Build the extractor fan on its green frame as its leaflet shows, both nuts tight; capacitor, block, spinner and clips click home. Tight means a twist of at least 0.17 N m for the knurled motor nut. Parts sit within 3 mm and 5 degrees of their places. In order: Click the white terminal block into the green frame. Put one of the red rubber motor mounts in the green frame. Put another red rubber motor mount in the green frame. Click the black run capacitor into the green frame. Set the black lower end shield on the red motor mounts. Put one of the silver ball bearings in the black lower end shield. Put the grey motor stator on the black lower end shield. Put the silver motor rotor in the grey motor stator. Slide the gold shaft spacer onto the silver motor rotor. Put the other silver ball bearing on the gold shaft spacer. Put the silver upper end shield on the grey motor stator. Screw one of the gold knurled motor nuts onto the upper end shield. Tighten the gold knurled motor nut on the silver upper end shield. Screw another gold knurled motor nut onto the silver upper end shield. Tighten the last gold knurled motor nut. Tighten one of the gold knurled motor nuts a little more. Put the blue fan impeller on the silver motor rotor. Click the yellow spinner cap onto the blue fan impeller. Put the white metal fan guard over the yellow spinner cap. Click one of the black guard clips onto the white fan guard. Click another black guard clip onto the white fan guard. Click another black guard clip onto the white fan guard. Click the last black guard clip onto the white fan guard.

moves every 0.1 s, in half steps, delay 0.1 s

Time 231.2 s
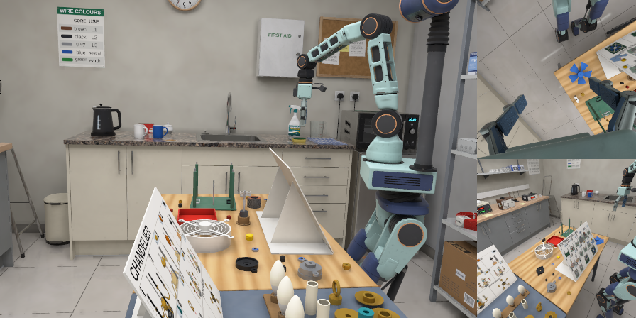C510 R576534707499600500482500402138e630435643

hold
B504500505
B514501519
B527502536
B538503550
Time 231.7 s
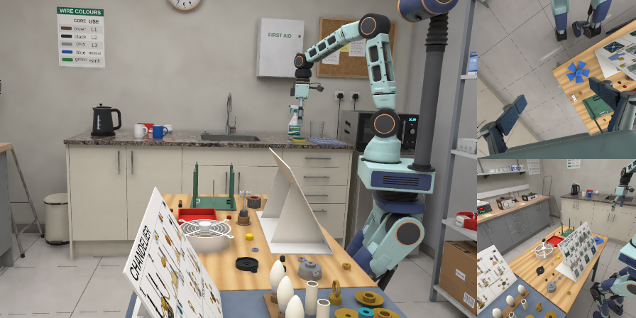C510 R570534705499600500486500401138e627435643

B545504561
B547505564
B544505559
B538504550
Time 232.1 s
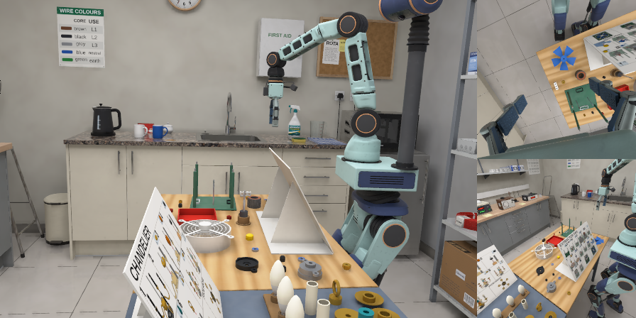C510 R538534689499600500504500400138e607435639

B528502538
B515501521
hold
hold
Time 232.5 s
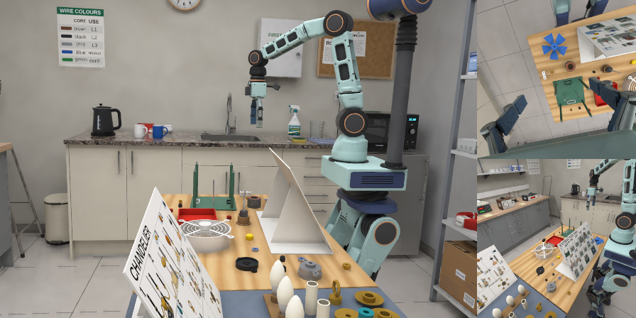C510 R522534679500600501514501401138e593435635

hold
hold
hold
hold
R497522509
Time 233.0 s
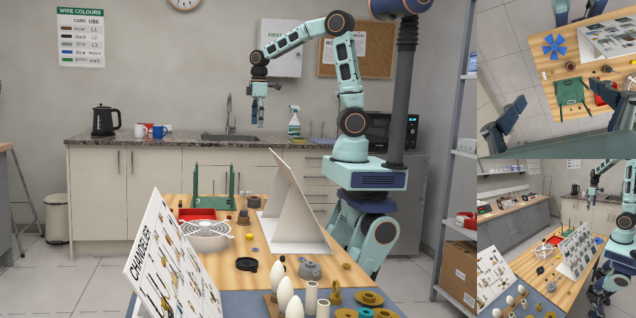C510 R523534679499600500514500401138e594435635

R492546518500502500460
R486576527500502500460
R487598531500502500460
R486612533500502500460
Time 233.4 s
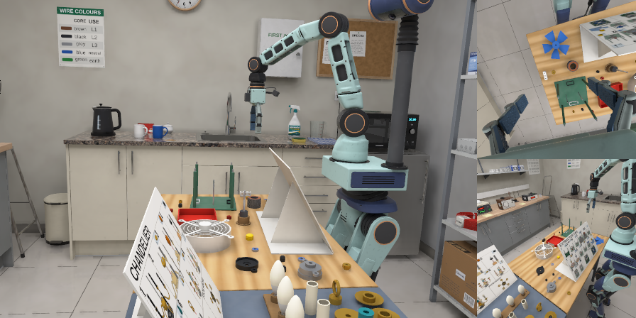C510 R521544683500600500513500401130e586437636

R484616535502502501460
R484616533502502501460
R486616533501502503460
R486616533501502503460
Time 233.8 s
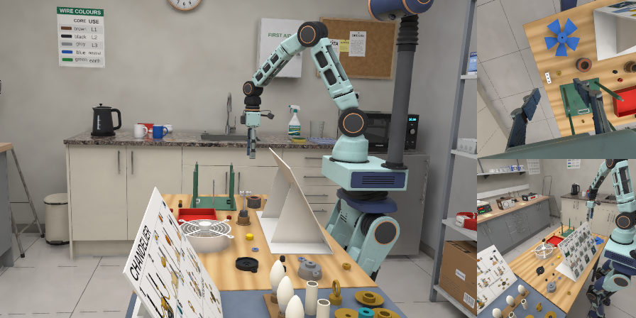C510 R518569690501600500511500401075e568445643

R487612531501502503470
R487602525
R490588522502502501500
R493560514
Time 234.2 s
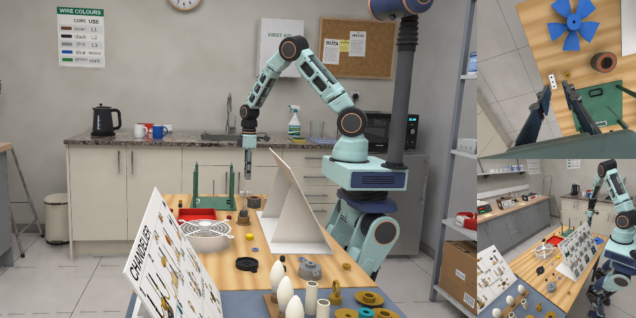C510 R515594696500600500510500400030e554458653

R497540508
R498524506
R497514501
hold
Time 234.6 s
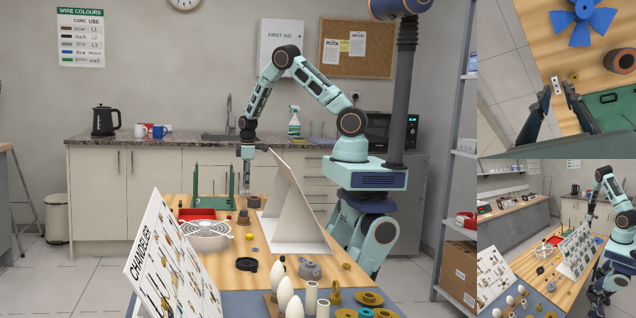C510 R514604699500600500509500400030e549465658

R500502500
hold
hold
R500520500
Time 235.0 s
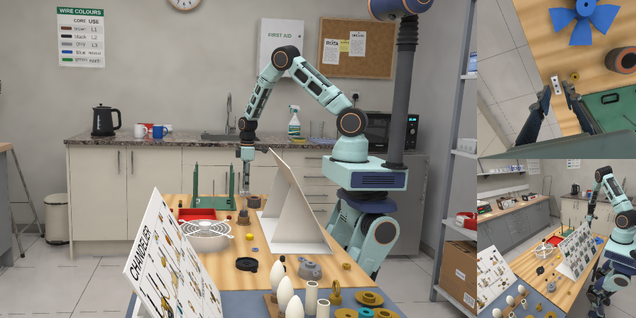C510 R514605699500600501509501400030e548465658

R500538500499500502479
R499530502
hold
hold
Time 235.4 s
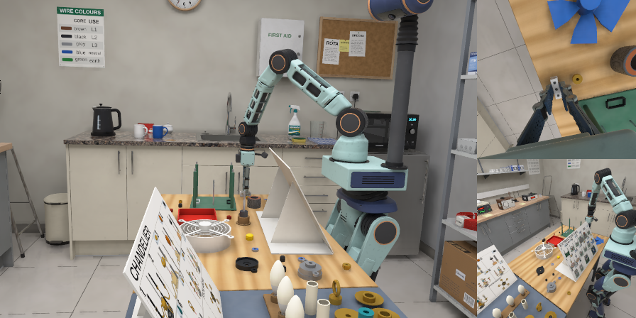C510 R513610699499600500509500400016e547468660

hold
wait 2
R500502500
R500504500
hold
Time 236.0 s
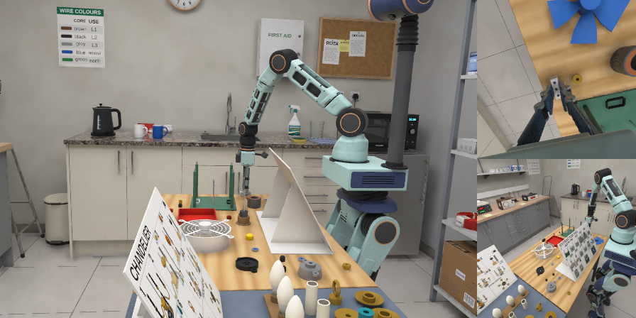C510 R513610699499600500509500400015e547468661

hold
R500478494500498500500
R498452480500492500500
R494436451500476500500e524452449
R488434420500462500500e528448436
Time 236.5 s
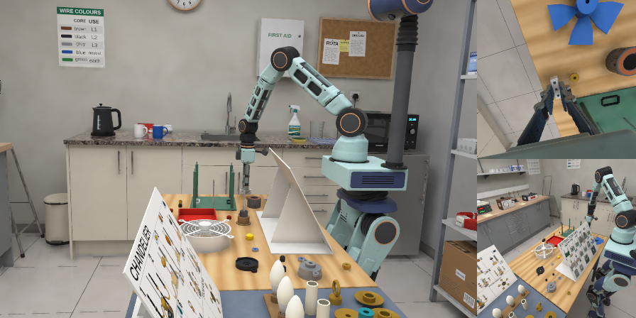C510 R513605697499600500512500401015e549465658

R477434401501450498500e533448435
R469440400501442498500e530460445
R450444405499432497500
R435452412499428497500
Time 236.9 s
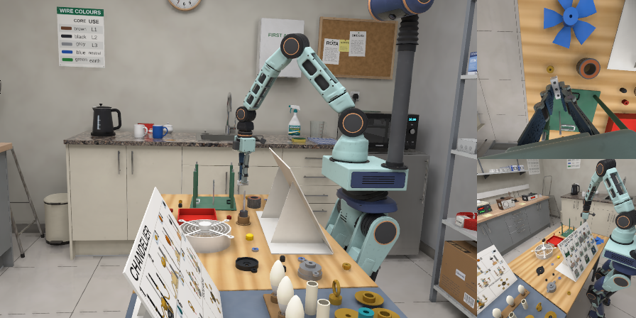C510 R509591677498600501546502411015e556454644

R415460426498424499500
R401470445500422500500
R388490470500424500500
R381510489498428499500
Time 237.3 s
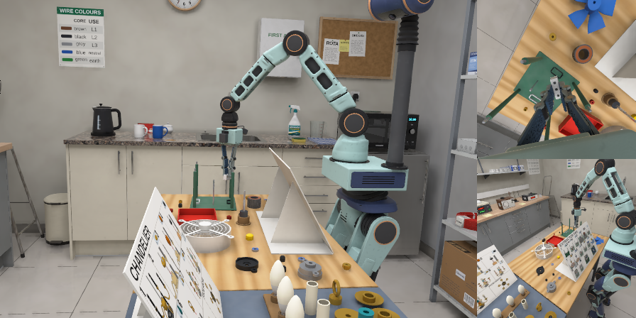C510 R491581661500600501587501452015e554454640

R384536505497436501500
R400560514499450502500
R432576514501468504500
R460582512501482504500
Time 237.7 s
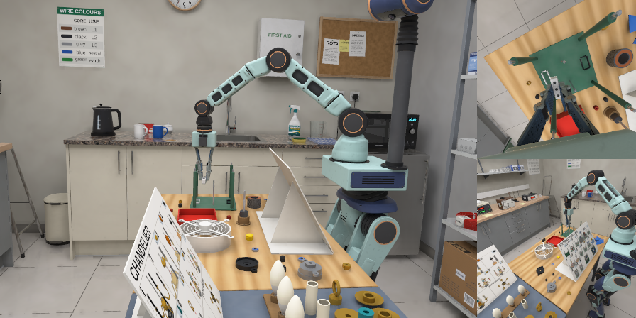C510 R467588660501600500600499498015e539472645

R483568507501492504500
R497548503
R502528501
R502516501e494508494
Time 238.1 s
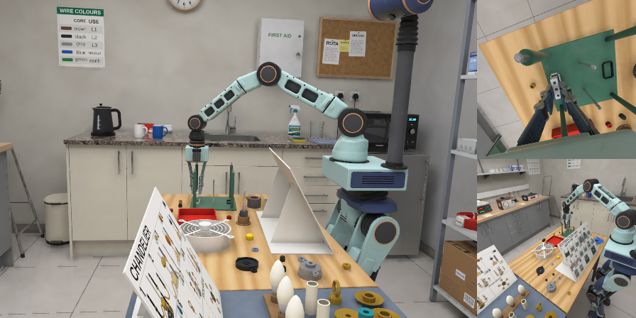C510 R461602662500600501600500507015e533483648

hold
hold
hold
hold
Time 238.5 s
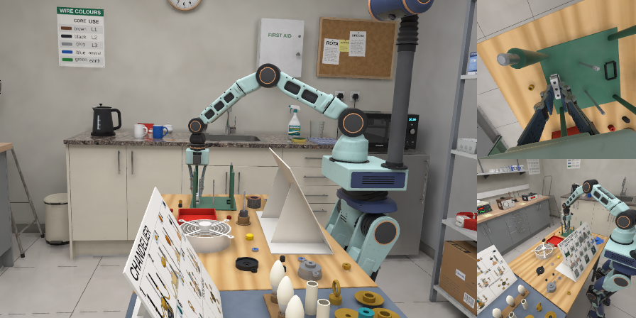C510 R462604662499600501600501506015e532484647

hold
hold
R502500501
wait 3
R500510500
R499520497498500499500
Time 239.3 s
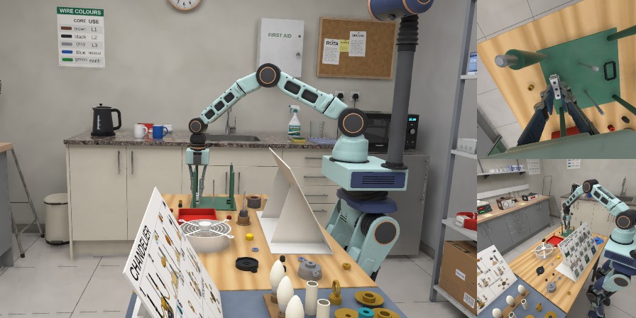C510 R462605662499600501600501506015e532483647

R499524497
R499520497
hold
R500512500
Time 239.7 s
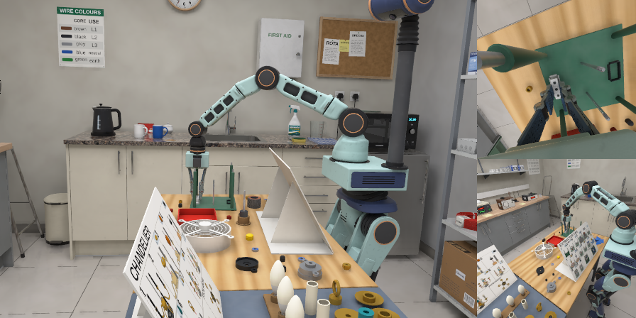C510 R462608661499600500600501506015e531486647

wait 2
R500504500
R500498500
R500496500
hold
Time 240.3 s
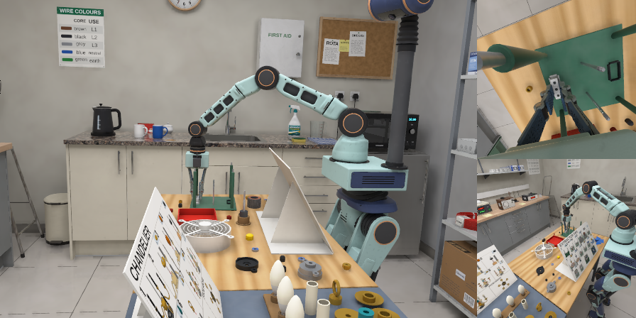C510 R462608661499600500600501506015e531486648

hold
R500496500500500500514
R500496500500500500509
hold
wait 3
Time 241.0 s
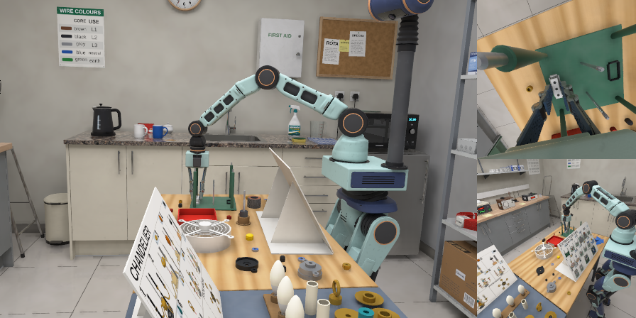C510 R462607662499600500600501506022e531485648

R500488500
R500462500
R508430494500498500500
R522406484500494500500
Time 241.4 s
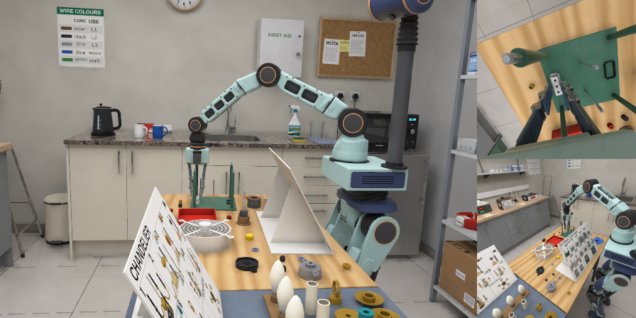C510 R462602661499600500600501506025e532483647

R543402468500490500505
R564420448501484498500
R577442431499480497507
R581462418499478497500
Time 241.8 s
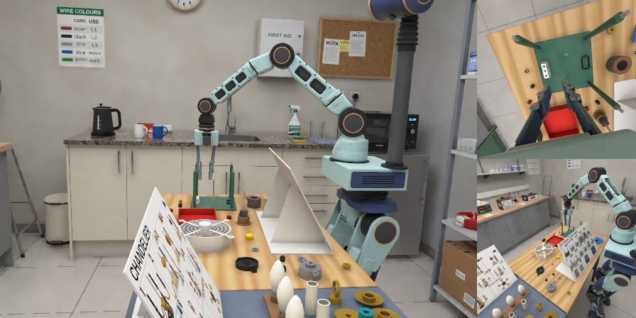C510 R471584655498600500599502514030e544465643

R580486409501476498500
R575508399501476498500
R562532401499478497500
R551556408499480497500
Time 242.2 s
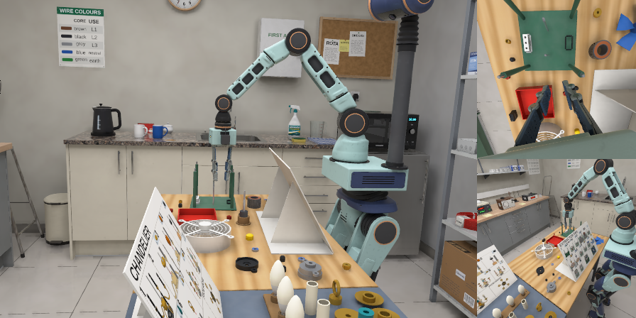C510 R490581632498600500594502533033e556453635

R537576424499484497500e471522460
R525590445501488498500e457536464
R516586465
R505560485500498500500
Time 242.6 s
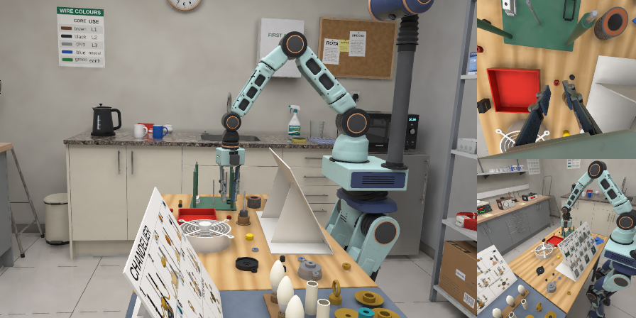C510 R497598617500600501590500543033e550457627

R502540494497498501500
R501528498
R500516500
R500506500
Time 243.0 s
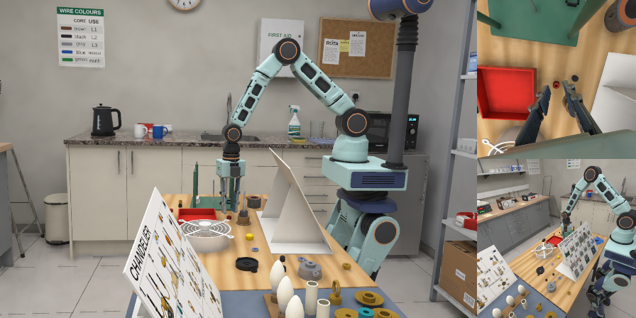C510 R498607616499600500590501544033e545463626

hold
hold
hold
R500518500
R499534497500500500477
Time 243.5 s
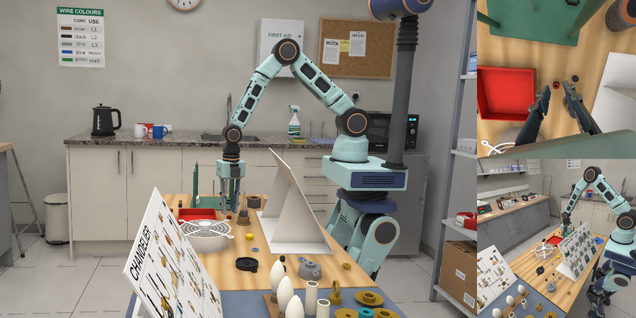C510 R498607616499600499590501544033e544463626

R499528497
hold
hold
R500500500
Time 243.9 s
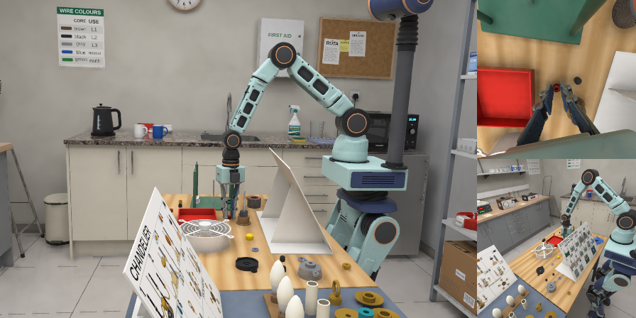C510 R497612615499600499590501544018e541467625

hold
hold
R500502500
hold
R500502500
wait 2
R499478502
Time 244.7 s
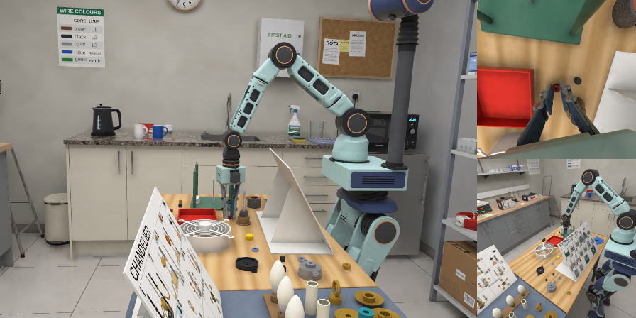C510 R497612615499600499590501544017e541467625

R496454507500502500500
R484436533500506500500
R472430558501512498500
R463432576499516497500
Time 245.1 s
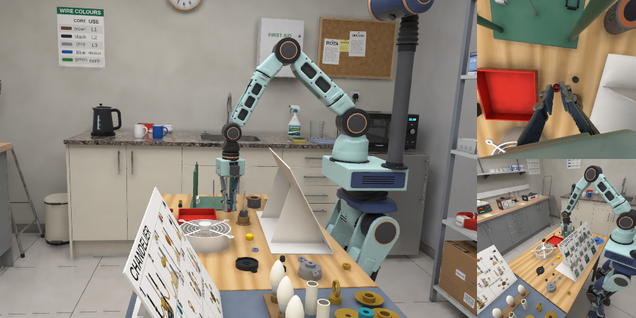C510 R496604618499600500591501542017e546462628

R461436584500518500500
R458442591500518500500e514490532
R458448591500518500500
R461460582500516500500
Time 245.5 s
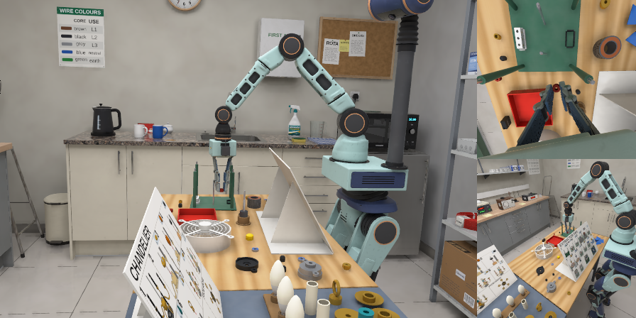C510 R489591634499600499595501532017e550458637

R468474569502514501500
R480494546502508501500
R489508526502504501500
R494514513
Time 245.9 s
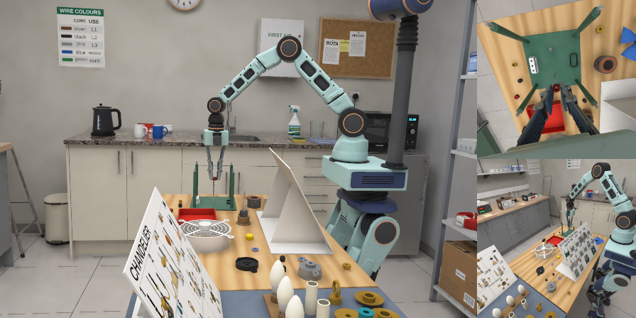C510 R481583651499600499598501521017e550459643

R497512503500502500500
hold
hold
hold
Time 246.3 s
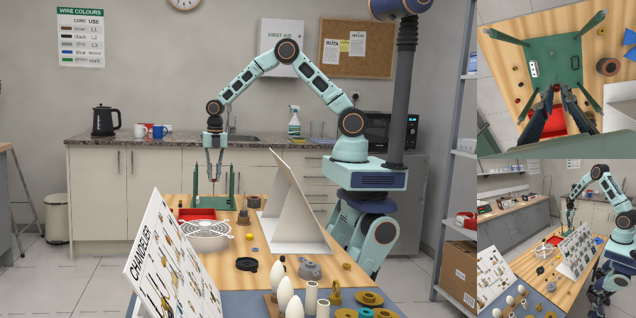C510 R480585653499600500598501519017e548461643

R501506498
R501510498
hold
hold
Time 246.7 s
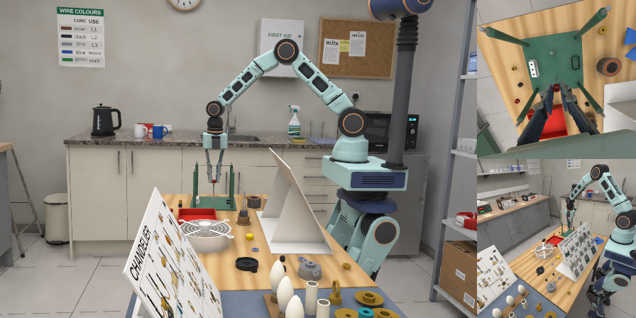C510 R480587653499600500598501519017e548461643

R500500500
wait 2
R500502500
R499504502500498500500
R499508502
R500510500
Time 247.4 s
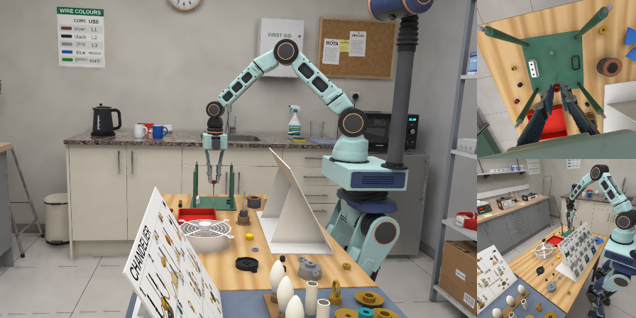C510 R480587653499600500598501520017e547462643

R500508500
hold
hold
hold
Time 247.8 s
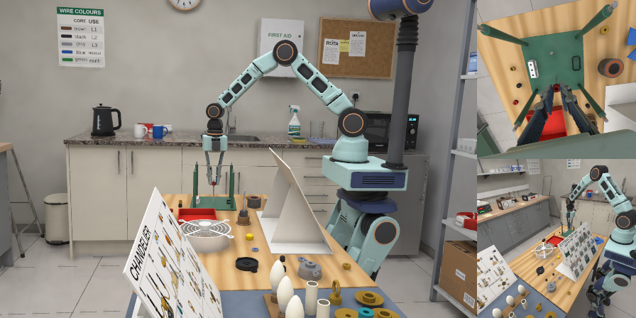C510 R480589653499600500598501520017e547462644

R500520500
R500544500
R500562500
R500568500
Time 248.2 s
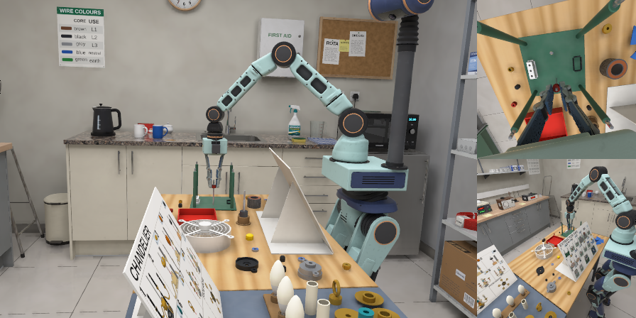C510 R480592653499600500598501520017e544465644

R500566500
R500556500501500503500
R500538500
R500524500
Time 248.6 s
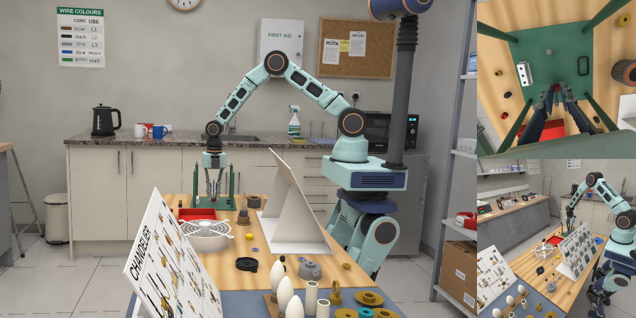C510 R480607653499600500598501520017e539472645

R500510500
hold
hold
R500502500500500500514
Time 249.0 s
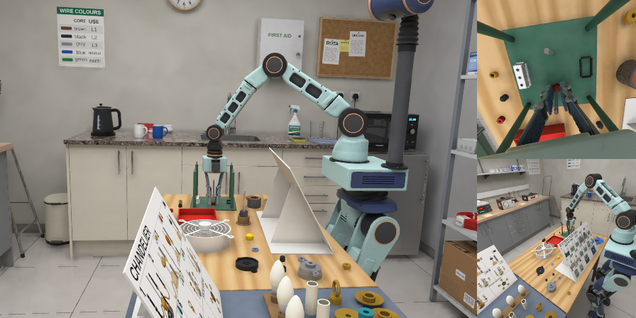C510 R480610653499600500598501520017e537474645

R500502500500500500509
hold
hold
R500486500
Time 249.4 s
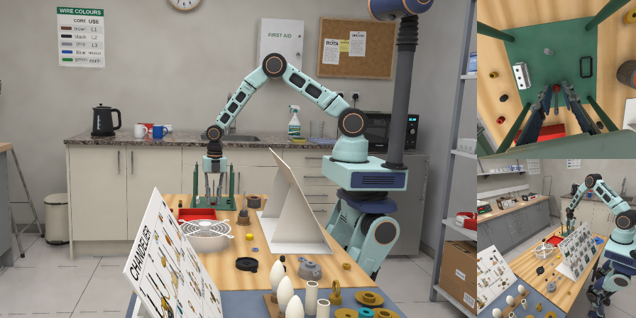C510 R480611653499600500598501520027e537474646

R500462500
R500432500
R500406500
R489400502
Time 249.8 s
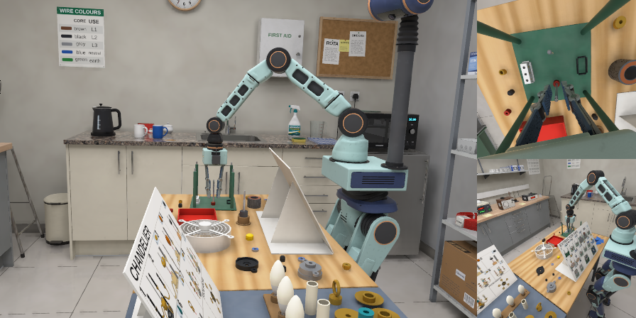C510 R480600653498600500598502520026e541469645

R468410506
R439448506499496497503e485514495
R408494504499494497500
R391532492501492498505
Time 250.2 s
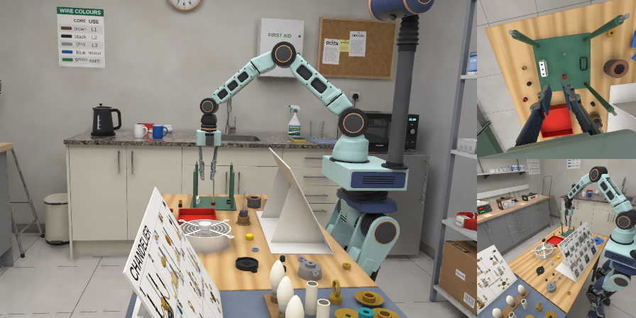C510 R470584654499600500598501522029e545464644

R393550474500490500500
R407554451499492502500
R422556431501492503500
R439558424501492503500
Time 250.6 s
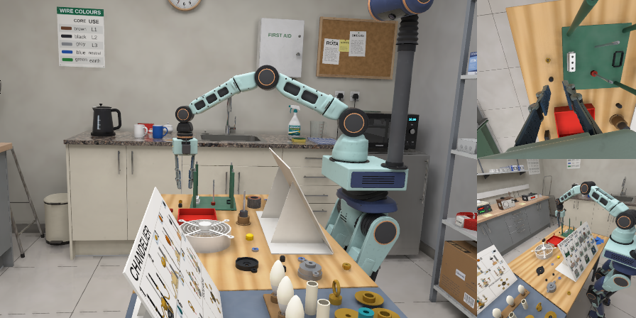C510 R451592648500600499596500527033e530486642

R458554426501494503500
R472544442499496502500
R482534460
R492524480
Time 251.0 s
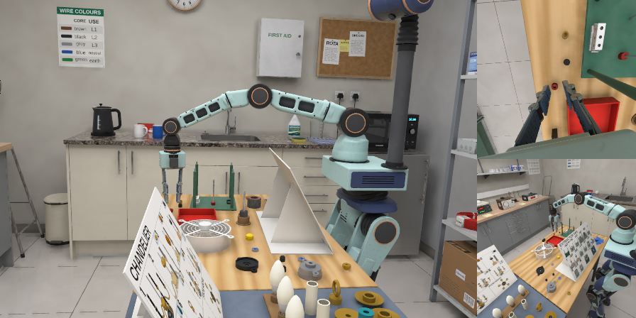C510 R441603633500600500595500531033e523503634

R497516490
R498510495
hold
hold
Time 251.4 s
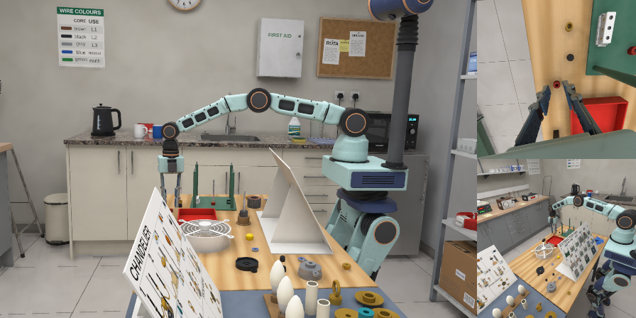C510 R439607630500600499595501531033e522507632

hold
R501518503502498501500
R501532503502498501477
R502526501
hold
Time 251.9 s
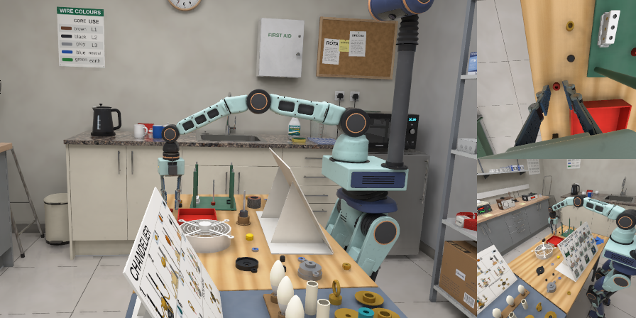C510 R440611630499600500595501532031e522509632

hold
hold
hold
hold
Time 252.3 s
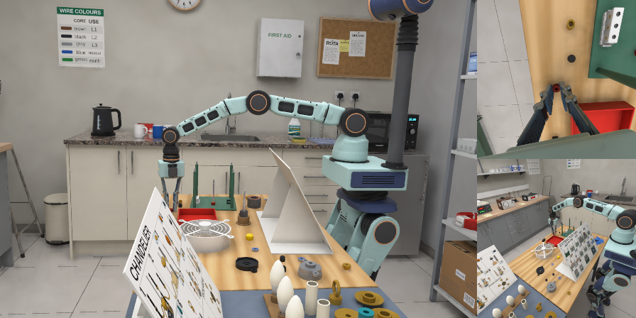C510 R440612630499600500595501532017e522509632

R500502500
R500504500
hold
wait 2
R502480505
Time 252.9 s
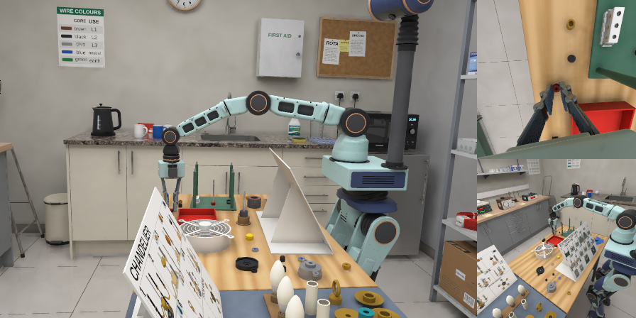C510 R440612630499600500595501532017e522510632

R507456517500504500500
R519438543500510500500
R536436567500514500500
R550438581498518499500
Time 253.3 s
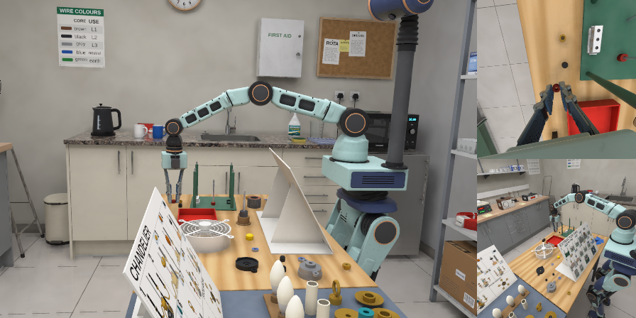C510 R443602637498600500596502528017e524501635

R559442586499520497500
R566446584501522498500
R572450580501522498500
R580456574501522498500
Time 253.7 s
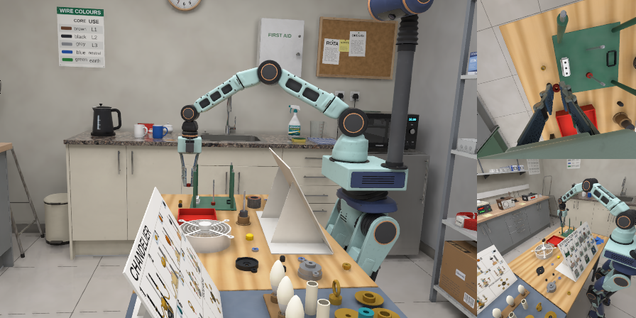C510 R456590655498600500599502513017e533481644

R584462569501520498500
R578474556501518498500e545448511
R569484545501516498500
R545500528501510498500
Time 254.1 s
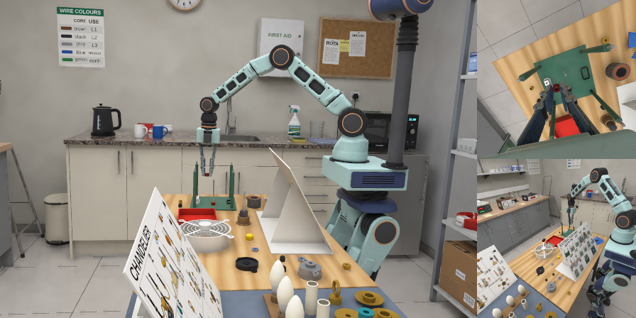C510 R473583669498600501600502498017e544466649

R525512515501506498500
R513518506
R504514501
hold
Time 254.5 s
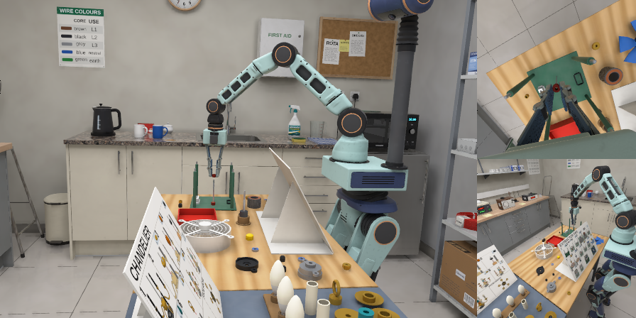C510 R479585672499600501600501494017e547463650

R498502499
hold
hold
R500506500
R500512500498500499500
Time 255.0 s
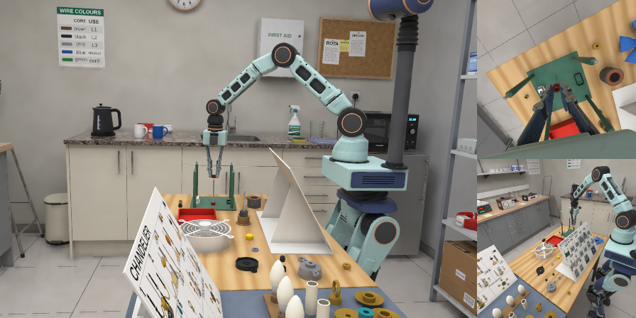C510 R478586672499600501600501494017e547464650

R500516500
R499514502
R500508500
hold
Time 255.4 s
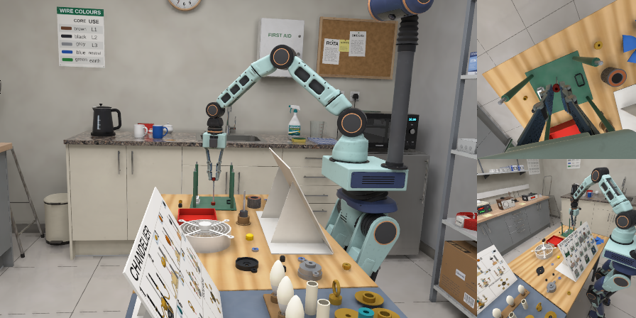C510 R478588672499600500600501494017e546466651

hold
R500520500
R500544500
R500562500
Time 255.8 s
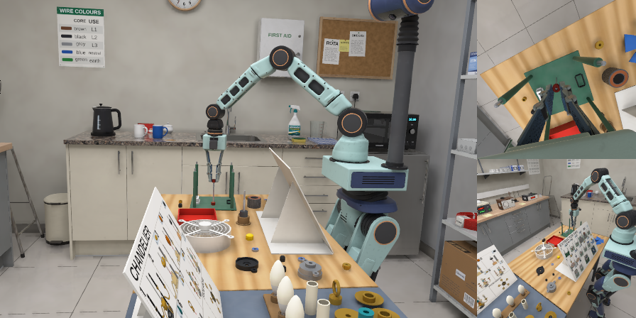C510 R478592672499600500600501494017e545467651

R502568501
R500566500
R502554501502500501500
R500542500
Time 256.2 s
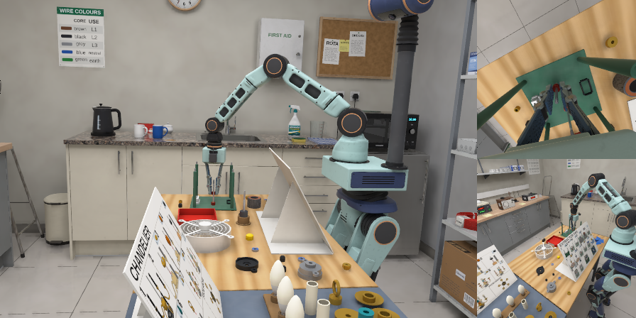C510 R478606672500600500600500494017e539474653

R500524500
hold
R500502500
hold
hold
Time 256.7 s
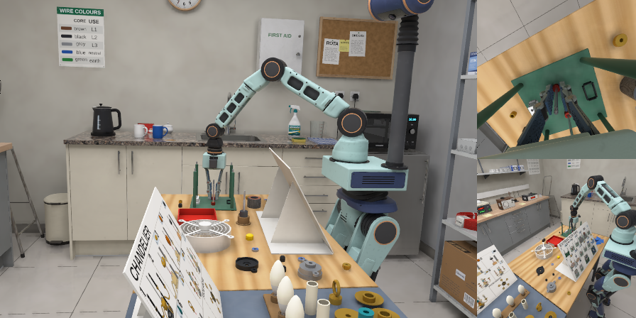C510 R478610672499600501600501494017e537477654

R500502500500500500515
R500502500500500500509
hold
hold
R500486500
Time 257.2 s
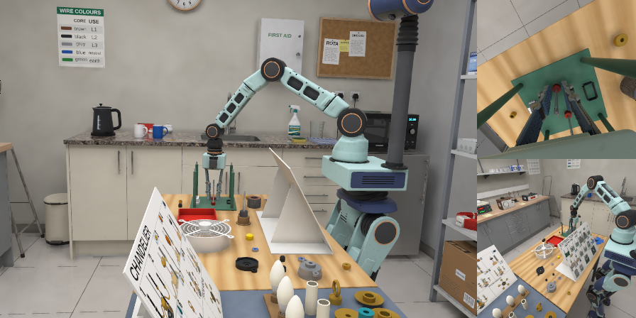C510 R478611672499600501600501494026e537478654

R500460500
R500428500
R500402500
R499388489
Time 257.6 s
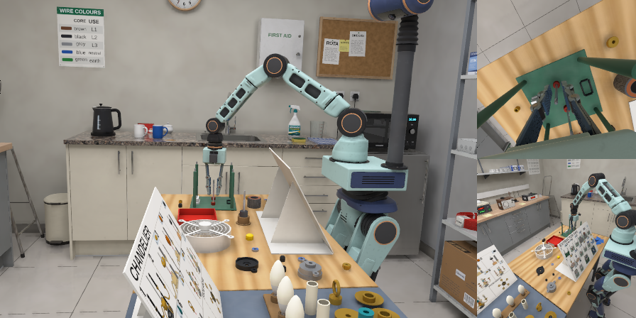C510 R478602672499600501600502494026e541472653

R501392473e538446471
R498416444499496497500e529458459
R496452408499494497500
R492484383499492497503
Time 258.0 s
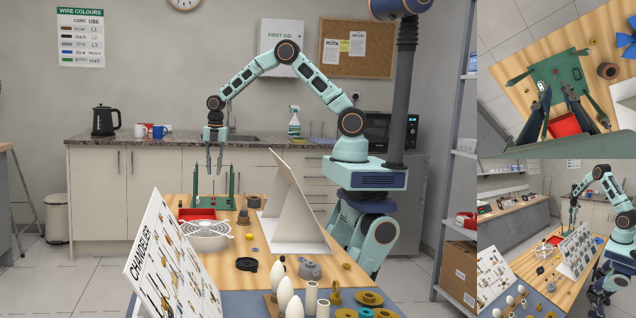C510 R479580666498600501600502495026e549460647

R485502378501492498500
R477510378500492500506
R468516383498490499500
R459524384498490499500
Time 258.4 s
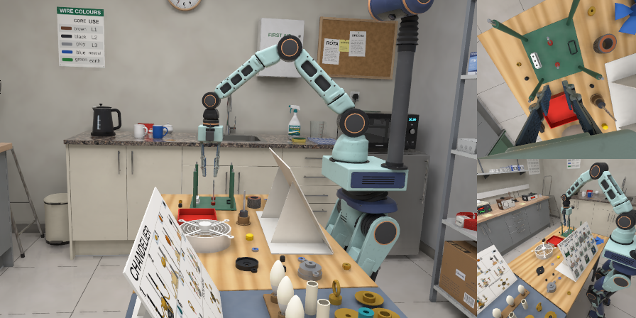C510 R476578640499600501600501501032e549459635

R453528391500492500500
R447530391500492500500
R440534397500492500500
R435538406497492501500
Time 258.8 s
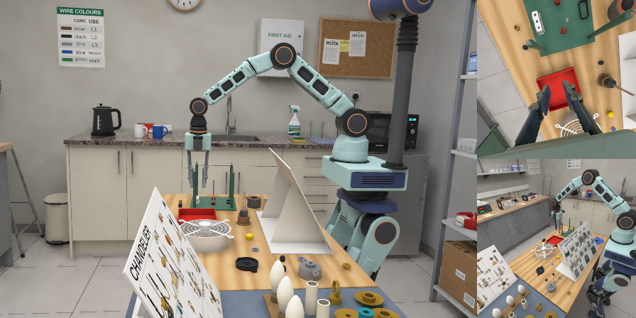C510 R466584615500600500600500508032e540469624

R428542408497490501500
R429542418499492502500
R435544431499494502500
R448540448499494504500
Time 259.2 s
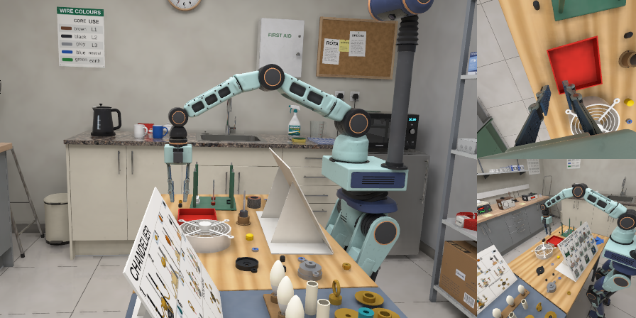C510 R451593595501600500599499514032e529489614

R464534469
R480522485
R490516492
R493510496
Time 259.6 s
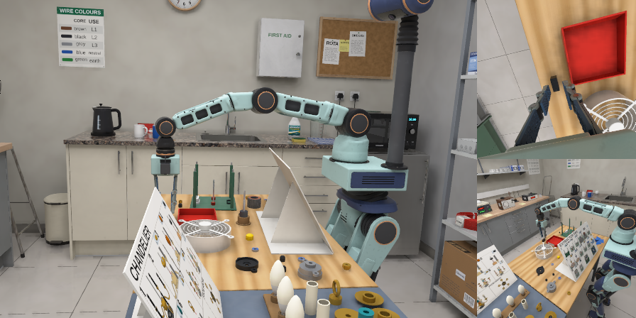C510 R443599587500600500599500517032e525507609

hold
hold
hold
hold
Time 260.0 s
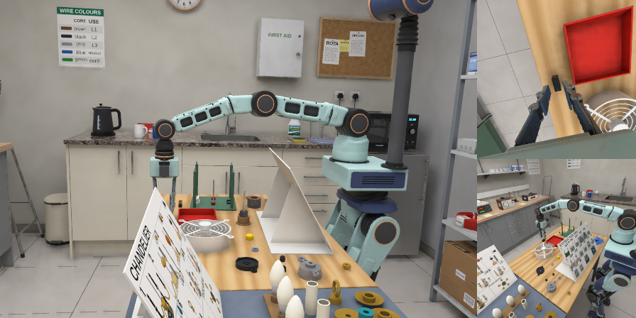C510 R442601586500600500599500517032e524509609

R500518500500502500500
R500534500500504500500
R500540500500504500500
R500532500500504500500
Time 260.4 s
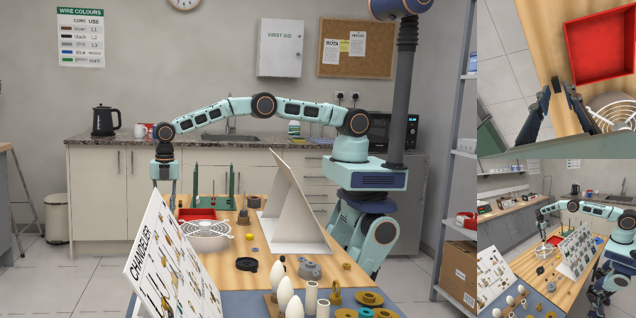C510 R442604586500600499599500516032e524512609

R502520501
hold
hold
R500498500500500500477
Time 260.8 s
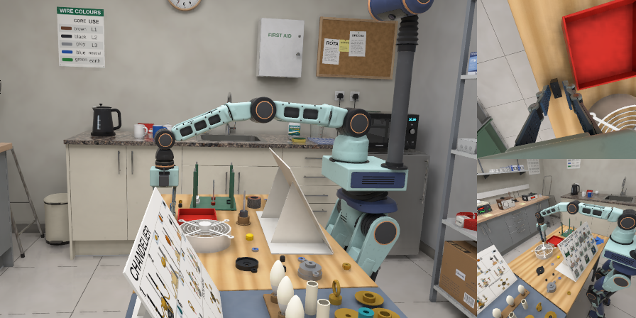C510 R442610586500600500599500513032e524515609

R500500500
hold
hold
hold
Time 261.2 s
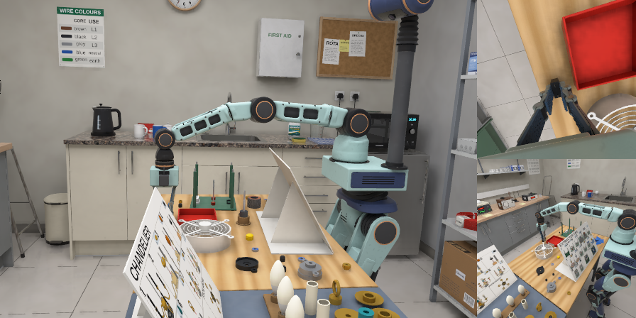C510 R442609586500600499599500513018e524515609

hold
hold
R500502500
R500504500
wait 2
R504480508
R511454517
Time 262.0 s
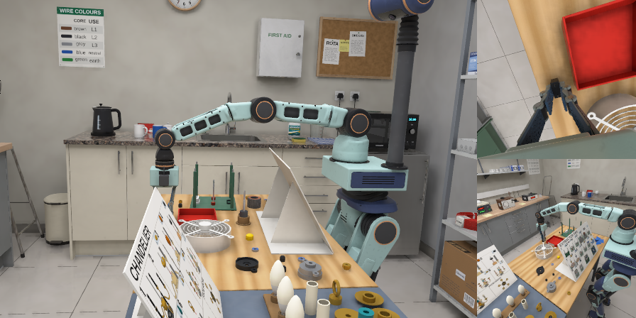C510 R442609586500600499599500513017e524515609

R527436543
R549438568500502500500
R561442587
R568448591e542392544
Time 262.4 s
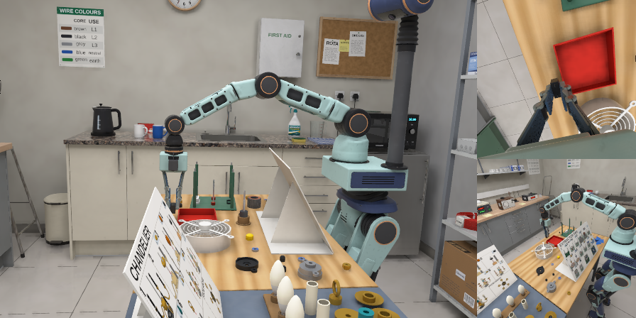C510 R450596597498600499599502513017e527493615

R571454594501502496500
R570460596
R571466601501502496500
R571470601499502497500
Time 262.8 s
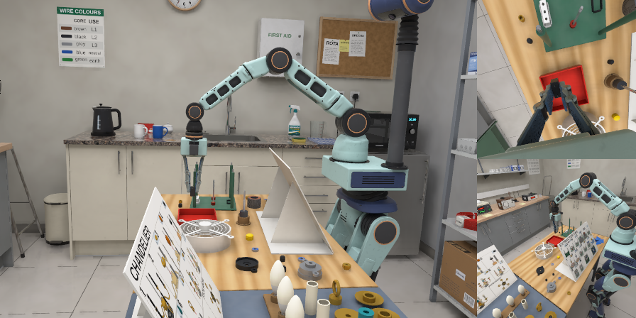C510 R463588616498600500599502512017e538471625

R572476599499502497500
R573480601501502498500
R573490601
R573502601501502498500
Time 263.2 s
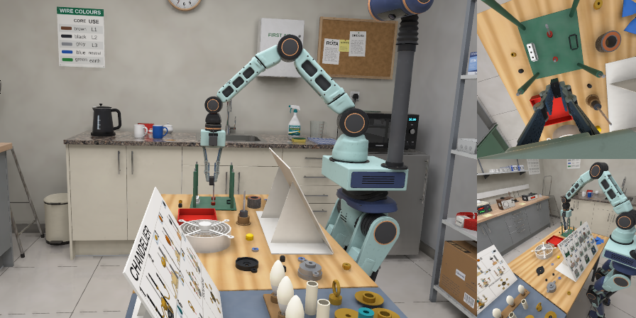C510 R480582641498600499599502510017e549459637

R570524598
R562546589501502498500
R543568559
R523582531
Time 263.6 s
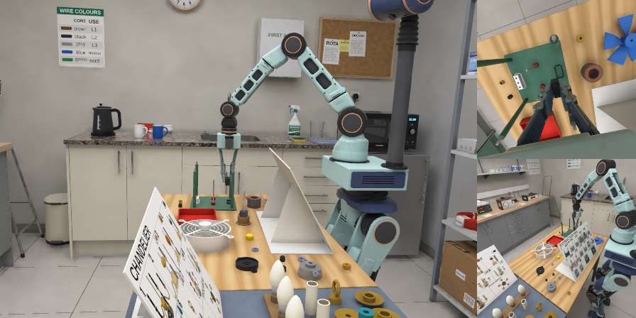C510 R495589661499600499600501509017e555455647

R509570511
R501546503
R500528500
R500516500
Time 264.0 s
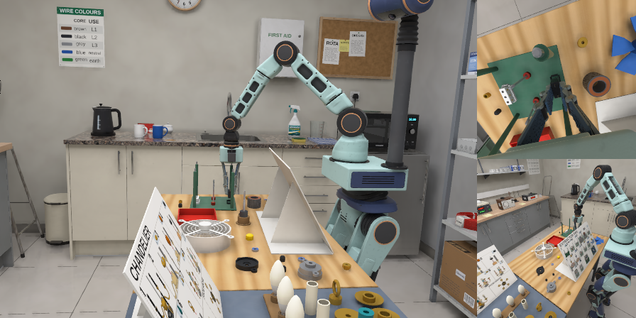C510 R497602664500600500600500509017e549462651

R500508500
hold
hold
hold
R500508500
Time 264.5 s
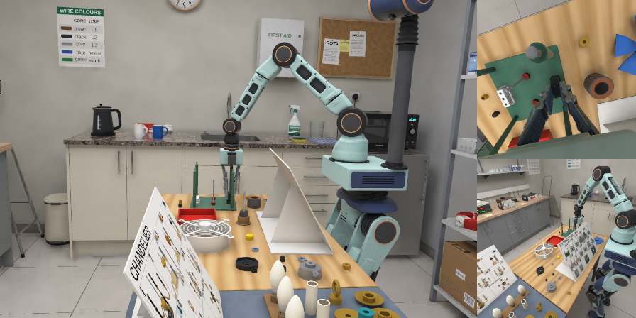C510 R496604664499600500600501509017e547464652

R500518500
R500522500
R500520500
hold
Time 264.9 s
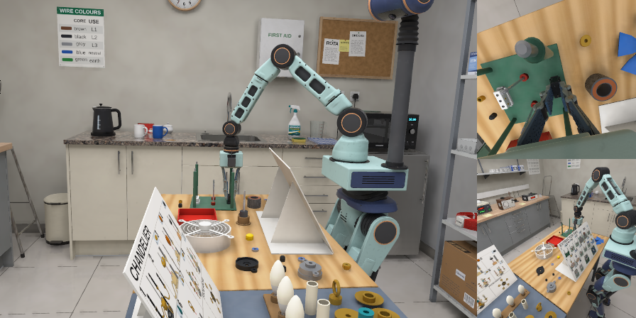C510 R496607664499600500600501509017e546465652

hold
hold
hold
R500502500e499500491
R499496502
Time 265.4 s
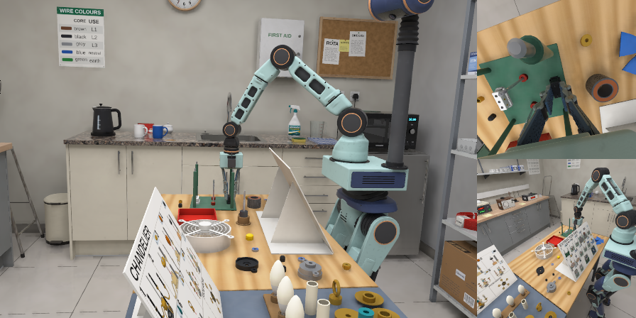C510 R496608664499600500600501509017e546466652

hold
hold
R500496500502500501514
R500496500502500501509
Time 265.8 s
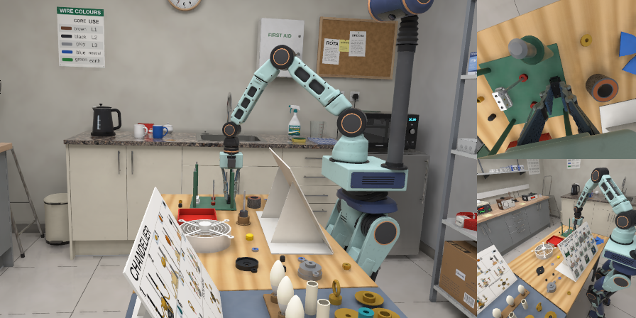C510 R496608664500600500600501509017e546466651

R500496500
hold
R500496500
R500474500
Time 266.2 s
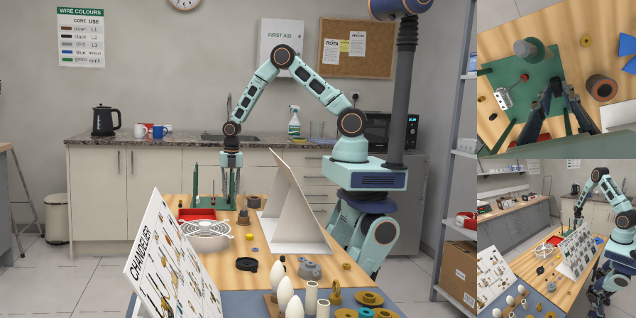C510 R496607664499600500600501509026e546465651

R500446500
R501412498
R499390496
R503384480
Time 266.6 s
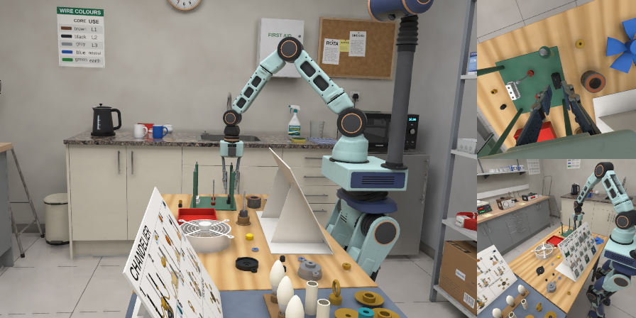C510 R496592664499600500600501509026e552459649

R504390459498496499500
R506406426498494499500
R510432402499492497500
R512456386501490498500
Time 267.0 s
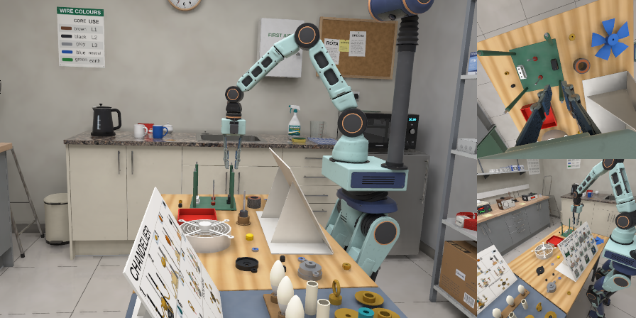C510 R498572655498600500599502511026e566447642

R513476377501488498523
R514492374499488497500
R511502377498490499540
R514510374498490499536
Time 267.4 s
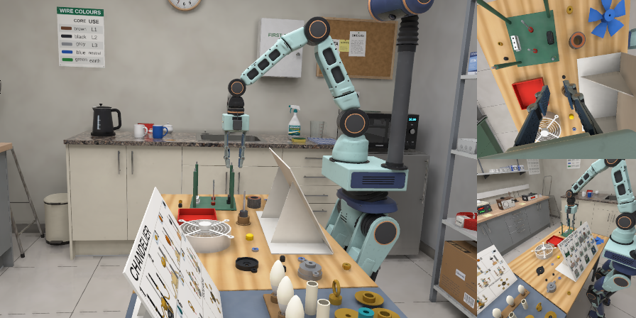C510 R501565625499600500598501520043e571443633

R514516374498488499532
R513522377500488500500
R513526377500490500500
R512530379498490499500
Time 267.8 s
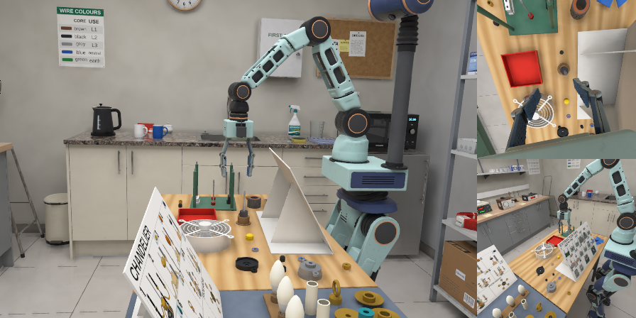C510 R504569597499600501596501528081e569444624

R512534379498490499500
R511536381498490499500e473528438
R512538379497488501500e474532434
R514542380499488502500
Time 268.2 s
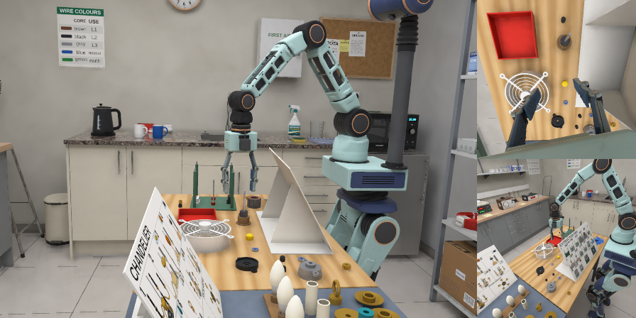C510 R506576574500600500594500534081e562450612

R513546384499490502500
R513548384497490501500
R513550384497490501500
R511554389499490502500
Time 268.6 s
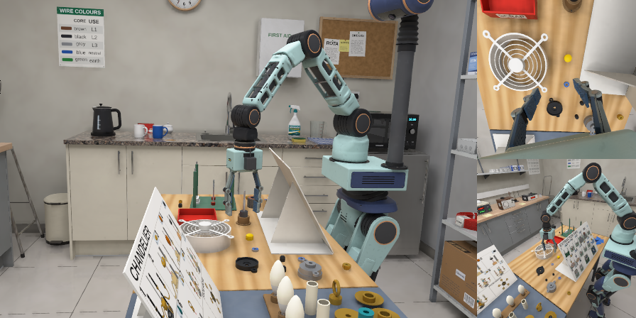C510 R510587544500600500590500543081e556460596

R510558391499490502500
R510558402497492501500
R509554419497492501500
R505546442497494501500
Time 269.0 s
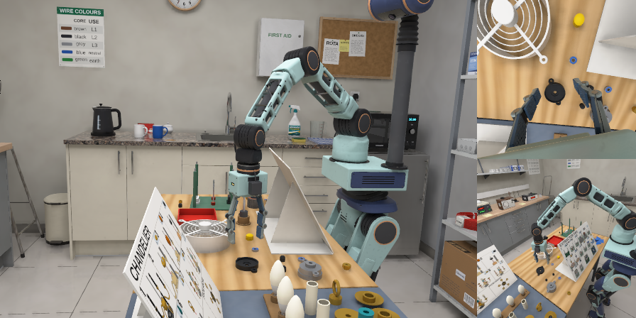C510 R513598524500600501588500548081e553475581

R501534466
R500524483
R499516491
hold
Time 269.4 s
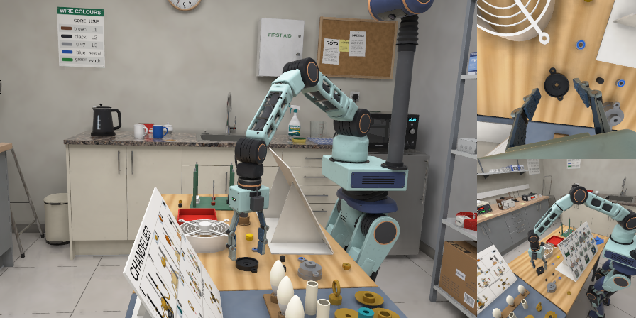C510 R513606515500600500586500551081e552484574

hold
hold
R500500500500498500500
R500504500
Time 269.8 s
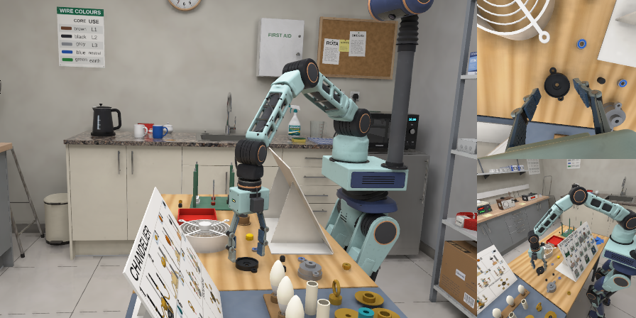C510 R513607514500600499586501551081e552485574

R502518501500500500500
R503532499500502500500
R503524499
hold
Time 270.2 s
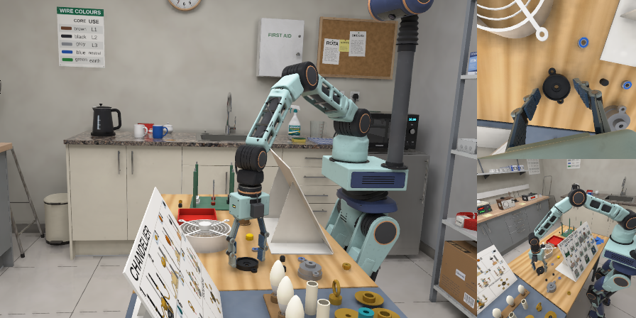C510 R514612514500600500586500551081e551487573

hold
R500500500498500499475
hold
R498500499500500500500
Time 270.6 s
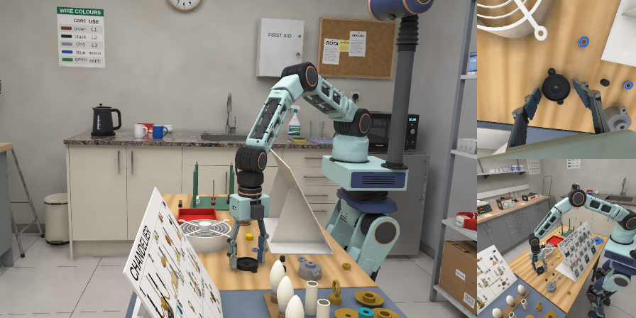C510 R514612514500600499586500551079e551487573

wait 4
R500502500
hold
R500504500
hold
hold
R500478500
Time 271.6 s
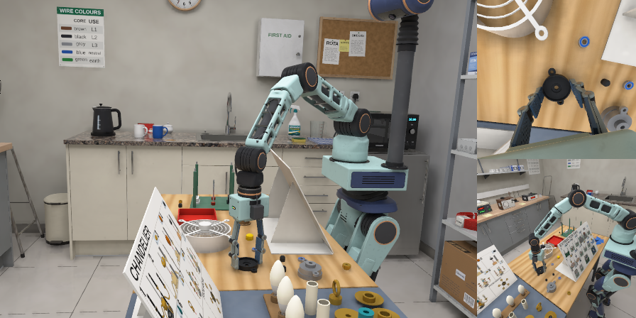C510 R514612514500600499586500551064e551488573

R499452504
R490430528500502500500
R480424557500506500500
R471436583501508498500
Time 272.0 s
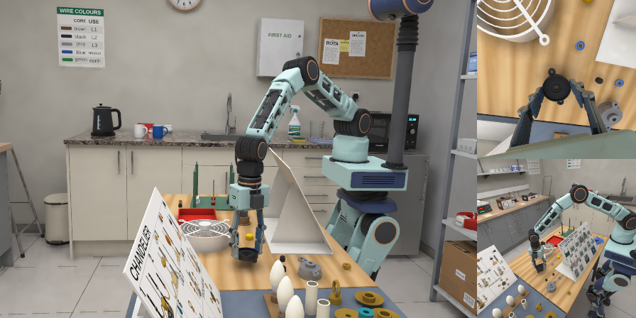C510 R513603517499600499587501550064e552481576

R465450600501510498500
R465464608501510498500
R465470613503510499500
R465474613503510499500
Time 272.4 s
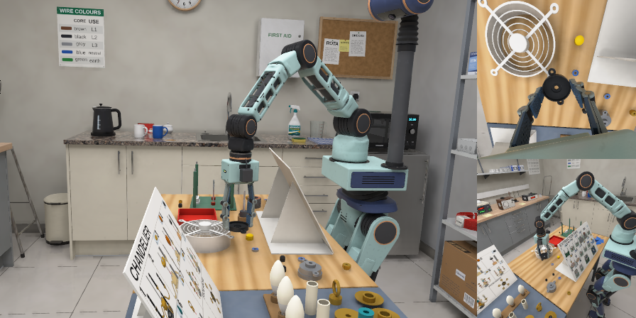C510 R505591538499600498590501544064e552468591

R465476613503510499500e504468556
R467480614500510500500e504472554
R468480618500510500500
R470482619503510499500
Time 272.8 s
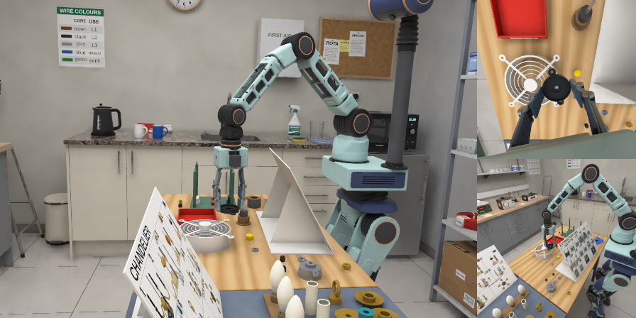C510 R498586563499600499593501537064e552460605

R472484617503512499500
R473488615500512500500
R475488616500510500500
R475488616502510501500
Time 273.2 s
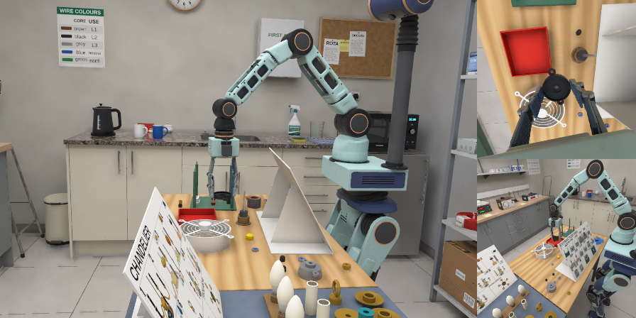C510 R491582589499600499596501529064e553456618

R477490617502510501500
R479492617501510498500
R479494617501510498500
R480496618502510501500
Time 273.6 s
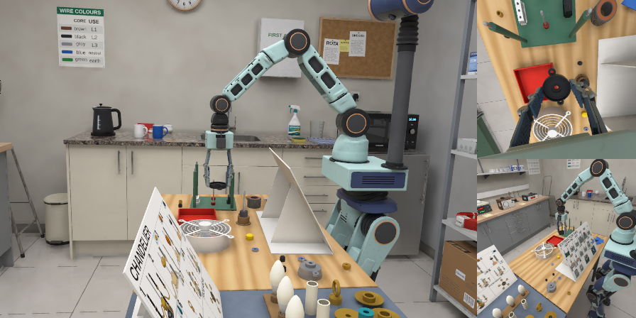C510 R486580615500600499598501522064e553455630

R482498619501512503500
R484500619500512500500
R484504615500510500500
R486510607502508501500
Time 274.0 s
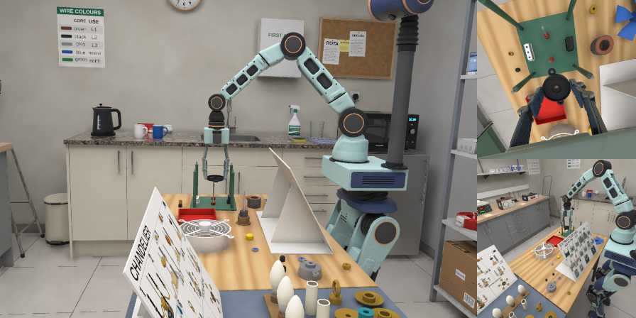C510 R482580641500600499599501513064e552457641

R490514590502508501500
R495516558
R497518533502502501500
R499518515502502501500
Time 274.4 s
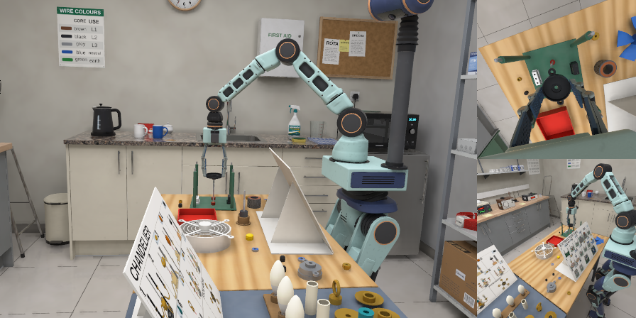C510 R479582661500600499600500508064e550461650

R499514504
hold
hold
hold
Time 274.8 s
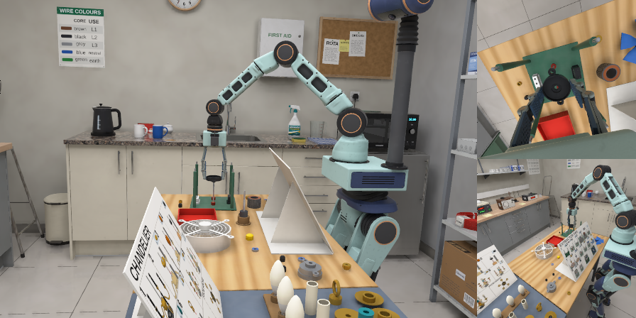C510 R479585663499600500600501507064e548463651

R500506500
R500510500
hold
hold
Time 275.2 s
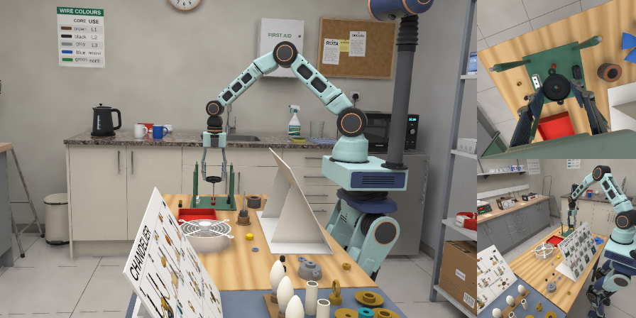C510 R479587663499600500600501507064e548463651

R503500499
hold
R500500500
R500502500
R500504500
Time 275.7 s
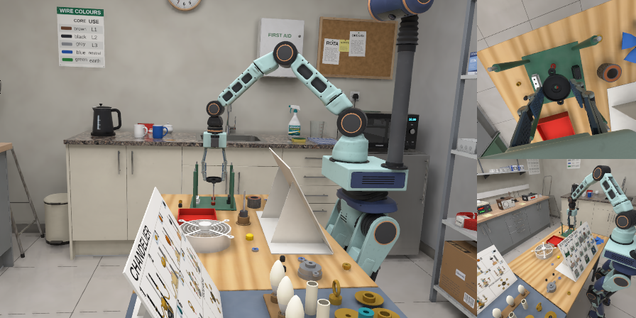C510 R479587663499600500600501507064e548463651

R500508500
R500512500
hold
hold
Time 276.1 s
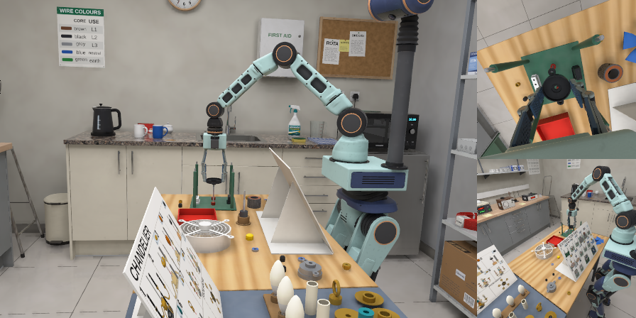C510 R479588663499600500600501507064e547464651

hold
hold
R500528500
R500556500e475526498
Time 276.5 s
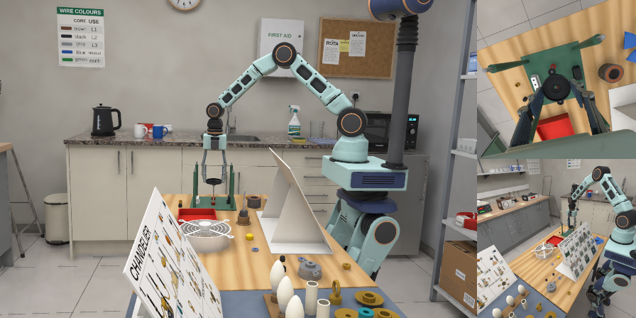C510 R479589663499600500600501507064e547464651

R500574500
R500572500
R500554500
R500532500
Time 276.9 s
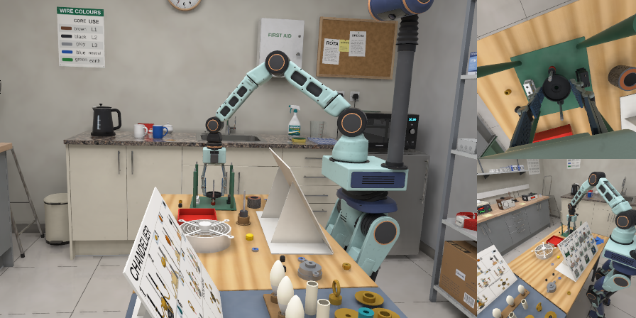C510 R479605663500600500600500507064e541472652

R500514500
hold
hold
R500504500500500500514
R500504500500500500509
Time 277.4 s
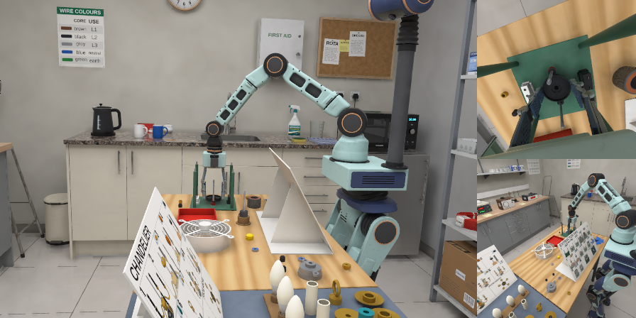C510 R479607663499600500600501507064e539474652

hold
hold
R500484500
R500458500
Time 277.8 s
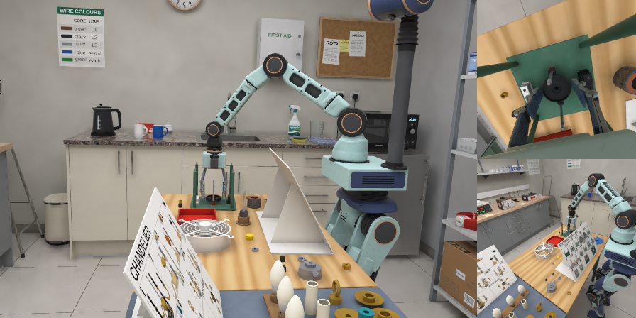C510 R479608663499600500600501507073e539474652

R500428494
R501404484500498500500
R501400460500494500500
R500410426500488500500
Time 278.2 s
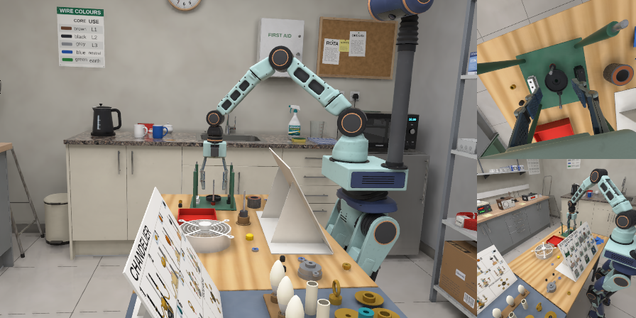C510 R479593661499600500600501508073e545466650

R504434398501482498500
R506456386501480498500
R511474381499480497482
R516488379498478499500
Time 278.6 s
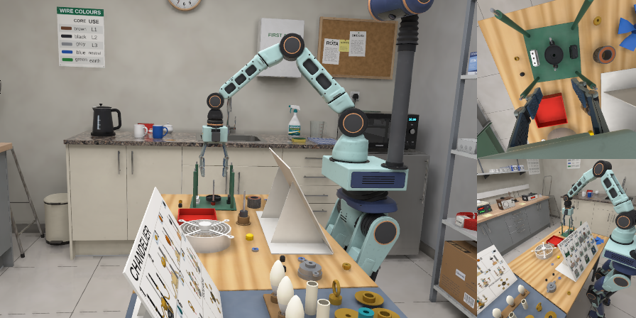C510 R480578641499600501598501520073e552456640

R520498376500478500463
R526504376500478500500
R530510377498478499500
R535514381498478499500
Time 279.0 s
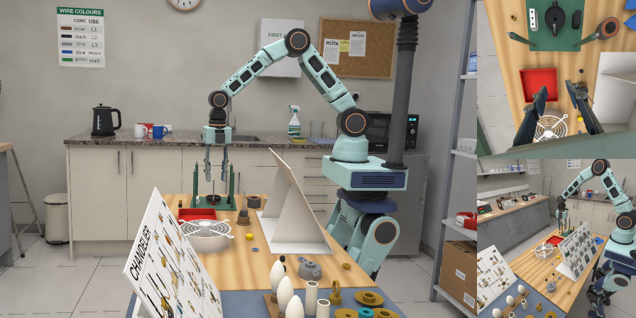C510 R485576613499600500593501536039e554454630

R539520380498478499500
R543524382500478500500
R545526387500478500500e499510441
R551530389498478499500
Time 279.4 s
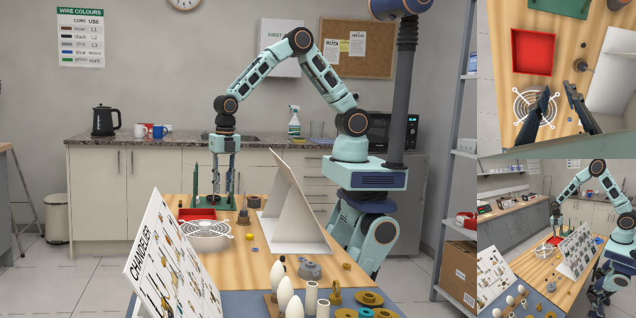C510 R493581587499600500586501551036e554455619

R554534392498478499500
R557538395500480500500
R561544396500480500500
R564548401498480499500
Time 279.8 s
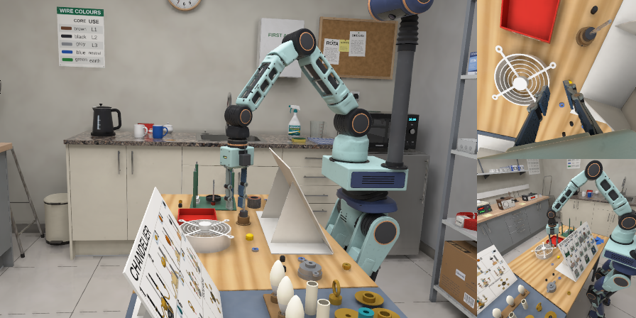C510 R504587566499600500578500563036e553458606

R558552416498482499500
R549558432500486500500
R533558452500490500500
R515548480
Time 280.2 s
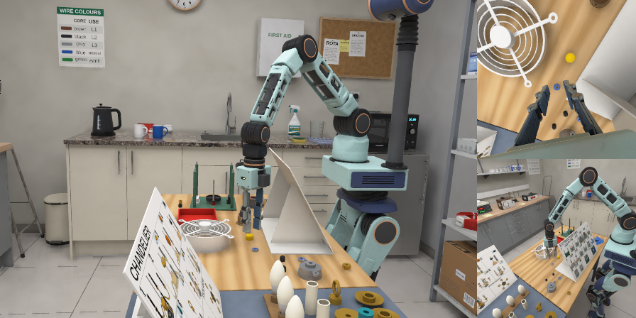C510 R518600544500600500567500574036e553466593

R503532499497500501500
R499520502
R500512500
hold
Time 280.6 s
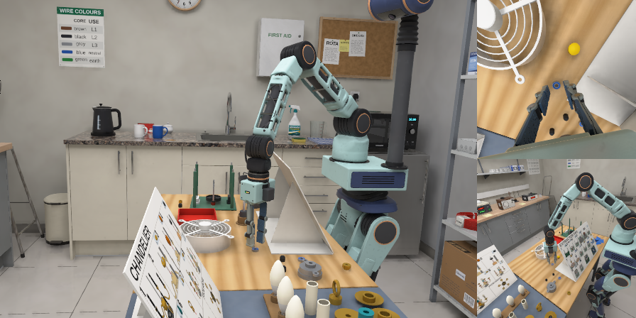C510 R520608542500600500566500575036e551470588

hold
hold
R500514500
R501524498498500499477
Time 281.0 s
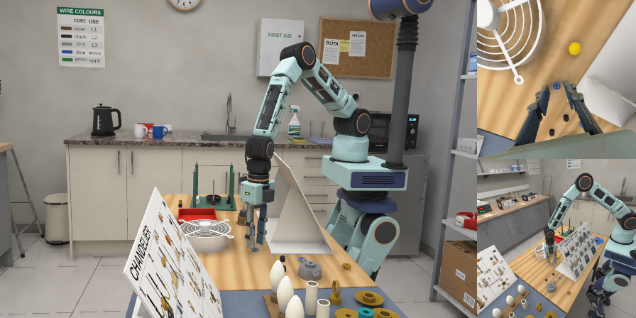C510 R520609541499600500566501575036e551471588

R501518498
hold
hold
R500500500
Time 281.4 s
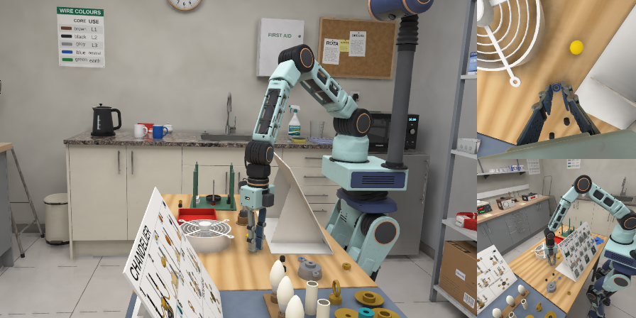C510 R520612541500600499566501575022e549473588

hold
hold
R500502500
R500504500
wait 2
R500478500
R498452506
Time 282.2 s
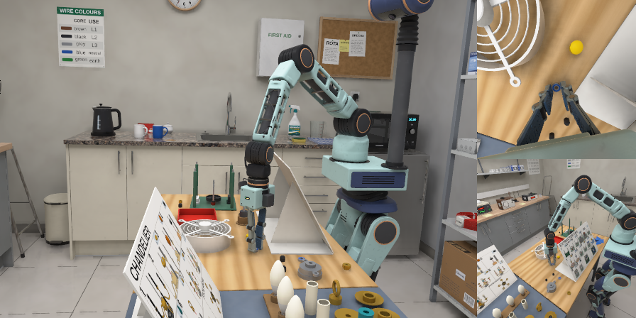C510 R520612541500600499566501575021e549473588

R489434532500508500500
R480432565501516498500
R471442591501522498500
R464454604501526498500
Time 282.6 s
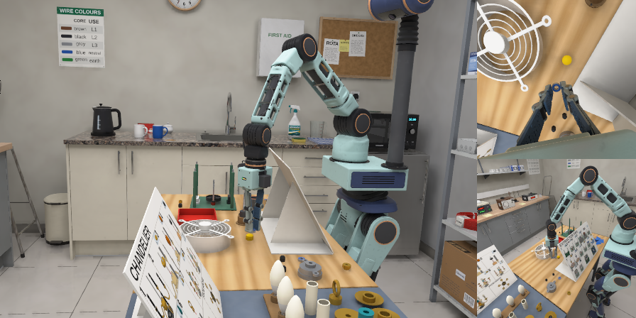C510 R517598551499600499572501569021e553463596

R463464608501528498500
R461466613502528501500e515470556
R464470610502528501500e515474549
R463472612501528498500e511480553
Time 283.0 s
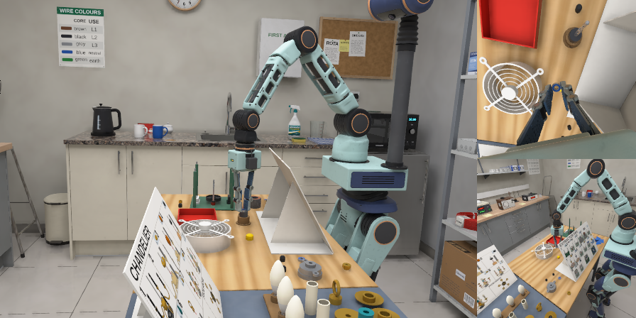C510 R509590575499600499585501553021e555455610

R460474615501528498500e507484553
R463478614500528500500
R463480614502528501500
R463482614502528501500
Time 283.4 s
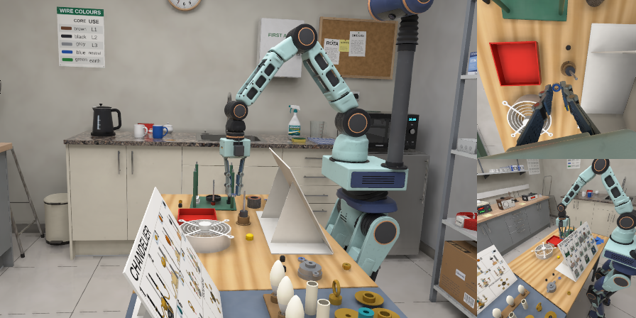C510 R501585597499600498593501536021e557451622

R461484613502528501500
R461488613500528500500
R462492612500528500500
R460496615502530501500
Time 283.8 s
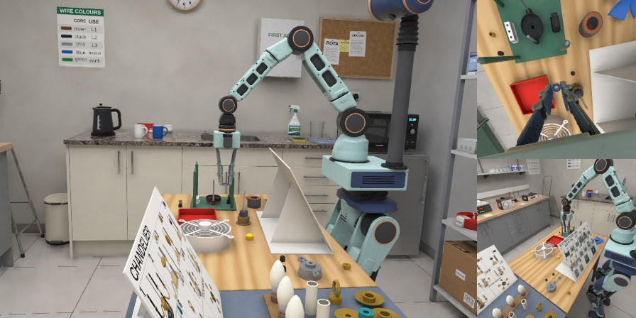C510 R493581623499600499599501515021e557451633

R461502613502530501500
R463512614502528501500
R464530610502526501500
R469548595501524503500
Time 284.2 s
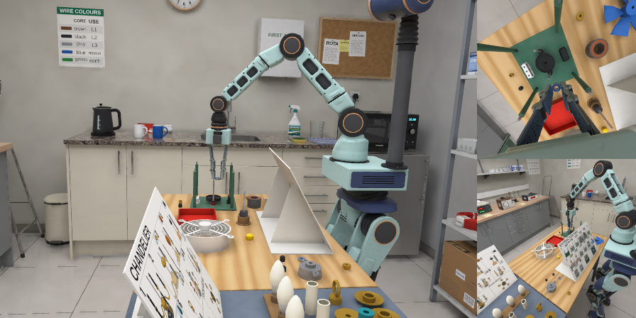C510 R483582651500600499600500490021e552456642

R479568561501516503500
R492578525
R497562503
R501540498
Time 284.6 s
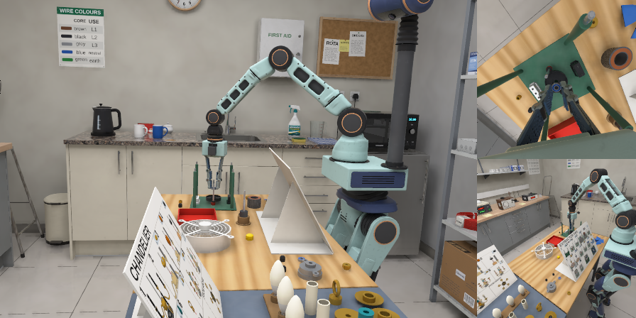C510 R479595663499600499598500481021e544467650

R503524499
R500516500
hold
hold
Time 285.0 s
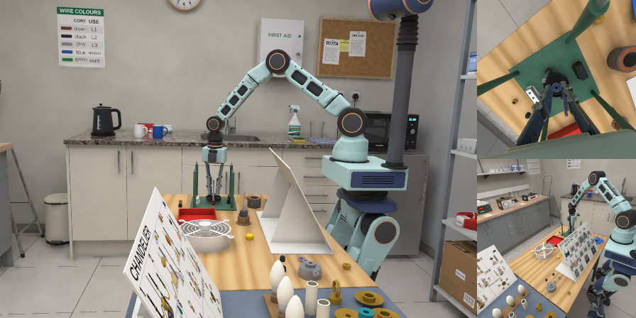C510 R479602663499600500598501481021e541470650

hold
R500510500
R500520500
R500520500
R500514500
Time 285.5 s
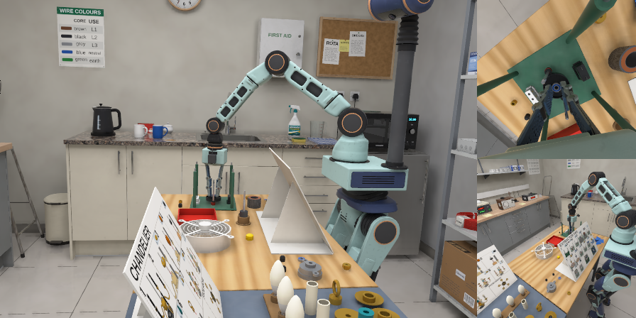C510 R479604663499600500598501481021e540472651

R500508500
hold
hold
R500502500498500499515
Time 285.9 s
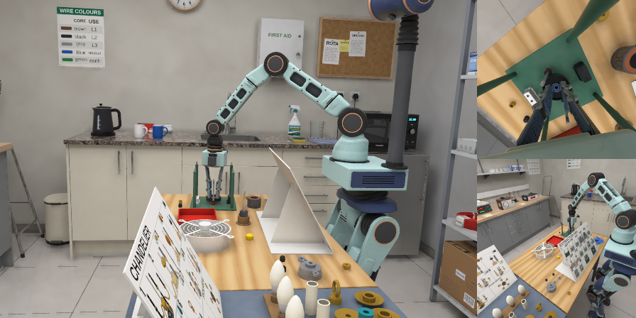C510 R479606663499600500598501481021e539473651

R500502500498500499505
hold
hold
hold
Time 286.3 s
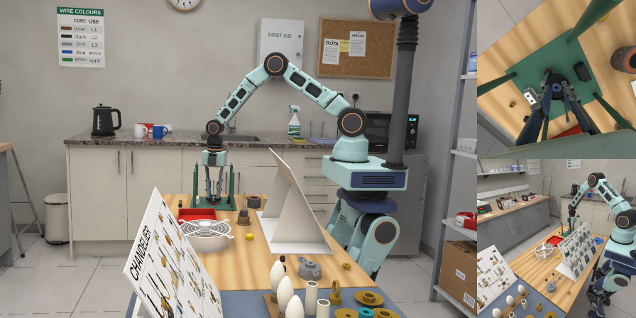C510 R479606663499600499598501481027e540473651

hold
R503490499
R507466498500502500500
R535450497500504500526
R578454493500506500500e553434482
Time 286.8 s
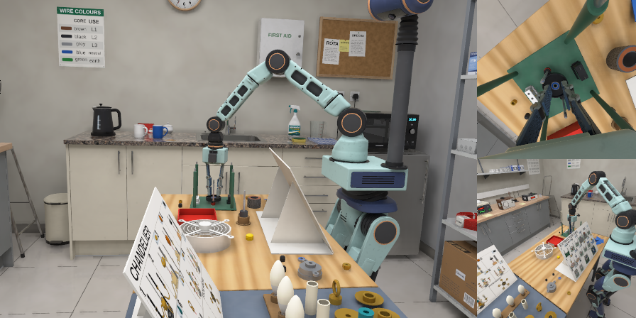C510 R480603662499600499598501480027e541470651

R609470491500510500540
R622484489501510498538
R620498489501510498500
R610506489501510498500
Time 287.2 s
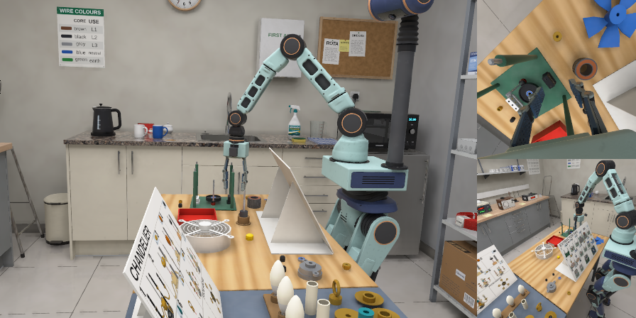C510 R504596660498600500596502473070e554456648

R587512492499508497500
R557516494499504497500
R530518498
R515514499501502498500
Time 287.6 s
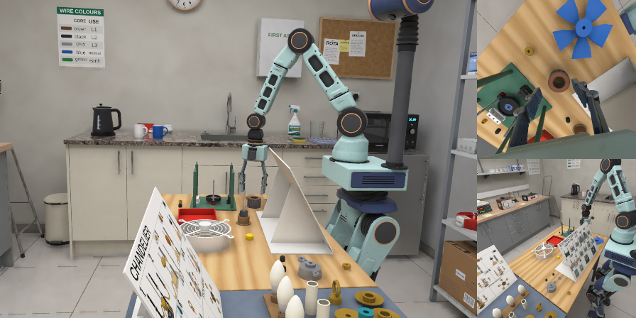C510 R521598659498600500595501469075e561451647

R506510500
hold
hold
hold
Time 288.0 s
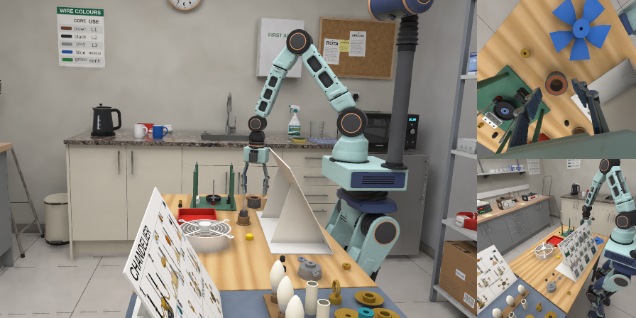C510 R522600659499600500595501468075e560452648

R500518500
R500534500
R500540500
R500534500500498500500
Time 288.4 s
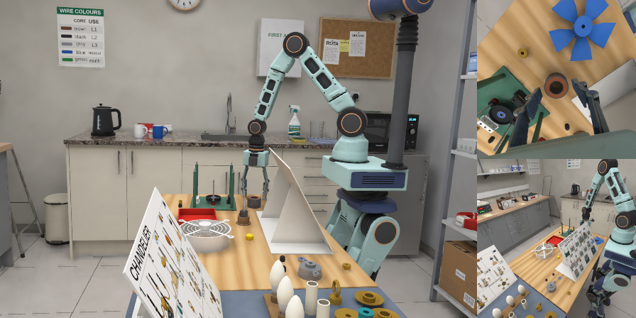C510 R522604659499600500595501468075e557454649

R500520500
R500504500
hold
R500500500500500500475
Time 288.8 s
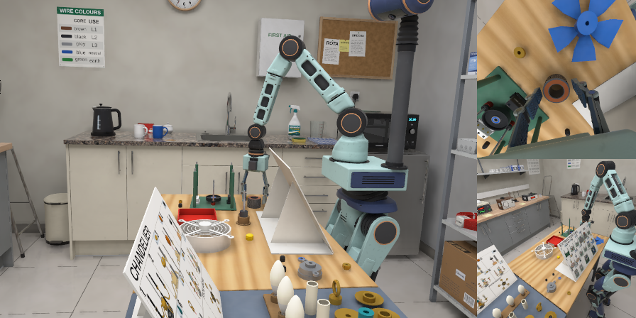C510 R522609659499600500595501469075e554457650

hold
R500500500
hold
hold
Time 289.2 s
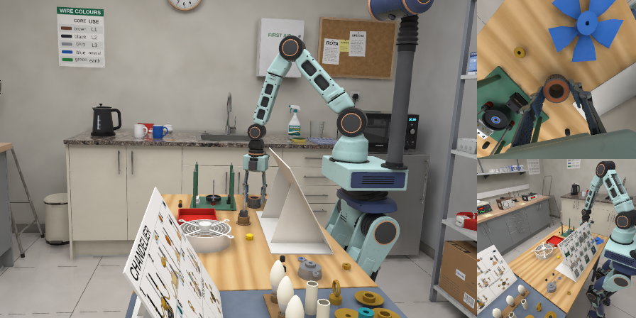C510 R522609659499600500595501469057e554457650

hold
hold
R500502500500500500490
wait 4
R494480500
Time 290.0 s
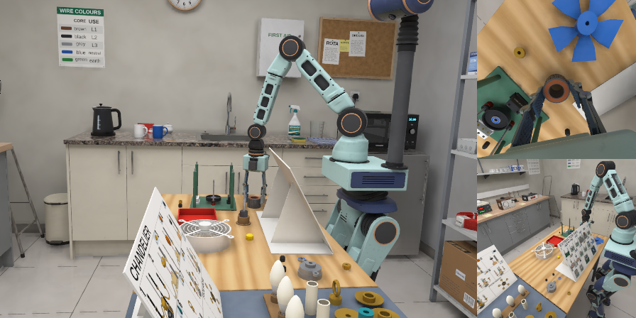C510 R522609659499600500595501469057e554457650

R483454500
R454434503
R426424506
R408426510
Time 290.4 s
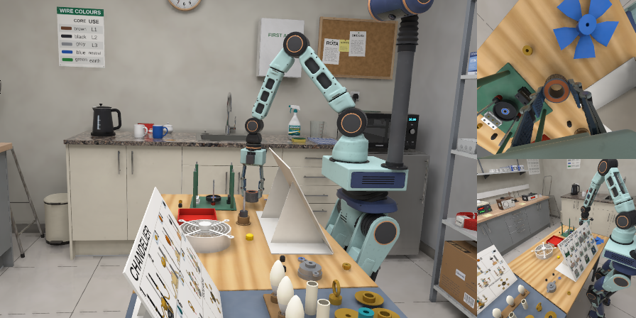C510 R518600659499600500595501469057e558453648

R401432510
R393436510499502502500
R393446510
R404476509
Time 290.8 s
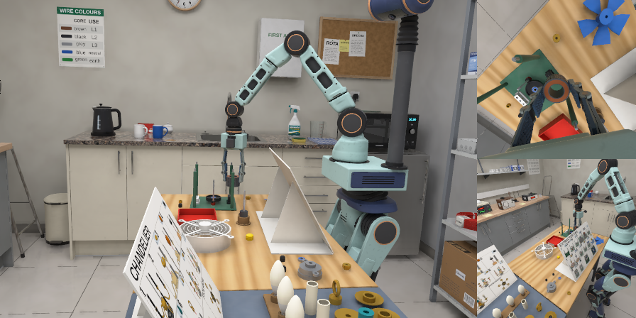C510 R499587661500600500595500468057e557454646

R417508507501500503500e450544498
R452546505
R483568500
R502560501
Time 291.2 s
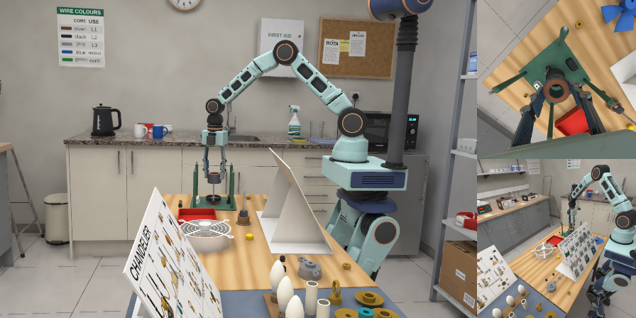C510 R479587662501600499595499468057e546463647

R504540501
R502522501
R502512501
hold
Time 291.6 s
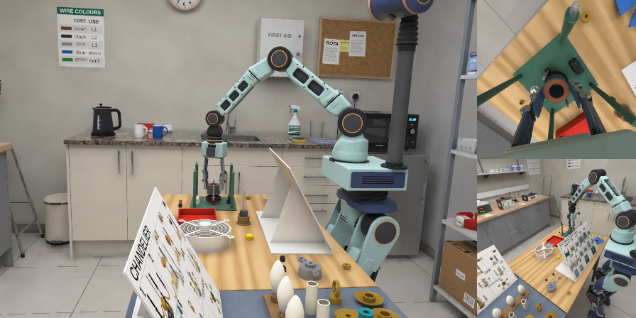C510 R479597663499600500595500468057e543468648

R500498500
hold
hold
R503508499
R502516501
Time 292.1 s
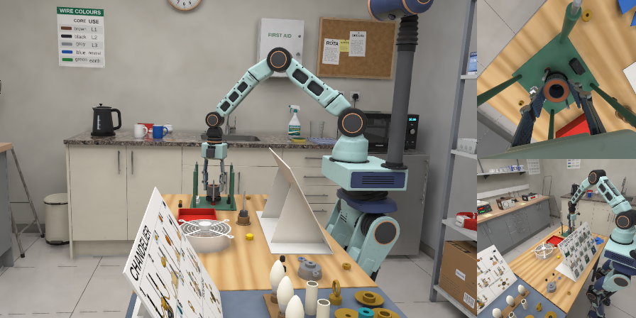C510 R479598663499600500595500468057e542468648

R500518500
R500512500
R500506500
hold
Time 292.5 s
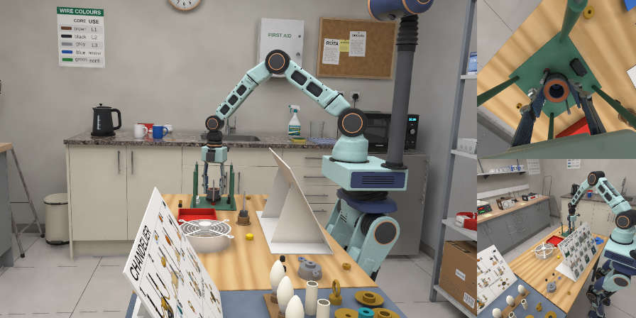C510 R479602663500600500595500468057e541471648

hold
R500504500500500500514
R500504500500500500509
hold
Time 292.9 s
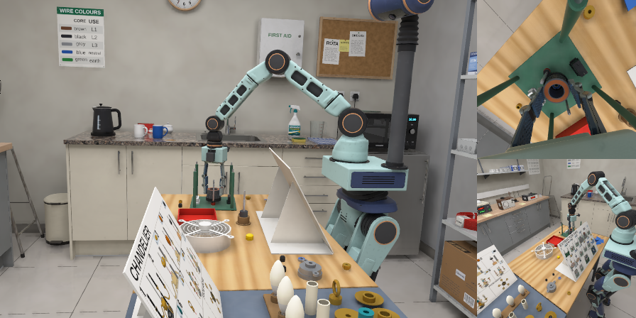C510 R479602663500600500595500468062e541471648

hold
R500486500
R500462500
R500438487500498500500
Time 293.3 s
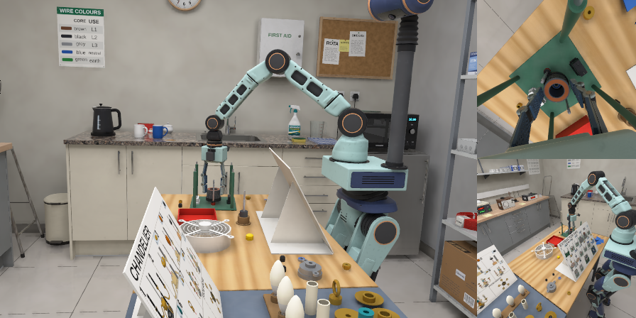C510 R479600663499600500595500468066e541470648

R500418464500494500500
R499420436500490500494
R502434410501486498500
R511454394501484498461
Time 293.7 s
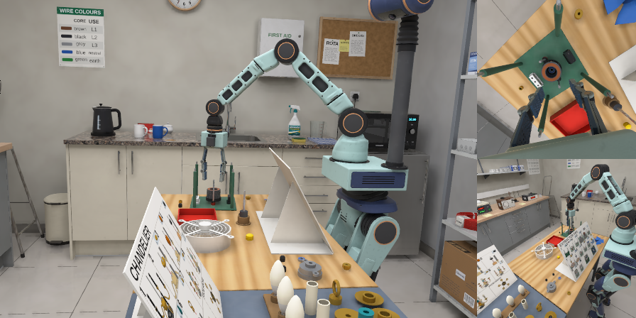C510 R479583653499600500596501473061e548461644

R523464385500482500500
R540472391500480500500
R554478394498478499500
R566486400499480497500
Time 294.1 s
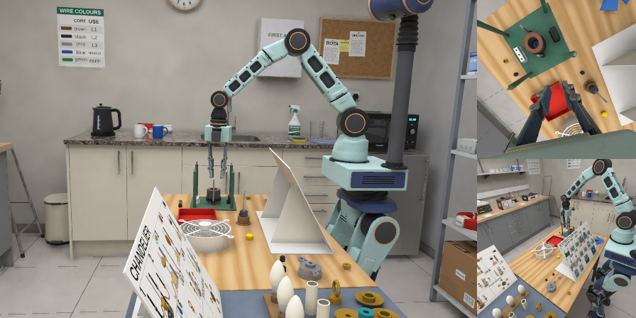C510 R486576628499600500599501488025e555453633

R577494412501482498500
R581502424498482499500
R578508438498484499500
R561512458499488497500
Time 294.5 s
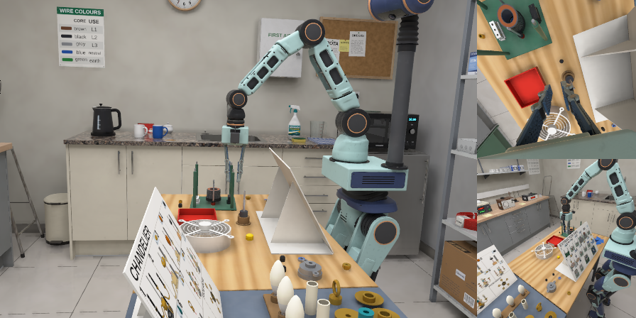C510 R503575609499600500600501502024e565446626

R543516475499492497500
R523516489
R510514495
R503510497
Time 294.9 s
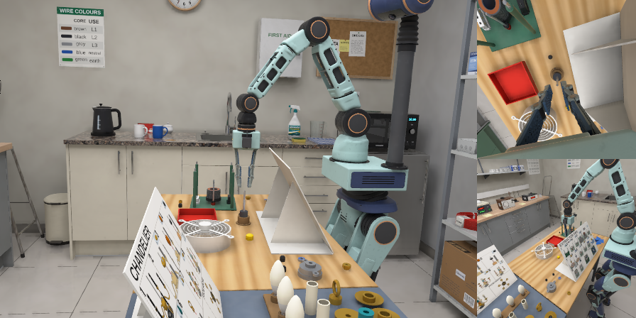C510 R511578605499600500600501506024e568444624

hold
hold
hold
R499522502
R500546500
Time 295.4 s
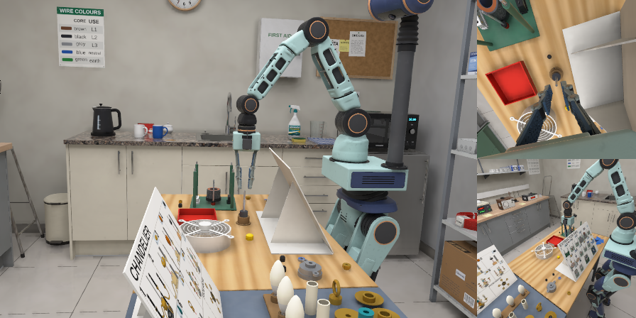C510 R511579604500600499600500506024e567445624

R502562501502498501500
R502564501501498503500
R502558501
R499546502
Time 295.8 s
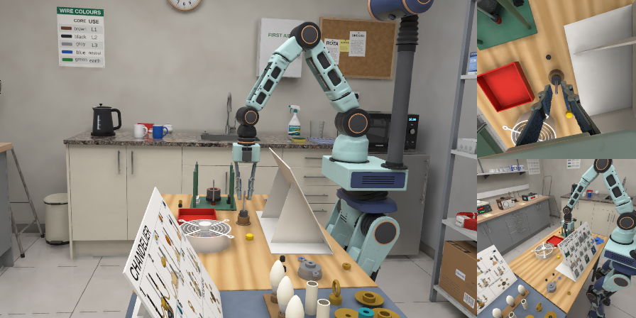C510 R511592604499600500600501507024e559450622

R500526500
hold
R502500501
R500500500500500500476
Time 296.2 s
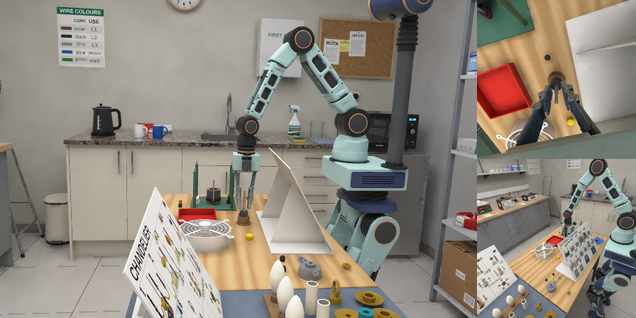C510 R511598604499600500600501507024e555454621

hold
hold
hold
hold
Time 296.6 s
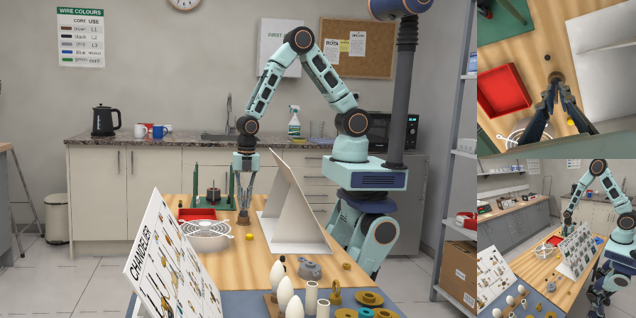C510 R511598604499600500600501507008e555454621

hold
hold
R500502500
hold
R500504500
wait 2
R500478500
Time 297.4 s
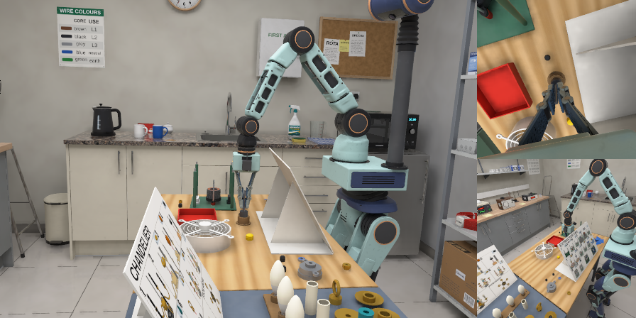C510 R511598604499600500600501507007e555454621

R496450505500502500500e537472504
R480426523500508500500
R460418541500512500500
R442426565500518500500
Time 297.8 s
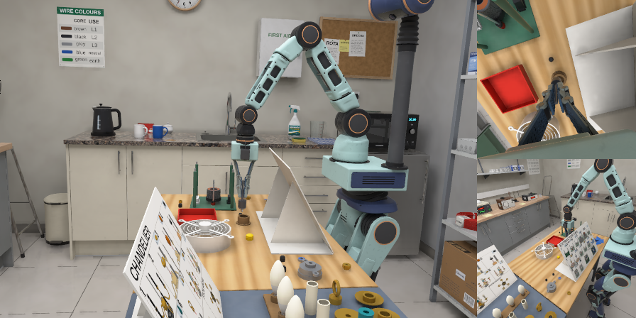C510 R508586607499600500600501503007e561449623

R431440582500524500500
R429452594500528500500
R436460599500526500500
R443468605502526501500
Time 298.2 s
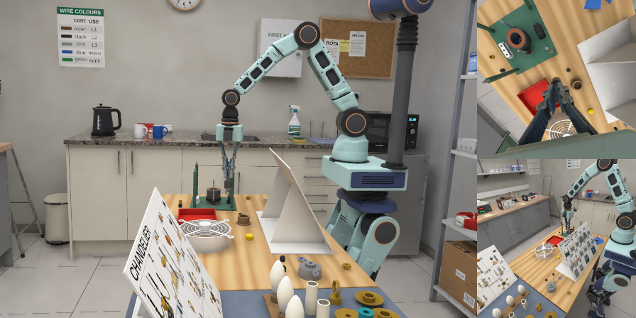C510 R494574626500600500599500485007e562448630

R444476612501528503500
R452492615501530503500
R462508610500526500500
R473534590502520501500
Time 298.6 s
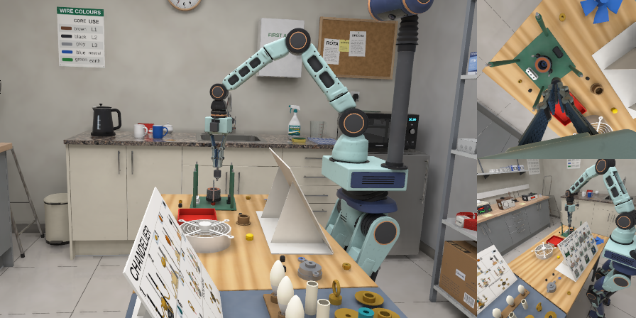C510 R483570650500600500594500465007e557452638

R482554566502516501500
R491552533
R499540510
R501524498
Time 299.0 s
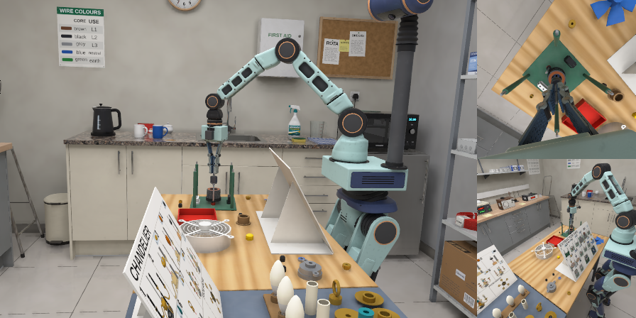C510 R479580663500600500590500456007e549460645

R501514498
hold
hold
hold
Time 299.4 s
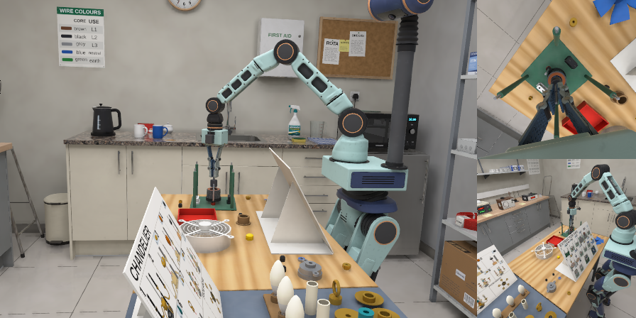C510 R479583663499600500590501456007e548461645

hold
R500508500
R500514500499502502500
R500514500
R501510498
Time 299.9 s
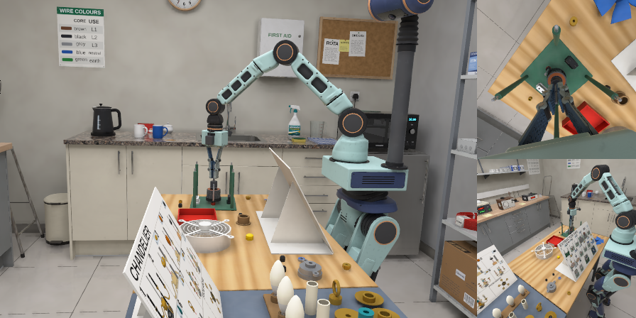C510 R479585663499600500590501456007e547462646

R501506498
R500502500
hold
hold
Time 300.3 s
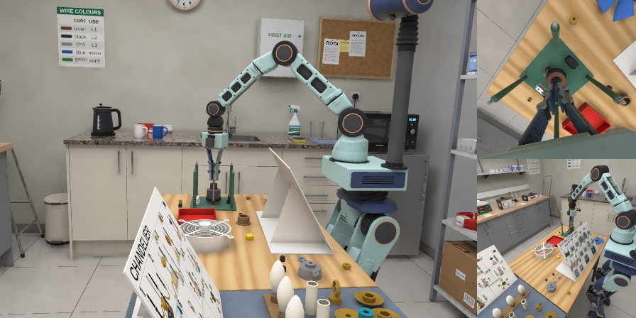C510 R479587662499600500590501455007e547462646

R500516500
R500534500
R500534500
R500522500
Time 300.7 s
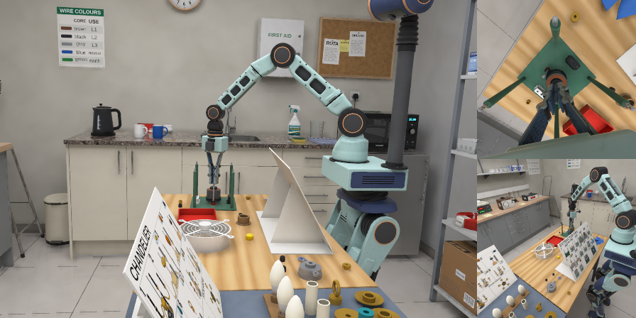C510 R479592663499600500589501455007e545464646

R500510500
hold
hold
R501504498500500500514
R503504499500500500510
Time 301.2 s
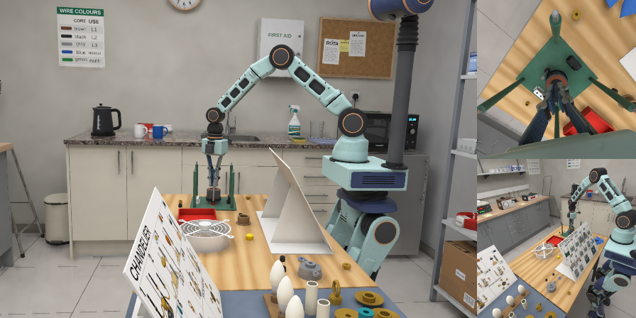C510 R479593663499600500589501455007e544466647

hold
hold
R497486501
R497462501
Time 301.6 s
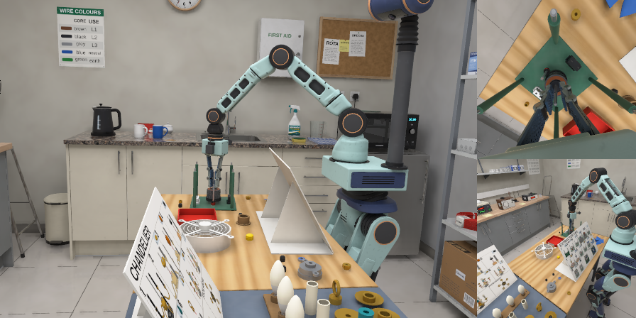C510 R479594662499600500589501455017e544466647

R500430500
R500404500
R479416499500506500504
R443460499499518497500
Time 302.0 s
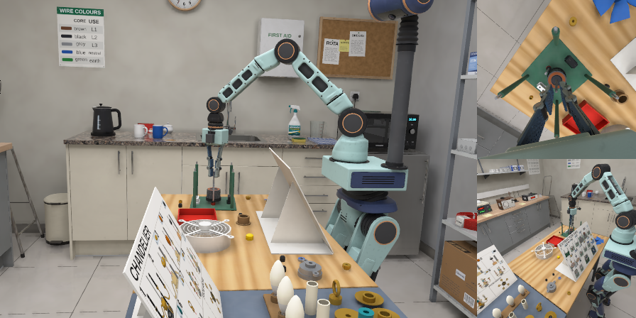C510 R479583663498600500589502455018e550459645

R415514500499526497511
R406558502501528498500
R413582500500528500500
R418594499499528502500
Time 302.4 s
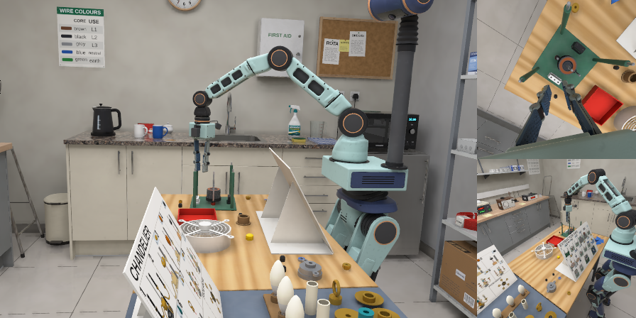C510 R466577663499600500582500443029e540470645

R428592501501524503500
R441586499501518503500
R459570496499512502500
R475552500499508502500
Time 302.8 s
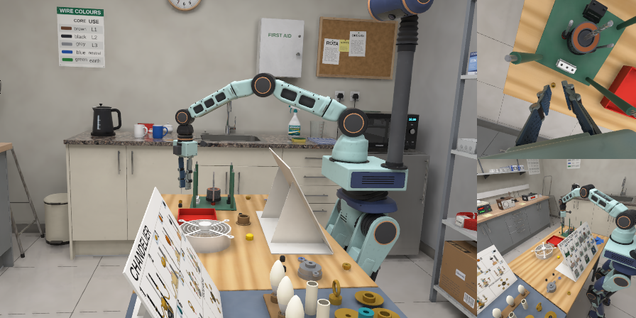C510 R449596662500600500570500428029e527495645

R487534502501504503500
R496522501
R498512499
hold
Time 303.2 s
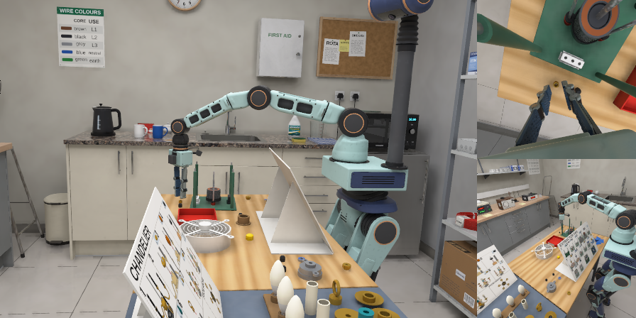C510 R444606662500600500566500425029e524504645

hold
hold
R501518503
R501532503499500502479
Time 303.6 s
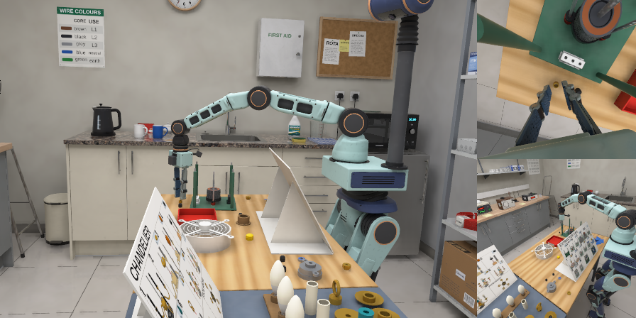C510 R444607662499600500566500425029e524505645

R499526502
hold
hold
hold
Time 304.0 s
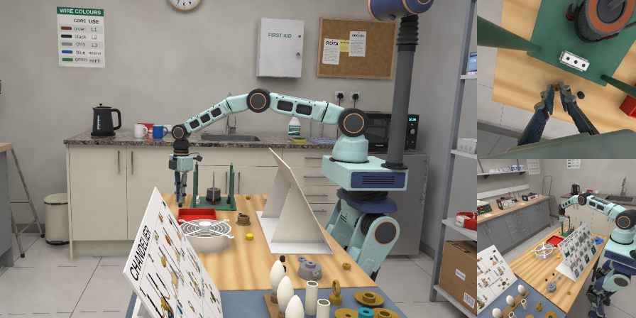C510 R444612663499600500566501425015e524507646

hold
R500500500
R500502500
R500504500
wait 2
R504478499
R513452500
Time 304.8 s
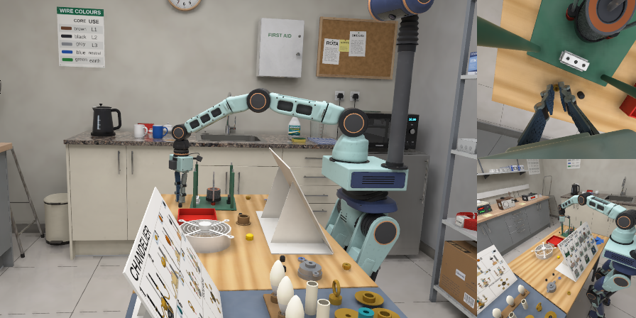C510 R444612663499600500566501425014e524507646

R532426500500496500500e521416488
R552412501501494498500
R564406499501494498500
R572406499499492497500
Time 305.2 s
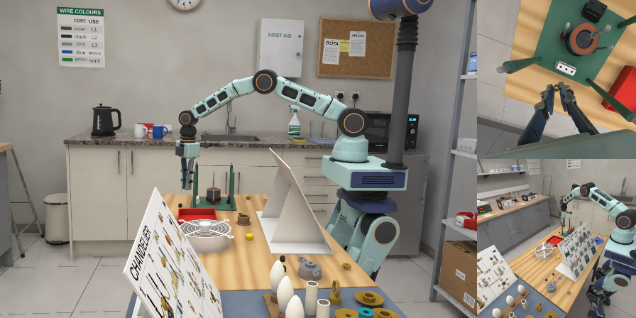C510 R451597663497600500568502427014e529489644

R577410499499492497500
R580414500499492497500
R577430499499492496500
R570450499499492496500
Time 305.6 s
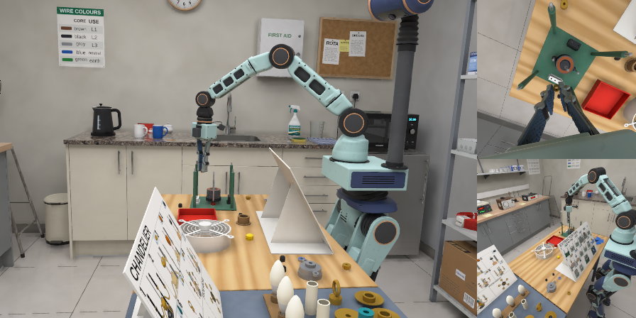C510 R469576663497600500572502431014e543465643

R551478499499494497500
R532502500499496497500
R513516500
R504514499
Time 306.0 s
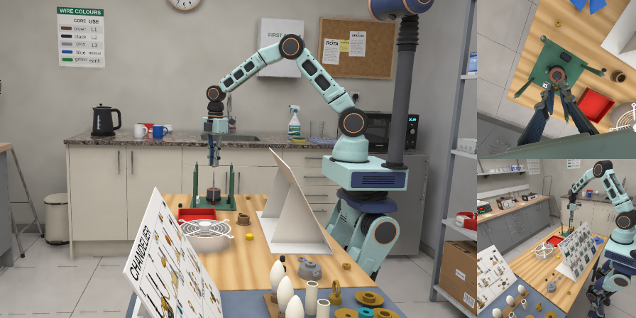C510 R479572663498600499575501434014e552457642

R502506501
R500502500
hold
hold
R500508500
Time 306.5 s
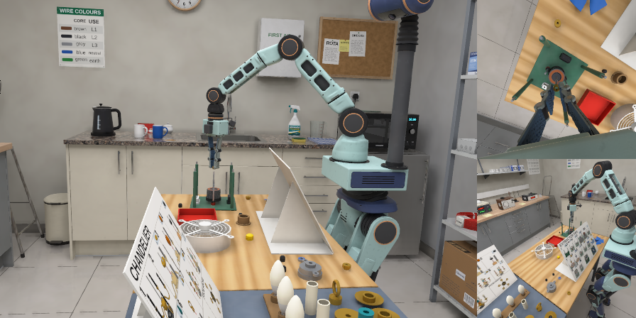C510 R479574663499600499575501434014e551457642

R500518500
R500520500
R500514500
hold
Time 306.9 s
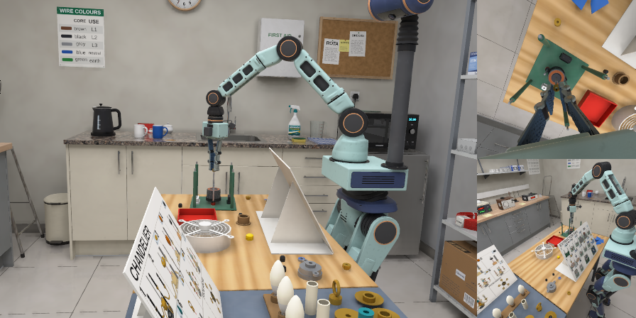C510 R479577663499600499575500434014e550458643

hold
R500500500
hold
R500506500
R500528500
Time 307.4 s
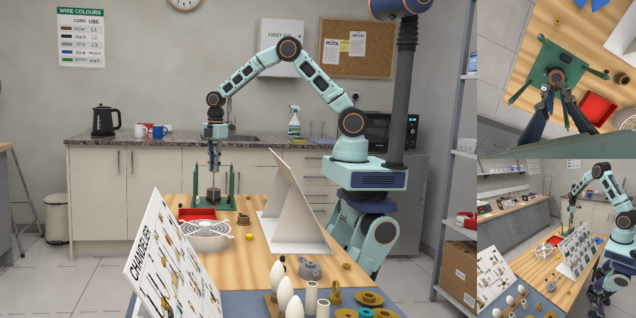C510 R479577663499600499575501434014e550459643

R500552500
R500570500
R500572500501500503500
R500556500
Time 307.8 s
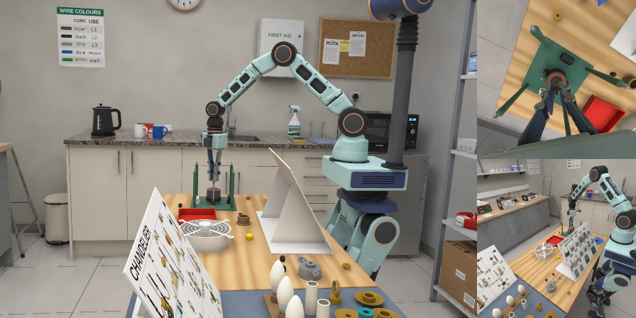C510 R479587663499600499575500434014e546463644

R500532500
R500514500
hold
hold
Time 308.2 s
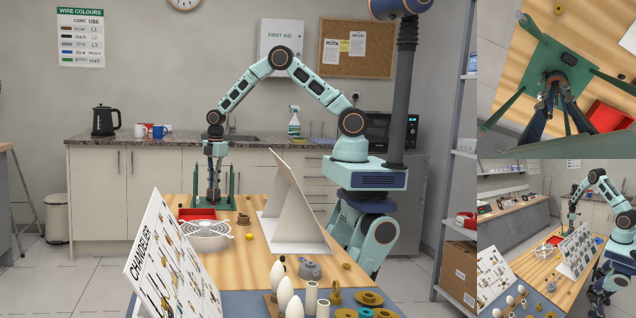C510 R479596663498600500575502434014e543467645

R500504500500500500514
R500504500500500500509
hold
R501500498
R501486498
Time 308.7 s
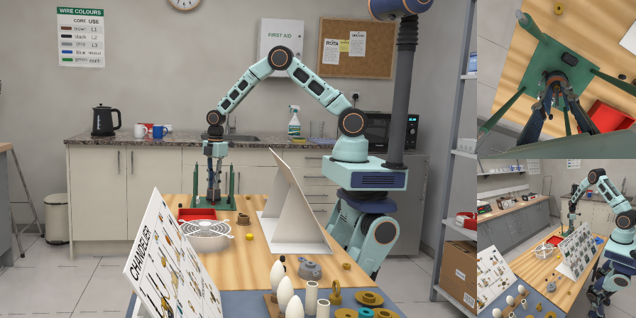C510 R479596663498600500575502434023e543467645

R500462500
R500430500
R500404500
R506398483501498498500
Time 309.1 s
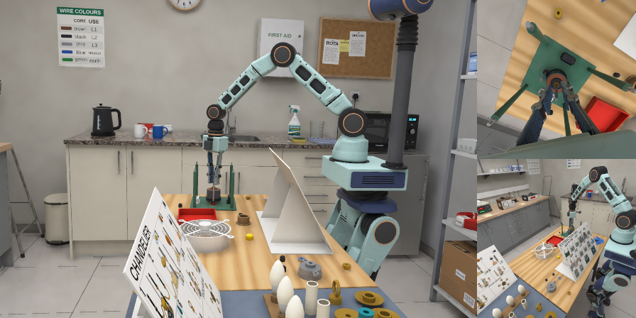C510 R479588662498600500575502434023e546463644

R518408453
R531428424501496496500
R540442404504494495500
R542456396504494495500
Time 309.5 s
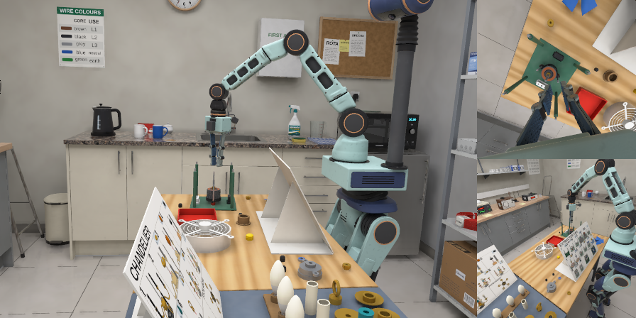C510 R483568653498600500576502436023e557452638

R545460395504496495500
R547462394502496494506
R549464394502494494500
R549468396503494497510
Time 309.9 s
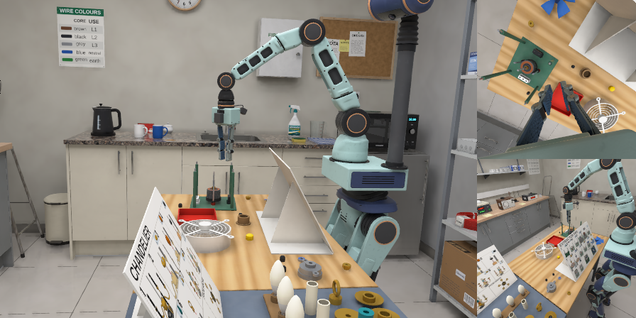C510 R493558630501600504579501439024e568444628

R550468392503494497500
R551468395504494495500
R554470394502494494500
R555472396501494496500
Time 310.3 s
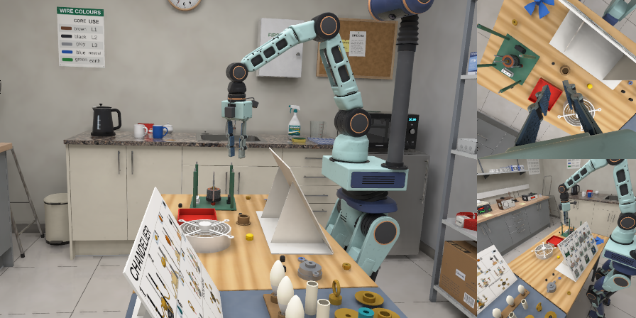C510 R504551607503600507582502442034e577440621

R557472397503494497500
R557474397504494495505
R557476395504494495500
R559478398503494497500
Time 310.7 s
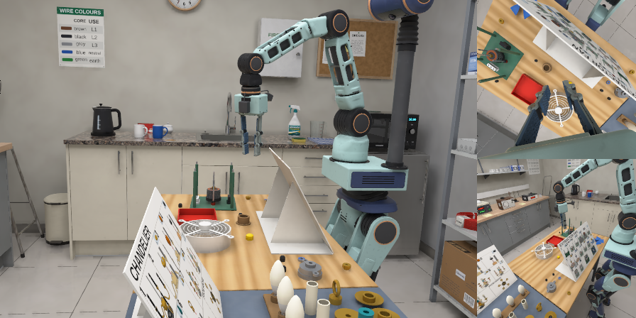C510 R517545584505599510584501446034e583439617

R561478398503494497500
R561482398504494495497
R563484397504494495500
R565488398503494497500
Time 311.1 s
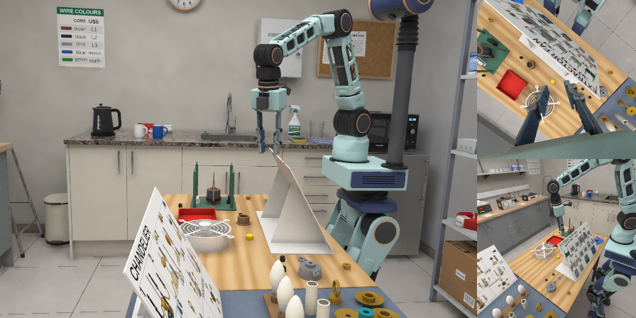C510 R531540561506599514587501450039e584440610

R566492400503496497500
R569500399501494496500
R566512402501494496500
R555540422503496499500
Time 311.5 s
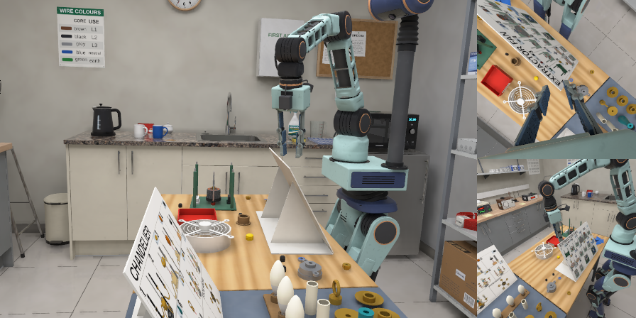C510 R545538539508598517589501454036e582444599

R530582455e490528450
R512610485
R503620499
R499622502
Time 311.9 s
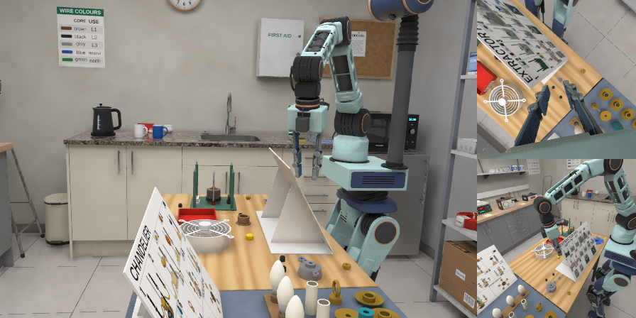C510 R554554527508598519590501455036e579450588

R499620502498500499500
R499620502
R499620502
R500612500
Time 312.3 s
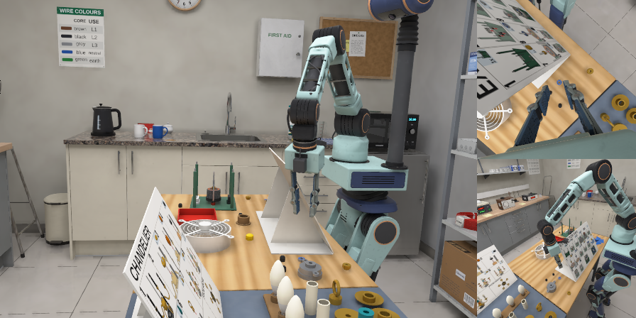C510 R554581527509598519590501455036e573460579

R500600500
R500578500
R499552502
R500532500
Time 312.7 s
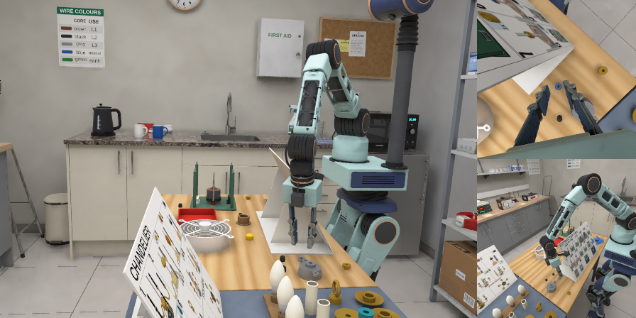C510 R554603527509598519589500455036e568471571

R500520500
R500510500
hold
hold
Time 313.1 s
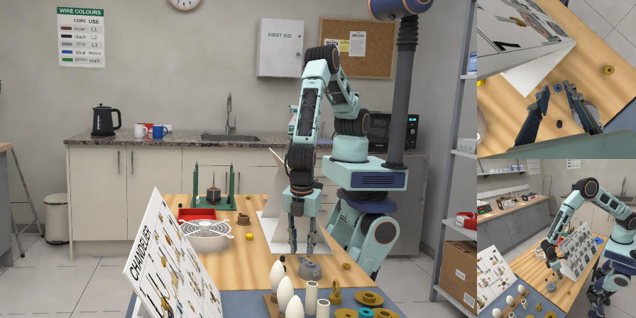C510 R554608527509598518589500455036e567474569

hold
R503512499498498499500
R503524499498498499477
R503520499
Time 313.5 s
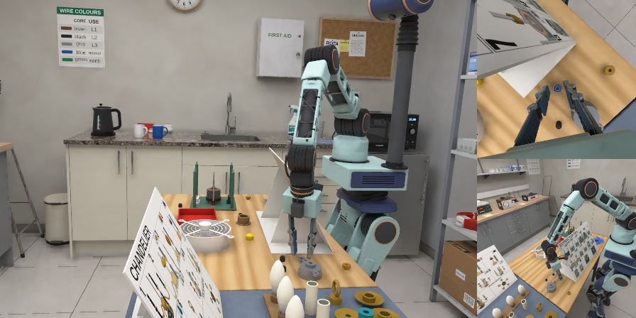C510 R554610527509598518590500456036e567474569

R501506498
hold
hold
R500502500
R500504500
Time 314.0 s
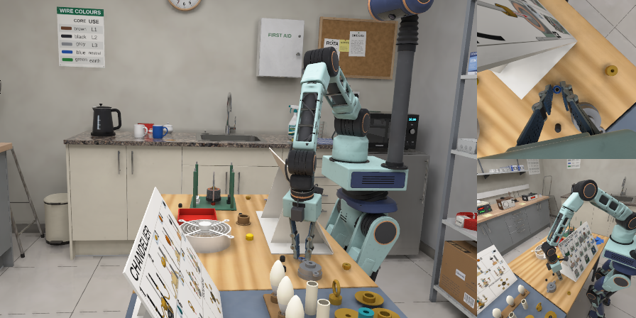C510 R554612527509598517590500456021e566476568

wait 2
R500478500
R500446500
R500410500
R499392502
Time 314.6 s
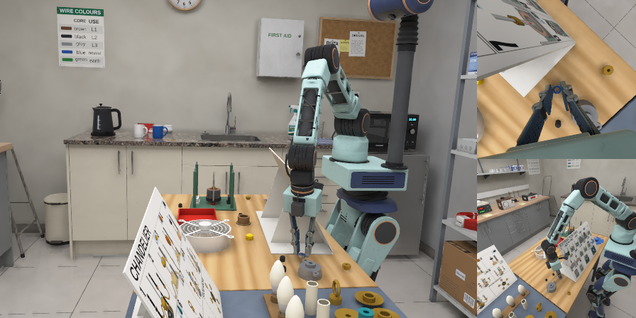C510 R554606526508598517590500456021e567472570

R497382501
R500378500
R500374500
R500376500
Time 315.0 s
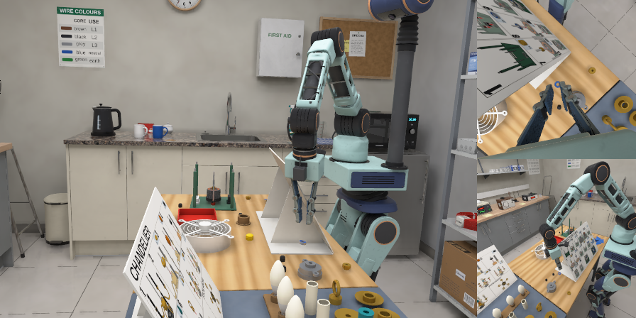C510 R554584527508598517590500456018e573458580

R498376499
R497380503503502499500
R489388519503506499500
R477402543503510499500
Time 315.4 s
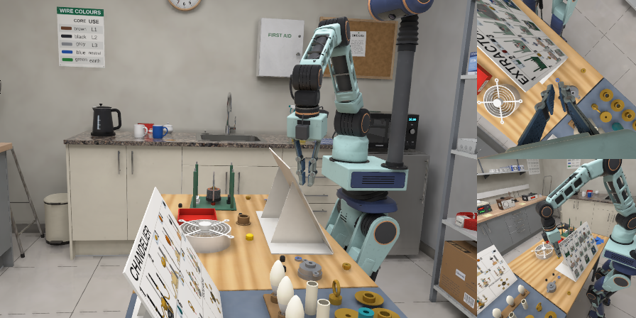C510 R554553527508598517590500456013e580449589

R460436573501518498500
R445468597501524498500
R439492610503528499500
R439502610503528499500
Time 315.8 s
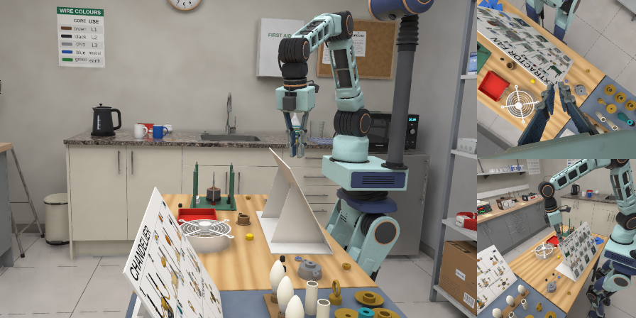C510 R546538542511598516584500445013e583443601

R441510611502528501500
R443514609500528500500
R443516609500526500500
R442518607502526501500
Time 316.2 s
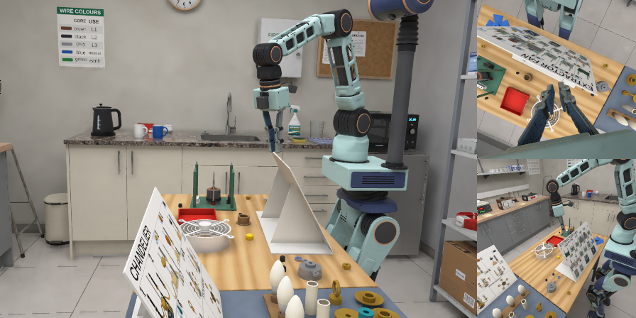C510 R532540567514598513569499428013e584440611

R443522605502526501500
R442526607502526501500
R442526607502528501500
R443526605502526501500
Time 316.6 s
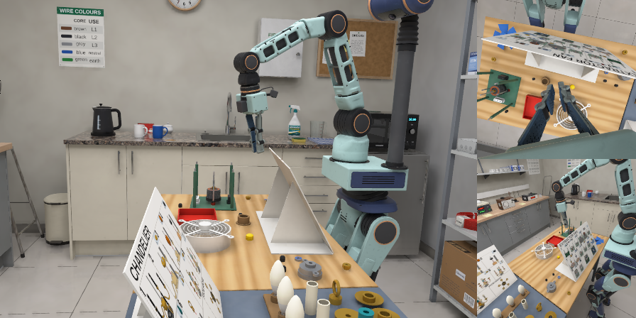C510 R519545591517598510554499416013e580440617

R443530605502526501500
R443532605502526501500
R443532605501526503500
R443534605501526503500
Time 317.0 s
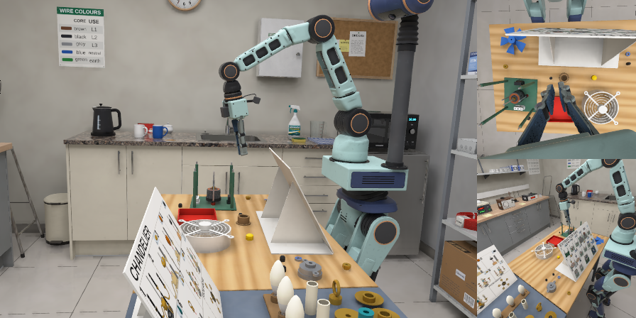C510 R508550611519598507537499407013e570444621

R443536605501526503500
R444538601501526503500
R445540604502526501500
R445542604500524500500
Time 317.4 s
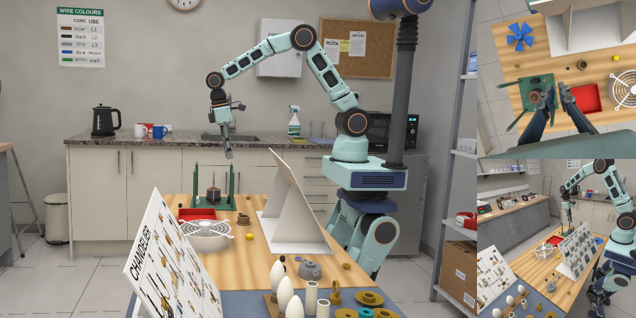C510 R495558634520598503518500402013e558451627

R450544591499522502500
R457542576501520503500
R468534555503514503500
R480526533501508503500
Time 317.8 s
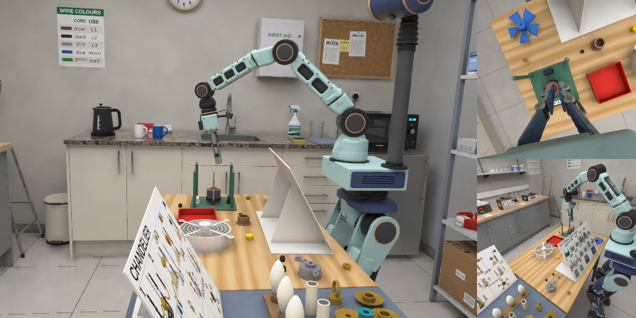C510 R483568658521598499498499400013e545463637

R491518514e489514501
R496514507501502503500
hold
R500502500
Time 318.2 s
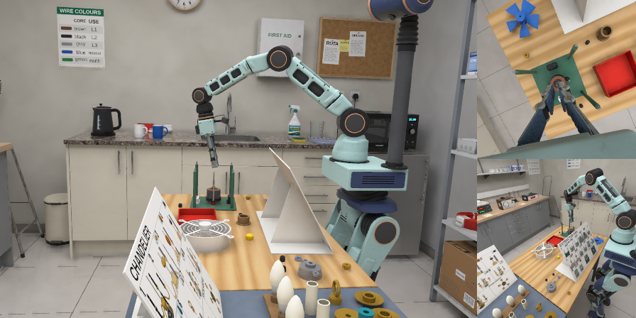C510 R480573663520598498494500400013e541467638

hold
hold
R505480485500504500500
R512460464499510502500
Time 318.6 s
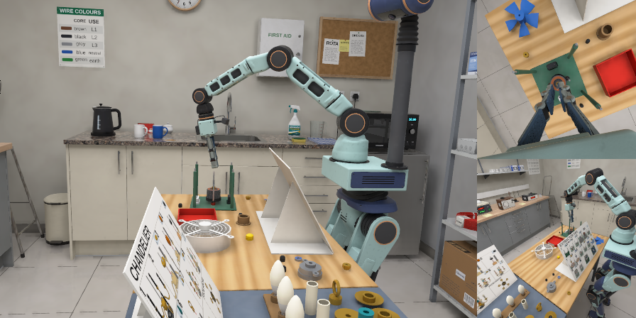C510 R480573662519598499493500400013e541467638

R524450436500516506500
R534450412502524507500
R542452398502528507500
R543456392502530507507
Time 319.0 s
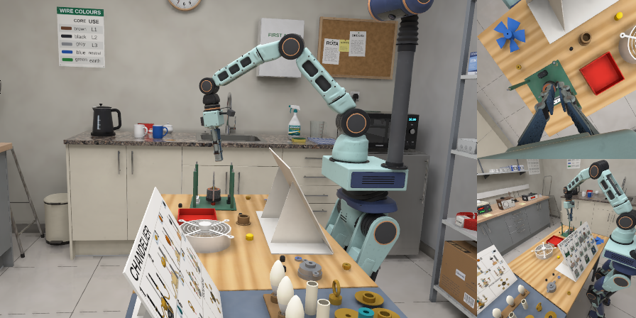C510 R486562647514599497479500402013e551457632

R546462391502532507500
R548464392502532507516
R549466394504530508500
R549468394504530508509
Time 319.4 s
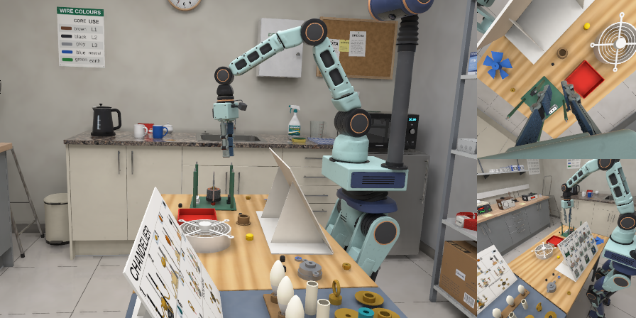C510 R496554623507600496456500410029e567445622

R550470392504532506500
R552472393504532506500
R554474392504532506500
R555474396504532506500
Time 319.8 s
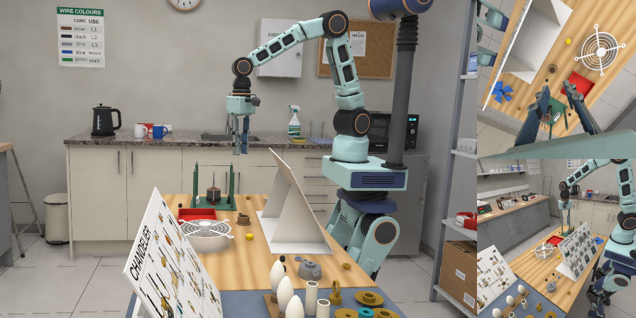C510 R508547599500600499436499423036e583439617

R555476394504532506500
R557480397507532504500
R561480392507534504500
R562482394507534504500
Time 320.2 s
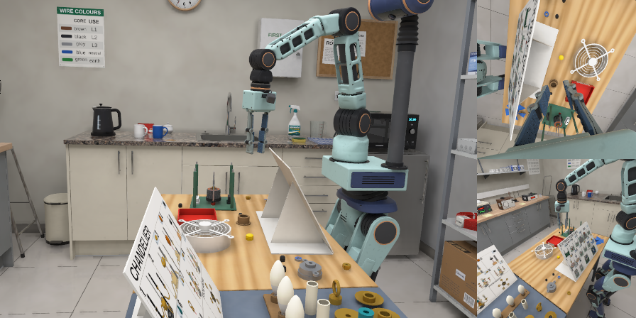C510 R521542576496600505419499441036e592437615

R561486398507532504500
R564488395508532503500
R566490396508532503500
R565496398508532503500
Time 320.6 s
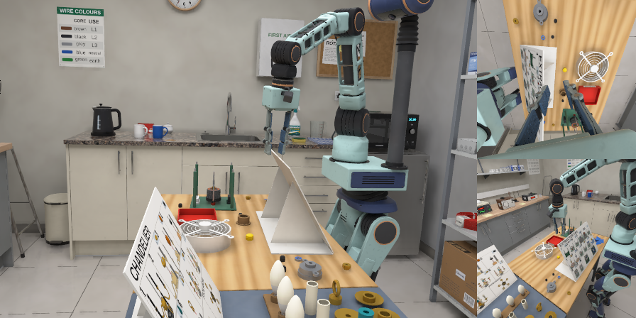C510 R535539553494599512407499462036e593438607

R566506400508532503500
R564520406508530501500
R550554428506524500500
R528590461502514501500
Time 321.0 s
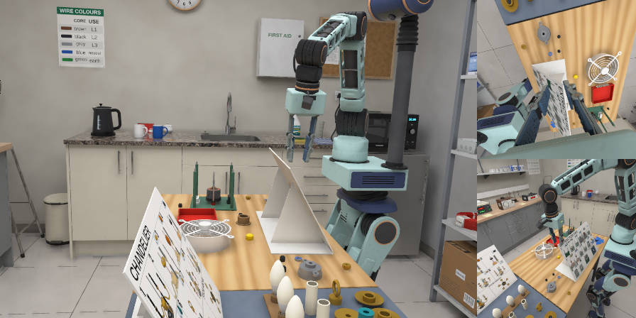C510 R549542531496598520401499485036e593444592

R512614485
R503620497
R500624500498500499500
R497622501
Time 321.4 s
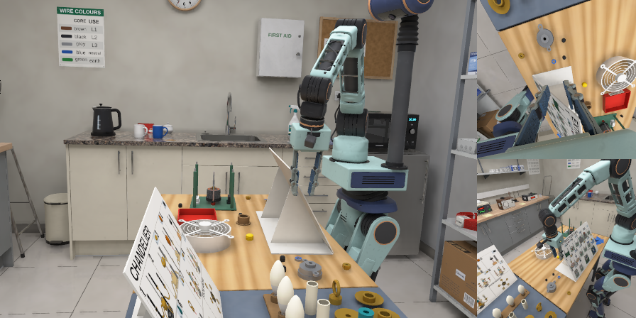C510 R552563528497598521401500489036e590451580

R499620502
R499616502
R499608502
R500592500
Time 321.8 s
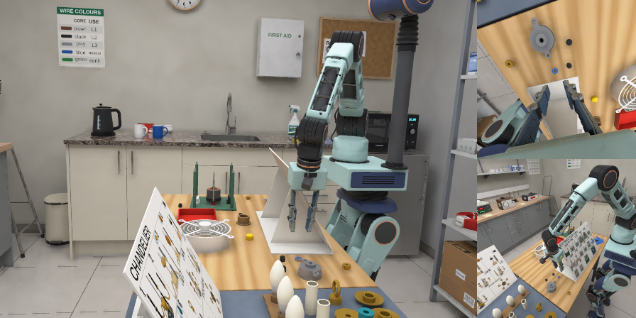C510 R552593528498598521401500489036e585462569

R500566500
R500542500
R500524500
R500514500
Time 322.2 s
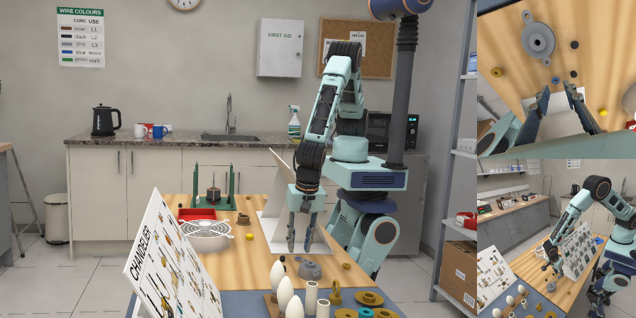C510 R552607528498598520401500489036e582471562

R500506500
hold
hold
hold
R500516500
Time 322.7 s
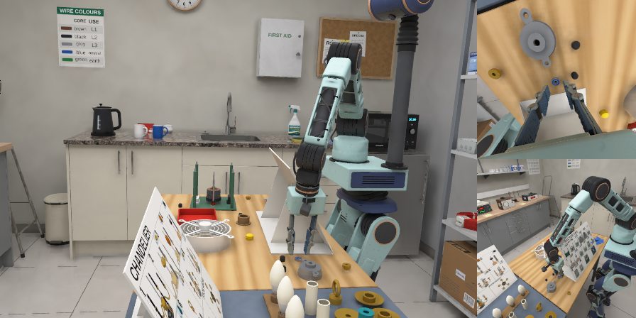C510 R552608528498598520401500489036e582472562

R500530500500500500477
R500524500
hold
hold
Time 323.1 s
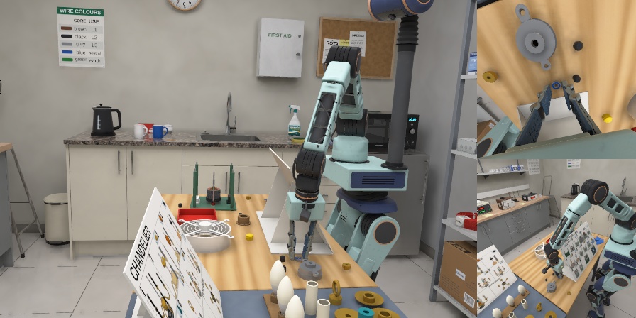C510 R552612528498598520401500489028e581475560

hold
R500502500
R500504500
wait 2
R499482502
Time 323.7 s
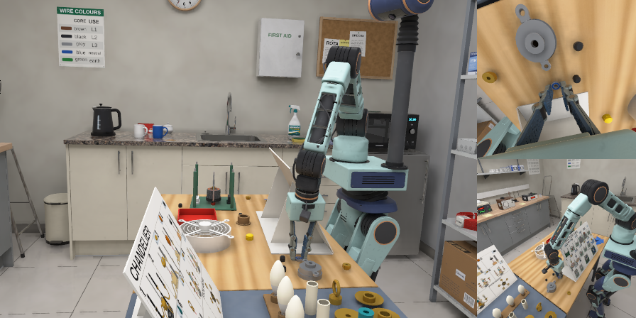C510 R552612528498598520401500489021e581475560

R499460502
R500448500
R500450500
R500470500
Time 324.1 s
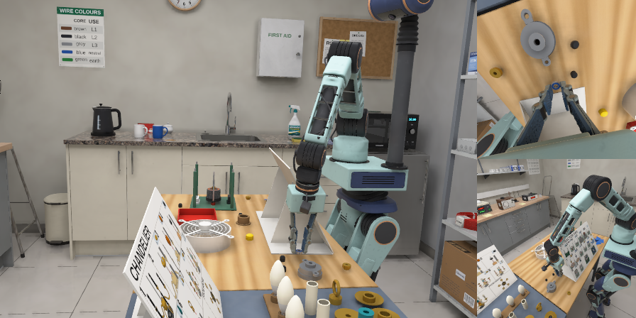C510 R552605528497598520401500489021e583470563

R500490500
hold
hold
R500474500
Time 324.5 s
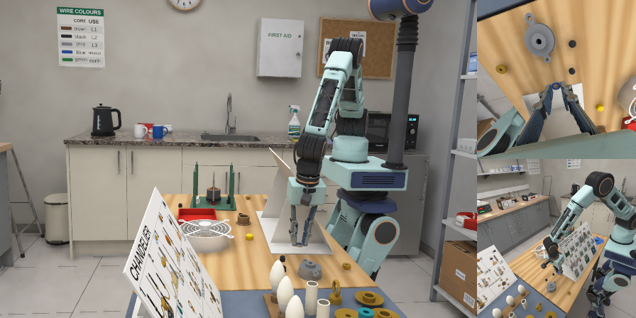C510 R552601528498598520401500489021e584468564

R500442500
R500408500
R500388500
R500376500
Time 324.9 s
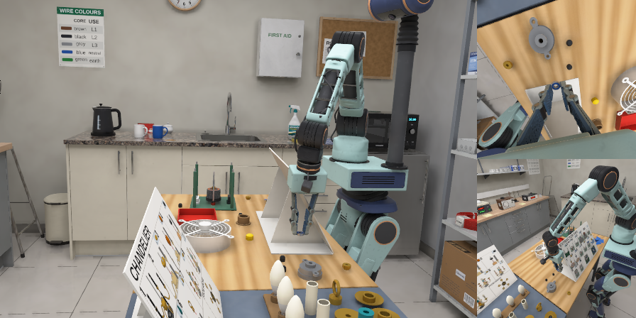C510 R552590528497598519401499489021e586461570

R500376500
R500372500
R499374502
R497374503
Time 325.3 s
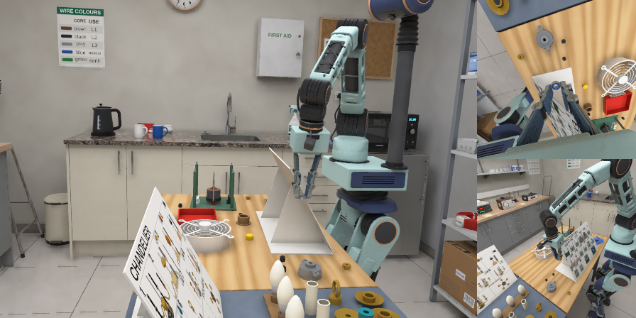C510 R552562528497598519401499489021e591450581

R492382512503502499500
R472424552503508499500
R450466591503514499500
R440492613501518498500
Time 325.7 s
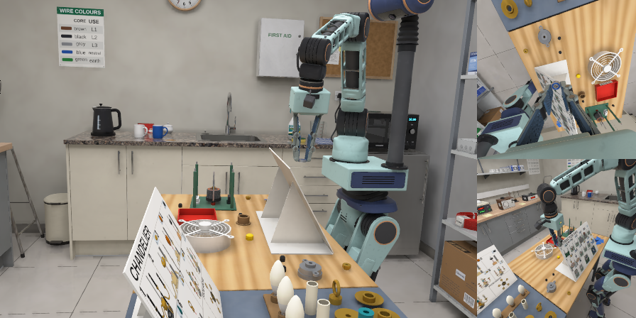C510 R549538533497598520400499491021e594444591

R440506613500518500500
R442514613502516501500
R443516611502516501500
R440518613502516501500
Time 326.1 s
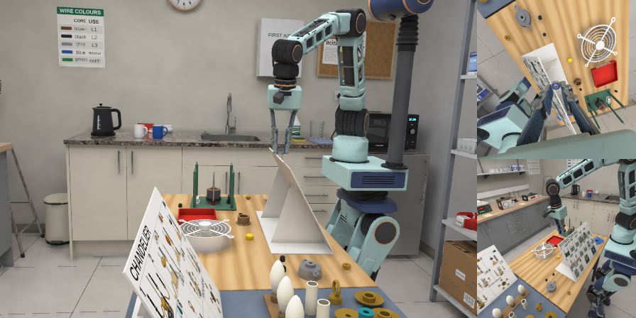C510 R536539558501598520400500504021e593440602

R441520611502516501500
R441522609502516501500
R443522611501516503500
R443524609499516502500
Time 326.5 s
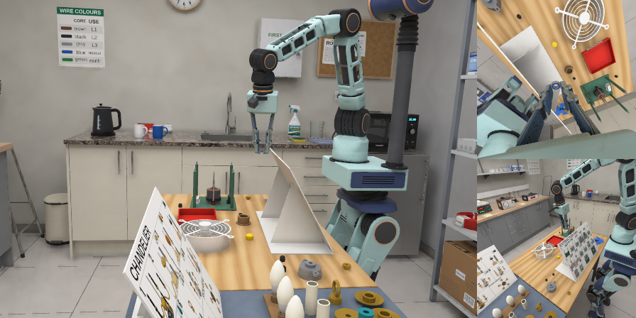C510 R523543583504598520401500517021e589439608

R441526611500516500500
R441528609502516501500
R441530609501516503500
R444530608501516503500
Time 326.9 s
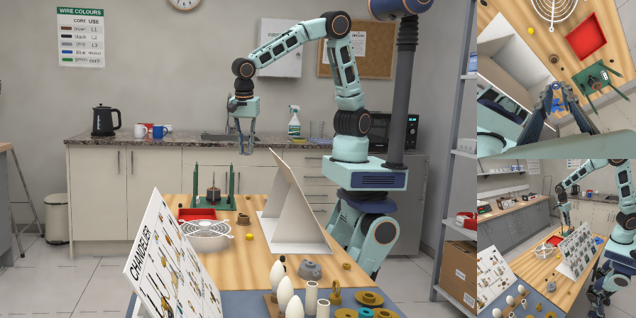C510 R509549607506598519404501529021e581441610

R444532608501516503500
R442536607501516503500
R442538607502516501500
R445540606502516501500
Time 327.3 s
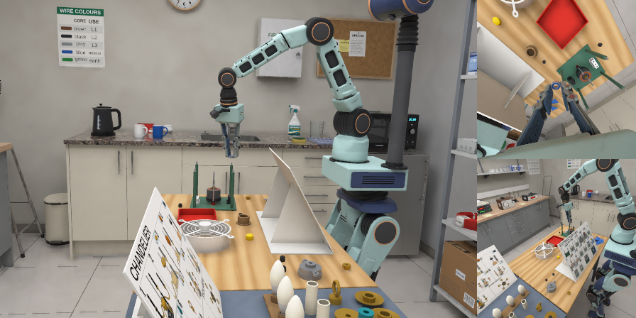C510 R497556631508598519409500541021e568447612

R445542604501514503500
R451544593501512503500
R457544581501512503500
R468540557501508503500
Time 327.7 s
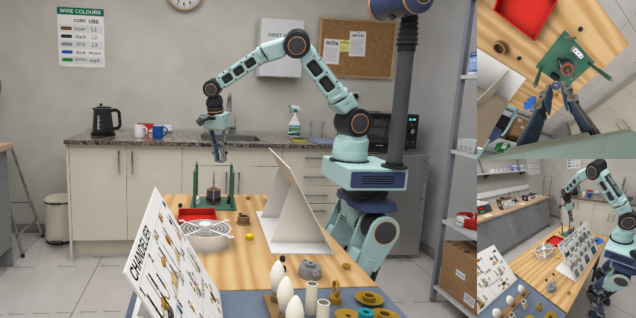C510 R486564651511598518413500550021e551457618

R480530533501504503500
R491520514501502503500
R496514505
R499508502
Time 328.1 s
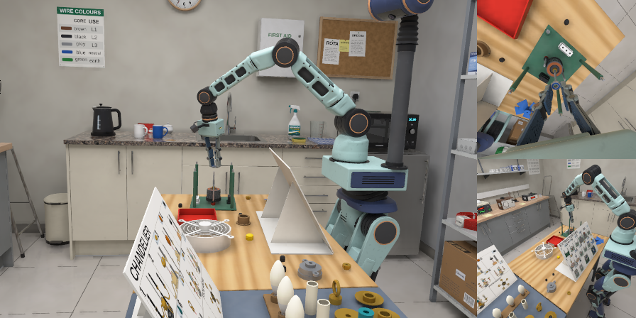C510 R480573663511598518417499555021e544463622

hold
hold
hold
hold
R499508497
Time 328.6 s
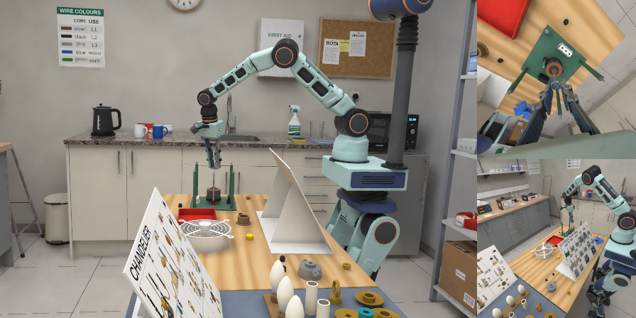C510 R480574663510598518417499555021e544464622

R499514497498500499500
hold
hold
hold
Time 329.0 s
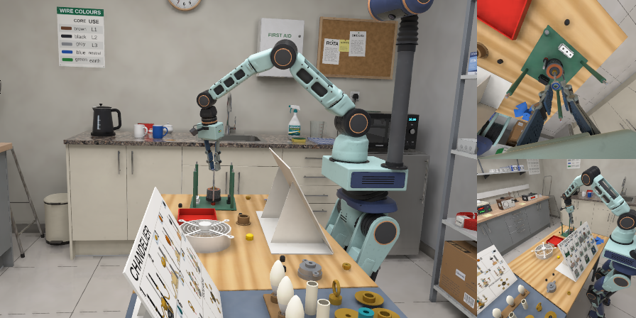C510 R479576663511598517417500555021e543465622

hold
R500504500
R500506500
R500510500
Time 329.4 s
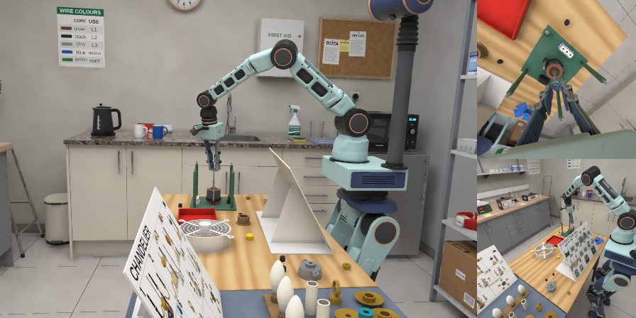C510 R479576663511598517417500555021e543465622

R500510500
R500506500
hold
hold
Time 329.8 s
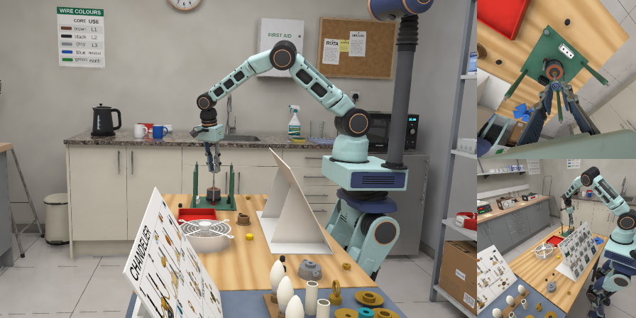C510 R479578663511598517417500555021e542466622

R502524501
R502548501
R500562500
R500558500502500501500
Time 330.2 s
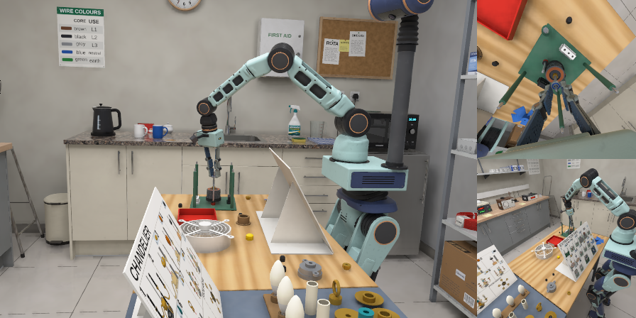C510 R480585663511598517417500555021e540468622

R500546500
R501528498
R500512500
hold
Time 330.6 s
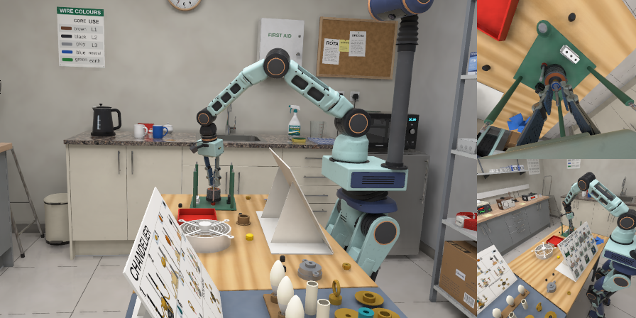C510 R480593663511598518417499555021e537473622

hold
R500504500500500500514
R500504500500500500509
hold
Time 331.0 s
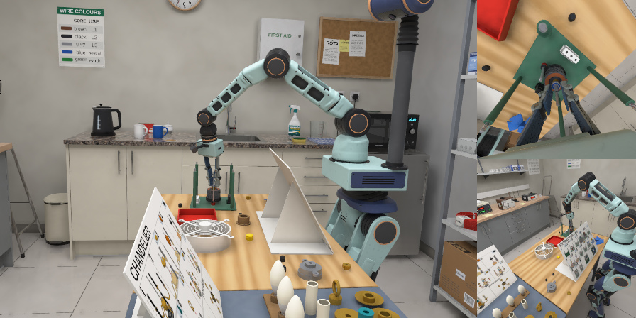C510 R480593663511598518417499555027e537473622

hold
R500486500
R500462500
R501430498
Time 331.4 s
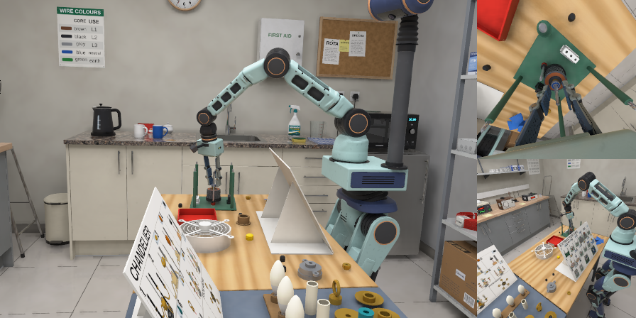C510 R480591663511598518417499555030e537473622

R501404498
R505408474498488499500
R513436431496464499500
R522464393496446499500
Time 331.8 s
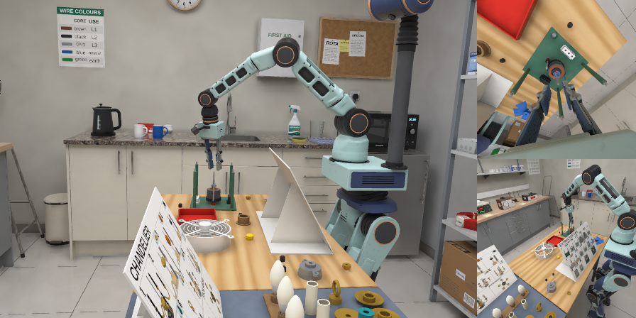C510 R480573659509598517413499549030e545463621

R528480383497440501500e560450472
R530490381496438501500e558456480
R532492384496440499500
R534496383496440499518
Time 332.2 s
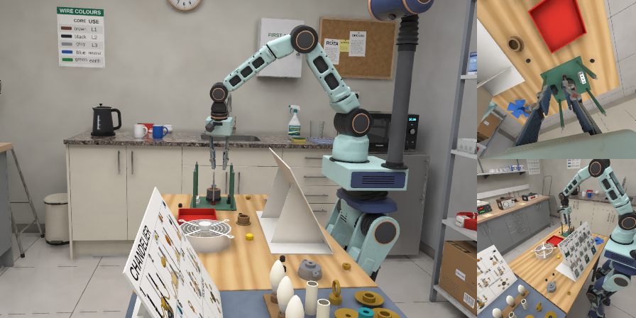C510 R487569633500598517400499505030e558452615

R539496382494438498500
R539498387495438496532
R538500388495440496500
R542500385495438496519
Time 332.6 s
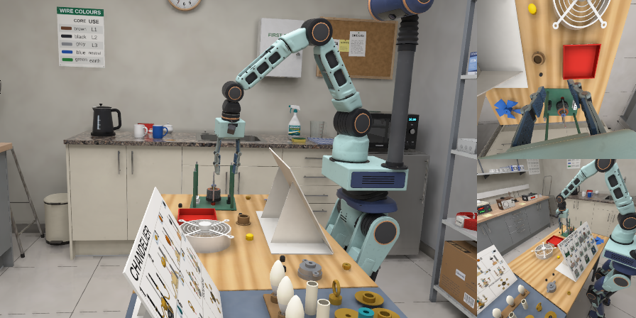C510 R494568611494599514407499464056e568447611

R545500389495438496500
R549500390495438496500
R550502390495440496500
R552504387495438496500
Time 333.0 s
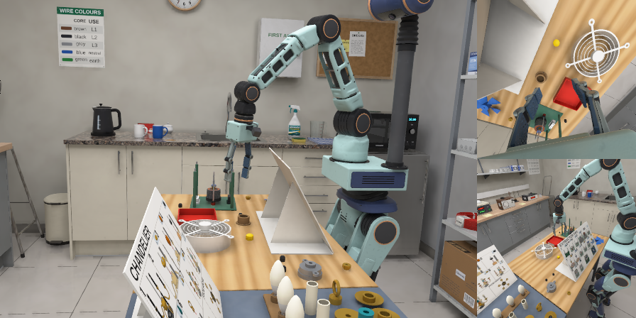C510 R506568583491599507438500421075e573444608

R552504391498438495500
R556504392498438495500
R558506393498438495500
R560508394498438495500
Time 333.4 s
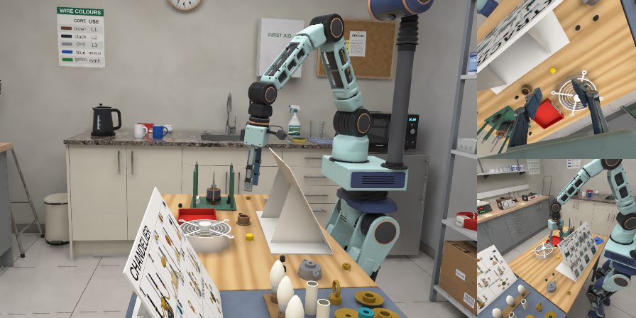C510 R516569561492600502475500403075e575445604

R561508396498438495500
R562508399499440496500
R567510398499438496500
R569512397499438496500
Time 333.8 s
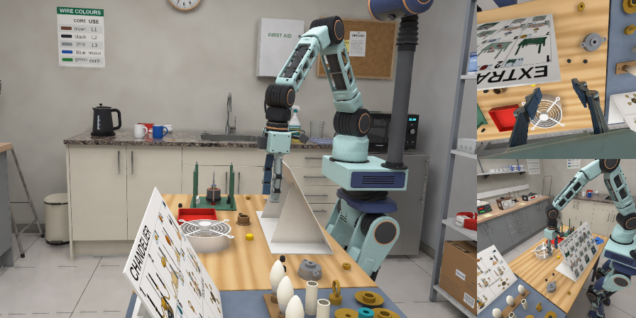C510 R532570535495600499529500404075e574448597

R569512403501440496500
R571516404501440496500
R573522405501440496500
R561542422501450498500
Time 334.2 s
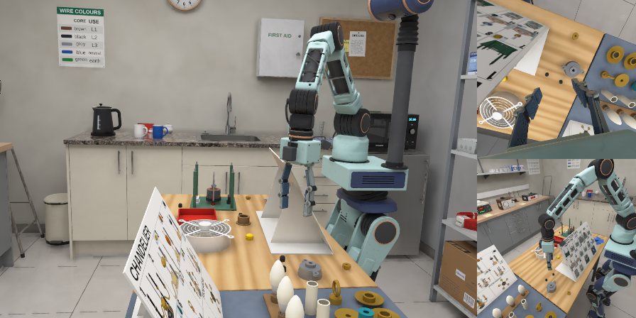C510 R548574514499600499569500428075e573455586

R542570447498466499500
R525590471498480499500
R510592489
R501578498
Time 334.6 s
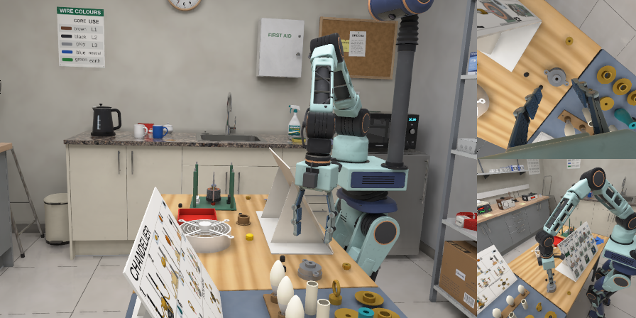C510 R556589503500600500584500446075e571465573

R499552502
R499532504
R499518502
R499512502
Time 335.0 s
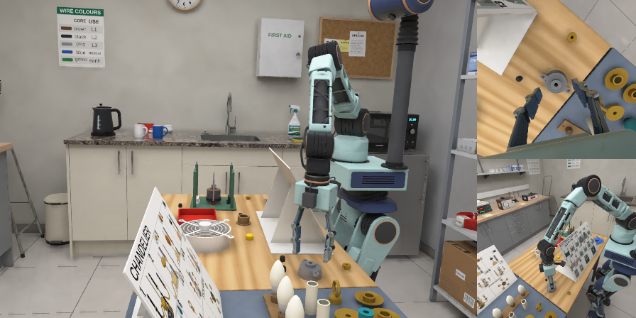C510 R556600503500600499584500445075e569472569

hold
hold
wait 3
R499498497
hold
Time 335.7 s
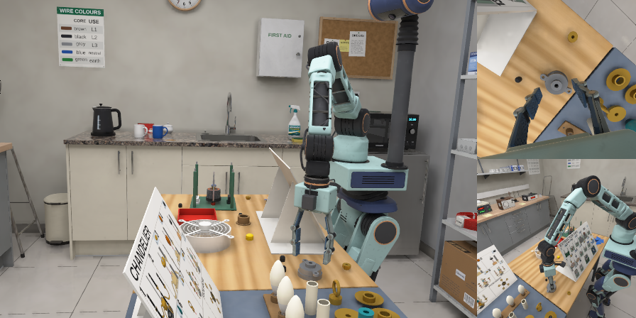C510 R556601504500600499584500445075e569472568

hold
hold
R499518502
R499534502
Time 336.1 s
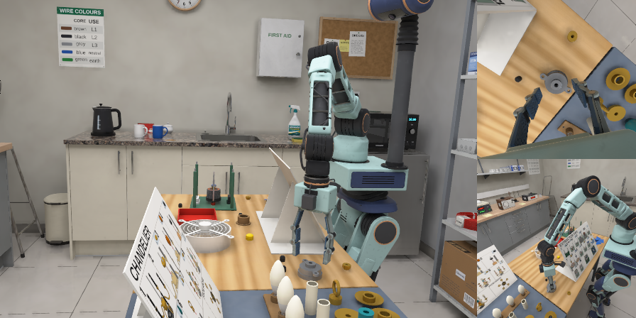C510 R556601503500600499584500445075e569473568

R500538500
R502530501500502500500
R501518503
hold
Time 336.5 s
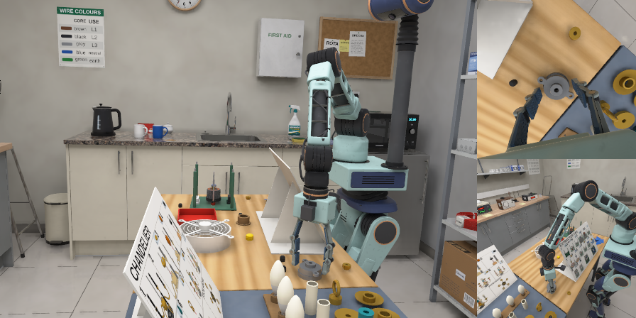C510 R556609503500600499583500444075e568477566

hold
R500498500500500500475
hold
hold
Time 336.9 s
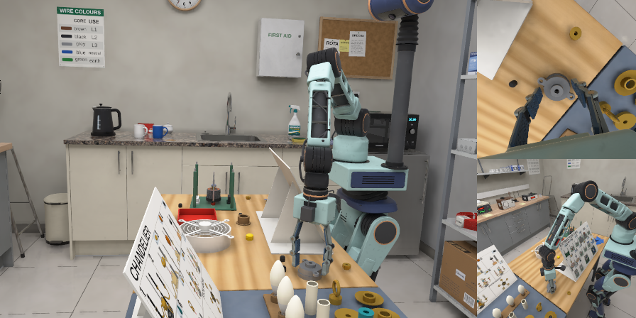C510 R556609504500600499583500444068e568477565

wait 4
R500502500
R500504500
hold
hold
R497478501
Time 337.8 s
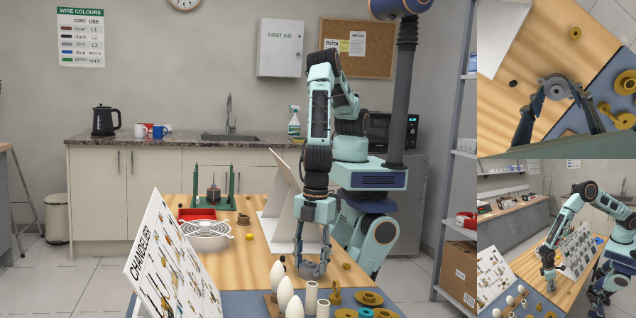C510 R556609504500600499583500444058e568477565

R492448506e497470527
R476420521
R455410539
R436418558501502498500
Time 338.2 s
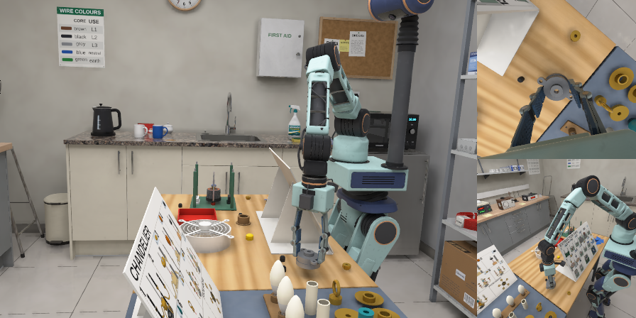C510 R554599506499600499583500445058e568471571

R425430571501504498500
R419442580
R421452583503502499500
R418458590502502501500
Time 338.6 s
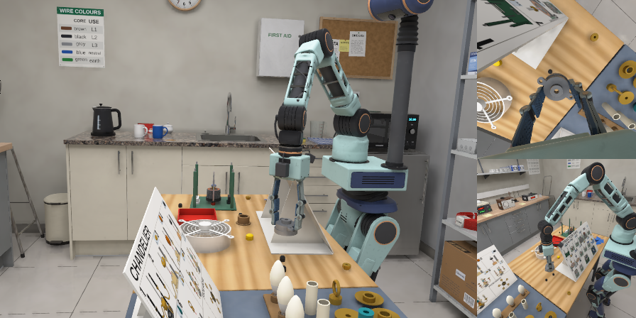C510 R538583520500600498582499443058e564460587

R422464592502504501500
R422468598
R426472599500502500500
R431476601500504500500
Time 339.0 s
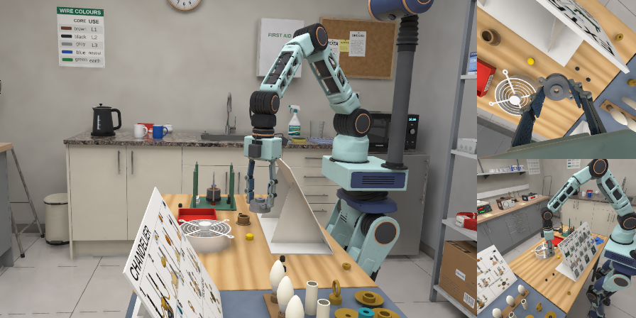C510 R520574541499600499581500442058e562454601

R432476606
R436482607502502501500
R439484608502504501500
R444486612
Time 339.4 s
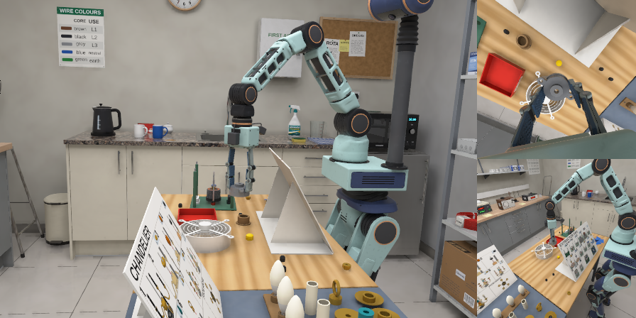C510 R505569564499600499580500440058e560451613

R448486613500502500500
R451488617500504500500
R454490620
R461494620502502501500
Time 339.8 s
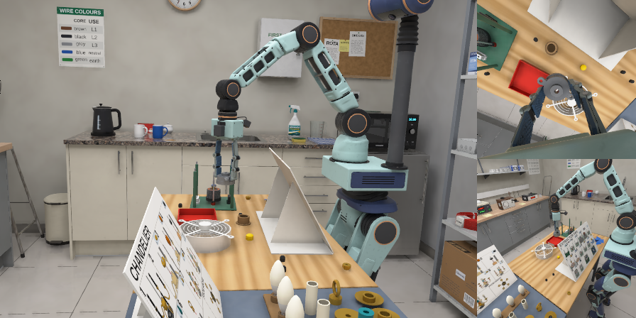C510 R493567589499600499578500438058e560450624

R465496621502504501500
R468496624
R472498624500502500500
R477502623502502501500e494510553
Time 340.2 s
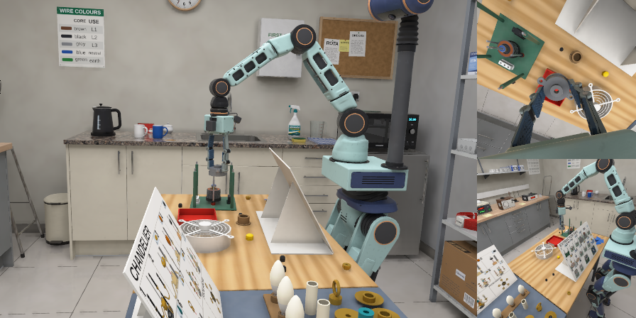C510 R485565616499600499577500436058e559451635

R481504623502504501500
R485508624
R487512624500502500500
R493524607500502500500
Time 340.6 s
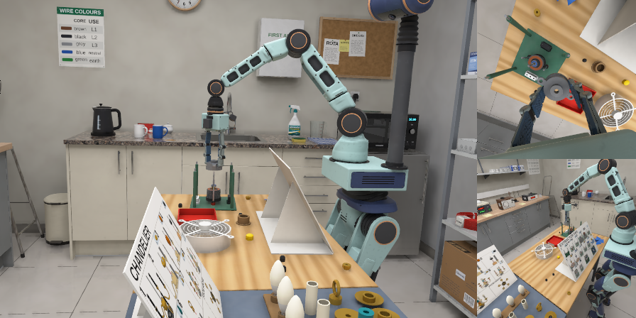C510 R480566644499600499576500435058e557453646

R496532585502502501500
R499536546
R499536515
R501526498
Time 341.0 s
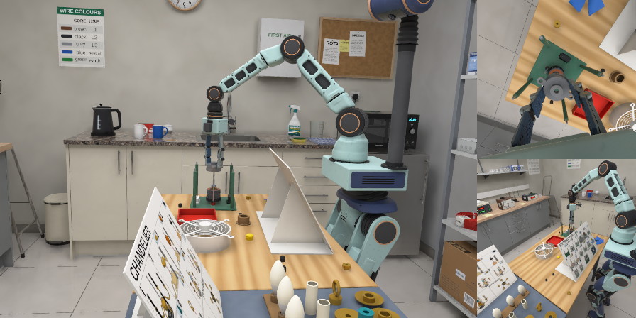C510 R479573663499600499575500434058e554458655

R501518498
hold
hold
hold
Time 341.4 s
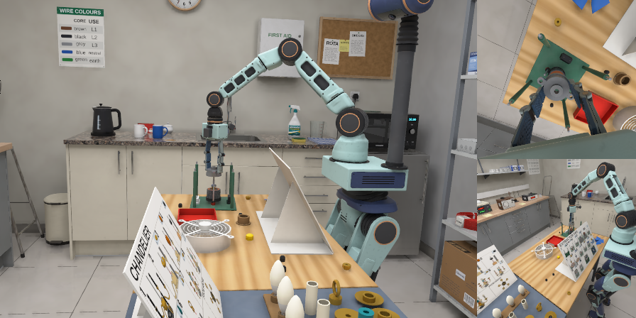C510 R479577663499600500575500434058e553460655

R501520498
R501542498
R500548500
R500540500499500502500
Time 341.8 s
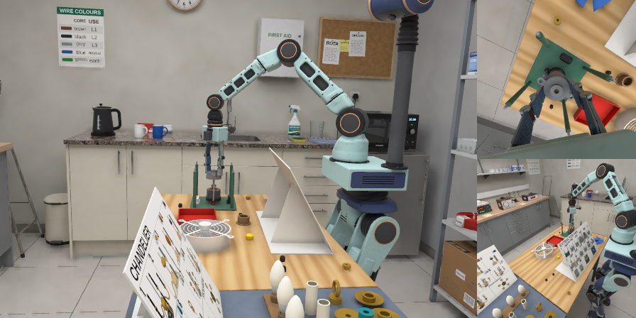C510 R479582663499600500575500434058e551462655

R503528499
R502518501
hold
hold
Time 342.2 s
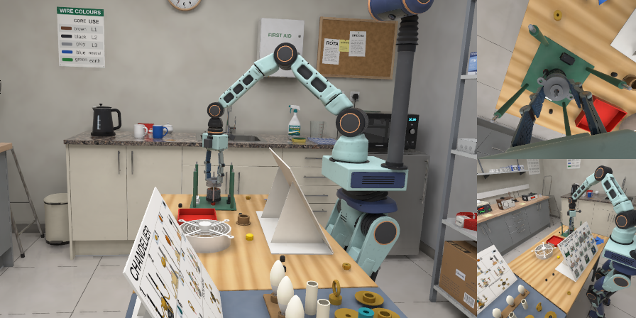C510 R479589663499600499575501434058e549464656

hold
R500502500
R500504500
R500508500
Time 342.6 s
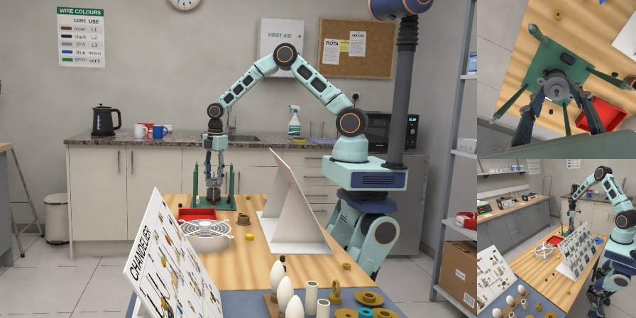C510 R479589663499600499575501434058e549465656

R500510500
R500508500
hold
hold
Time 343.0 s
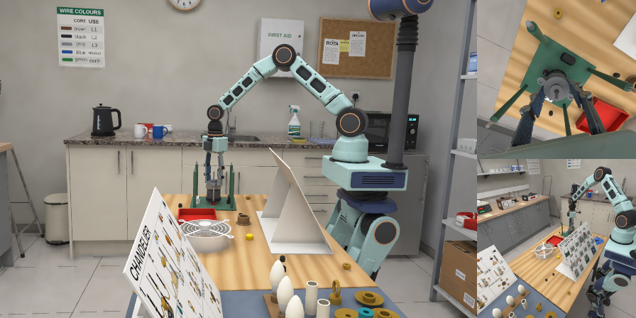C510 R479591663499600500575501434058e548465657

hold
R500510500
R500518500
R500516500
hold
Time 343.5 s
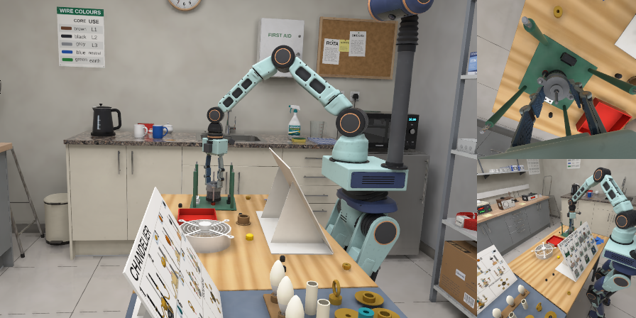C510 R479593663499600499575501434058e547467657

hold
R500504500500500500515
R500504500500500500509
hold
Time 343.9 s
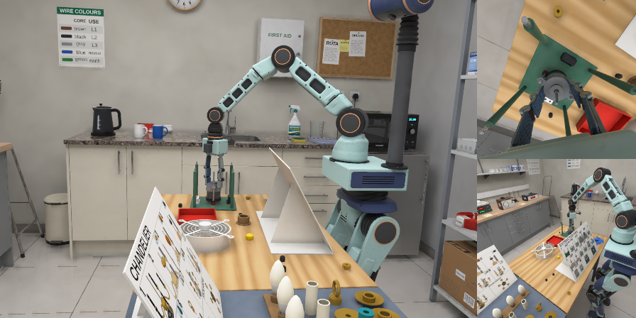C510 R479593663499600499575501434059e547467657

hold
R500484500
R500460500
R507434498
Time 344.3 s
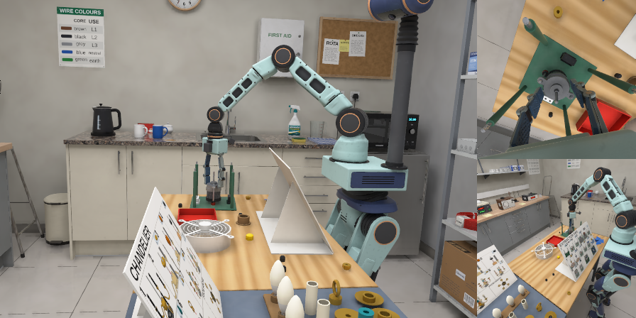C510 R479591663499600499575501434067e547466657

R520414496500502500500
R548418495500506500486
R586444496501512498500
R609474510501516498473
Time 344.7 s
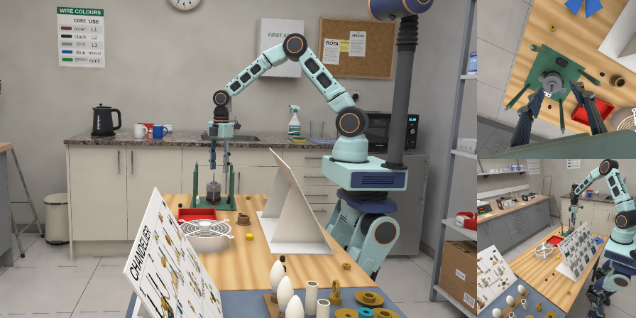C510 R487575662498600500573502432060e557456654

R614494533498520499500
R599518557499520497500
R575544577499518497500
R552568581499516497500
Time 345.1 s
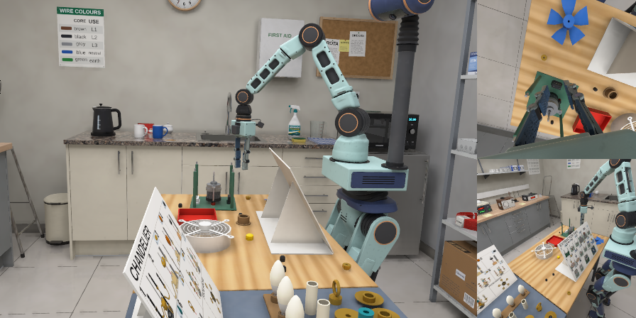C510 R507574669498600500564501423037e572446653

R536588574501512498500
R521598556501506498500
R509592530
R504578514502502501500
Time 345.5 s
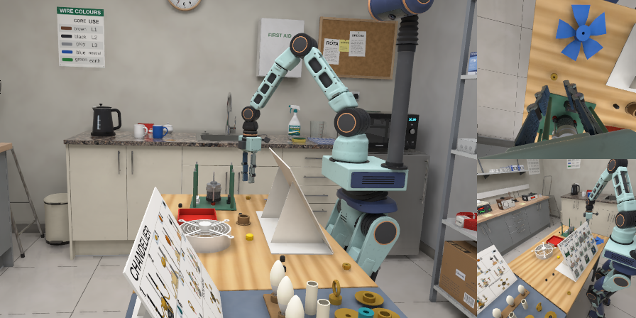C510 R516595685499600499556500417037e566453664

R501554503
R500532500
R500520500
R498512499
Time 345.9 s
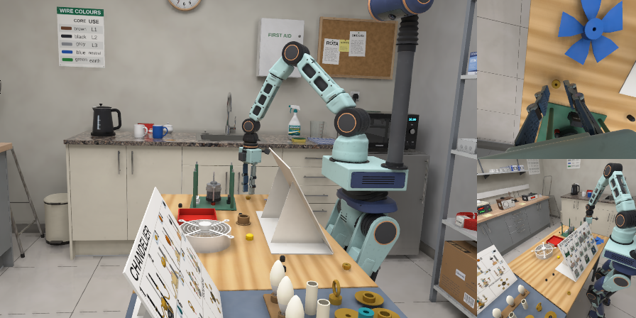C510 R516606686499600500556500417037e560461668

hold
hold
hold
R499514502
R501526503501500498477
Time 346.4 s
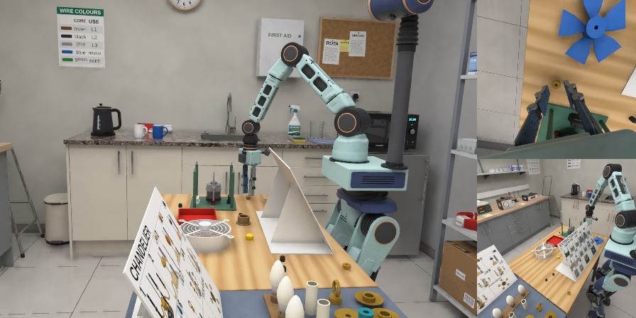C510 R516607686499600500556501417037e559462669

R502520501
R500506500
hold
hold
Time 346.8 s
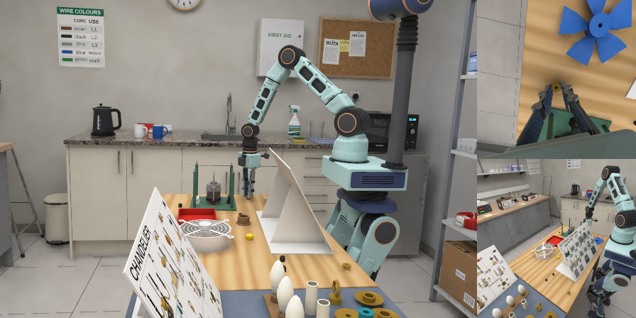C510 R516610686500600500556500417022e556464669

hold
R500500500
R500502500500500500490
R500504500
hold
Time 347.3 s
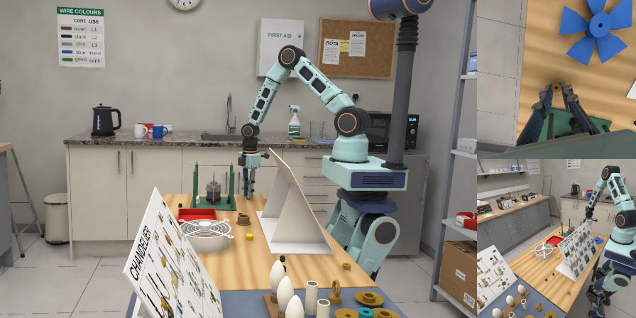C510 R516610686500600500556501417022e556464669

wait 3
R499480497500498500500
R497452490500490500500
R487430470500466500500
R473422450500440500500
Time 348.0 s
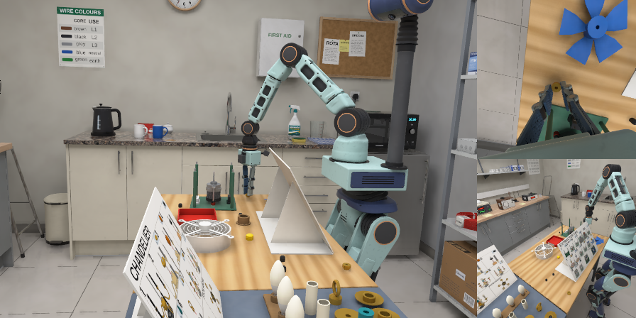C510 R516606686499600500558501419022e559461668

R465430443498424499500
R458438445498416499500
R454446455498414499500
R449452463500414500500
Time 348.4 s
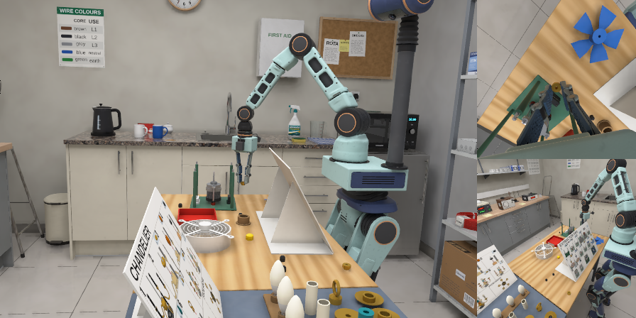C510 R509590674499600500592501461022e566453663

R448458474500416500500
R443460482498414499500
R439464494498412499500
R435470503500414500500
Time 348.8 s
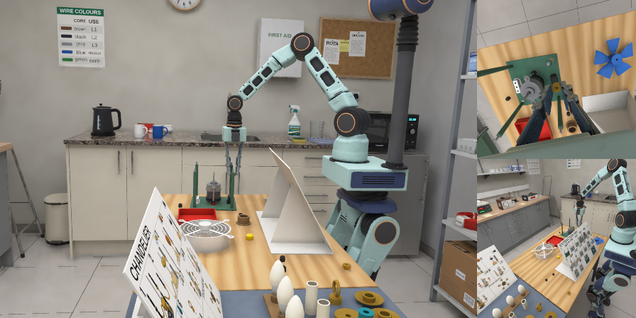C510 R497580668500600500597500525022e566454665

R432474513499414502500
R432484519499418502500
R449512520499436502500
R469538515499462502500
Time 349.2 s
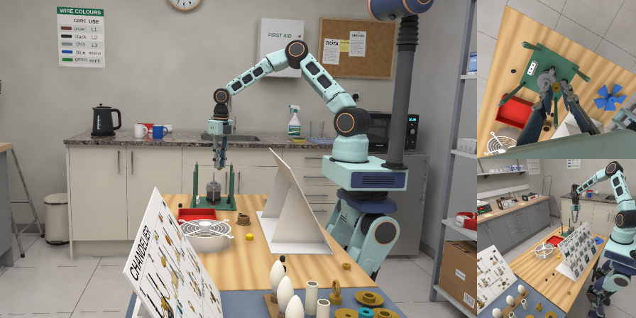C510 R485574669500600500567500574022e560462672

R485542507501482503500
R497536501
R501524498
R501514498
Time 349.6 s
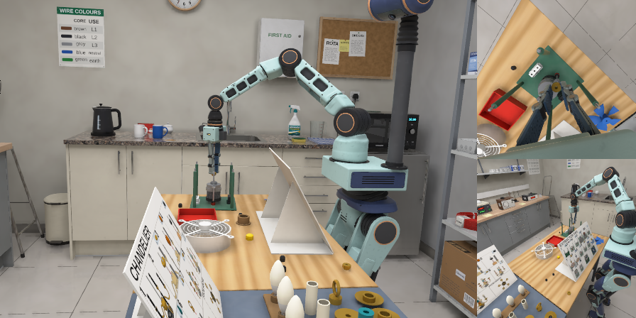C510 R479582672499600500546500589022e556469675

R500506500
hold
hold
hold
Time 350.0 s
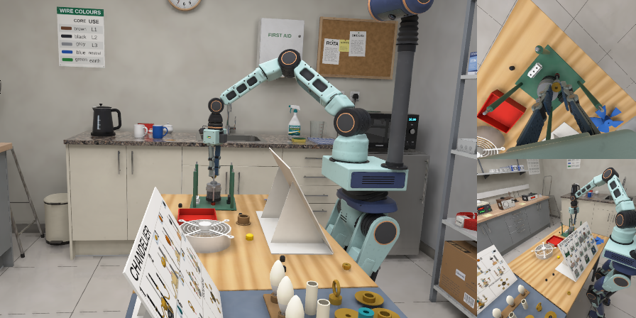C510 R479584672499600500547500588022e555469675

hold
R499504502
R501508504
hold
R501502503501502498500
hold
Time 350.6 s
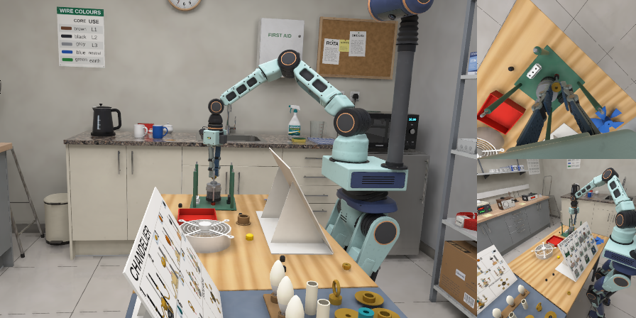C510 R479585673499600500547500588022e555470675

R500500500500500500500
hold
R501502498
R501504498
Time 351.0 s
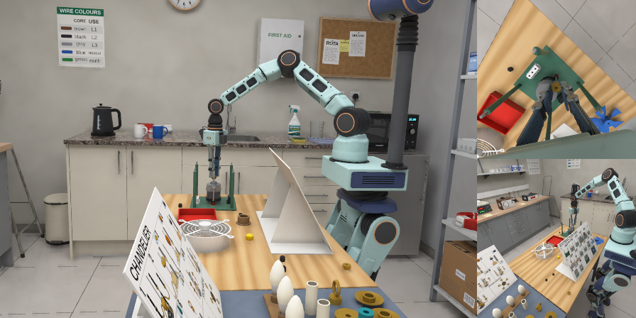C510 R479585673499600501547500588022e555470675

R500510500
R500512500
hold
hold
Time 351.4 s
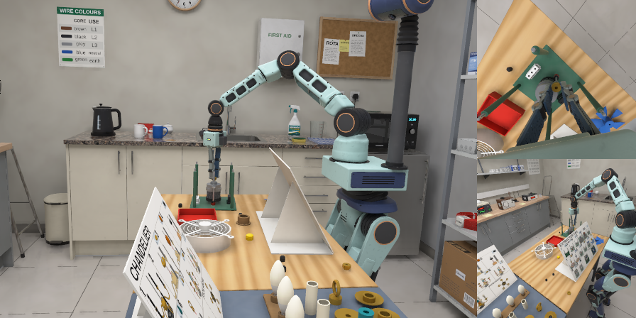C510 R479587673499600500547500588022e554471675

hold
R500502500
R500504500
hold
hold
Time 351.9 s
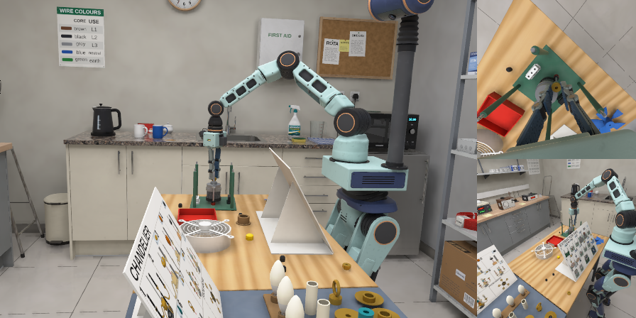C510 R479587673499600501547500588022e554471675

R500504500498522499500
R498502499498550499500
R500502500500574500500
R500502500500592500500
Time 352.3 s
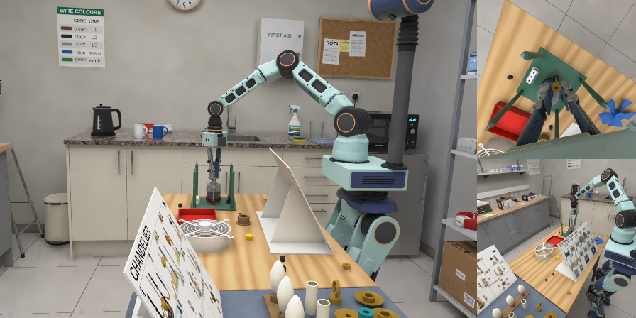C510 R479587673500600500567500574022e553471674

R500502500500600500500
R500502500503598499500
R500502500503600499500e490492473
R500502500500600500500
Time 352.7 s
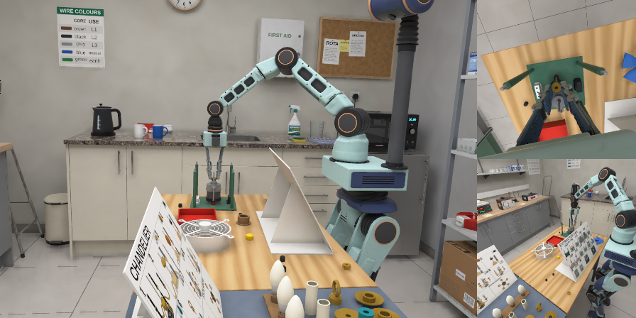C510 R479587672499600500600501508022e551468668

R502502501500598500500
R502502501501596498500
R502500501501582498500
R502500501501562498500
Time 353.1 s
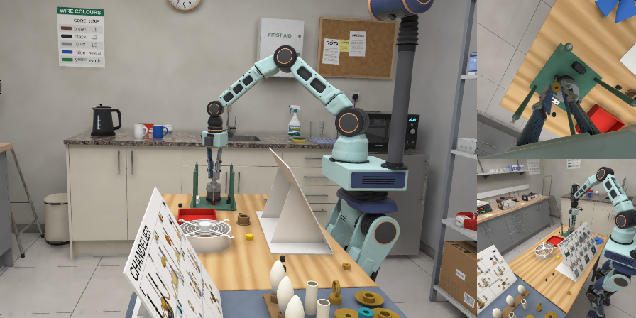C510 R478587672499600500579501438022e550466662

R502500501501536498500
hold
hold
R500500500500522500500
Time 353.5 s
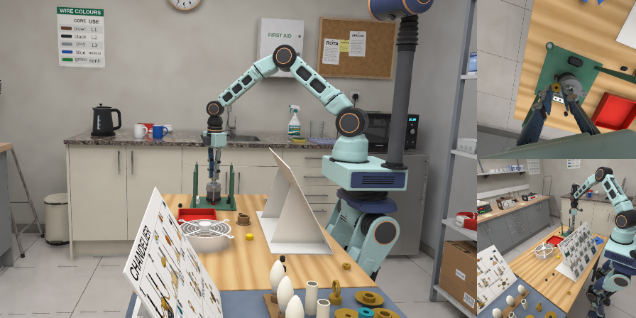C510 R478587672499600500563500422022e549466659

R500502500500548500500
R500502500500572500500
R500502500500590500500
R500502500500598500500
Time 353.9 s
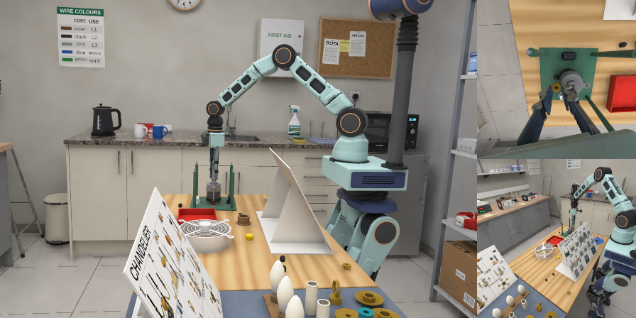C510 R478587672499600500525500403022e548465656

R500500500500598500500
R500500500500600500500
R500500500500600500500
R500500500500600500500
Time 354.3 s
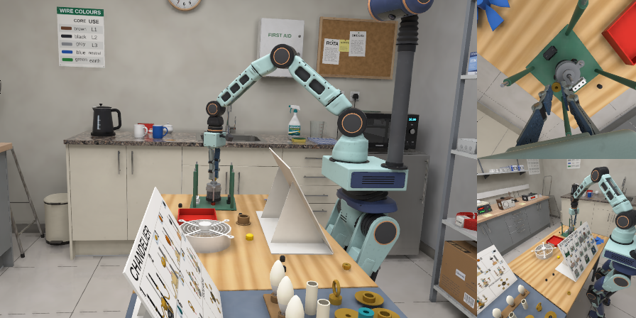C510 R478587673499600500451499413022e546465649

R500500500500596500500
R500500500500584500500
R500500500500562500500
R500500500500534500500
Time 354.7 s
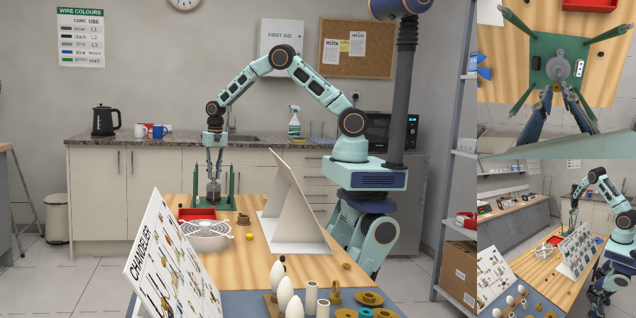C510 R478587673499600500408499462022e544465643

R498500499500512500500
hold
hold
R500500500500522500500
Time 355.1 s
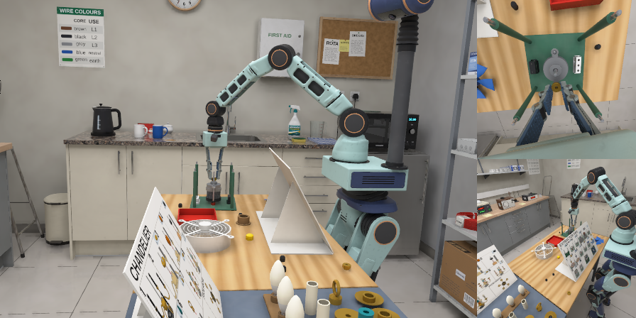C510 R478587673499600500404499472022e543466642

R500500500500548500500
R500500500500572500500
R500500500500590500500
R500500500500600500500
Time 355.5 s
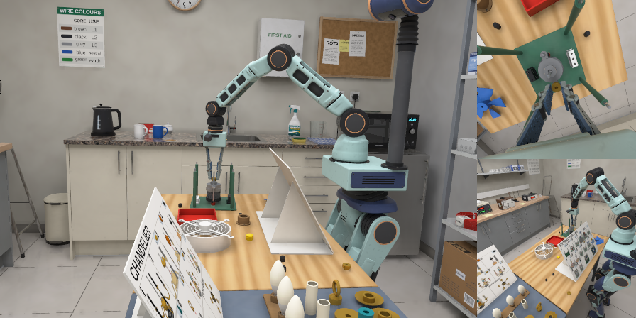C510 R479587673499600500401499514022e542466639

R500500500500598500500
R498500499501600498500
R498500499501602498500
R497500501502600501500
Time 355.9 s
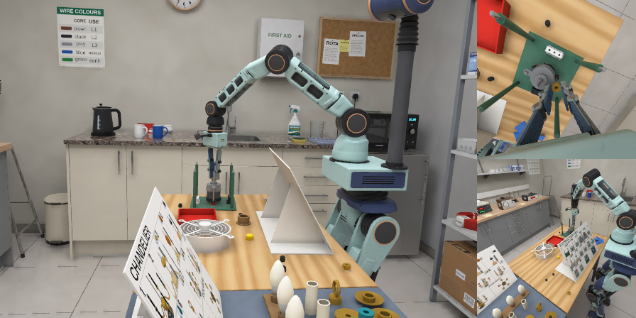C510 R479587672500600500438500578022e540469632

R497498501502598501500
R497498501502582501500
R497498501502564501500
R497498501501536503500
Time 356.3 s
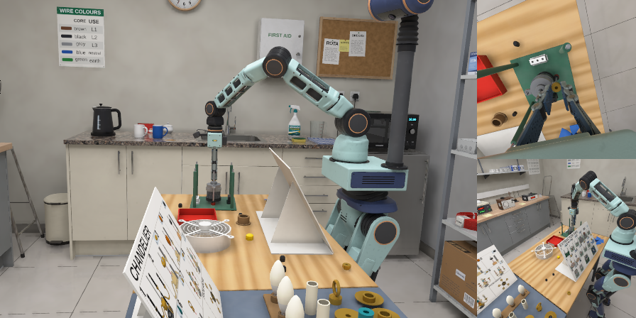C510 R479588672500600500494500600022e537472626

hold
hold
R497500501500500500515
R498498499500500500505
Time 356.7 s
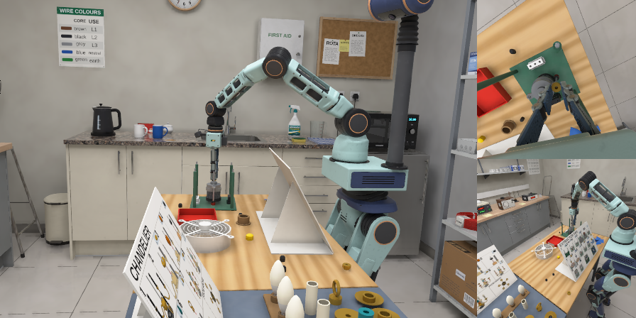C510 R479588672499600500511500599022e537472624

R503492499
R503484499500494500500
R500488500500474500500
R499496502500448500500
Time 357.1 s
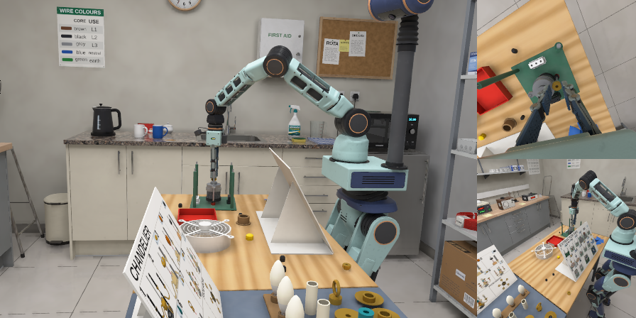C510 R479585672499600500506500600027e538471624

R501500503500422500500
R500500500500402500500
R500500500500394500500
R500500500500394500500
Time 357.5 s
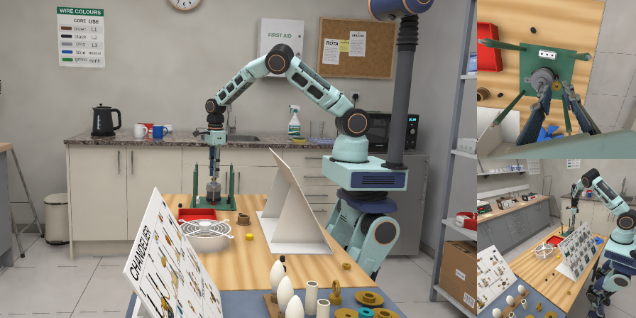C510 R479585672499600500446500584027e540469629

R500500500500394500500
R500500500500390500500
R500500500500394500500
R500500500500394500500
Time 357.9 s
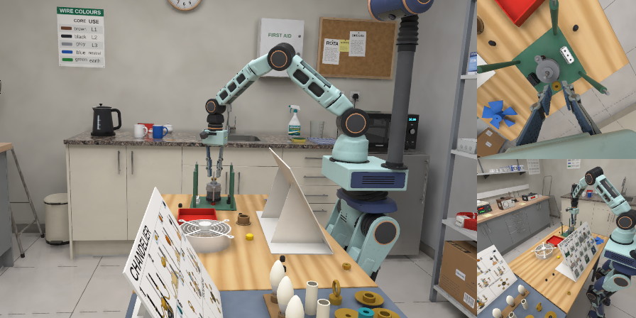C510 R479585672499600500402499518027e542466636

R499500502500392500500
R497500501500392500500
R498500499500392500500
R501500498501392498500
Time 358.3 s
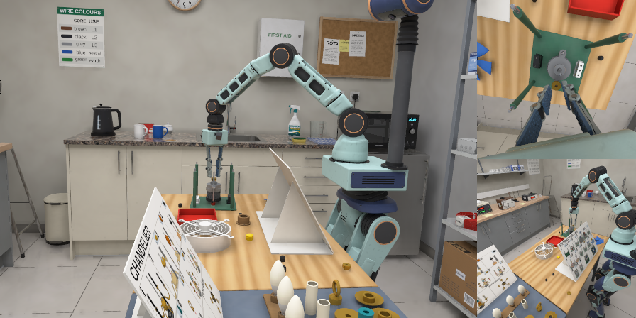C510 R478585672499600500420499440027e544464643

R501500498499392497500
R500498500498394499500
R500500500500394500500
R500500500500394500500
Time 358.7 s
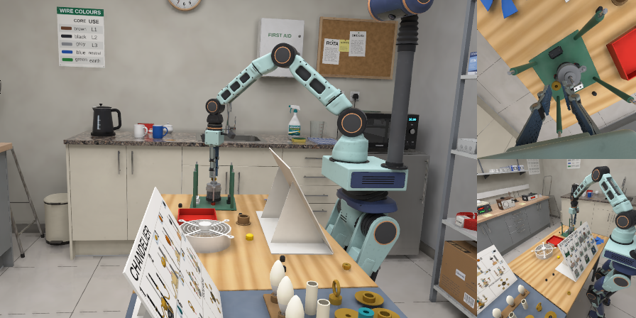C510 R478585673499600500490500401027e547464650

R501500498498394499500
R500500500498392499500
R500500500500390500500
R500500500499392502500
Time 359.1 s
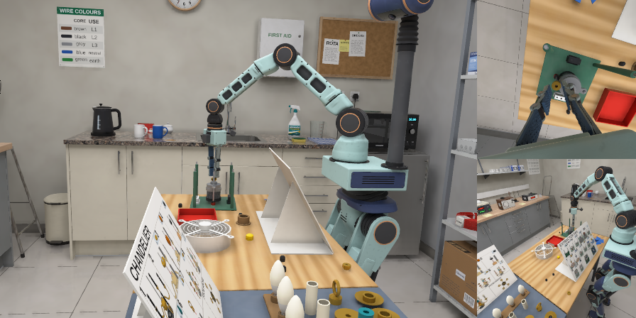C510 R478585672499600500566500425027e549464657

R500502500500392500500
R502502501500392500500
R501500498498394499500
R502498501500392500500
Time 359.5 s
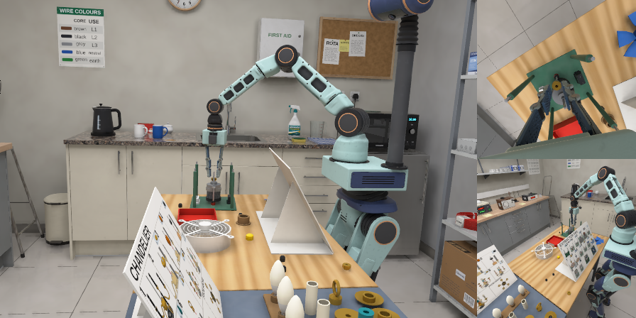C510 R478585672499600500600501497027e551466664

R500500500500392500500e512514538
R501502498498392499500
R500500500498394499500
R500500500499396502500
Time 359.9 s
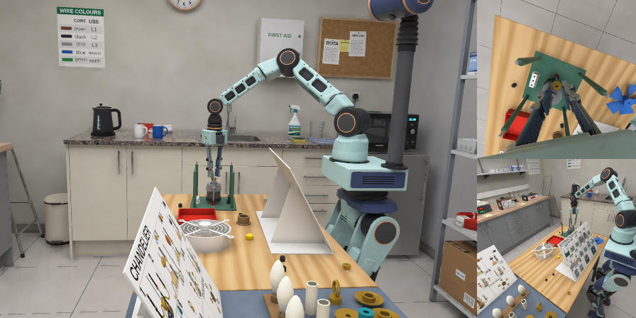C510 R479585672500600500570500572027e554469672

R500500500499412502500
R500502500500432500500
R500512500500462500500
R501520498
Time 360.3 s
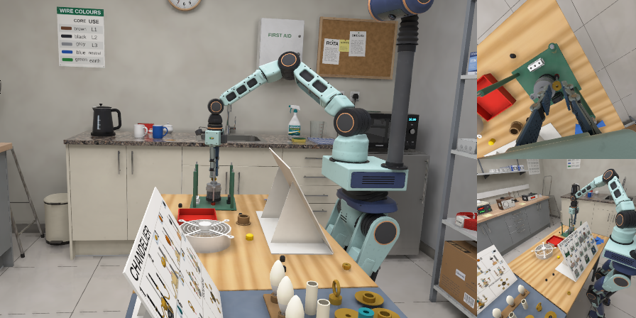C510 R478585672499600500517500599027e555472678

R502516501
R500506500
hold
hold
R500500500500500500487
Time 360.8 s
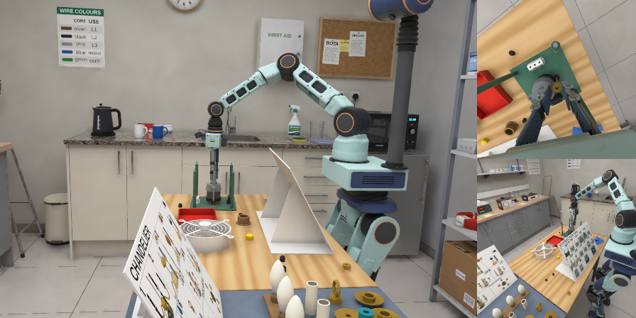C510 R479588672499600500515500599027e555473678

R499500502500504500500
R499500502500526500500
R499500497500552500500
R499500497500578500500
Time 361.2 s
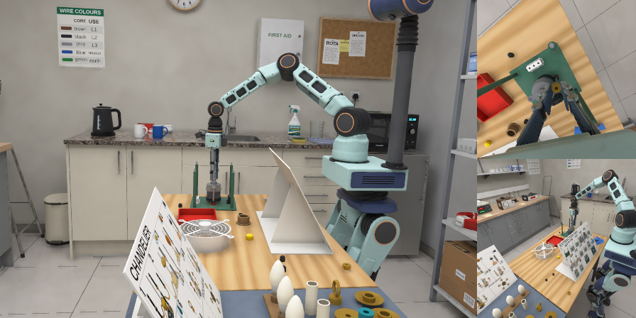C510 R479588673499600500523500597022e554473678

R499500497500600500500
R498500499500606500490
R498500499500608500500
R498500499500608500500
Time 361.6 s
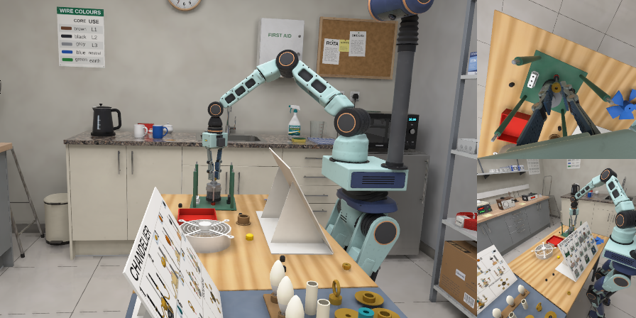C510 R479588673499600500580501560022e552470672

R498500499500608500500
R498500499500608500500
R498500499501610498500
R498500499501610498500
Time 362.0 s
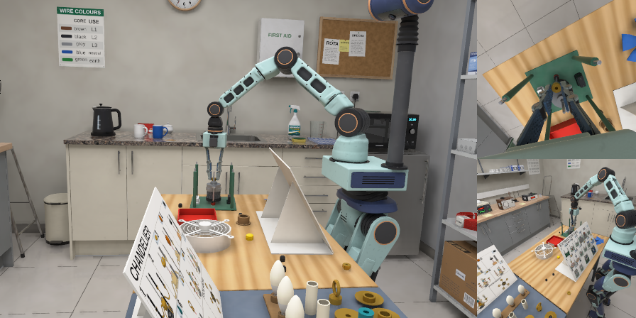C510 R479588672499600499598501482022e550467665

R498500499502606501500
R500500500502606501500
R500500500500608500500
R500500500500606500500
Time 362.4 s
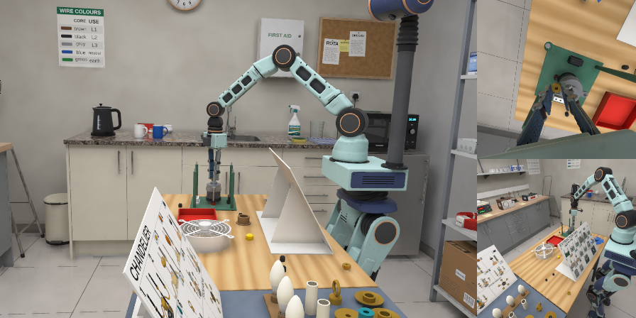C510 R478588672499600500553501415022e548466657

R500500500501608498500
R500500500501608498500
R500500500500608500500
R500500500500608500500
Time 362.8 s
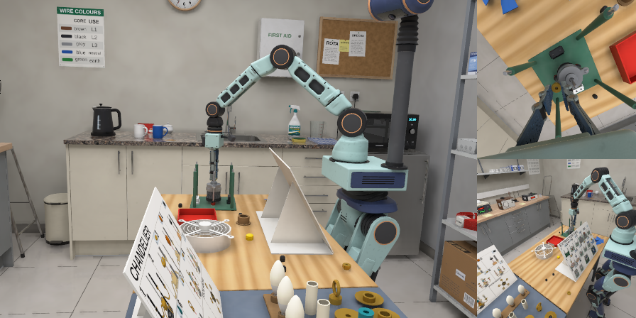C510 R478588672499600500473500404022e545466650

R500498500500608500500
R500498500500608500500
R501498498502608501500
R501498498503608499500
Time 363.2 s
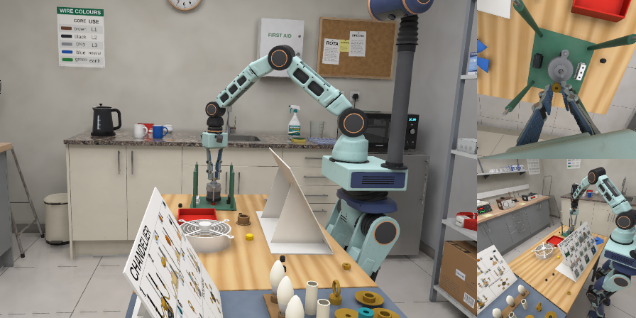C510 R478588673499600499411499454022e543466643

R501498498501608498500e490508473
R501498498500610500500
R501498498500608500500
R501498498500608500500
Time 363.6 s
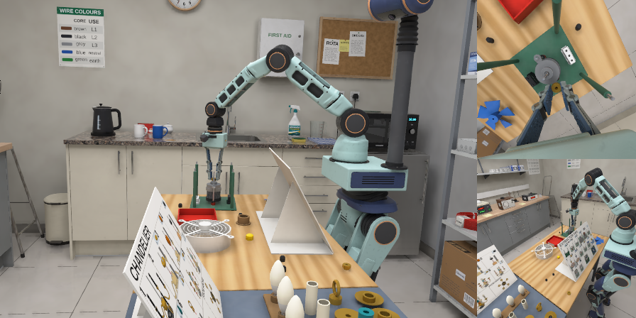C510 R479588672500600500403500524022e541468636

R501498498500608500500
R501498498500608500500
R499498497500604500500
R499498497501588498500
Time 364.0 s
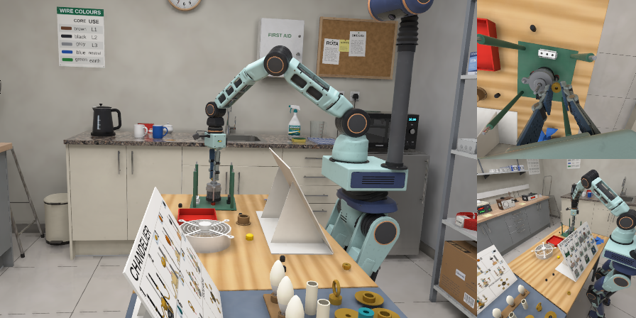C510 R479588672499600499453500588022e538471629

R499498497501568498500
R499498497500538500500
R500498500502512501500
hold
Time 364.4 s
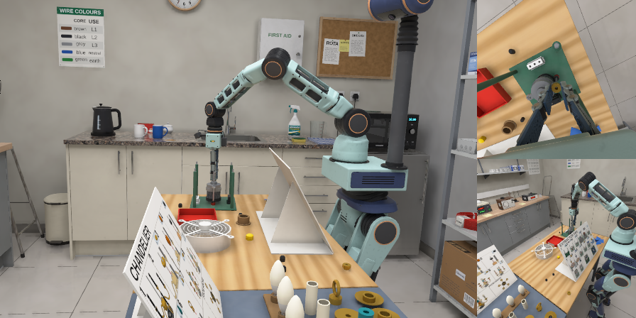C510 R479588672500600499513501599022e536473625

hold
R500498500500498500514
R498496499500498500505
R500488500
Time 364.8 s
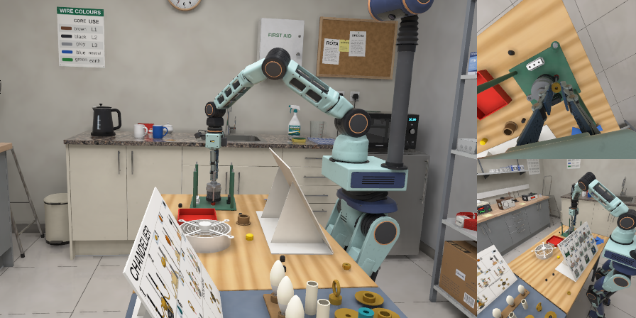C510 R479588672500600500513500599023e537473624

R502480501500496500500
R502486501500474500500
R500496500500448500500
R500500500500422500500
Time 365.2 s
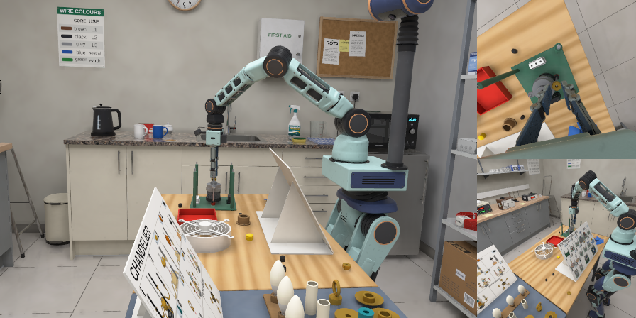C510 R479585672500600500504500600027e538471625

R500500500498402499500
R502500501498394499500
R499500502500392500500
R500500500500390500500
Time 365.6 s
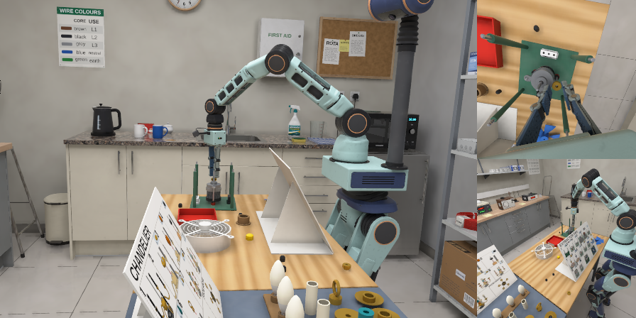C510 R479585672500600500441500580027e540468630

R500498500500394500500
R499500502500392500500
R500500500498392499500
R500500500498392499500
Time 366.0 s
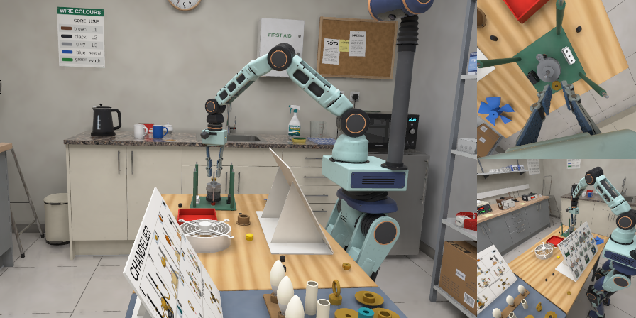C510 R479585672500600501401500511027e542466637

R500500500499392502500
R500500500499394502500
R500498500500392500500
R498500499500394500500
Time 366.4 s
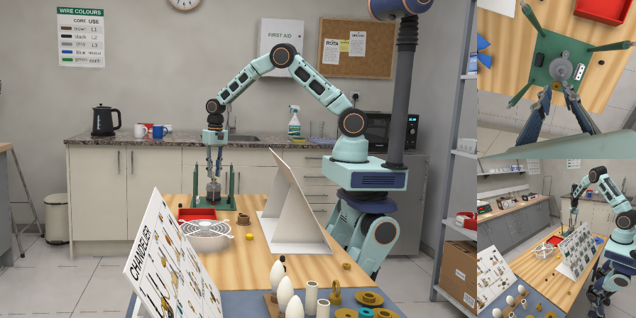C510 R479585672499600500425499434027e545464644

R498500499500392500500
R500500500500390500500
R500500500500392500500
R500500500500392500500
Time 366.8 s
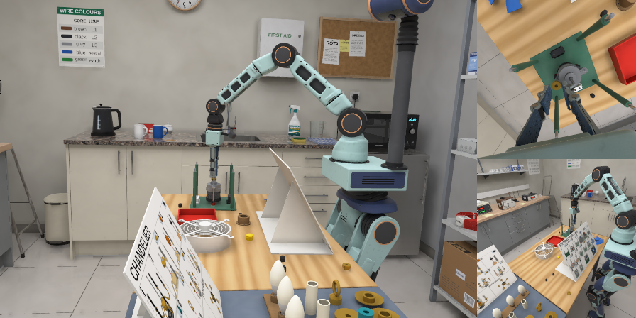C510 R478585672499600500497500400027e547464651

R500500500500394500500
R501500498500394500500
R501500498500394500500
R500500500500392500500
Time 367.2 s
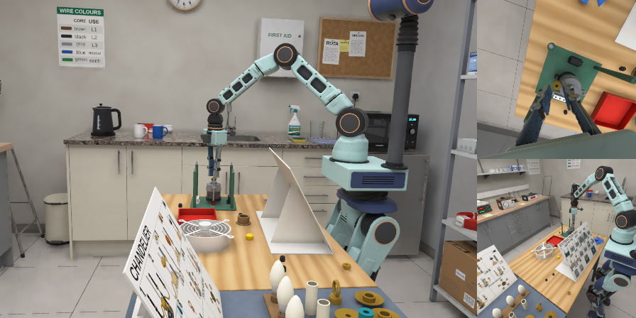C510 R478585672499600500571501430027e550464658

R500500500500392500500
R500500500500390500500
R502500501500394500500
R502500501500392500500
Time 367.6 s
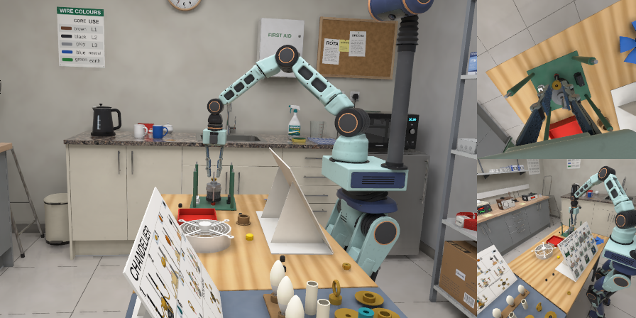C510 R478585672499600500600501505027e552466666

R502502501500392500500
R500502500500392500500
R500500500500396500500
R500500500500412500500
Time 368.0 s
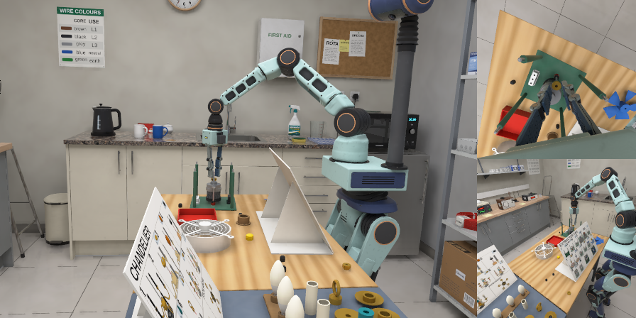C510 R479585673499600500564500577027e554469673

R500502500500432500500
R500512500498462499500
R500522500
R500516500500500500500
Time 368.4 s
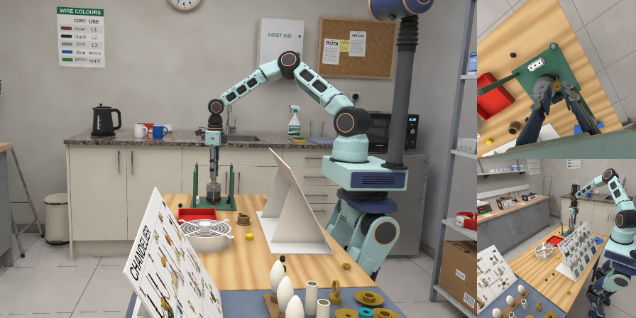C510 R479586673499600500518500598027e555472677

hold
hold
R502500501500500500500
R500500500500500500487
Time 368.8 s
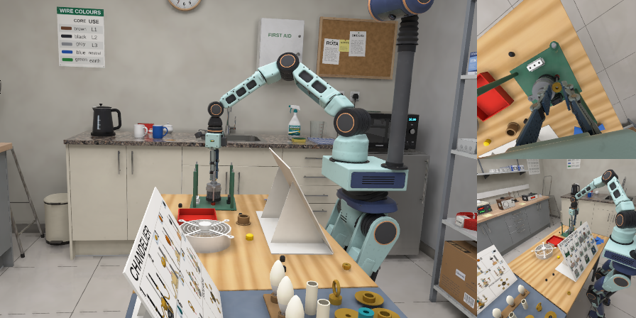C510 R479588672499600500517500598027e554473677

R500500500
hold
R500500500
R500500500500504500500
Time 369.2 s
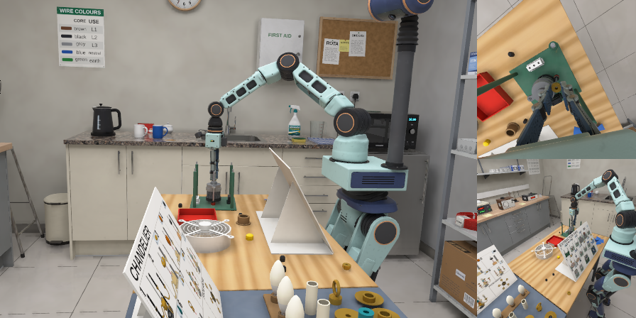C510 R479588673499600500517500598022e554472677

R500500500500524500500
R500500500500550500500
R498500499500578500500
R498500499500598500500
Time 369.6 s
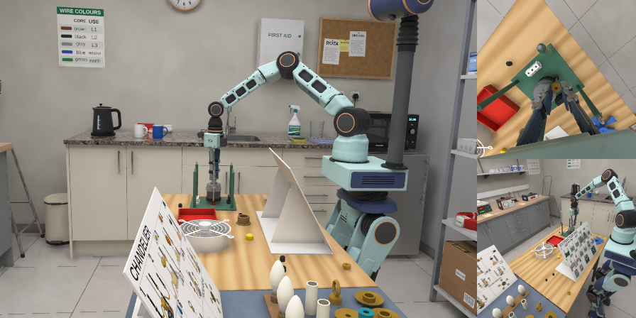C510 R479588673499600500543500590022e554472676

R498500499500608500500
R498500499500608500500
R498500499501608498500
R498500499501608498500
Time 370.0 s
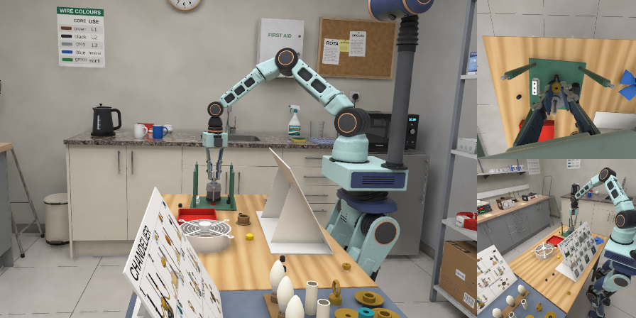C510 R479588673499600499592501540022e552469669

R498500499503608499500
R498500499502608501500
R498500499500610500500
R498498499500610500500
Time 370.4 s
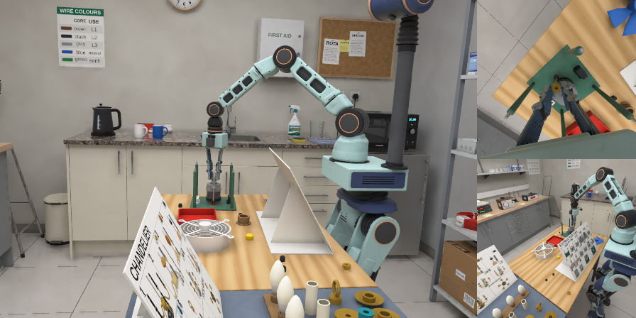C510 R478588672499600500587501451022e549466661

R500498500500608500500
R500498500500606500500
R500498500501608498500
R500498500501606498500
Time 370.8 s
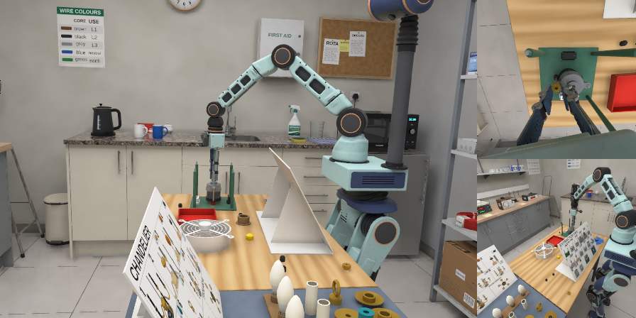C510 R478588672499600500523500403022e547465654

R500498500500608500500
R500498500502608501500
R500498500500606500500
R500498500500608500500
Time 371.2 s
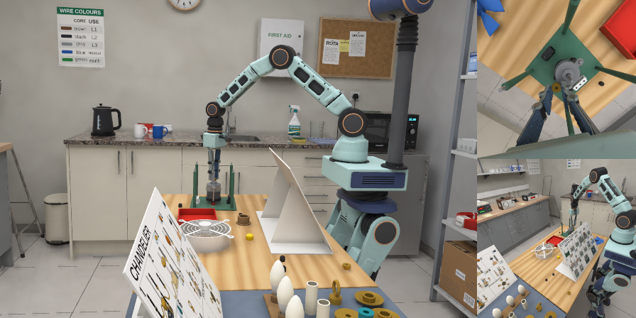C510 R478588672499600500444499417022e544466647

R500498500501608498500
R500498500501608498500
R501498498502608501500
R501498498502608501500
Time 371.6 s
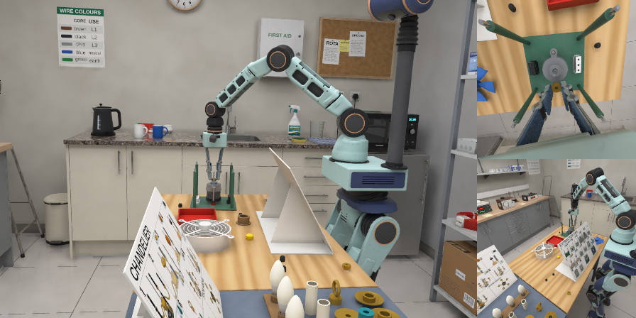C510 R478588673500600499401499485022e542467640

R501498498500608500500
R501498498500608500500
R501498498501606498500
R499498497501608498500
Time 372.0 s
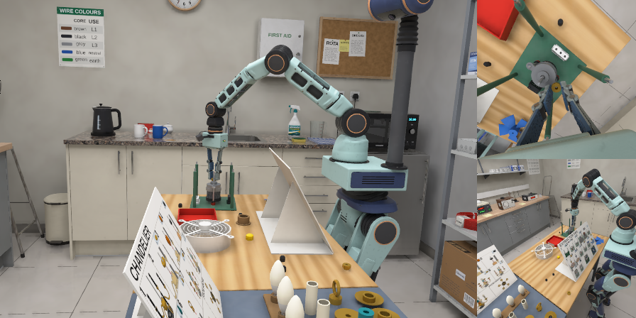C510 R479588672499600500422500563022e539469632

R499498497500608500500
R501498498502604501500
R499498497502590501500
R498498499500570500500
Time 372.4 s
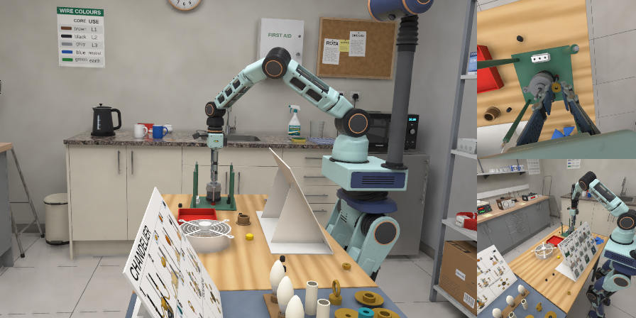C510 R479588672500600500482500598022e537473625

R498498499500540500500
hold
hold
R498498499500500500515
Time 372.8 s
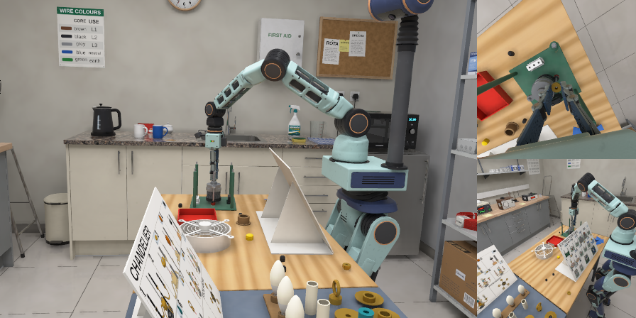C510 R479588672500600500515500599022e536475623

R500498500500500500505
hold
R502502501500498500500
R502500501
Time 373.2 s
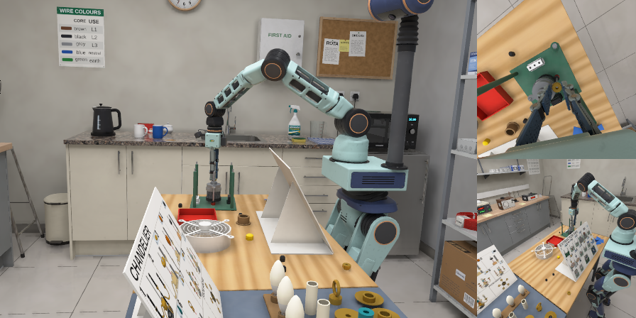C510 R479588672500600500516500599027e536474622

R502488501
R502480501500496500500
R500484500500474500500
R499494502500448500500
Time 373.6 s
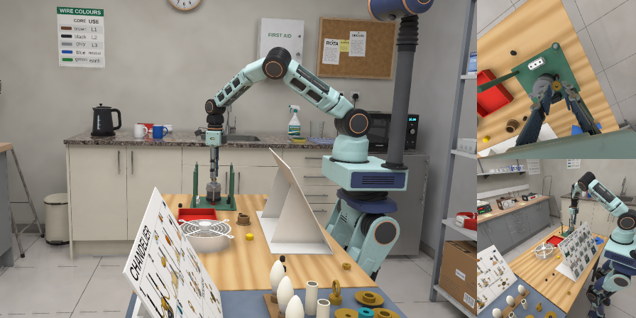C510 R479586672500600500514500599027e537473622

R499500502500422500500
R500502500500402500500
R500500500500394500500
R500500500500390500500
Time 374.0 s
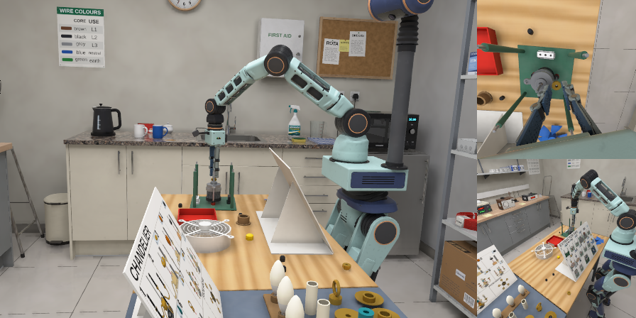C510 R479585672500600500450500587027e539470627

R500498500500392500500
R500500500498392499500
R500500500498394499500
R499500502500394500500
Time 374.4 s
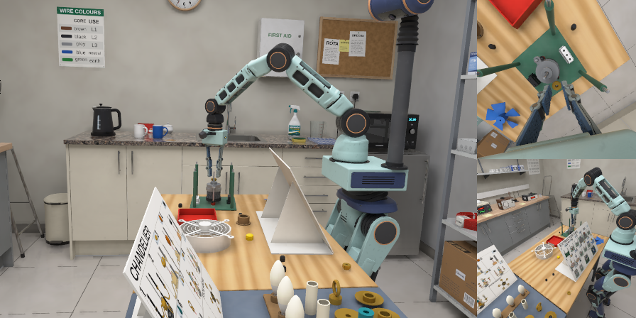C510 R479585672500600500402500522027e541467634

R500500500500394500500
R500500500500390500500
R500500500498390499500
R498500499498394499500
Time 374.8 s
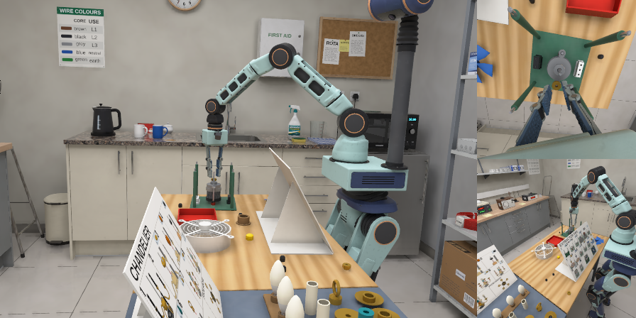C510 R479585672499600501418500443027e544465641

R498500499499394502500
R500500500499394502500
R500498500500394500500
R500500500500390500500
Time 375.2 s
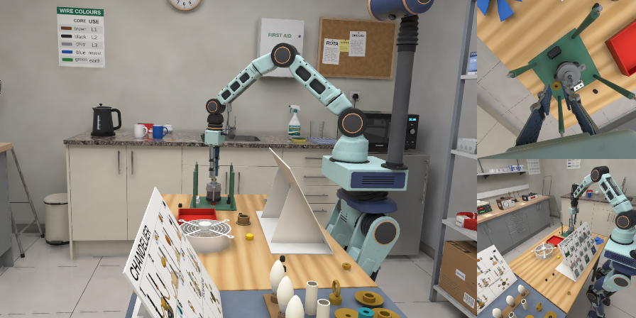C510 R478585672499600500485500401027e546464648

R500500500500392500500
R500500500500394500500
R501500498500394500500
R501500498500392500500
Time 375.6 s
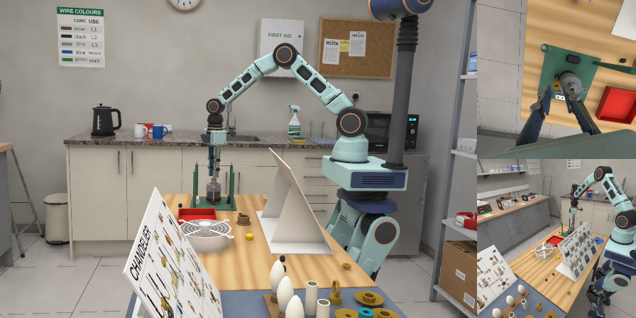C510 R478585672499600500562501422027e549464655

R500500500500392500500
R500500500500392500500
R500502500500390500500
R502502501500392500500
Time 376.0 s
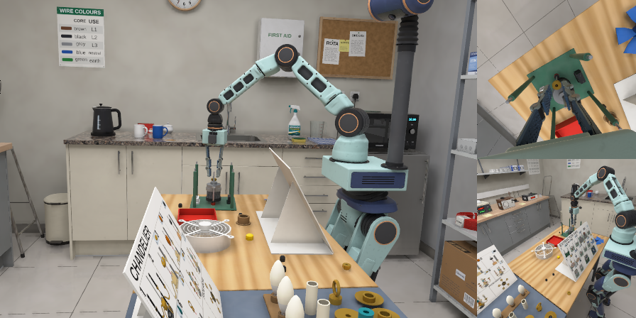C510 R478585672499600500600501493027e551465662

R502500501500392500500
R502500501500392500500
R500500500500392500500
R500500500500394500500
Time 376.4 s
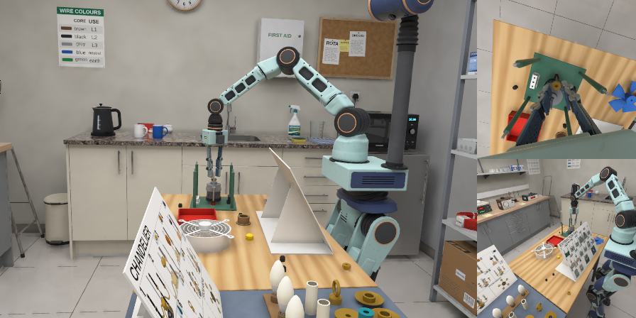C510 R479585673499600500573501569027e553467669

R499500502500412500500
R500504500498430499500
R500512500498462499500
R500520500500488500500
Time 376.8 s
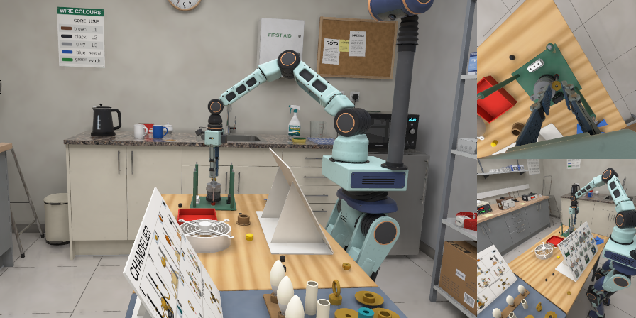C510 R479585673500600500520500598027e555470675

R501516498
hold
hold
hold
R500500500500500500487
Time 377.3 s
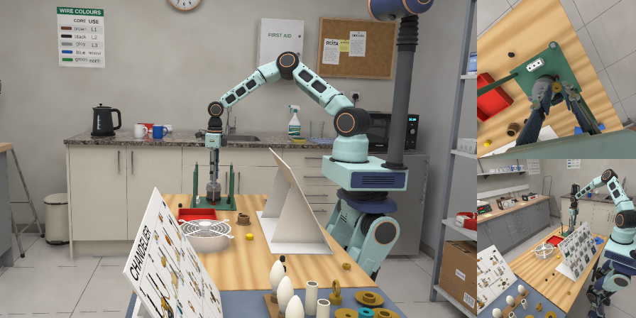C510 R479588673500600500518500598027e554472676

hold
hold
R500500500
R500500500500506500500
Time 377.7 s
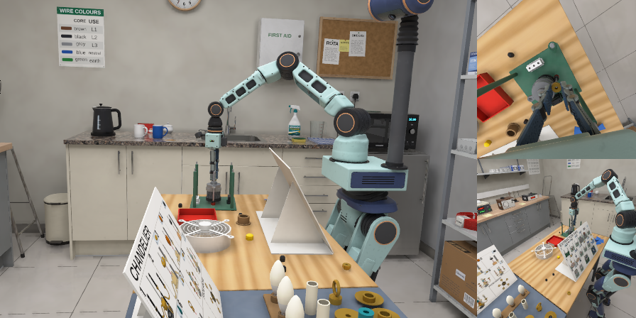C510 R479588673500600500518500598022e554472676

R500500500500526500500
R500500500500550500500
R500500500500580500500
R498500499500600500500
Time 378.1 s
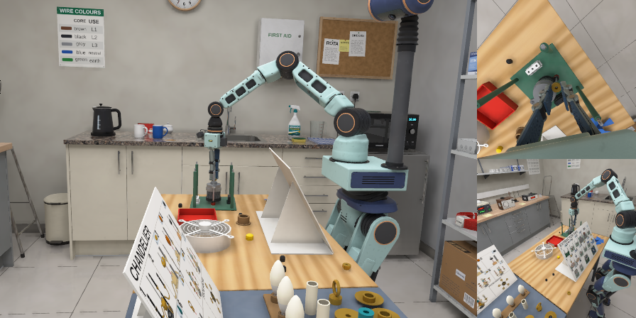C510 R479588673499600500537500593022e553471674

R498500499500606500500
R498500499500608500500
R498500499500608500500
R498500499503608499500
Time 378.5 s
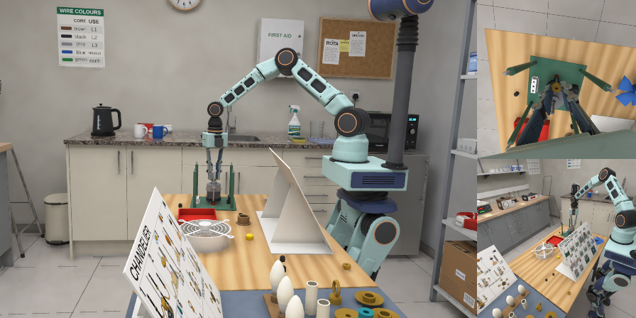C510 R479588673499600499592501539022e551468668

R498500499503608499500
R498500499500608500500
R498500499500610500500
R498500499500610500500
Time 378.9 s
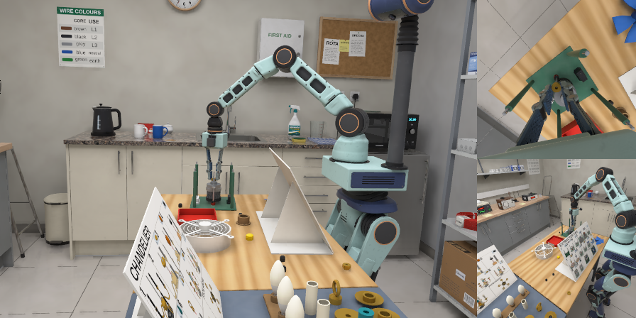C510 R478588672499600500591501459022e549466660

R498500499500608500500
R498500499500608500500
R498500499500608500500
R500500500501606498500
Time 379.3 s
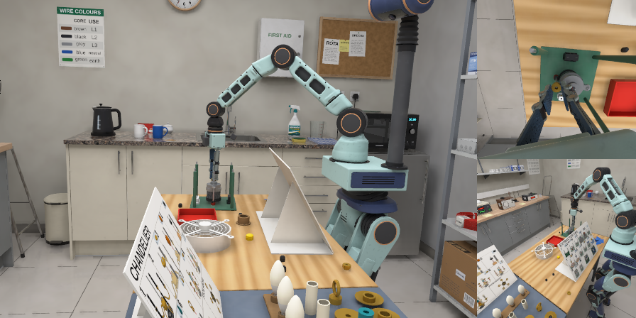C510 R478588672499600500530500405022e546465653

R500498500501608498500
R500498500500608500500
R500498500502610501500
R500498500502606501500
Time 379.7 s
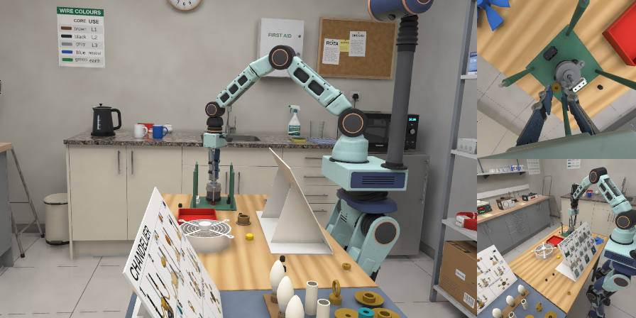C510 R478588672499600499451499413022e544466646

R500498500500608500500
R500498500500610500500e490506473
R500498500500608500500
R500498500501608498500
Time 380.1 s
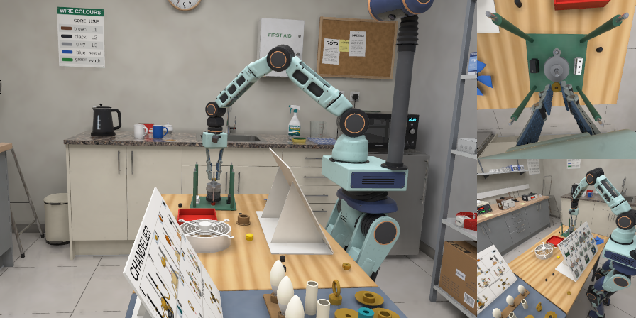C510 R478588672499600500406499466022e542467639

R500498500501610498500
R501498498502608501500
R501498498502608501500
R501498498500608500500
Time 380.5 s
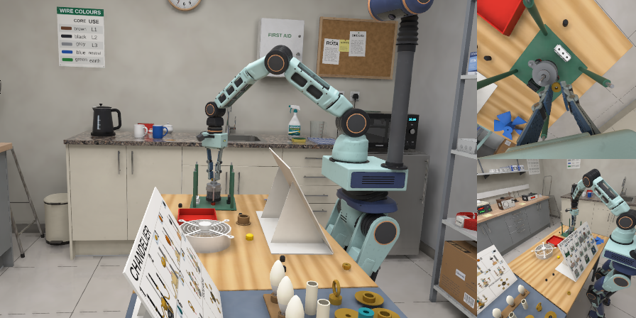C510 R479588672499600499417500556022e539469632

R498498499501608498500
R498498499501606498500
R498498499502590501500
R498498499502568501500
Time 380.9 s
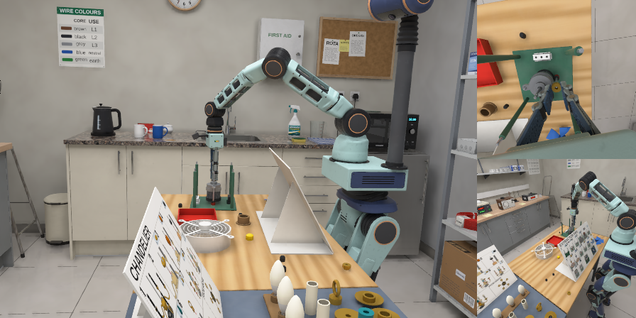C510 R479588672500600499475501597022e536473625

R498498499502538501500
R498498499500514500500
hold
hold
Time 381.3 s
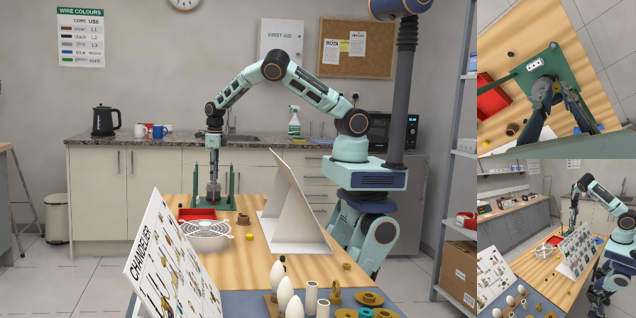C510 R479588672500600500517500599022e536475622

R500498500500498500515
R500498500500498500505
hold
hold
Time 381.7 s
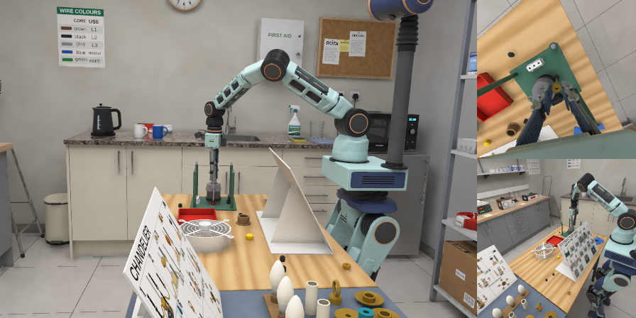C510 R478588672500600500517500599027e536475622

R502498501
R500476500
R500448500
R500414500
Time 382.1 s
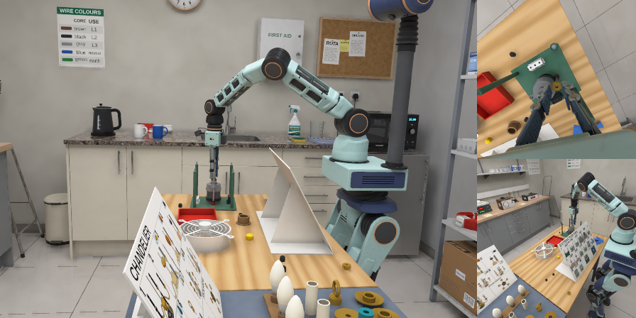C510 R478584672500600500517500599027e536474622

R501398490500498500500
R507418454500492500500
R514448412500482500500
R518476386500470500500
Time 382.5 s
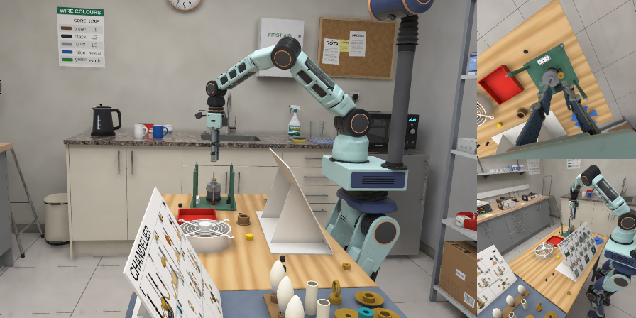C510 R480566665499600500512500599027e544464619

R521494378501460498500
R521504383499452497500
R523508379498446499500
R524510381498444499500
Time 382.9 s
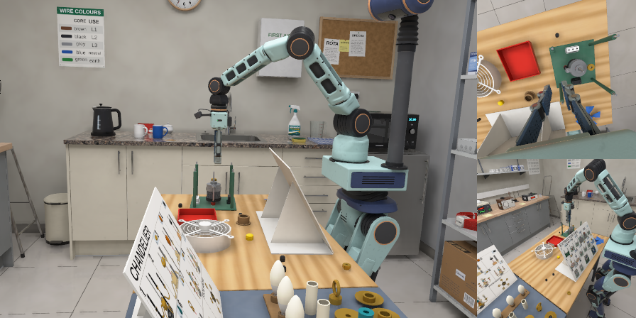C510 R484564642500600500485500599027e555456608

R525510379500440500503
R525514379500434500500
R528514383498432499506
R528516383499430497500
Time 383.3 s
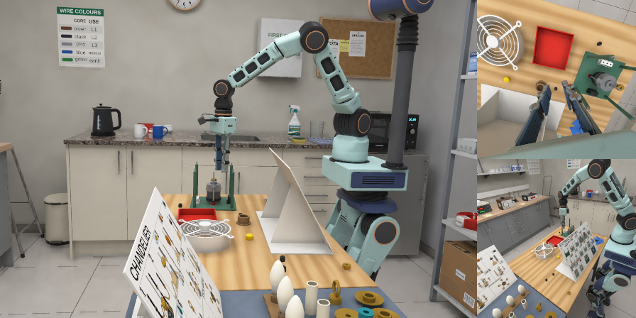C510 R490567612499600500437500578032e564452602

R528516383498428499503
R528518383498426499500
R529518385500426500500
R530520383500422500500
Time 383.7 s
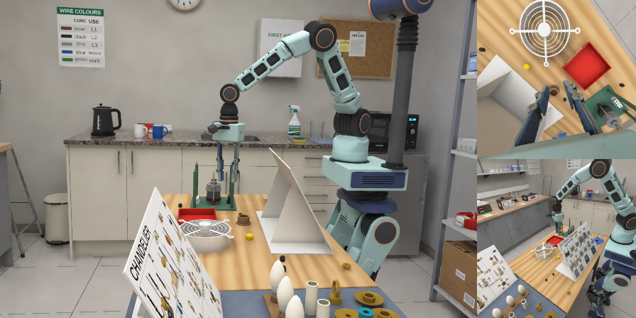C510 R497571586500600500405500532037e568452596

R532520382498422499500
R533520385498422499500
R535522385498422499500
R538522388497424501500
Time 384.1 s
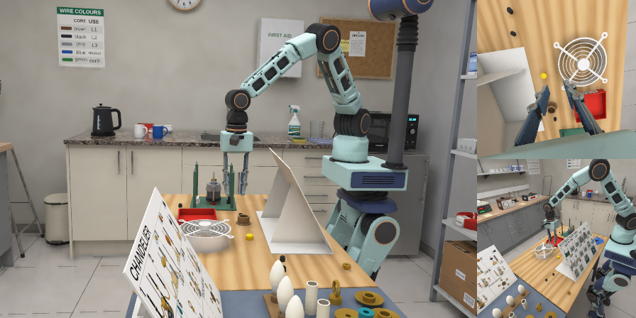C510 R503575564500600500402500480037e570454590

R543524388497426501500
R549526390498426499500
R552528393500428500500
R559530398498430499500
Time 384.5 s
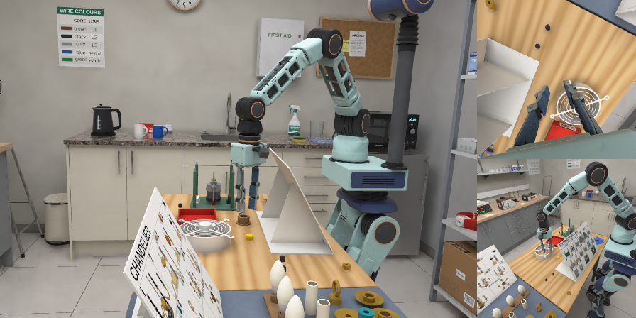C510 R514581536500600500434500425037e570459582

R567532403498432499500
R579534413497436501500
R590532423497438501500
R603528447498442499500
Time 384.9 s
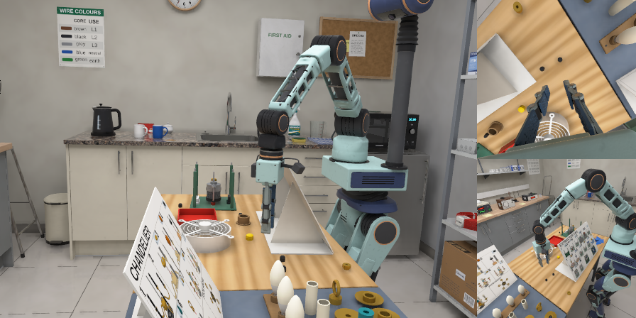C510 R530588516500600499479499402037e572465573

R612526471500448500500
R618522490498454499500
R618518507498460499500
R619518516500472500500
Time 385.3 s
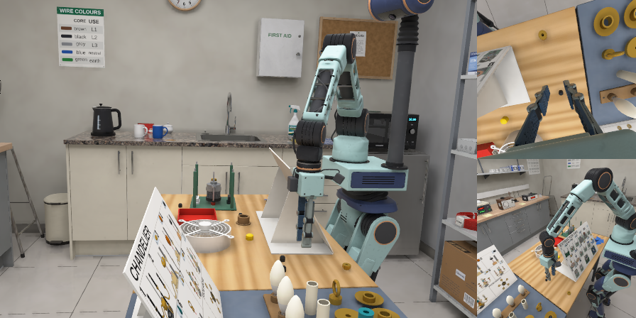C510 R552593510500600499514499401037e580464570

R615520516500484500500
R606528518
R585534519
R550538513
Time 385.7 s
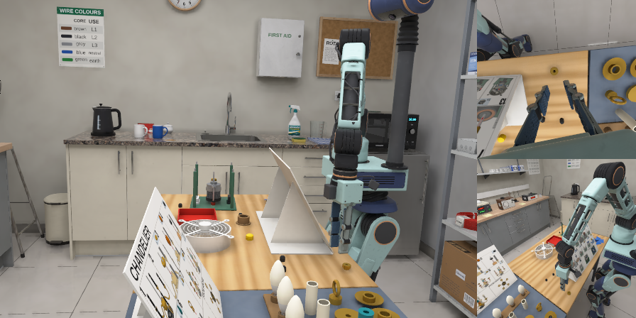C510 R577598514499600499529499404037e591460569

R520536505
R504528501
R500516500
hold
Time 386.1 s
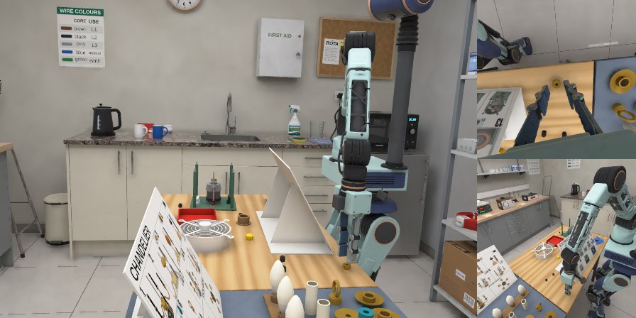C510 R584606515500600499528499404037e593463565

hold
R501500498
hold
hold
hold
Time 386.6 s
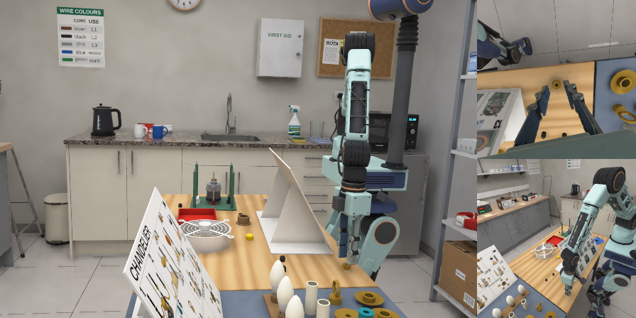C510 R584606515500600499528499404037e593464564

R500516500
R502530501500498500477
R502524501
hold
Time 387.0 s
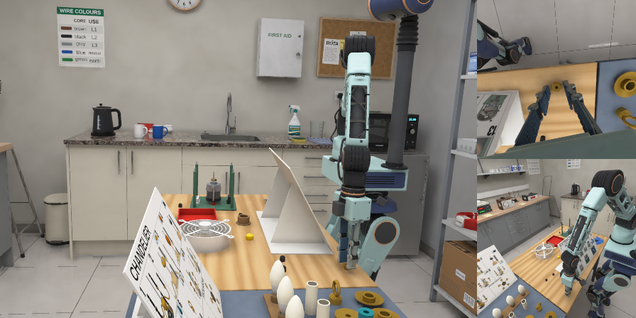C510 R584611515500600499529499404029e593466563

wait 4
R500502500
R500504500
hold
hold
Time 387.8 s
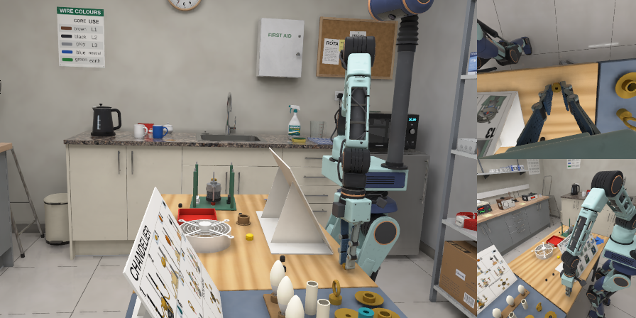C510 R584611515500600499529499404022e593467562

R498478499
R494452498
R470432494
R439432487
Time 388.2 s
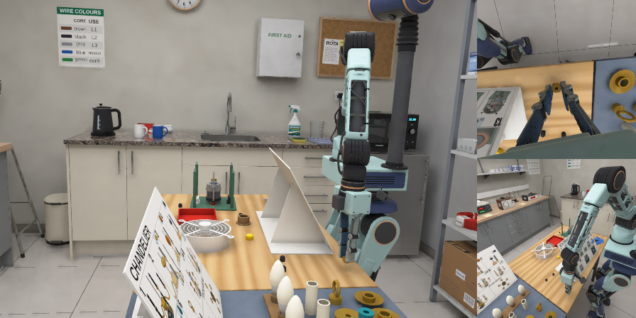C510 R584606515500600499529499404022e593463565

R407448481
R390468481
R381480482
R379482488
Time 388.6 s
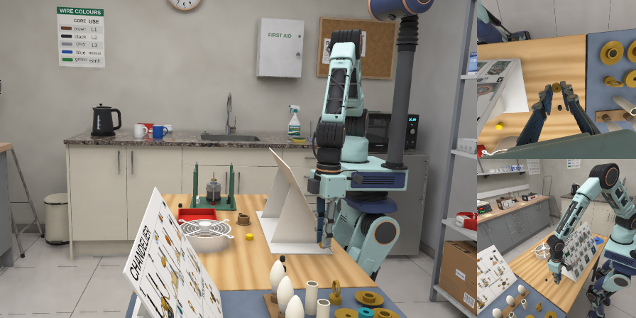C510 R562593511500600499529499404022e585461570

R382480499
R384478511499498502500
R392474532499484502500
R403470555500470500500
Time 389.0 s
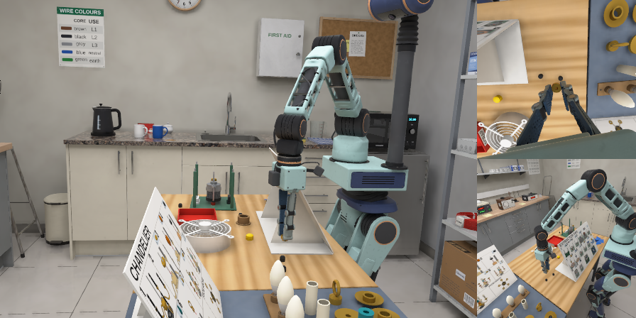C510 R539589511500600499530499405022e572466572

R413466576500460500500
R424468590500454500500
R438468595500450500500
R442468601500444500500
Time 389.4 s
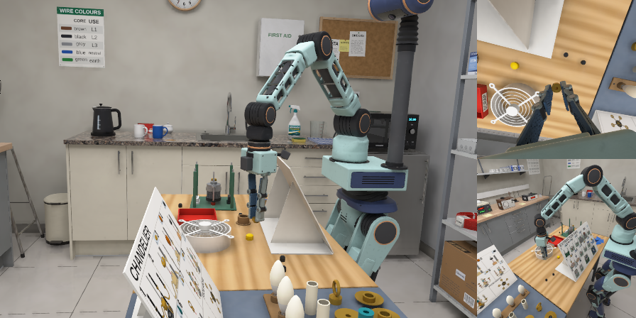C510 R518582530500600499560499420022e563462584

R447470604500440500500
R452472608502436501500
R458472610502434501500
R462474610501432498500
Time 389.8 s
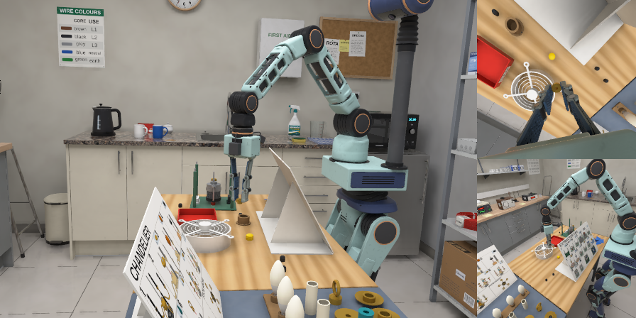C510 R507576550499600499587500450022e559456601

R463476612501430498500
R465476613500430500500
R467476614500430500500
R470478612502430501500
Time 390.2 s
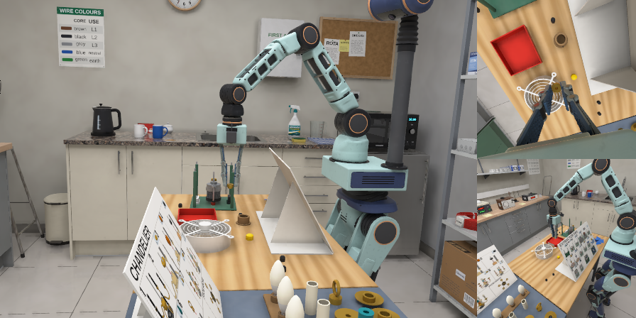C510 R498570578500600499600501506022e558451618

R470480617502430501500
R470480617500432500500
R470480617501434498500
R468484616500438500500
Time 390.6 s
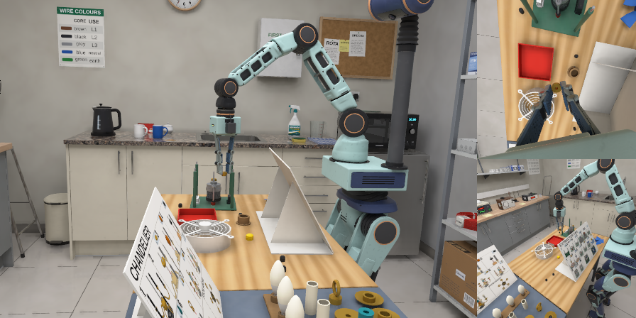C510 R491565604500600499583501555022e560450633

R470488617500442500500
R473490615500446500500
R474494618502450501500
R474504618502458501500
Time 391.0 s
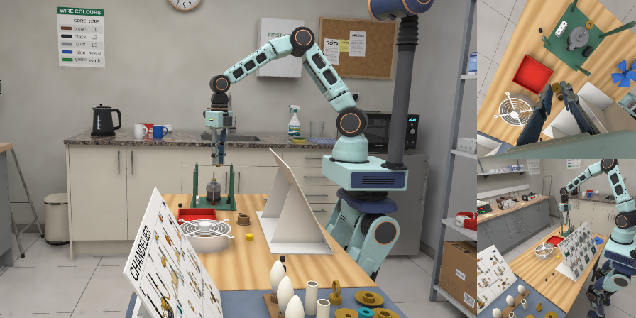C510 R485562629500600499553500585022e560451647

R477524610500470500500
R479546597500482500500
R489570557501492503500
R495580520
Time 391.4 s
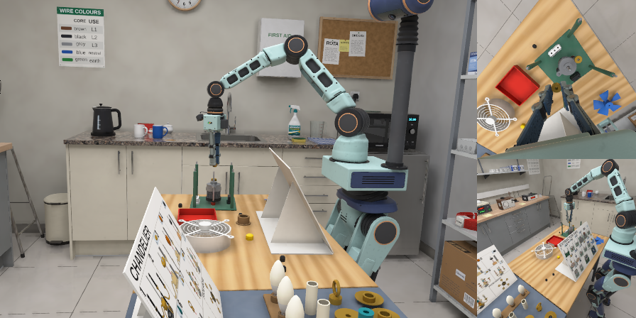C510 R480569652500600499535501594022e558457659

R500566500
R501548498
R501528498500500500500
R501516498
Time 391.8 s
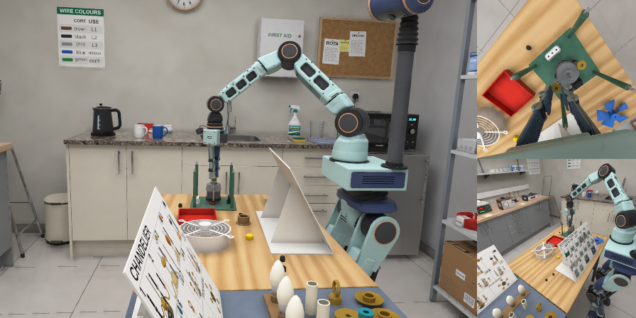C510 R480583653500600500535500594022e552463661

R500506500
hold
hold
R502504501
R502508501
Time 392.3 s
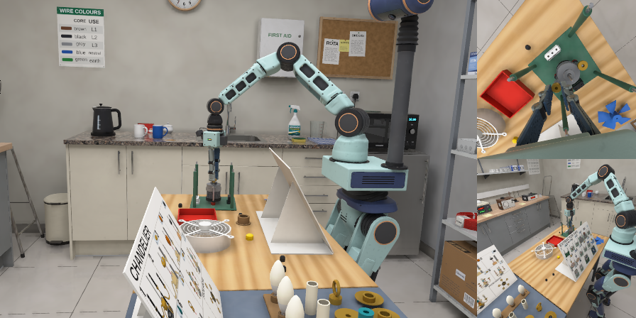C510 R480584653500600500535500594022e552464661

hold
R500502500
hold
hold
R499502502
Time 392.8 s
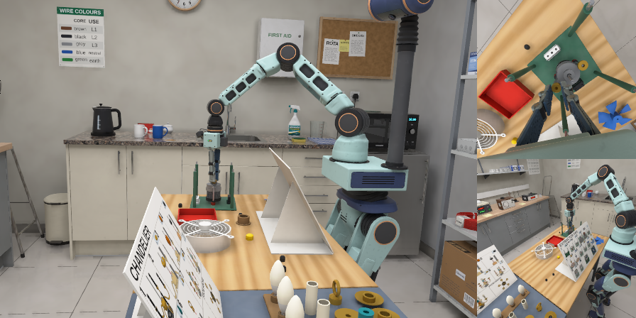C510 R480585653500600500535500594022e551464662

R499504502
R500508500
R500510500
R500508500
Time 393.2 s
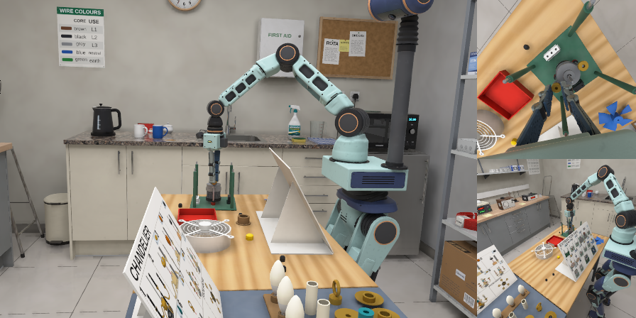C510 R480586653500600500535500594022e551465662

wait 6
R502498501
hold
hold
R502500501
R502502501
hold
hold
R502502501500526500500
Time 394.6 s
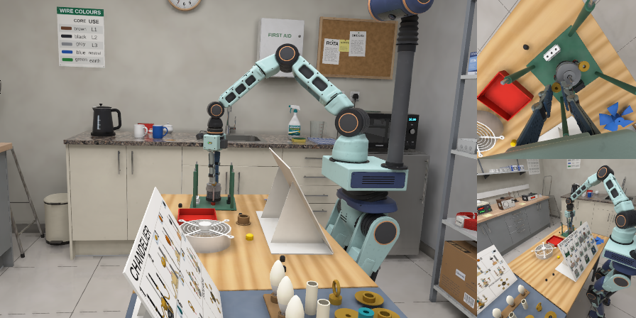C510 R480587653499600500535500594022e550465662

R502502501500556500500
R502502501500586500500
R500502500500604500500
R500502500501612498500
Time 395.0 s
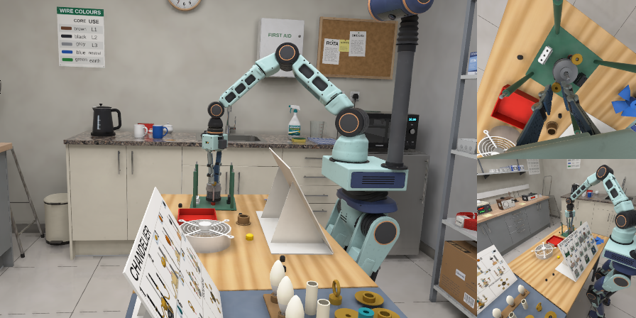C510 R480587653499600499568501574022e550464659

R500502500501614498500
R500502500501616498500
R500502500503614499500
R500500500503616499500
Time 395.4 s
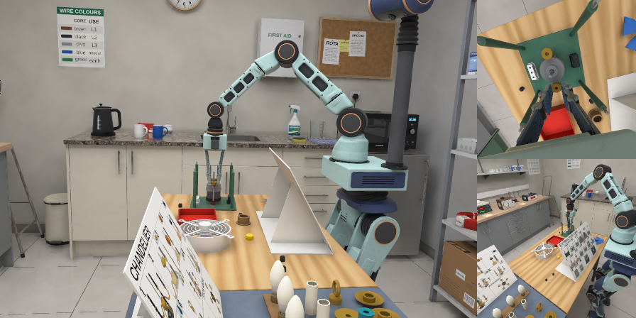C510 R480587653499600499600501497022e549462651

R500500500500616500500
R500500500500612500500
R500500500501612498500
R499500502501612498500
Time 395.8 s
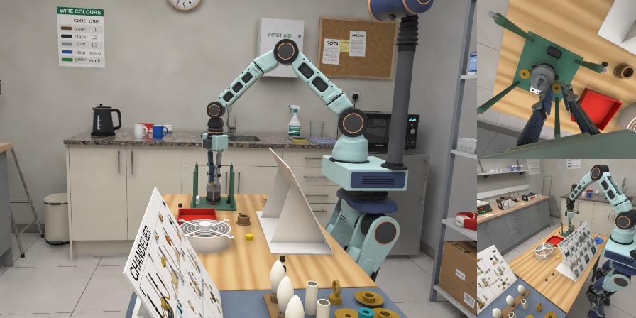C510 R480587653499600499569501428022e547461642

R501500503500614500500
R501500503500616500500
R502500501500612500500
R502500501503612499500
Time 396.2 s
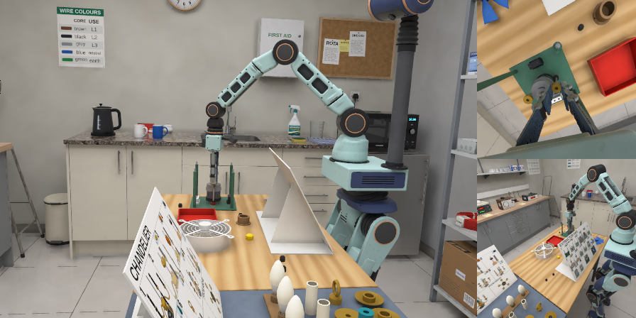C510 R480588653499600499479499402022e546462635

R502500501501614498500
R502500501500614500500
R502500501500616500500
R502500501501614498500e490516454
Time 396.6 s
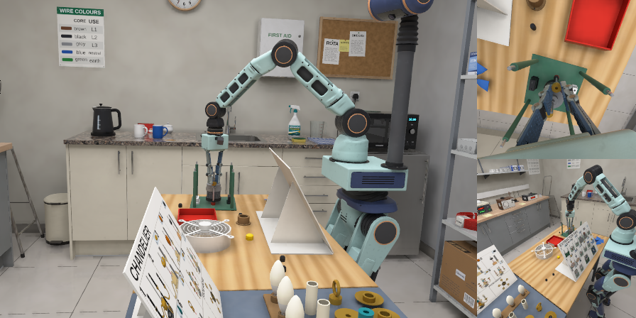C510 R480588653499600499412499453022e544463626

R502500501501612498500
R502500501503616499500
R502500501503614499500
R502500501501614498500
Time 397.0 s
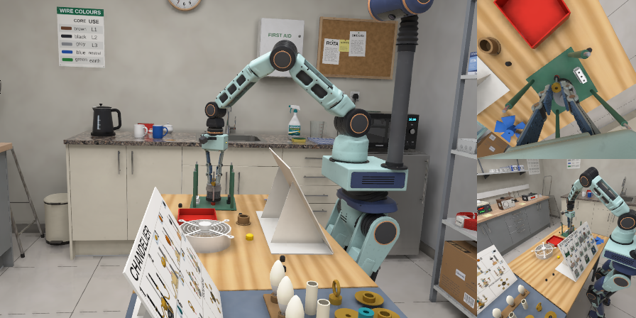C510 R480588653499600499407500538022e542467617

R502500501501612498500
R503500499503612499500
R503500499503610499500
R500498500500596500500
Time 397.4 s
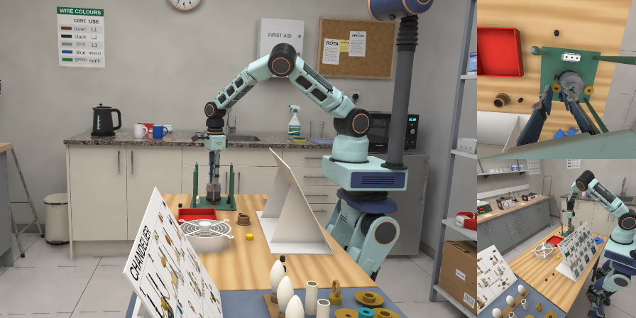C510 R480588653500600499469500595022e540471610

R500498500500572500500
R500498500500540500500
R500498500500514500500
hold
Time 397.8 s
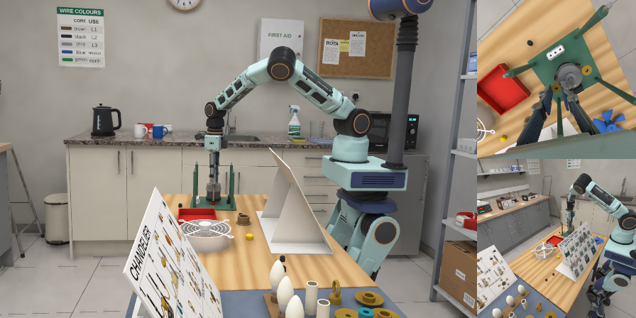C510 R480588653500600499523501597022e540474605

hold
R502498501500500500514
R502500501500500500505
hold
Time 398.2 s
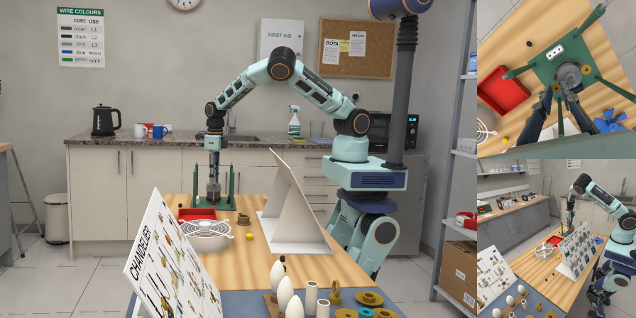C510 R480588653500600499524501597026e540474605

hold
R500494500
R501484498
R501482498500486500500
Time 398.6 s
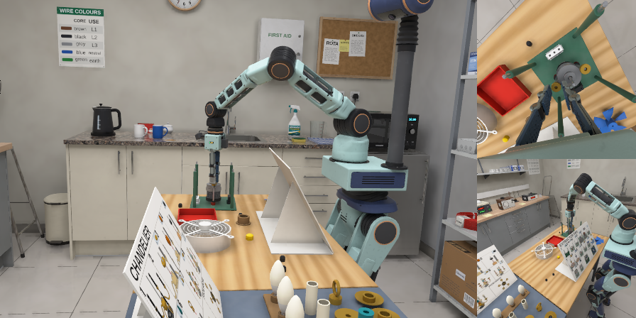C510 R480587653500600499524501597027e540474605

R500492500501460498500
R499498502500430500500
R499500502500404500500
R500500500500390500500
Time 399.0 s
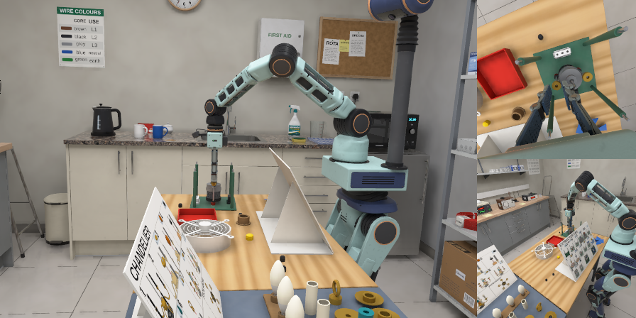C510 R480585652500600499495501600027e541471608

R498500499500388500500e507482528
R500500500500386500500
R500498500500386500500
R500498500498386499500
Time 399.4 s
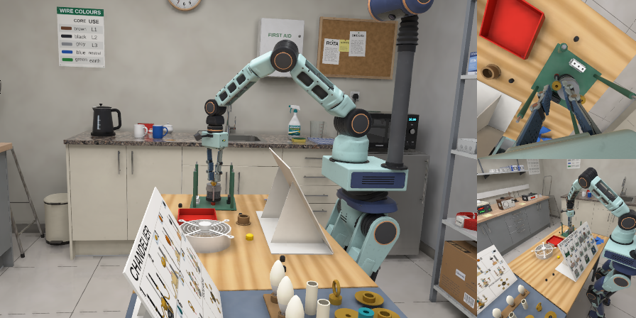C510 R480585653500600500415500553027e543467614

R499500502498386499500
R499500502500388500500
R500500500500386500500
R500500500500384500500
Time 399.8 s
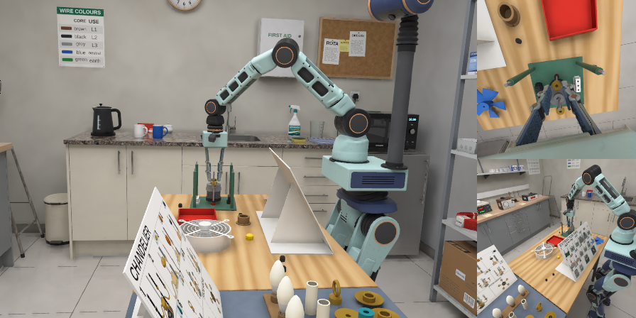C510 R480585653500600500402500480027e544463623

R499500502500386500500
R500500500498388499500
R501500498498388499500
R500500500500384500500
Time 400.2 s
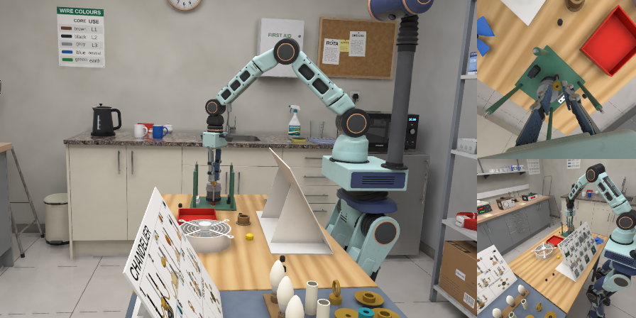C510 R480585653499600500462500407027e546461631

R500500500500386500500
R498500499500384500500e504498531
R500500500500386500500
R501500498498388499500
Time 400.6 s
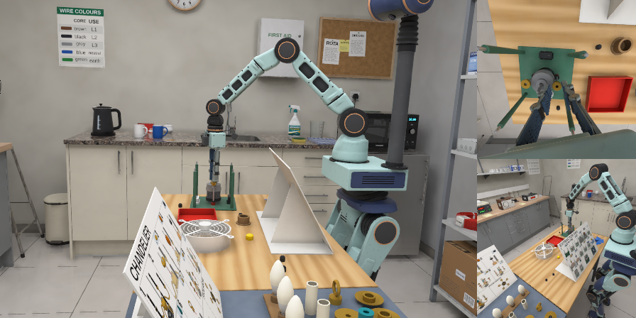C510 R480585653499600500547501412027e548460639

R500500500498386499500
R500500500500386500500
R501500498500386500500
R503500499500388500500
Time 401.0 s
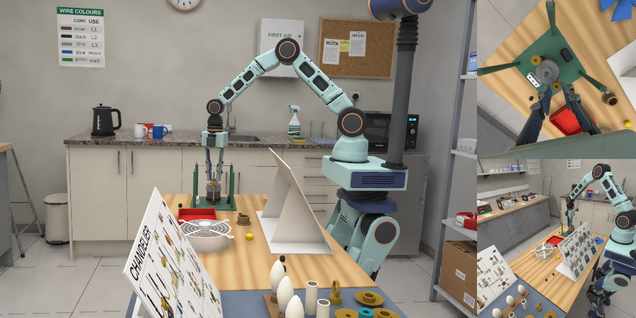C510 R480585653499600500595501469027e549460647

R502500501500388500500
R502500501500386500500
R500500500498384499500
R500500500498398499500
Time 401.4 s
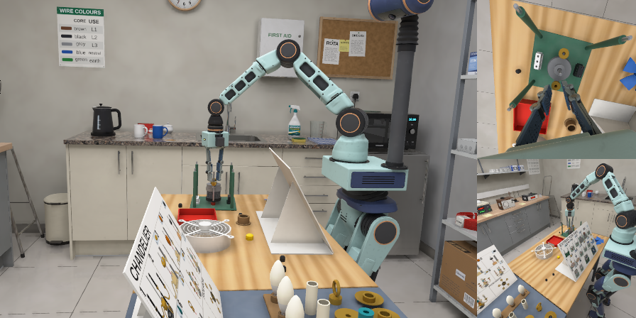C510 R480585653499600500579500562027e551462655

R499502502500416500500
R502508501500442500500
R500518500
R500518500500496500500
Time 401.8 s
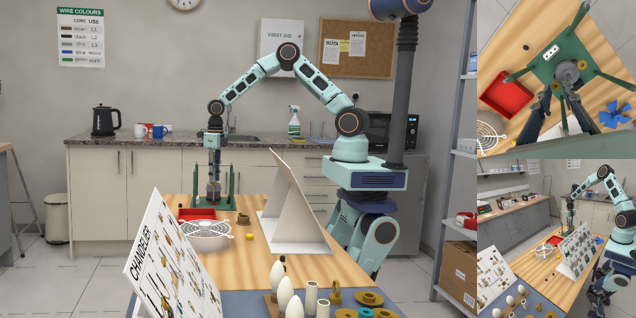C510 R480586653500600500535500594027e551464661

R500510500
hold
hold
R498500499500500500487
R498500499500504500500
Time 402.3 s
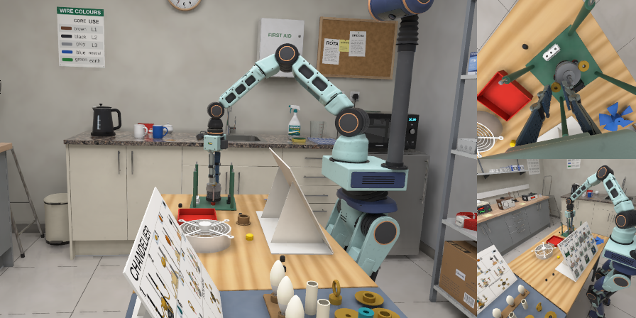C510 R480588653500600500535500594027e550465661

R501500498500526500500
R500500500500554500500
R500500500500582500500
R500500500500604500500
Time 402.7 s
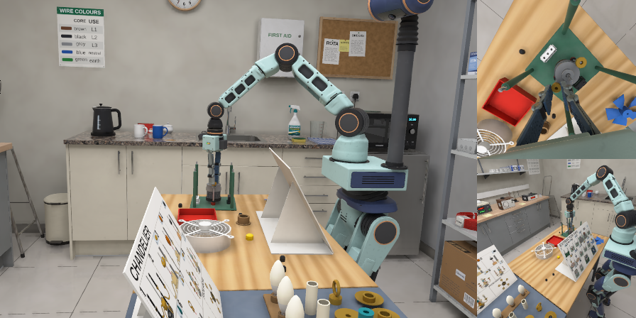C510 R480588653500600500553500585022e550465659

R500500500500612500490
R500500500502616501500
R500500500502614501500
R500500500500614500500e492494455
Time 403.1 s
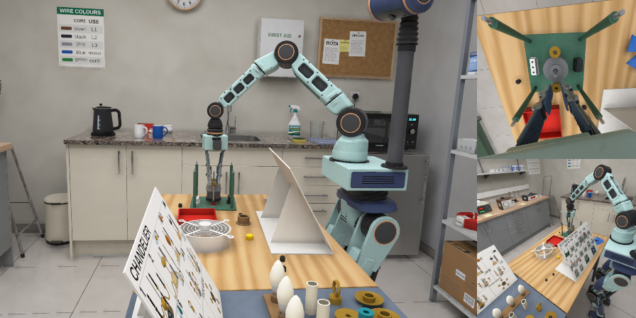C510 R480588653499600499598501518022e549463652

R500500500500614500500
R500498500501614498500
R499498502501614498500
R501498503501612498500
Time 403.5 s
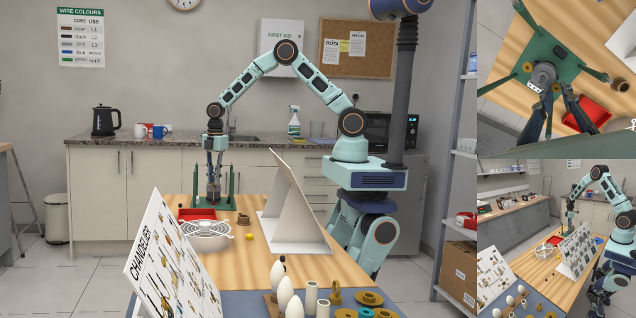C510 R480588653499600499583501444022e547462643

R501498503500614500500
R502498501500616500500
R502498501501612498500
R502498501501612498500
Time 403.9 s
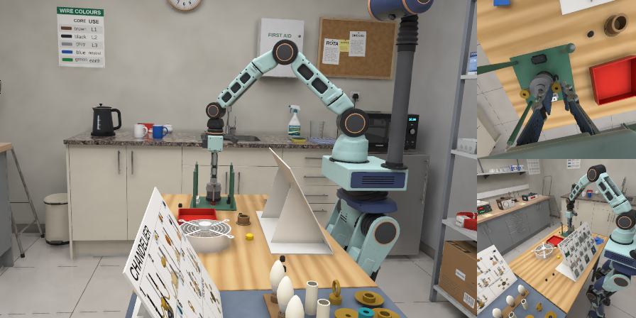C510 R480588653498600499500499400022e546462635

R502498501501612498500
R502498501503612499500
R502498501503616499500
R502498501500616500500
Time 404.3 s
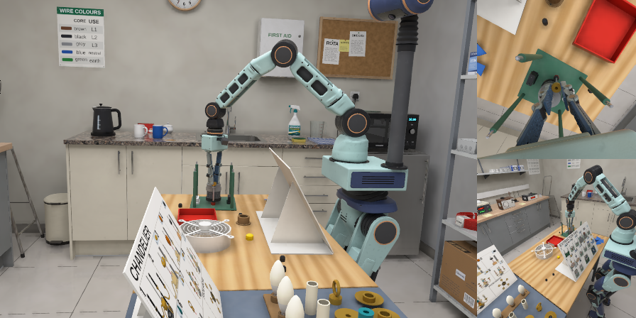C510 R480588653499600500424499434022e544464627

R502498501500616500500
R502498501500614500500
R503498499503612499500
R501498498503612499500
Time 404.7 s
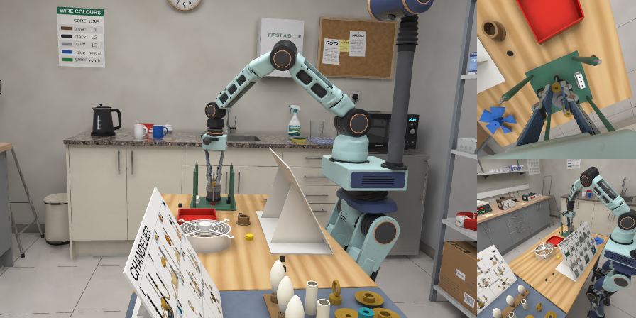C510 R480588653499600499401499517022e542466619

R501498498501616498500
R501498498500614500500
R501498498500614500500e493524459
R500498500500610500500
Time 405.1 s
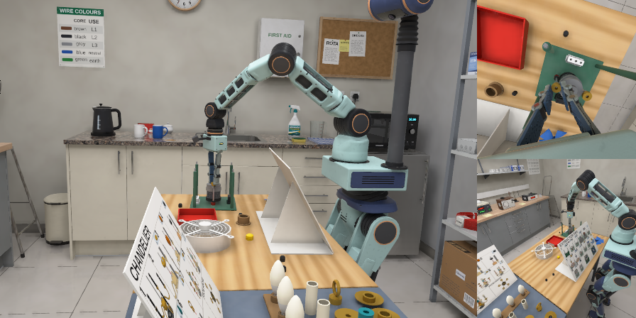C510 R480588653500600499450500586022e541471611

R500498500503596499500
R500498500503574499500
R500498500500542500500
hold
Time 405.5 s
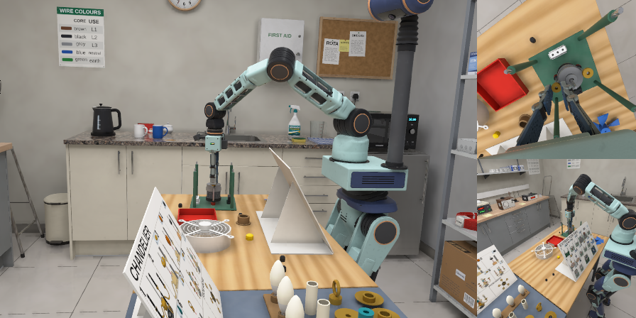C510 R480589652500600500518500598022e539476604

hold
R500498500500500500515
R500498500500500500505
hold
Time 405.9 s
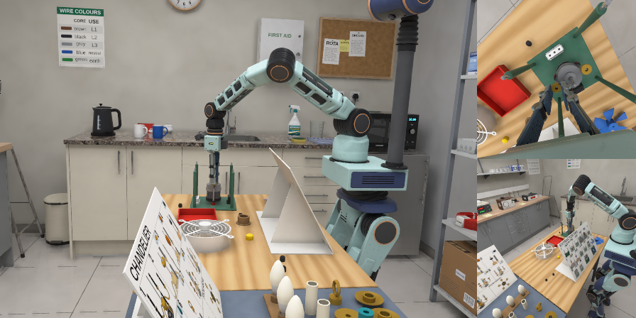C510 R480589652500600499524501597022e539476604

hold
R502500501
R502490501
R500480500500494500500
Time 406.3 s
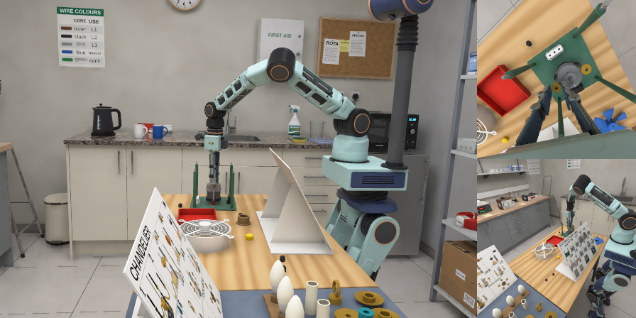C510 R480588653500600499524501597027e539476604

R500484500500472500500
R500494500500446500500
R500500500500418500500
R500500500500398500500
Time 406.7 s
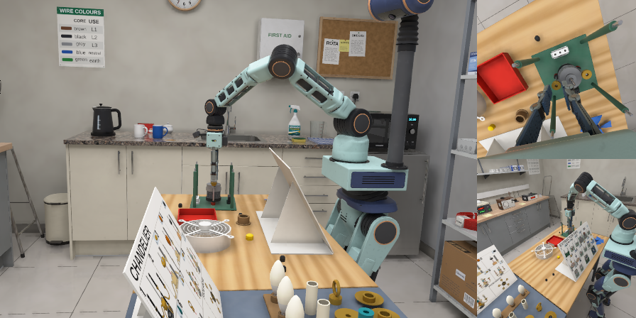C510 R480585653500600499495501600027e541473606

R500500500500388500500
R498498499500384500500
R500498500500386500500e507482530
R499500502500386500500
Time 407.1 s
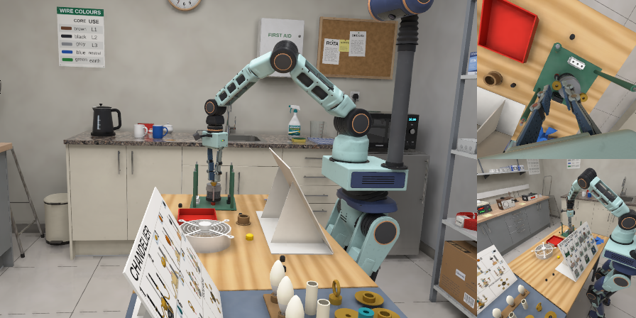C510 R480585653500600500428500570027e542468613

R500500500500388500500
R499500502498388499500
R500500500498386499500
R498500499500386500500
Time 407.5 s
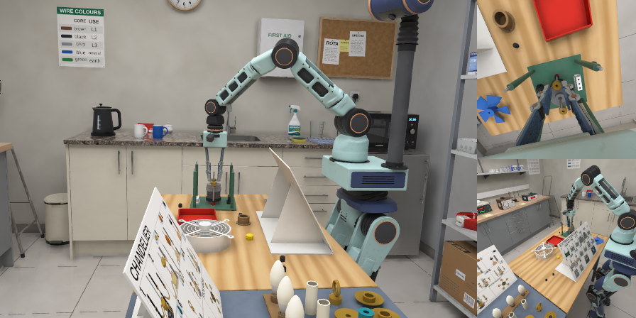C510 R480585653500600500402500480027e544464620

R500500500500384500500
R500500500500386500500
R500500500498386499500
R500498500498386499500
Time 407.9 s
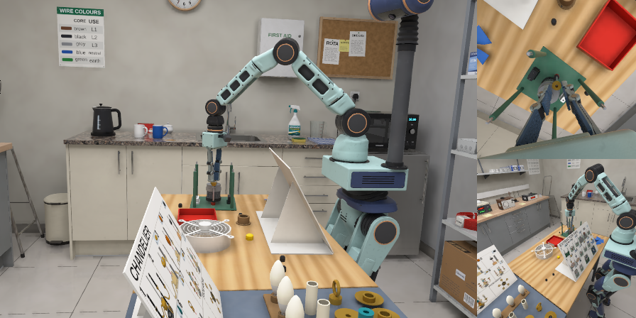C510 R480585653499600500443500418027e546462629

R500498500500388500500
R500500500500384500500
R500502500500386500500
R500500500500386500500e507500530
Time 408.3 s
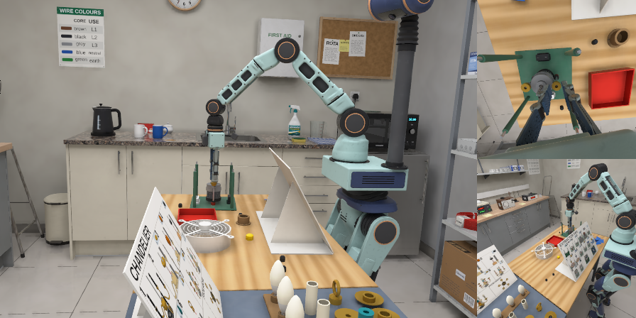C510 R480585653499600500537500407027e547460637

R501500498498386499500
R499500497498388499500
R499500502500386500500
R500500500500384500500
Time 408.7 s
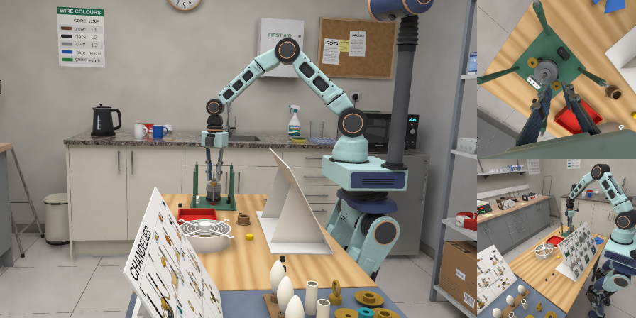C510 R480585653499600500595501468027e549461644

R503500499500384500500
R502500501500386500500
R502502501500386500500
R500502500498390499500
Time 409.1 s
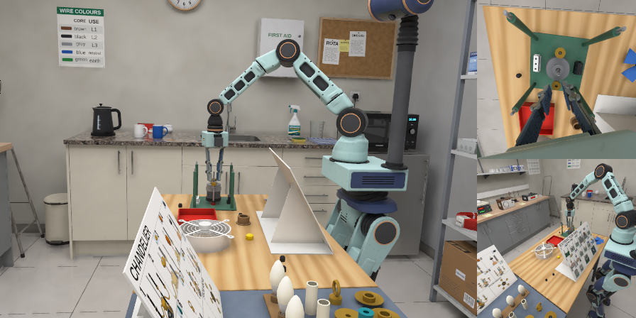C510 R480585653499600500590500543027e550461652

R500500500498406499500
R500502500500428500500
R500512500500460500500
R500520500
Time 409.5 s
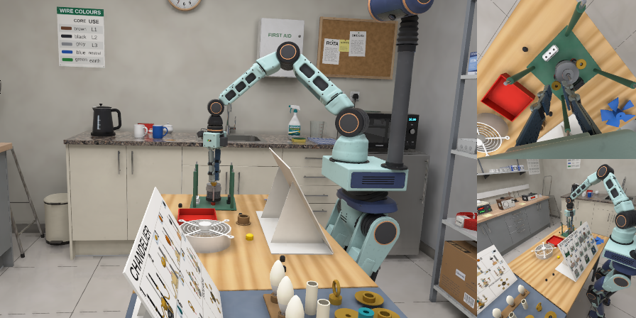C510 R480585653500600500537500593027e551463659

R500516500
hold
hold
hold
R500500500500500500487
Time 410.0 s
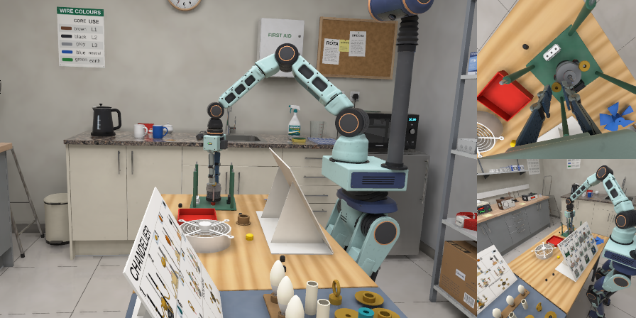C510 R480588653500600500535500594027e550465660

hold
hold
hold
hold
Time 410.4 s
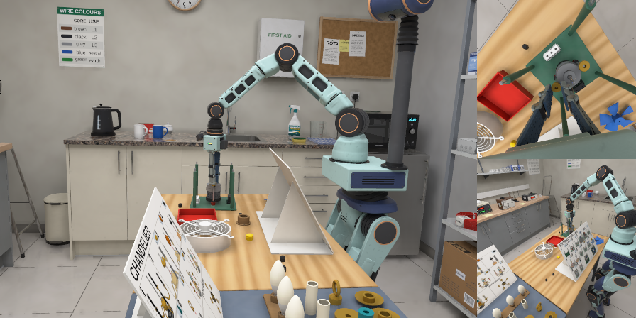C510 R480588653500600500535500594022e550465660

hold
R500500500499514502500
R500500500499540502500
R500500500500568500500
R498498499501594498500
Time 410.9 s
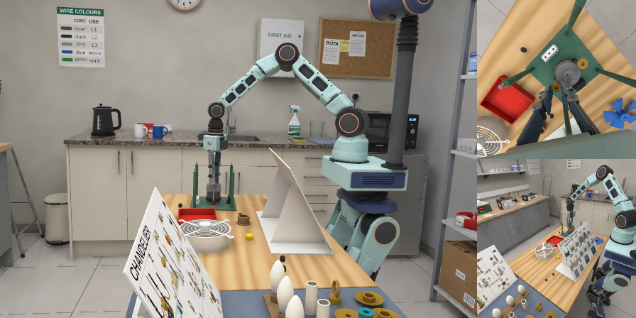C510 R480588653499600500547501588022e550464659

R498498499500610500500
R498498499500616500500e492490455
R500498500500616500500
R499498502503612499500
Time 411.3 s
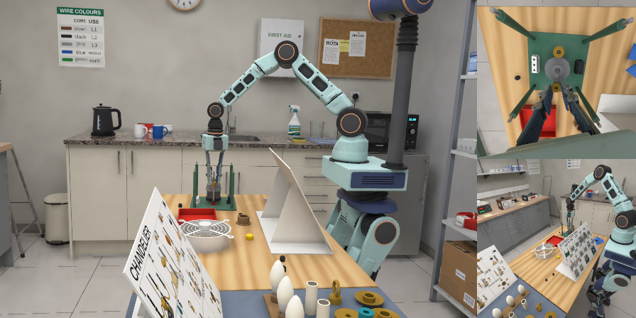C510 R480588653499600499596501528022e548463651

R499498502503616499500
R499498502501616498500
R499498502500612500500
R501498503500614500500
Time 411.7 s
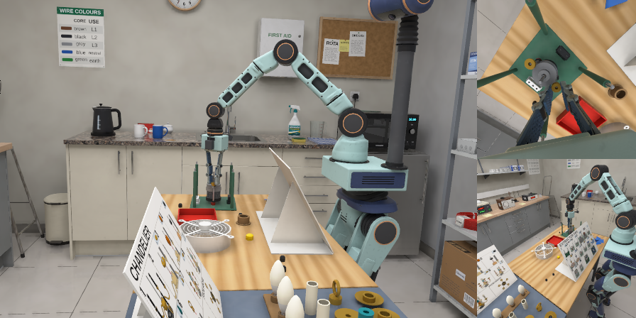C510 R480588653499600499589501454022e547462643

R501498503503614499500
R501498503501614498500
R502498501500612500500
R502498501500614500500
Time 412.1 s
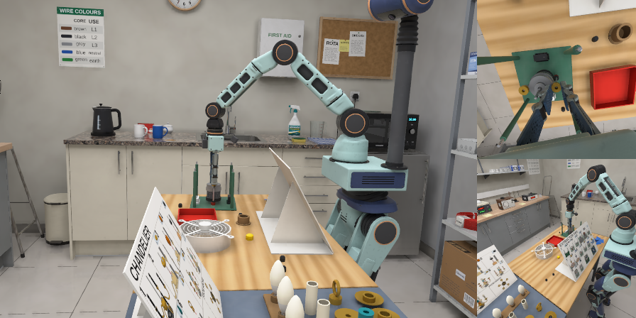C510 R480588653499600499512499401022e545462635

R502498501501616498500
R502498501501612498500
R502498501503614499500
R502498501503614499500
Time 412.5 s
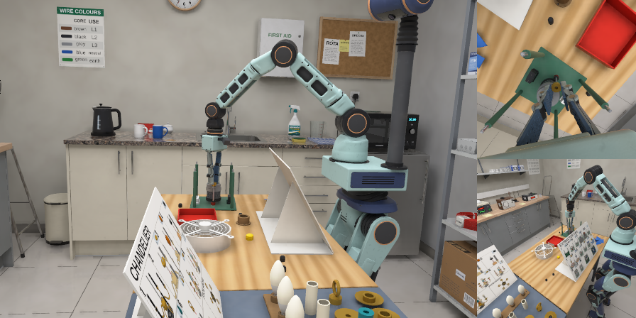C510 R480588653499600499432499427022e544464627

R503498499500614500500
R503498499500614500500e492516457
R501498498500614500500
R501498498501614498500
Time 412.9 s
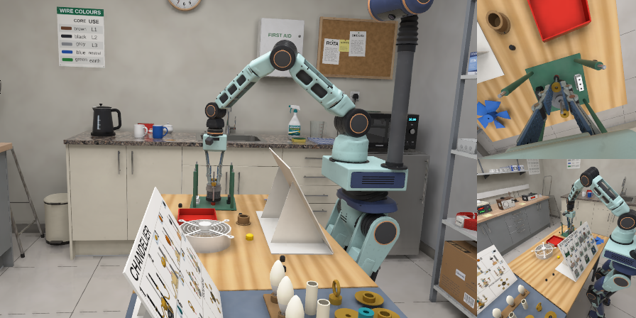C510 R480588653499600499400499505022e542467619

R501498498501612498500
R501498498502614501500
R501498498502614501500
R501498498500612500500
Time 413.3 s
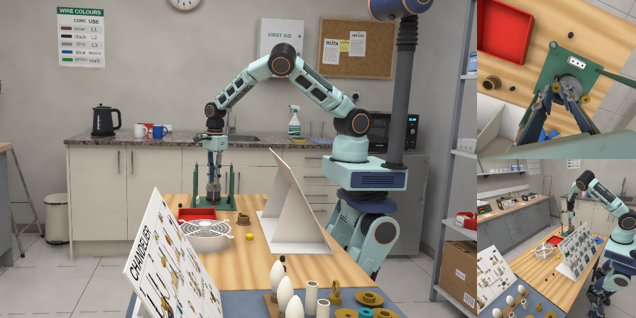C510 R480588653500600499440500580022e541471610

R500498500500602500500
R500498500501586498500
R500498500501560498500
hold
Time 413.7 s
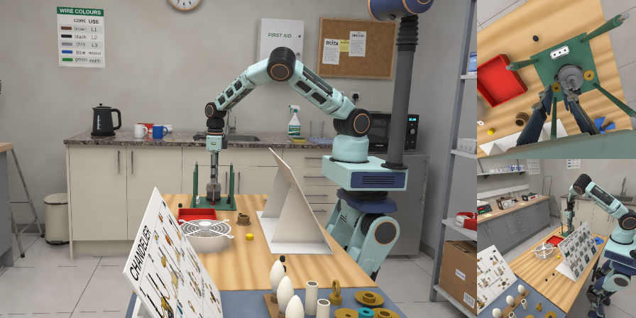C510 R480589653500600499512501599022e539475604

R500498500502506501500
hold
hold
R500498500500500500514
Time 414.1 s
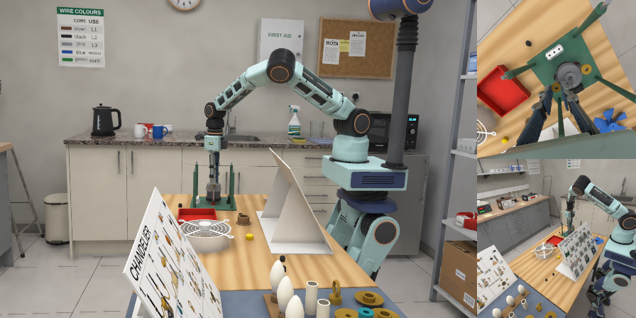C510 R480589652500600500524500597022e539476603

R500498500500500500505
hold
hold
R500494500
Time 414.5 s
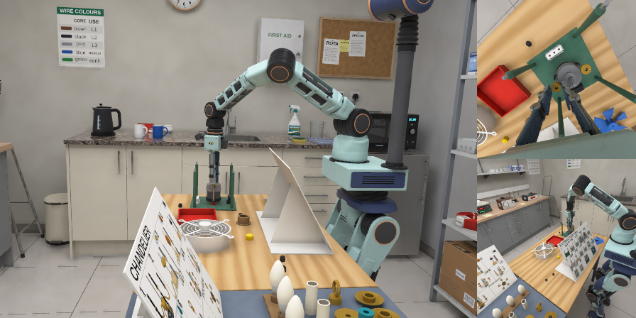C510 R480588653500600500524500597027e539476603

R500484500
R500480500500484500500
R500490500500460500500e506488506
R500498500500432500500e504486514
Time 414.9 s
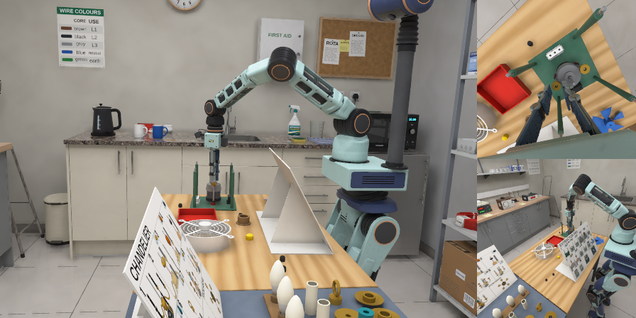C510 R480585652500600500519500598027e540475604

R500502500500404500500
R502500501498390499500
R499498502498386499500
R497498501499384502500
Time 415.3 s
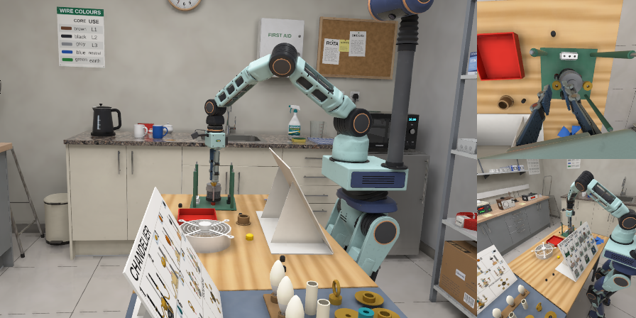C510 R480585652500600500465500594027e541470609

R500500500499386502500
R502500501500386500500
R499500502500386500500e507486530
R499500502500386500500
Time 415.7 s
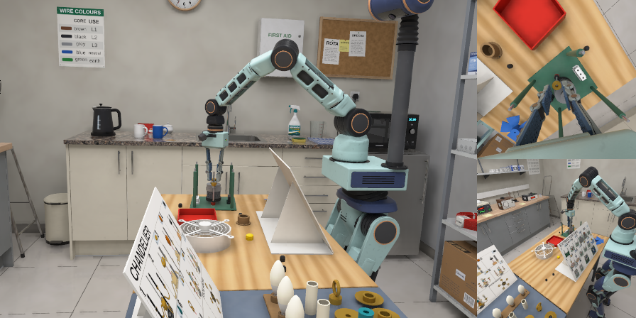C510 R480585653499600500406500533027e543465617

R500498500500386500500
R500500500500388500500
R500500500500384500500
R498500499500386500500
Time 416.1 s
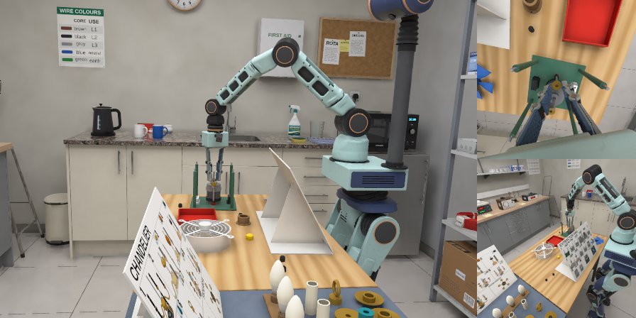C510 R480585653499600500414499449027e545463624

R500500500500388500500
R500500500500386500500
R500500500500384500500
R500500500500384500500
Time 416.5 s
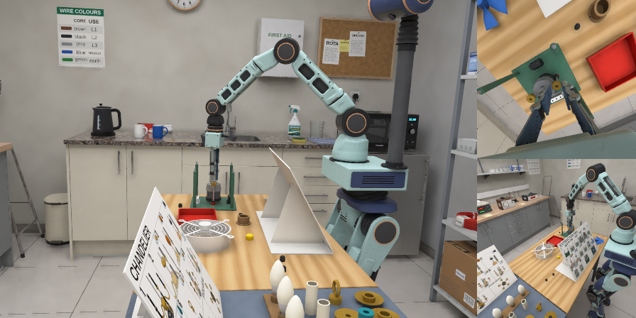C510 R480585653499600500494500400027e546461632

R500500500500386500500
R501500498500388500500
R501500498500386500500
R500500500500386500500e505502529
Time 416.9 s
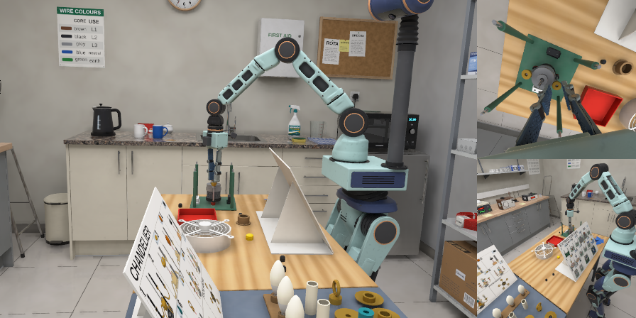C510 R480585653498600500573501432027e548460641

R500500500501386498500
R501500498501386498500
R500500500498384499500
R500500500498386499500
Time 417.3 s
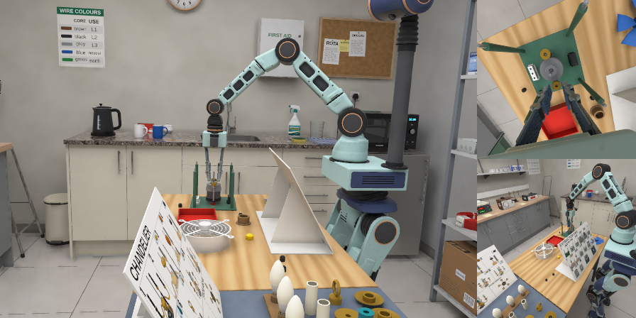C510 R480585653499600500599501512027e549461648

R502500501500388500500
R502500501499398502500
R500500500499416502500
R500508500500442500500
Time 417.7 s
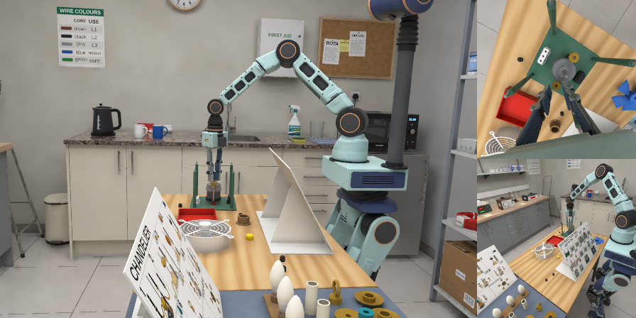C510 R480585653499600500558500582027e551462656

R500520500500474500500
R500520500
hold
hold
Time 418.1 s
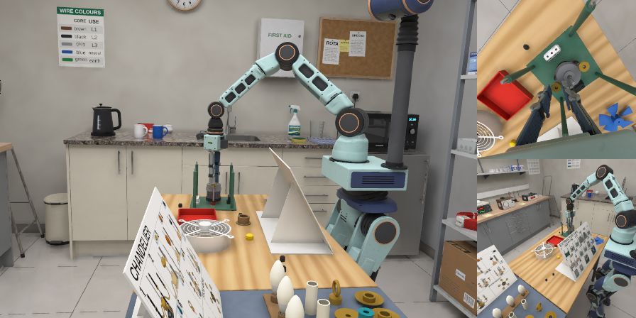C510 R480588653499600500534500594027e550464659

hold
R500500500501502498487
R500500500501506498500
R500500500500526500500
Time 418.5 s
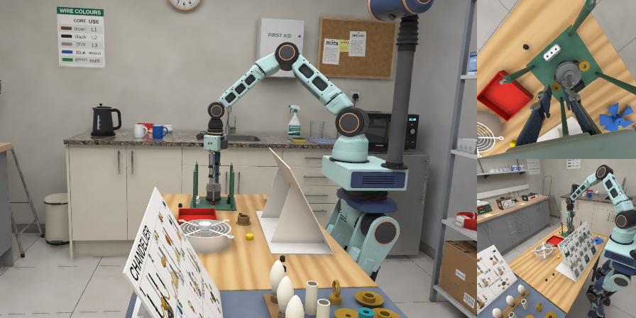C510 R480588653499600500535500594027e550464658

R500500500499554502500
R498500499500582500500
R498500499500604500500
R498500499500614500500
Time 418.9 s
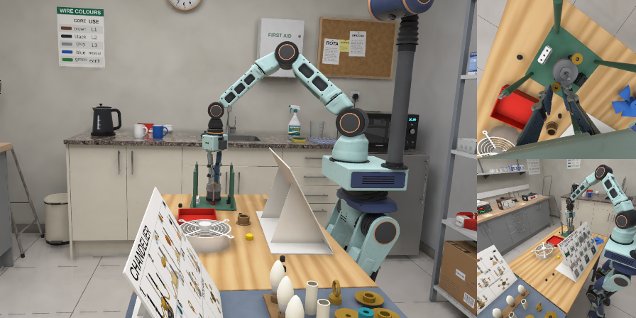C510 R480588653499600500567501574022e549463655

R497500501500614500500
R499500502500616500500
R499500502502612501500
R499500502503614499500
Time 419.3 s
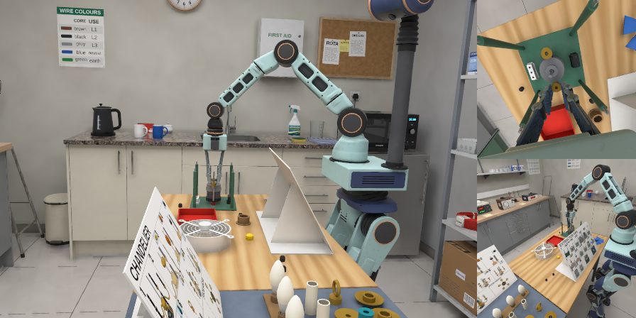C510 R480588653499600499600501507022e548462648

R499500502501614498500
R499500502500614500500
R501500503500614500500e492502455
R501500503501612498500
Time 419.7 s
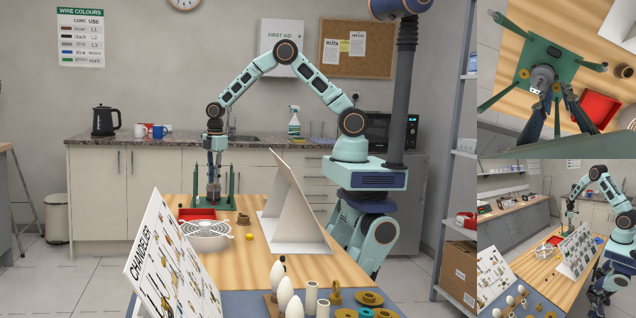C510 R480588653499600499561500421022e546462640

R501500503501612498500
R501500503501616498500
R502500501503614499500
R502498501503614499500
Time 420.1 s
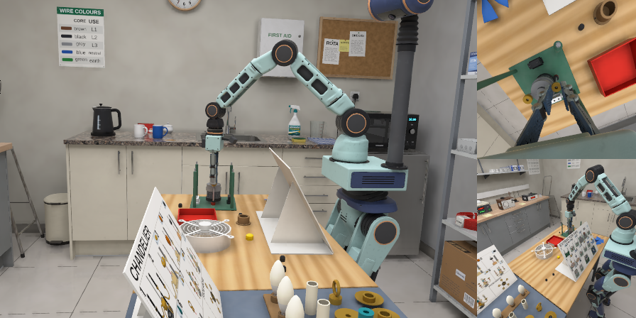C510 R480588653499600499479499402022e545463631

R502498501500616500500
R502498501500614500500
R502498501501614498500
R502498501501614498500
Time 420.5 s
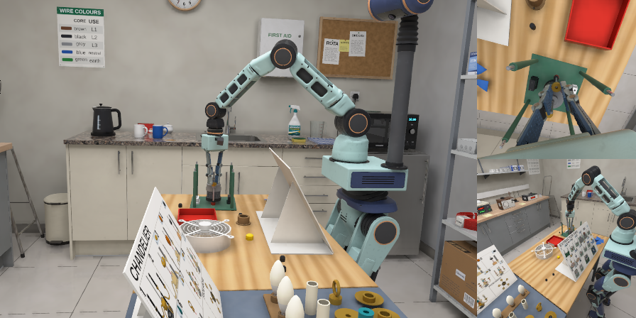C510 R480588653499600499417499444022e543465623

R501498498502614501500
R501498498502614501500
R501498498501614498500
R501498498500612500500
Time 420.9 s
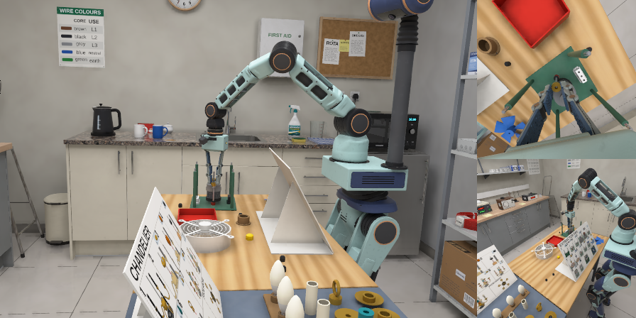C510 R480588653499600500408499538022e541468615

R501500498500616500500e491526459
R501500498500616500500
R500498500501610498500
R500498500501594498500
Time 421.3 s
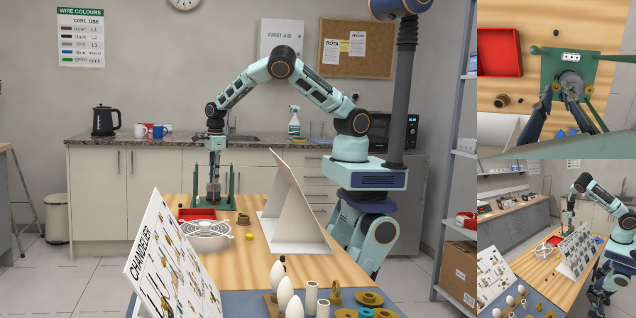C510 R480588653499600499470501595022e540474607

R500498500503572499500
R500498500502540501500
hold
hold
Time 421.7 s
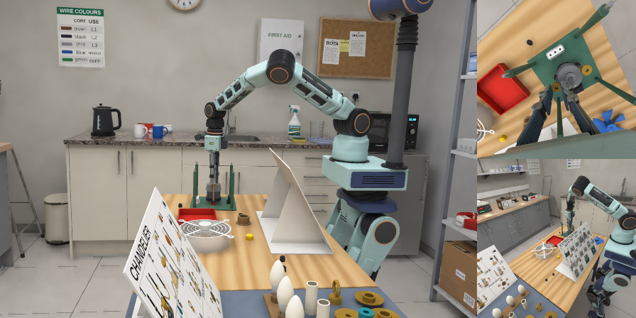C510 R480588652500600499523501597022e539477602

R500498500500500500514
R500496500500500500505
R500488500
R500482500500496500500
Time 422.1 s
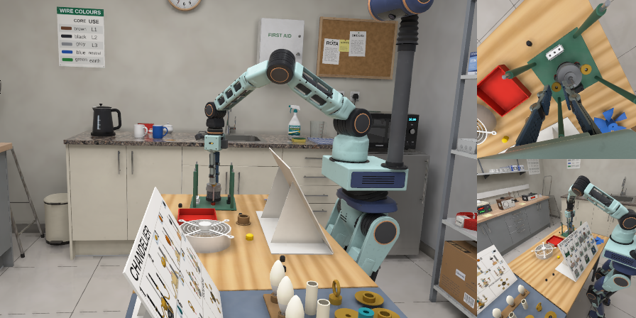C510 R480588652500600499524501597028e539477602

R500486500500472500500
R502496501500446500500
R500500500500418500500
R500500500500398500500
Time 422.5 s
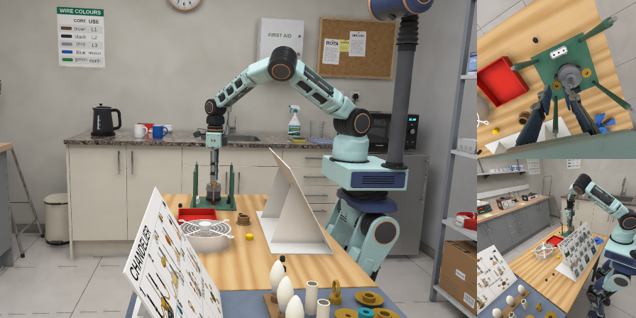C510 R480585653500600500503500600027e540474604

R500498500500388500500e507480528
R500500500500386500500
R500500500500386500500
R499500502500388500500
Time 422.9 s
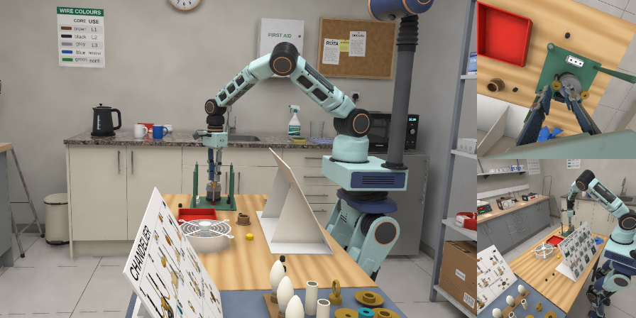C510 R480585652500600500428500570027e542469610

R499498502500386500500
R500498500500388500500
R500500500500388500500
R500500500500390500500
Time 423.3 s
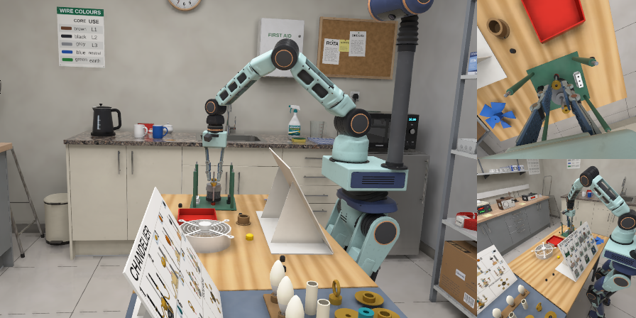C510 R480585653499600500400499491027e544465618

R498500499500406500500
R500502500498428499500
R500516500498460499500
R500526500
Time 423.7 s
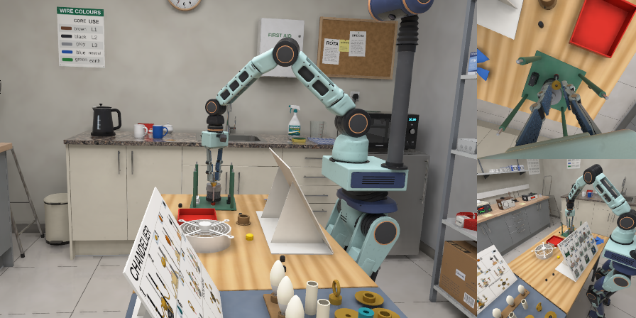C510 R480585653499600500426499433027e545463625

R500520500
hold
R500500500
hold
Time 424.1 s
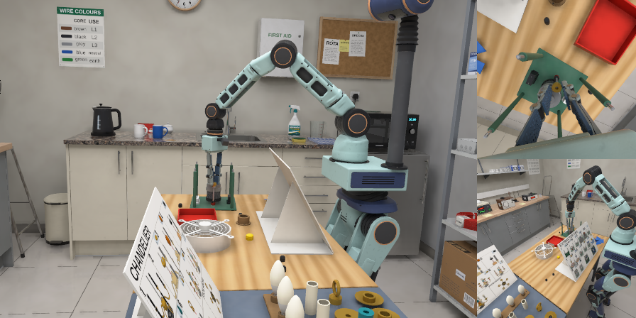C510 R480589653499600499434499425027e543464626

hold
hold
R501500498502500501483
R499500497502504501500
R498500499500526500500
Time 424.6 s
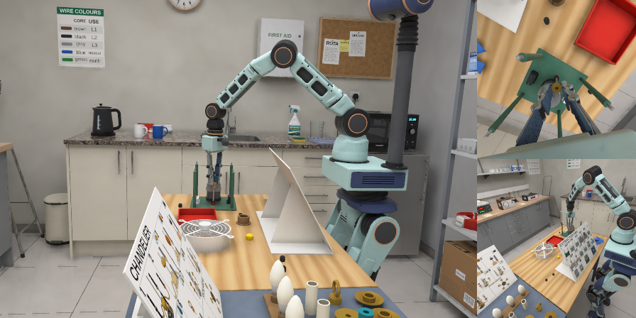C510 R480589653499600500434499425023e544464626

R500500500500554500500
R500500500500580500500e493512466
R500500500500598500500
R500500500500604500500
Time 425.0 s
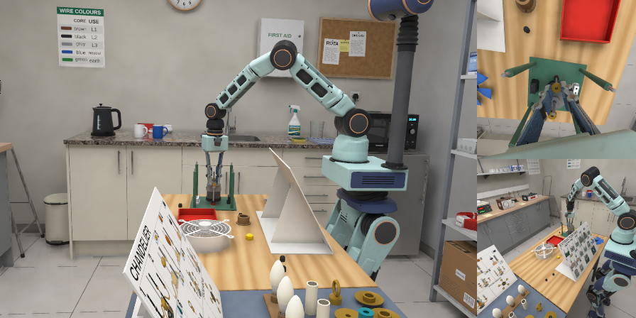C510 R480589653499600500407499463022e543466622

R500500500500604500500
R500500500500594500500
R500500500500584500500
R500500500500568500500
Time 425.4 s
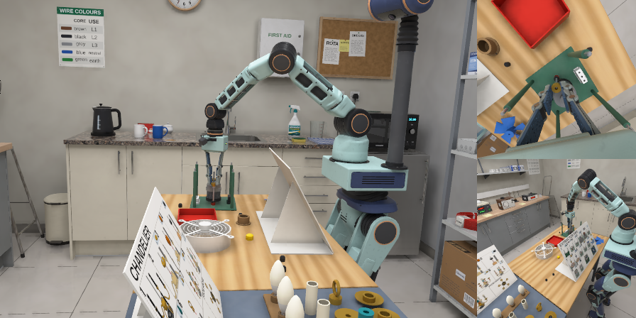C510 R480589653499600499406500535022e541469615

R500500500503550499500
R500500500503532499500
R500500500500522500500
hold
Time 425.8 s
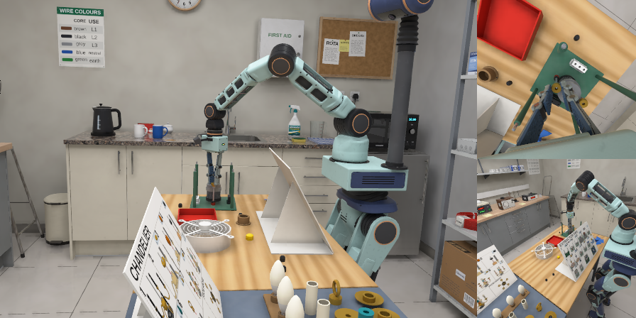C510 R480589652500600500423500564022e540471611

R502500501500504500500
hold
hold
R502500501500500500515
R502500501500500500505
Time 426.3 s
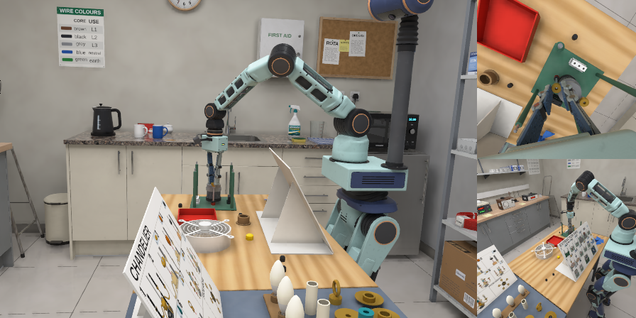C510 R480589653500600500425500567022e540471611

hold
hold
R498500499500488500500
R498500499500466500500
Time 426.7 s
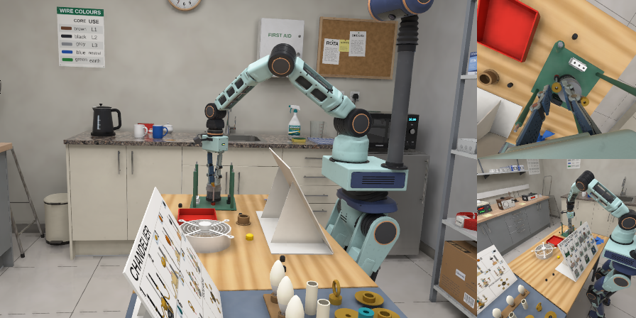C510 R480589653500600500425500567027e540471611

R500500500500440500500
R502500501500416500500
R500500500500402500500
R499500502500402500500
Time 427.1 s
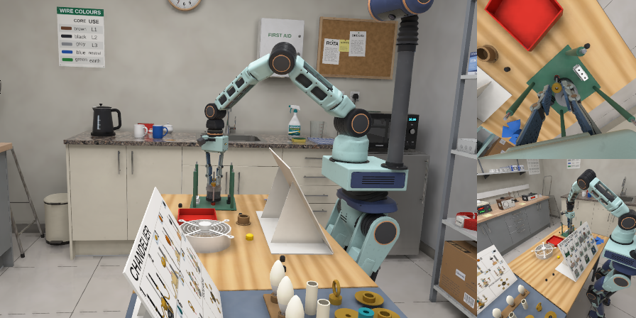C510 R480589653500600500407500538027e541469615

R497500501500400500500
R500498500500400500500e506488525
R500500500500410500500
R500500500500426500500
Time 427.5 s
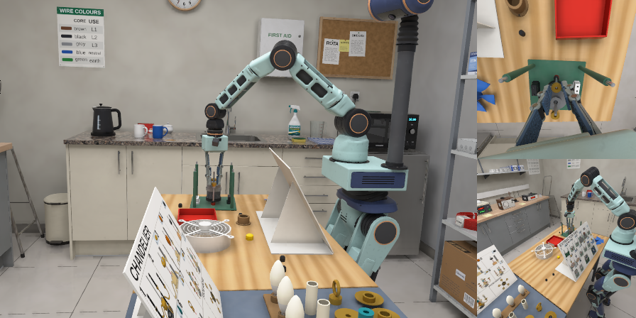C510 R480589653499600500411499455027e543466621

R500500500500452500484
R500500500500480500500
hold
hold
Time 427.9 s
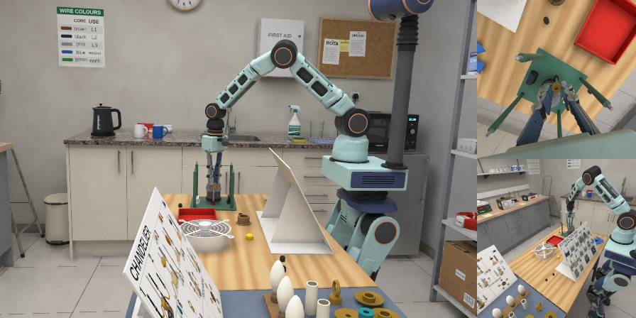C510 R480589653499600500434500425023e543464625

R500500500500514500500
R500500500500540500500
R500500500500570500500
R500500500500590500500
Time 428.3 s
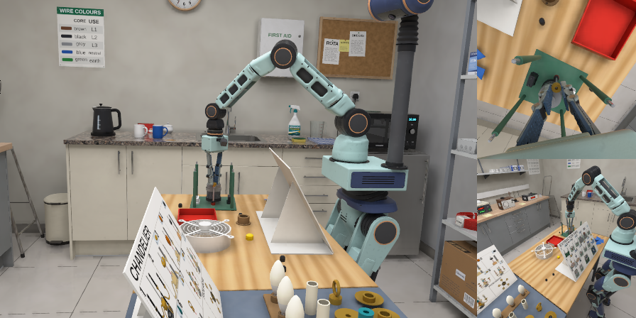C510 R480589653499600500425499434022e543465624

R503500499500604500500
R500500500500606500500
R500500500500600500500
R502500501500592500500
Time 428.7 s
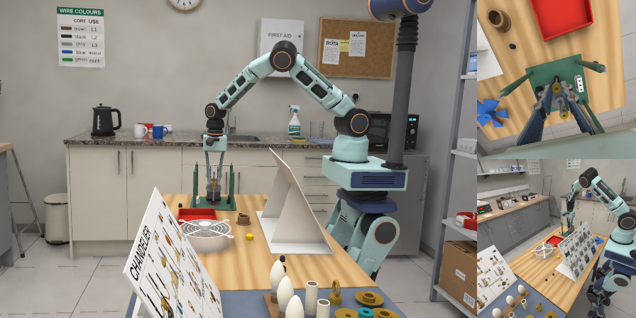C510 R480589653499600500400499502023e542467617

R502500501500576500500
R500500500500558500500
R500500500500540500500
R501500498500528500500
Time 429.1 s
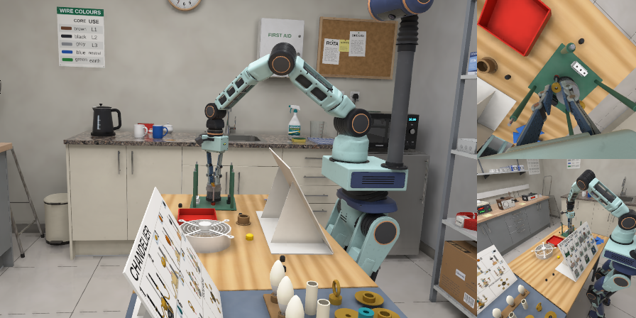C510 R480589653499600500417500556022e541470612

R502500501500516500500
hold
hold
R502500501501502498514
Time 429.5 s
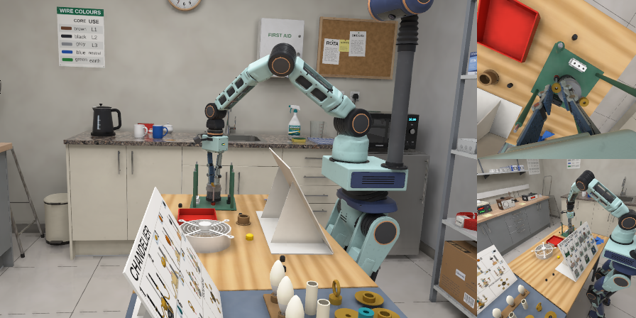C510 R480589653499600500425500567022e541471611

R502500501501502498505
R500500500500500500500
hold
R500498500
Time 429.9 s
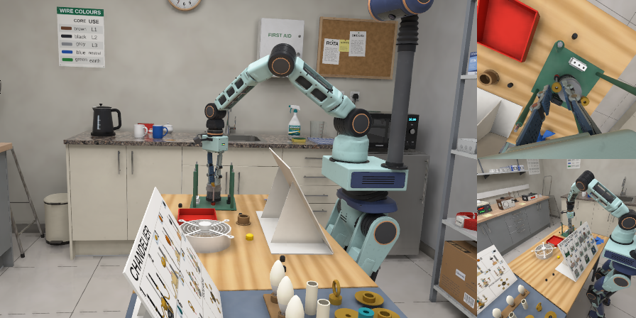C510 R480589653500600500426500567027e540471611

R501488498
R500480500500496500490
R500484500500474500500
R499496502500446500500
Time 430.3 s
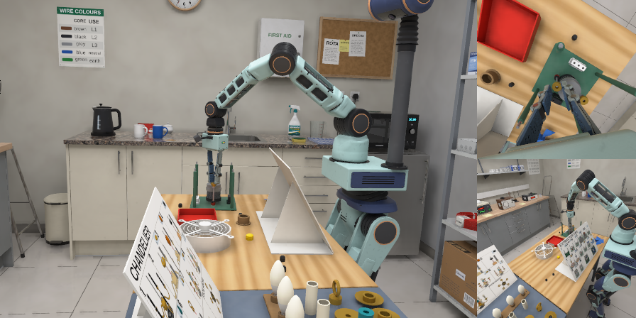C510 R480587652499600500425500566021e541470611

R500500500500418500500e504490520
R500500500500398500500
R500500500500390500500
R499500502500390500500
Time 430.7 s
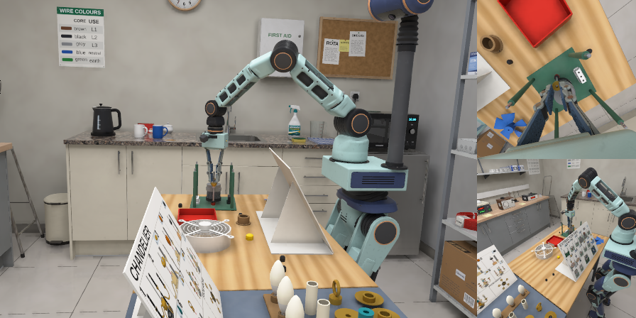C510 R480586652499600500401499514017e543467615

R498502499500388500500
R498500499500388500500
R500500500501390498500
R499500502500388500500
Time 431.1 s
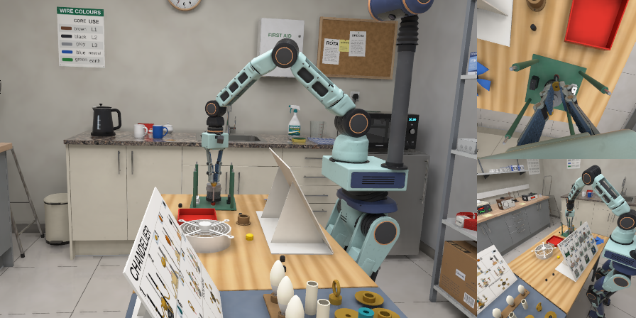C510 R480586653499600500417499444017e544464624

R500502500500390500500
R500502500500392500500
R499500497500408500500
R500500500500430500500
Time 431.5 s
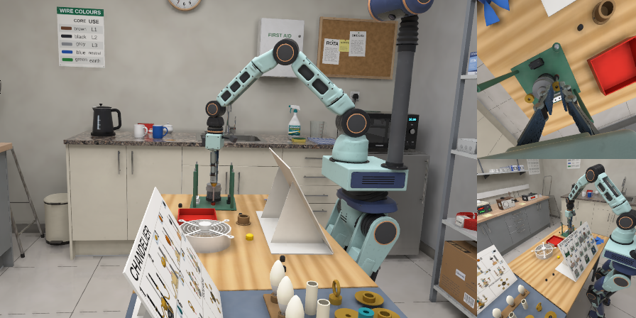C510 R480586653499600500498500400017e546462632

R500500500500460500500
hold
hold
hold
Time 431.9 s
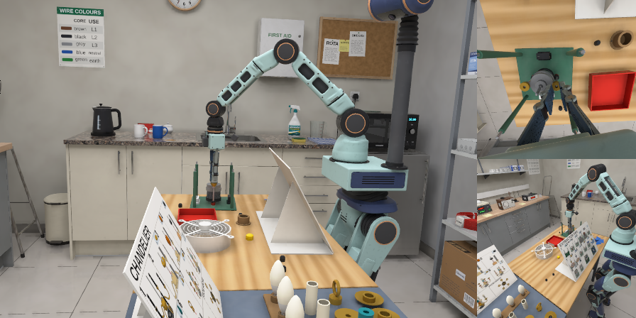C510 R480586653499600500531501405017e546461635

hold
hold
R502502501
hold
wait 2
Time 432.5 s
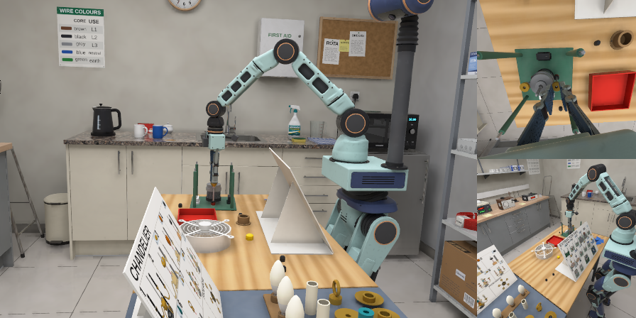C510 R480587653499600500530501405017e546461635

R498508499
R498516499498498499500
R500516500
R500518500
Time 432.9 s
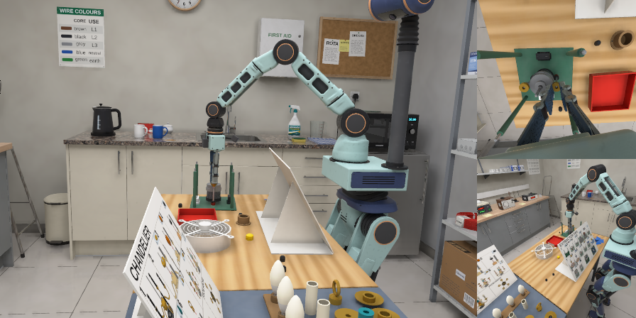C510 R480587653499600500531500405017e546462635

hold
hold
R500520500501526498500
R500522500501556498500e486512472
R500522500501582498500
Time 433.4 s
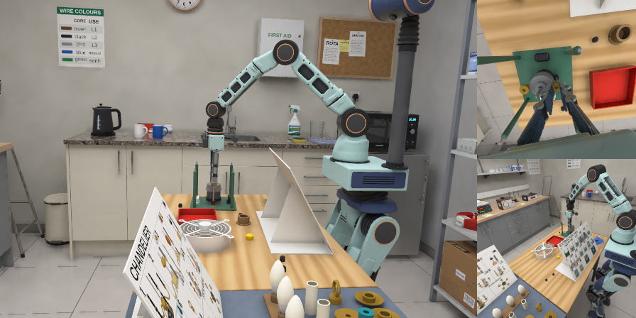C510 R480587653499600500518500402017e545462635

R501522498501602498500
R503522497500614500500
R503522497500616500500
R503522497500616500500
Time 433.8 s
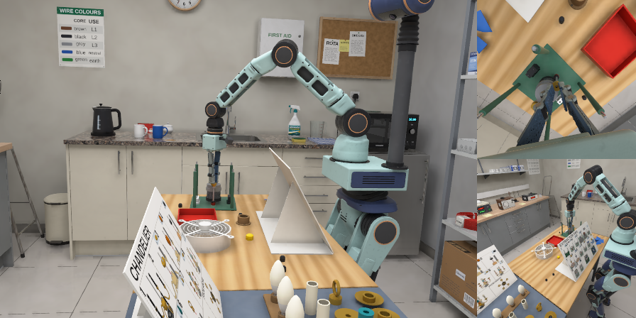C510 R479587653499600500455500411016e544464627

R501522498500616500500
R501522496500612500500
R501522496501612498500
R501520498501614498500
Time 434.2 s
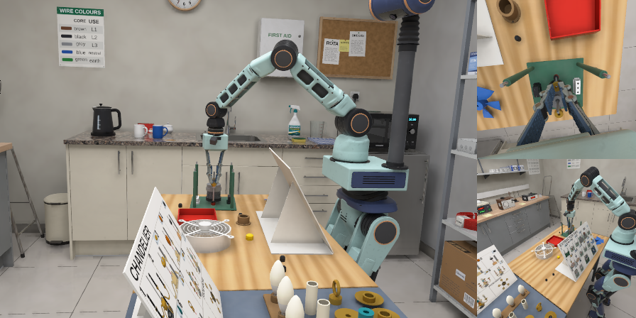C510 R480588653498600500403498475016e542466619

R501520498501614498500
R501520498500596500500
R501520498500574500500
R501520498501542498500
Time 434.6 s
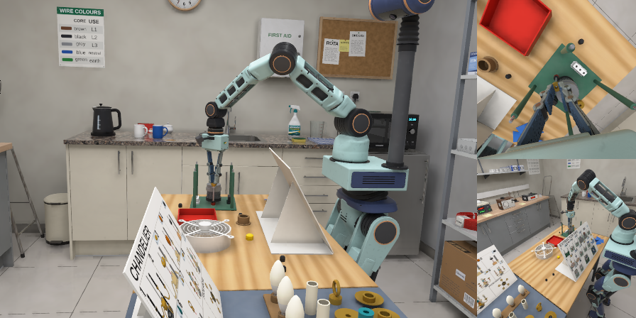C510 R480588653499600500418499557016e541470612

R501520498501516498500
hold
hold
R501506498
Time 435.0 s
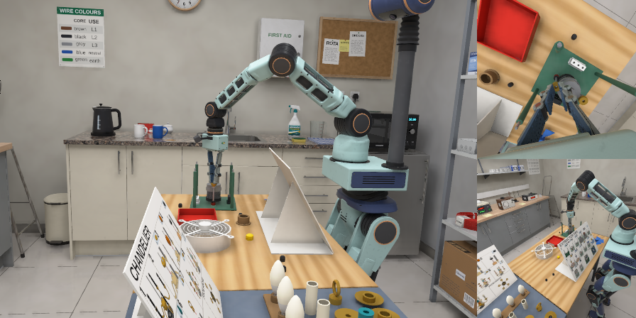C510 R480588653500600500426500567016e540471611

R501490498500500500500e505496491
R499466502500494500500
R498448506500484500500
R498448518500460500500
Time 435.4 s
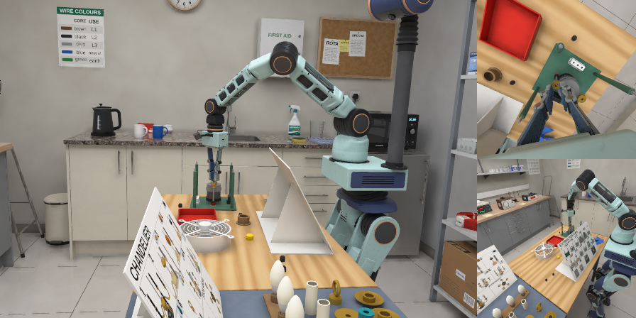C510 R480585653500600500424500565017e542469610

R498456529500432500510
R498468537500418500500
R498482537500414500500
R496494537500416500500
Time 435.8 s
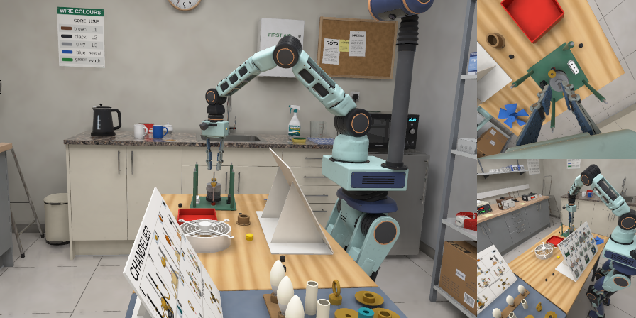C510 R480574660499600500402499518027e545463616

R496502535500416500500
R498510537500414500500
R498518535501416498500
R500530532501426498500
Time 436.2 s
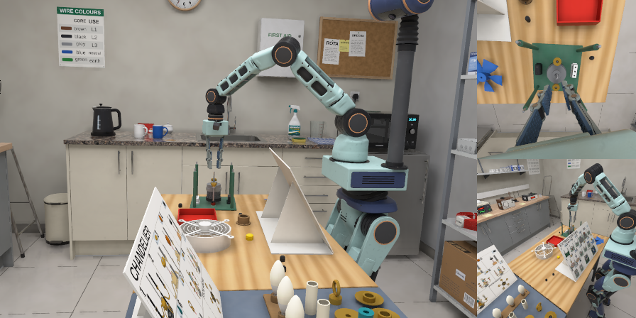C510 R479575668499600500411499455027e545462627

R498538525500442500500
R499538516499464502500
R500532506500484500500e487516506
R502524501500494500500e490512499
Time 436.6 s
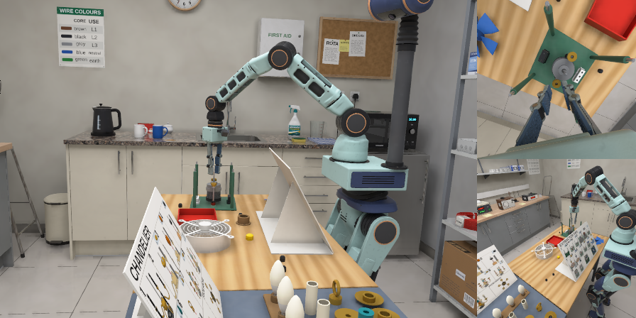C510 R479583672499600500433500425027e543465634

R500514500
R500508500
hold
hold
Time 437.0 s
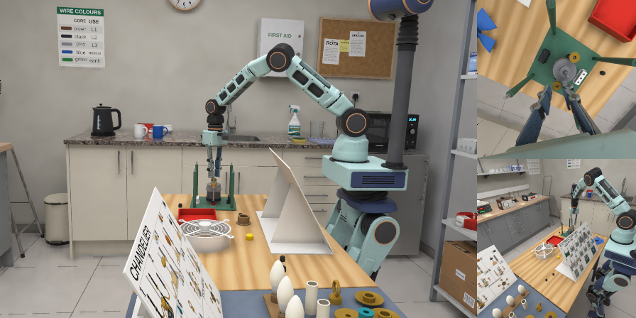C510 R479586673499600500434500424027e541467634

hold
R500506500
R500514500
R500516500
R500512500
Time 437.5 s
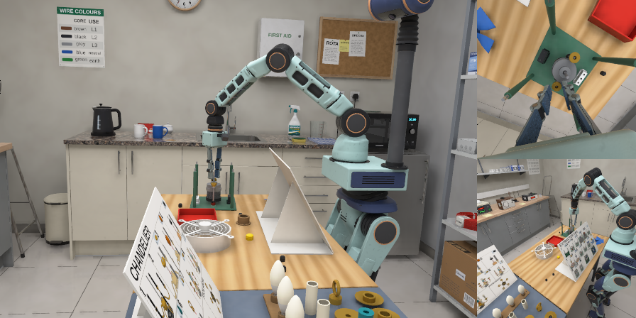C510 R479587672499600500434500425027e540468634

hold
hold
hold
R499500502500500500484
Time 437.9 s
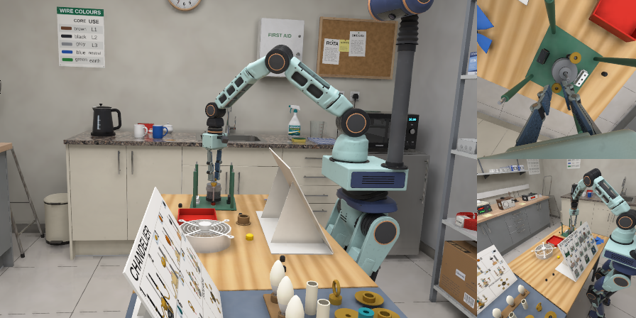C510 R479589672499600500434500425027e540468634

hold
hold
hold
R500500500500514500500
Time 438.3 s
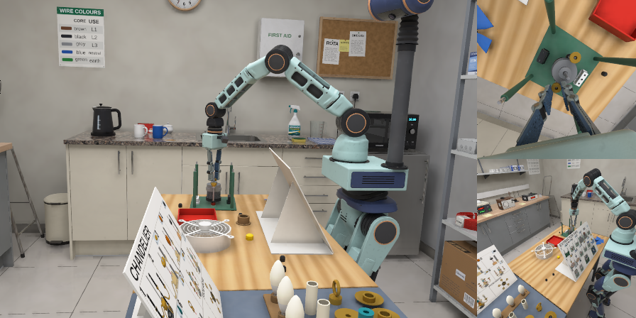C510 R478589672499600500434500425022e540468634

R500500500500540500500
R502500501500568500500
R502500501500590500500
R502500501500602500500
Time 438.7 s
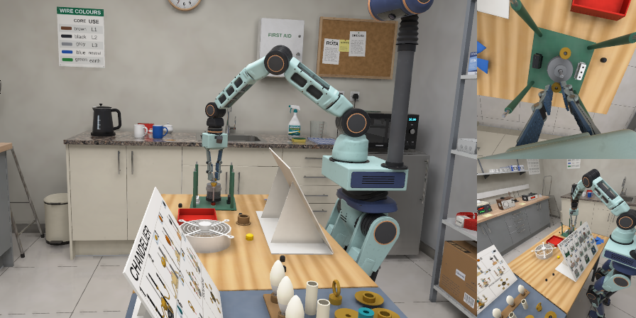C510 R478589672499600500412499453022e539469632

R502500501501608498500
R502500501501600498500
R503500499502590501500
R503500499502578501500
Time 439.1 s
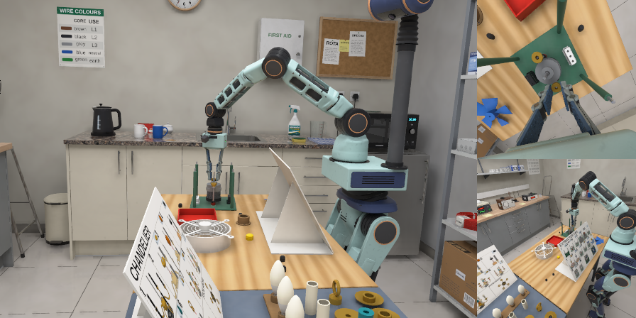C510 R479589673499600500404500528023e537472626

R501500498500558500500e493516478
R501500498498540499500
R501500498500528500500
R500500500500516500500
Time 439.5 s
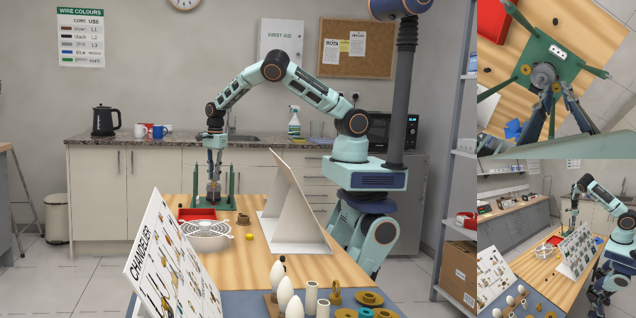C510 R479589672499600500423500563022e536475622

hold
hold
R500500500500500500514
R500500500500500500505
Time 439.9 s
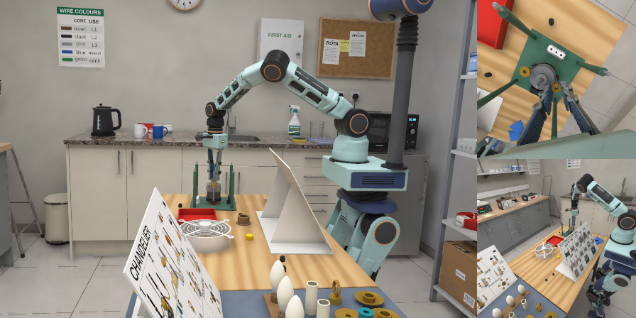C510 R479589672499600500426500567022e535476621

hold
hold
R500500500500496500500
R500500500500478500500
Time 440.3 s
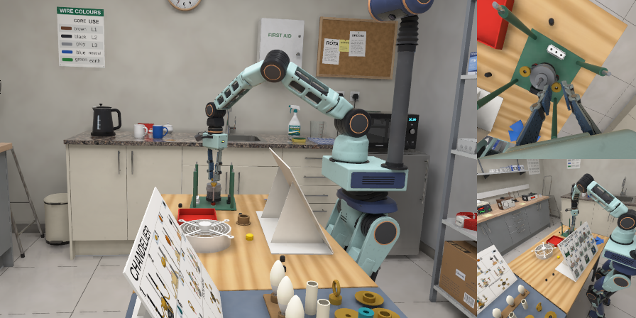C510 R479589672500600500426500567027e535476621

R500500500500454500500
R500500500500428500500
R499500502500410500500
R499500502500400500500
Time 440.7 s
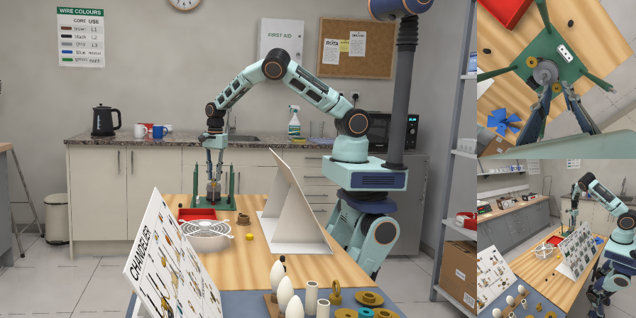C510 R479589672499600500408499539027e536474624

R500500500500400500500
R498500499500398500500
R498500499500402500500
R498500499500418500500
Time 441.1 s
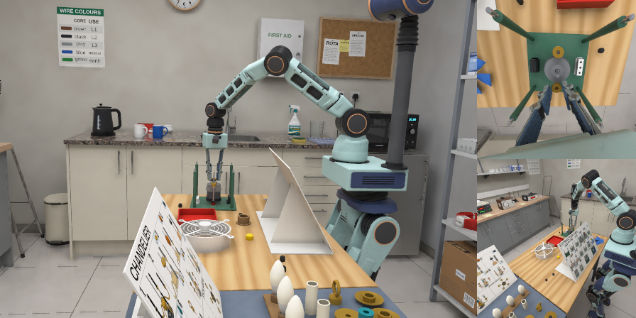C510 R479589672499600500407499464027e539470631

R500500500500436500484e504494514
R500500500500464500500
hold
hold
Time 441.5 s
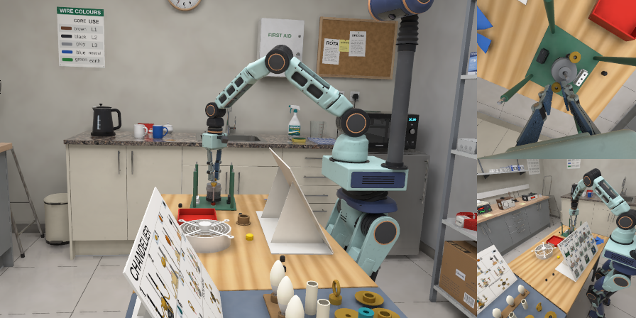C510 R478589672499600500434499425023e540468634

R500500500500500500500
hold
R500500500500504500500
R500500500500528500500
R502500501500556500500
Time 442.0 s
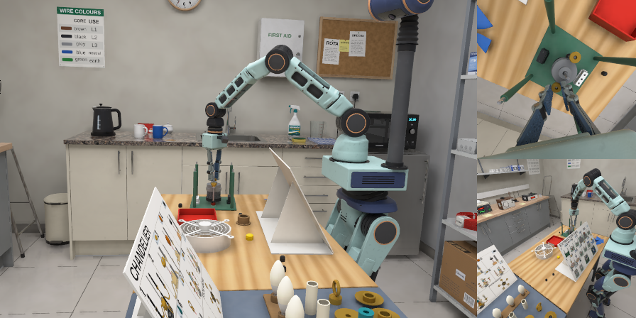C510 R478589672499600500434499425022e540468634

R502500501500580500500
R502500501500598500500
R502500501500606500500
R502500501501604498500
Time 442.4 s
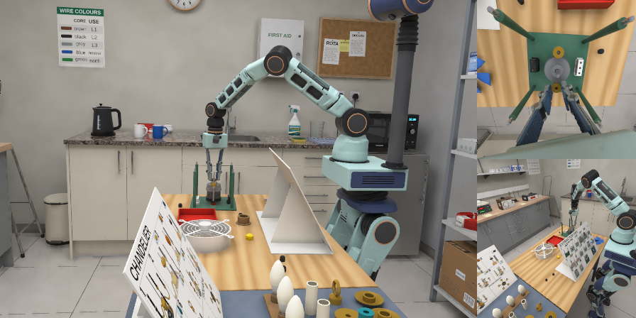C510 R479589672499600500404499472023e538470630

R502500501501596498500
R502500501500586500500
R503500499500566500500
R501500498500548500500
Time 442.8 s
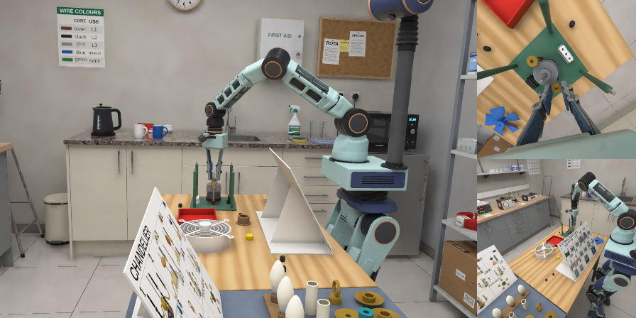C510 R479589672500600500407500536023e536474624

R501500498500534500500
R500500500500522500500
hold
R502500501500504500500
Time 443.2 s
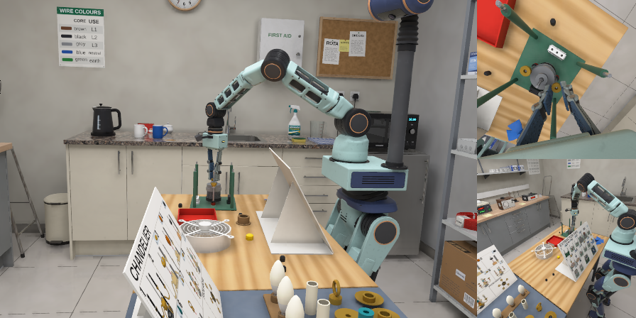C510 R479589672499600500424499565022e536475622

hold
hold
R500500500501500498515
R500500500501500498505
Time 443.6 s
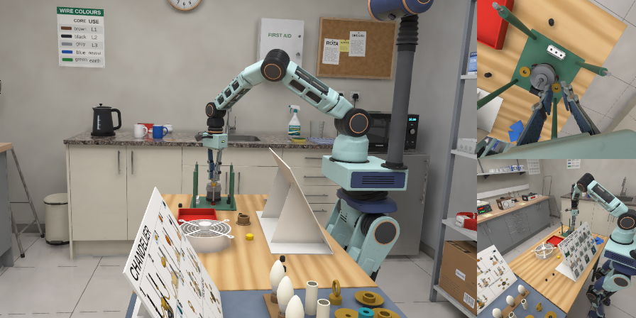C510 R479589672499600500426499567022e536475622

hold
hold
R500494500
R500482500e504494493
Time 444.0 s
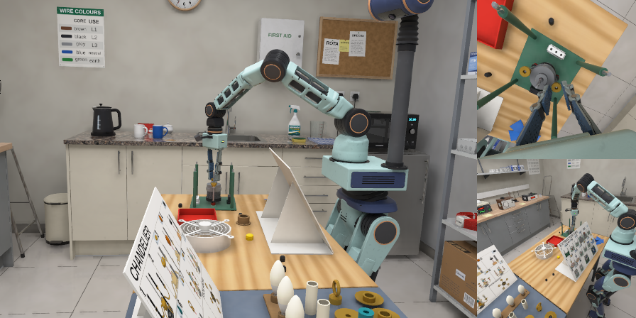C510 R479589672500600500426500567027e535475622

R500482500500486500490e506492496
R500490500500462500500
R499498502500434500500
R500500500500406500500
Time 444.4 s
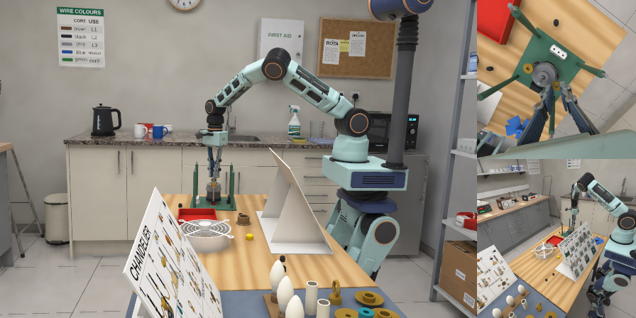C510 R479586672500600500418500557017e536474622

R500502500500392500500
R498502499500390500500
R498500499498390499500
R498500499498388499500
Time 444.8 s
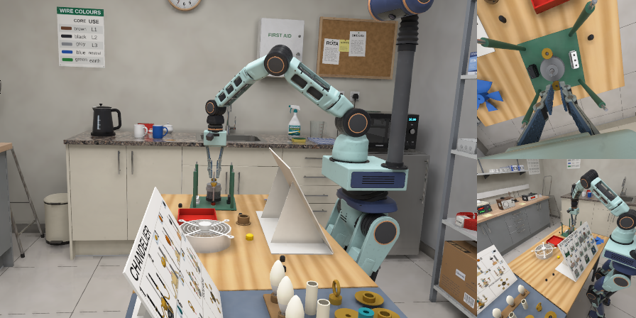C510 R479586672499600501401499483017e539470628

R499500502500388500500e509490529
R500500500500388500500
R501500498500390500500
R500500500500388500500
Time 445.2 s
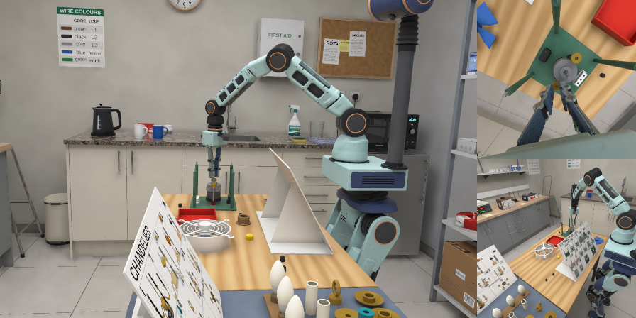C510 R478586672499600500447500415017e541467635

R500500500500400500500
R500500500500416500500
R500500500498444499500
R500500500498476499500
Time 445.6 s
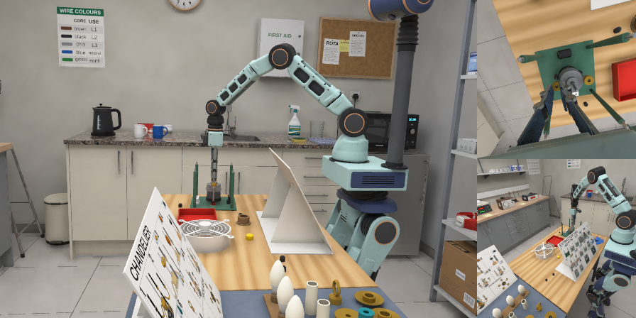C510 R479586672499600500520501402017e544465642

hold
hold
hold
R500510500
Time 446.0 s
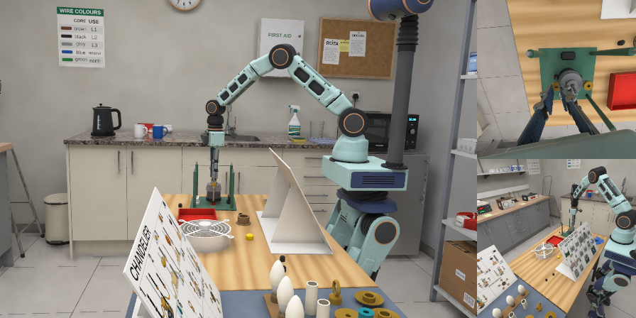C510 R478586672499600500531500405017e544465643

R500518500
R500516500
R500518500
hold
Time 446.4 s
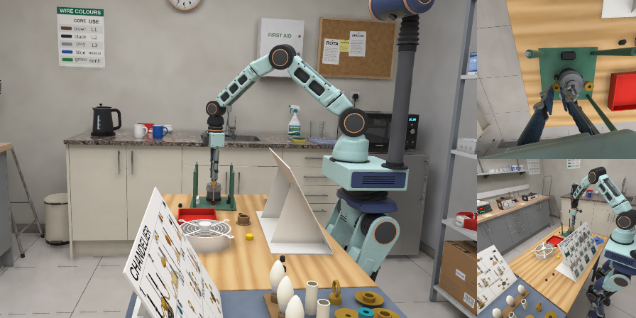C510 R479587672499600500530500405017e543466643

hold
R500520500501526498500
R500522500501554498500
R500524500500582500500
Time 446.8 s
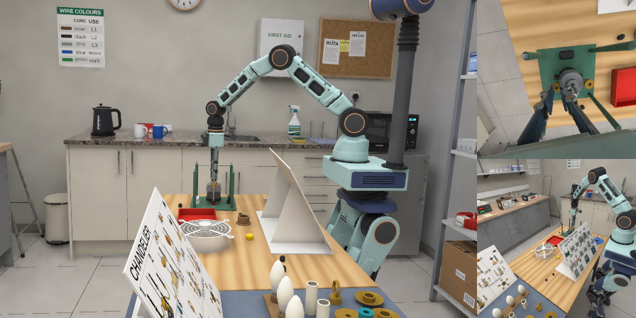C510 R478587672499600500518500402017e543466643

R500524500500604500500
R503522499501614498500
R503522499501616498500e479522457
R503522499500614500500e480522459
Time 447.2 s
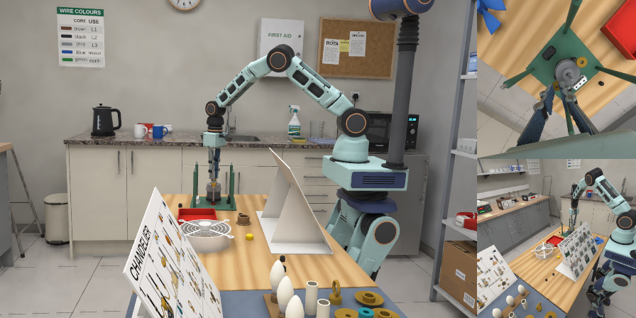C510 R478587673499600500445500416016e541467637

R503522499500614500500
R501522496500616500500
R501522496500614500500
R501522496501614498500
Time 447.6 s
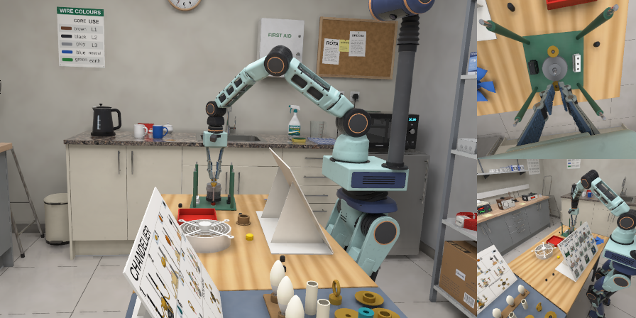C510 R479588673499600500401499486016e538471629

R501522498501612498500
R501522498500596500500
R501520498500572500500
R501520498501542498500
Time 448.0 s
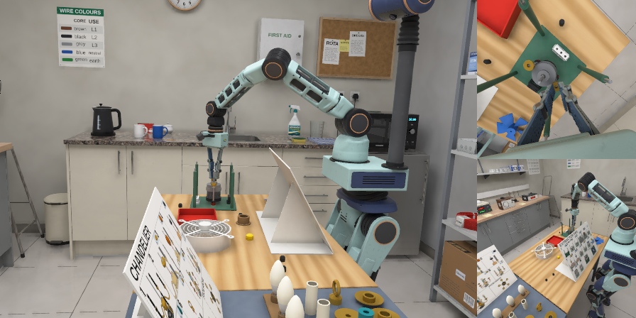C510 R479588672499600500414499552016e536474623

R501520498501516498500
hold
hold
R499506497
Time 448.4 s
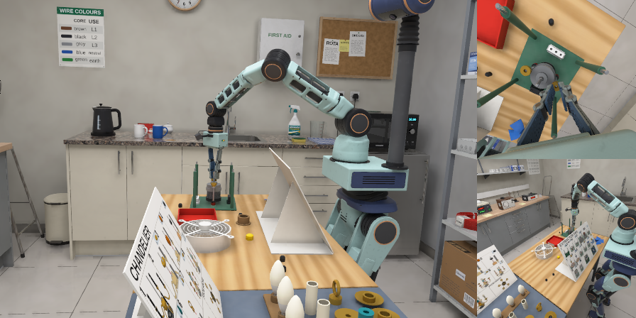C510 R479588672499600500425499567016e536475621

R501490498
R504468495
R517452493500504500500e520472484
R551466480500508500500e536458470
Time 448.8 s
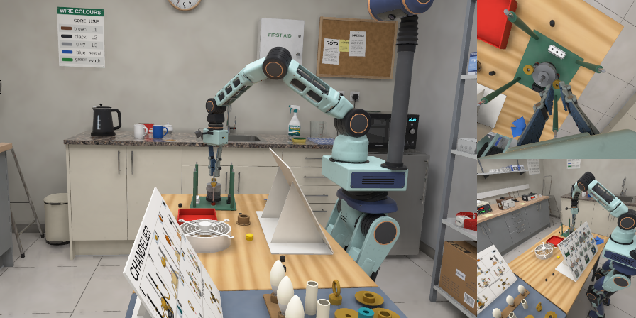C510 R479585672500600500426500567017e537473620

R588488465500512500523e551444463
R610504464500516500500
R615516472500518500537
R615526485499518497500
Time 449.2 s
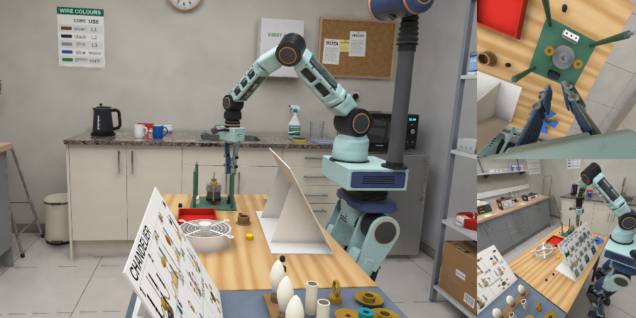C510 R500581665499600500433499574031e547462614

R616530496499516497500
R618534509501516498500
R614536520501518498500
R610540531499516497500
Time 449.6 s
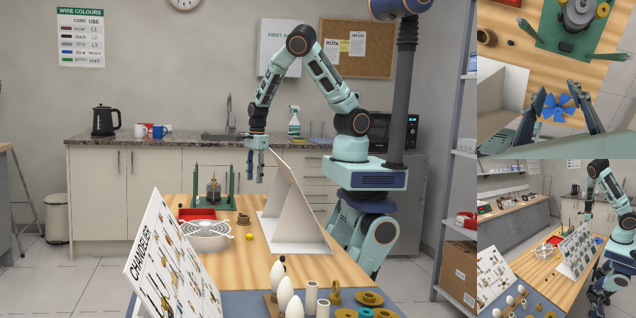C510 R525588666499600500443499582054e556453615

R603544540499516497500
R589544541501514498500e485508562
R572540537501510498500e483514562
R550534528501506498500e484514554
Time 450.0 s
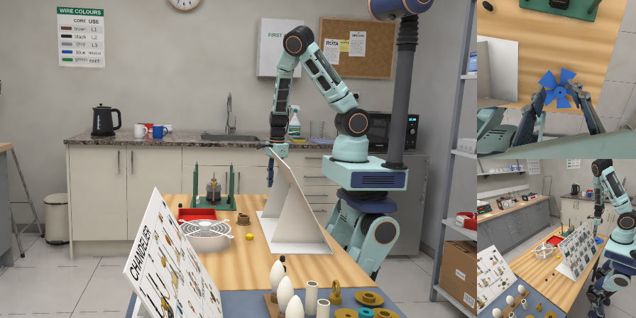C510 R546598674499600500453499588054e556452628

R530526519501504498500e487514538
R514520509e490512522
R505514504500502500500e493508514
R501506503e496504505
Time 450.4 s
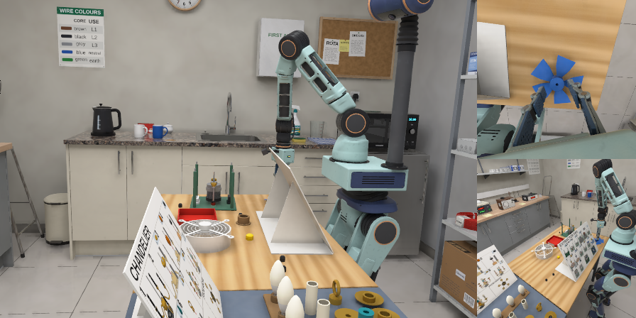C510 R552603678500600500455500589054e553455637

Re497502501
hold
hold
R498516499
R498530499500498500475
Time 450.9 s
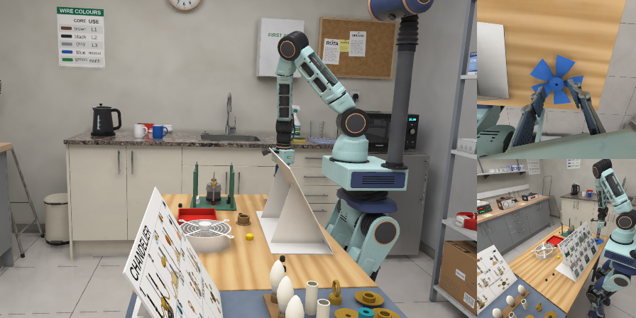C510 R552604678500600500456500590054e553456638

R498522499
R498506499
hold
hold
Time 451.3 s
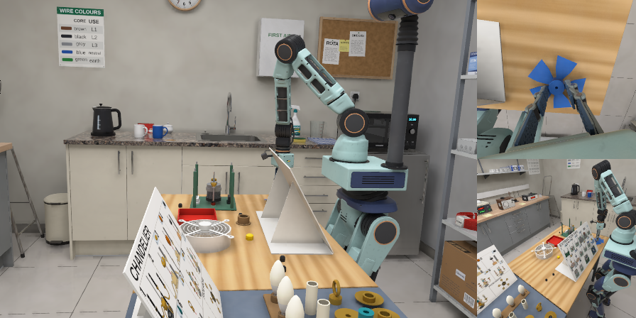C510 R552608678500600500455500589038e550458641

hold
hold
R500502500500500500490
R500504500
hold
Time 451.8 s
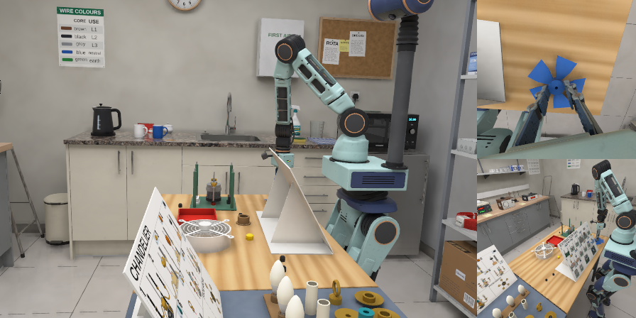C510 R552608678500600500455500589037e550458642

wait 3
R498478499
R494448498500498500500
R480418491500490500500
R462402483500482500500
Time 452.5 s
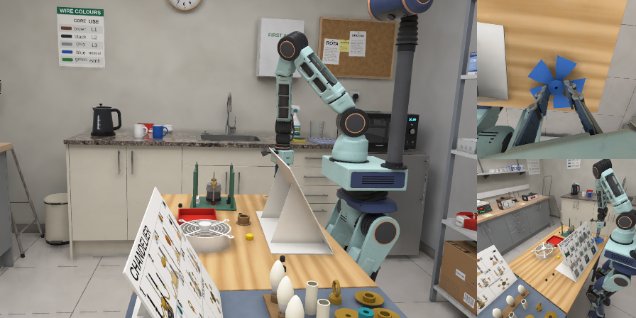C510 R551602678499600500454499589037e554455637

R443402474501472498500
R428410469501464498500
R414418468501458498500
R405424467500454500500
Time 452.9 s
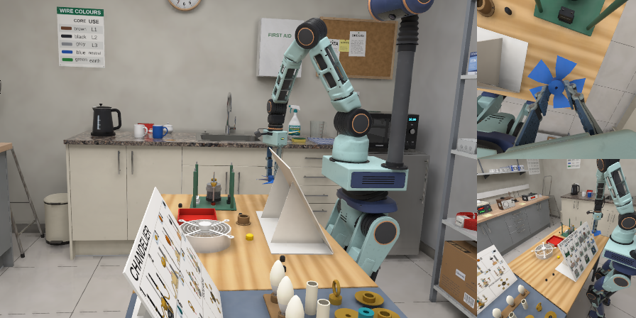C510 R540581673499600501438499578037e567445621

R396434470498450499500
R393442474498448499500
R385452477500446500500e467520491
R384462481499446502500e455528495
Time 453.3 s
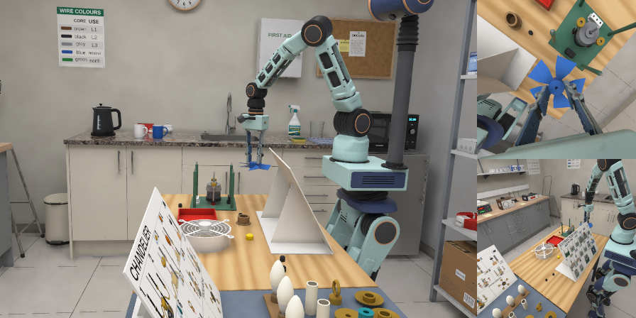C510 R518566666500600501413500550037e569445616

R378476485499444502500
R378490492499444502500
R393516497499450502500
R419536502499462502500
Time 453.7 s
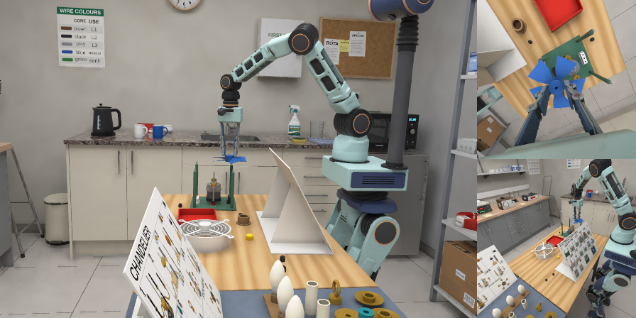C510 R492560662501600501400501510037e556453617

R451542502499478504500
R477536500499490504500
R494526500
R499516502
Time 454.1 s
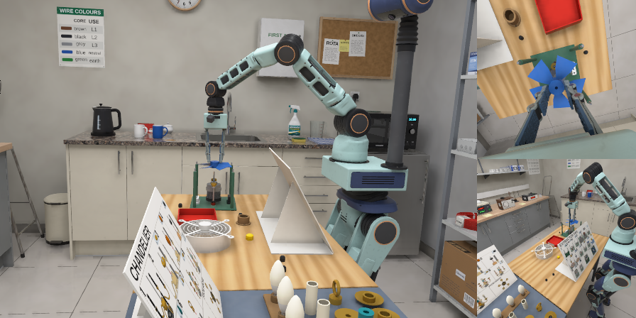C510 R480567662500600500400500491037e547461620

hold
R502502501
hold
hold
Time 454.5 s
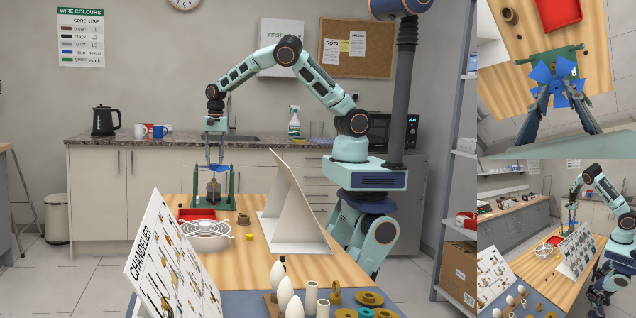C510 R479570663499600500400499490037e546462620

R500506500
R500510500
R500514500
R500512500
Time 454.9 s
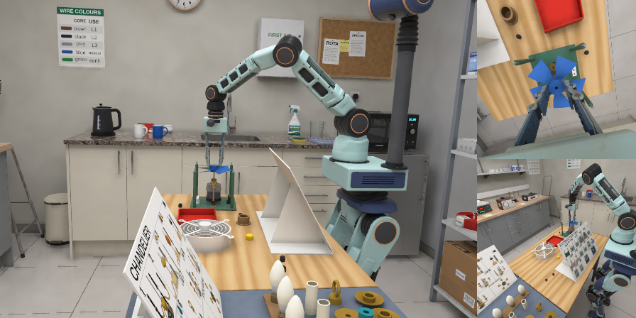C510 R479572663499600500400499490037e546462620

hold
R500502500
hold
hold
R500520500
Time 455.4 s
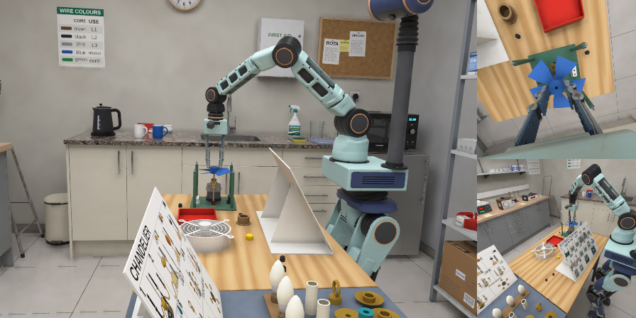C510 R479573663499600500400499490037e545463620

R500540500
R499540502
R500526500
R500512500502502501500
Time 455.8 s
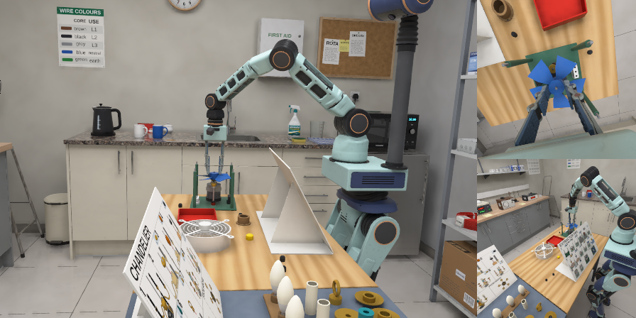C510 R479580663500600500400500490037e543466621

hold
hold
R502506501500500500515
R502506501500500500509
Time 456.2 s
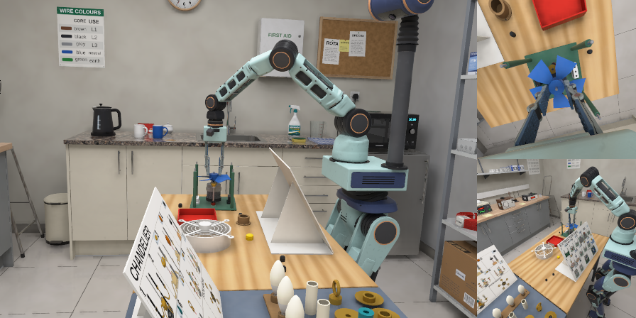C510 R479581663499600500400499491037e542466620

hold
hold
R501494498
R500476494500498500500
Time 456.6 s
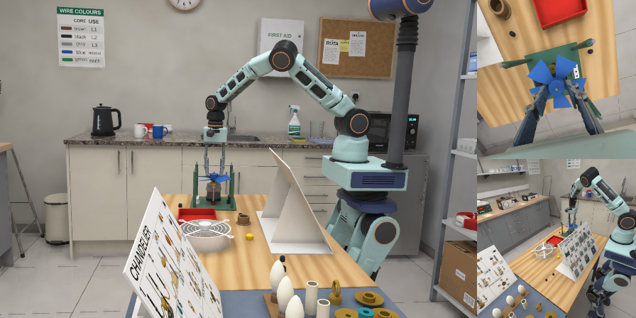C510 R479581663499600500400499491046e542466620

R502458482500496500500
R511464444500490500500
R520486405501484498503e534474450
R525504384501480498503e535478442
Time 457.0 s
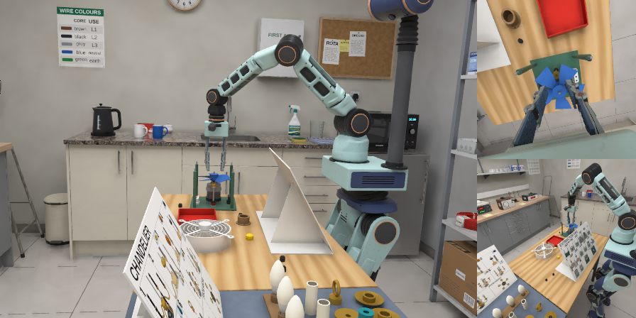C510 R481575654499600500401499486046e547462617

R528514381500478500492e537482447
R532520382498478499500e536486451
R535524381498478499500e533488454
R538526384501480498500
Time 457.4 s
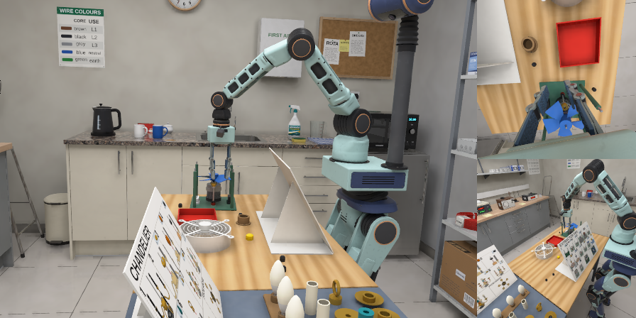C510 R488578628499600500405499470040e555458605

R542530385501480498500
R544532386498478499500
R545534389498478499500
R547534395500480500500
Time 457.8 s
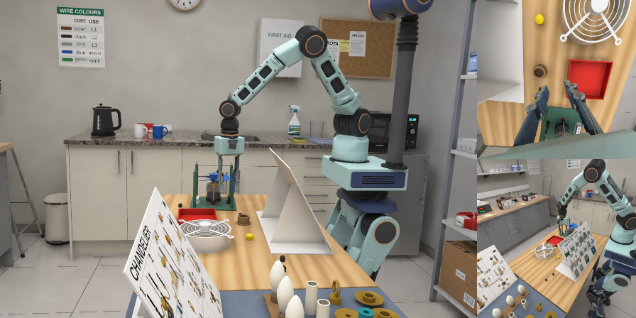C510 R497585603499600500411500455040e562456595

R550538392500480500500
R553540396498480499500
R552544397498480499500
R546544414498484499500
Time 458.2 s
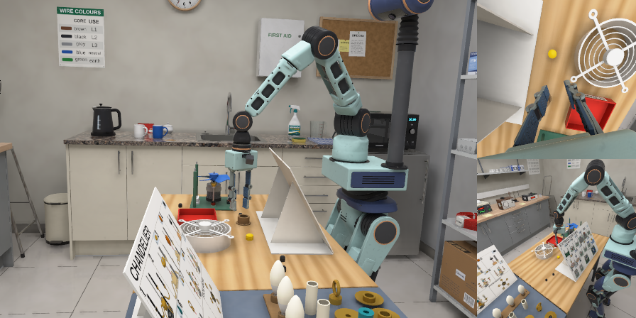C510 R509593579500600500419500442040e567458586

R541544430498486499500
R526538454498490499500
R515532474
R505522491500498500500
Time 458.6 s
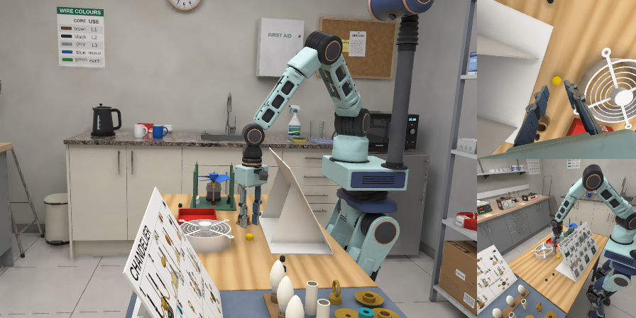C510 R516603566500600500425500434040e569463578

R501512498
R500506500
hold
hold
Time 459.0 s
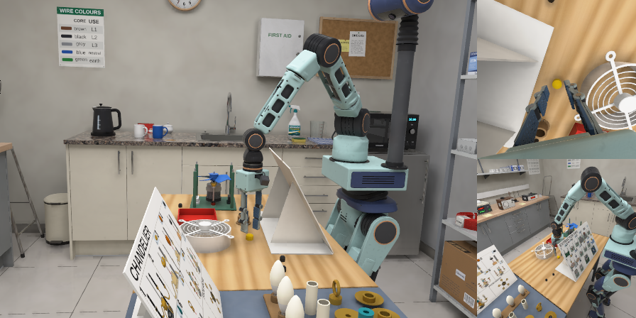C510 R517605565500600500425500434040e568465577

R500514500
R498528499
R496530499497500501500
R500526500
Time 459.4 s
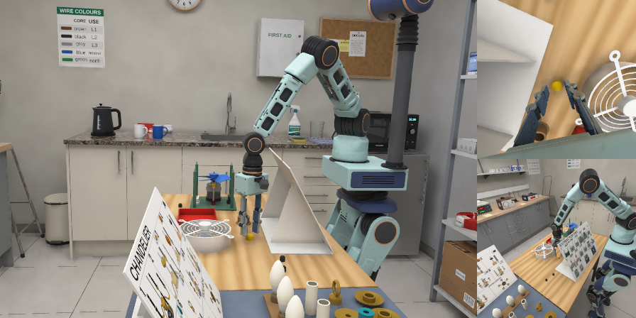C510 R516609565500600500425500434040e566467576

R501514503
R500504500
hold
R500500500500500500476
hold
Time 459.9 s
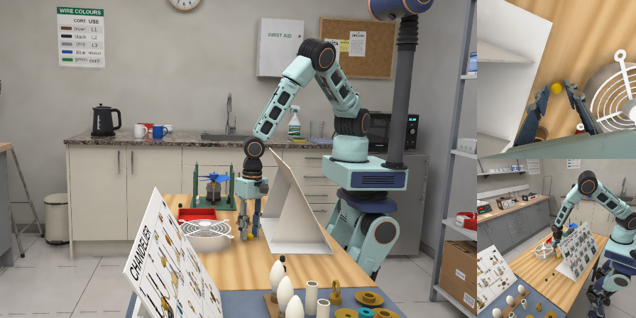C510 R516612565500600499425499434040e564469576

hold
hold
hold
hold
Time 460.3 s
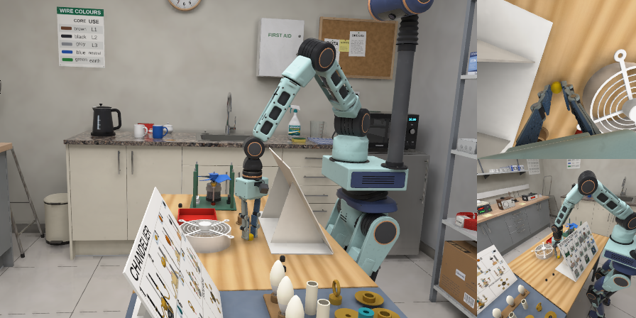C510 R516612565500600499425499434025e564469576

hold
R500502500
R501504498
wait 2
R500478500
R499448504
R488424530500508500500
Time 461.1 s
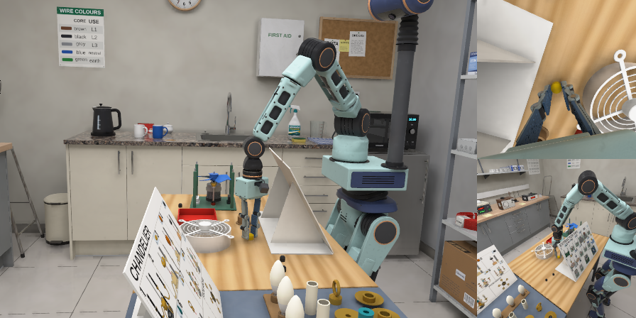C510 R516610565499600499425499434025e565467576

R477422562500514500500
R467432588501520498500e511462542
R462444605503524499500
R460452609503526499500
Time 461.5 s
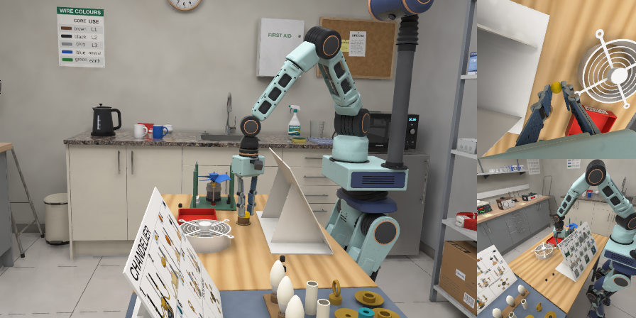C510 R512594577499600499419498441025e569457585

R457456612500526500500
R458460610500526500500
R456462614503526499500
R456464616502526501500
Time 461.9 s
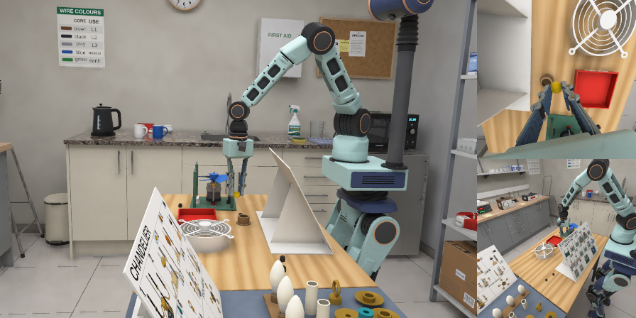C510 R503584601499600499409499458025e566453595

R456466614500526500500
R458468617500528500500
R458472617502528501500
R455476618502526501500
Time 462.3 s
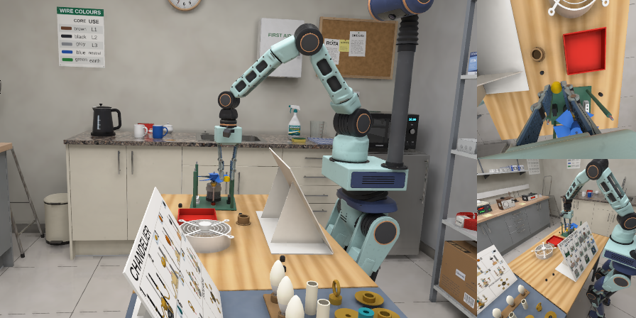C510 R493576627499600499402499478025e560454605

R456478614502526501500
R461486607502526501500e456530536
R465494594501522503500e459532534
R475506567501514503500
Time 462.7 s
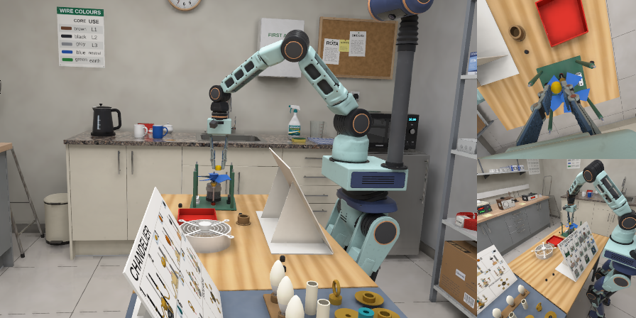C510 R483571652500600500400500498025e550459614

R484512541499508502500
R492514516502504501500
R498512506502502501500
R500508500
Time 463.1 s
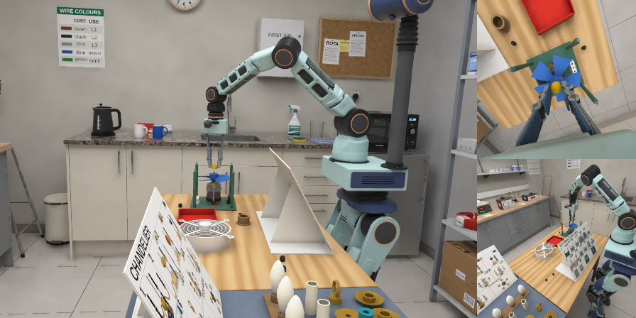C510 R479573663499600500400499506025e544464618

hold
hold
hold
hold
R500506500
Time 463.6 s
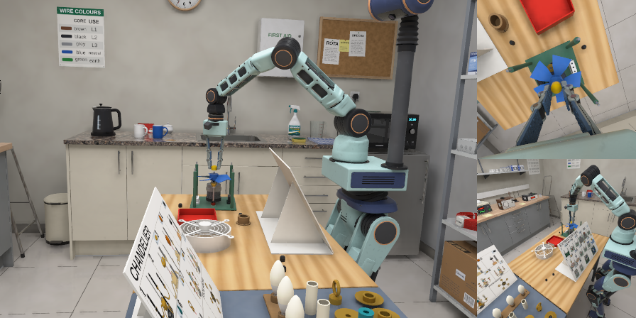C510 R479574663499600500400499506025e544464618

R498512499
R498514499
R500512500
hold
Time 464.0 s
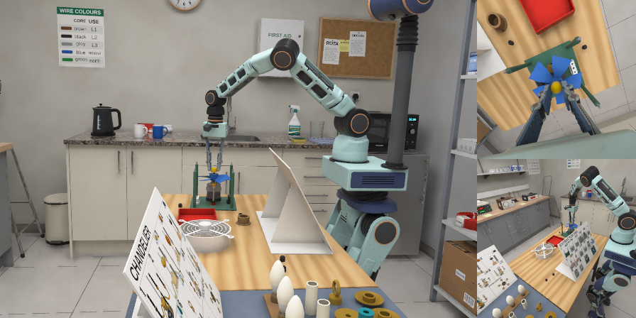C510 R479576663499600500400499506025e543465618

hold
R500500500
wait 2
R500506500
R500512500
R500514500
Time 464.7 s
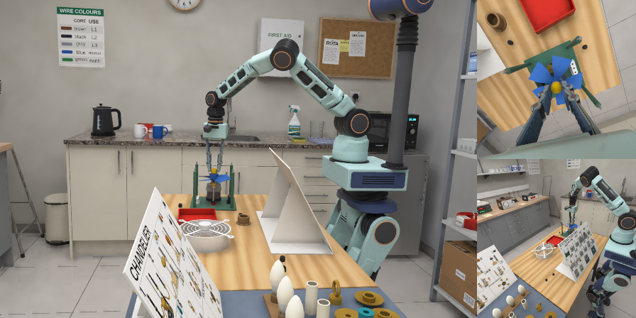C510 R479578663499600500400499506025e543466618

R502516501
hold
hold
hold
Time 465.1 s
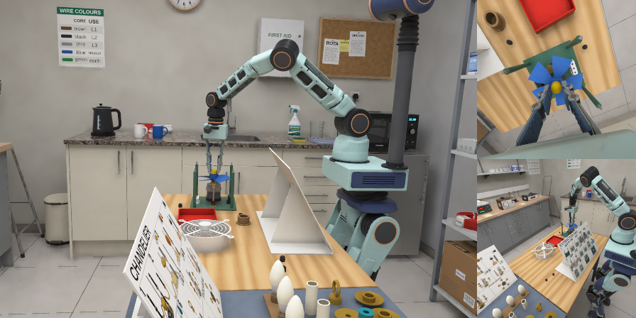C510 R479578663498600500400498506025e543466619

R501506498
R501498498
R502496501
R502496501
hold
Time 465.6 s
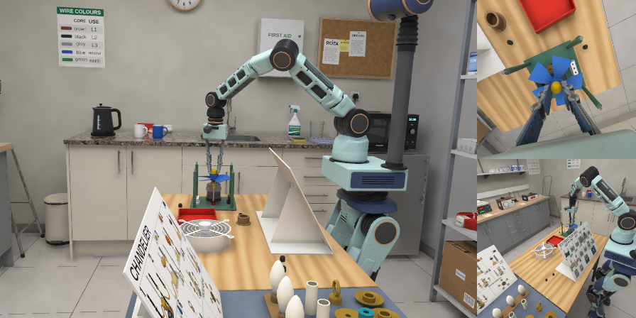C510 R479578663499600500400499506025e543466618

hold
R500496500500500500515
R500496500500500500508
hold
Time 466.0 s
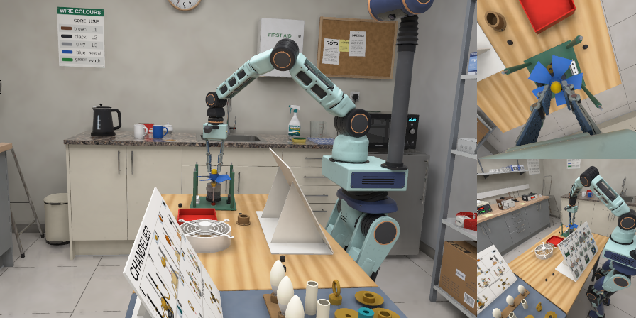C510 R479578663499600500400499506031e543466619

hold
R500498500
R501476498
R499452489500498500500
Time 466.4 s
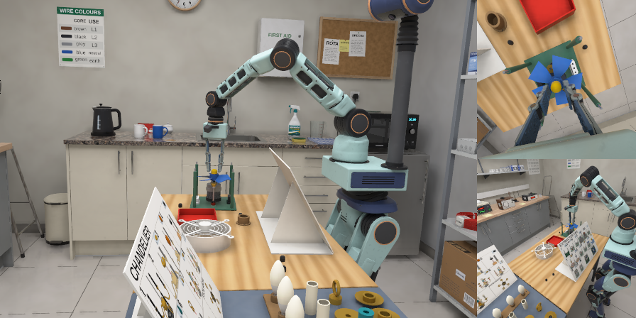C510 R479577663499600500400499506033e543465619

R499456447500490500500
R500476403498480499504
R500496377501474498500
R501506375501474498517
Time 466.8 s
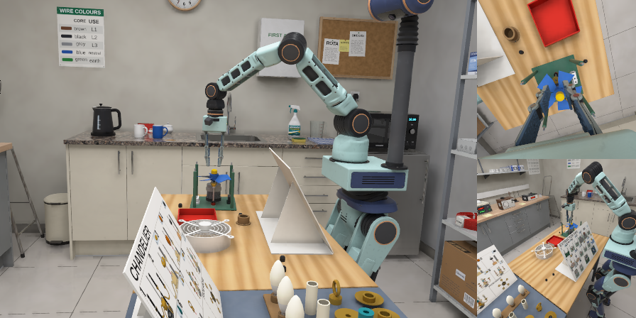C510 R480569648499600499400499496036e549460614

R501514375500474500500e521498446
R501518375500474500512e516504446
R500522377500474500500e513508451
R500524377498474499500
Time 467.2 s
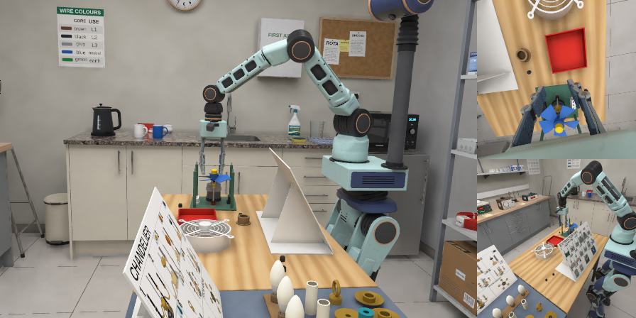C510 R480572621499600500403499476055e554459602

R501524375498474499500
R501526375500474500500
R499530379500474500500
R499532381498476499500
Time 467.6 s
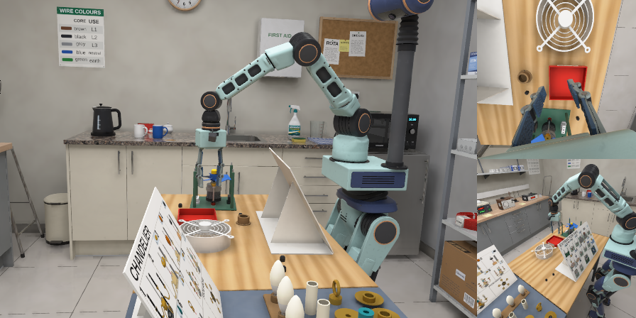C510 R480578593499600500410500457055e556463592

R501536382498476499500
R501538382499476502500
R500540394499478502500
R499538411497480501500
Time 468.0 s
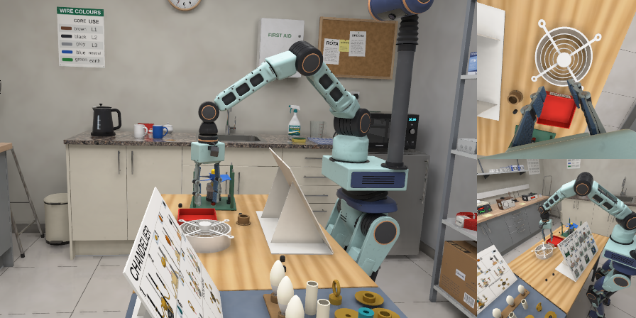C510 R480586567500600500419500441055e555471582

R499534436498486499500e496536473
R500526462498492499500e499528478
R500520483e499514491
R498512493499498502500
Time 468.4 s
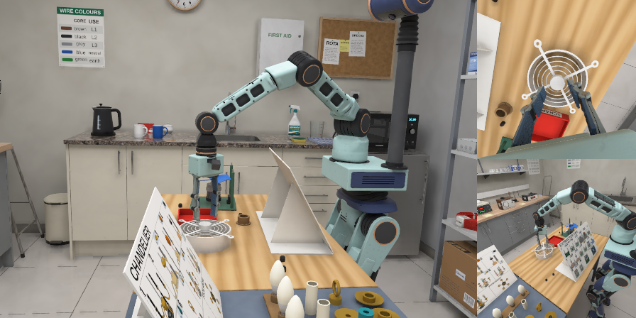C510 R481593555500600500425500434055e554480575

R501506498
hold
hold
hold
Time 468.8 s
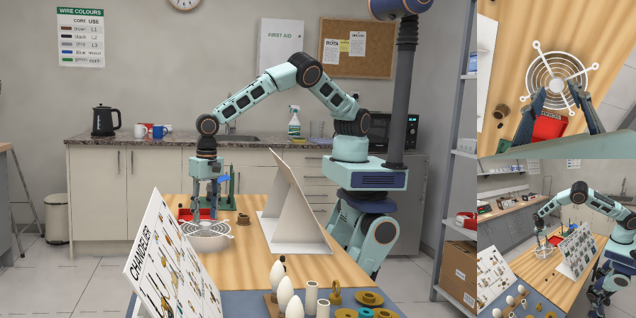C510 R481594554500600500425500434055e554480575

hold
R499522502
R499538502498502499475
R498528499
R498508499500500500500
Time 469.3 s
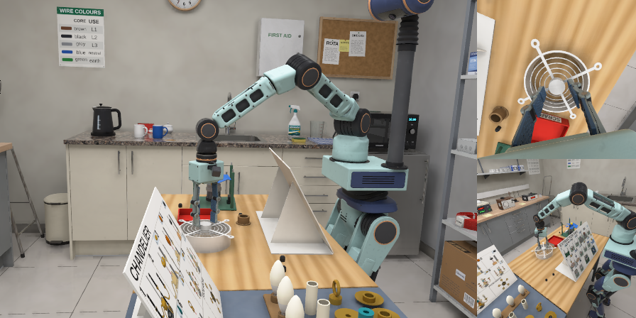C510 R481599554500600499425500434053e553483574

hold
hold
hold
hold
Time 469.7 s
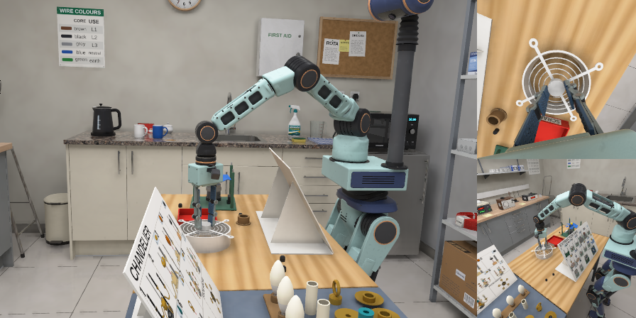C510 R480599554500600499425499434039e552483574

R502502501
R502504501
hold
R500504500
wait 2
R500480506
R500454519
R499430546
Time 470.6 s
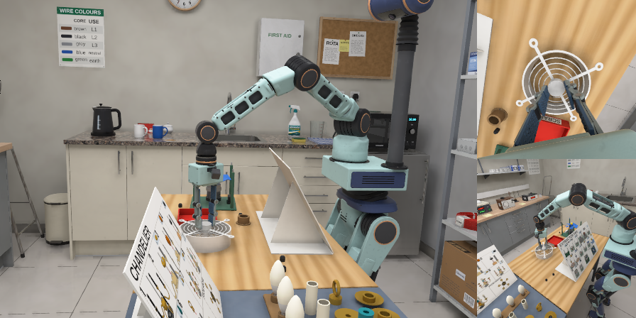C510 R480598555500600500425500434039e553482575

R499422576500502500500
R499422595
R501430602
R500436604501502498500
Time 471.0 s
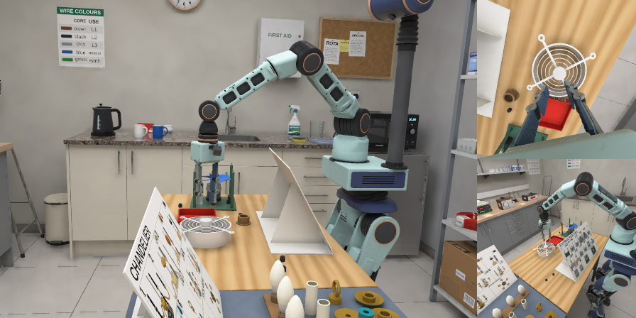C510 R480582570499600499424499435040e556469583

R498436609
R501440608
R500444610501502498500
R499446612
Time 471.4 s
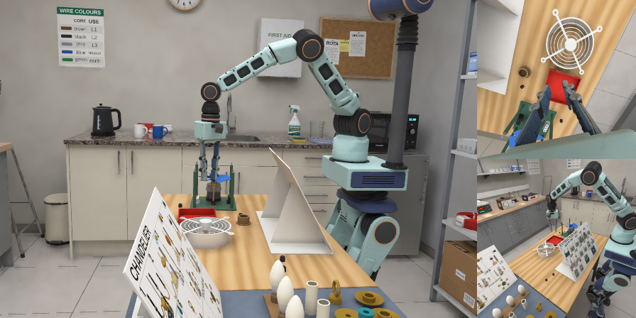C510 R480568594499600499424499435030e559459595

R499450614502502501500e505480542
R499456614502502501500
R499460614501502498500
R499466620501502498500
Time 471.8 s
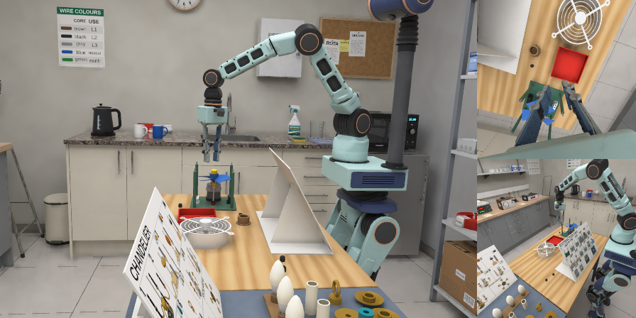C510 R480558616499600499423499436030e560453606

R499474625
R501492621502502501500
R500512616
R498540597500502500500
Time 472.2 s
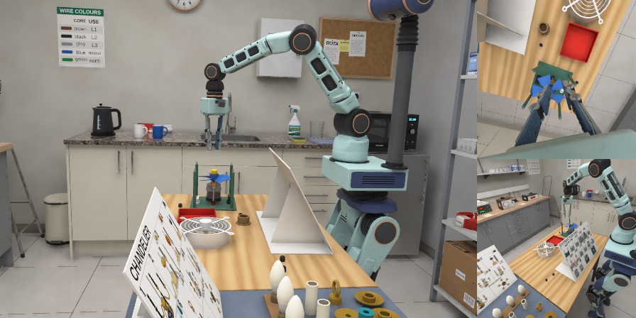C510 R480551646499600500422499438030e557452617

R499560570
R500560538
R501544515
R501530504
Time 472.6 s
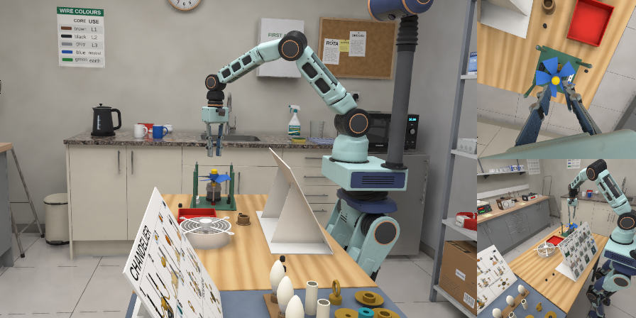C510 R479562662500600499421499438030e550458624

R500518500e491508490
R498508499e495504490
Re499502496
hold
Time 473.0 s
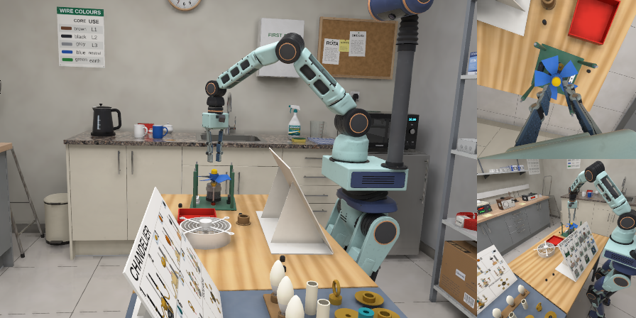C510 R479567663500600499421499438030e548459623

R500500500
R499498496
R500490477500496500500
R500484451500490500500
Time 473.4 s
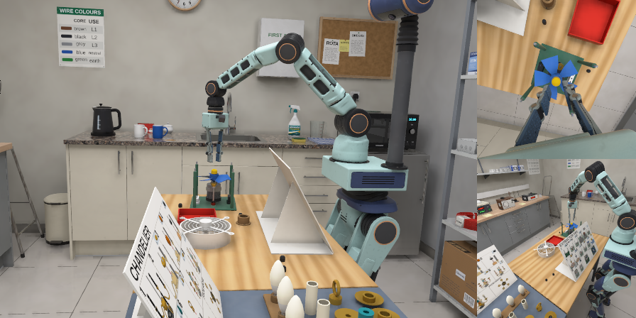C510 R479567662499600500421499438030e548459623

R501490416502484501500
R502504391503478499514
R501514375501474498500
R501522375500474500525
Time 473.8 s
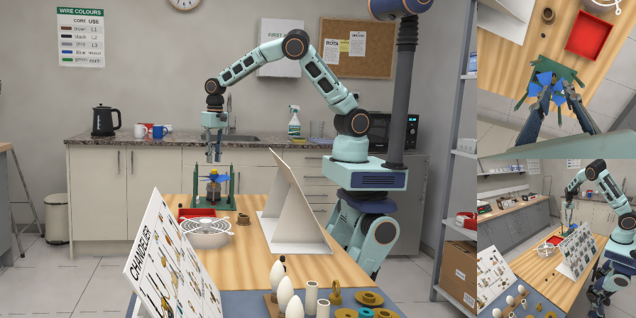C510 R479565649499600500427499431030e553456616

R501526374498474499500
R500528377498476499500
R498532377500476500500
R500534377500474500500
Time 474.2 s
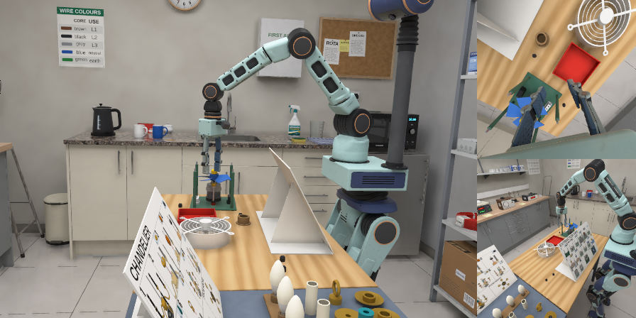C510 R480571618500600500444500417055e555457606

R500536377498474499500
R500540377497476501500
R499544379499476502500e496536444
R501544382500476500500
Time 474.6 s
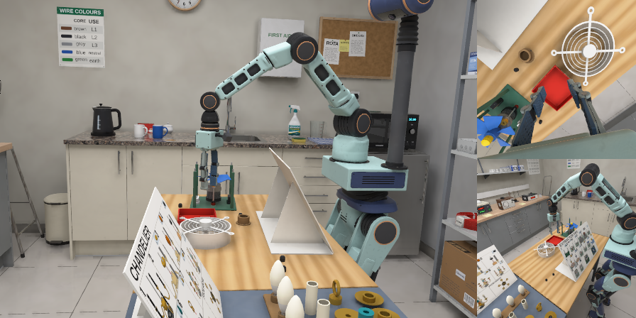C510 R480579590500600500461500408055e554462596

R501546392500478500500
R500546409497482501500
R499538436497486501500
R499530460497492501500
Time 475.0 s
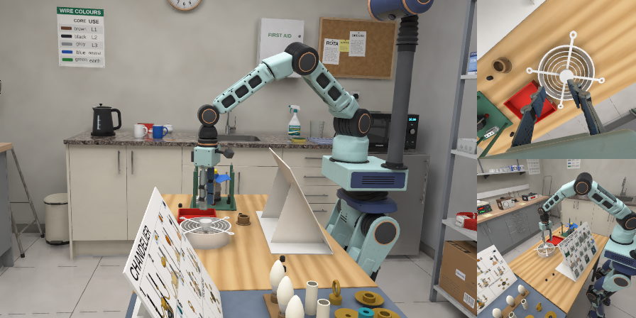C510 R480589567500600500476500403055e552472585

R500520481
R500514494499498502500
hold
R500502500
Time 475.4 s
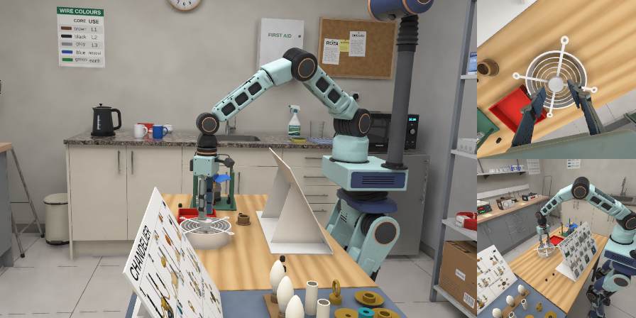C510 R480594561499600500481500402055e551476582

hold
R500500500
R500502500
R500512500
R500522500
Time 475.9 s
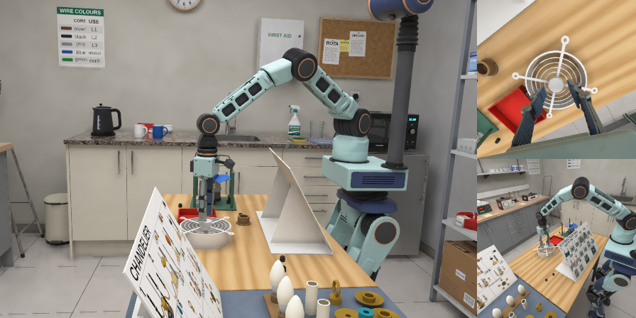C510 R480594561499600500481500402055e551476582

R499526502
R499522502
R500512500
hold
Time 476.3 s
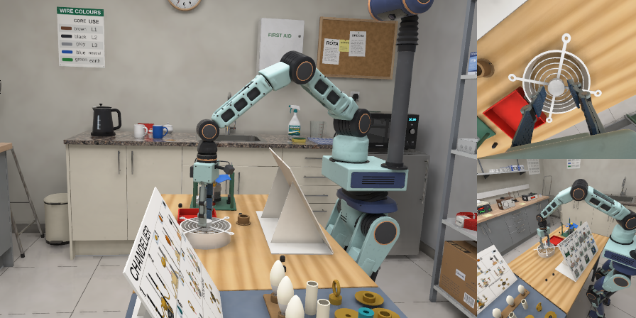C510 R480599561499600500481500402055e549479581

hold
R500500500500500500475
hold
hold
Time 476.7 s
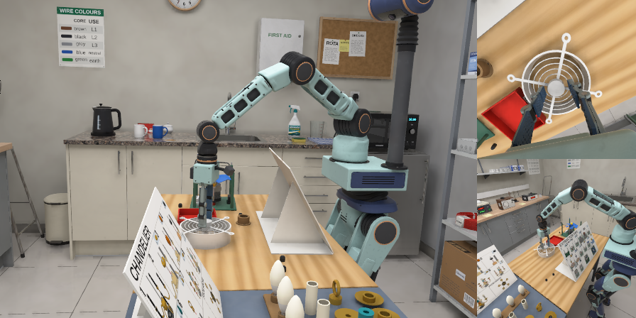C510 R480600561499600500481500402053e549479581

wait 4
R500502500
R500504500
hold
hold
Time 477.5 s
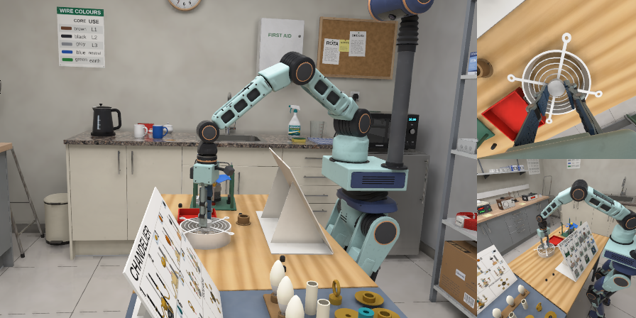C510 R480600561499600500481500402039e549479581

R500478500
R500452500
R500434500
R502438501
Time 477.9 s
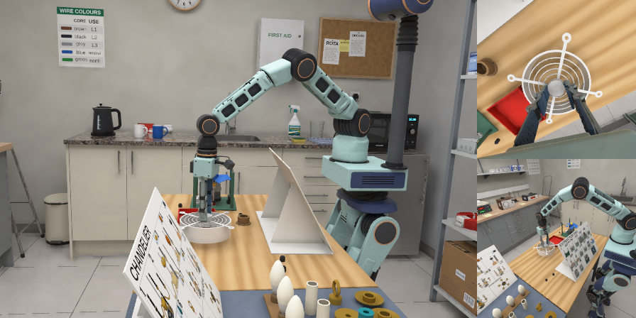C510 R480593561499600500481500402039e551476582

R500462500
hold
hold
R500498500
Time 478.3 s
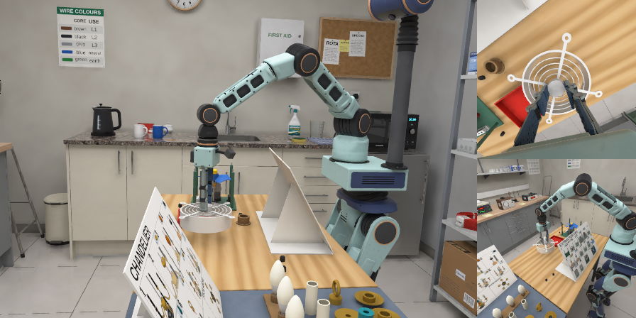C510 R480586561499600500481500402039e553472583

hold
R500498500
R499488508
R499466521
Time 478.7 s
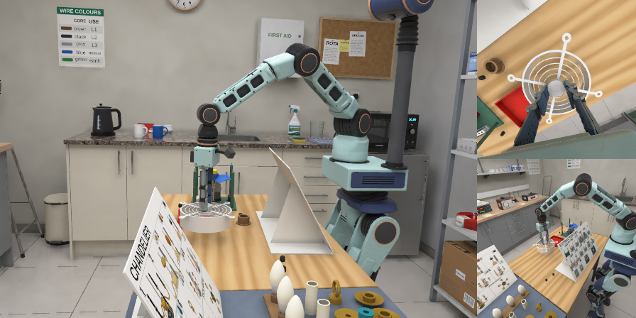C510 R480586561499600500481500402039e553472583

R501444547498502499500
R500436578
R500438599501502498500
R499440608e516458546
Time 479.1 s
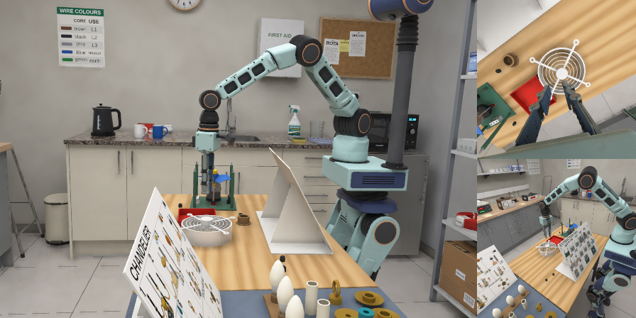C510 R480574574499600499480499402030e556464590

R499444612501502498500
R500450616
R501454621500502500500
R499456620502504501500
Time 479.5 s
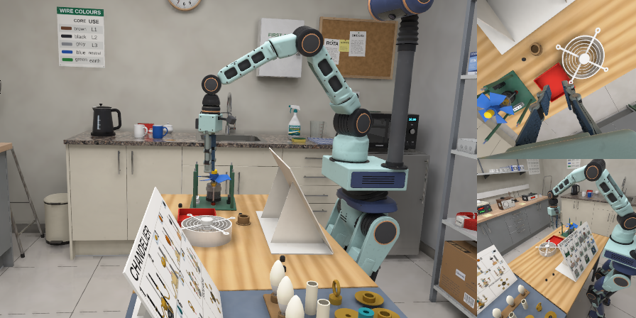C510 R480562600499600499479499402030e559455601

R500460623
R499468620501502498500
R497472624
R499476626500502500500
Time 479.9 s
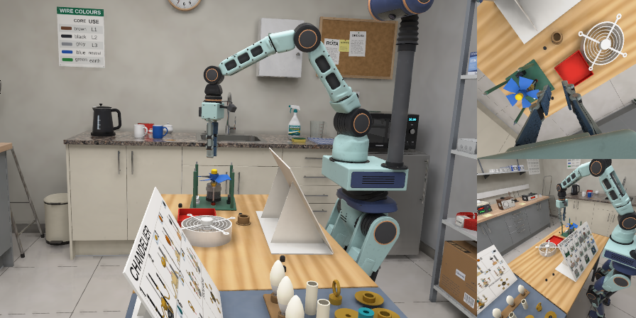C510 R479554627499600499477499403030e560451613

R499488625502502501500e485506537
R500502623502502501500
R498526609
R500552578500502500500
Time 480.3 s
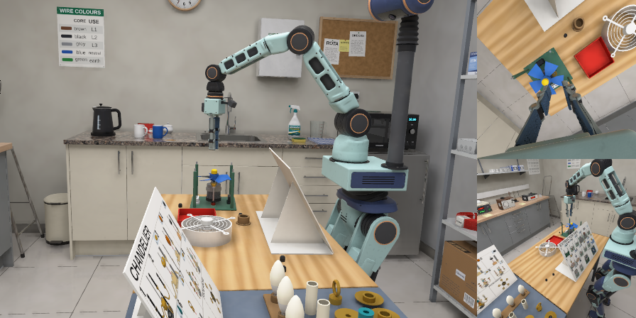C510 R479552651499600500476499403030e557452623

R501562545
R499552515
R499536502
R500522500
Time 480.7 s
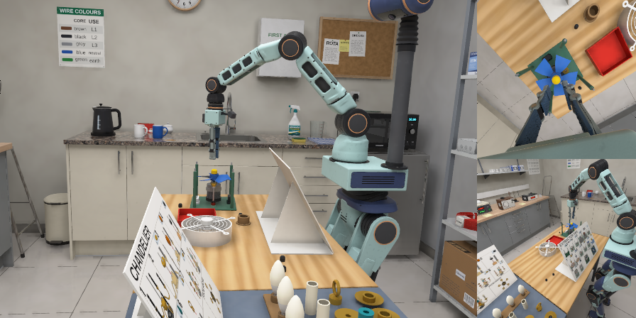C510 R479563663499600499475499403030e551457628

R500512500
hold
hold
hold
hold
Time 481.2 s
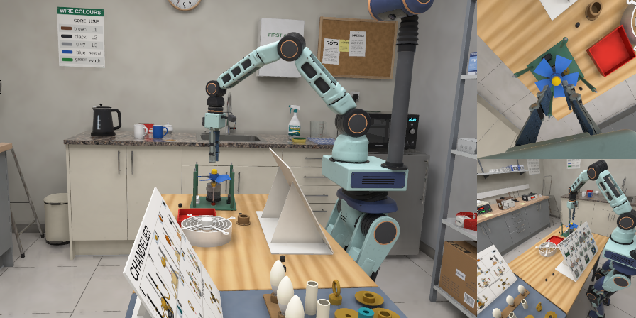C510 R479567663499600500475499403030e550457628

R502490477500496500500
R500482451500490500500
R500488420502482501500
R500504394501476498514
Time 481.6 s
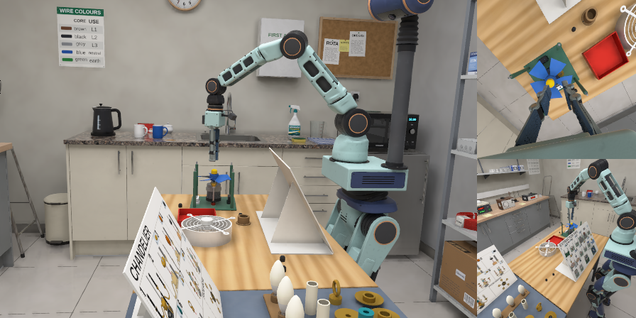C510 R479565657499600500478499402030e552456626

R501516380501474498500
R501524380500474500523
R501526380500474500500
R501530380500474500500e501510449
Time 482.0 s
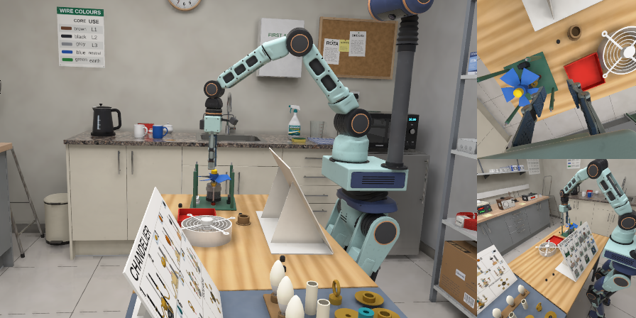C510 R480568629499600500500500400055e555454617

R501534380500474500500
R501536380498474499500
R501536382498474499500
R501538386500474500500
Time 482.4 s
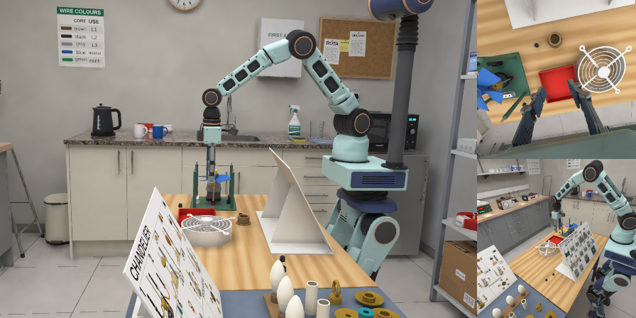C510 R480575606499600500517500402055e554458606

R501544382499474502500
R501546388499474502500
R501548399498476499500
R502544416498482499500
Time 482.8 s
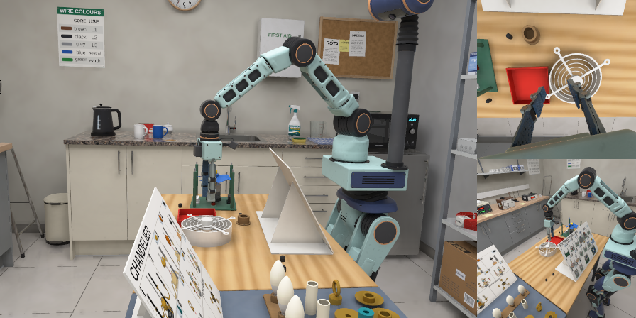C510 R480585577499600500539501408055e552465596

R501536443499488502500
R501528466499492502500
R500520483
R498516493
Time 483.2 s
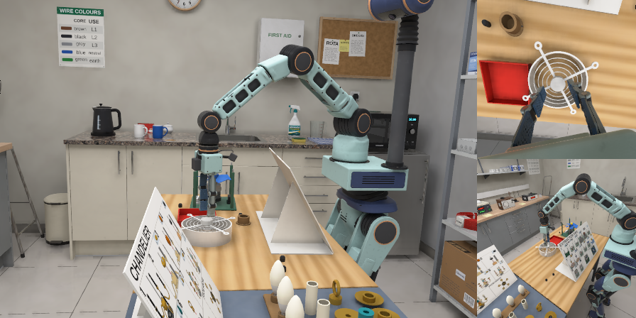C510 R481593566499600500546501411055e549472589

hold
hold
hold
hold
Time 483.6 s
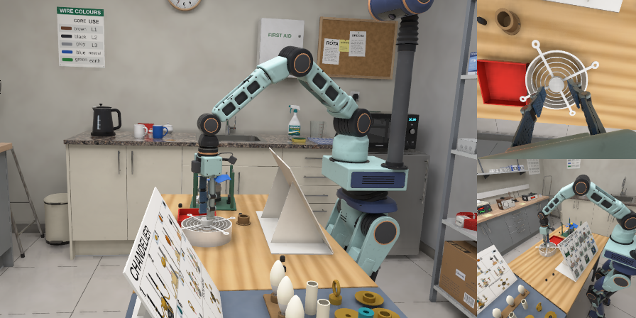C510 R481594566499600500546500411055e549473589

R502520501
R502538501498498499475e490520492
R500532500
hold
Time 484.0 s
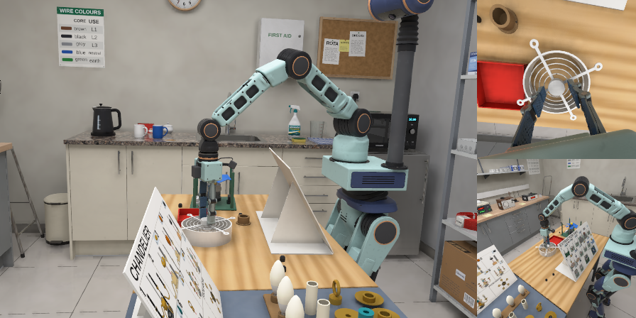C510 R481599566500600499547500412053e547475588

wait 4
R500500500
R500502500
hold
hold
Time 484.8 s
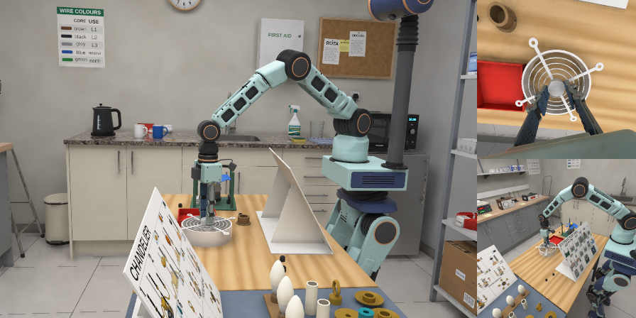C510 R481600566499600499547499412039e547476588

R500488500
R500472500
R500450500
R500434500
R500430500
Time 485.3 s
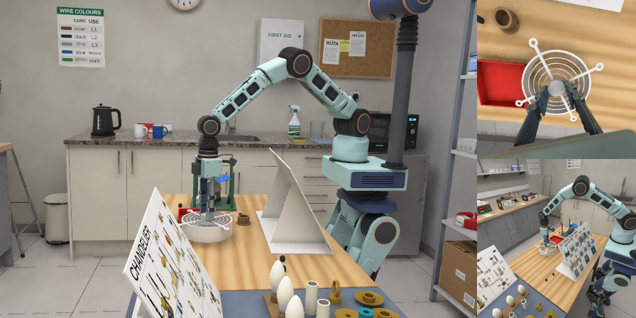C510 R481594565499600499547499412039e549473588

R500432500
R500446500
R500460500
R500480500
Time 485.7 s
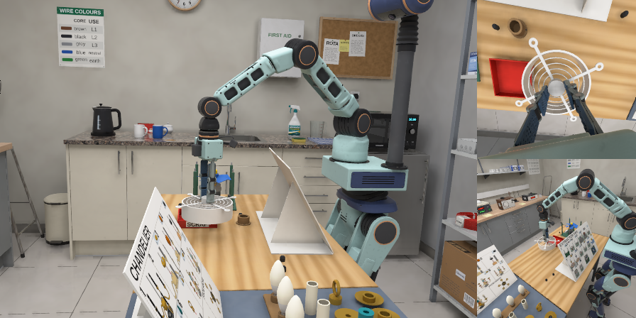C510 R481581566499600499547500412039e553466591

hold
hold
hold
R501490504500502500500
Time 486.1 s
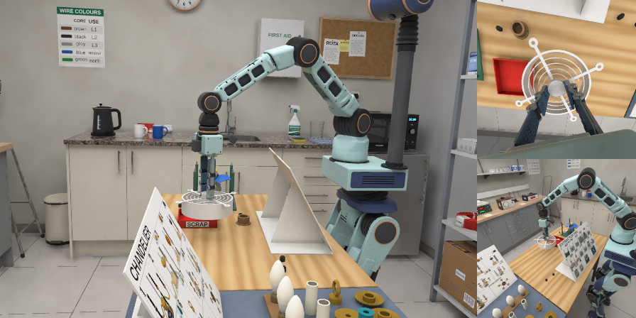C510 R481577566499600499547500412039e554465591

R499478510500504500500
R499468521500510500500
R500464536500516500500
R501462553500522500500
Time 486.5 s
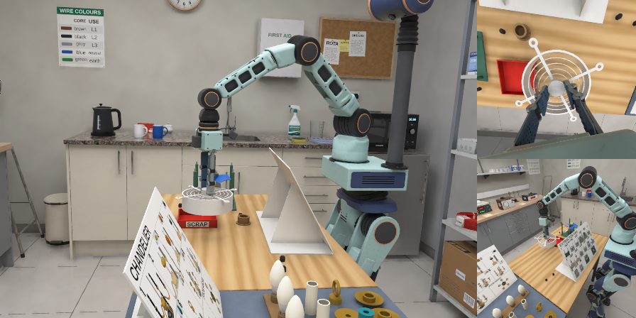C510 R481574568499600499544500410039e555463593

R500462568500526500500
R500462574501530498500
R499466578501532498500
R498470580500534500500
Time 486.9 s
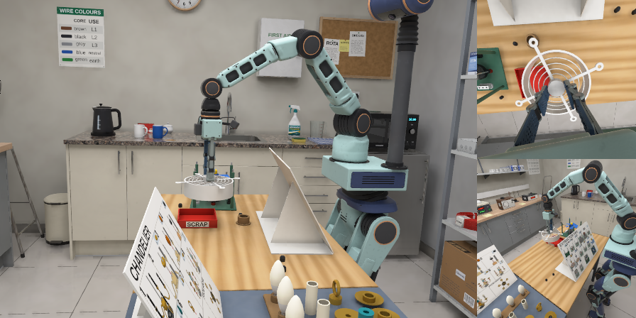C510 R481565582499600499525499403039e558457599

R499472582500534500500
R500474580501532498500
R498476584503534499500e507490517
R499480582502534501500
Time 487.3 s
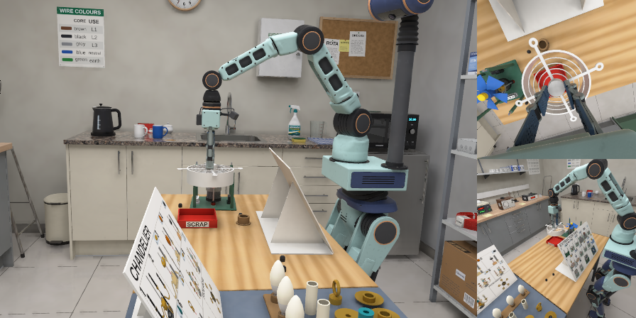C510 R480559600500600499500499400039e560453605

R501482583500534500500
R500482585500536500500
R498484584500534500500
R499486582503534499500
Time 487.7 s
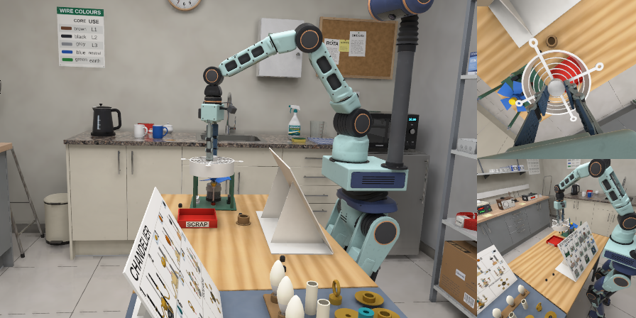C510 R480555618499600499473499404039e561451610

R499488584503534499500
R499492582502534501500
R499496582502534501500
R499498582500534500500
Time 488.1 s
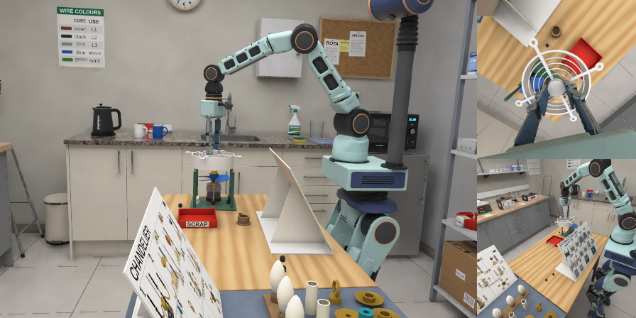C510 R480553637500600500449500414039e559452615

R499504582500534500500
R500514580502532501500
R500526574501530503500e473520516
R499538551499522502500
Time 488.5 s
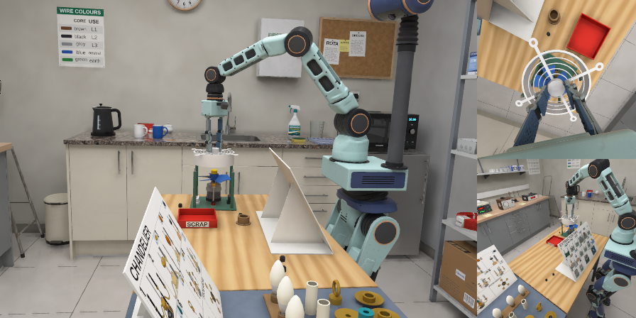C510 R479554655500600500429500430039e554454621

R501546528502512501500
R501542511
R501534503
R500522500500500500500
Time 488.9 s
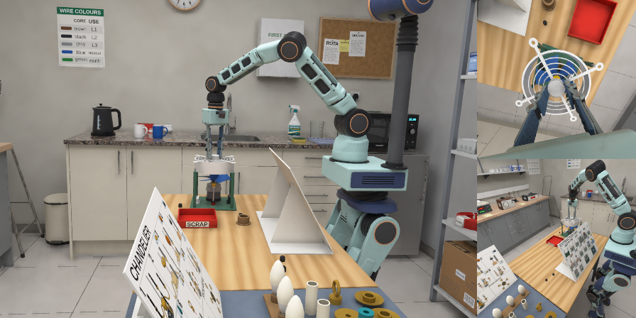C510 R479564663499600501421500438039e549458622

R500512500
hold
hold
hold
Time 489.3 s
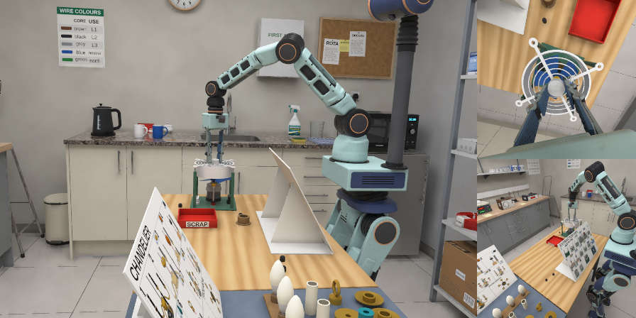C510 R479567663499600501421500438039e548460622

hold
R500506500498500499500
R500512500
R500512500
R500510500
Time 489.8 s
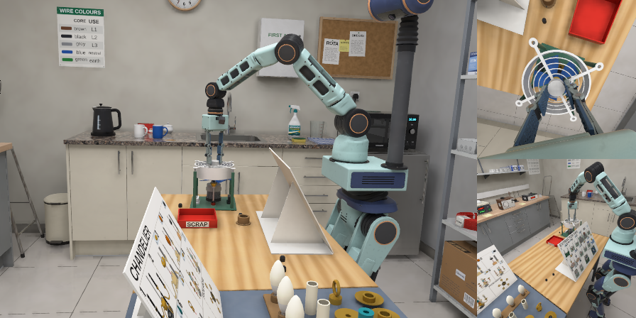C510 R479569663500600500421499438039e547460623

R500506500
hold
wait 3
R500508500
R500516500
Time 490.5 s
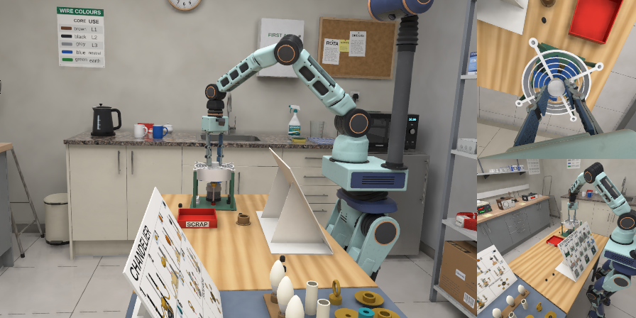C510 R479570663499600500421499438039e547461623

R500514500
hold
hold
R500504500500500500515
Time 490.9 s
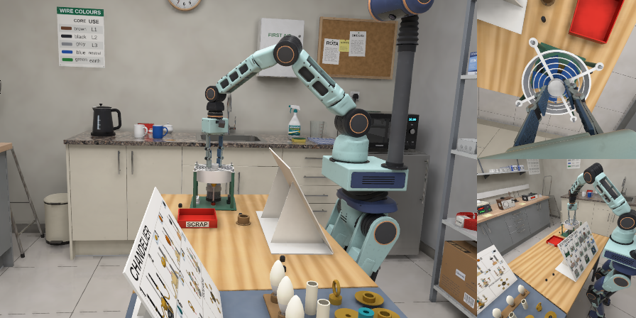C510 R479572663499600500421499438039e546462623

R500504500500500500508
hold
R502502501
R500486500
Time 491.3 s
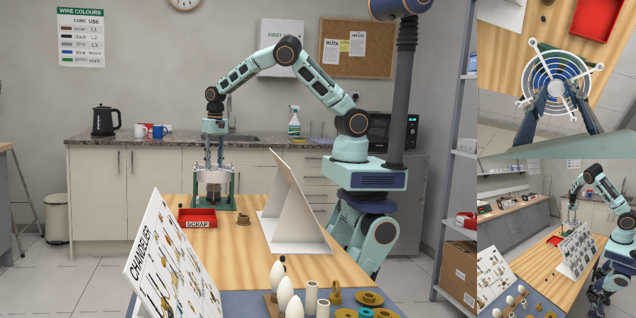C510 R479573663499600500421499438047e546462623

R498460499
R474450489500502500488
R430466470500504500500
R396494451500506500489
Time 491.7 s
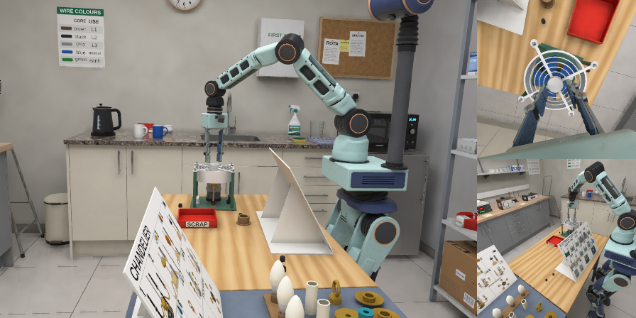C510 R477566662499600500421499439041e547460623

R384516445500508500500
R392538450500508500500
R410562460
R438588472499504502500
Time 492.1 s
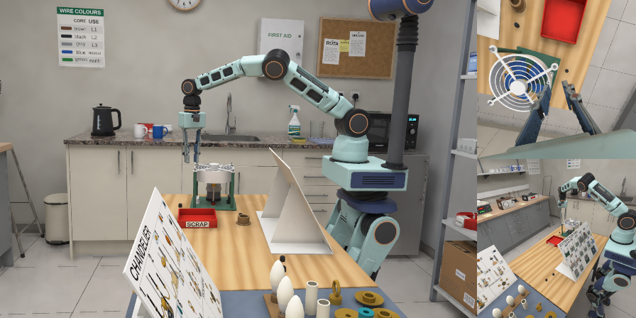C510 R454568651500600500418500443030e534477622

R471614486
R492622497e480556491
R500614500
R500590500
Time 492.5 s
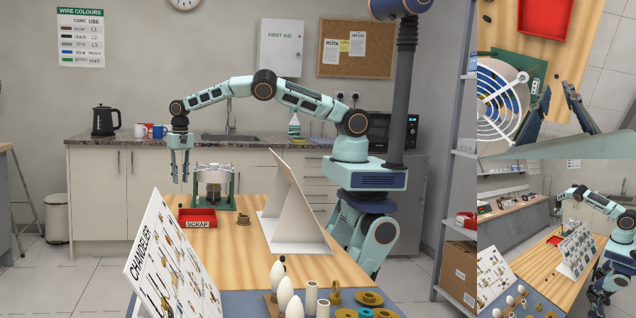C510 R446590647500600500417500445030e526494623

R502562501501500503500
R502538501
R501522498
R500512500
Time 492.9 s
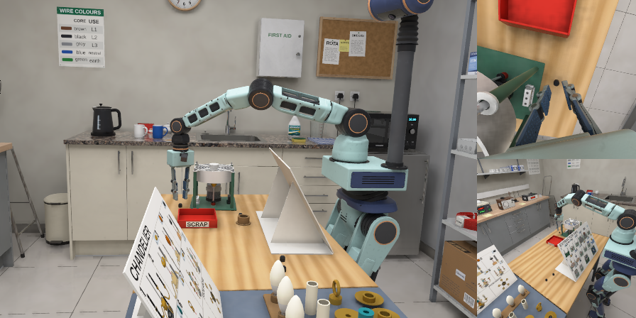C510 R446605647499600500417500444030e524501623

hold
hold
hold
R500520500
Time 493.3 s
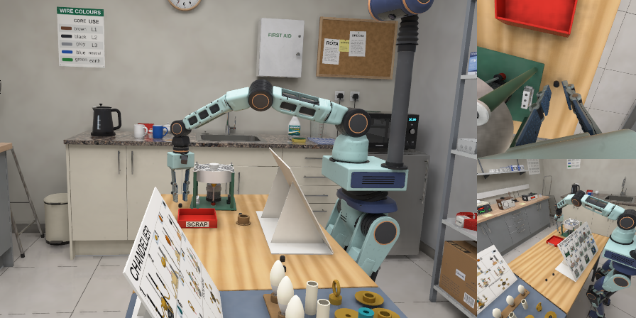C510 R446606647499600500417499444030e524502623

R501538498498498499478
R501532498
R500510500500500500500
hold
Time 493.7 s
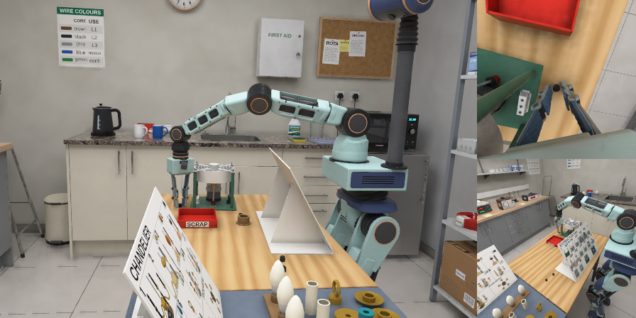C510 R446612647500600499417499444019e523505624

hold
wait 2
R500502500
R500504500
hold
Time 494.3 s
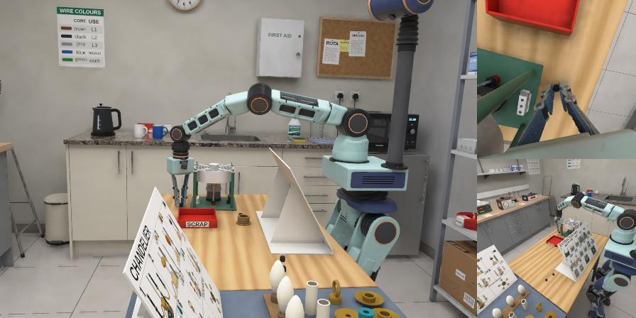C510 R446612647499600500417499444015e523505624

hold
R499474502
R499444502
R500414500
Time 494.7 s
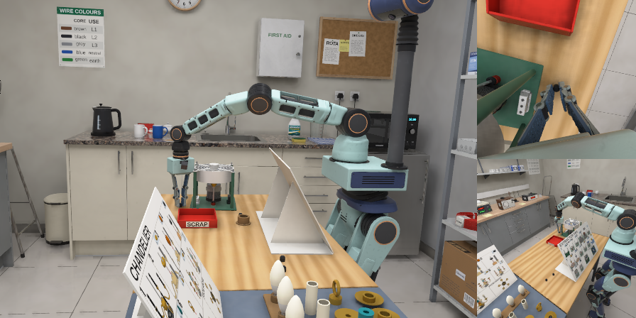C510 R446610647499600500417499444015e523504623

R501400498
R501406498
R500424500
R500460500
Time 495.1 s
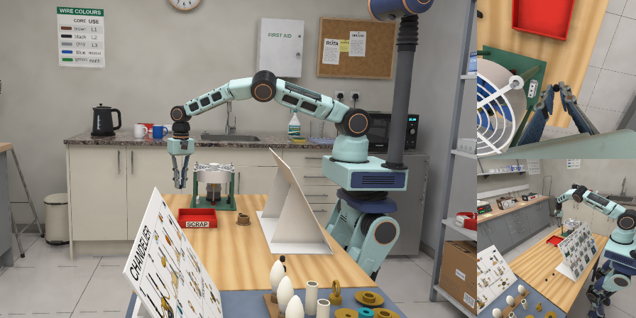C510 R446592647499600500417499444015e527493623

R499488502
hold
hold
R499482515500502500500
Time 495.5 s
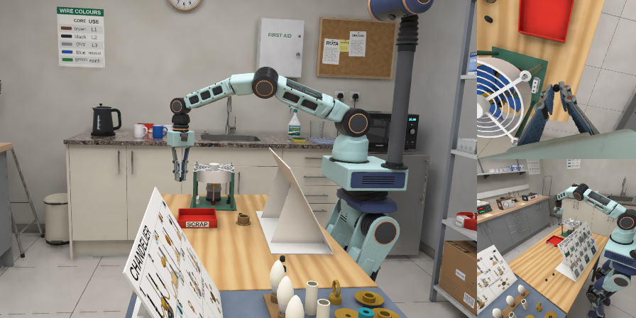C510 R446585647499600500417499444015e527490623

R497464533500504500500
R501448559500506500500
R508444581500508500500
R522444594500510500500
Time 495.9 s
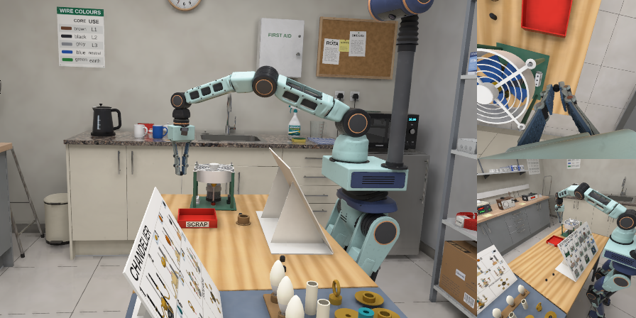C510 R446578654499600500416500446015e528489627

R538452593500510500500e515470535
R547462580500510500500e520462522
R549476561500510500500e519464513
R538496538
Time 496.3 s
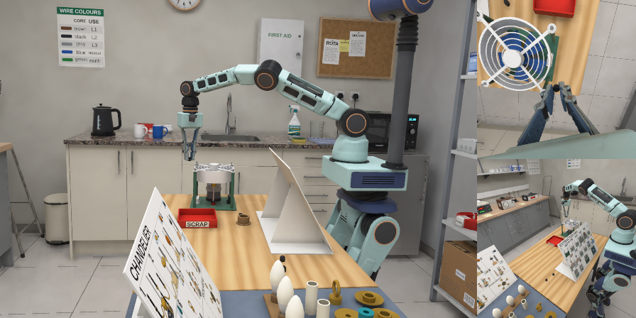C510 R453567674499600500412499453015e531482635

R524510521501502498500
R509514510
R501510504
R500506500
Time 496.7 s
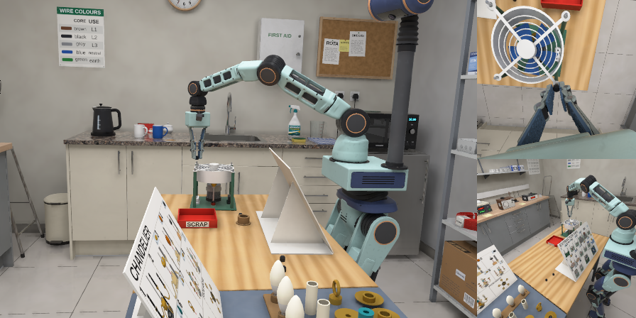C510 R459567680499600500411499455015e533479636

hold
hold
hold
R500504500
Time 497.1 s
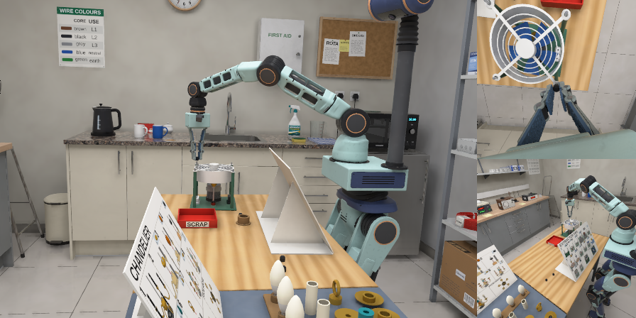C510 R459569680499600500411499455015e533479636

R501508498
R501512498
R500512500
R500508500
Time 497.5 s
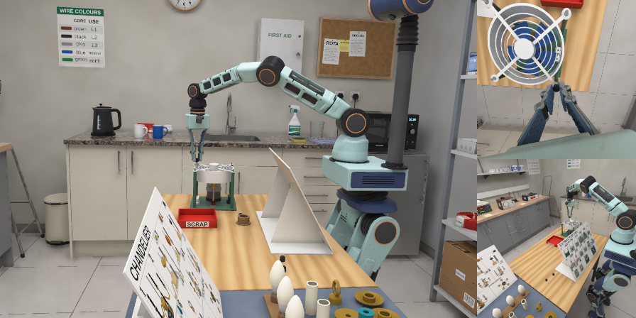C510 R459570680499600500411499455015e533480636

hold
hold
R500508500
R500514500
R500512500
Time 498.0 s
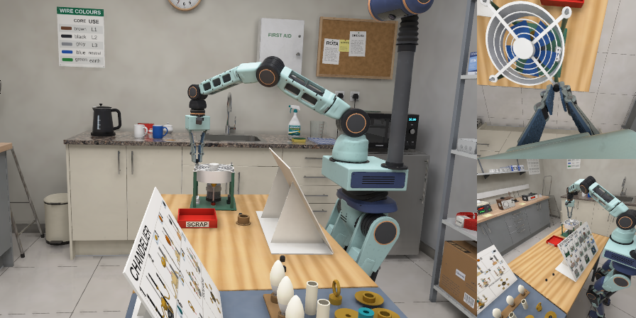C510 R459572680499600500411499455015e532480636

hold
hold
R500504500
R500498500
hold
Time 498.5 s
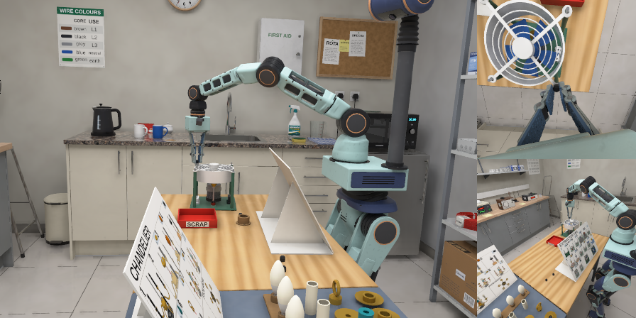C510 R459572680499600500411499455015e532480636

hold
R500498500500502500514
R500498500500502500508
hold
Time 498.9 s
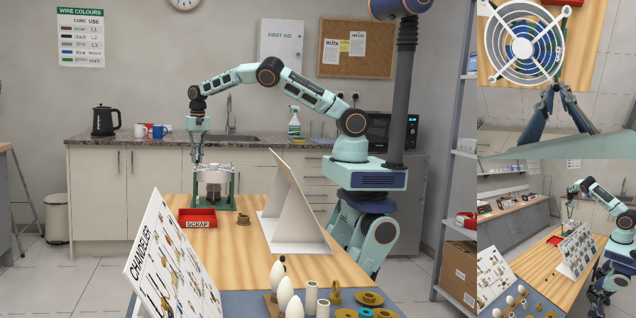C510 R459572680499600500410499456019e532480636

hold
R500486500
R501462498
R510448478500496500500
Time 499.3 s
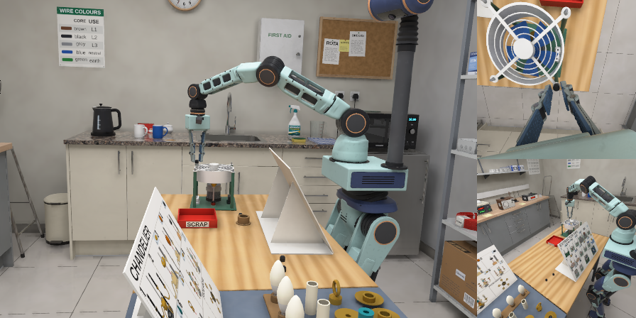C510 R459570680499600500410499456023e533480636

R528446444500490500500
R546460416500486500503
R557480403500484500500
R565500398501482498506
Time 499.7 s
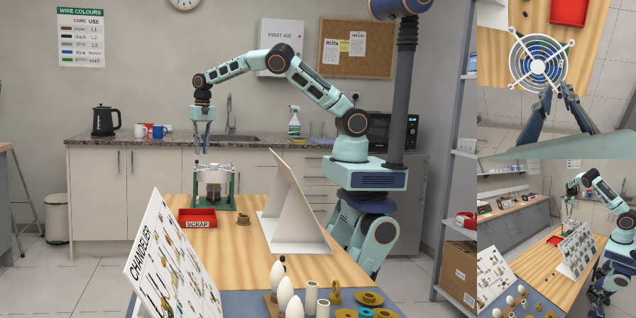C510 R466560667498600500414499449026e540468629

R569512403501482498500
R572520407501482498500e557454450
R576526410499482497500e557460456
R577536419499484497500
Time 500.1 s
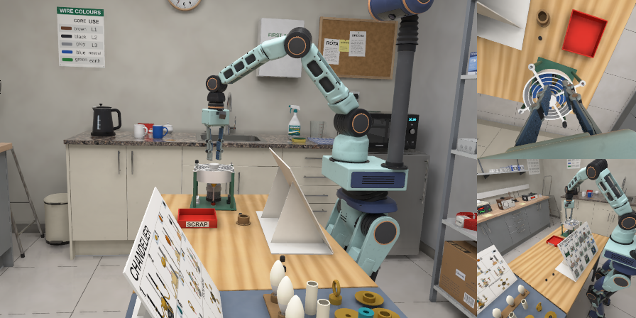C510 R482563645498600501422499437030e554455616

R579546426499484497500
R578556427501484498500
R573568434501486498500
R564584450498488499500
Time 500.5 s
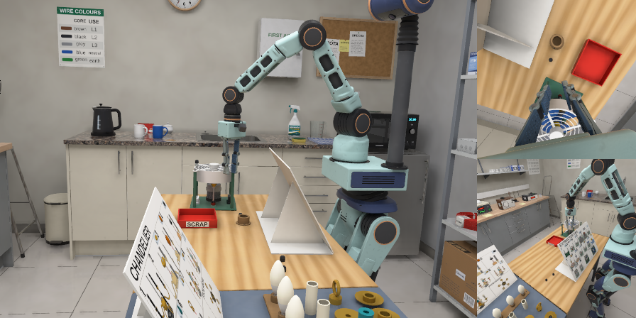C510 R497572631499600500429499429030e564449610

R548600464498490499500
R528600480
R513596492
R503574499
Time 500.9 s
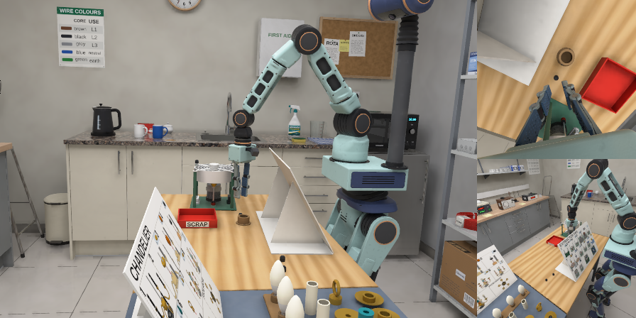C510 R508593622499600500434500425030e559453607

R500548500
R500530500
R500518500
R498510499
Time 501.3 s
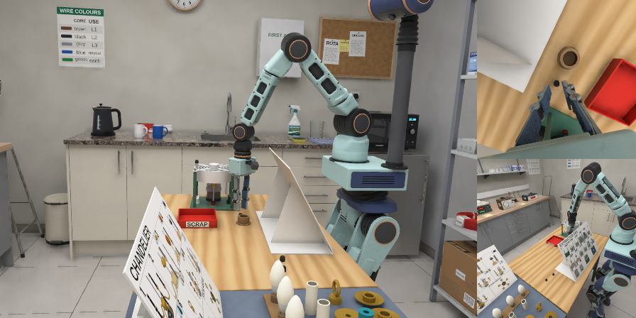C510 R508606622499600500434499425030e551460608

R500504500
hold
hold
hold
R500520500
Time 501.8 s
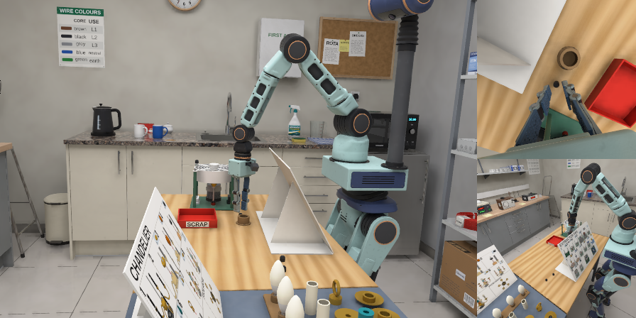C510 R508607622499600500434499425030e550461608

R500538500500498500479
R500528500
R500508500
hold
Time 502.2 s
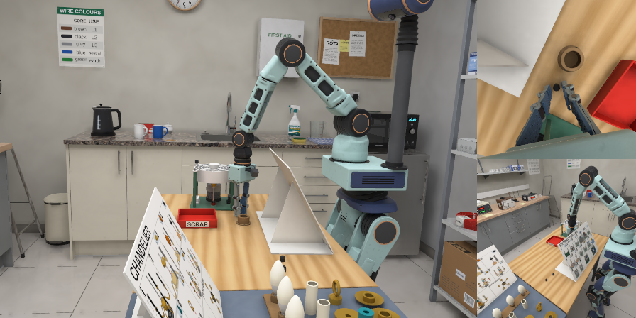C510 R508612622499600500435500424027e547464609

hold
hold
hold
R500502500
R500504500
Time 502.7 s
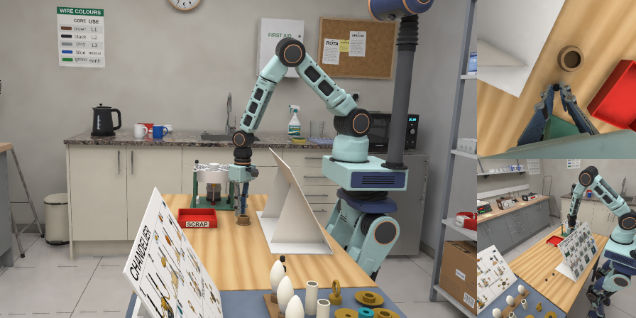C510 R508612622499600500435499424015e547464609

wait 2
R500476500
R500446500
R500416500
R500400500
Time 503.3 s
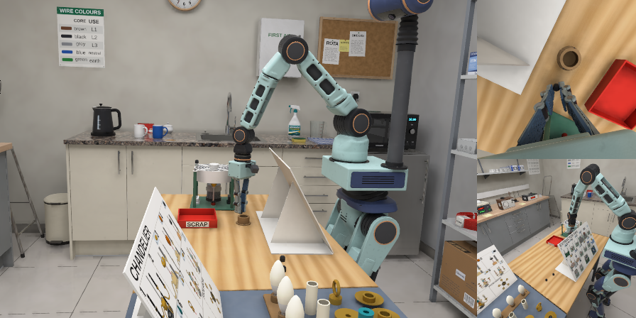C510 R508606622499600500435499424015e550460608

R503408499
R500426500e549468492
R500458500
hold
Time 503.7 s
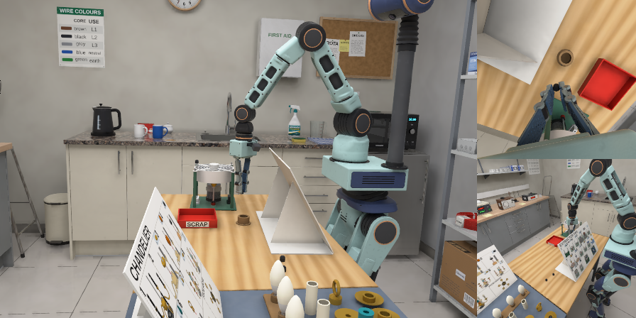C510 R508587622498600500435499424015e564450607

hold
hold
R498476506500502500500
R496450518500504500500
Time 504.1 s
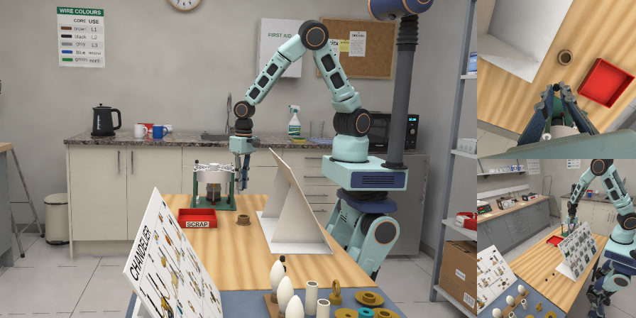C510 R508585622499600500435499424015e565449607

R491432544500512500500
R486428571500518500500
R482436595501524498500
R481450610501526498500
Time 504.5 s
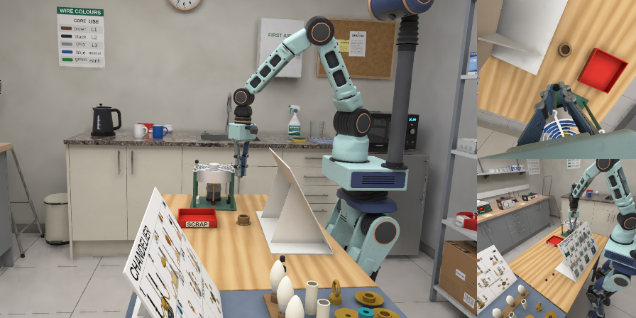C510 R506572631498600500429499430015e571445612

R479466616500528500500
R478478619500530500500
R477488621502530501500
R479496617503530499500
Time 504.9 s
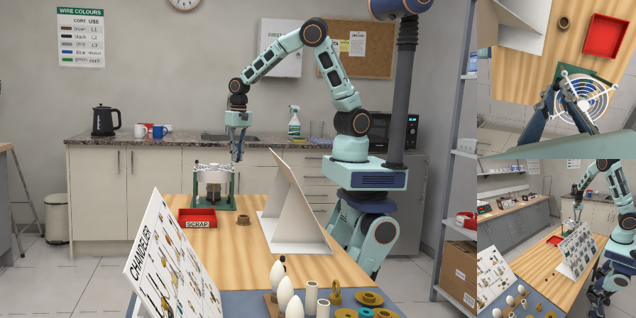C510 R503564652499600499417499444015e566446619

R481506605502526501500
R483514587502522501500e454534529
R491520558502514501500e464528519
R493524532502508501500
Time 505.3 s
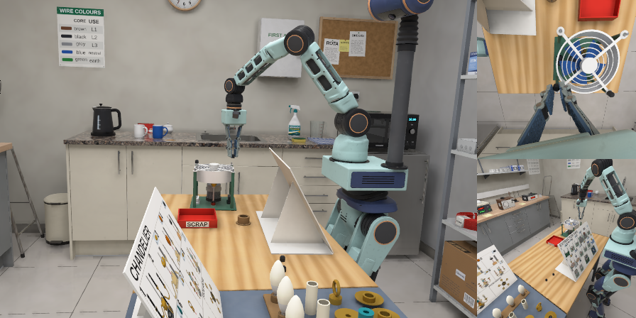C510 R498564679500600500407500464015e555453627

R498520512
R499514502
hold
hold
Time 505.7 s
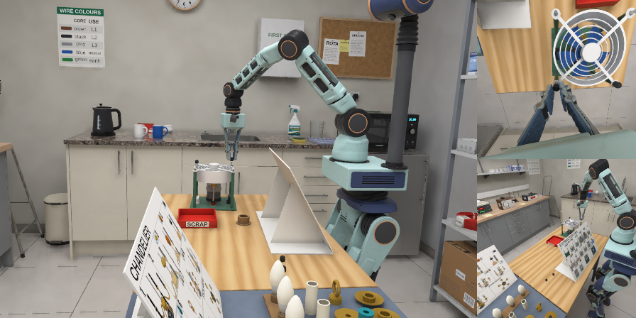C510 R497568683500600501405500468015e551456629

hold
R500504500
R500508500
R500512500
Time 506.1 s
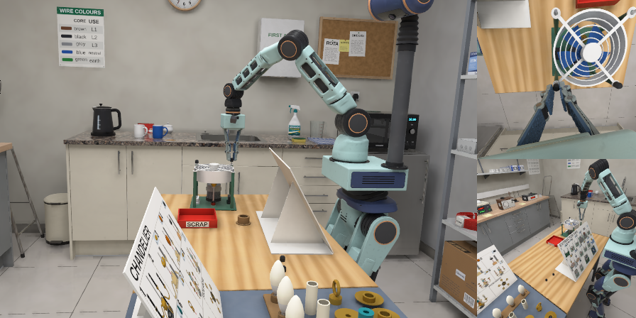C510 R497569683500600501405500468015e551456629

R501512498499500502500
hold
R500502500
hold
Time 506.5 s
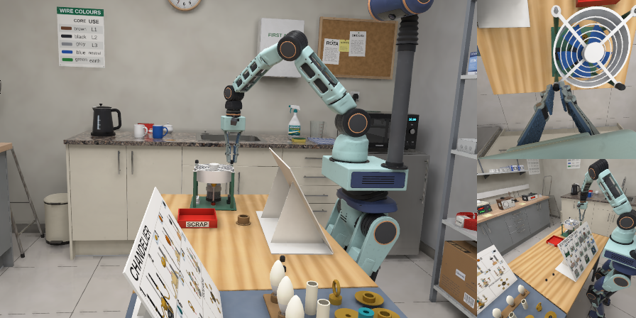C510 R497571683499600500405499468015e551456629

R500500500
R500500500
R500506500
R500514500
R500512500
hold
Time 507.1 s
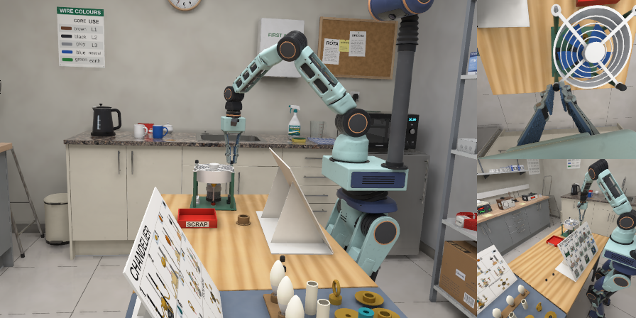C510 R497572683499600500405499468015e550457629

hold
R500502500
R500498500
hold
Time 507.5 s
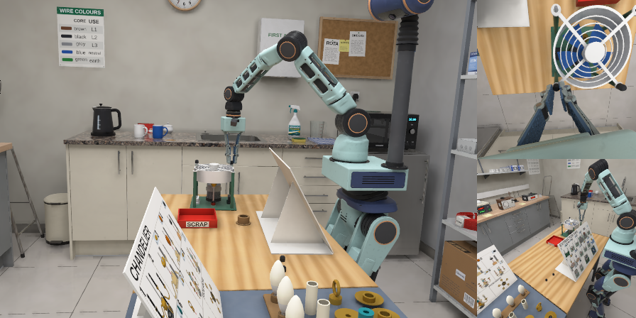C510 R497572683499600500405499468015e550457629

hold
R500498500500500500514
R500498500500500500508
R500498500
hold
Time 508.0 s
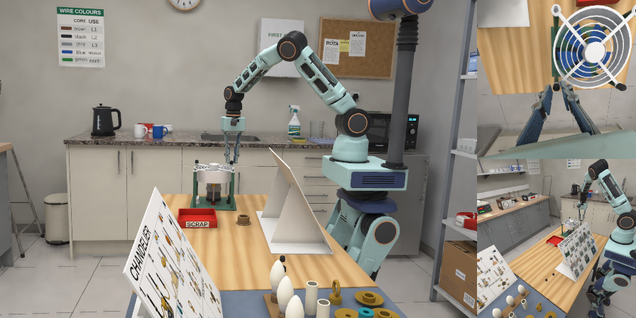C510 R497572683499600500405499468023e551457629

hold
hold
R501486498
R499462496
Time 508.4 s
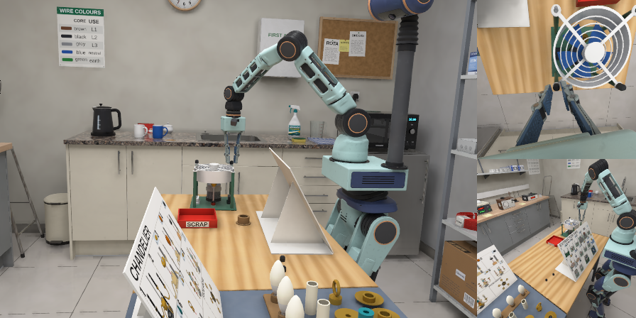C510 R497571683499600500405499468023e551457629

R498454468500492500500
R501464424501480498500
R502478391501474498500
R503488380500472500500
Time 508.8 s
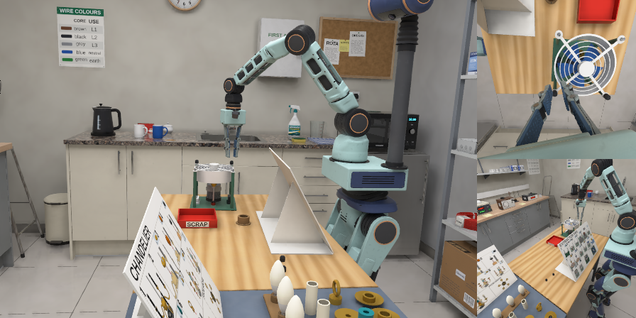C510 R497563672499600501409499458023e557452625

R505494375498470499500
R508498378499468497500
R510502379499468497503e535488461
R511504375498470499500
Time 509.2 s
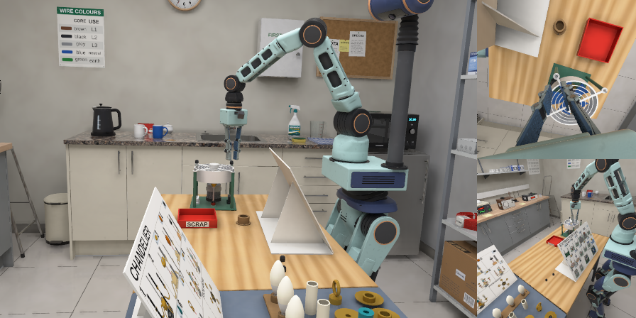C510 R498562645499600500421500438024e567446616

R513506377500470500503
R517506377500468500500
R519508377498468499500
R522512376498470499500
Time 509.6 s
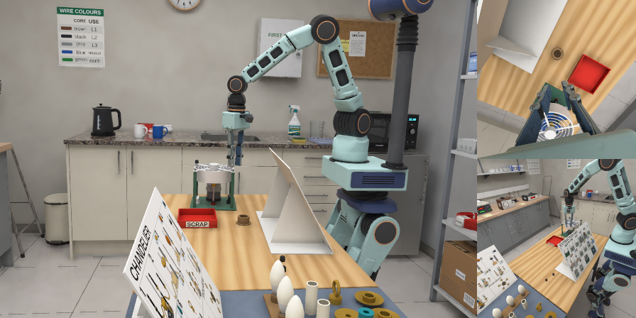C510 R502563617499600501438500421029e574444609

R522514381498470499500
R525514379498468499500
R526516382498470499504
R530518381498470499500
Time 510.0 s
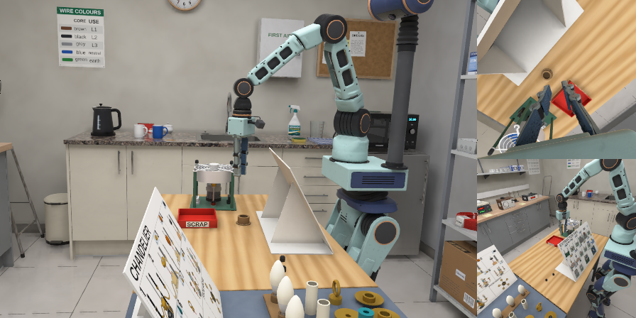C510 R507566591499600500458500409029e578444602

R532520382500470500500e509514455
R534522383500470500497e508516452
R536526383498468499500e506520453
R535528385497470501500
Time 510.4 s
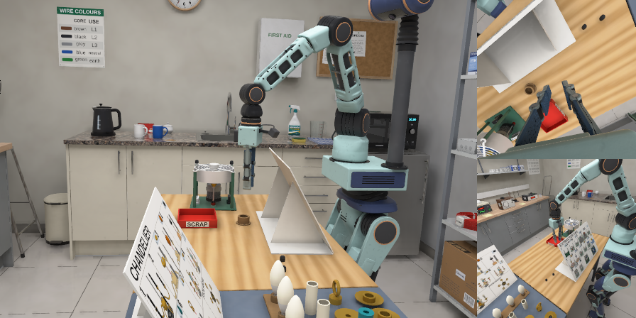C510 R514570568500600501477501403030e580447593

R539530387497470501500
R543534388498470499500
R542540392498470499500
R542544396498472499500
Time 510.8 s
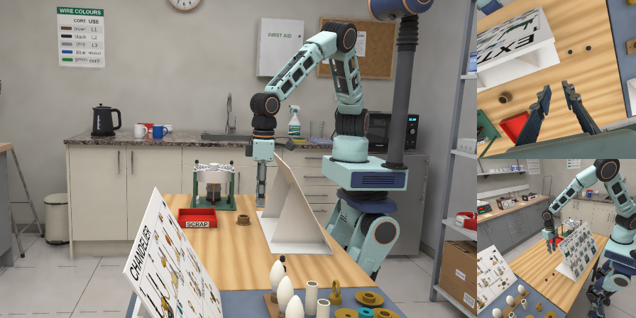C510 R523577542500600500500500400030e581454582

R544552397498472499500
R542558402497474501500
R540566414497478501500
R535574430497482501500
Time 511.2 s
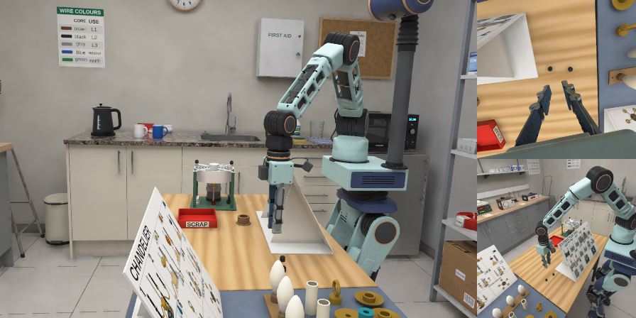C510 R534590517500600500524500403030e581464569

R523572451498486499500
R511554474498492499500
R503536491
R503526497
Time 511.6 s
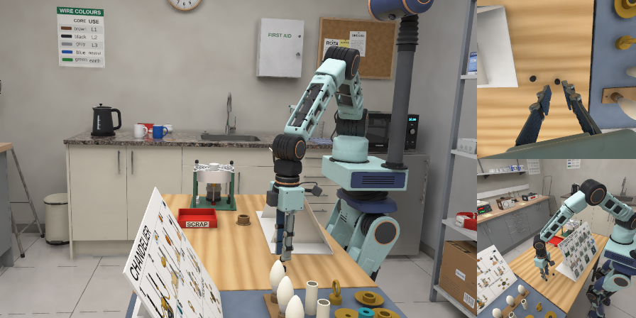C510 R538603508500600500532500405030e580475560

R501516498
hold
hold
hold
R500500500
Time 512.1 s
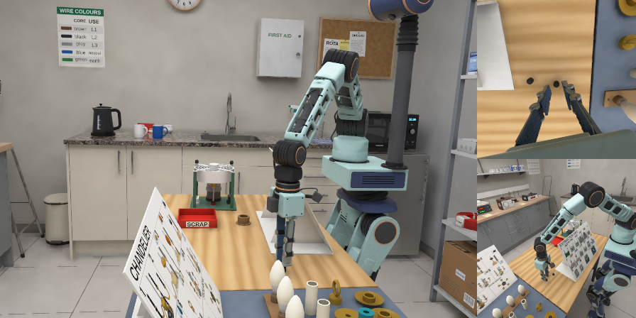C510 R539606508500600499532499405030e579477559

R500512500
R502532501500498500500
R502534501500498500479
R500518500
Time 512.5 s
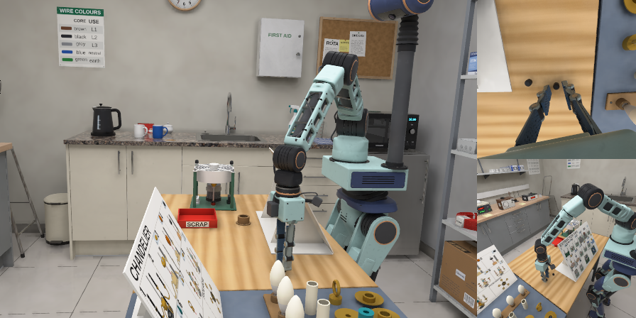C510 R539611508500600499533499405030e578479558

hold
hold
hold
hold
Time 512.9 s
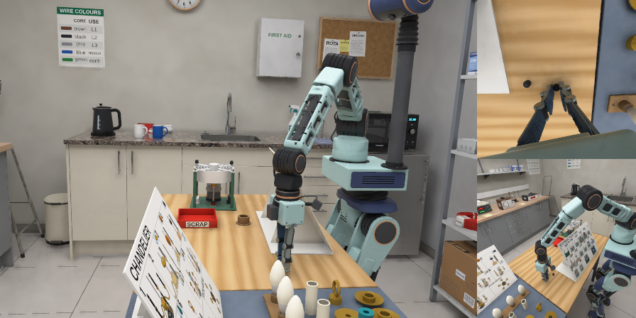C510 R539612508500600499533499405015e578481558

R500502500
R500504500
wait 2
R500478500
R500450500
R500430500e522460516
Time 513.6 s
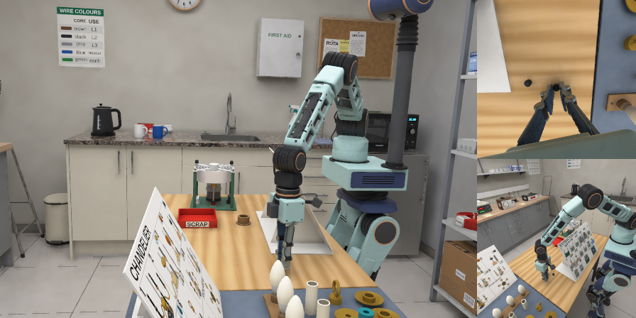C510 R539610508500600499533499405015e578479558

R501434503
R502460501
hold
hold
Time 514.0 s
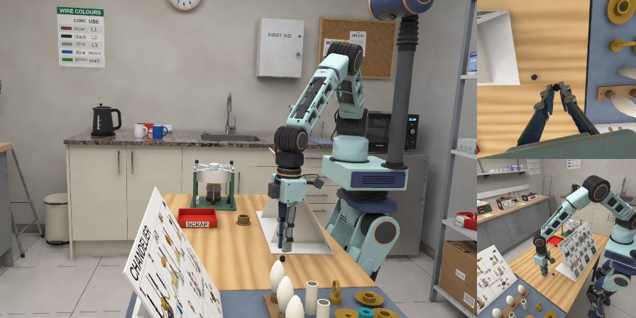C510 R539597508500600499533499405015e582472562

hold
R494478513500504500500
R483456530500508500500
R465444558500512500500
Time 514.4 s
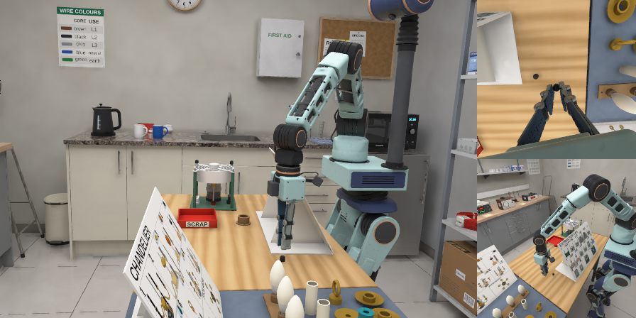C510 R538596509500600499532499405015e582471562

R452446583500518500500
R445450597500522500500
R443456603503524499500
R440462606503524499500
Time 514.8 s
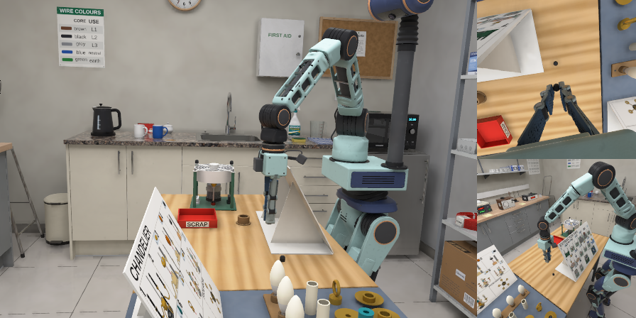C510 R527583528499600498517498401015e580460573

R440468606503524499500
R439470608502524501500
R437472609500524500500
R438474608500524500500
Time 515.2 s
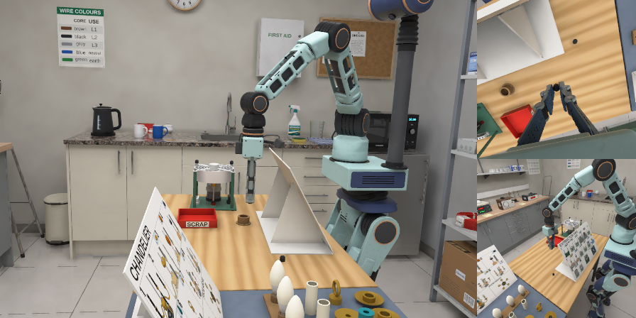C510 R514575552499600499499499400015e576453585

R438476608502524501500
R439478608502524501500e479498529
R439480608501524498500
R438480608500524500500
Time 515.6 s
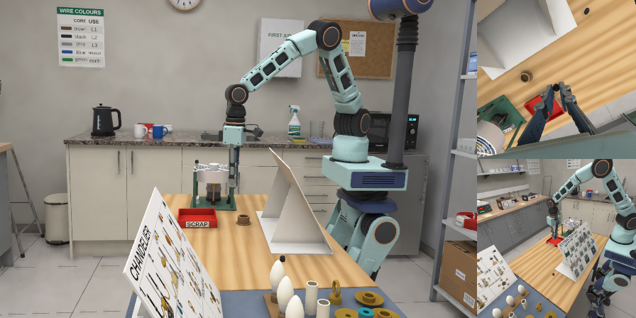C510 R500570576499600499480499402015e571451594

R436482611502524501500
R439484608502524501500
R438486608502524501500
R436488611502526501500
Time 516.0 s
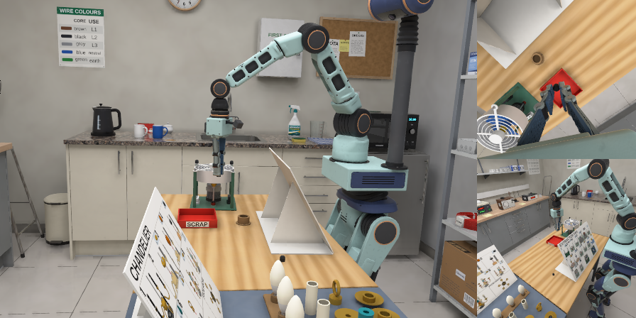C510 R486566600500600499462499407015e564453601

R436490611499526502500
R436492611499524502500
R436494611501524503500
R441500602501522503500
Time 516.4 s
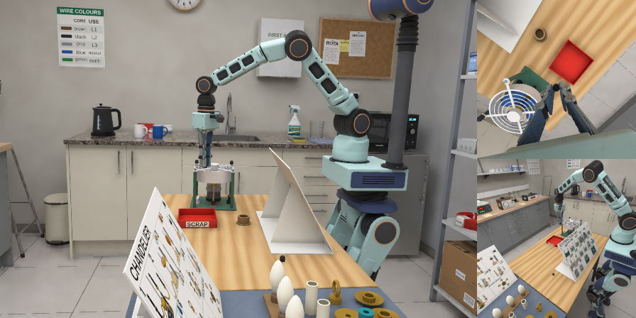C510 R472564625499600499446499416015e553458609

R450506589502520501500e453542532
R466514562500514500500e463536521
R479520535499508502500
R490518516501504503500
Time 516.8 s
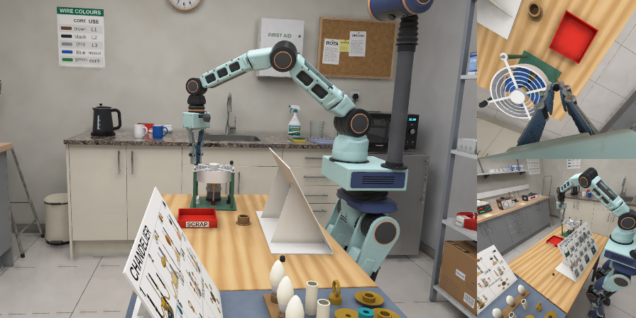C510 R462566641500600499435499424015e542467616

R497512503
R500508500
hold
hold
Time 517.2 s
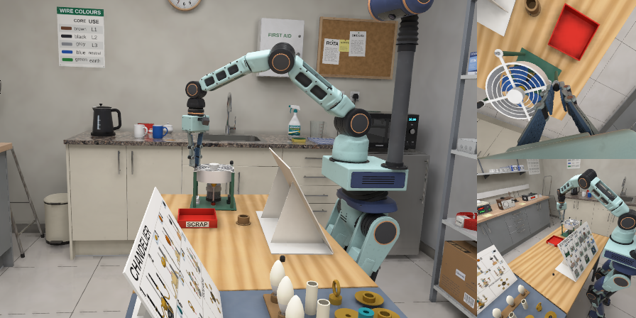C510 R461568642499600500434499425015e541469617

hold
R501502498
R501506498
R500510500
R500512500
R500508500
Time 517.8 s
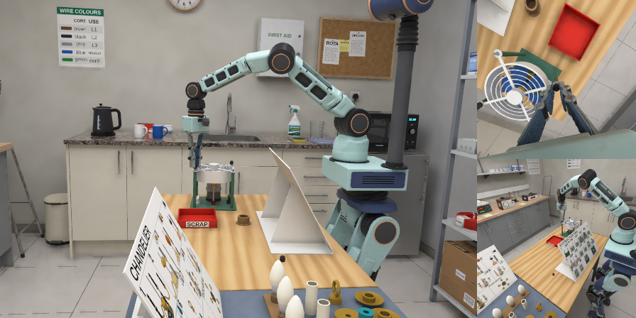C510 R462570642499600500434499425015e540469617

hold
hold
R500508500
R500514500
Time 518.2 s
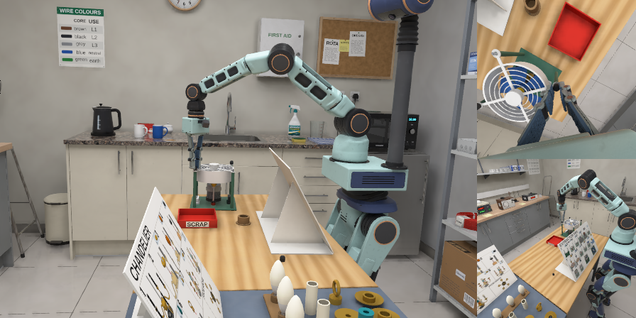C510 R462571642499600500434499425015e540469617

R500512500
hold
hold
R500504500
R500498500
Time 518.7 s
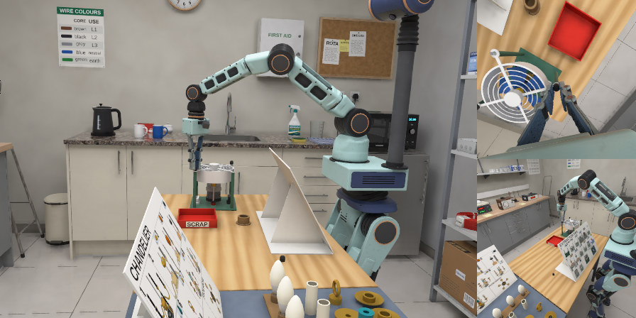C510 R462572642499600500434499425015e540470617

R500496500
hold
hold
R500496500500500500514
R500496500500500500508
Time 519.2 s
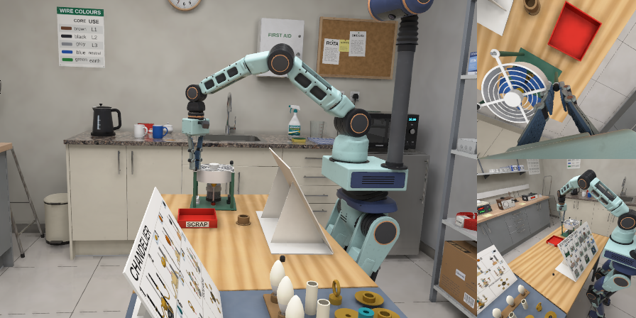C510 R462572642499600500434499425015e540470617

hold
hold
R501488498
R504464495500498500500
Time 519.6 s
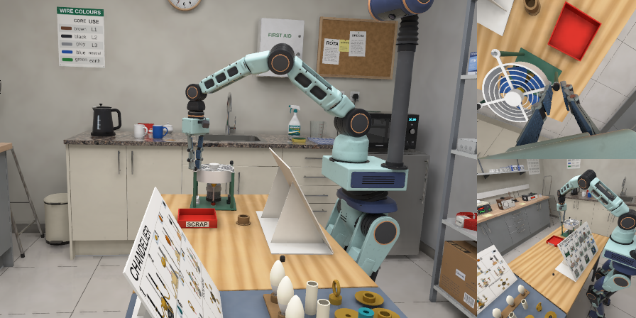C510 R462571642499600500434499425023e540470617

R517446474500494500500
R539446442499486497500
R555450413499478497500
R564458401499474496500
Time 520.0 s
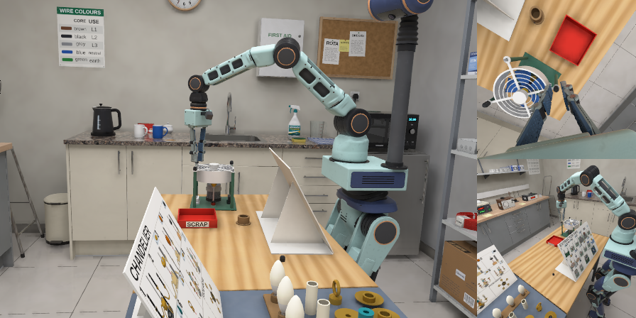C510 R464563638499600499437499422023e546463615

R566466400498474495505
R567470398498474495500
R567472396498474495500
R567474398499474496500
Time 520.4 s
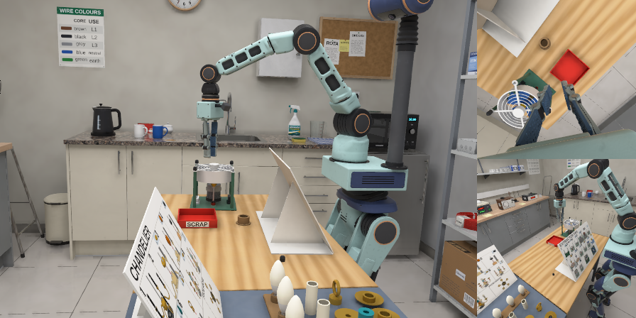C510 R480553614501600498455499410028e561452608

R567476396498474493500
R569476399498474493500
R567478398499474496500e544484481
R567480396499474496504e541488480
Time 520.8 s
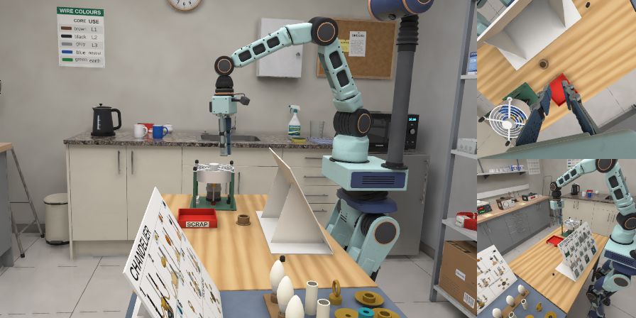C510 R495547592505600498474500403028e573446605

R567482396500474494500e533492484
R567482398498474495500e529494484
R567482398498474495497
R569484397499474496500
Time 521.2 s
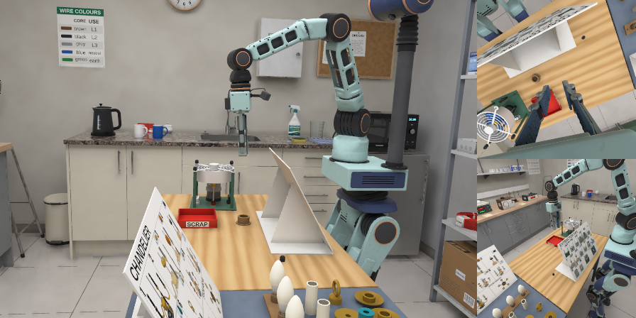C510 R509544572507600500491500400032e581443601

R565488398499474496500
R567490398499474496500
R567494396499474496500
R568498394499474496500
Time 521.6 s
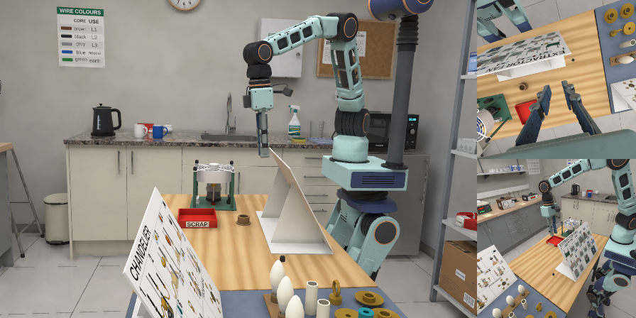C510 R524540549510600501512500401029e585444596

R559520408499476496500
R544556435499482496500
R526590462499490497500
R510614484
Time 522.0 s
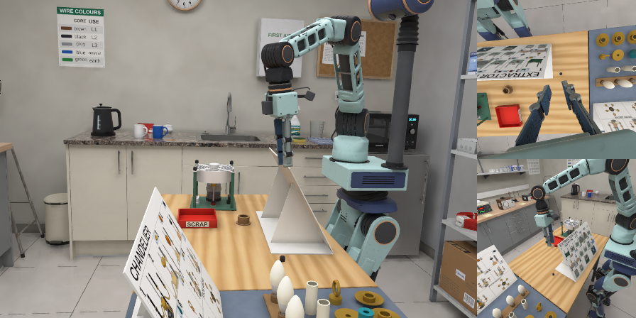C510 R539545527512599504531500405029e585449586

R503624499e484532461
R499624504
R499622502
R497622501
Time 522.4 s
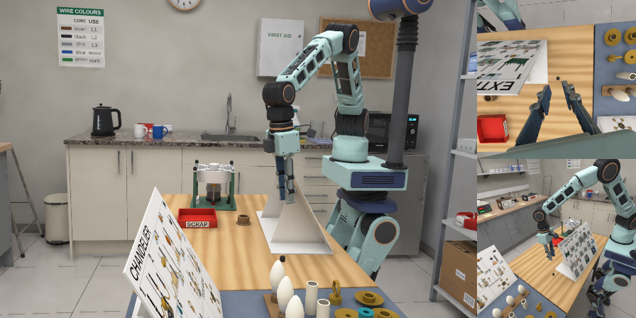C510 R540571525513599504533500406029e581457577

R499616502
R499602502
R499580502
R500556500
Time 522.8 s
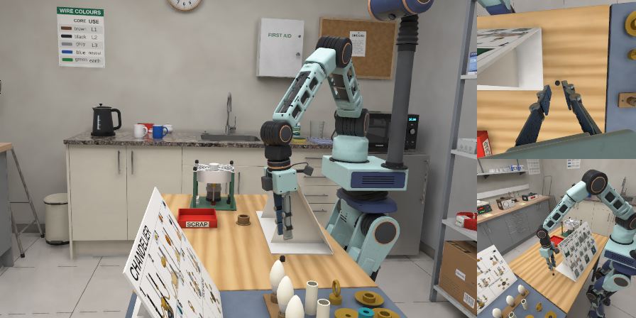C510 R540597525513599504533500405029e575468569

R500534500
R500520500
R500510500
hold
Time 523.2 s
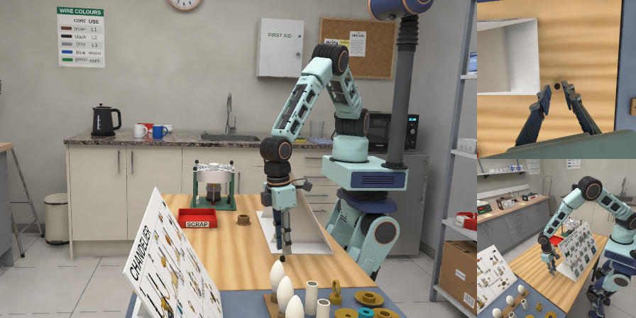C510 R540606525513599504532499405029e572473566

R500500500
hold
hold
R500512500
R500522500
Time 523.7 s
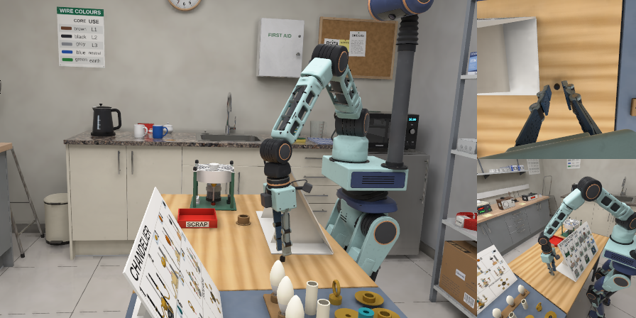C510 R540606525513599503532499405029e572473566

R500526500
R500522500
R500512500
hold
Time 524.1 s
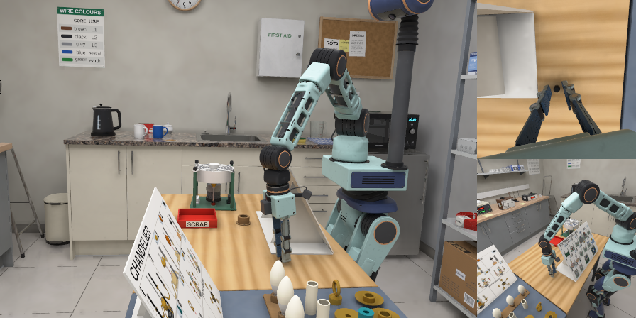C510 R540611525513599504532499405029e571476564

hold
R500500500500500500479
hold
hold
hold
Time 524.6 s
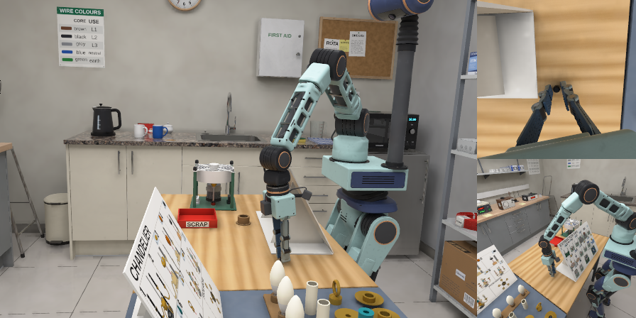C510 R540612525513599504532499405017e570476564

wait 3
R500502500
R500504500
hold
hold
R500478500
R500450500
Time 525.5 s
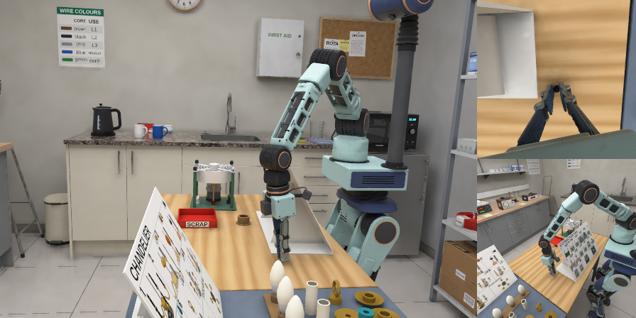C510 R540612525513599503532499405015e570476564

R500432500
R500434500
R500460500
R501488503
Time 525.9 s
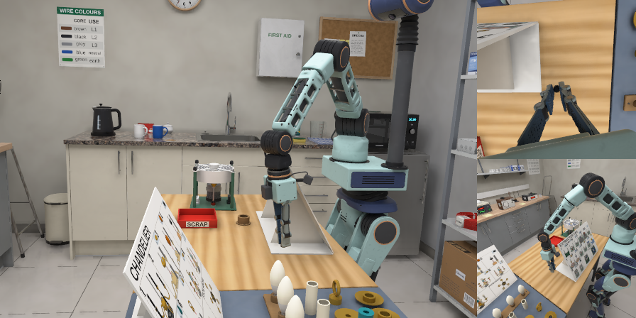C510 R540599525513599503532499405015e574468569

R500500500
hold
hold
hold
R500474500
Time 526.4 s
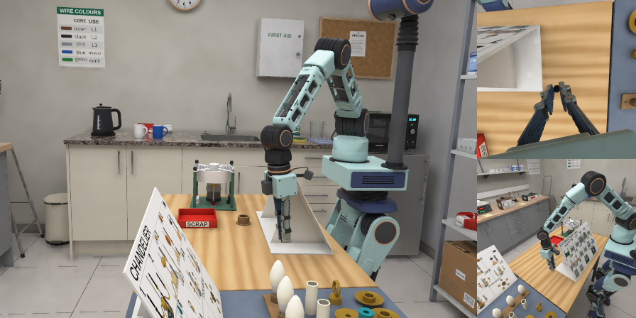C510 R540597525513599504532499405015e574468569

R500444500
R499414502
R500392500e533454533
R500380500
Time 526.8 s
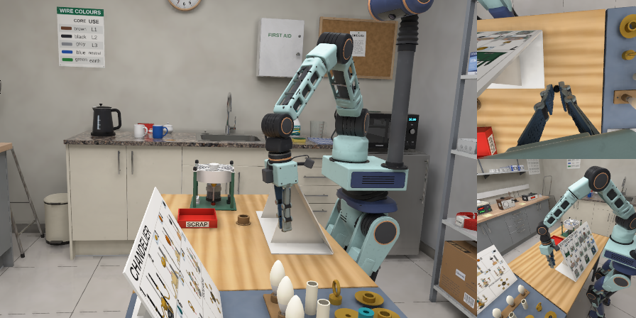C510 R540589525513599503532499405015e577462573

R501378498
R498376499
R496382505
R492392523503506499500
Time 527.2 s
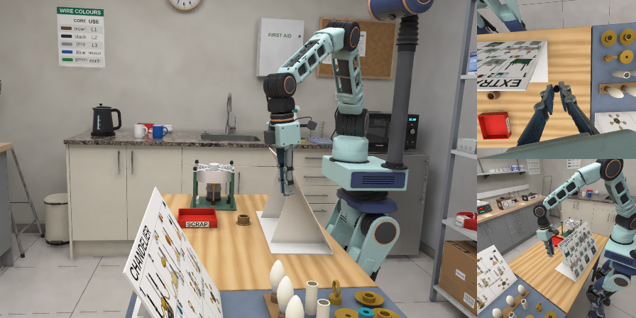C510 R540559525512599503533499405015e584452582

R483414549503514499500
R471448583500522500500
R465482608500526500500
R462502616501528498500
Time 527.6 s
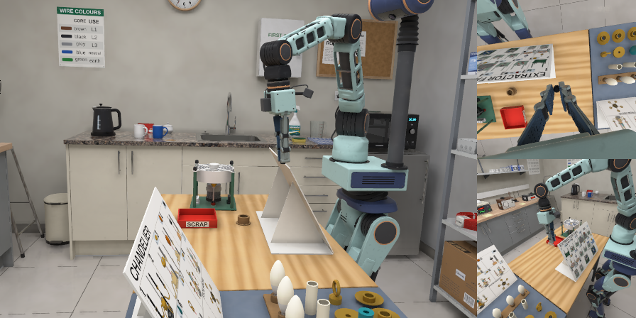C510 R536540536512599502523499403015e587445593

R461508613503530499500
R462512616502530501500
R461516618502530501500
R461518618500530500500
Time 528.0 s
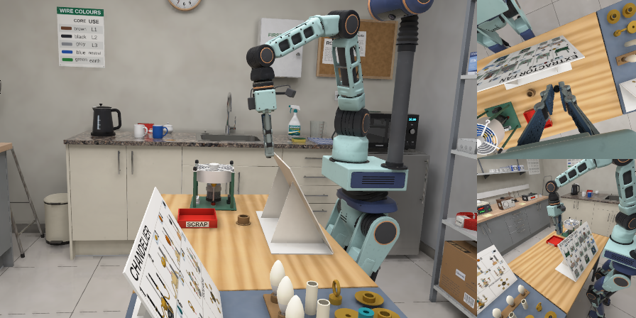C510 R528542561513599499501499400015e588440604

R462520616500528500500e495496521
R463522614502528501500
R463524614502528501500
R462526616502528501500
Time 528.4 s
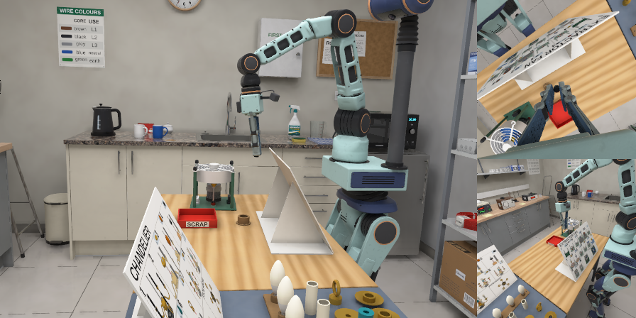C510 R519546587513599496478498402015e586439610

R462528616502528501500
R463530612502528501500
R462532610502528501500
R461534613502528501500
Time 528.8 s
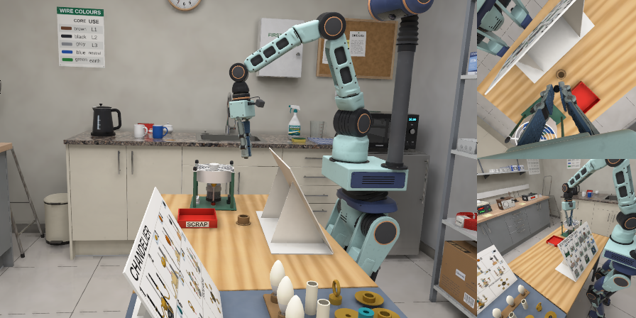C510 R512552610512599493460499408015e579441613

R464536610501528503500
R468540599501526503500
R472540581501520503500
R481536555502514501500
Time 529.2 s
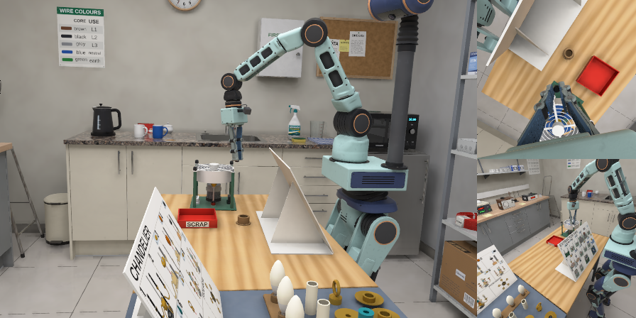C510 R503561637510599491440499420015e566447617

R491530531502508501500
R496522511
R499514502e492506493
hold
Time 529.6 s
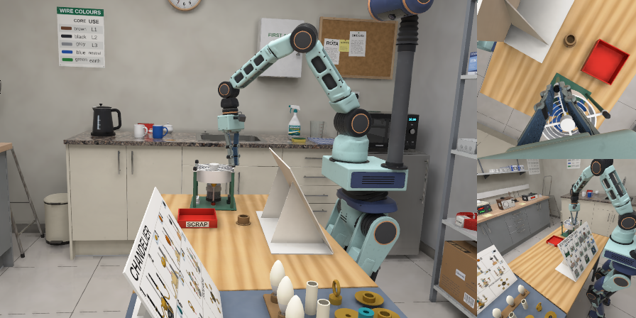C510 R500567645509599491434499425015e559451619

hold
hold
R499502502
R499506502
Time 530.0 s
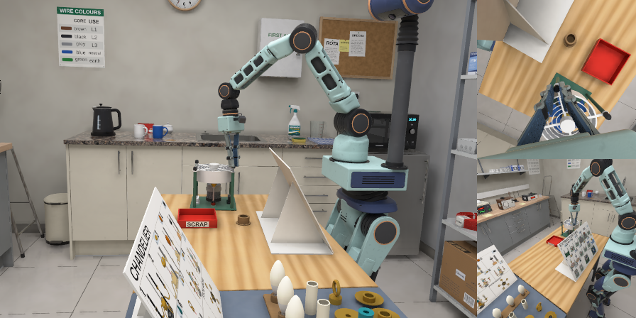C510 R500568645509599491434499424015e559451618

R500510500498500499500
R500512500
R500508500
hold
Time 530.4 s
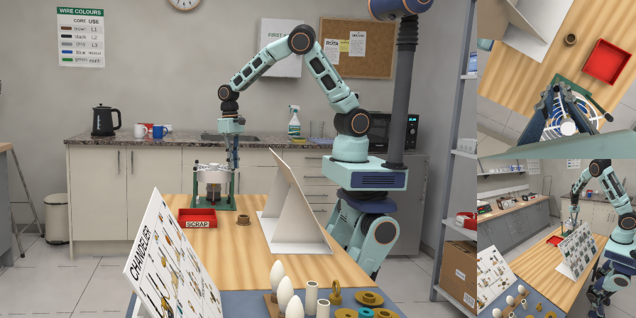C510 R500570645510599490434499424015e557452619

R500500500
hold
R500502500
R500508500
R500514500
R500510500
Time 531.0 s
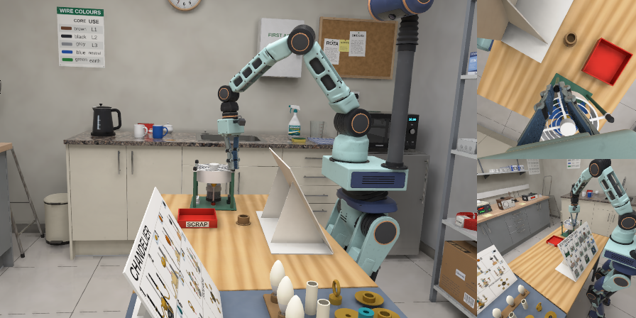C510 R500571645509599490434499424015e557452619

hold
hold
R500502500
R500498500
hold
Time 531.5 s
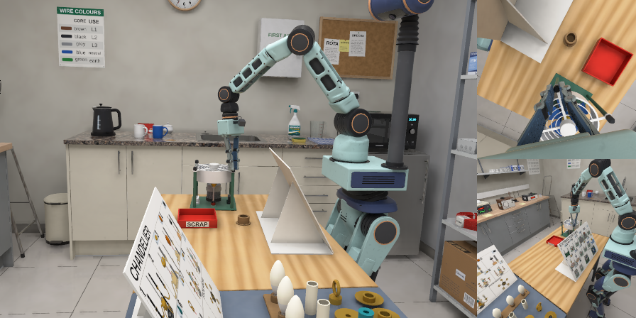C510 R500572645509599490434499424015e557452619

R500496500
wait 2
R500496500500500500514
R500496500500500500508
hold
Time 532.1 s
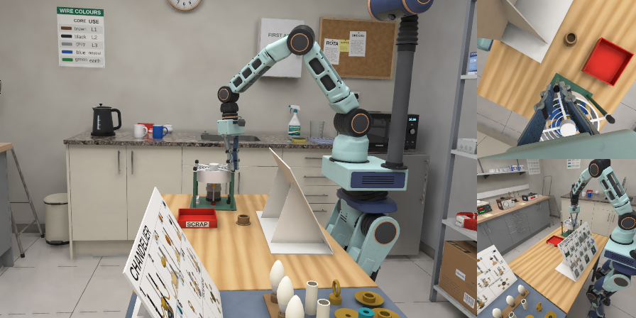C510 R500572645510599490434499425015e557452619

hold
R499486502
R501460503
R499430508500500500540
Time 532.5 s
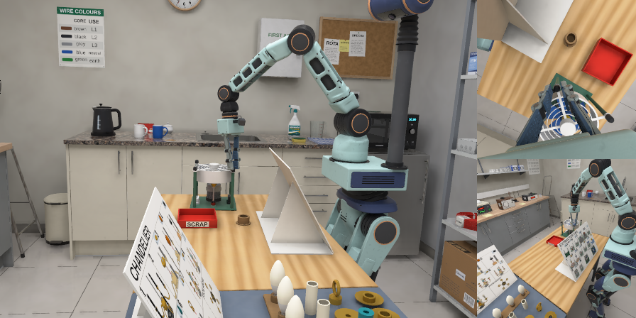C510 R499570645510599490434499425023e558452619

R497404520500500500540
R497402527500500500540
R498420525500500500536
R498450518
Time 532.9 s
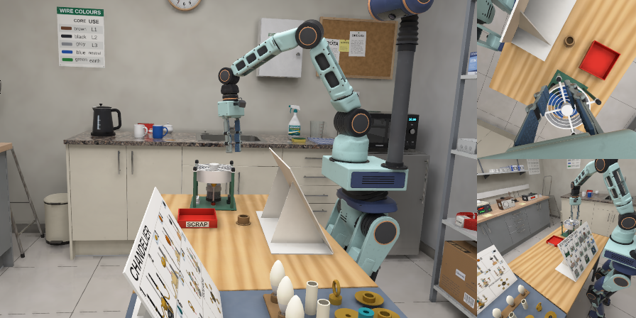C510 R499551649509599491434499424048e565446621

R497474514501500498500
R499490508
R499496504
hold
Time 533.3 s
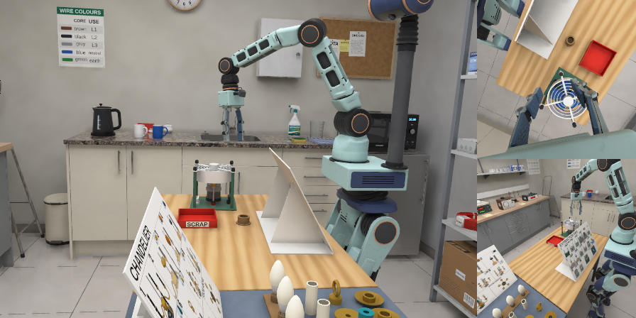C510 R499544652509599491434499425071e567445622

hold
hold
hold
hold
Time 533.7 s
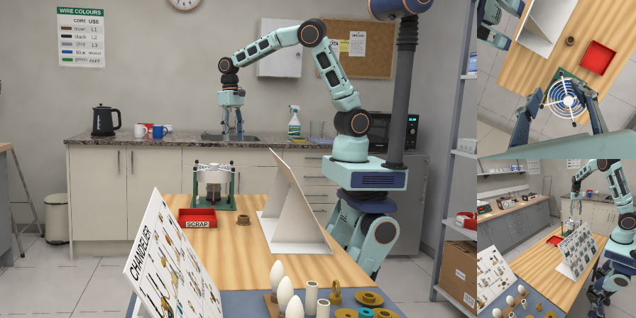C510 R499544652509599491434499425071e567445622

hold
hold
hold
hold
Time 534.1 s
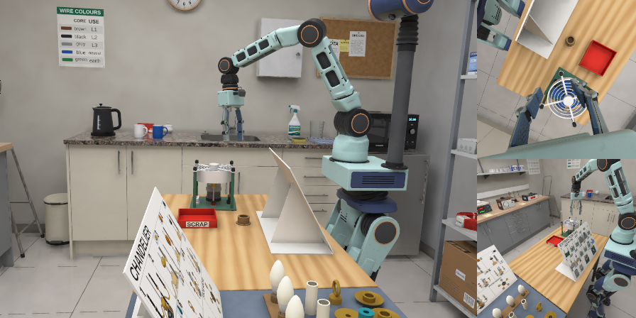C510 R499544652510599491434499425071e567445622

done
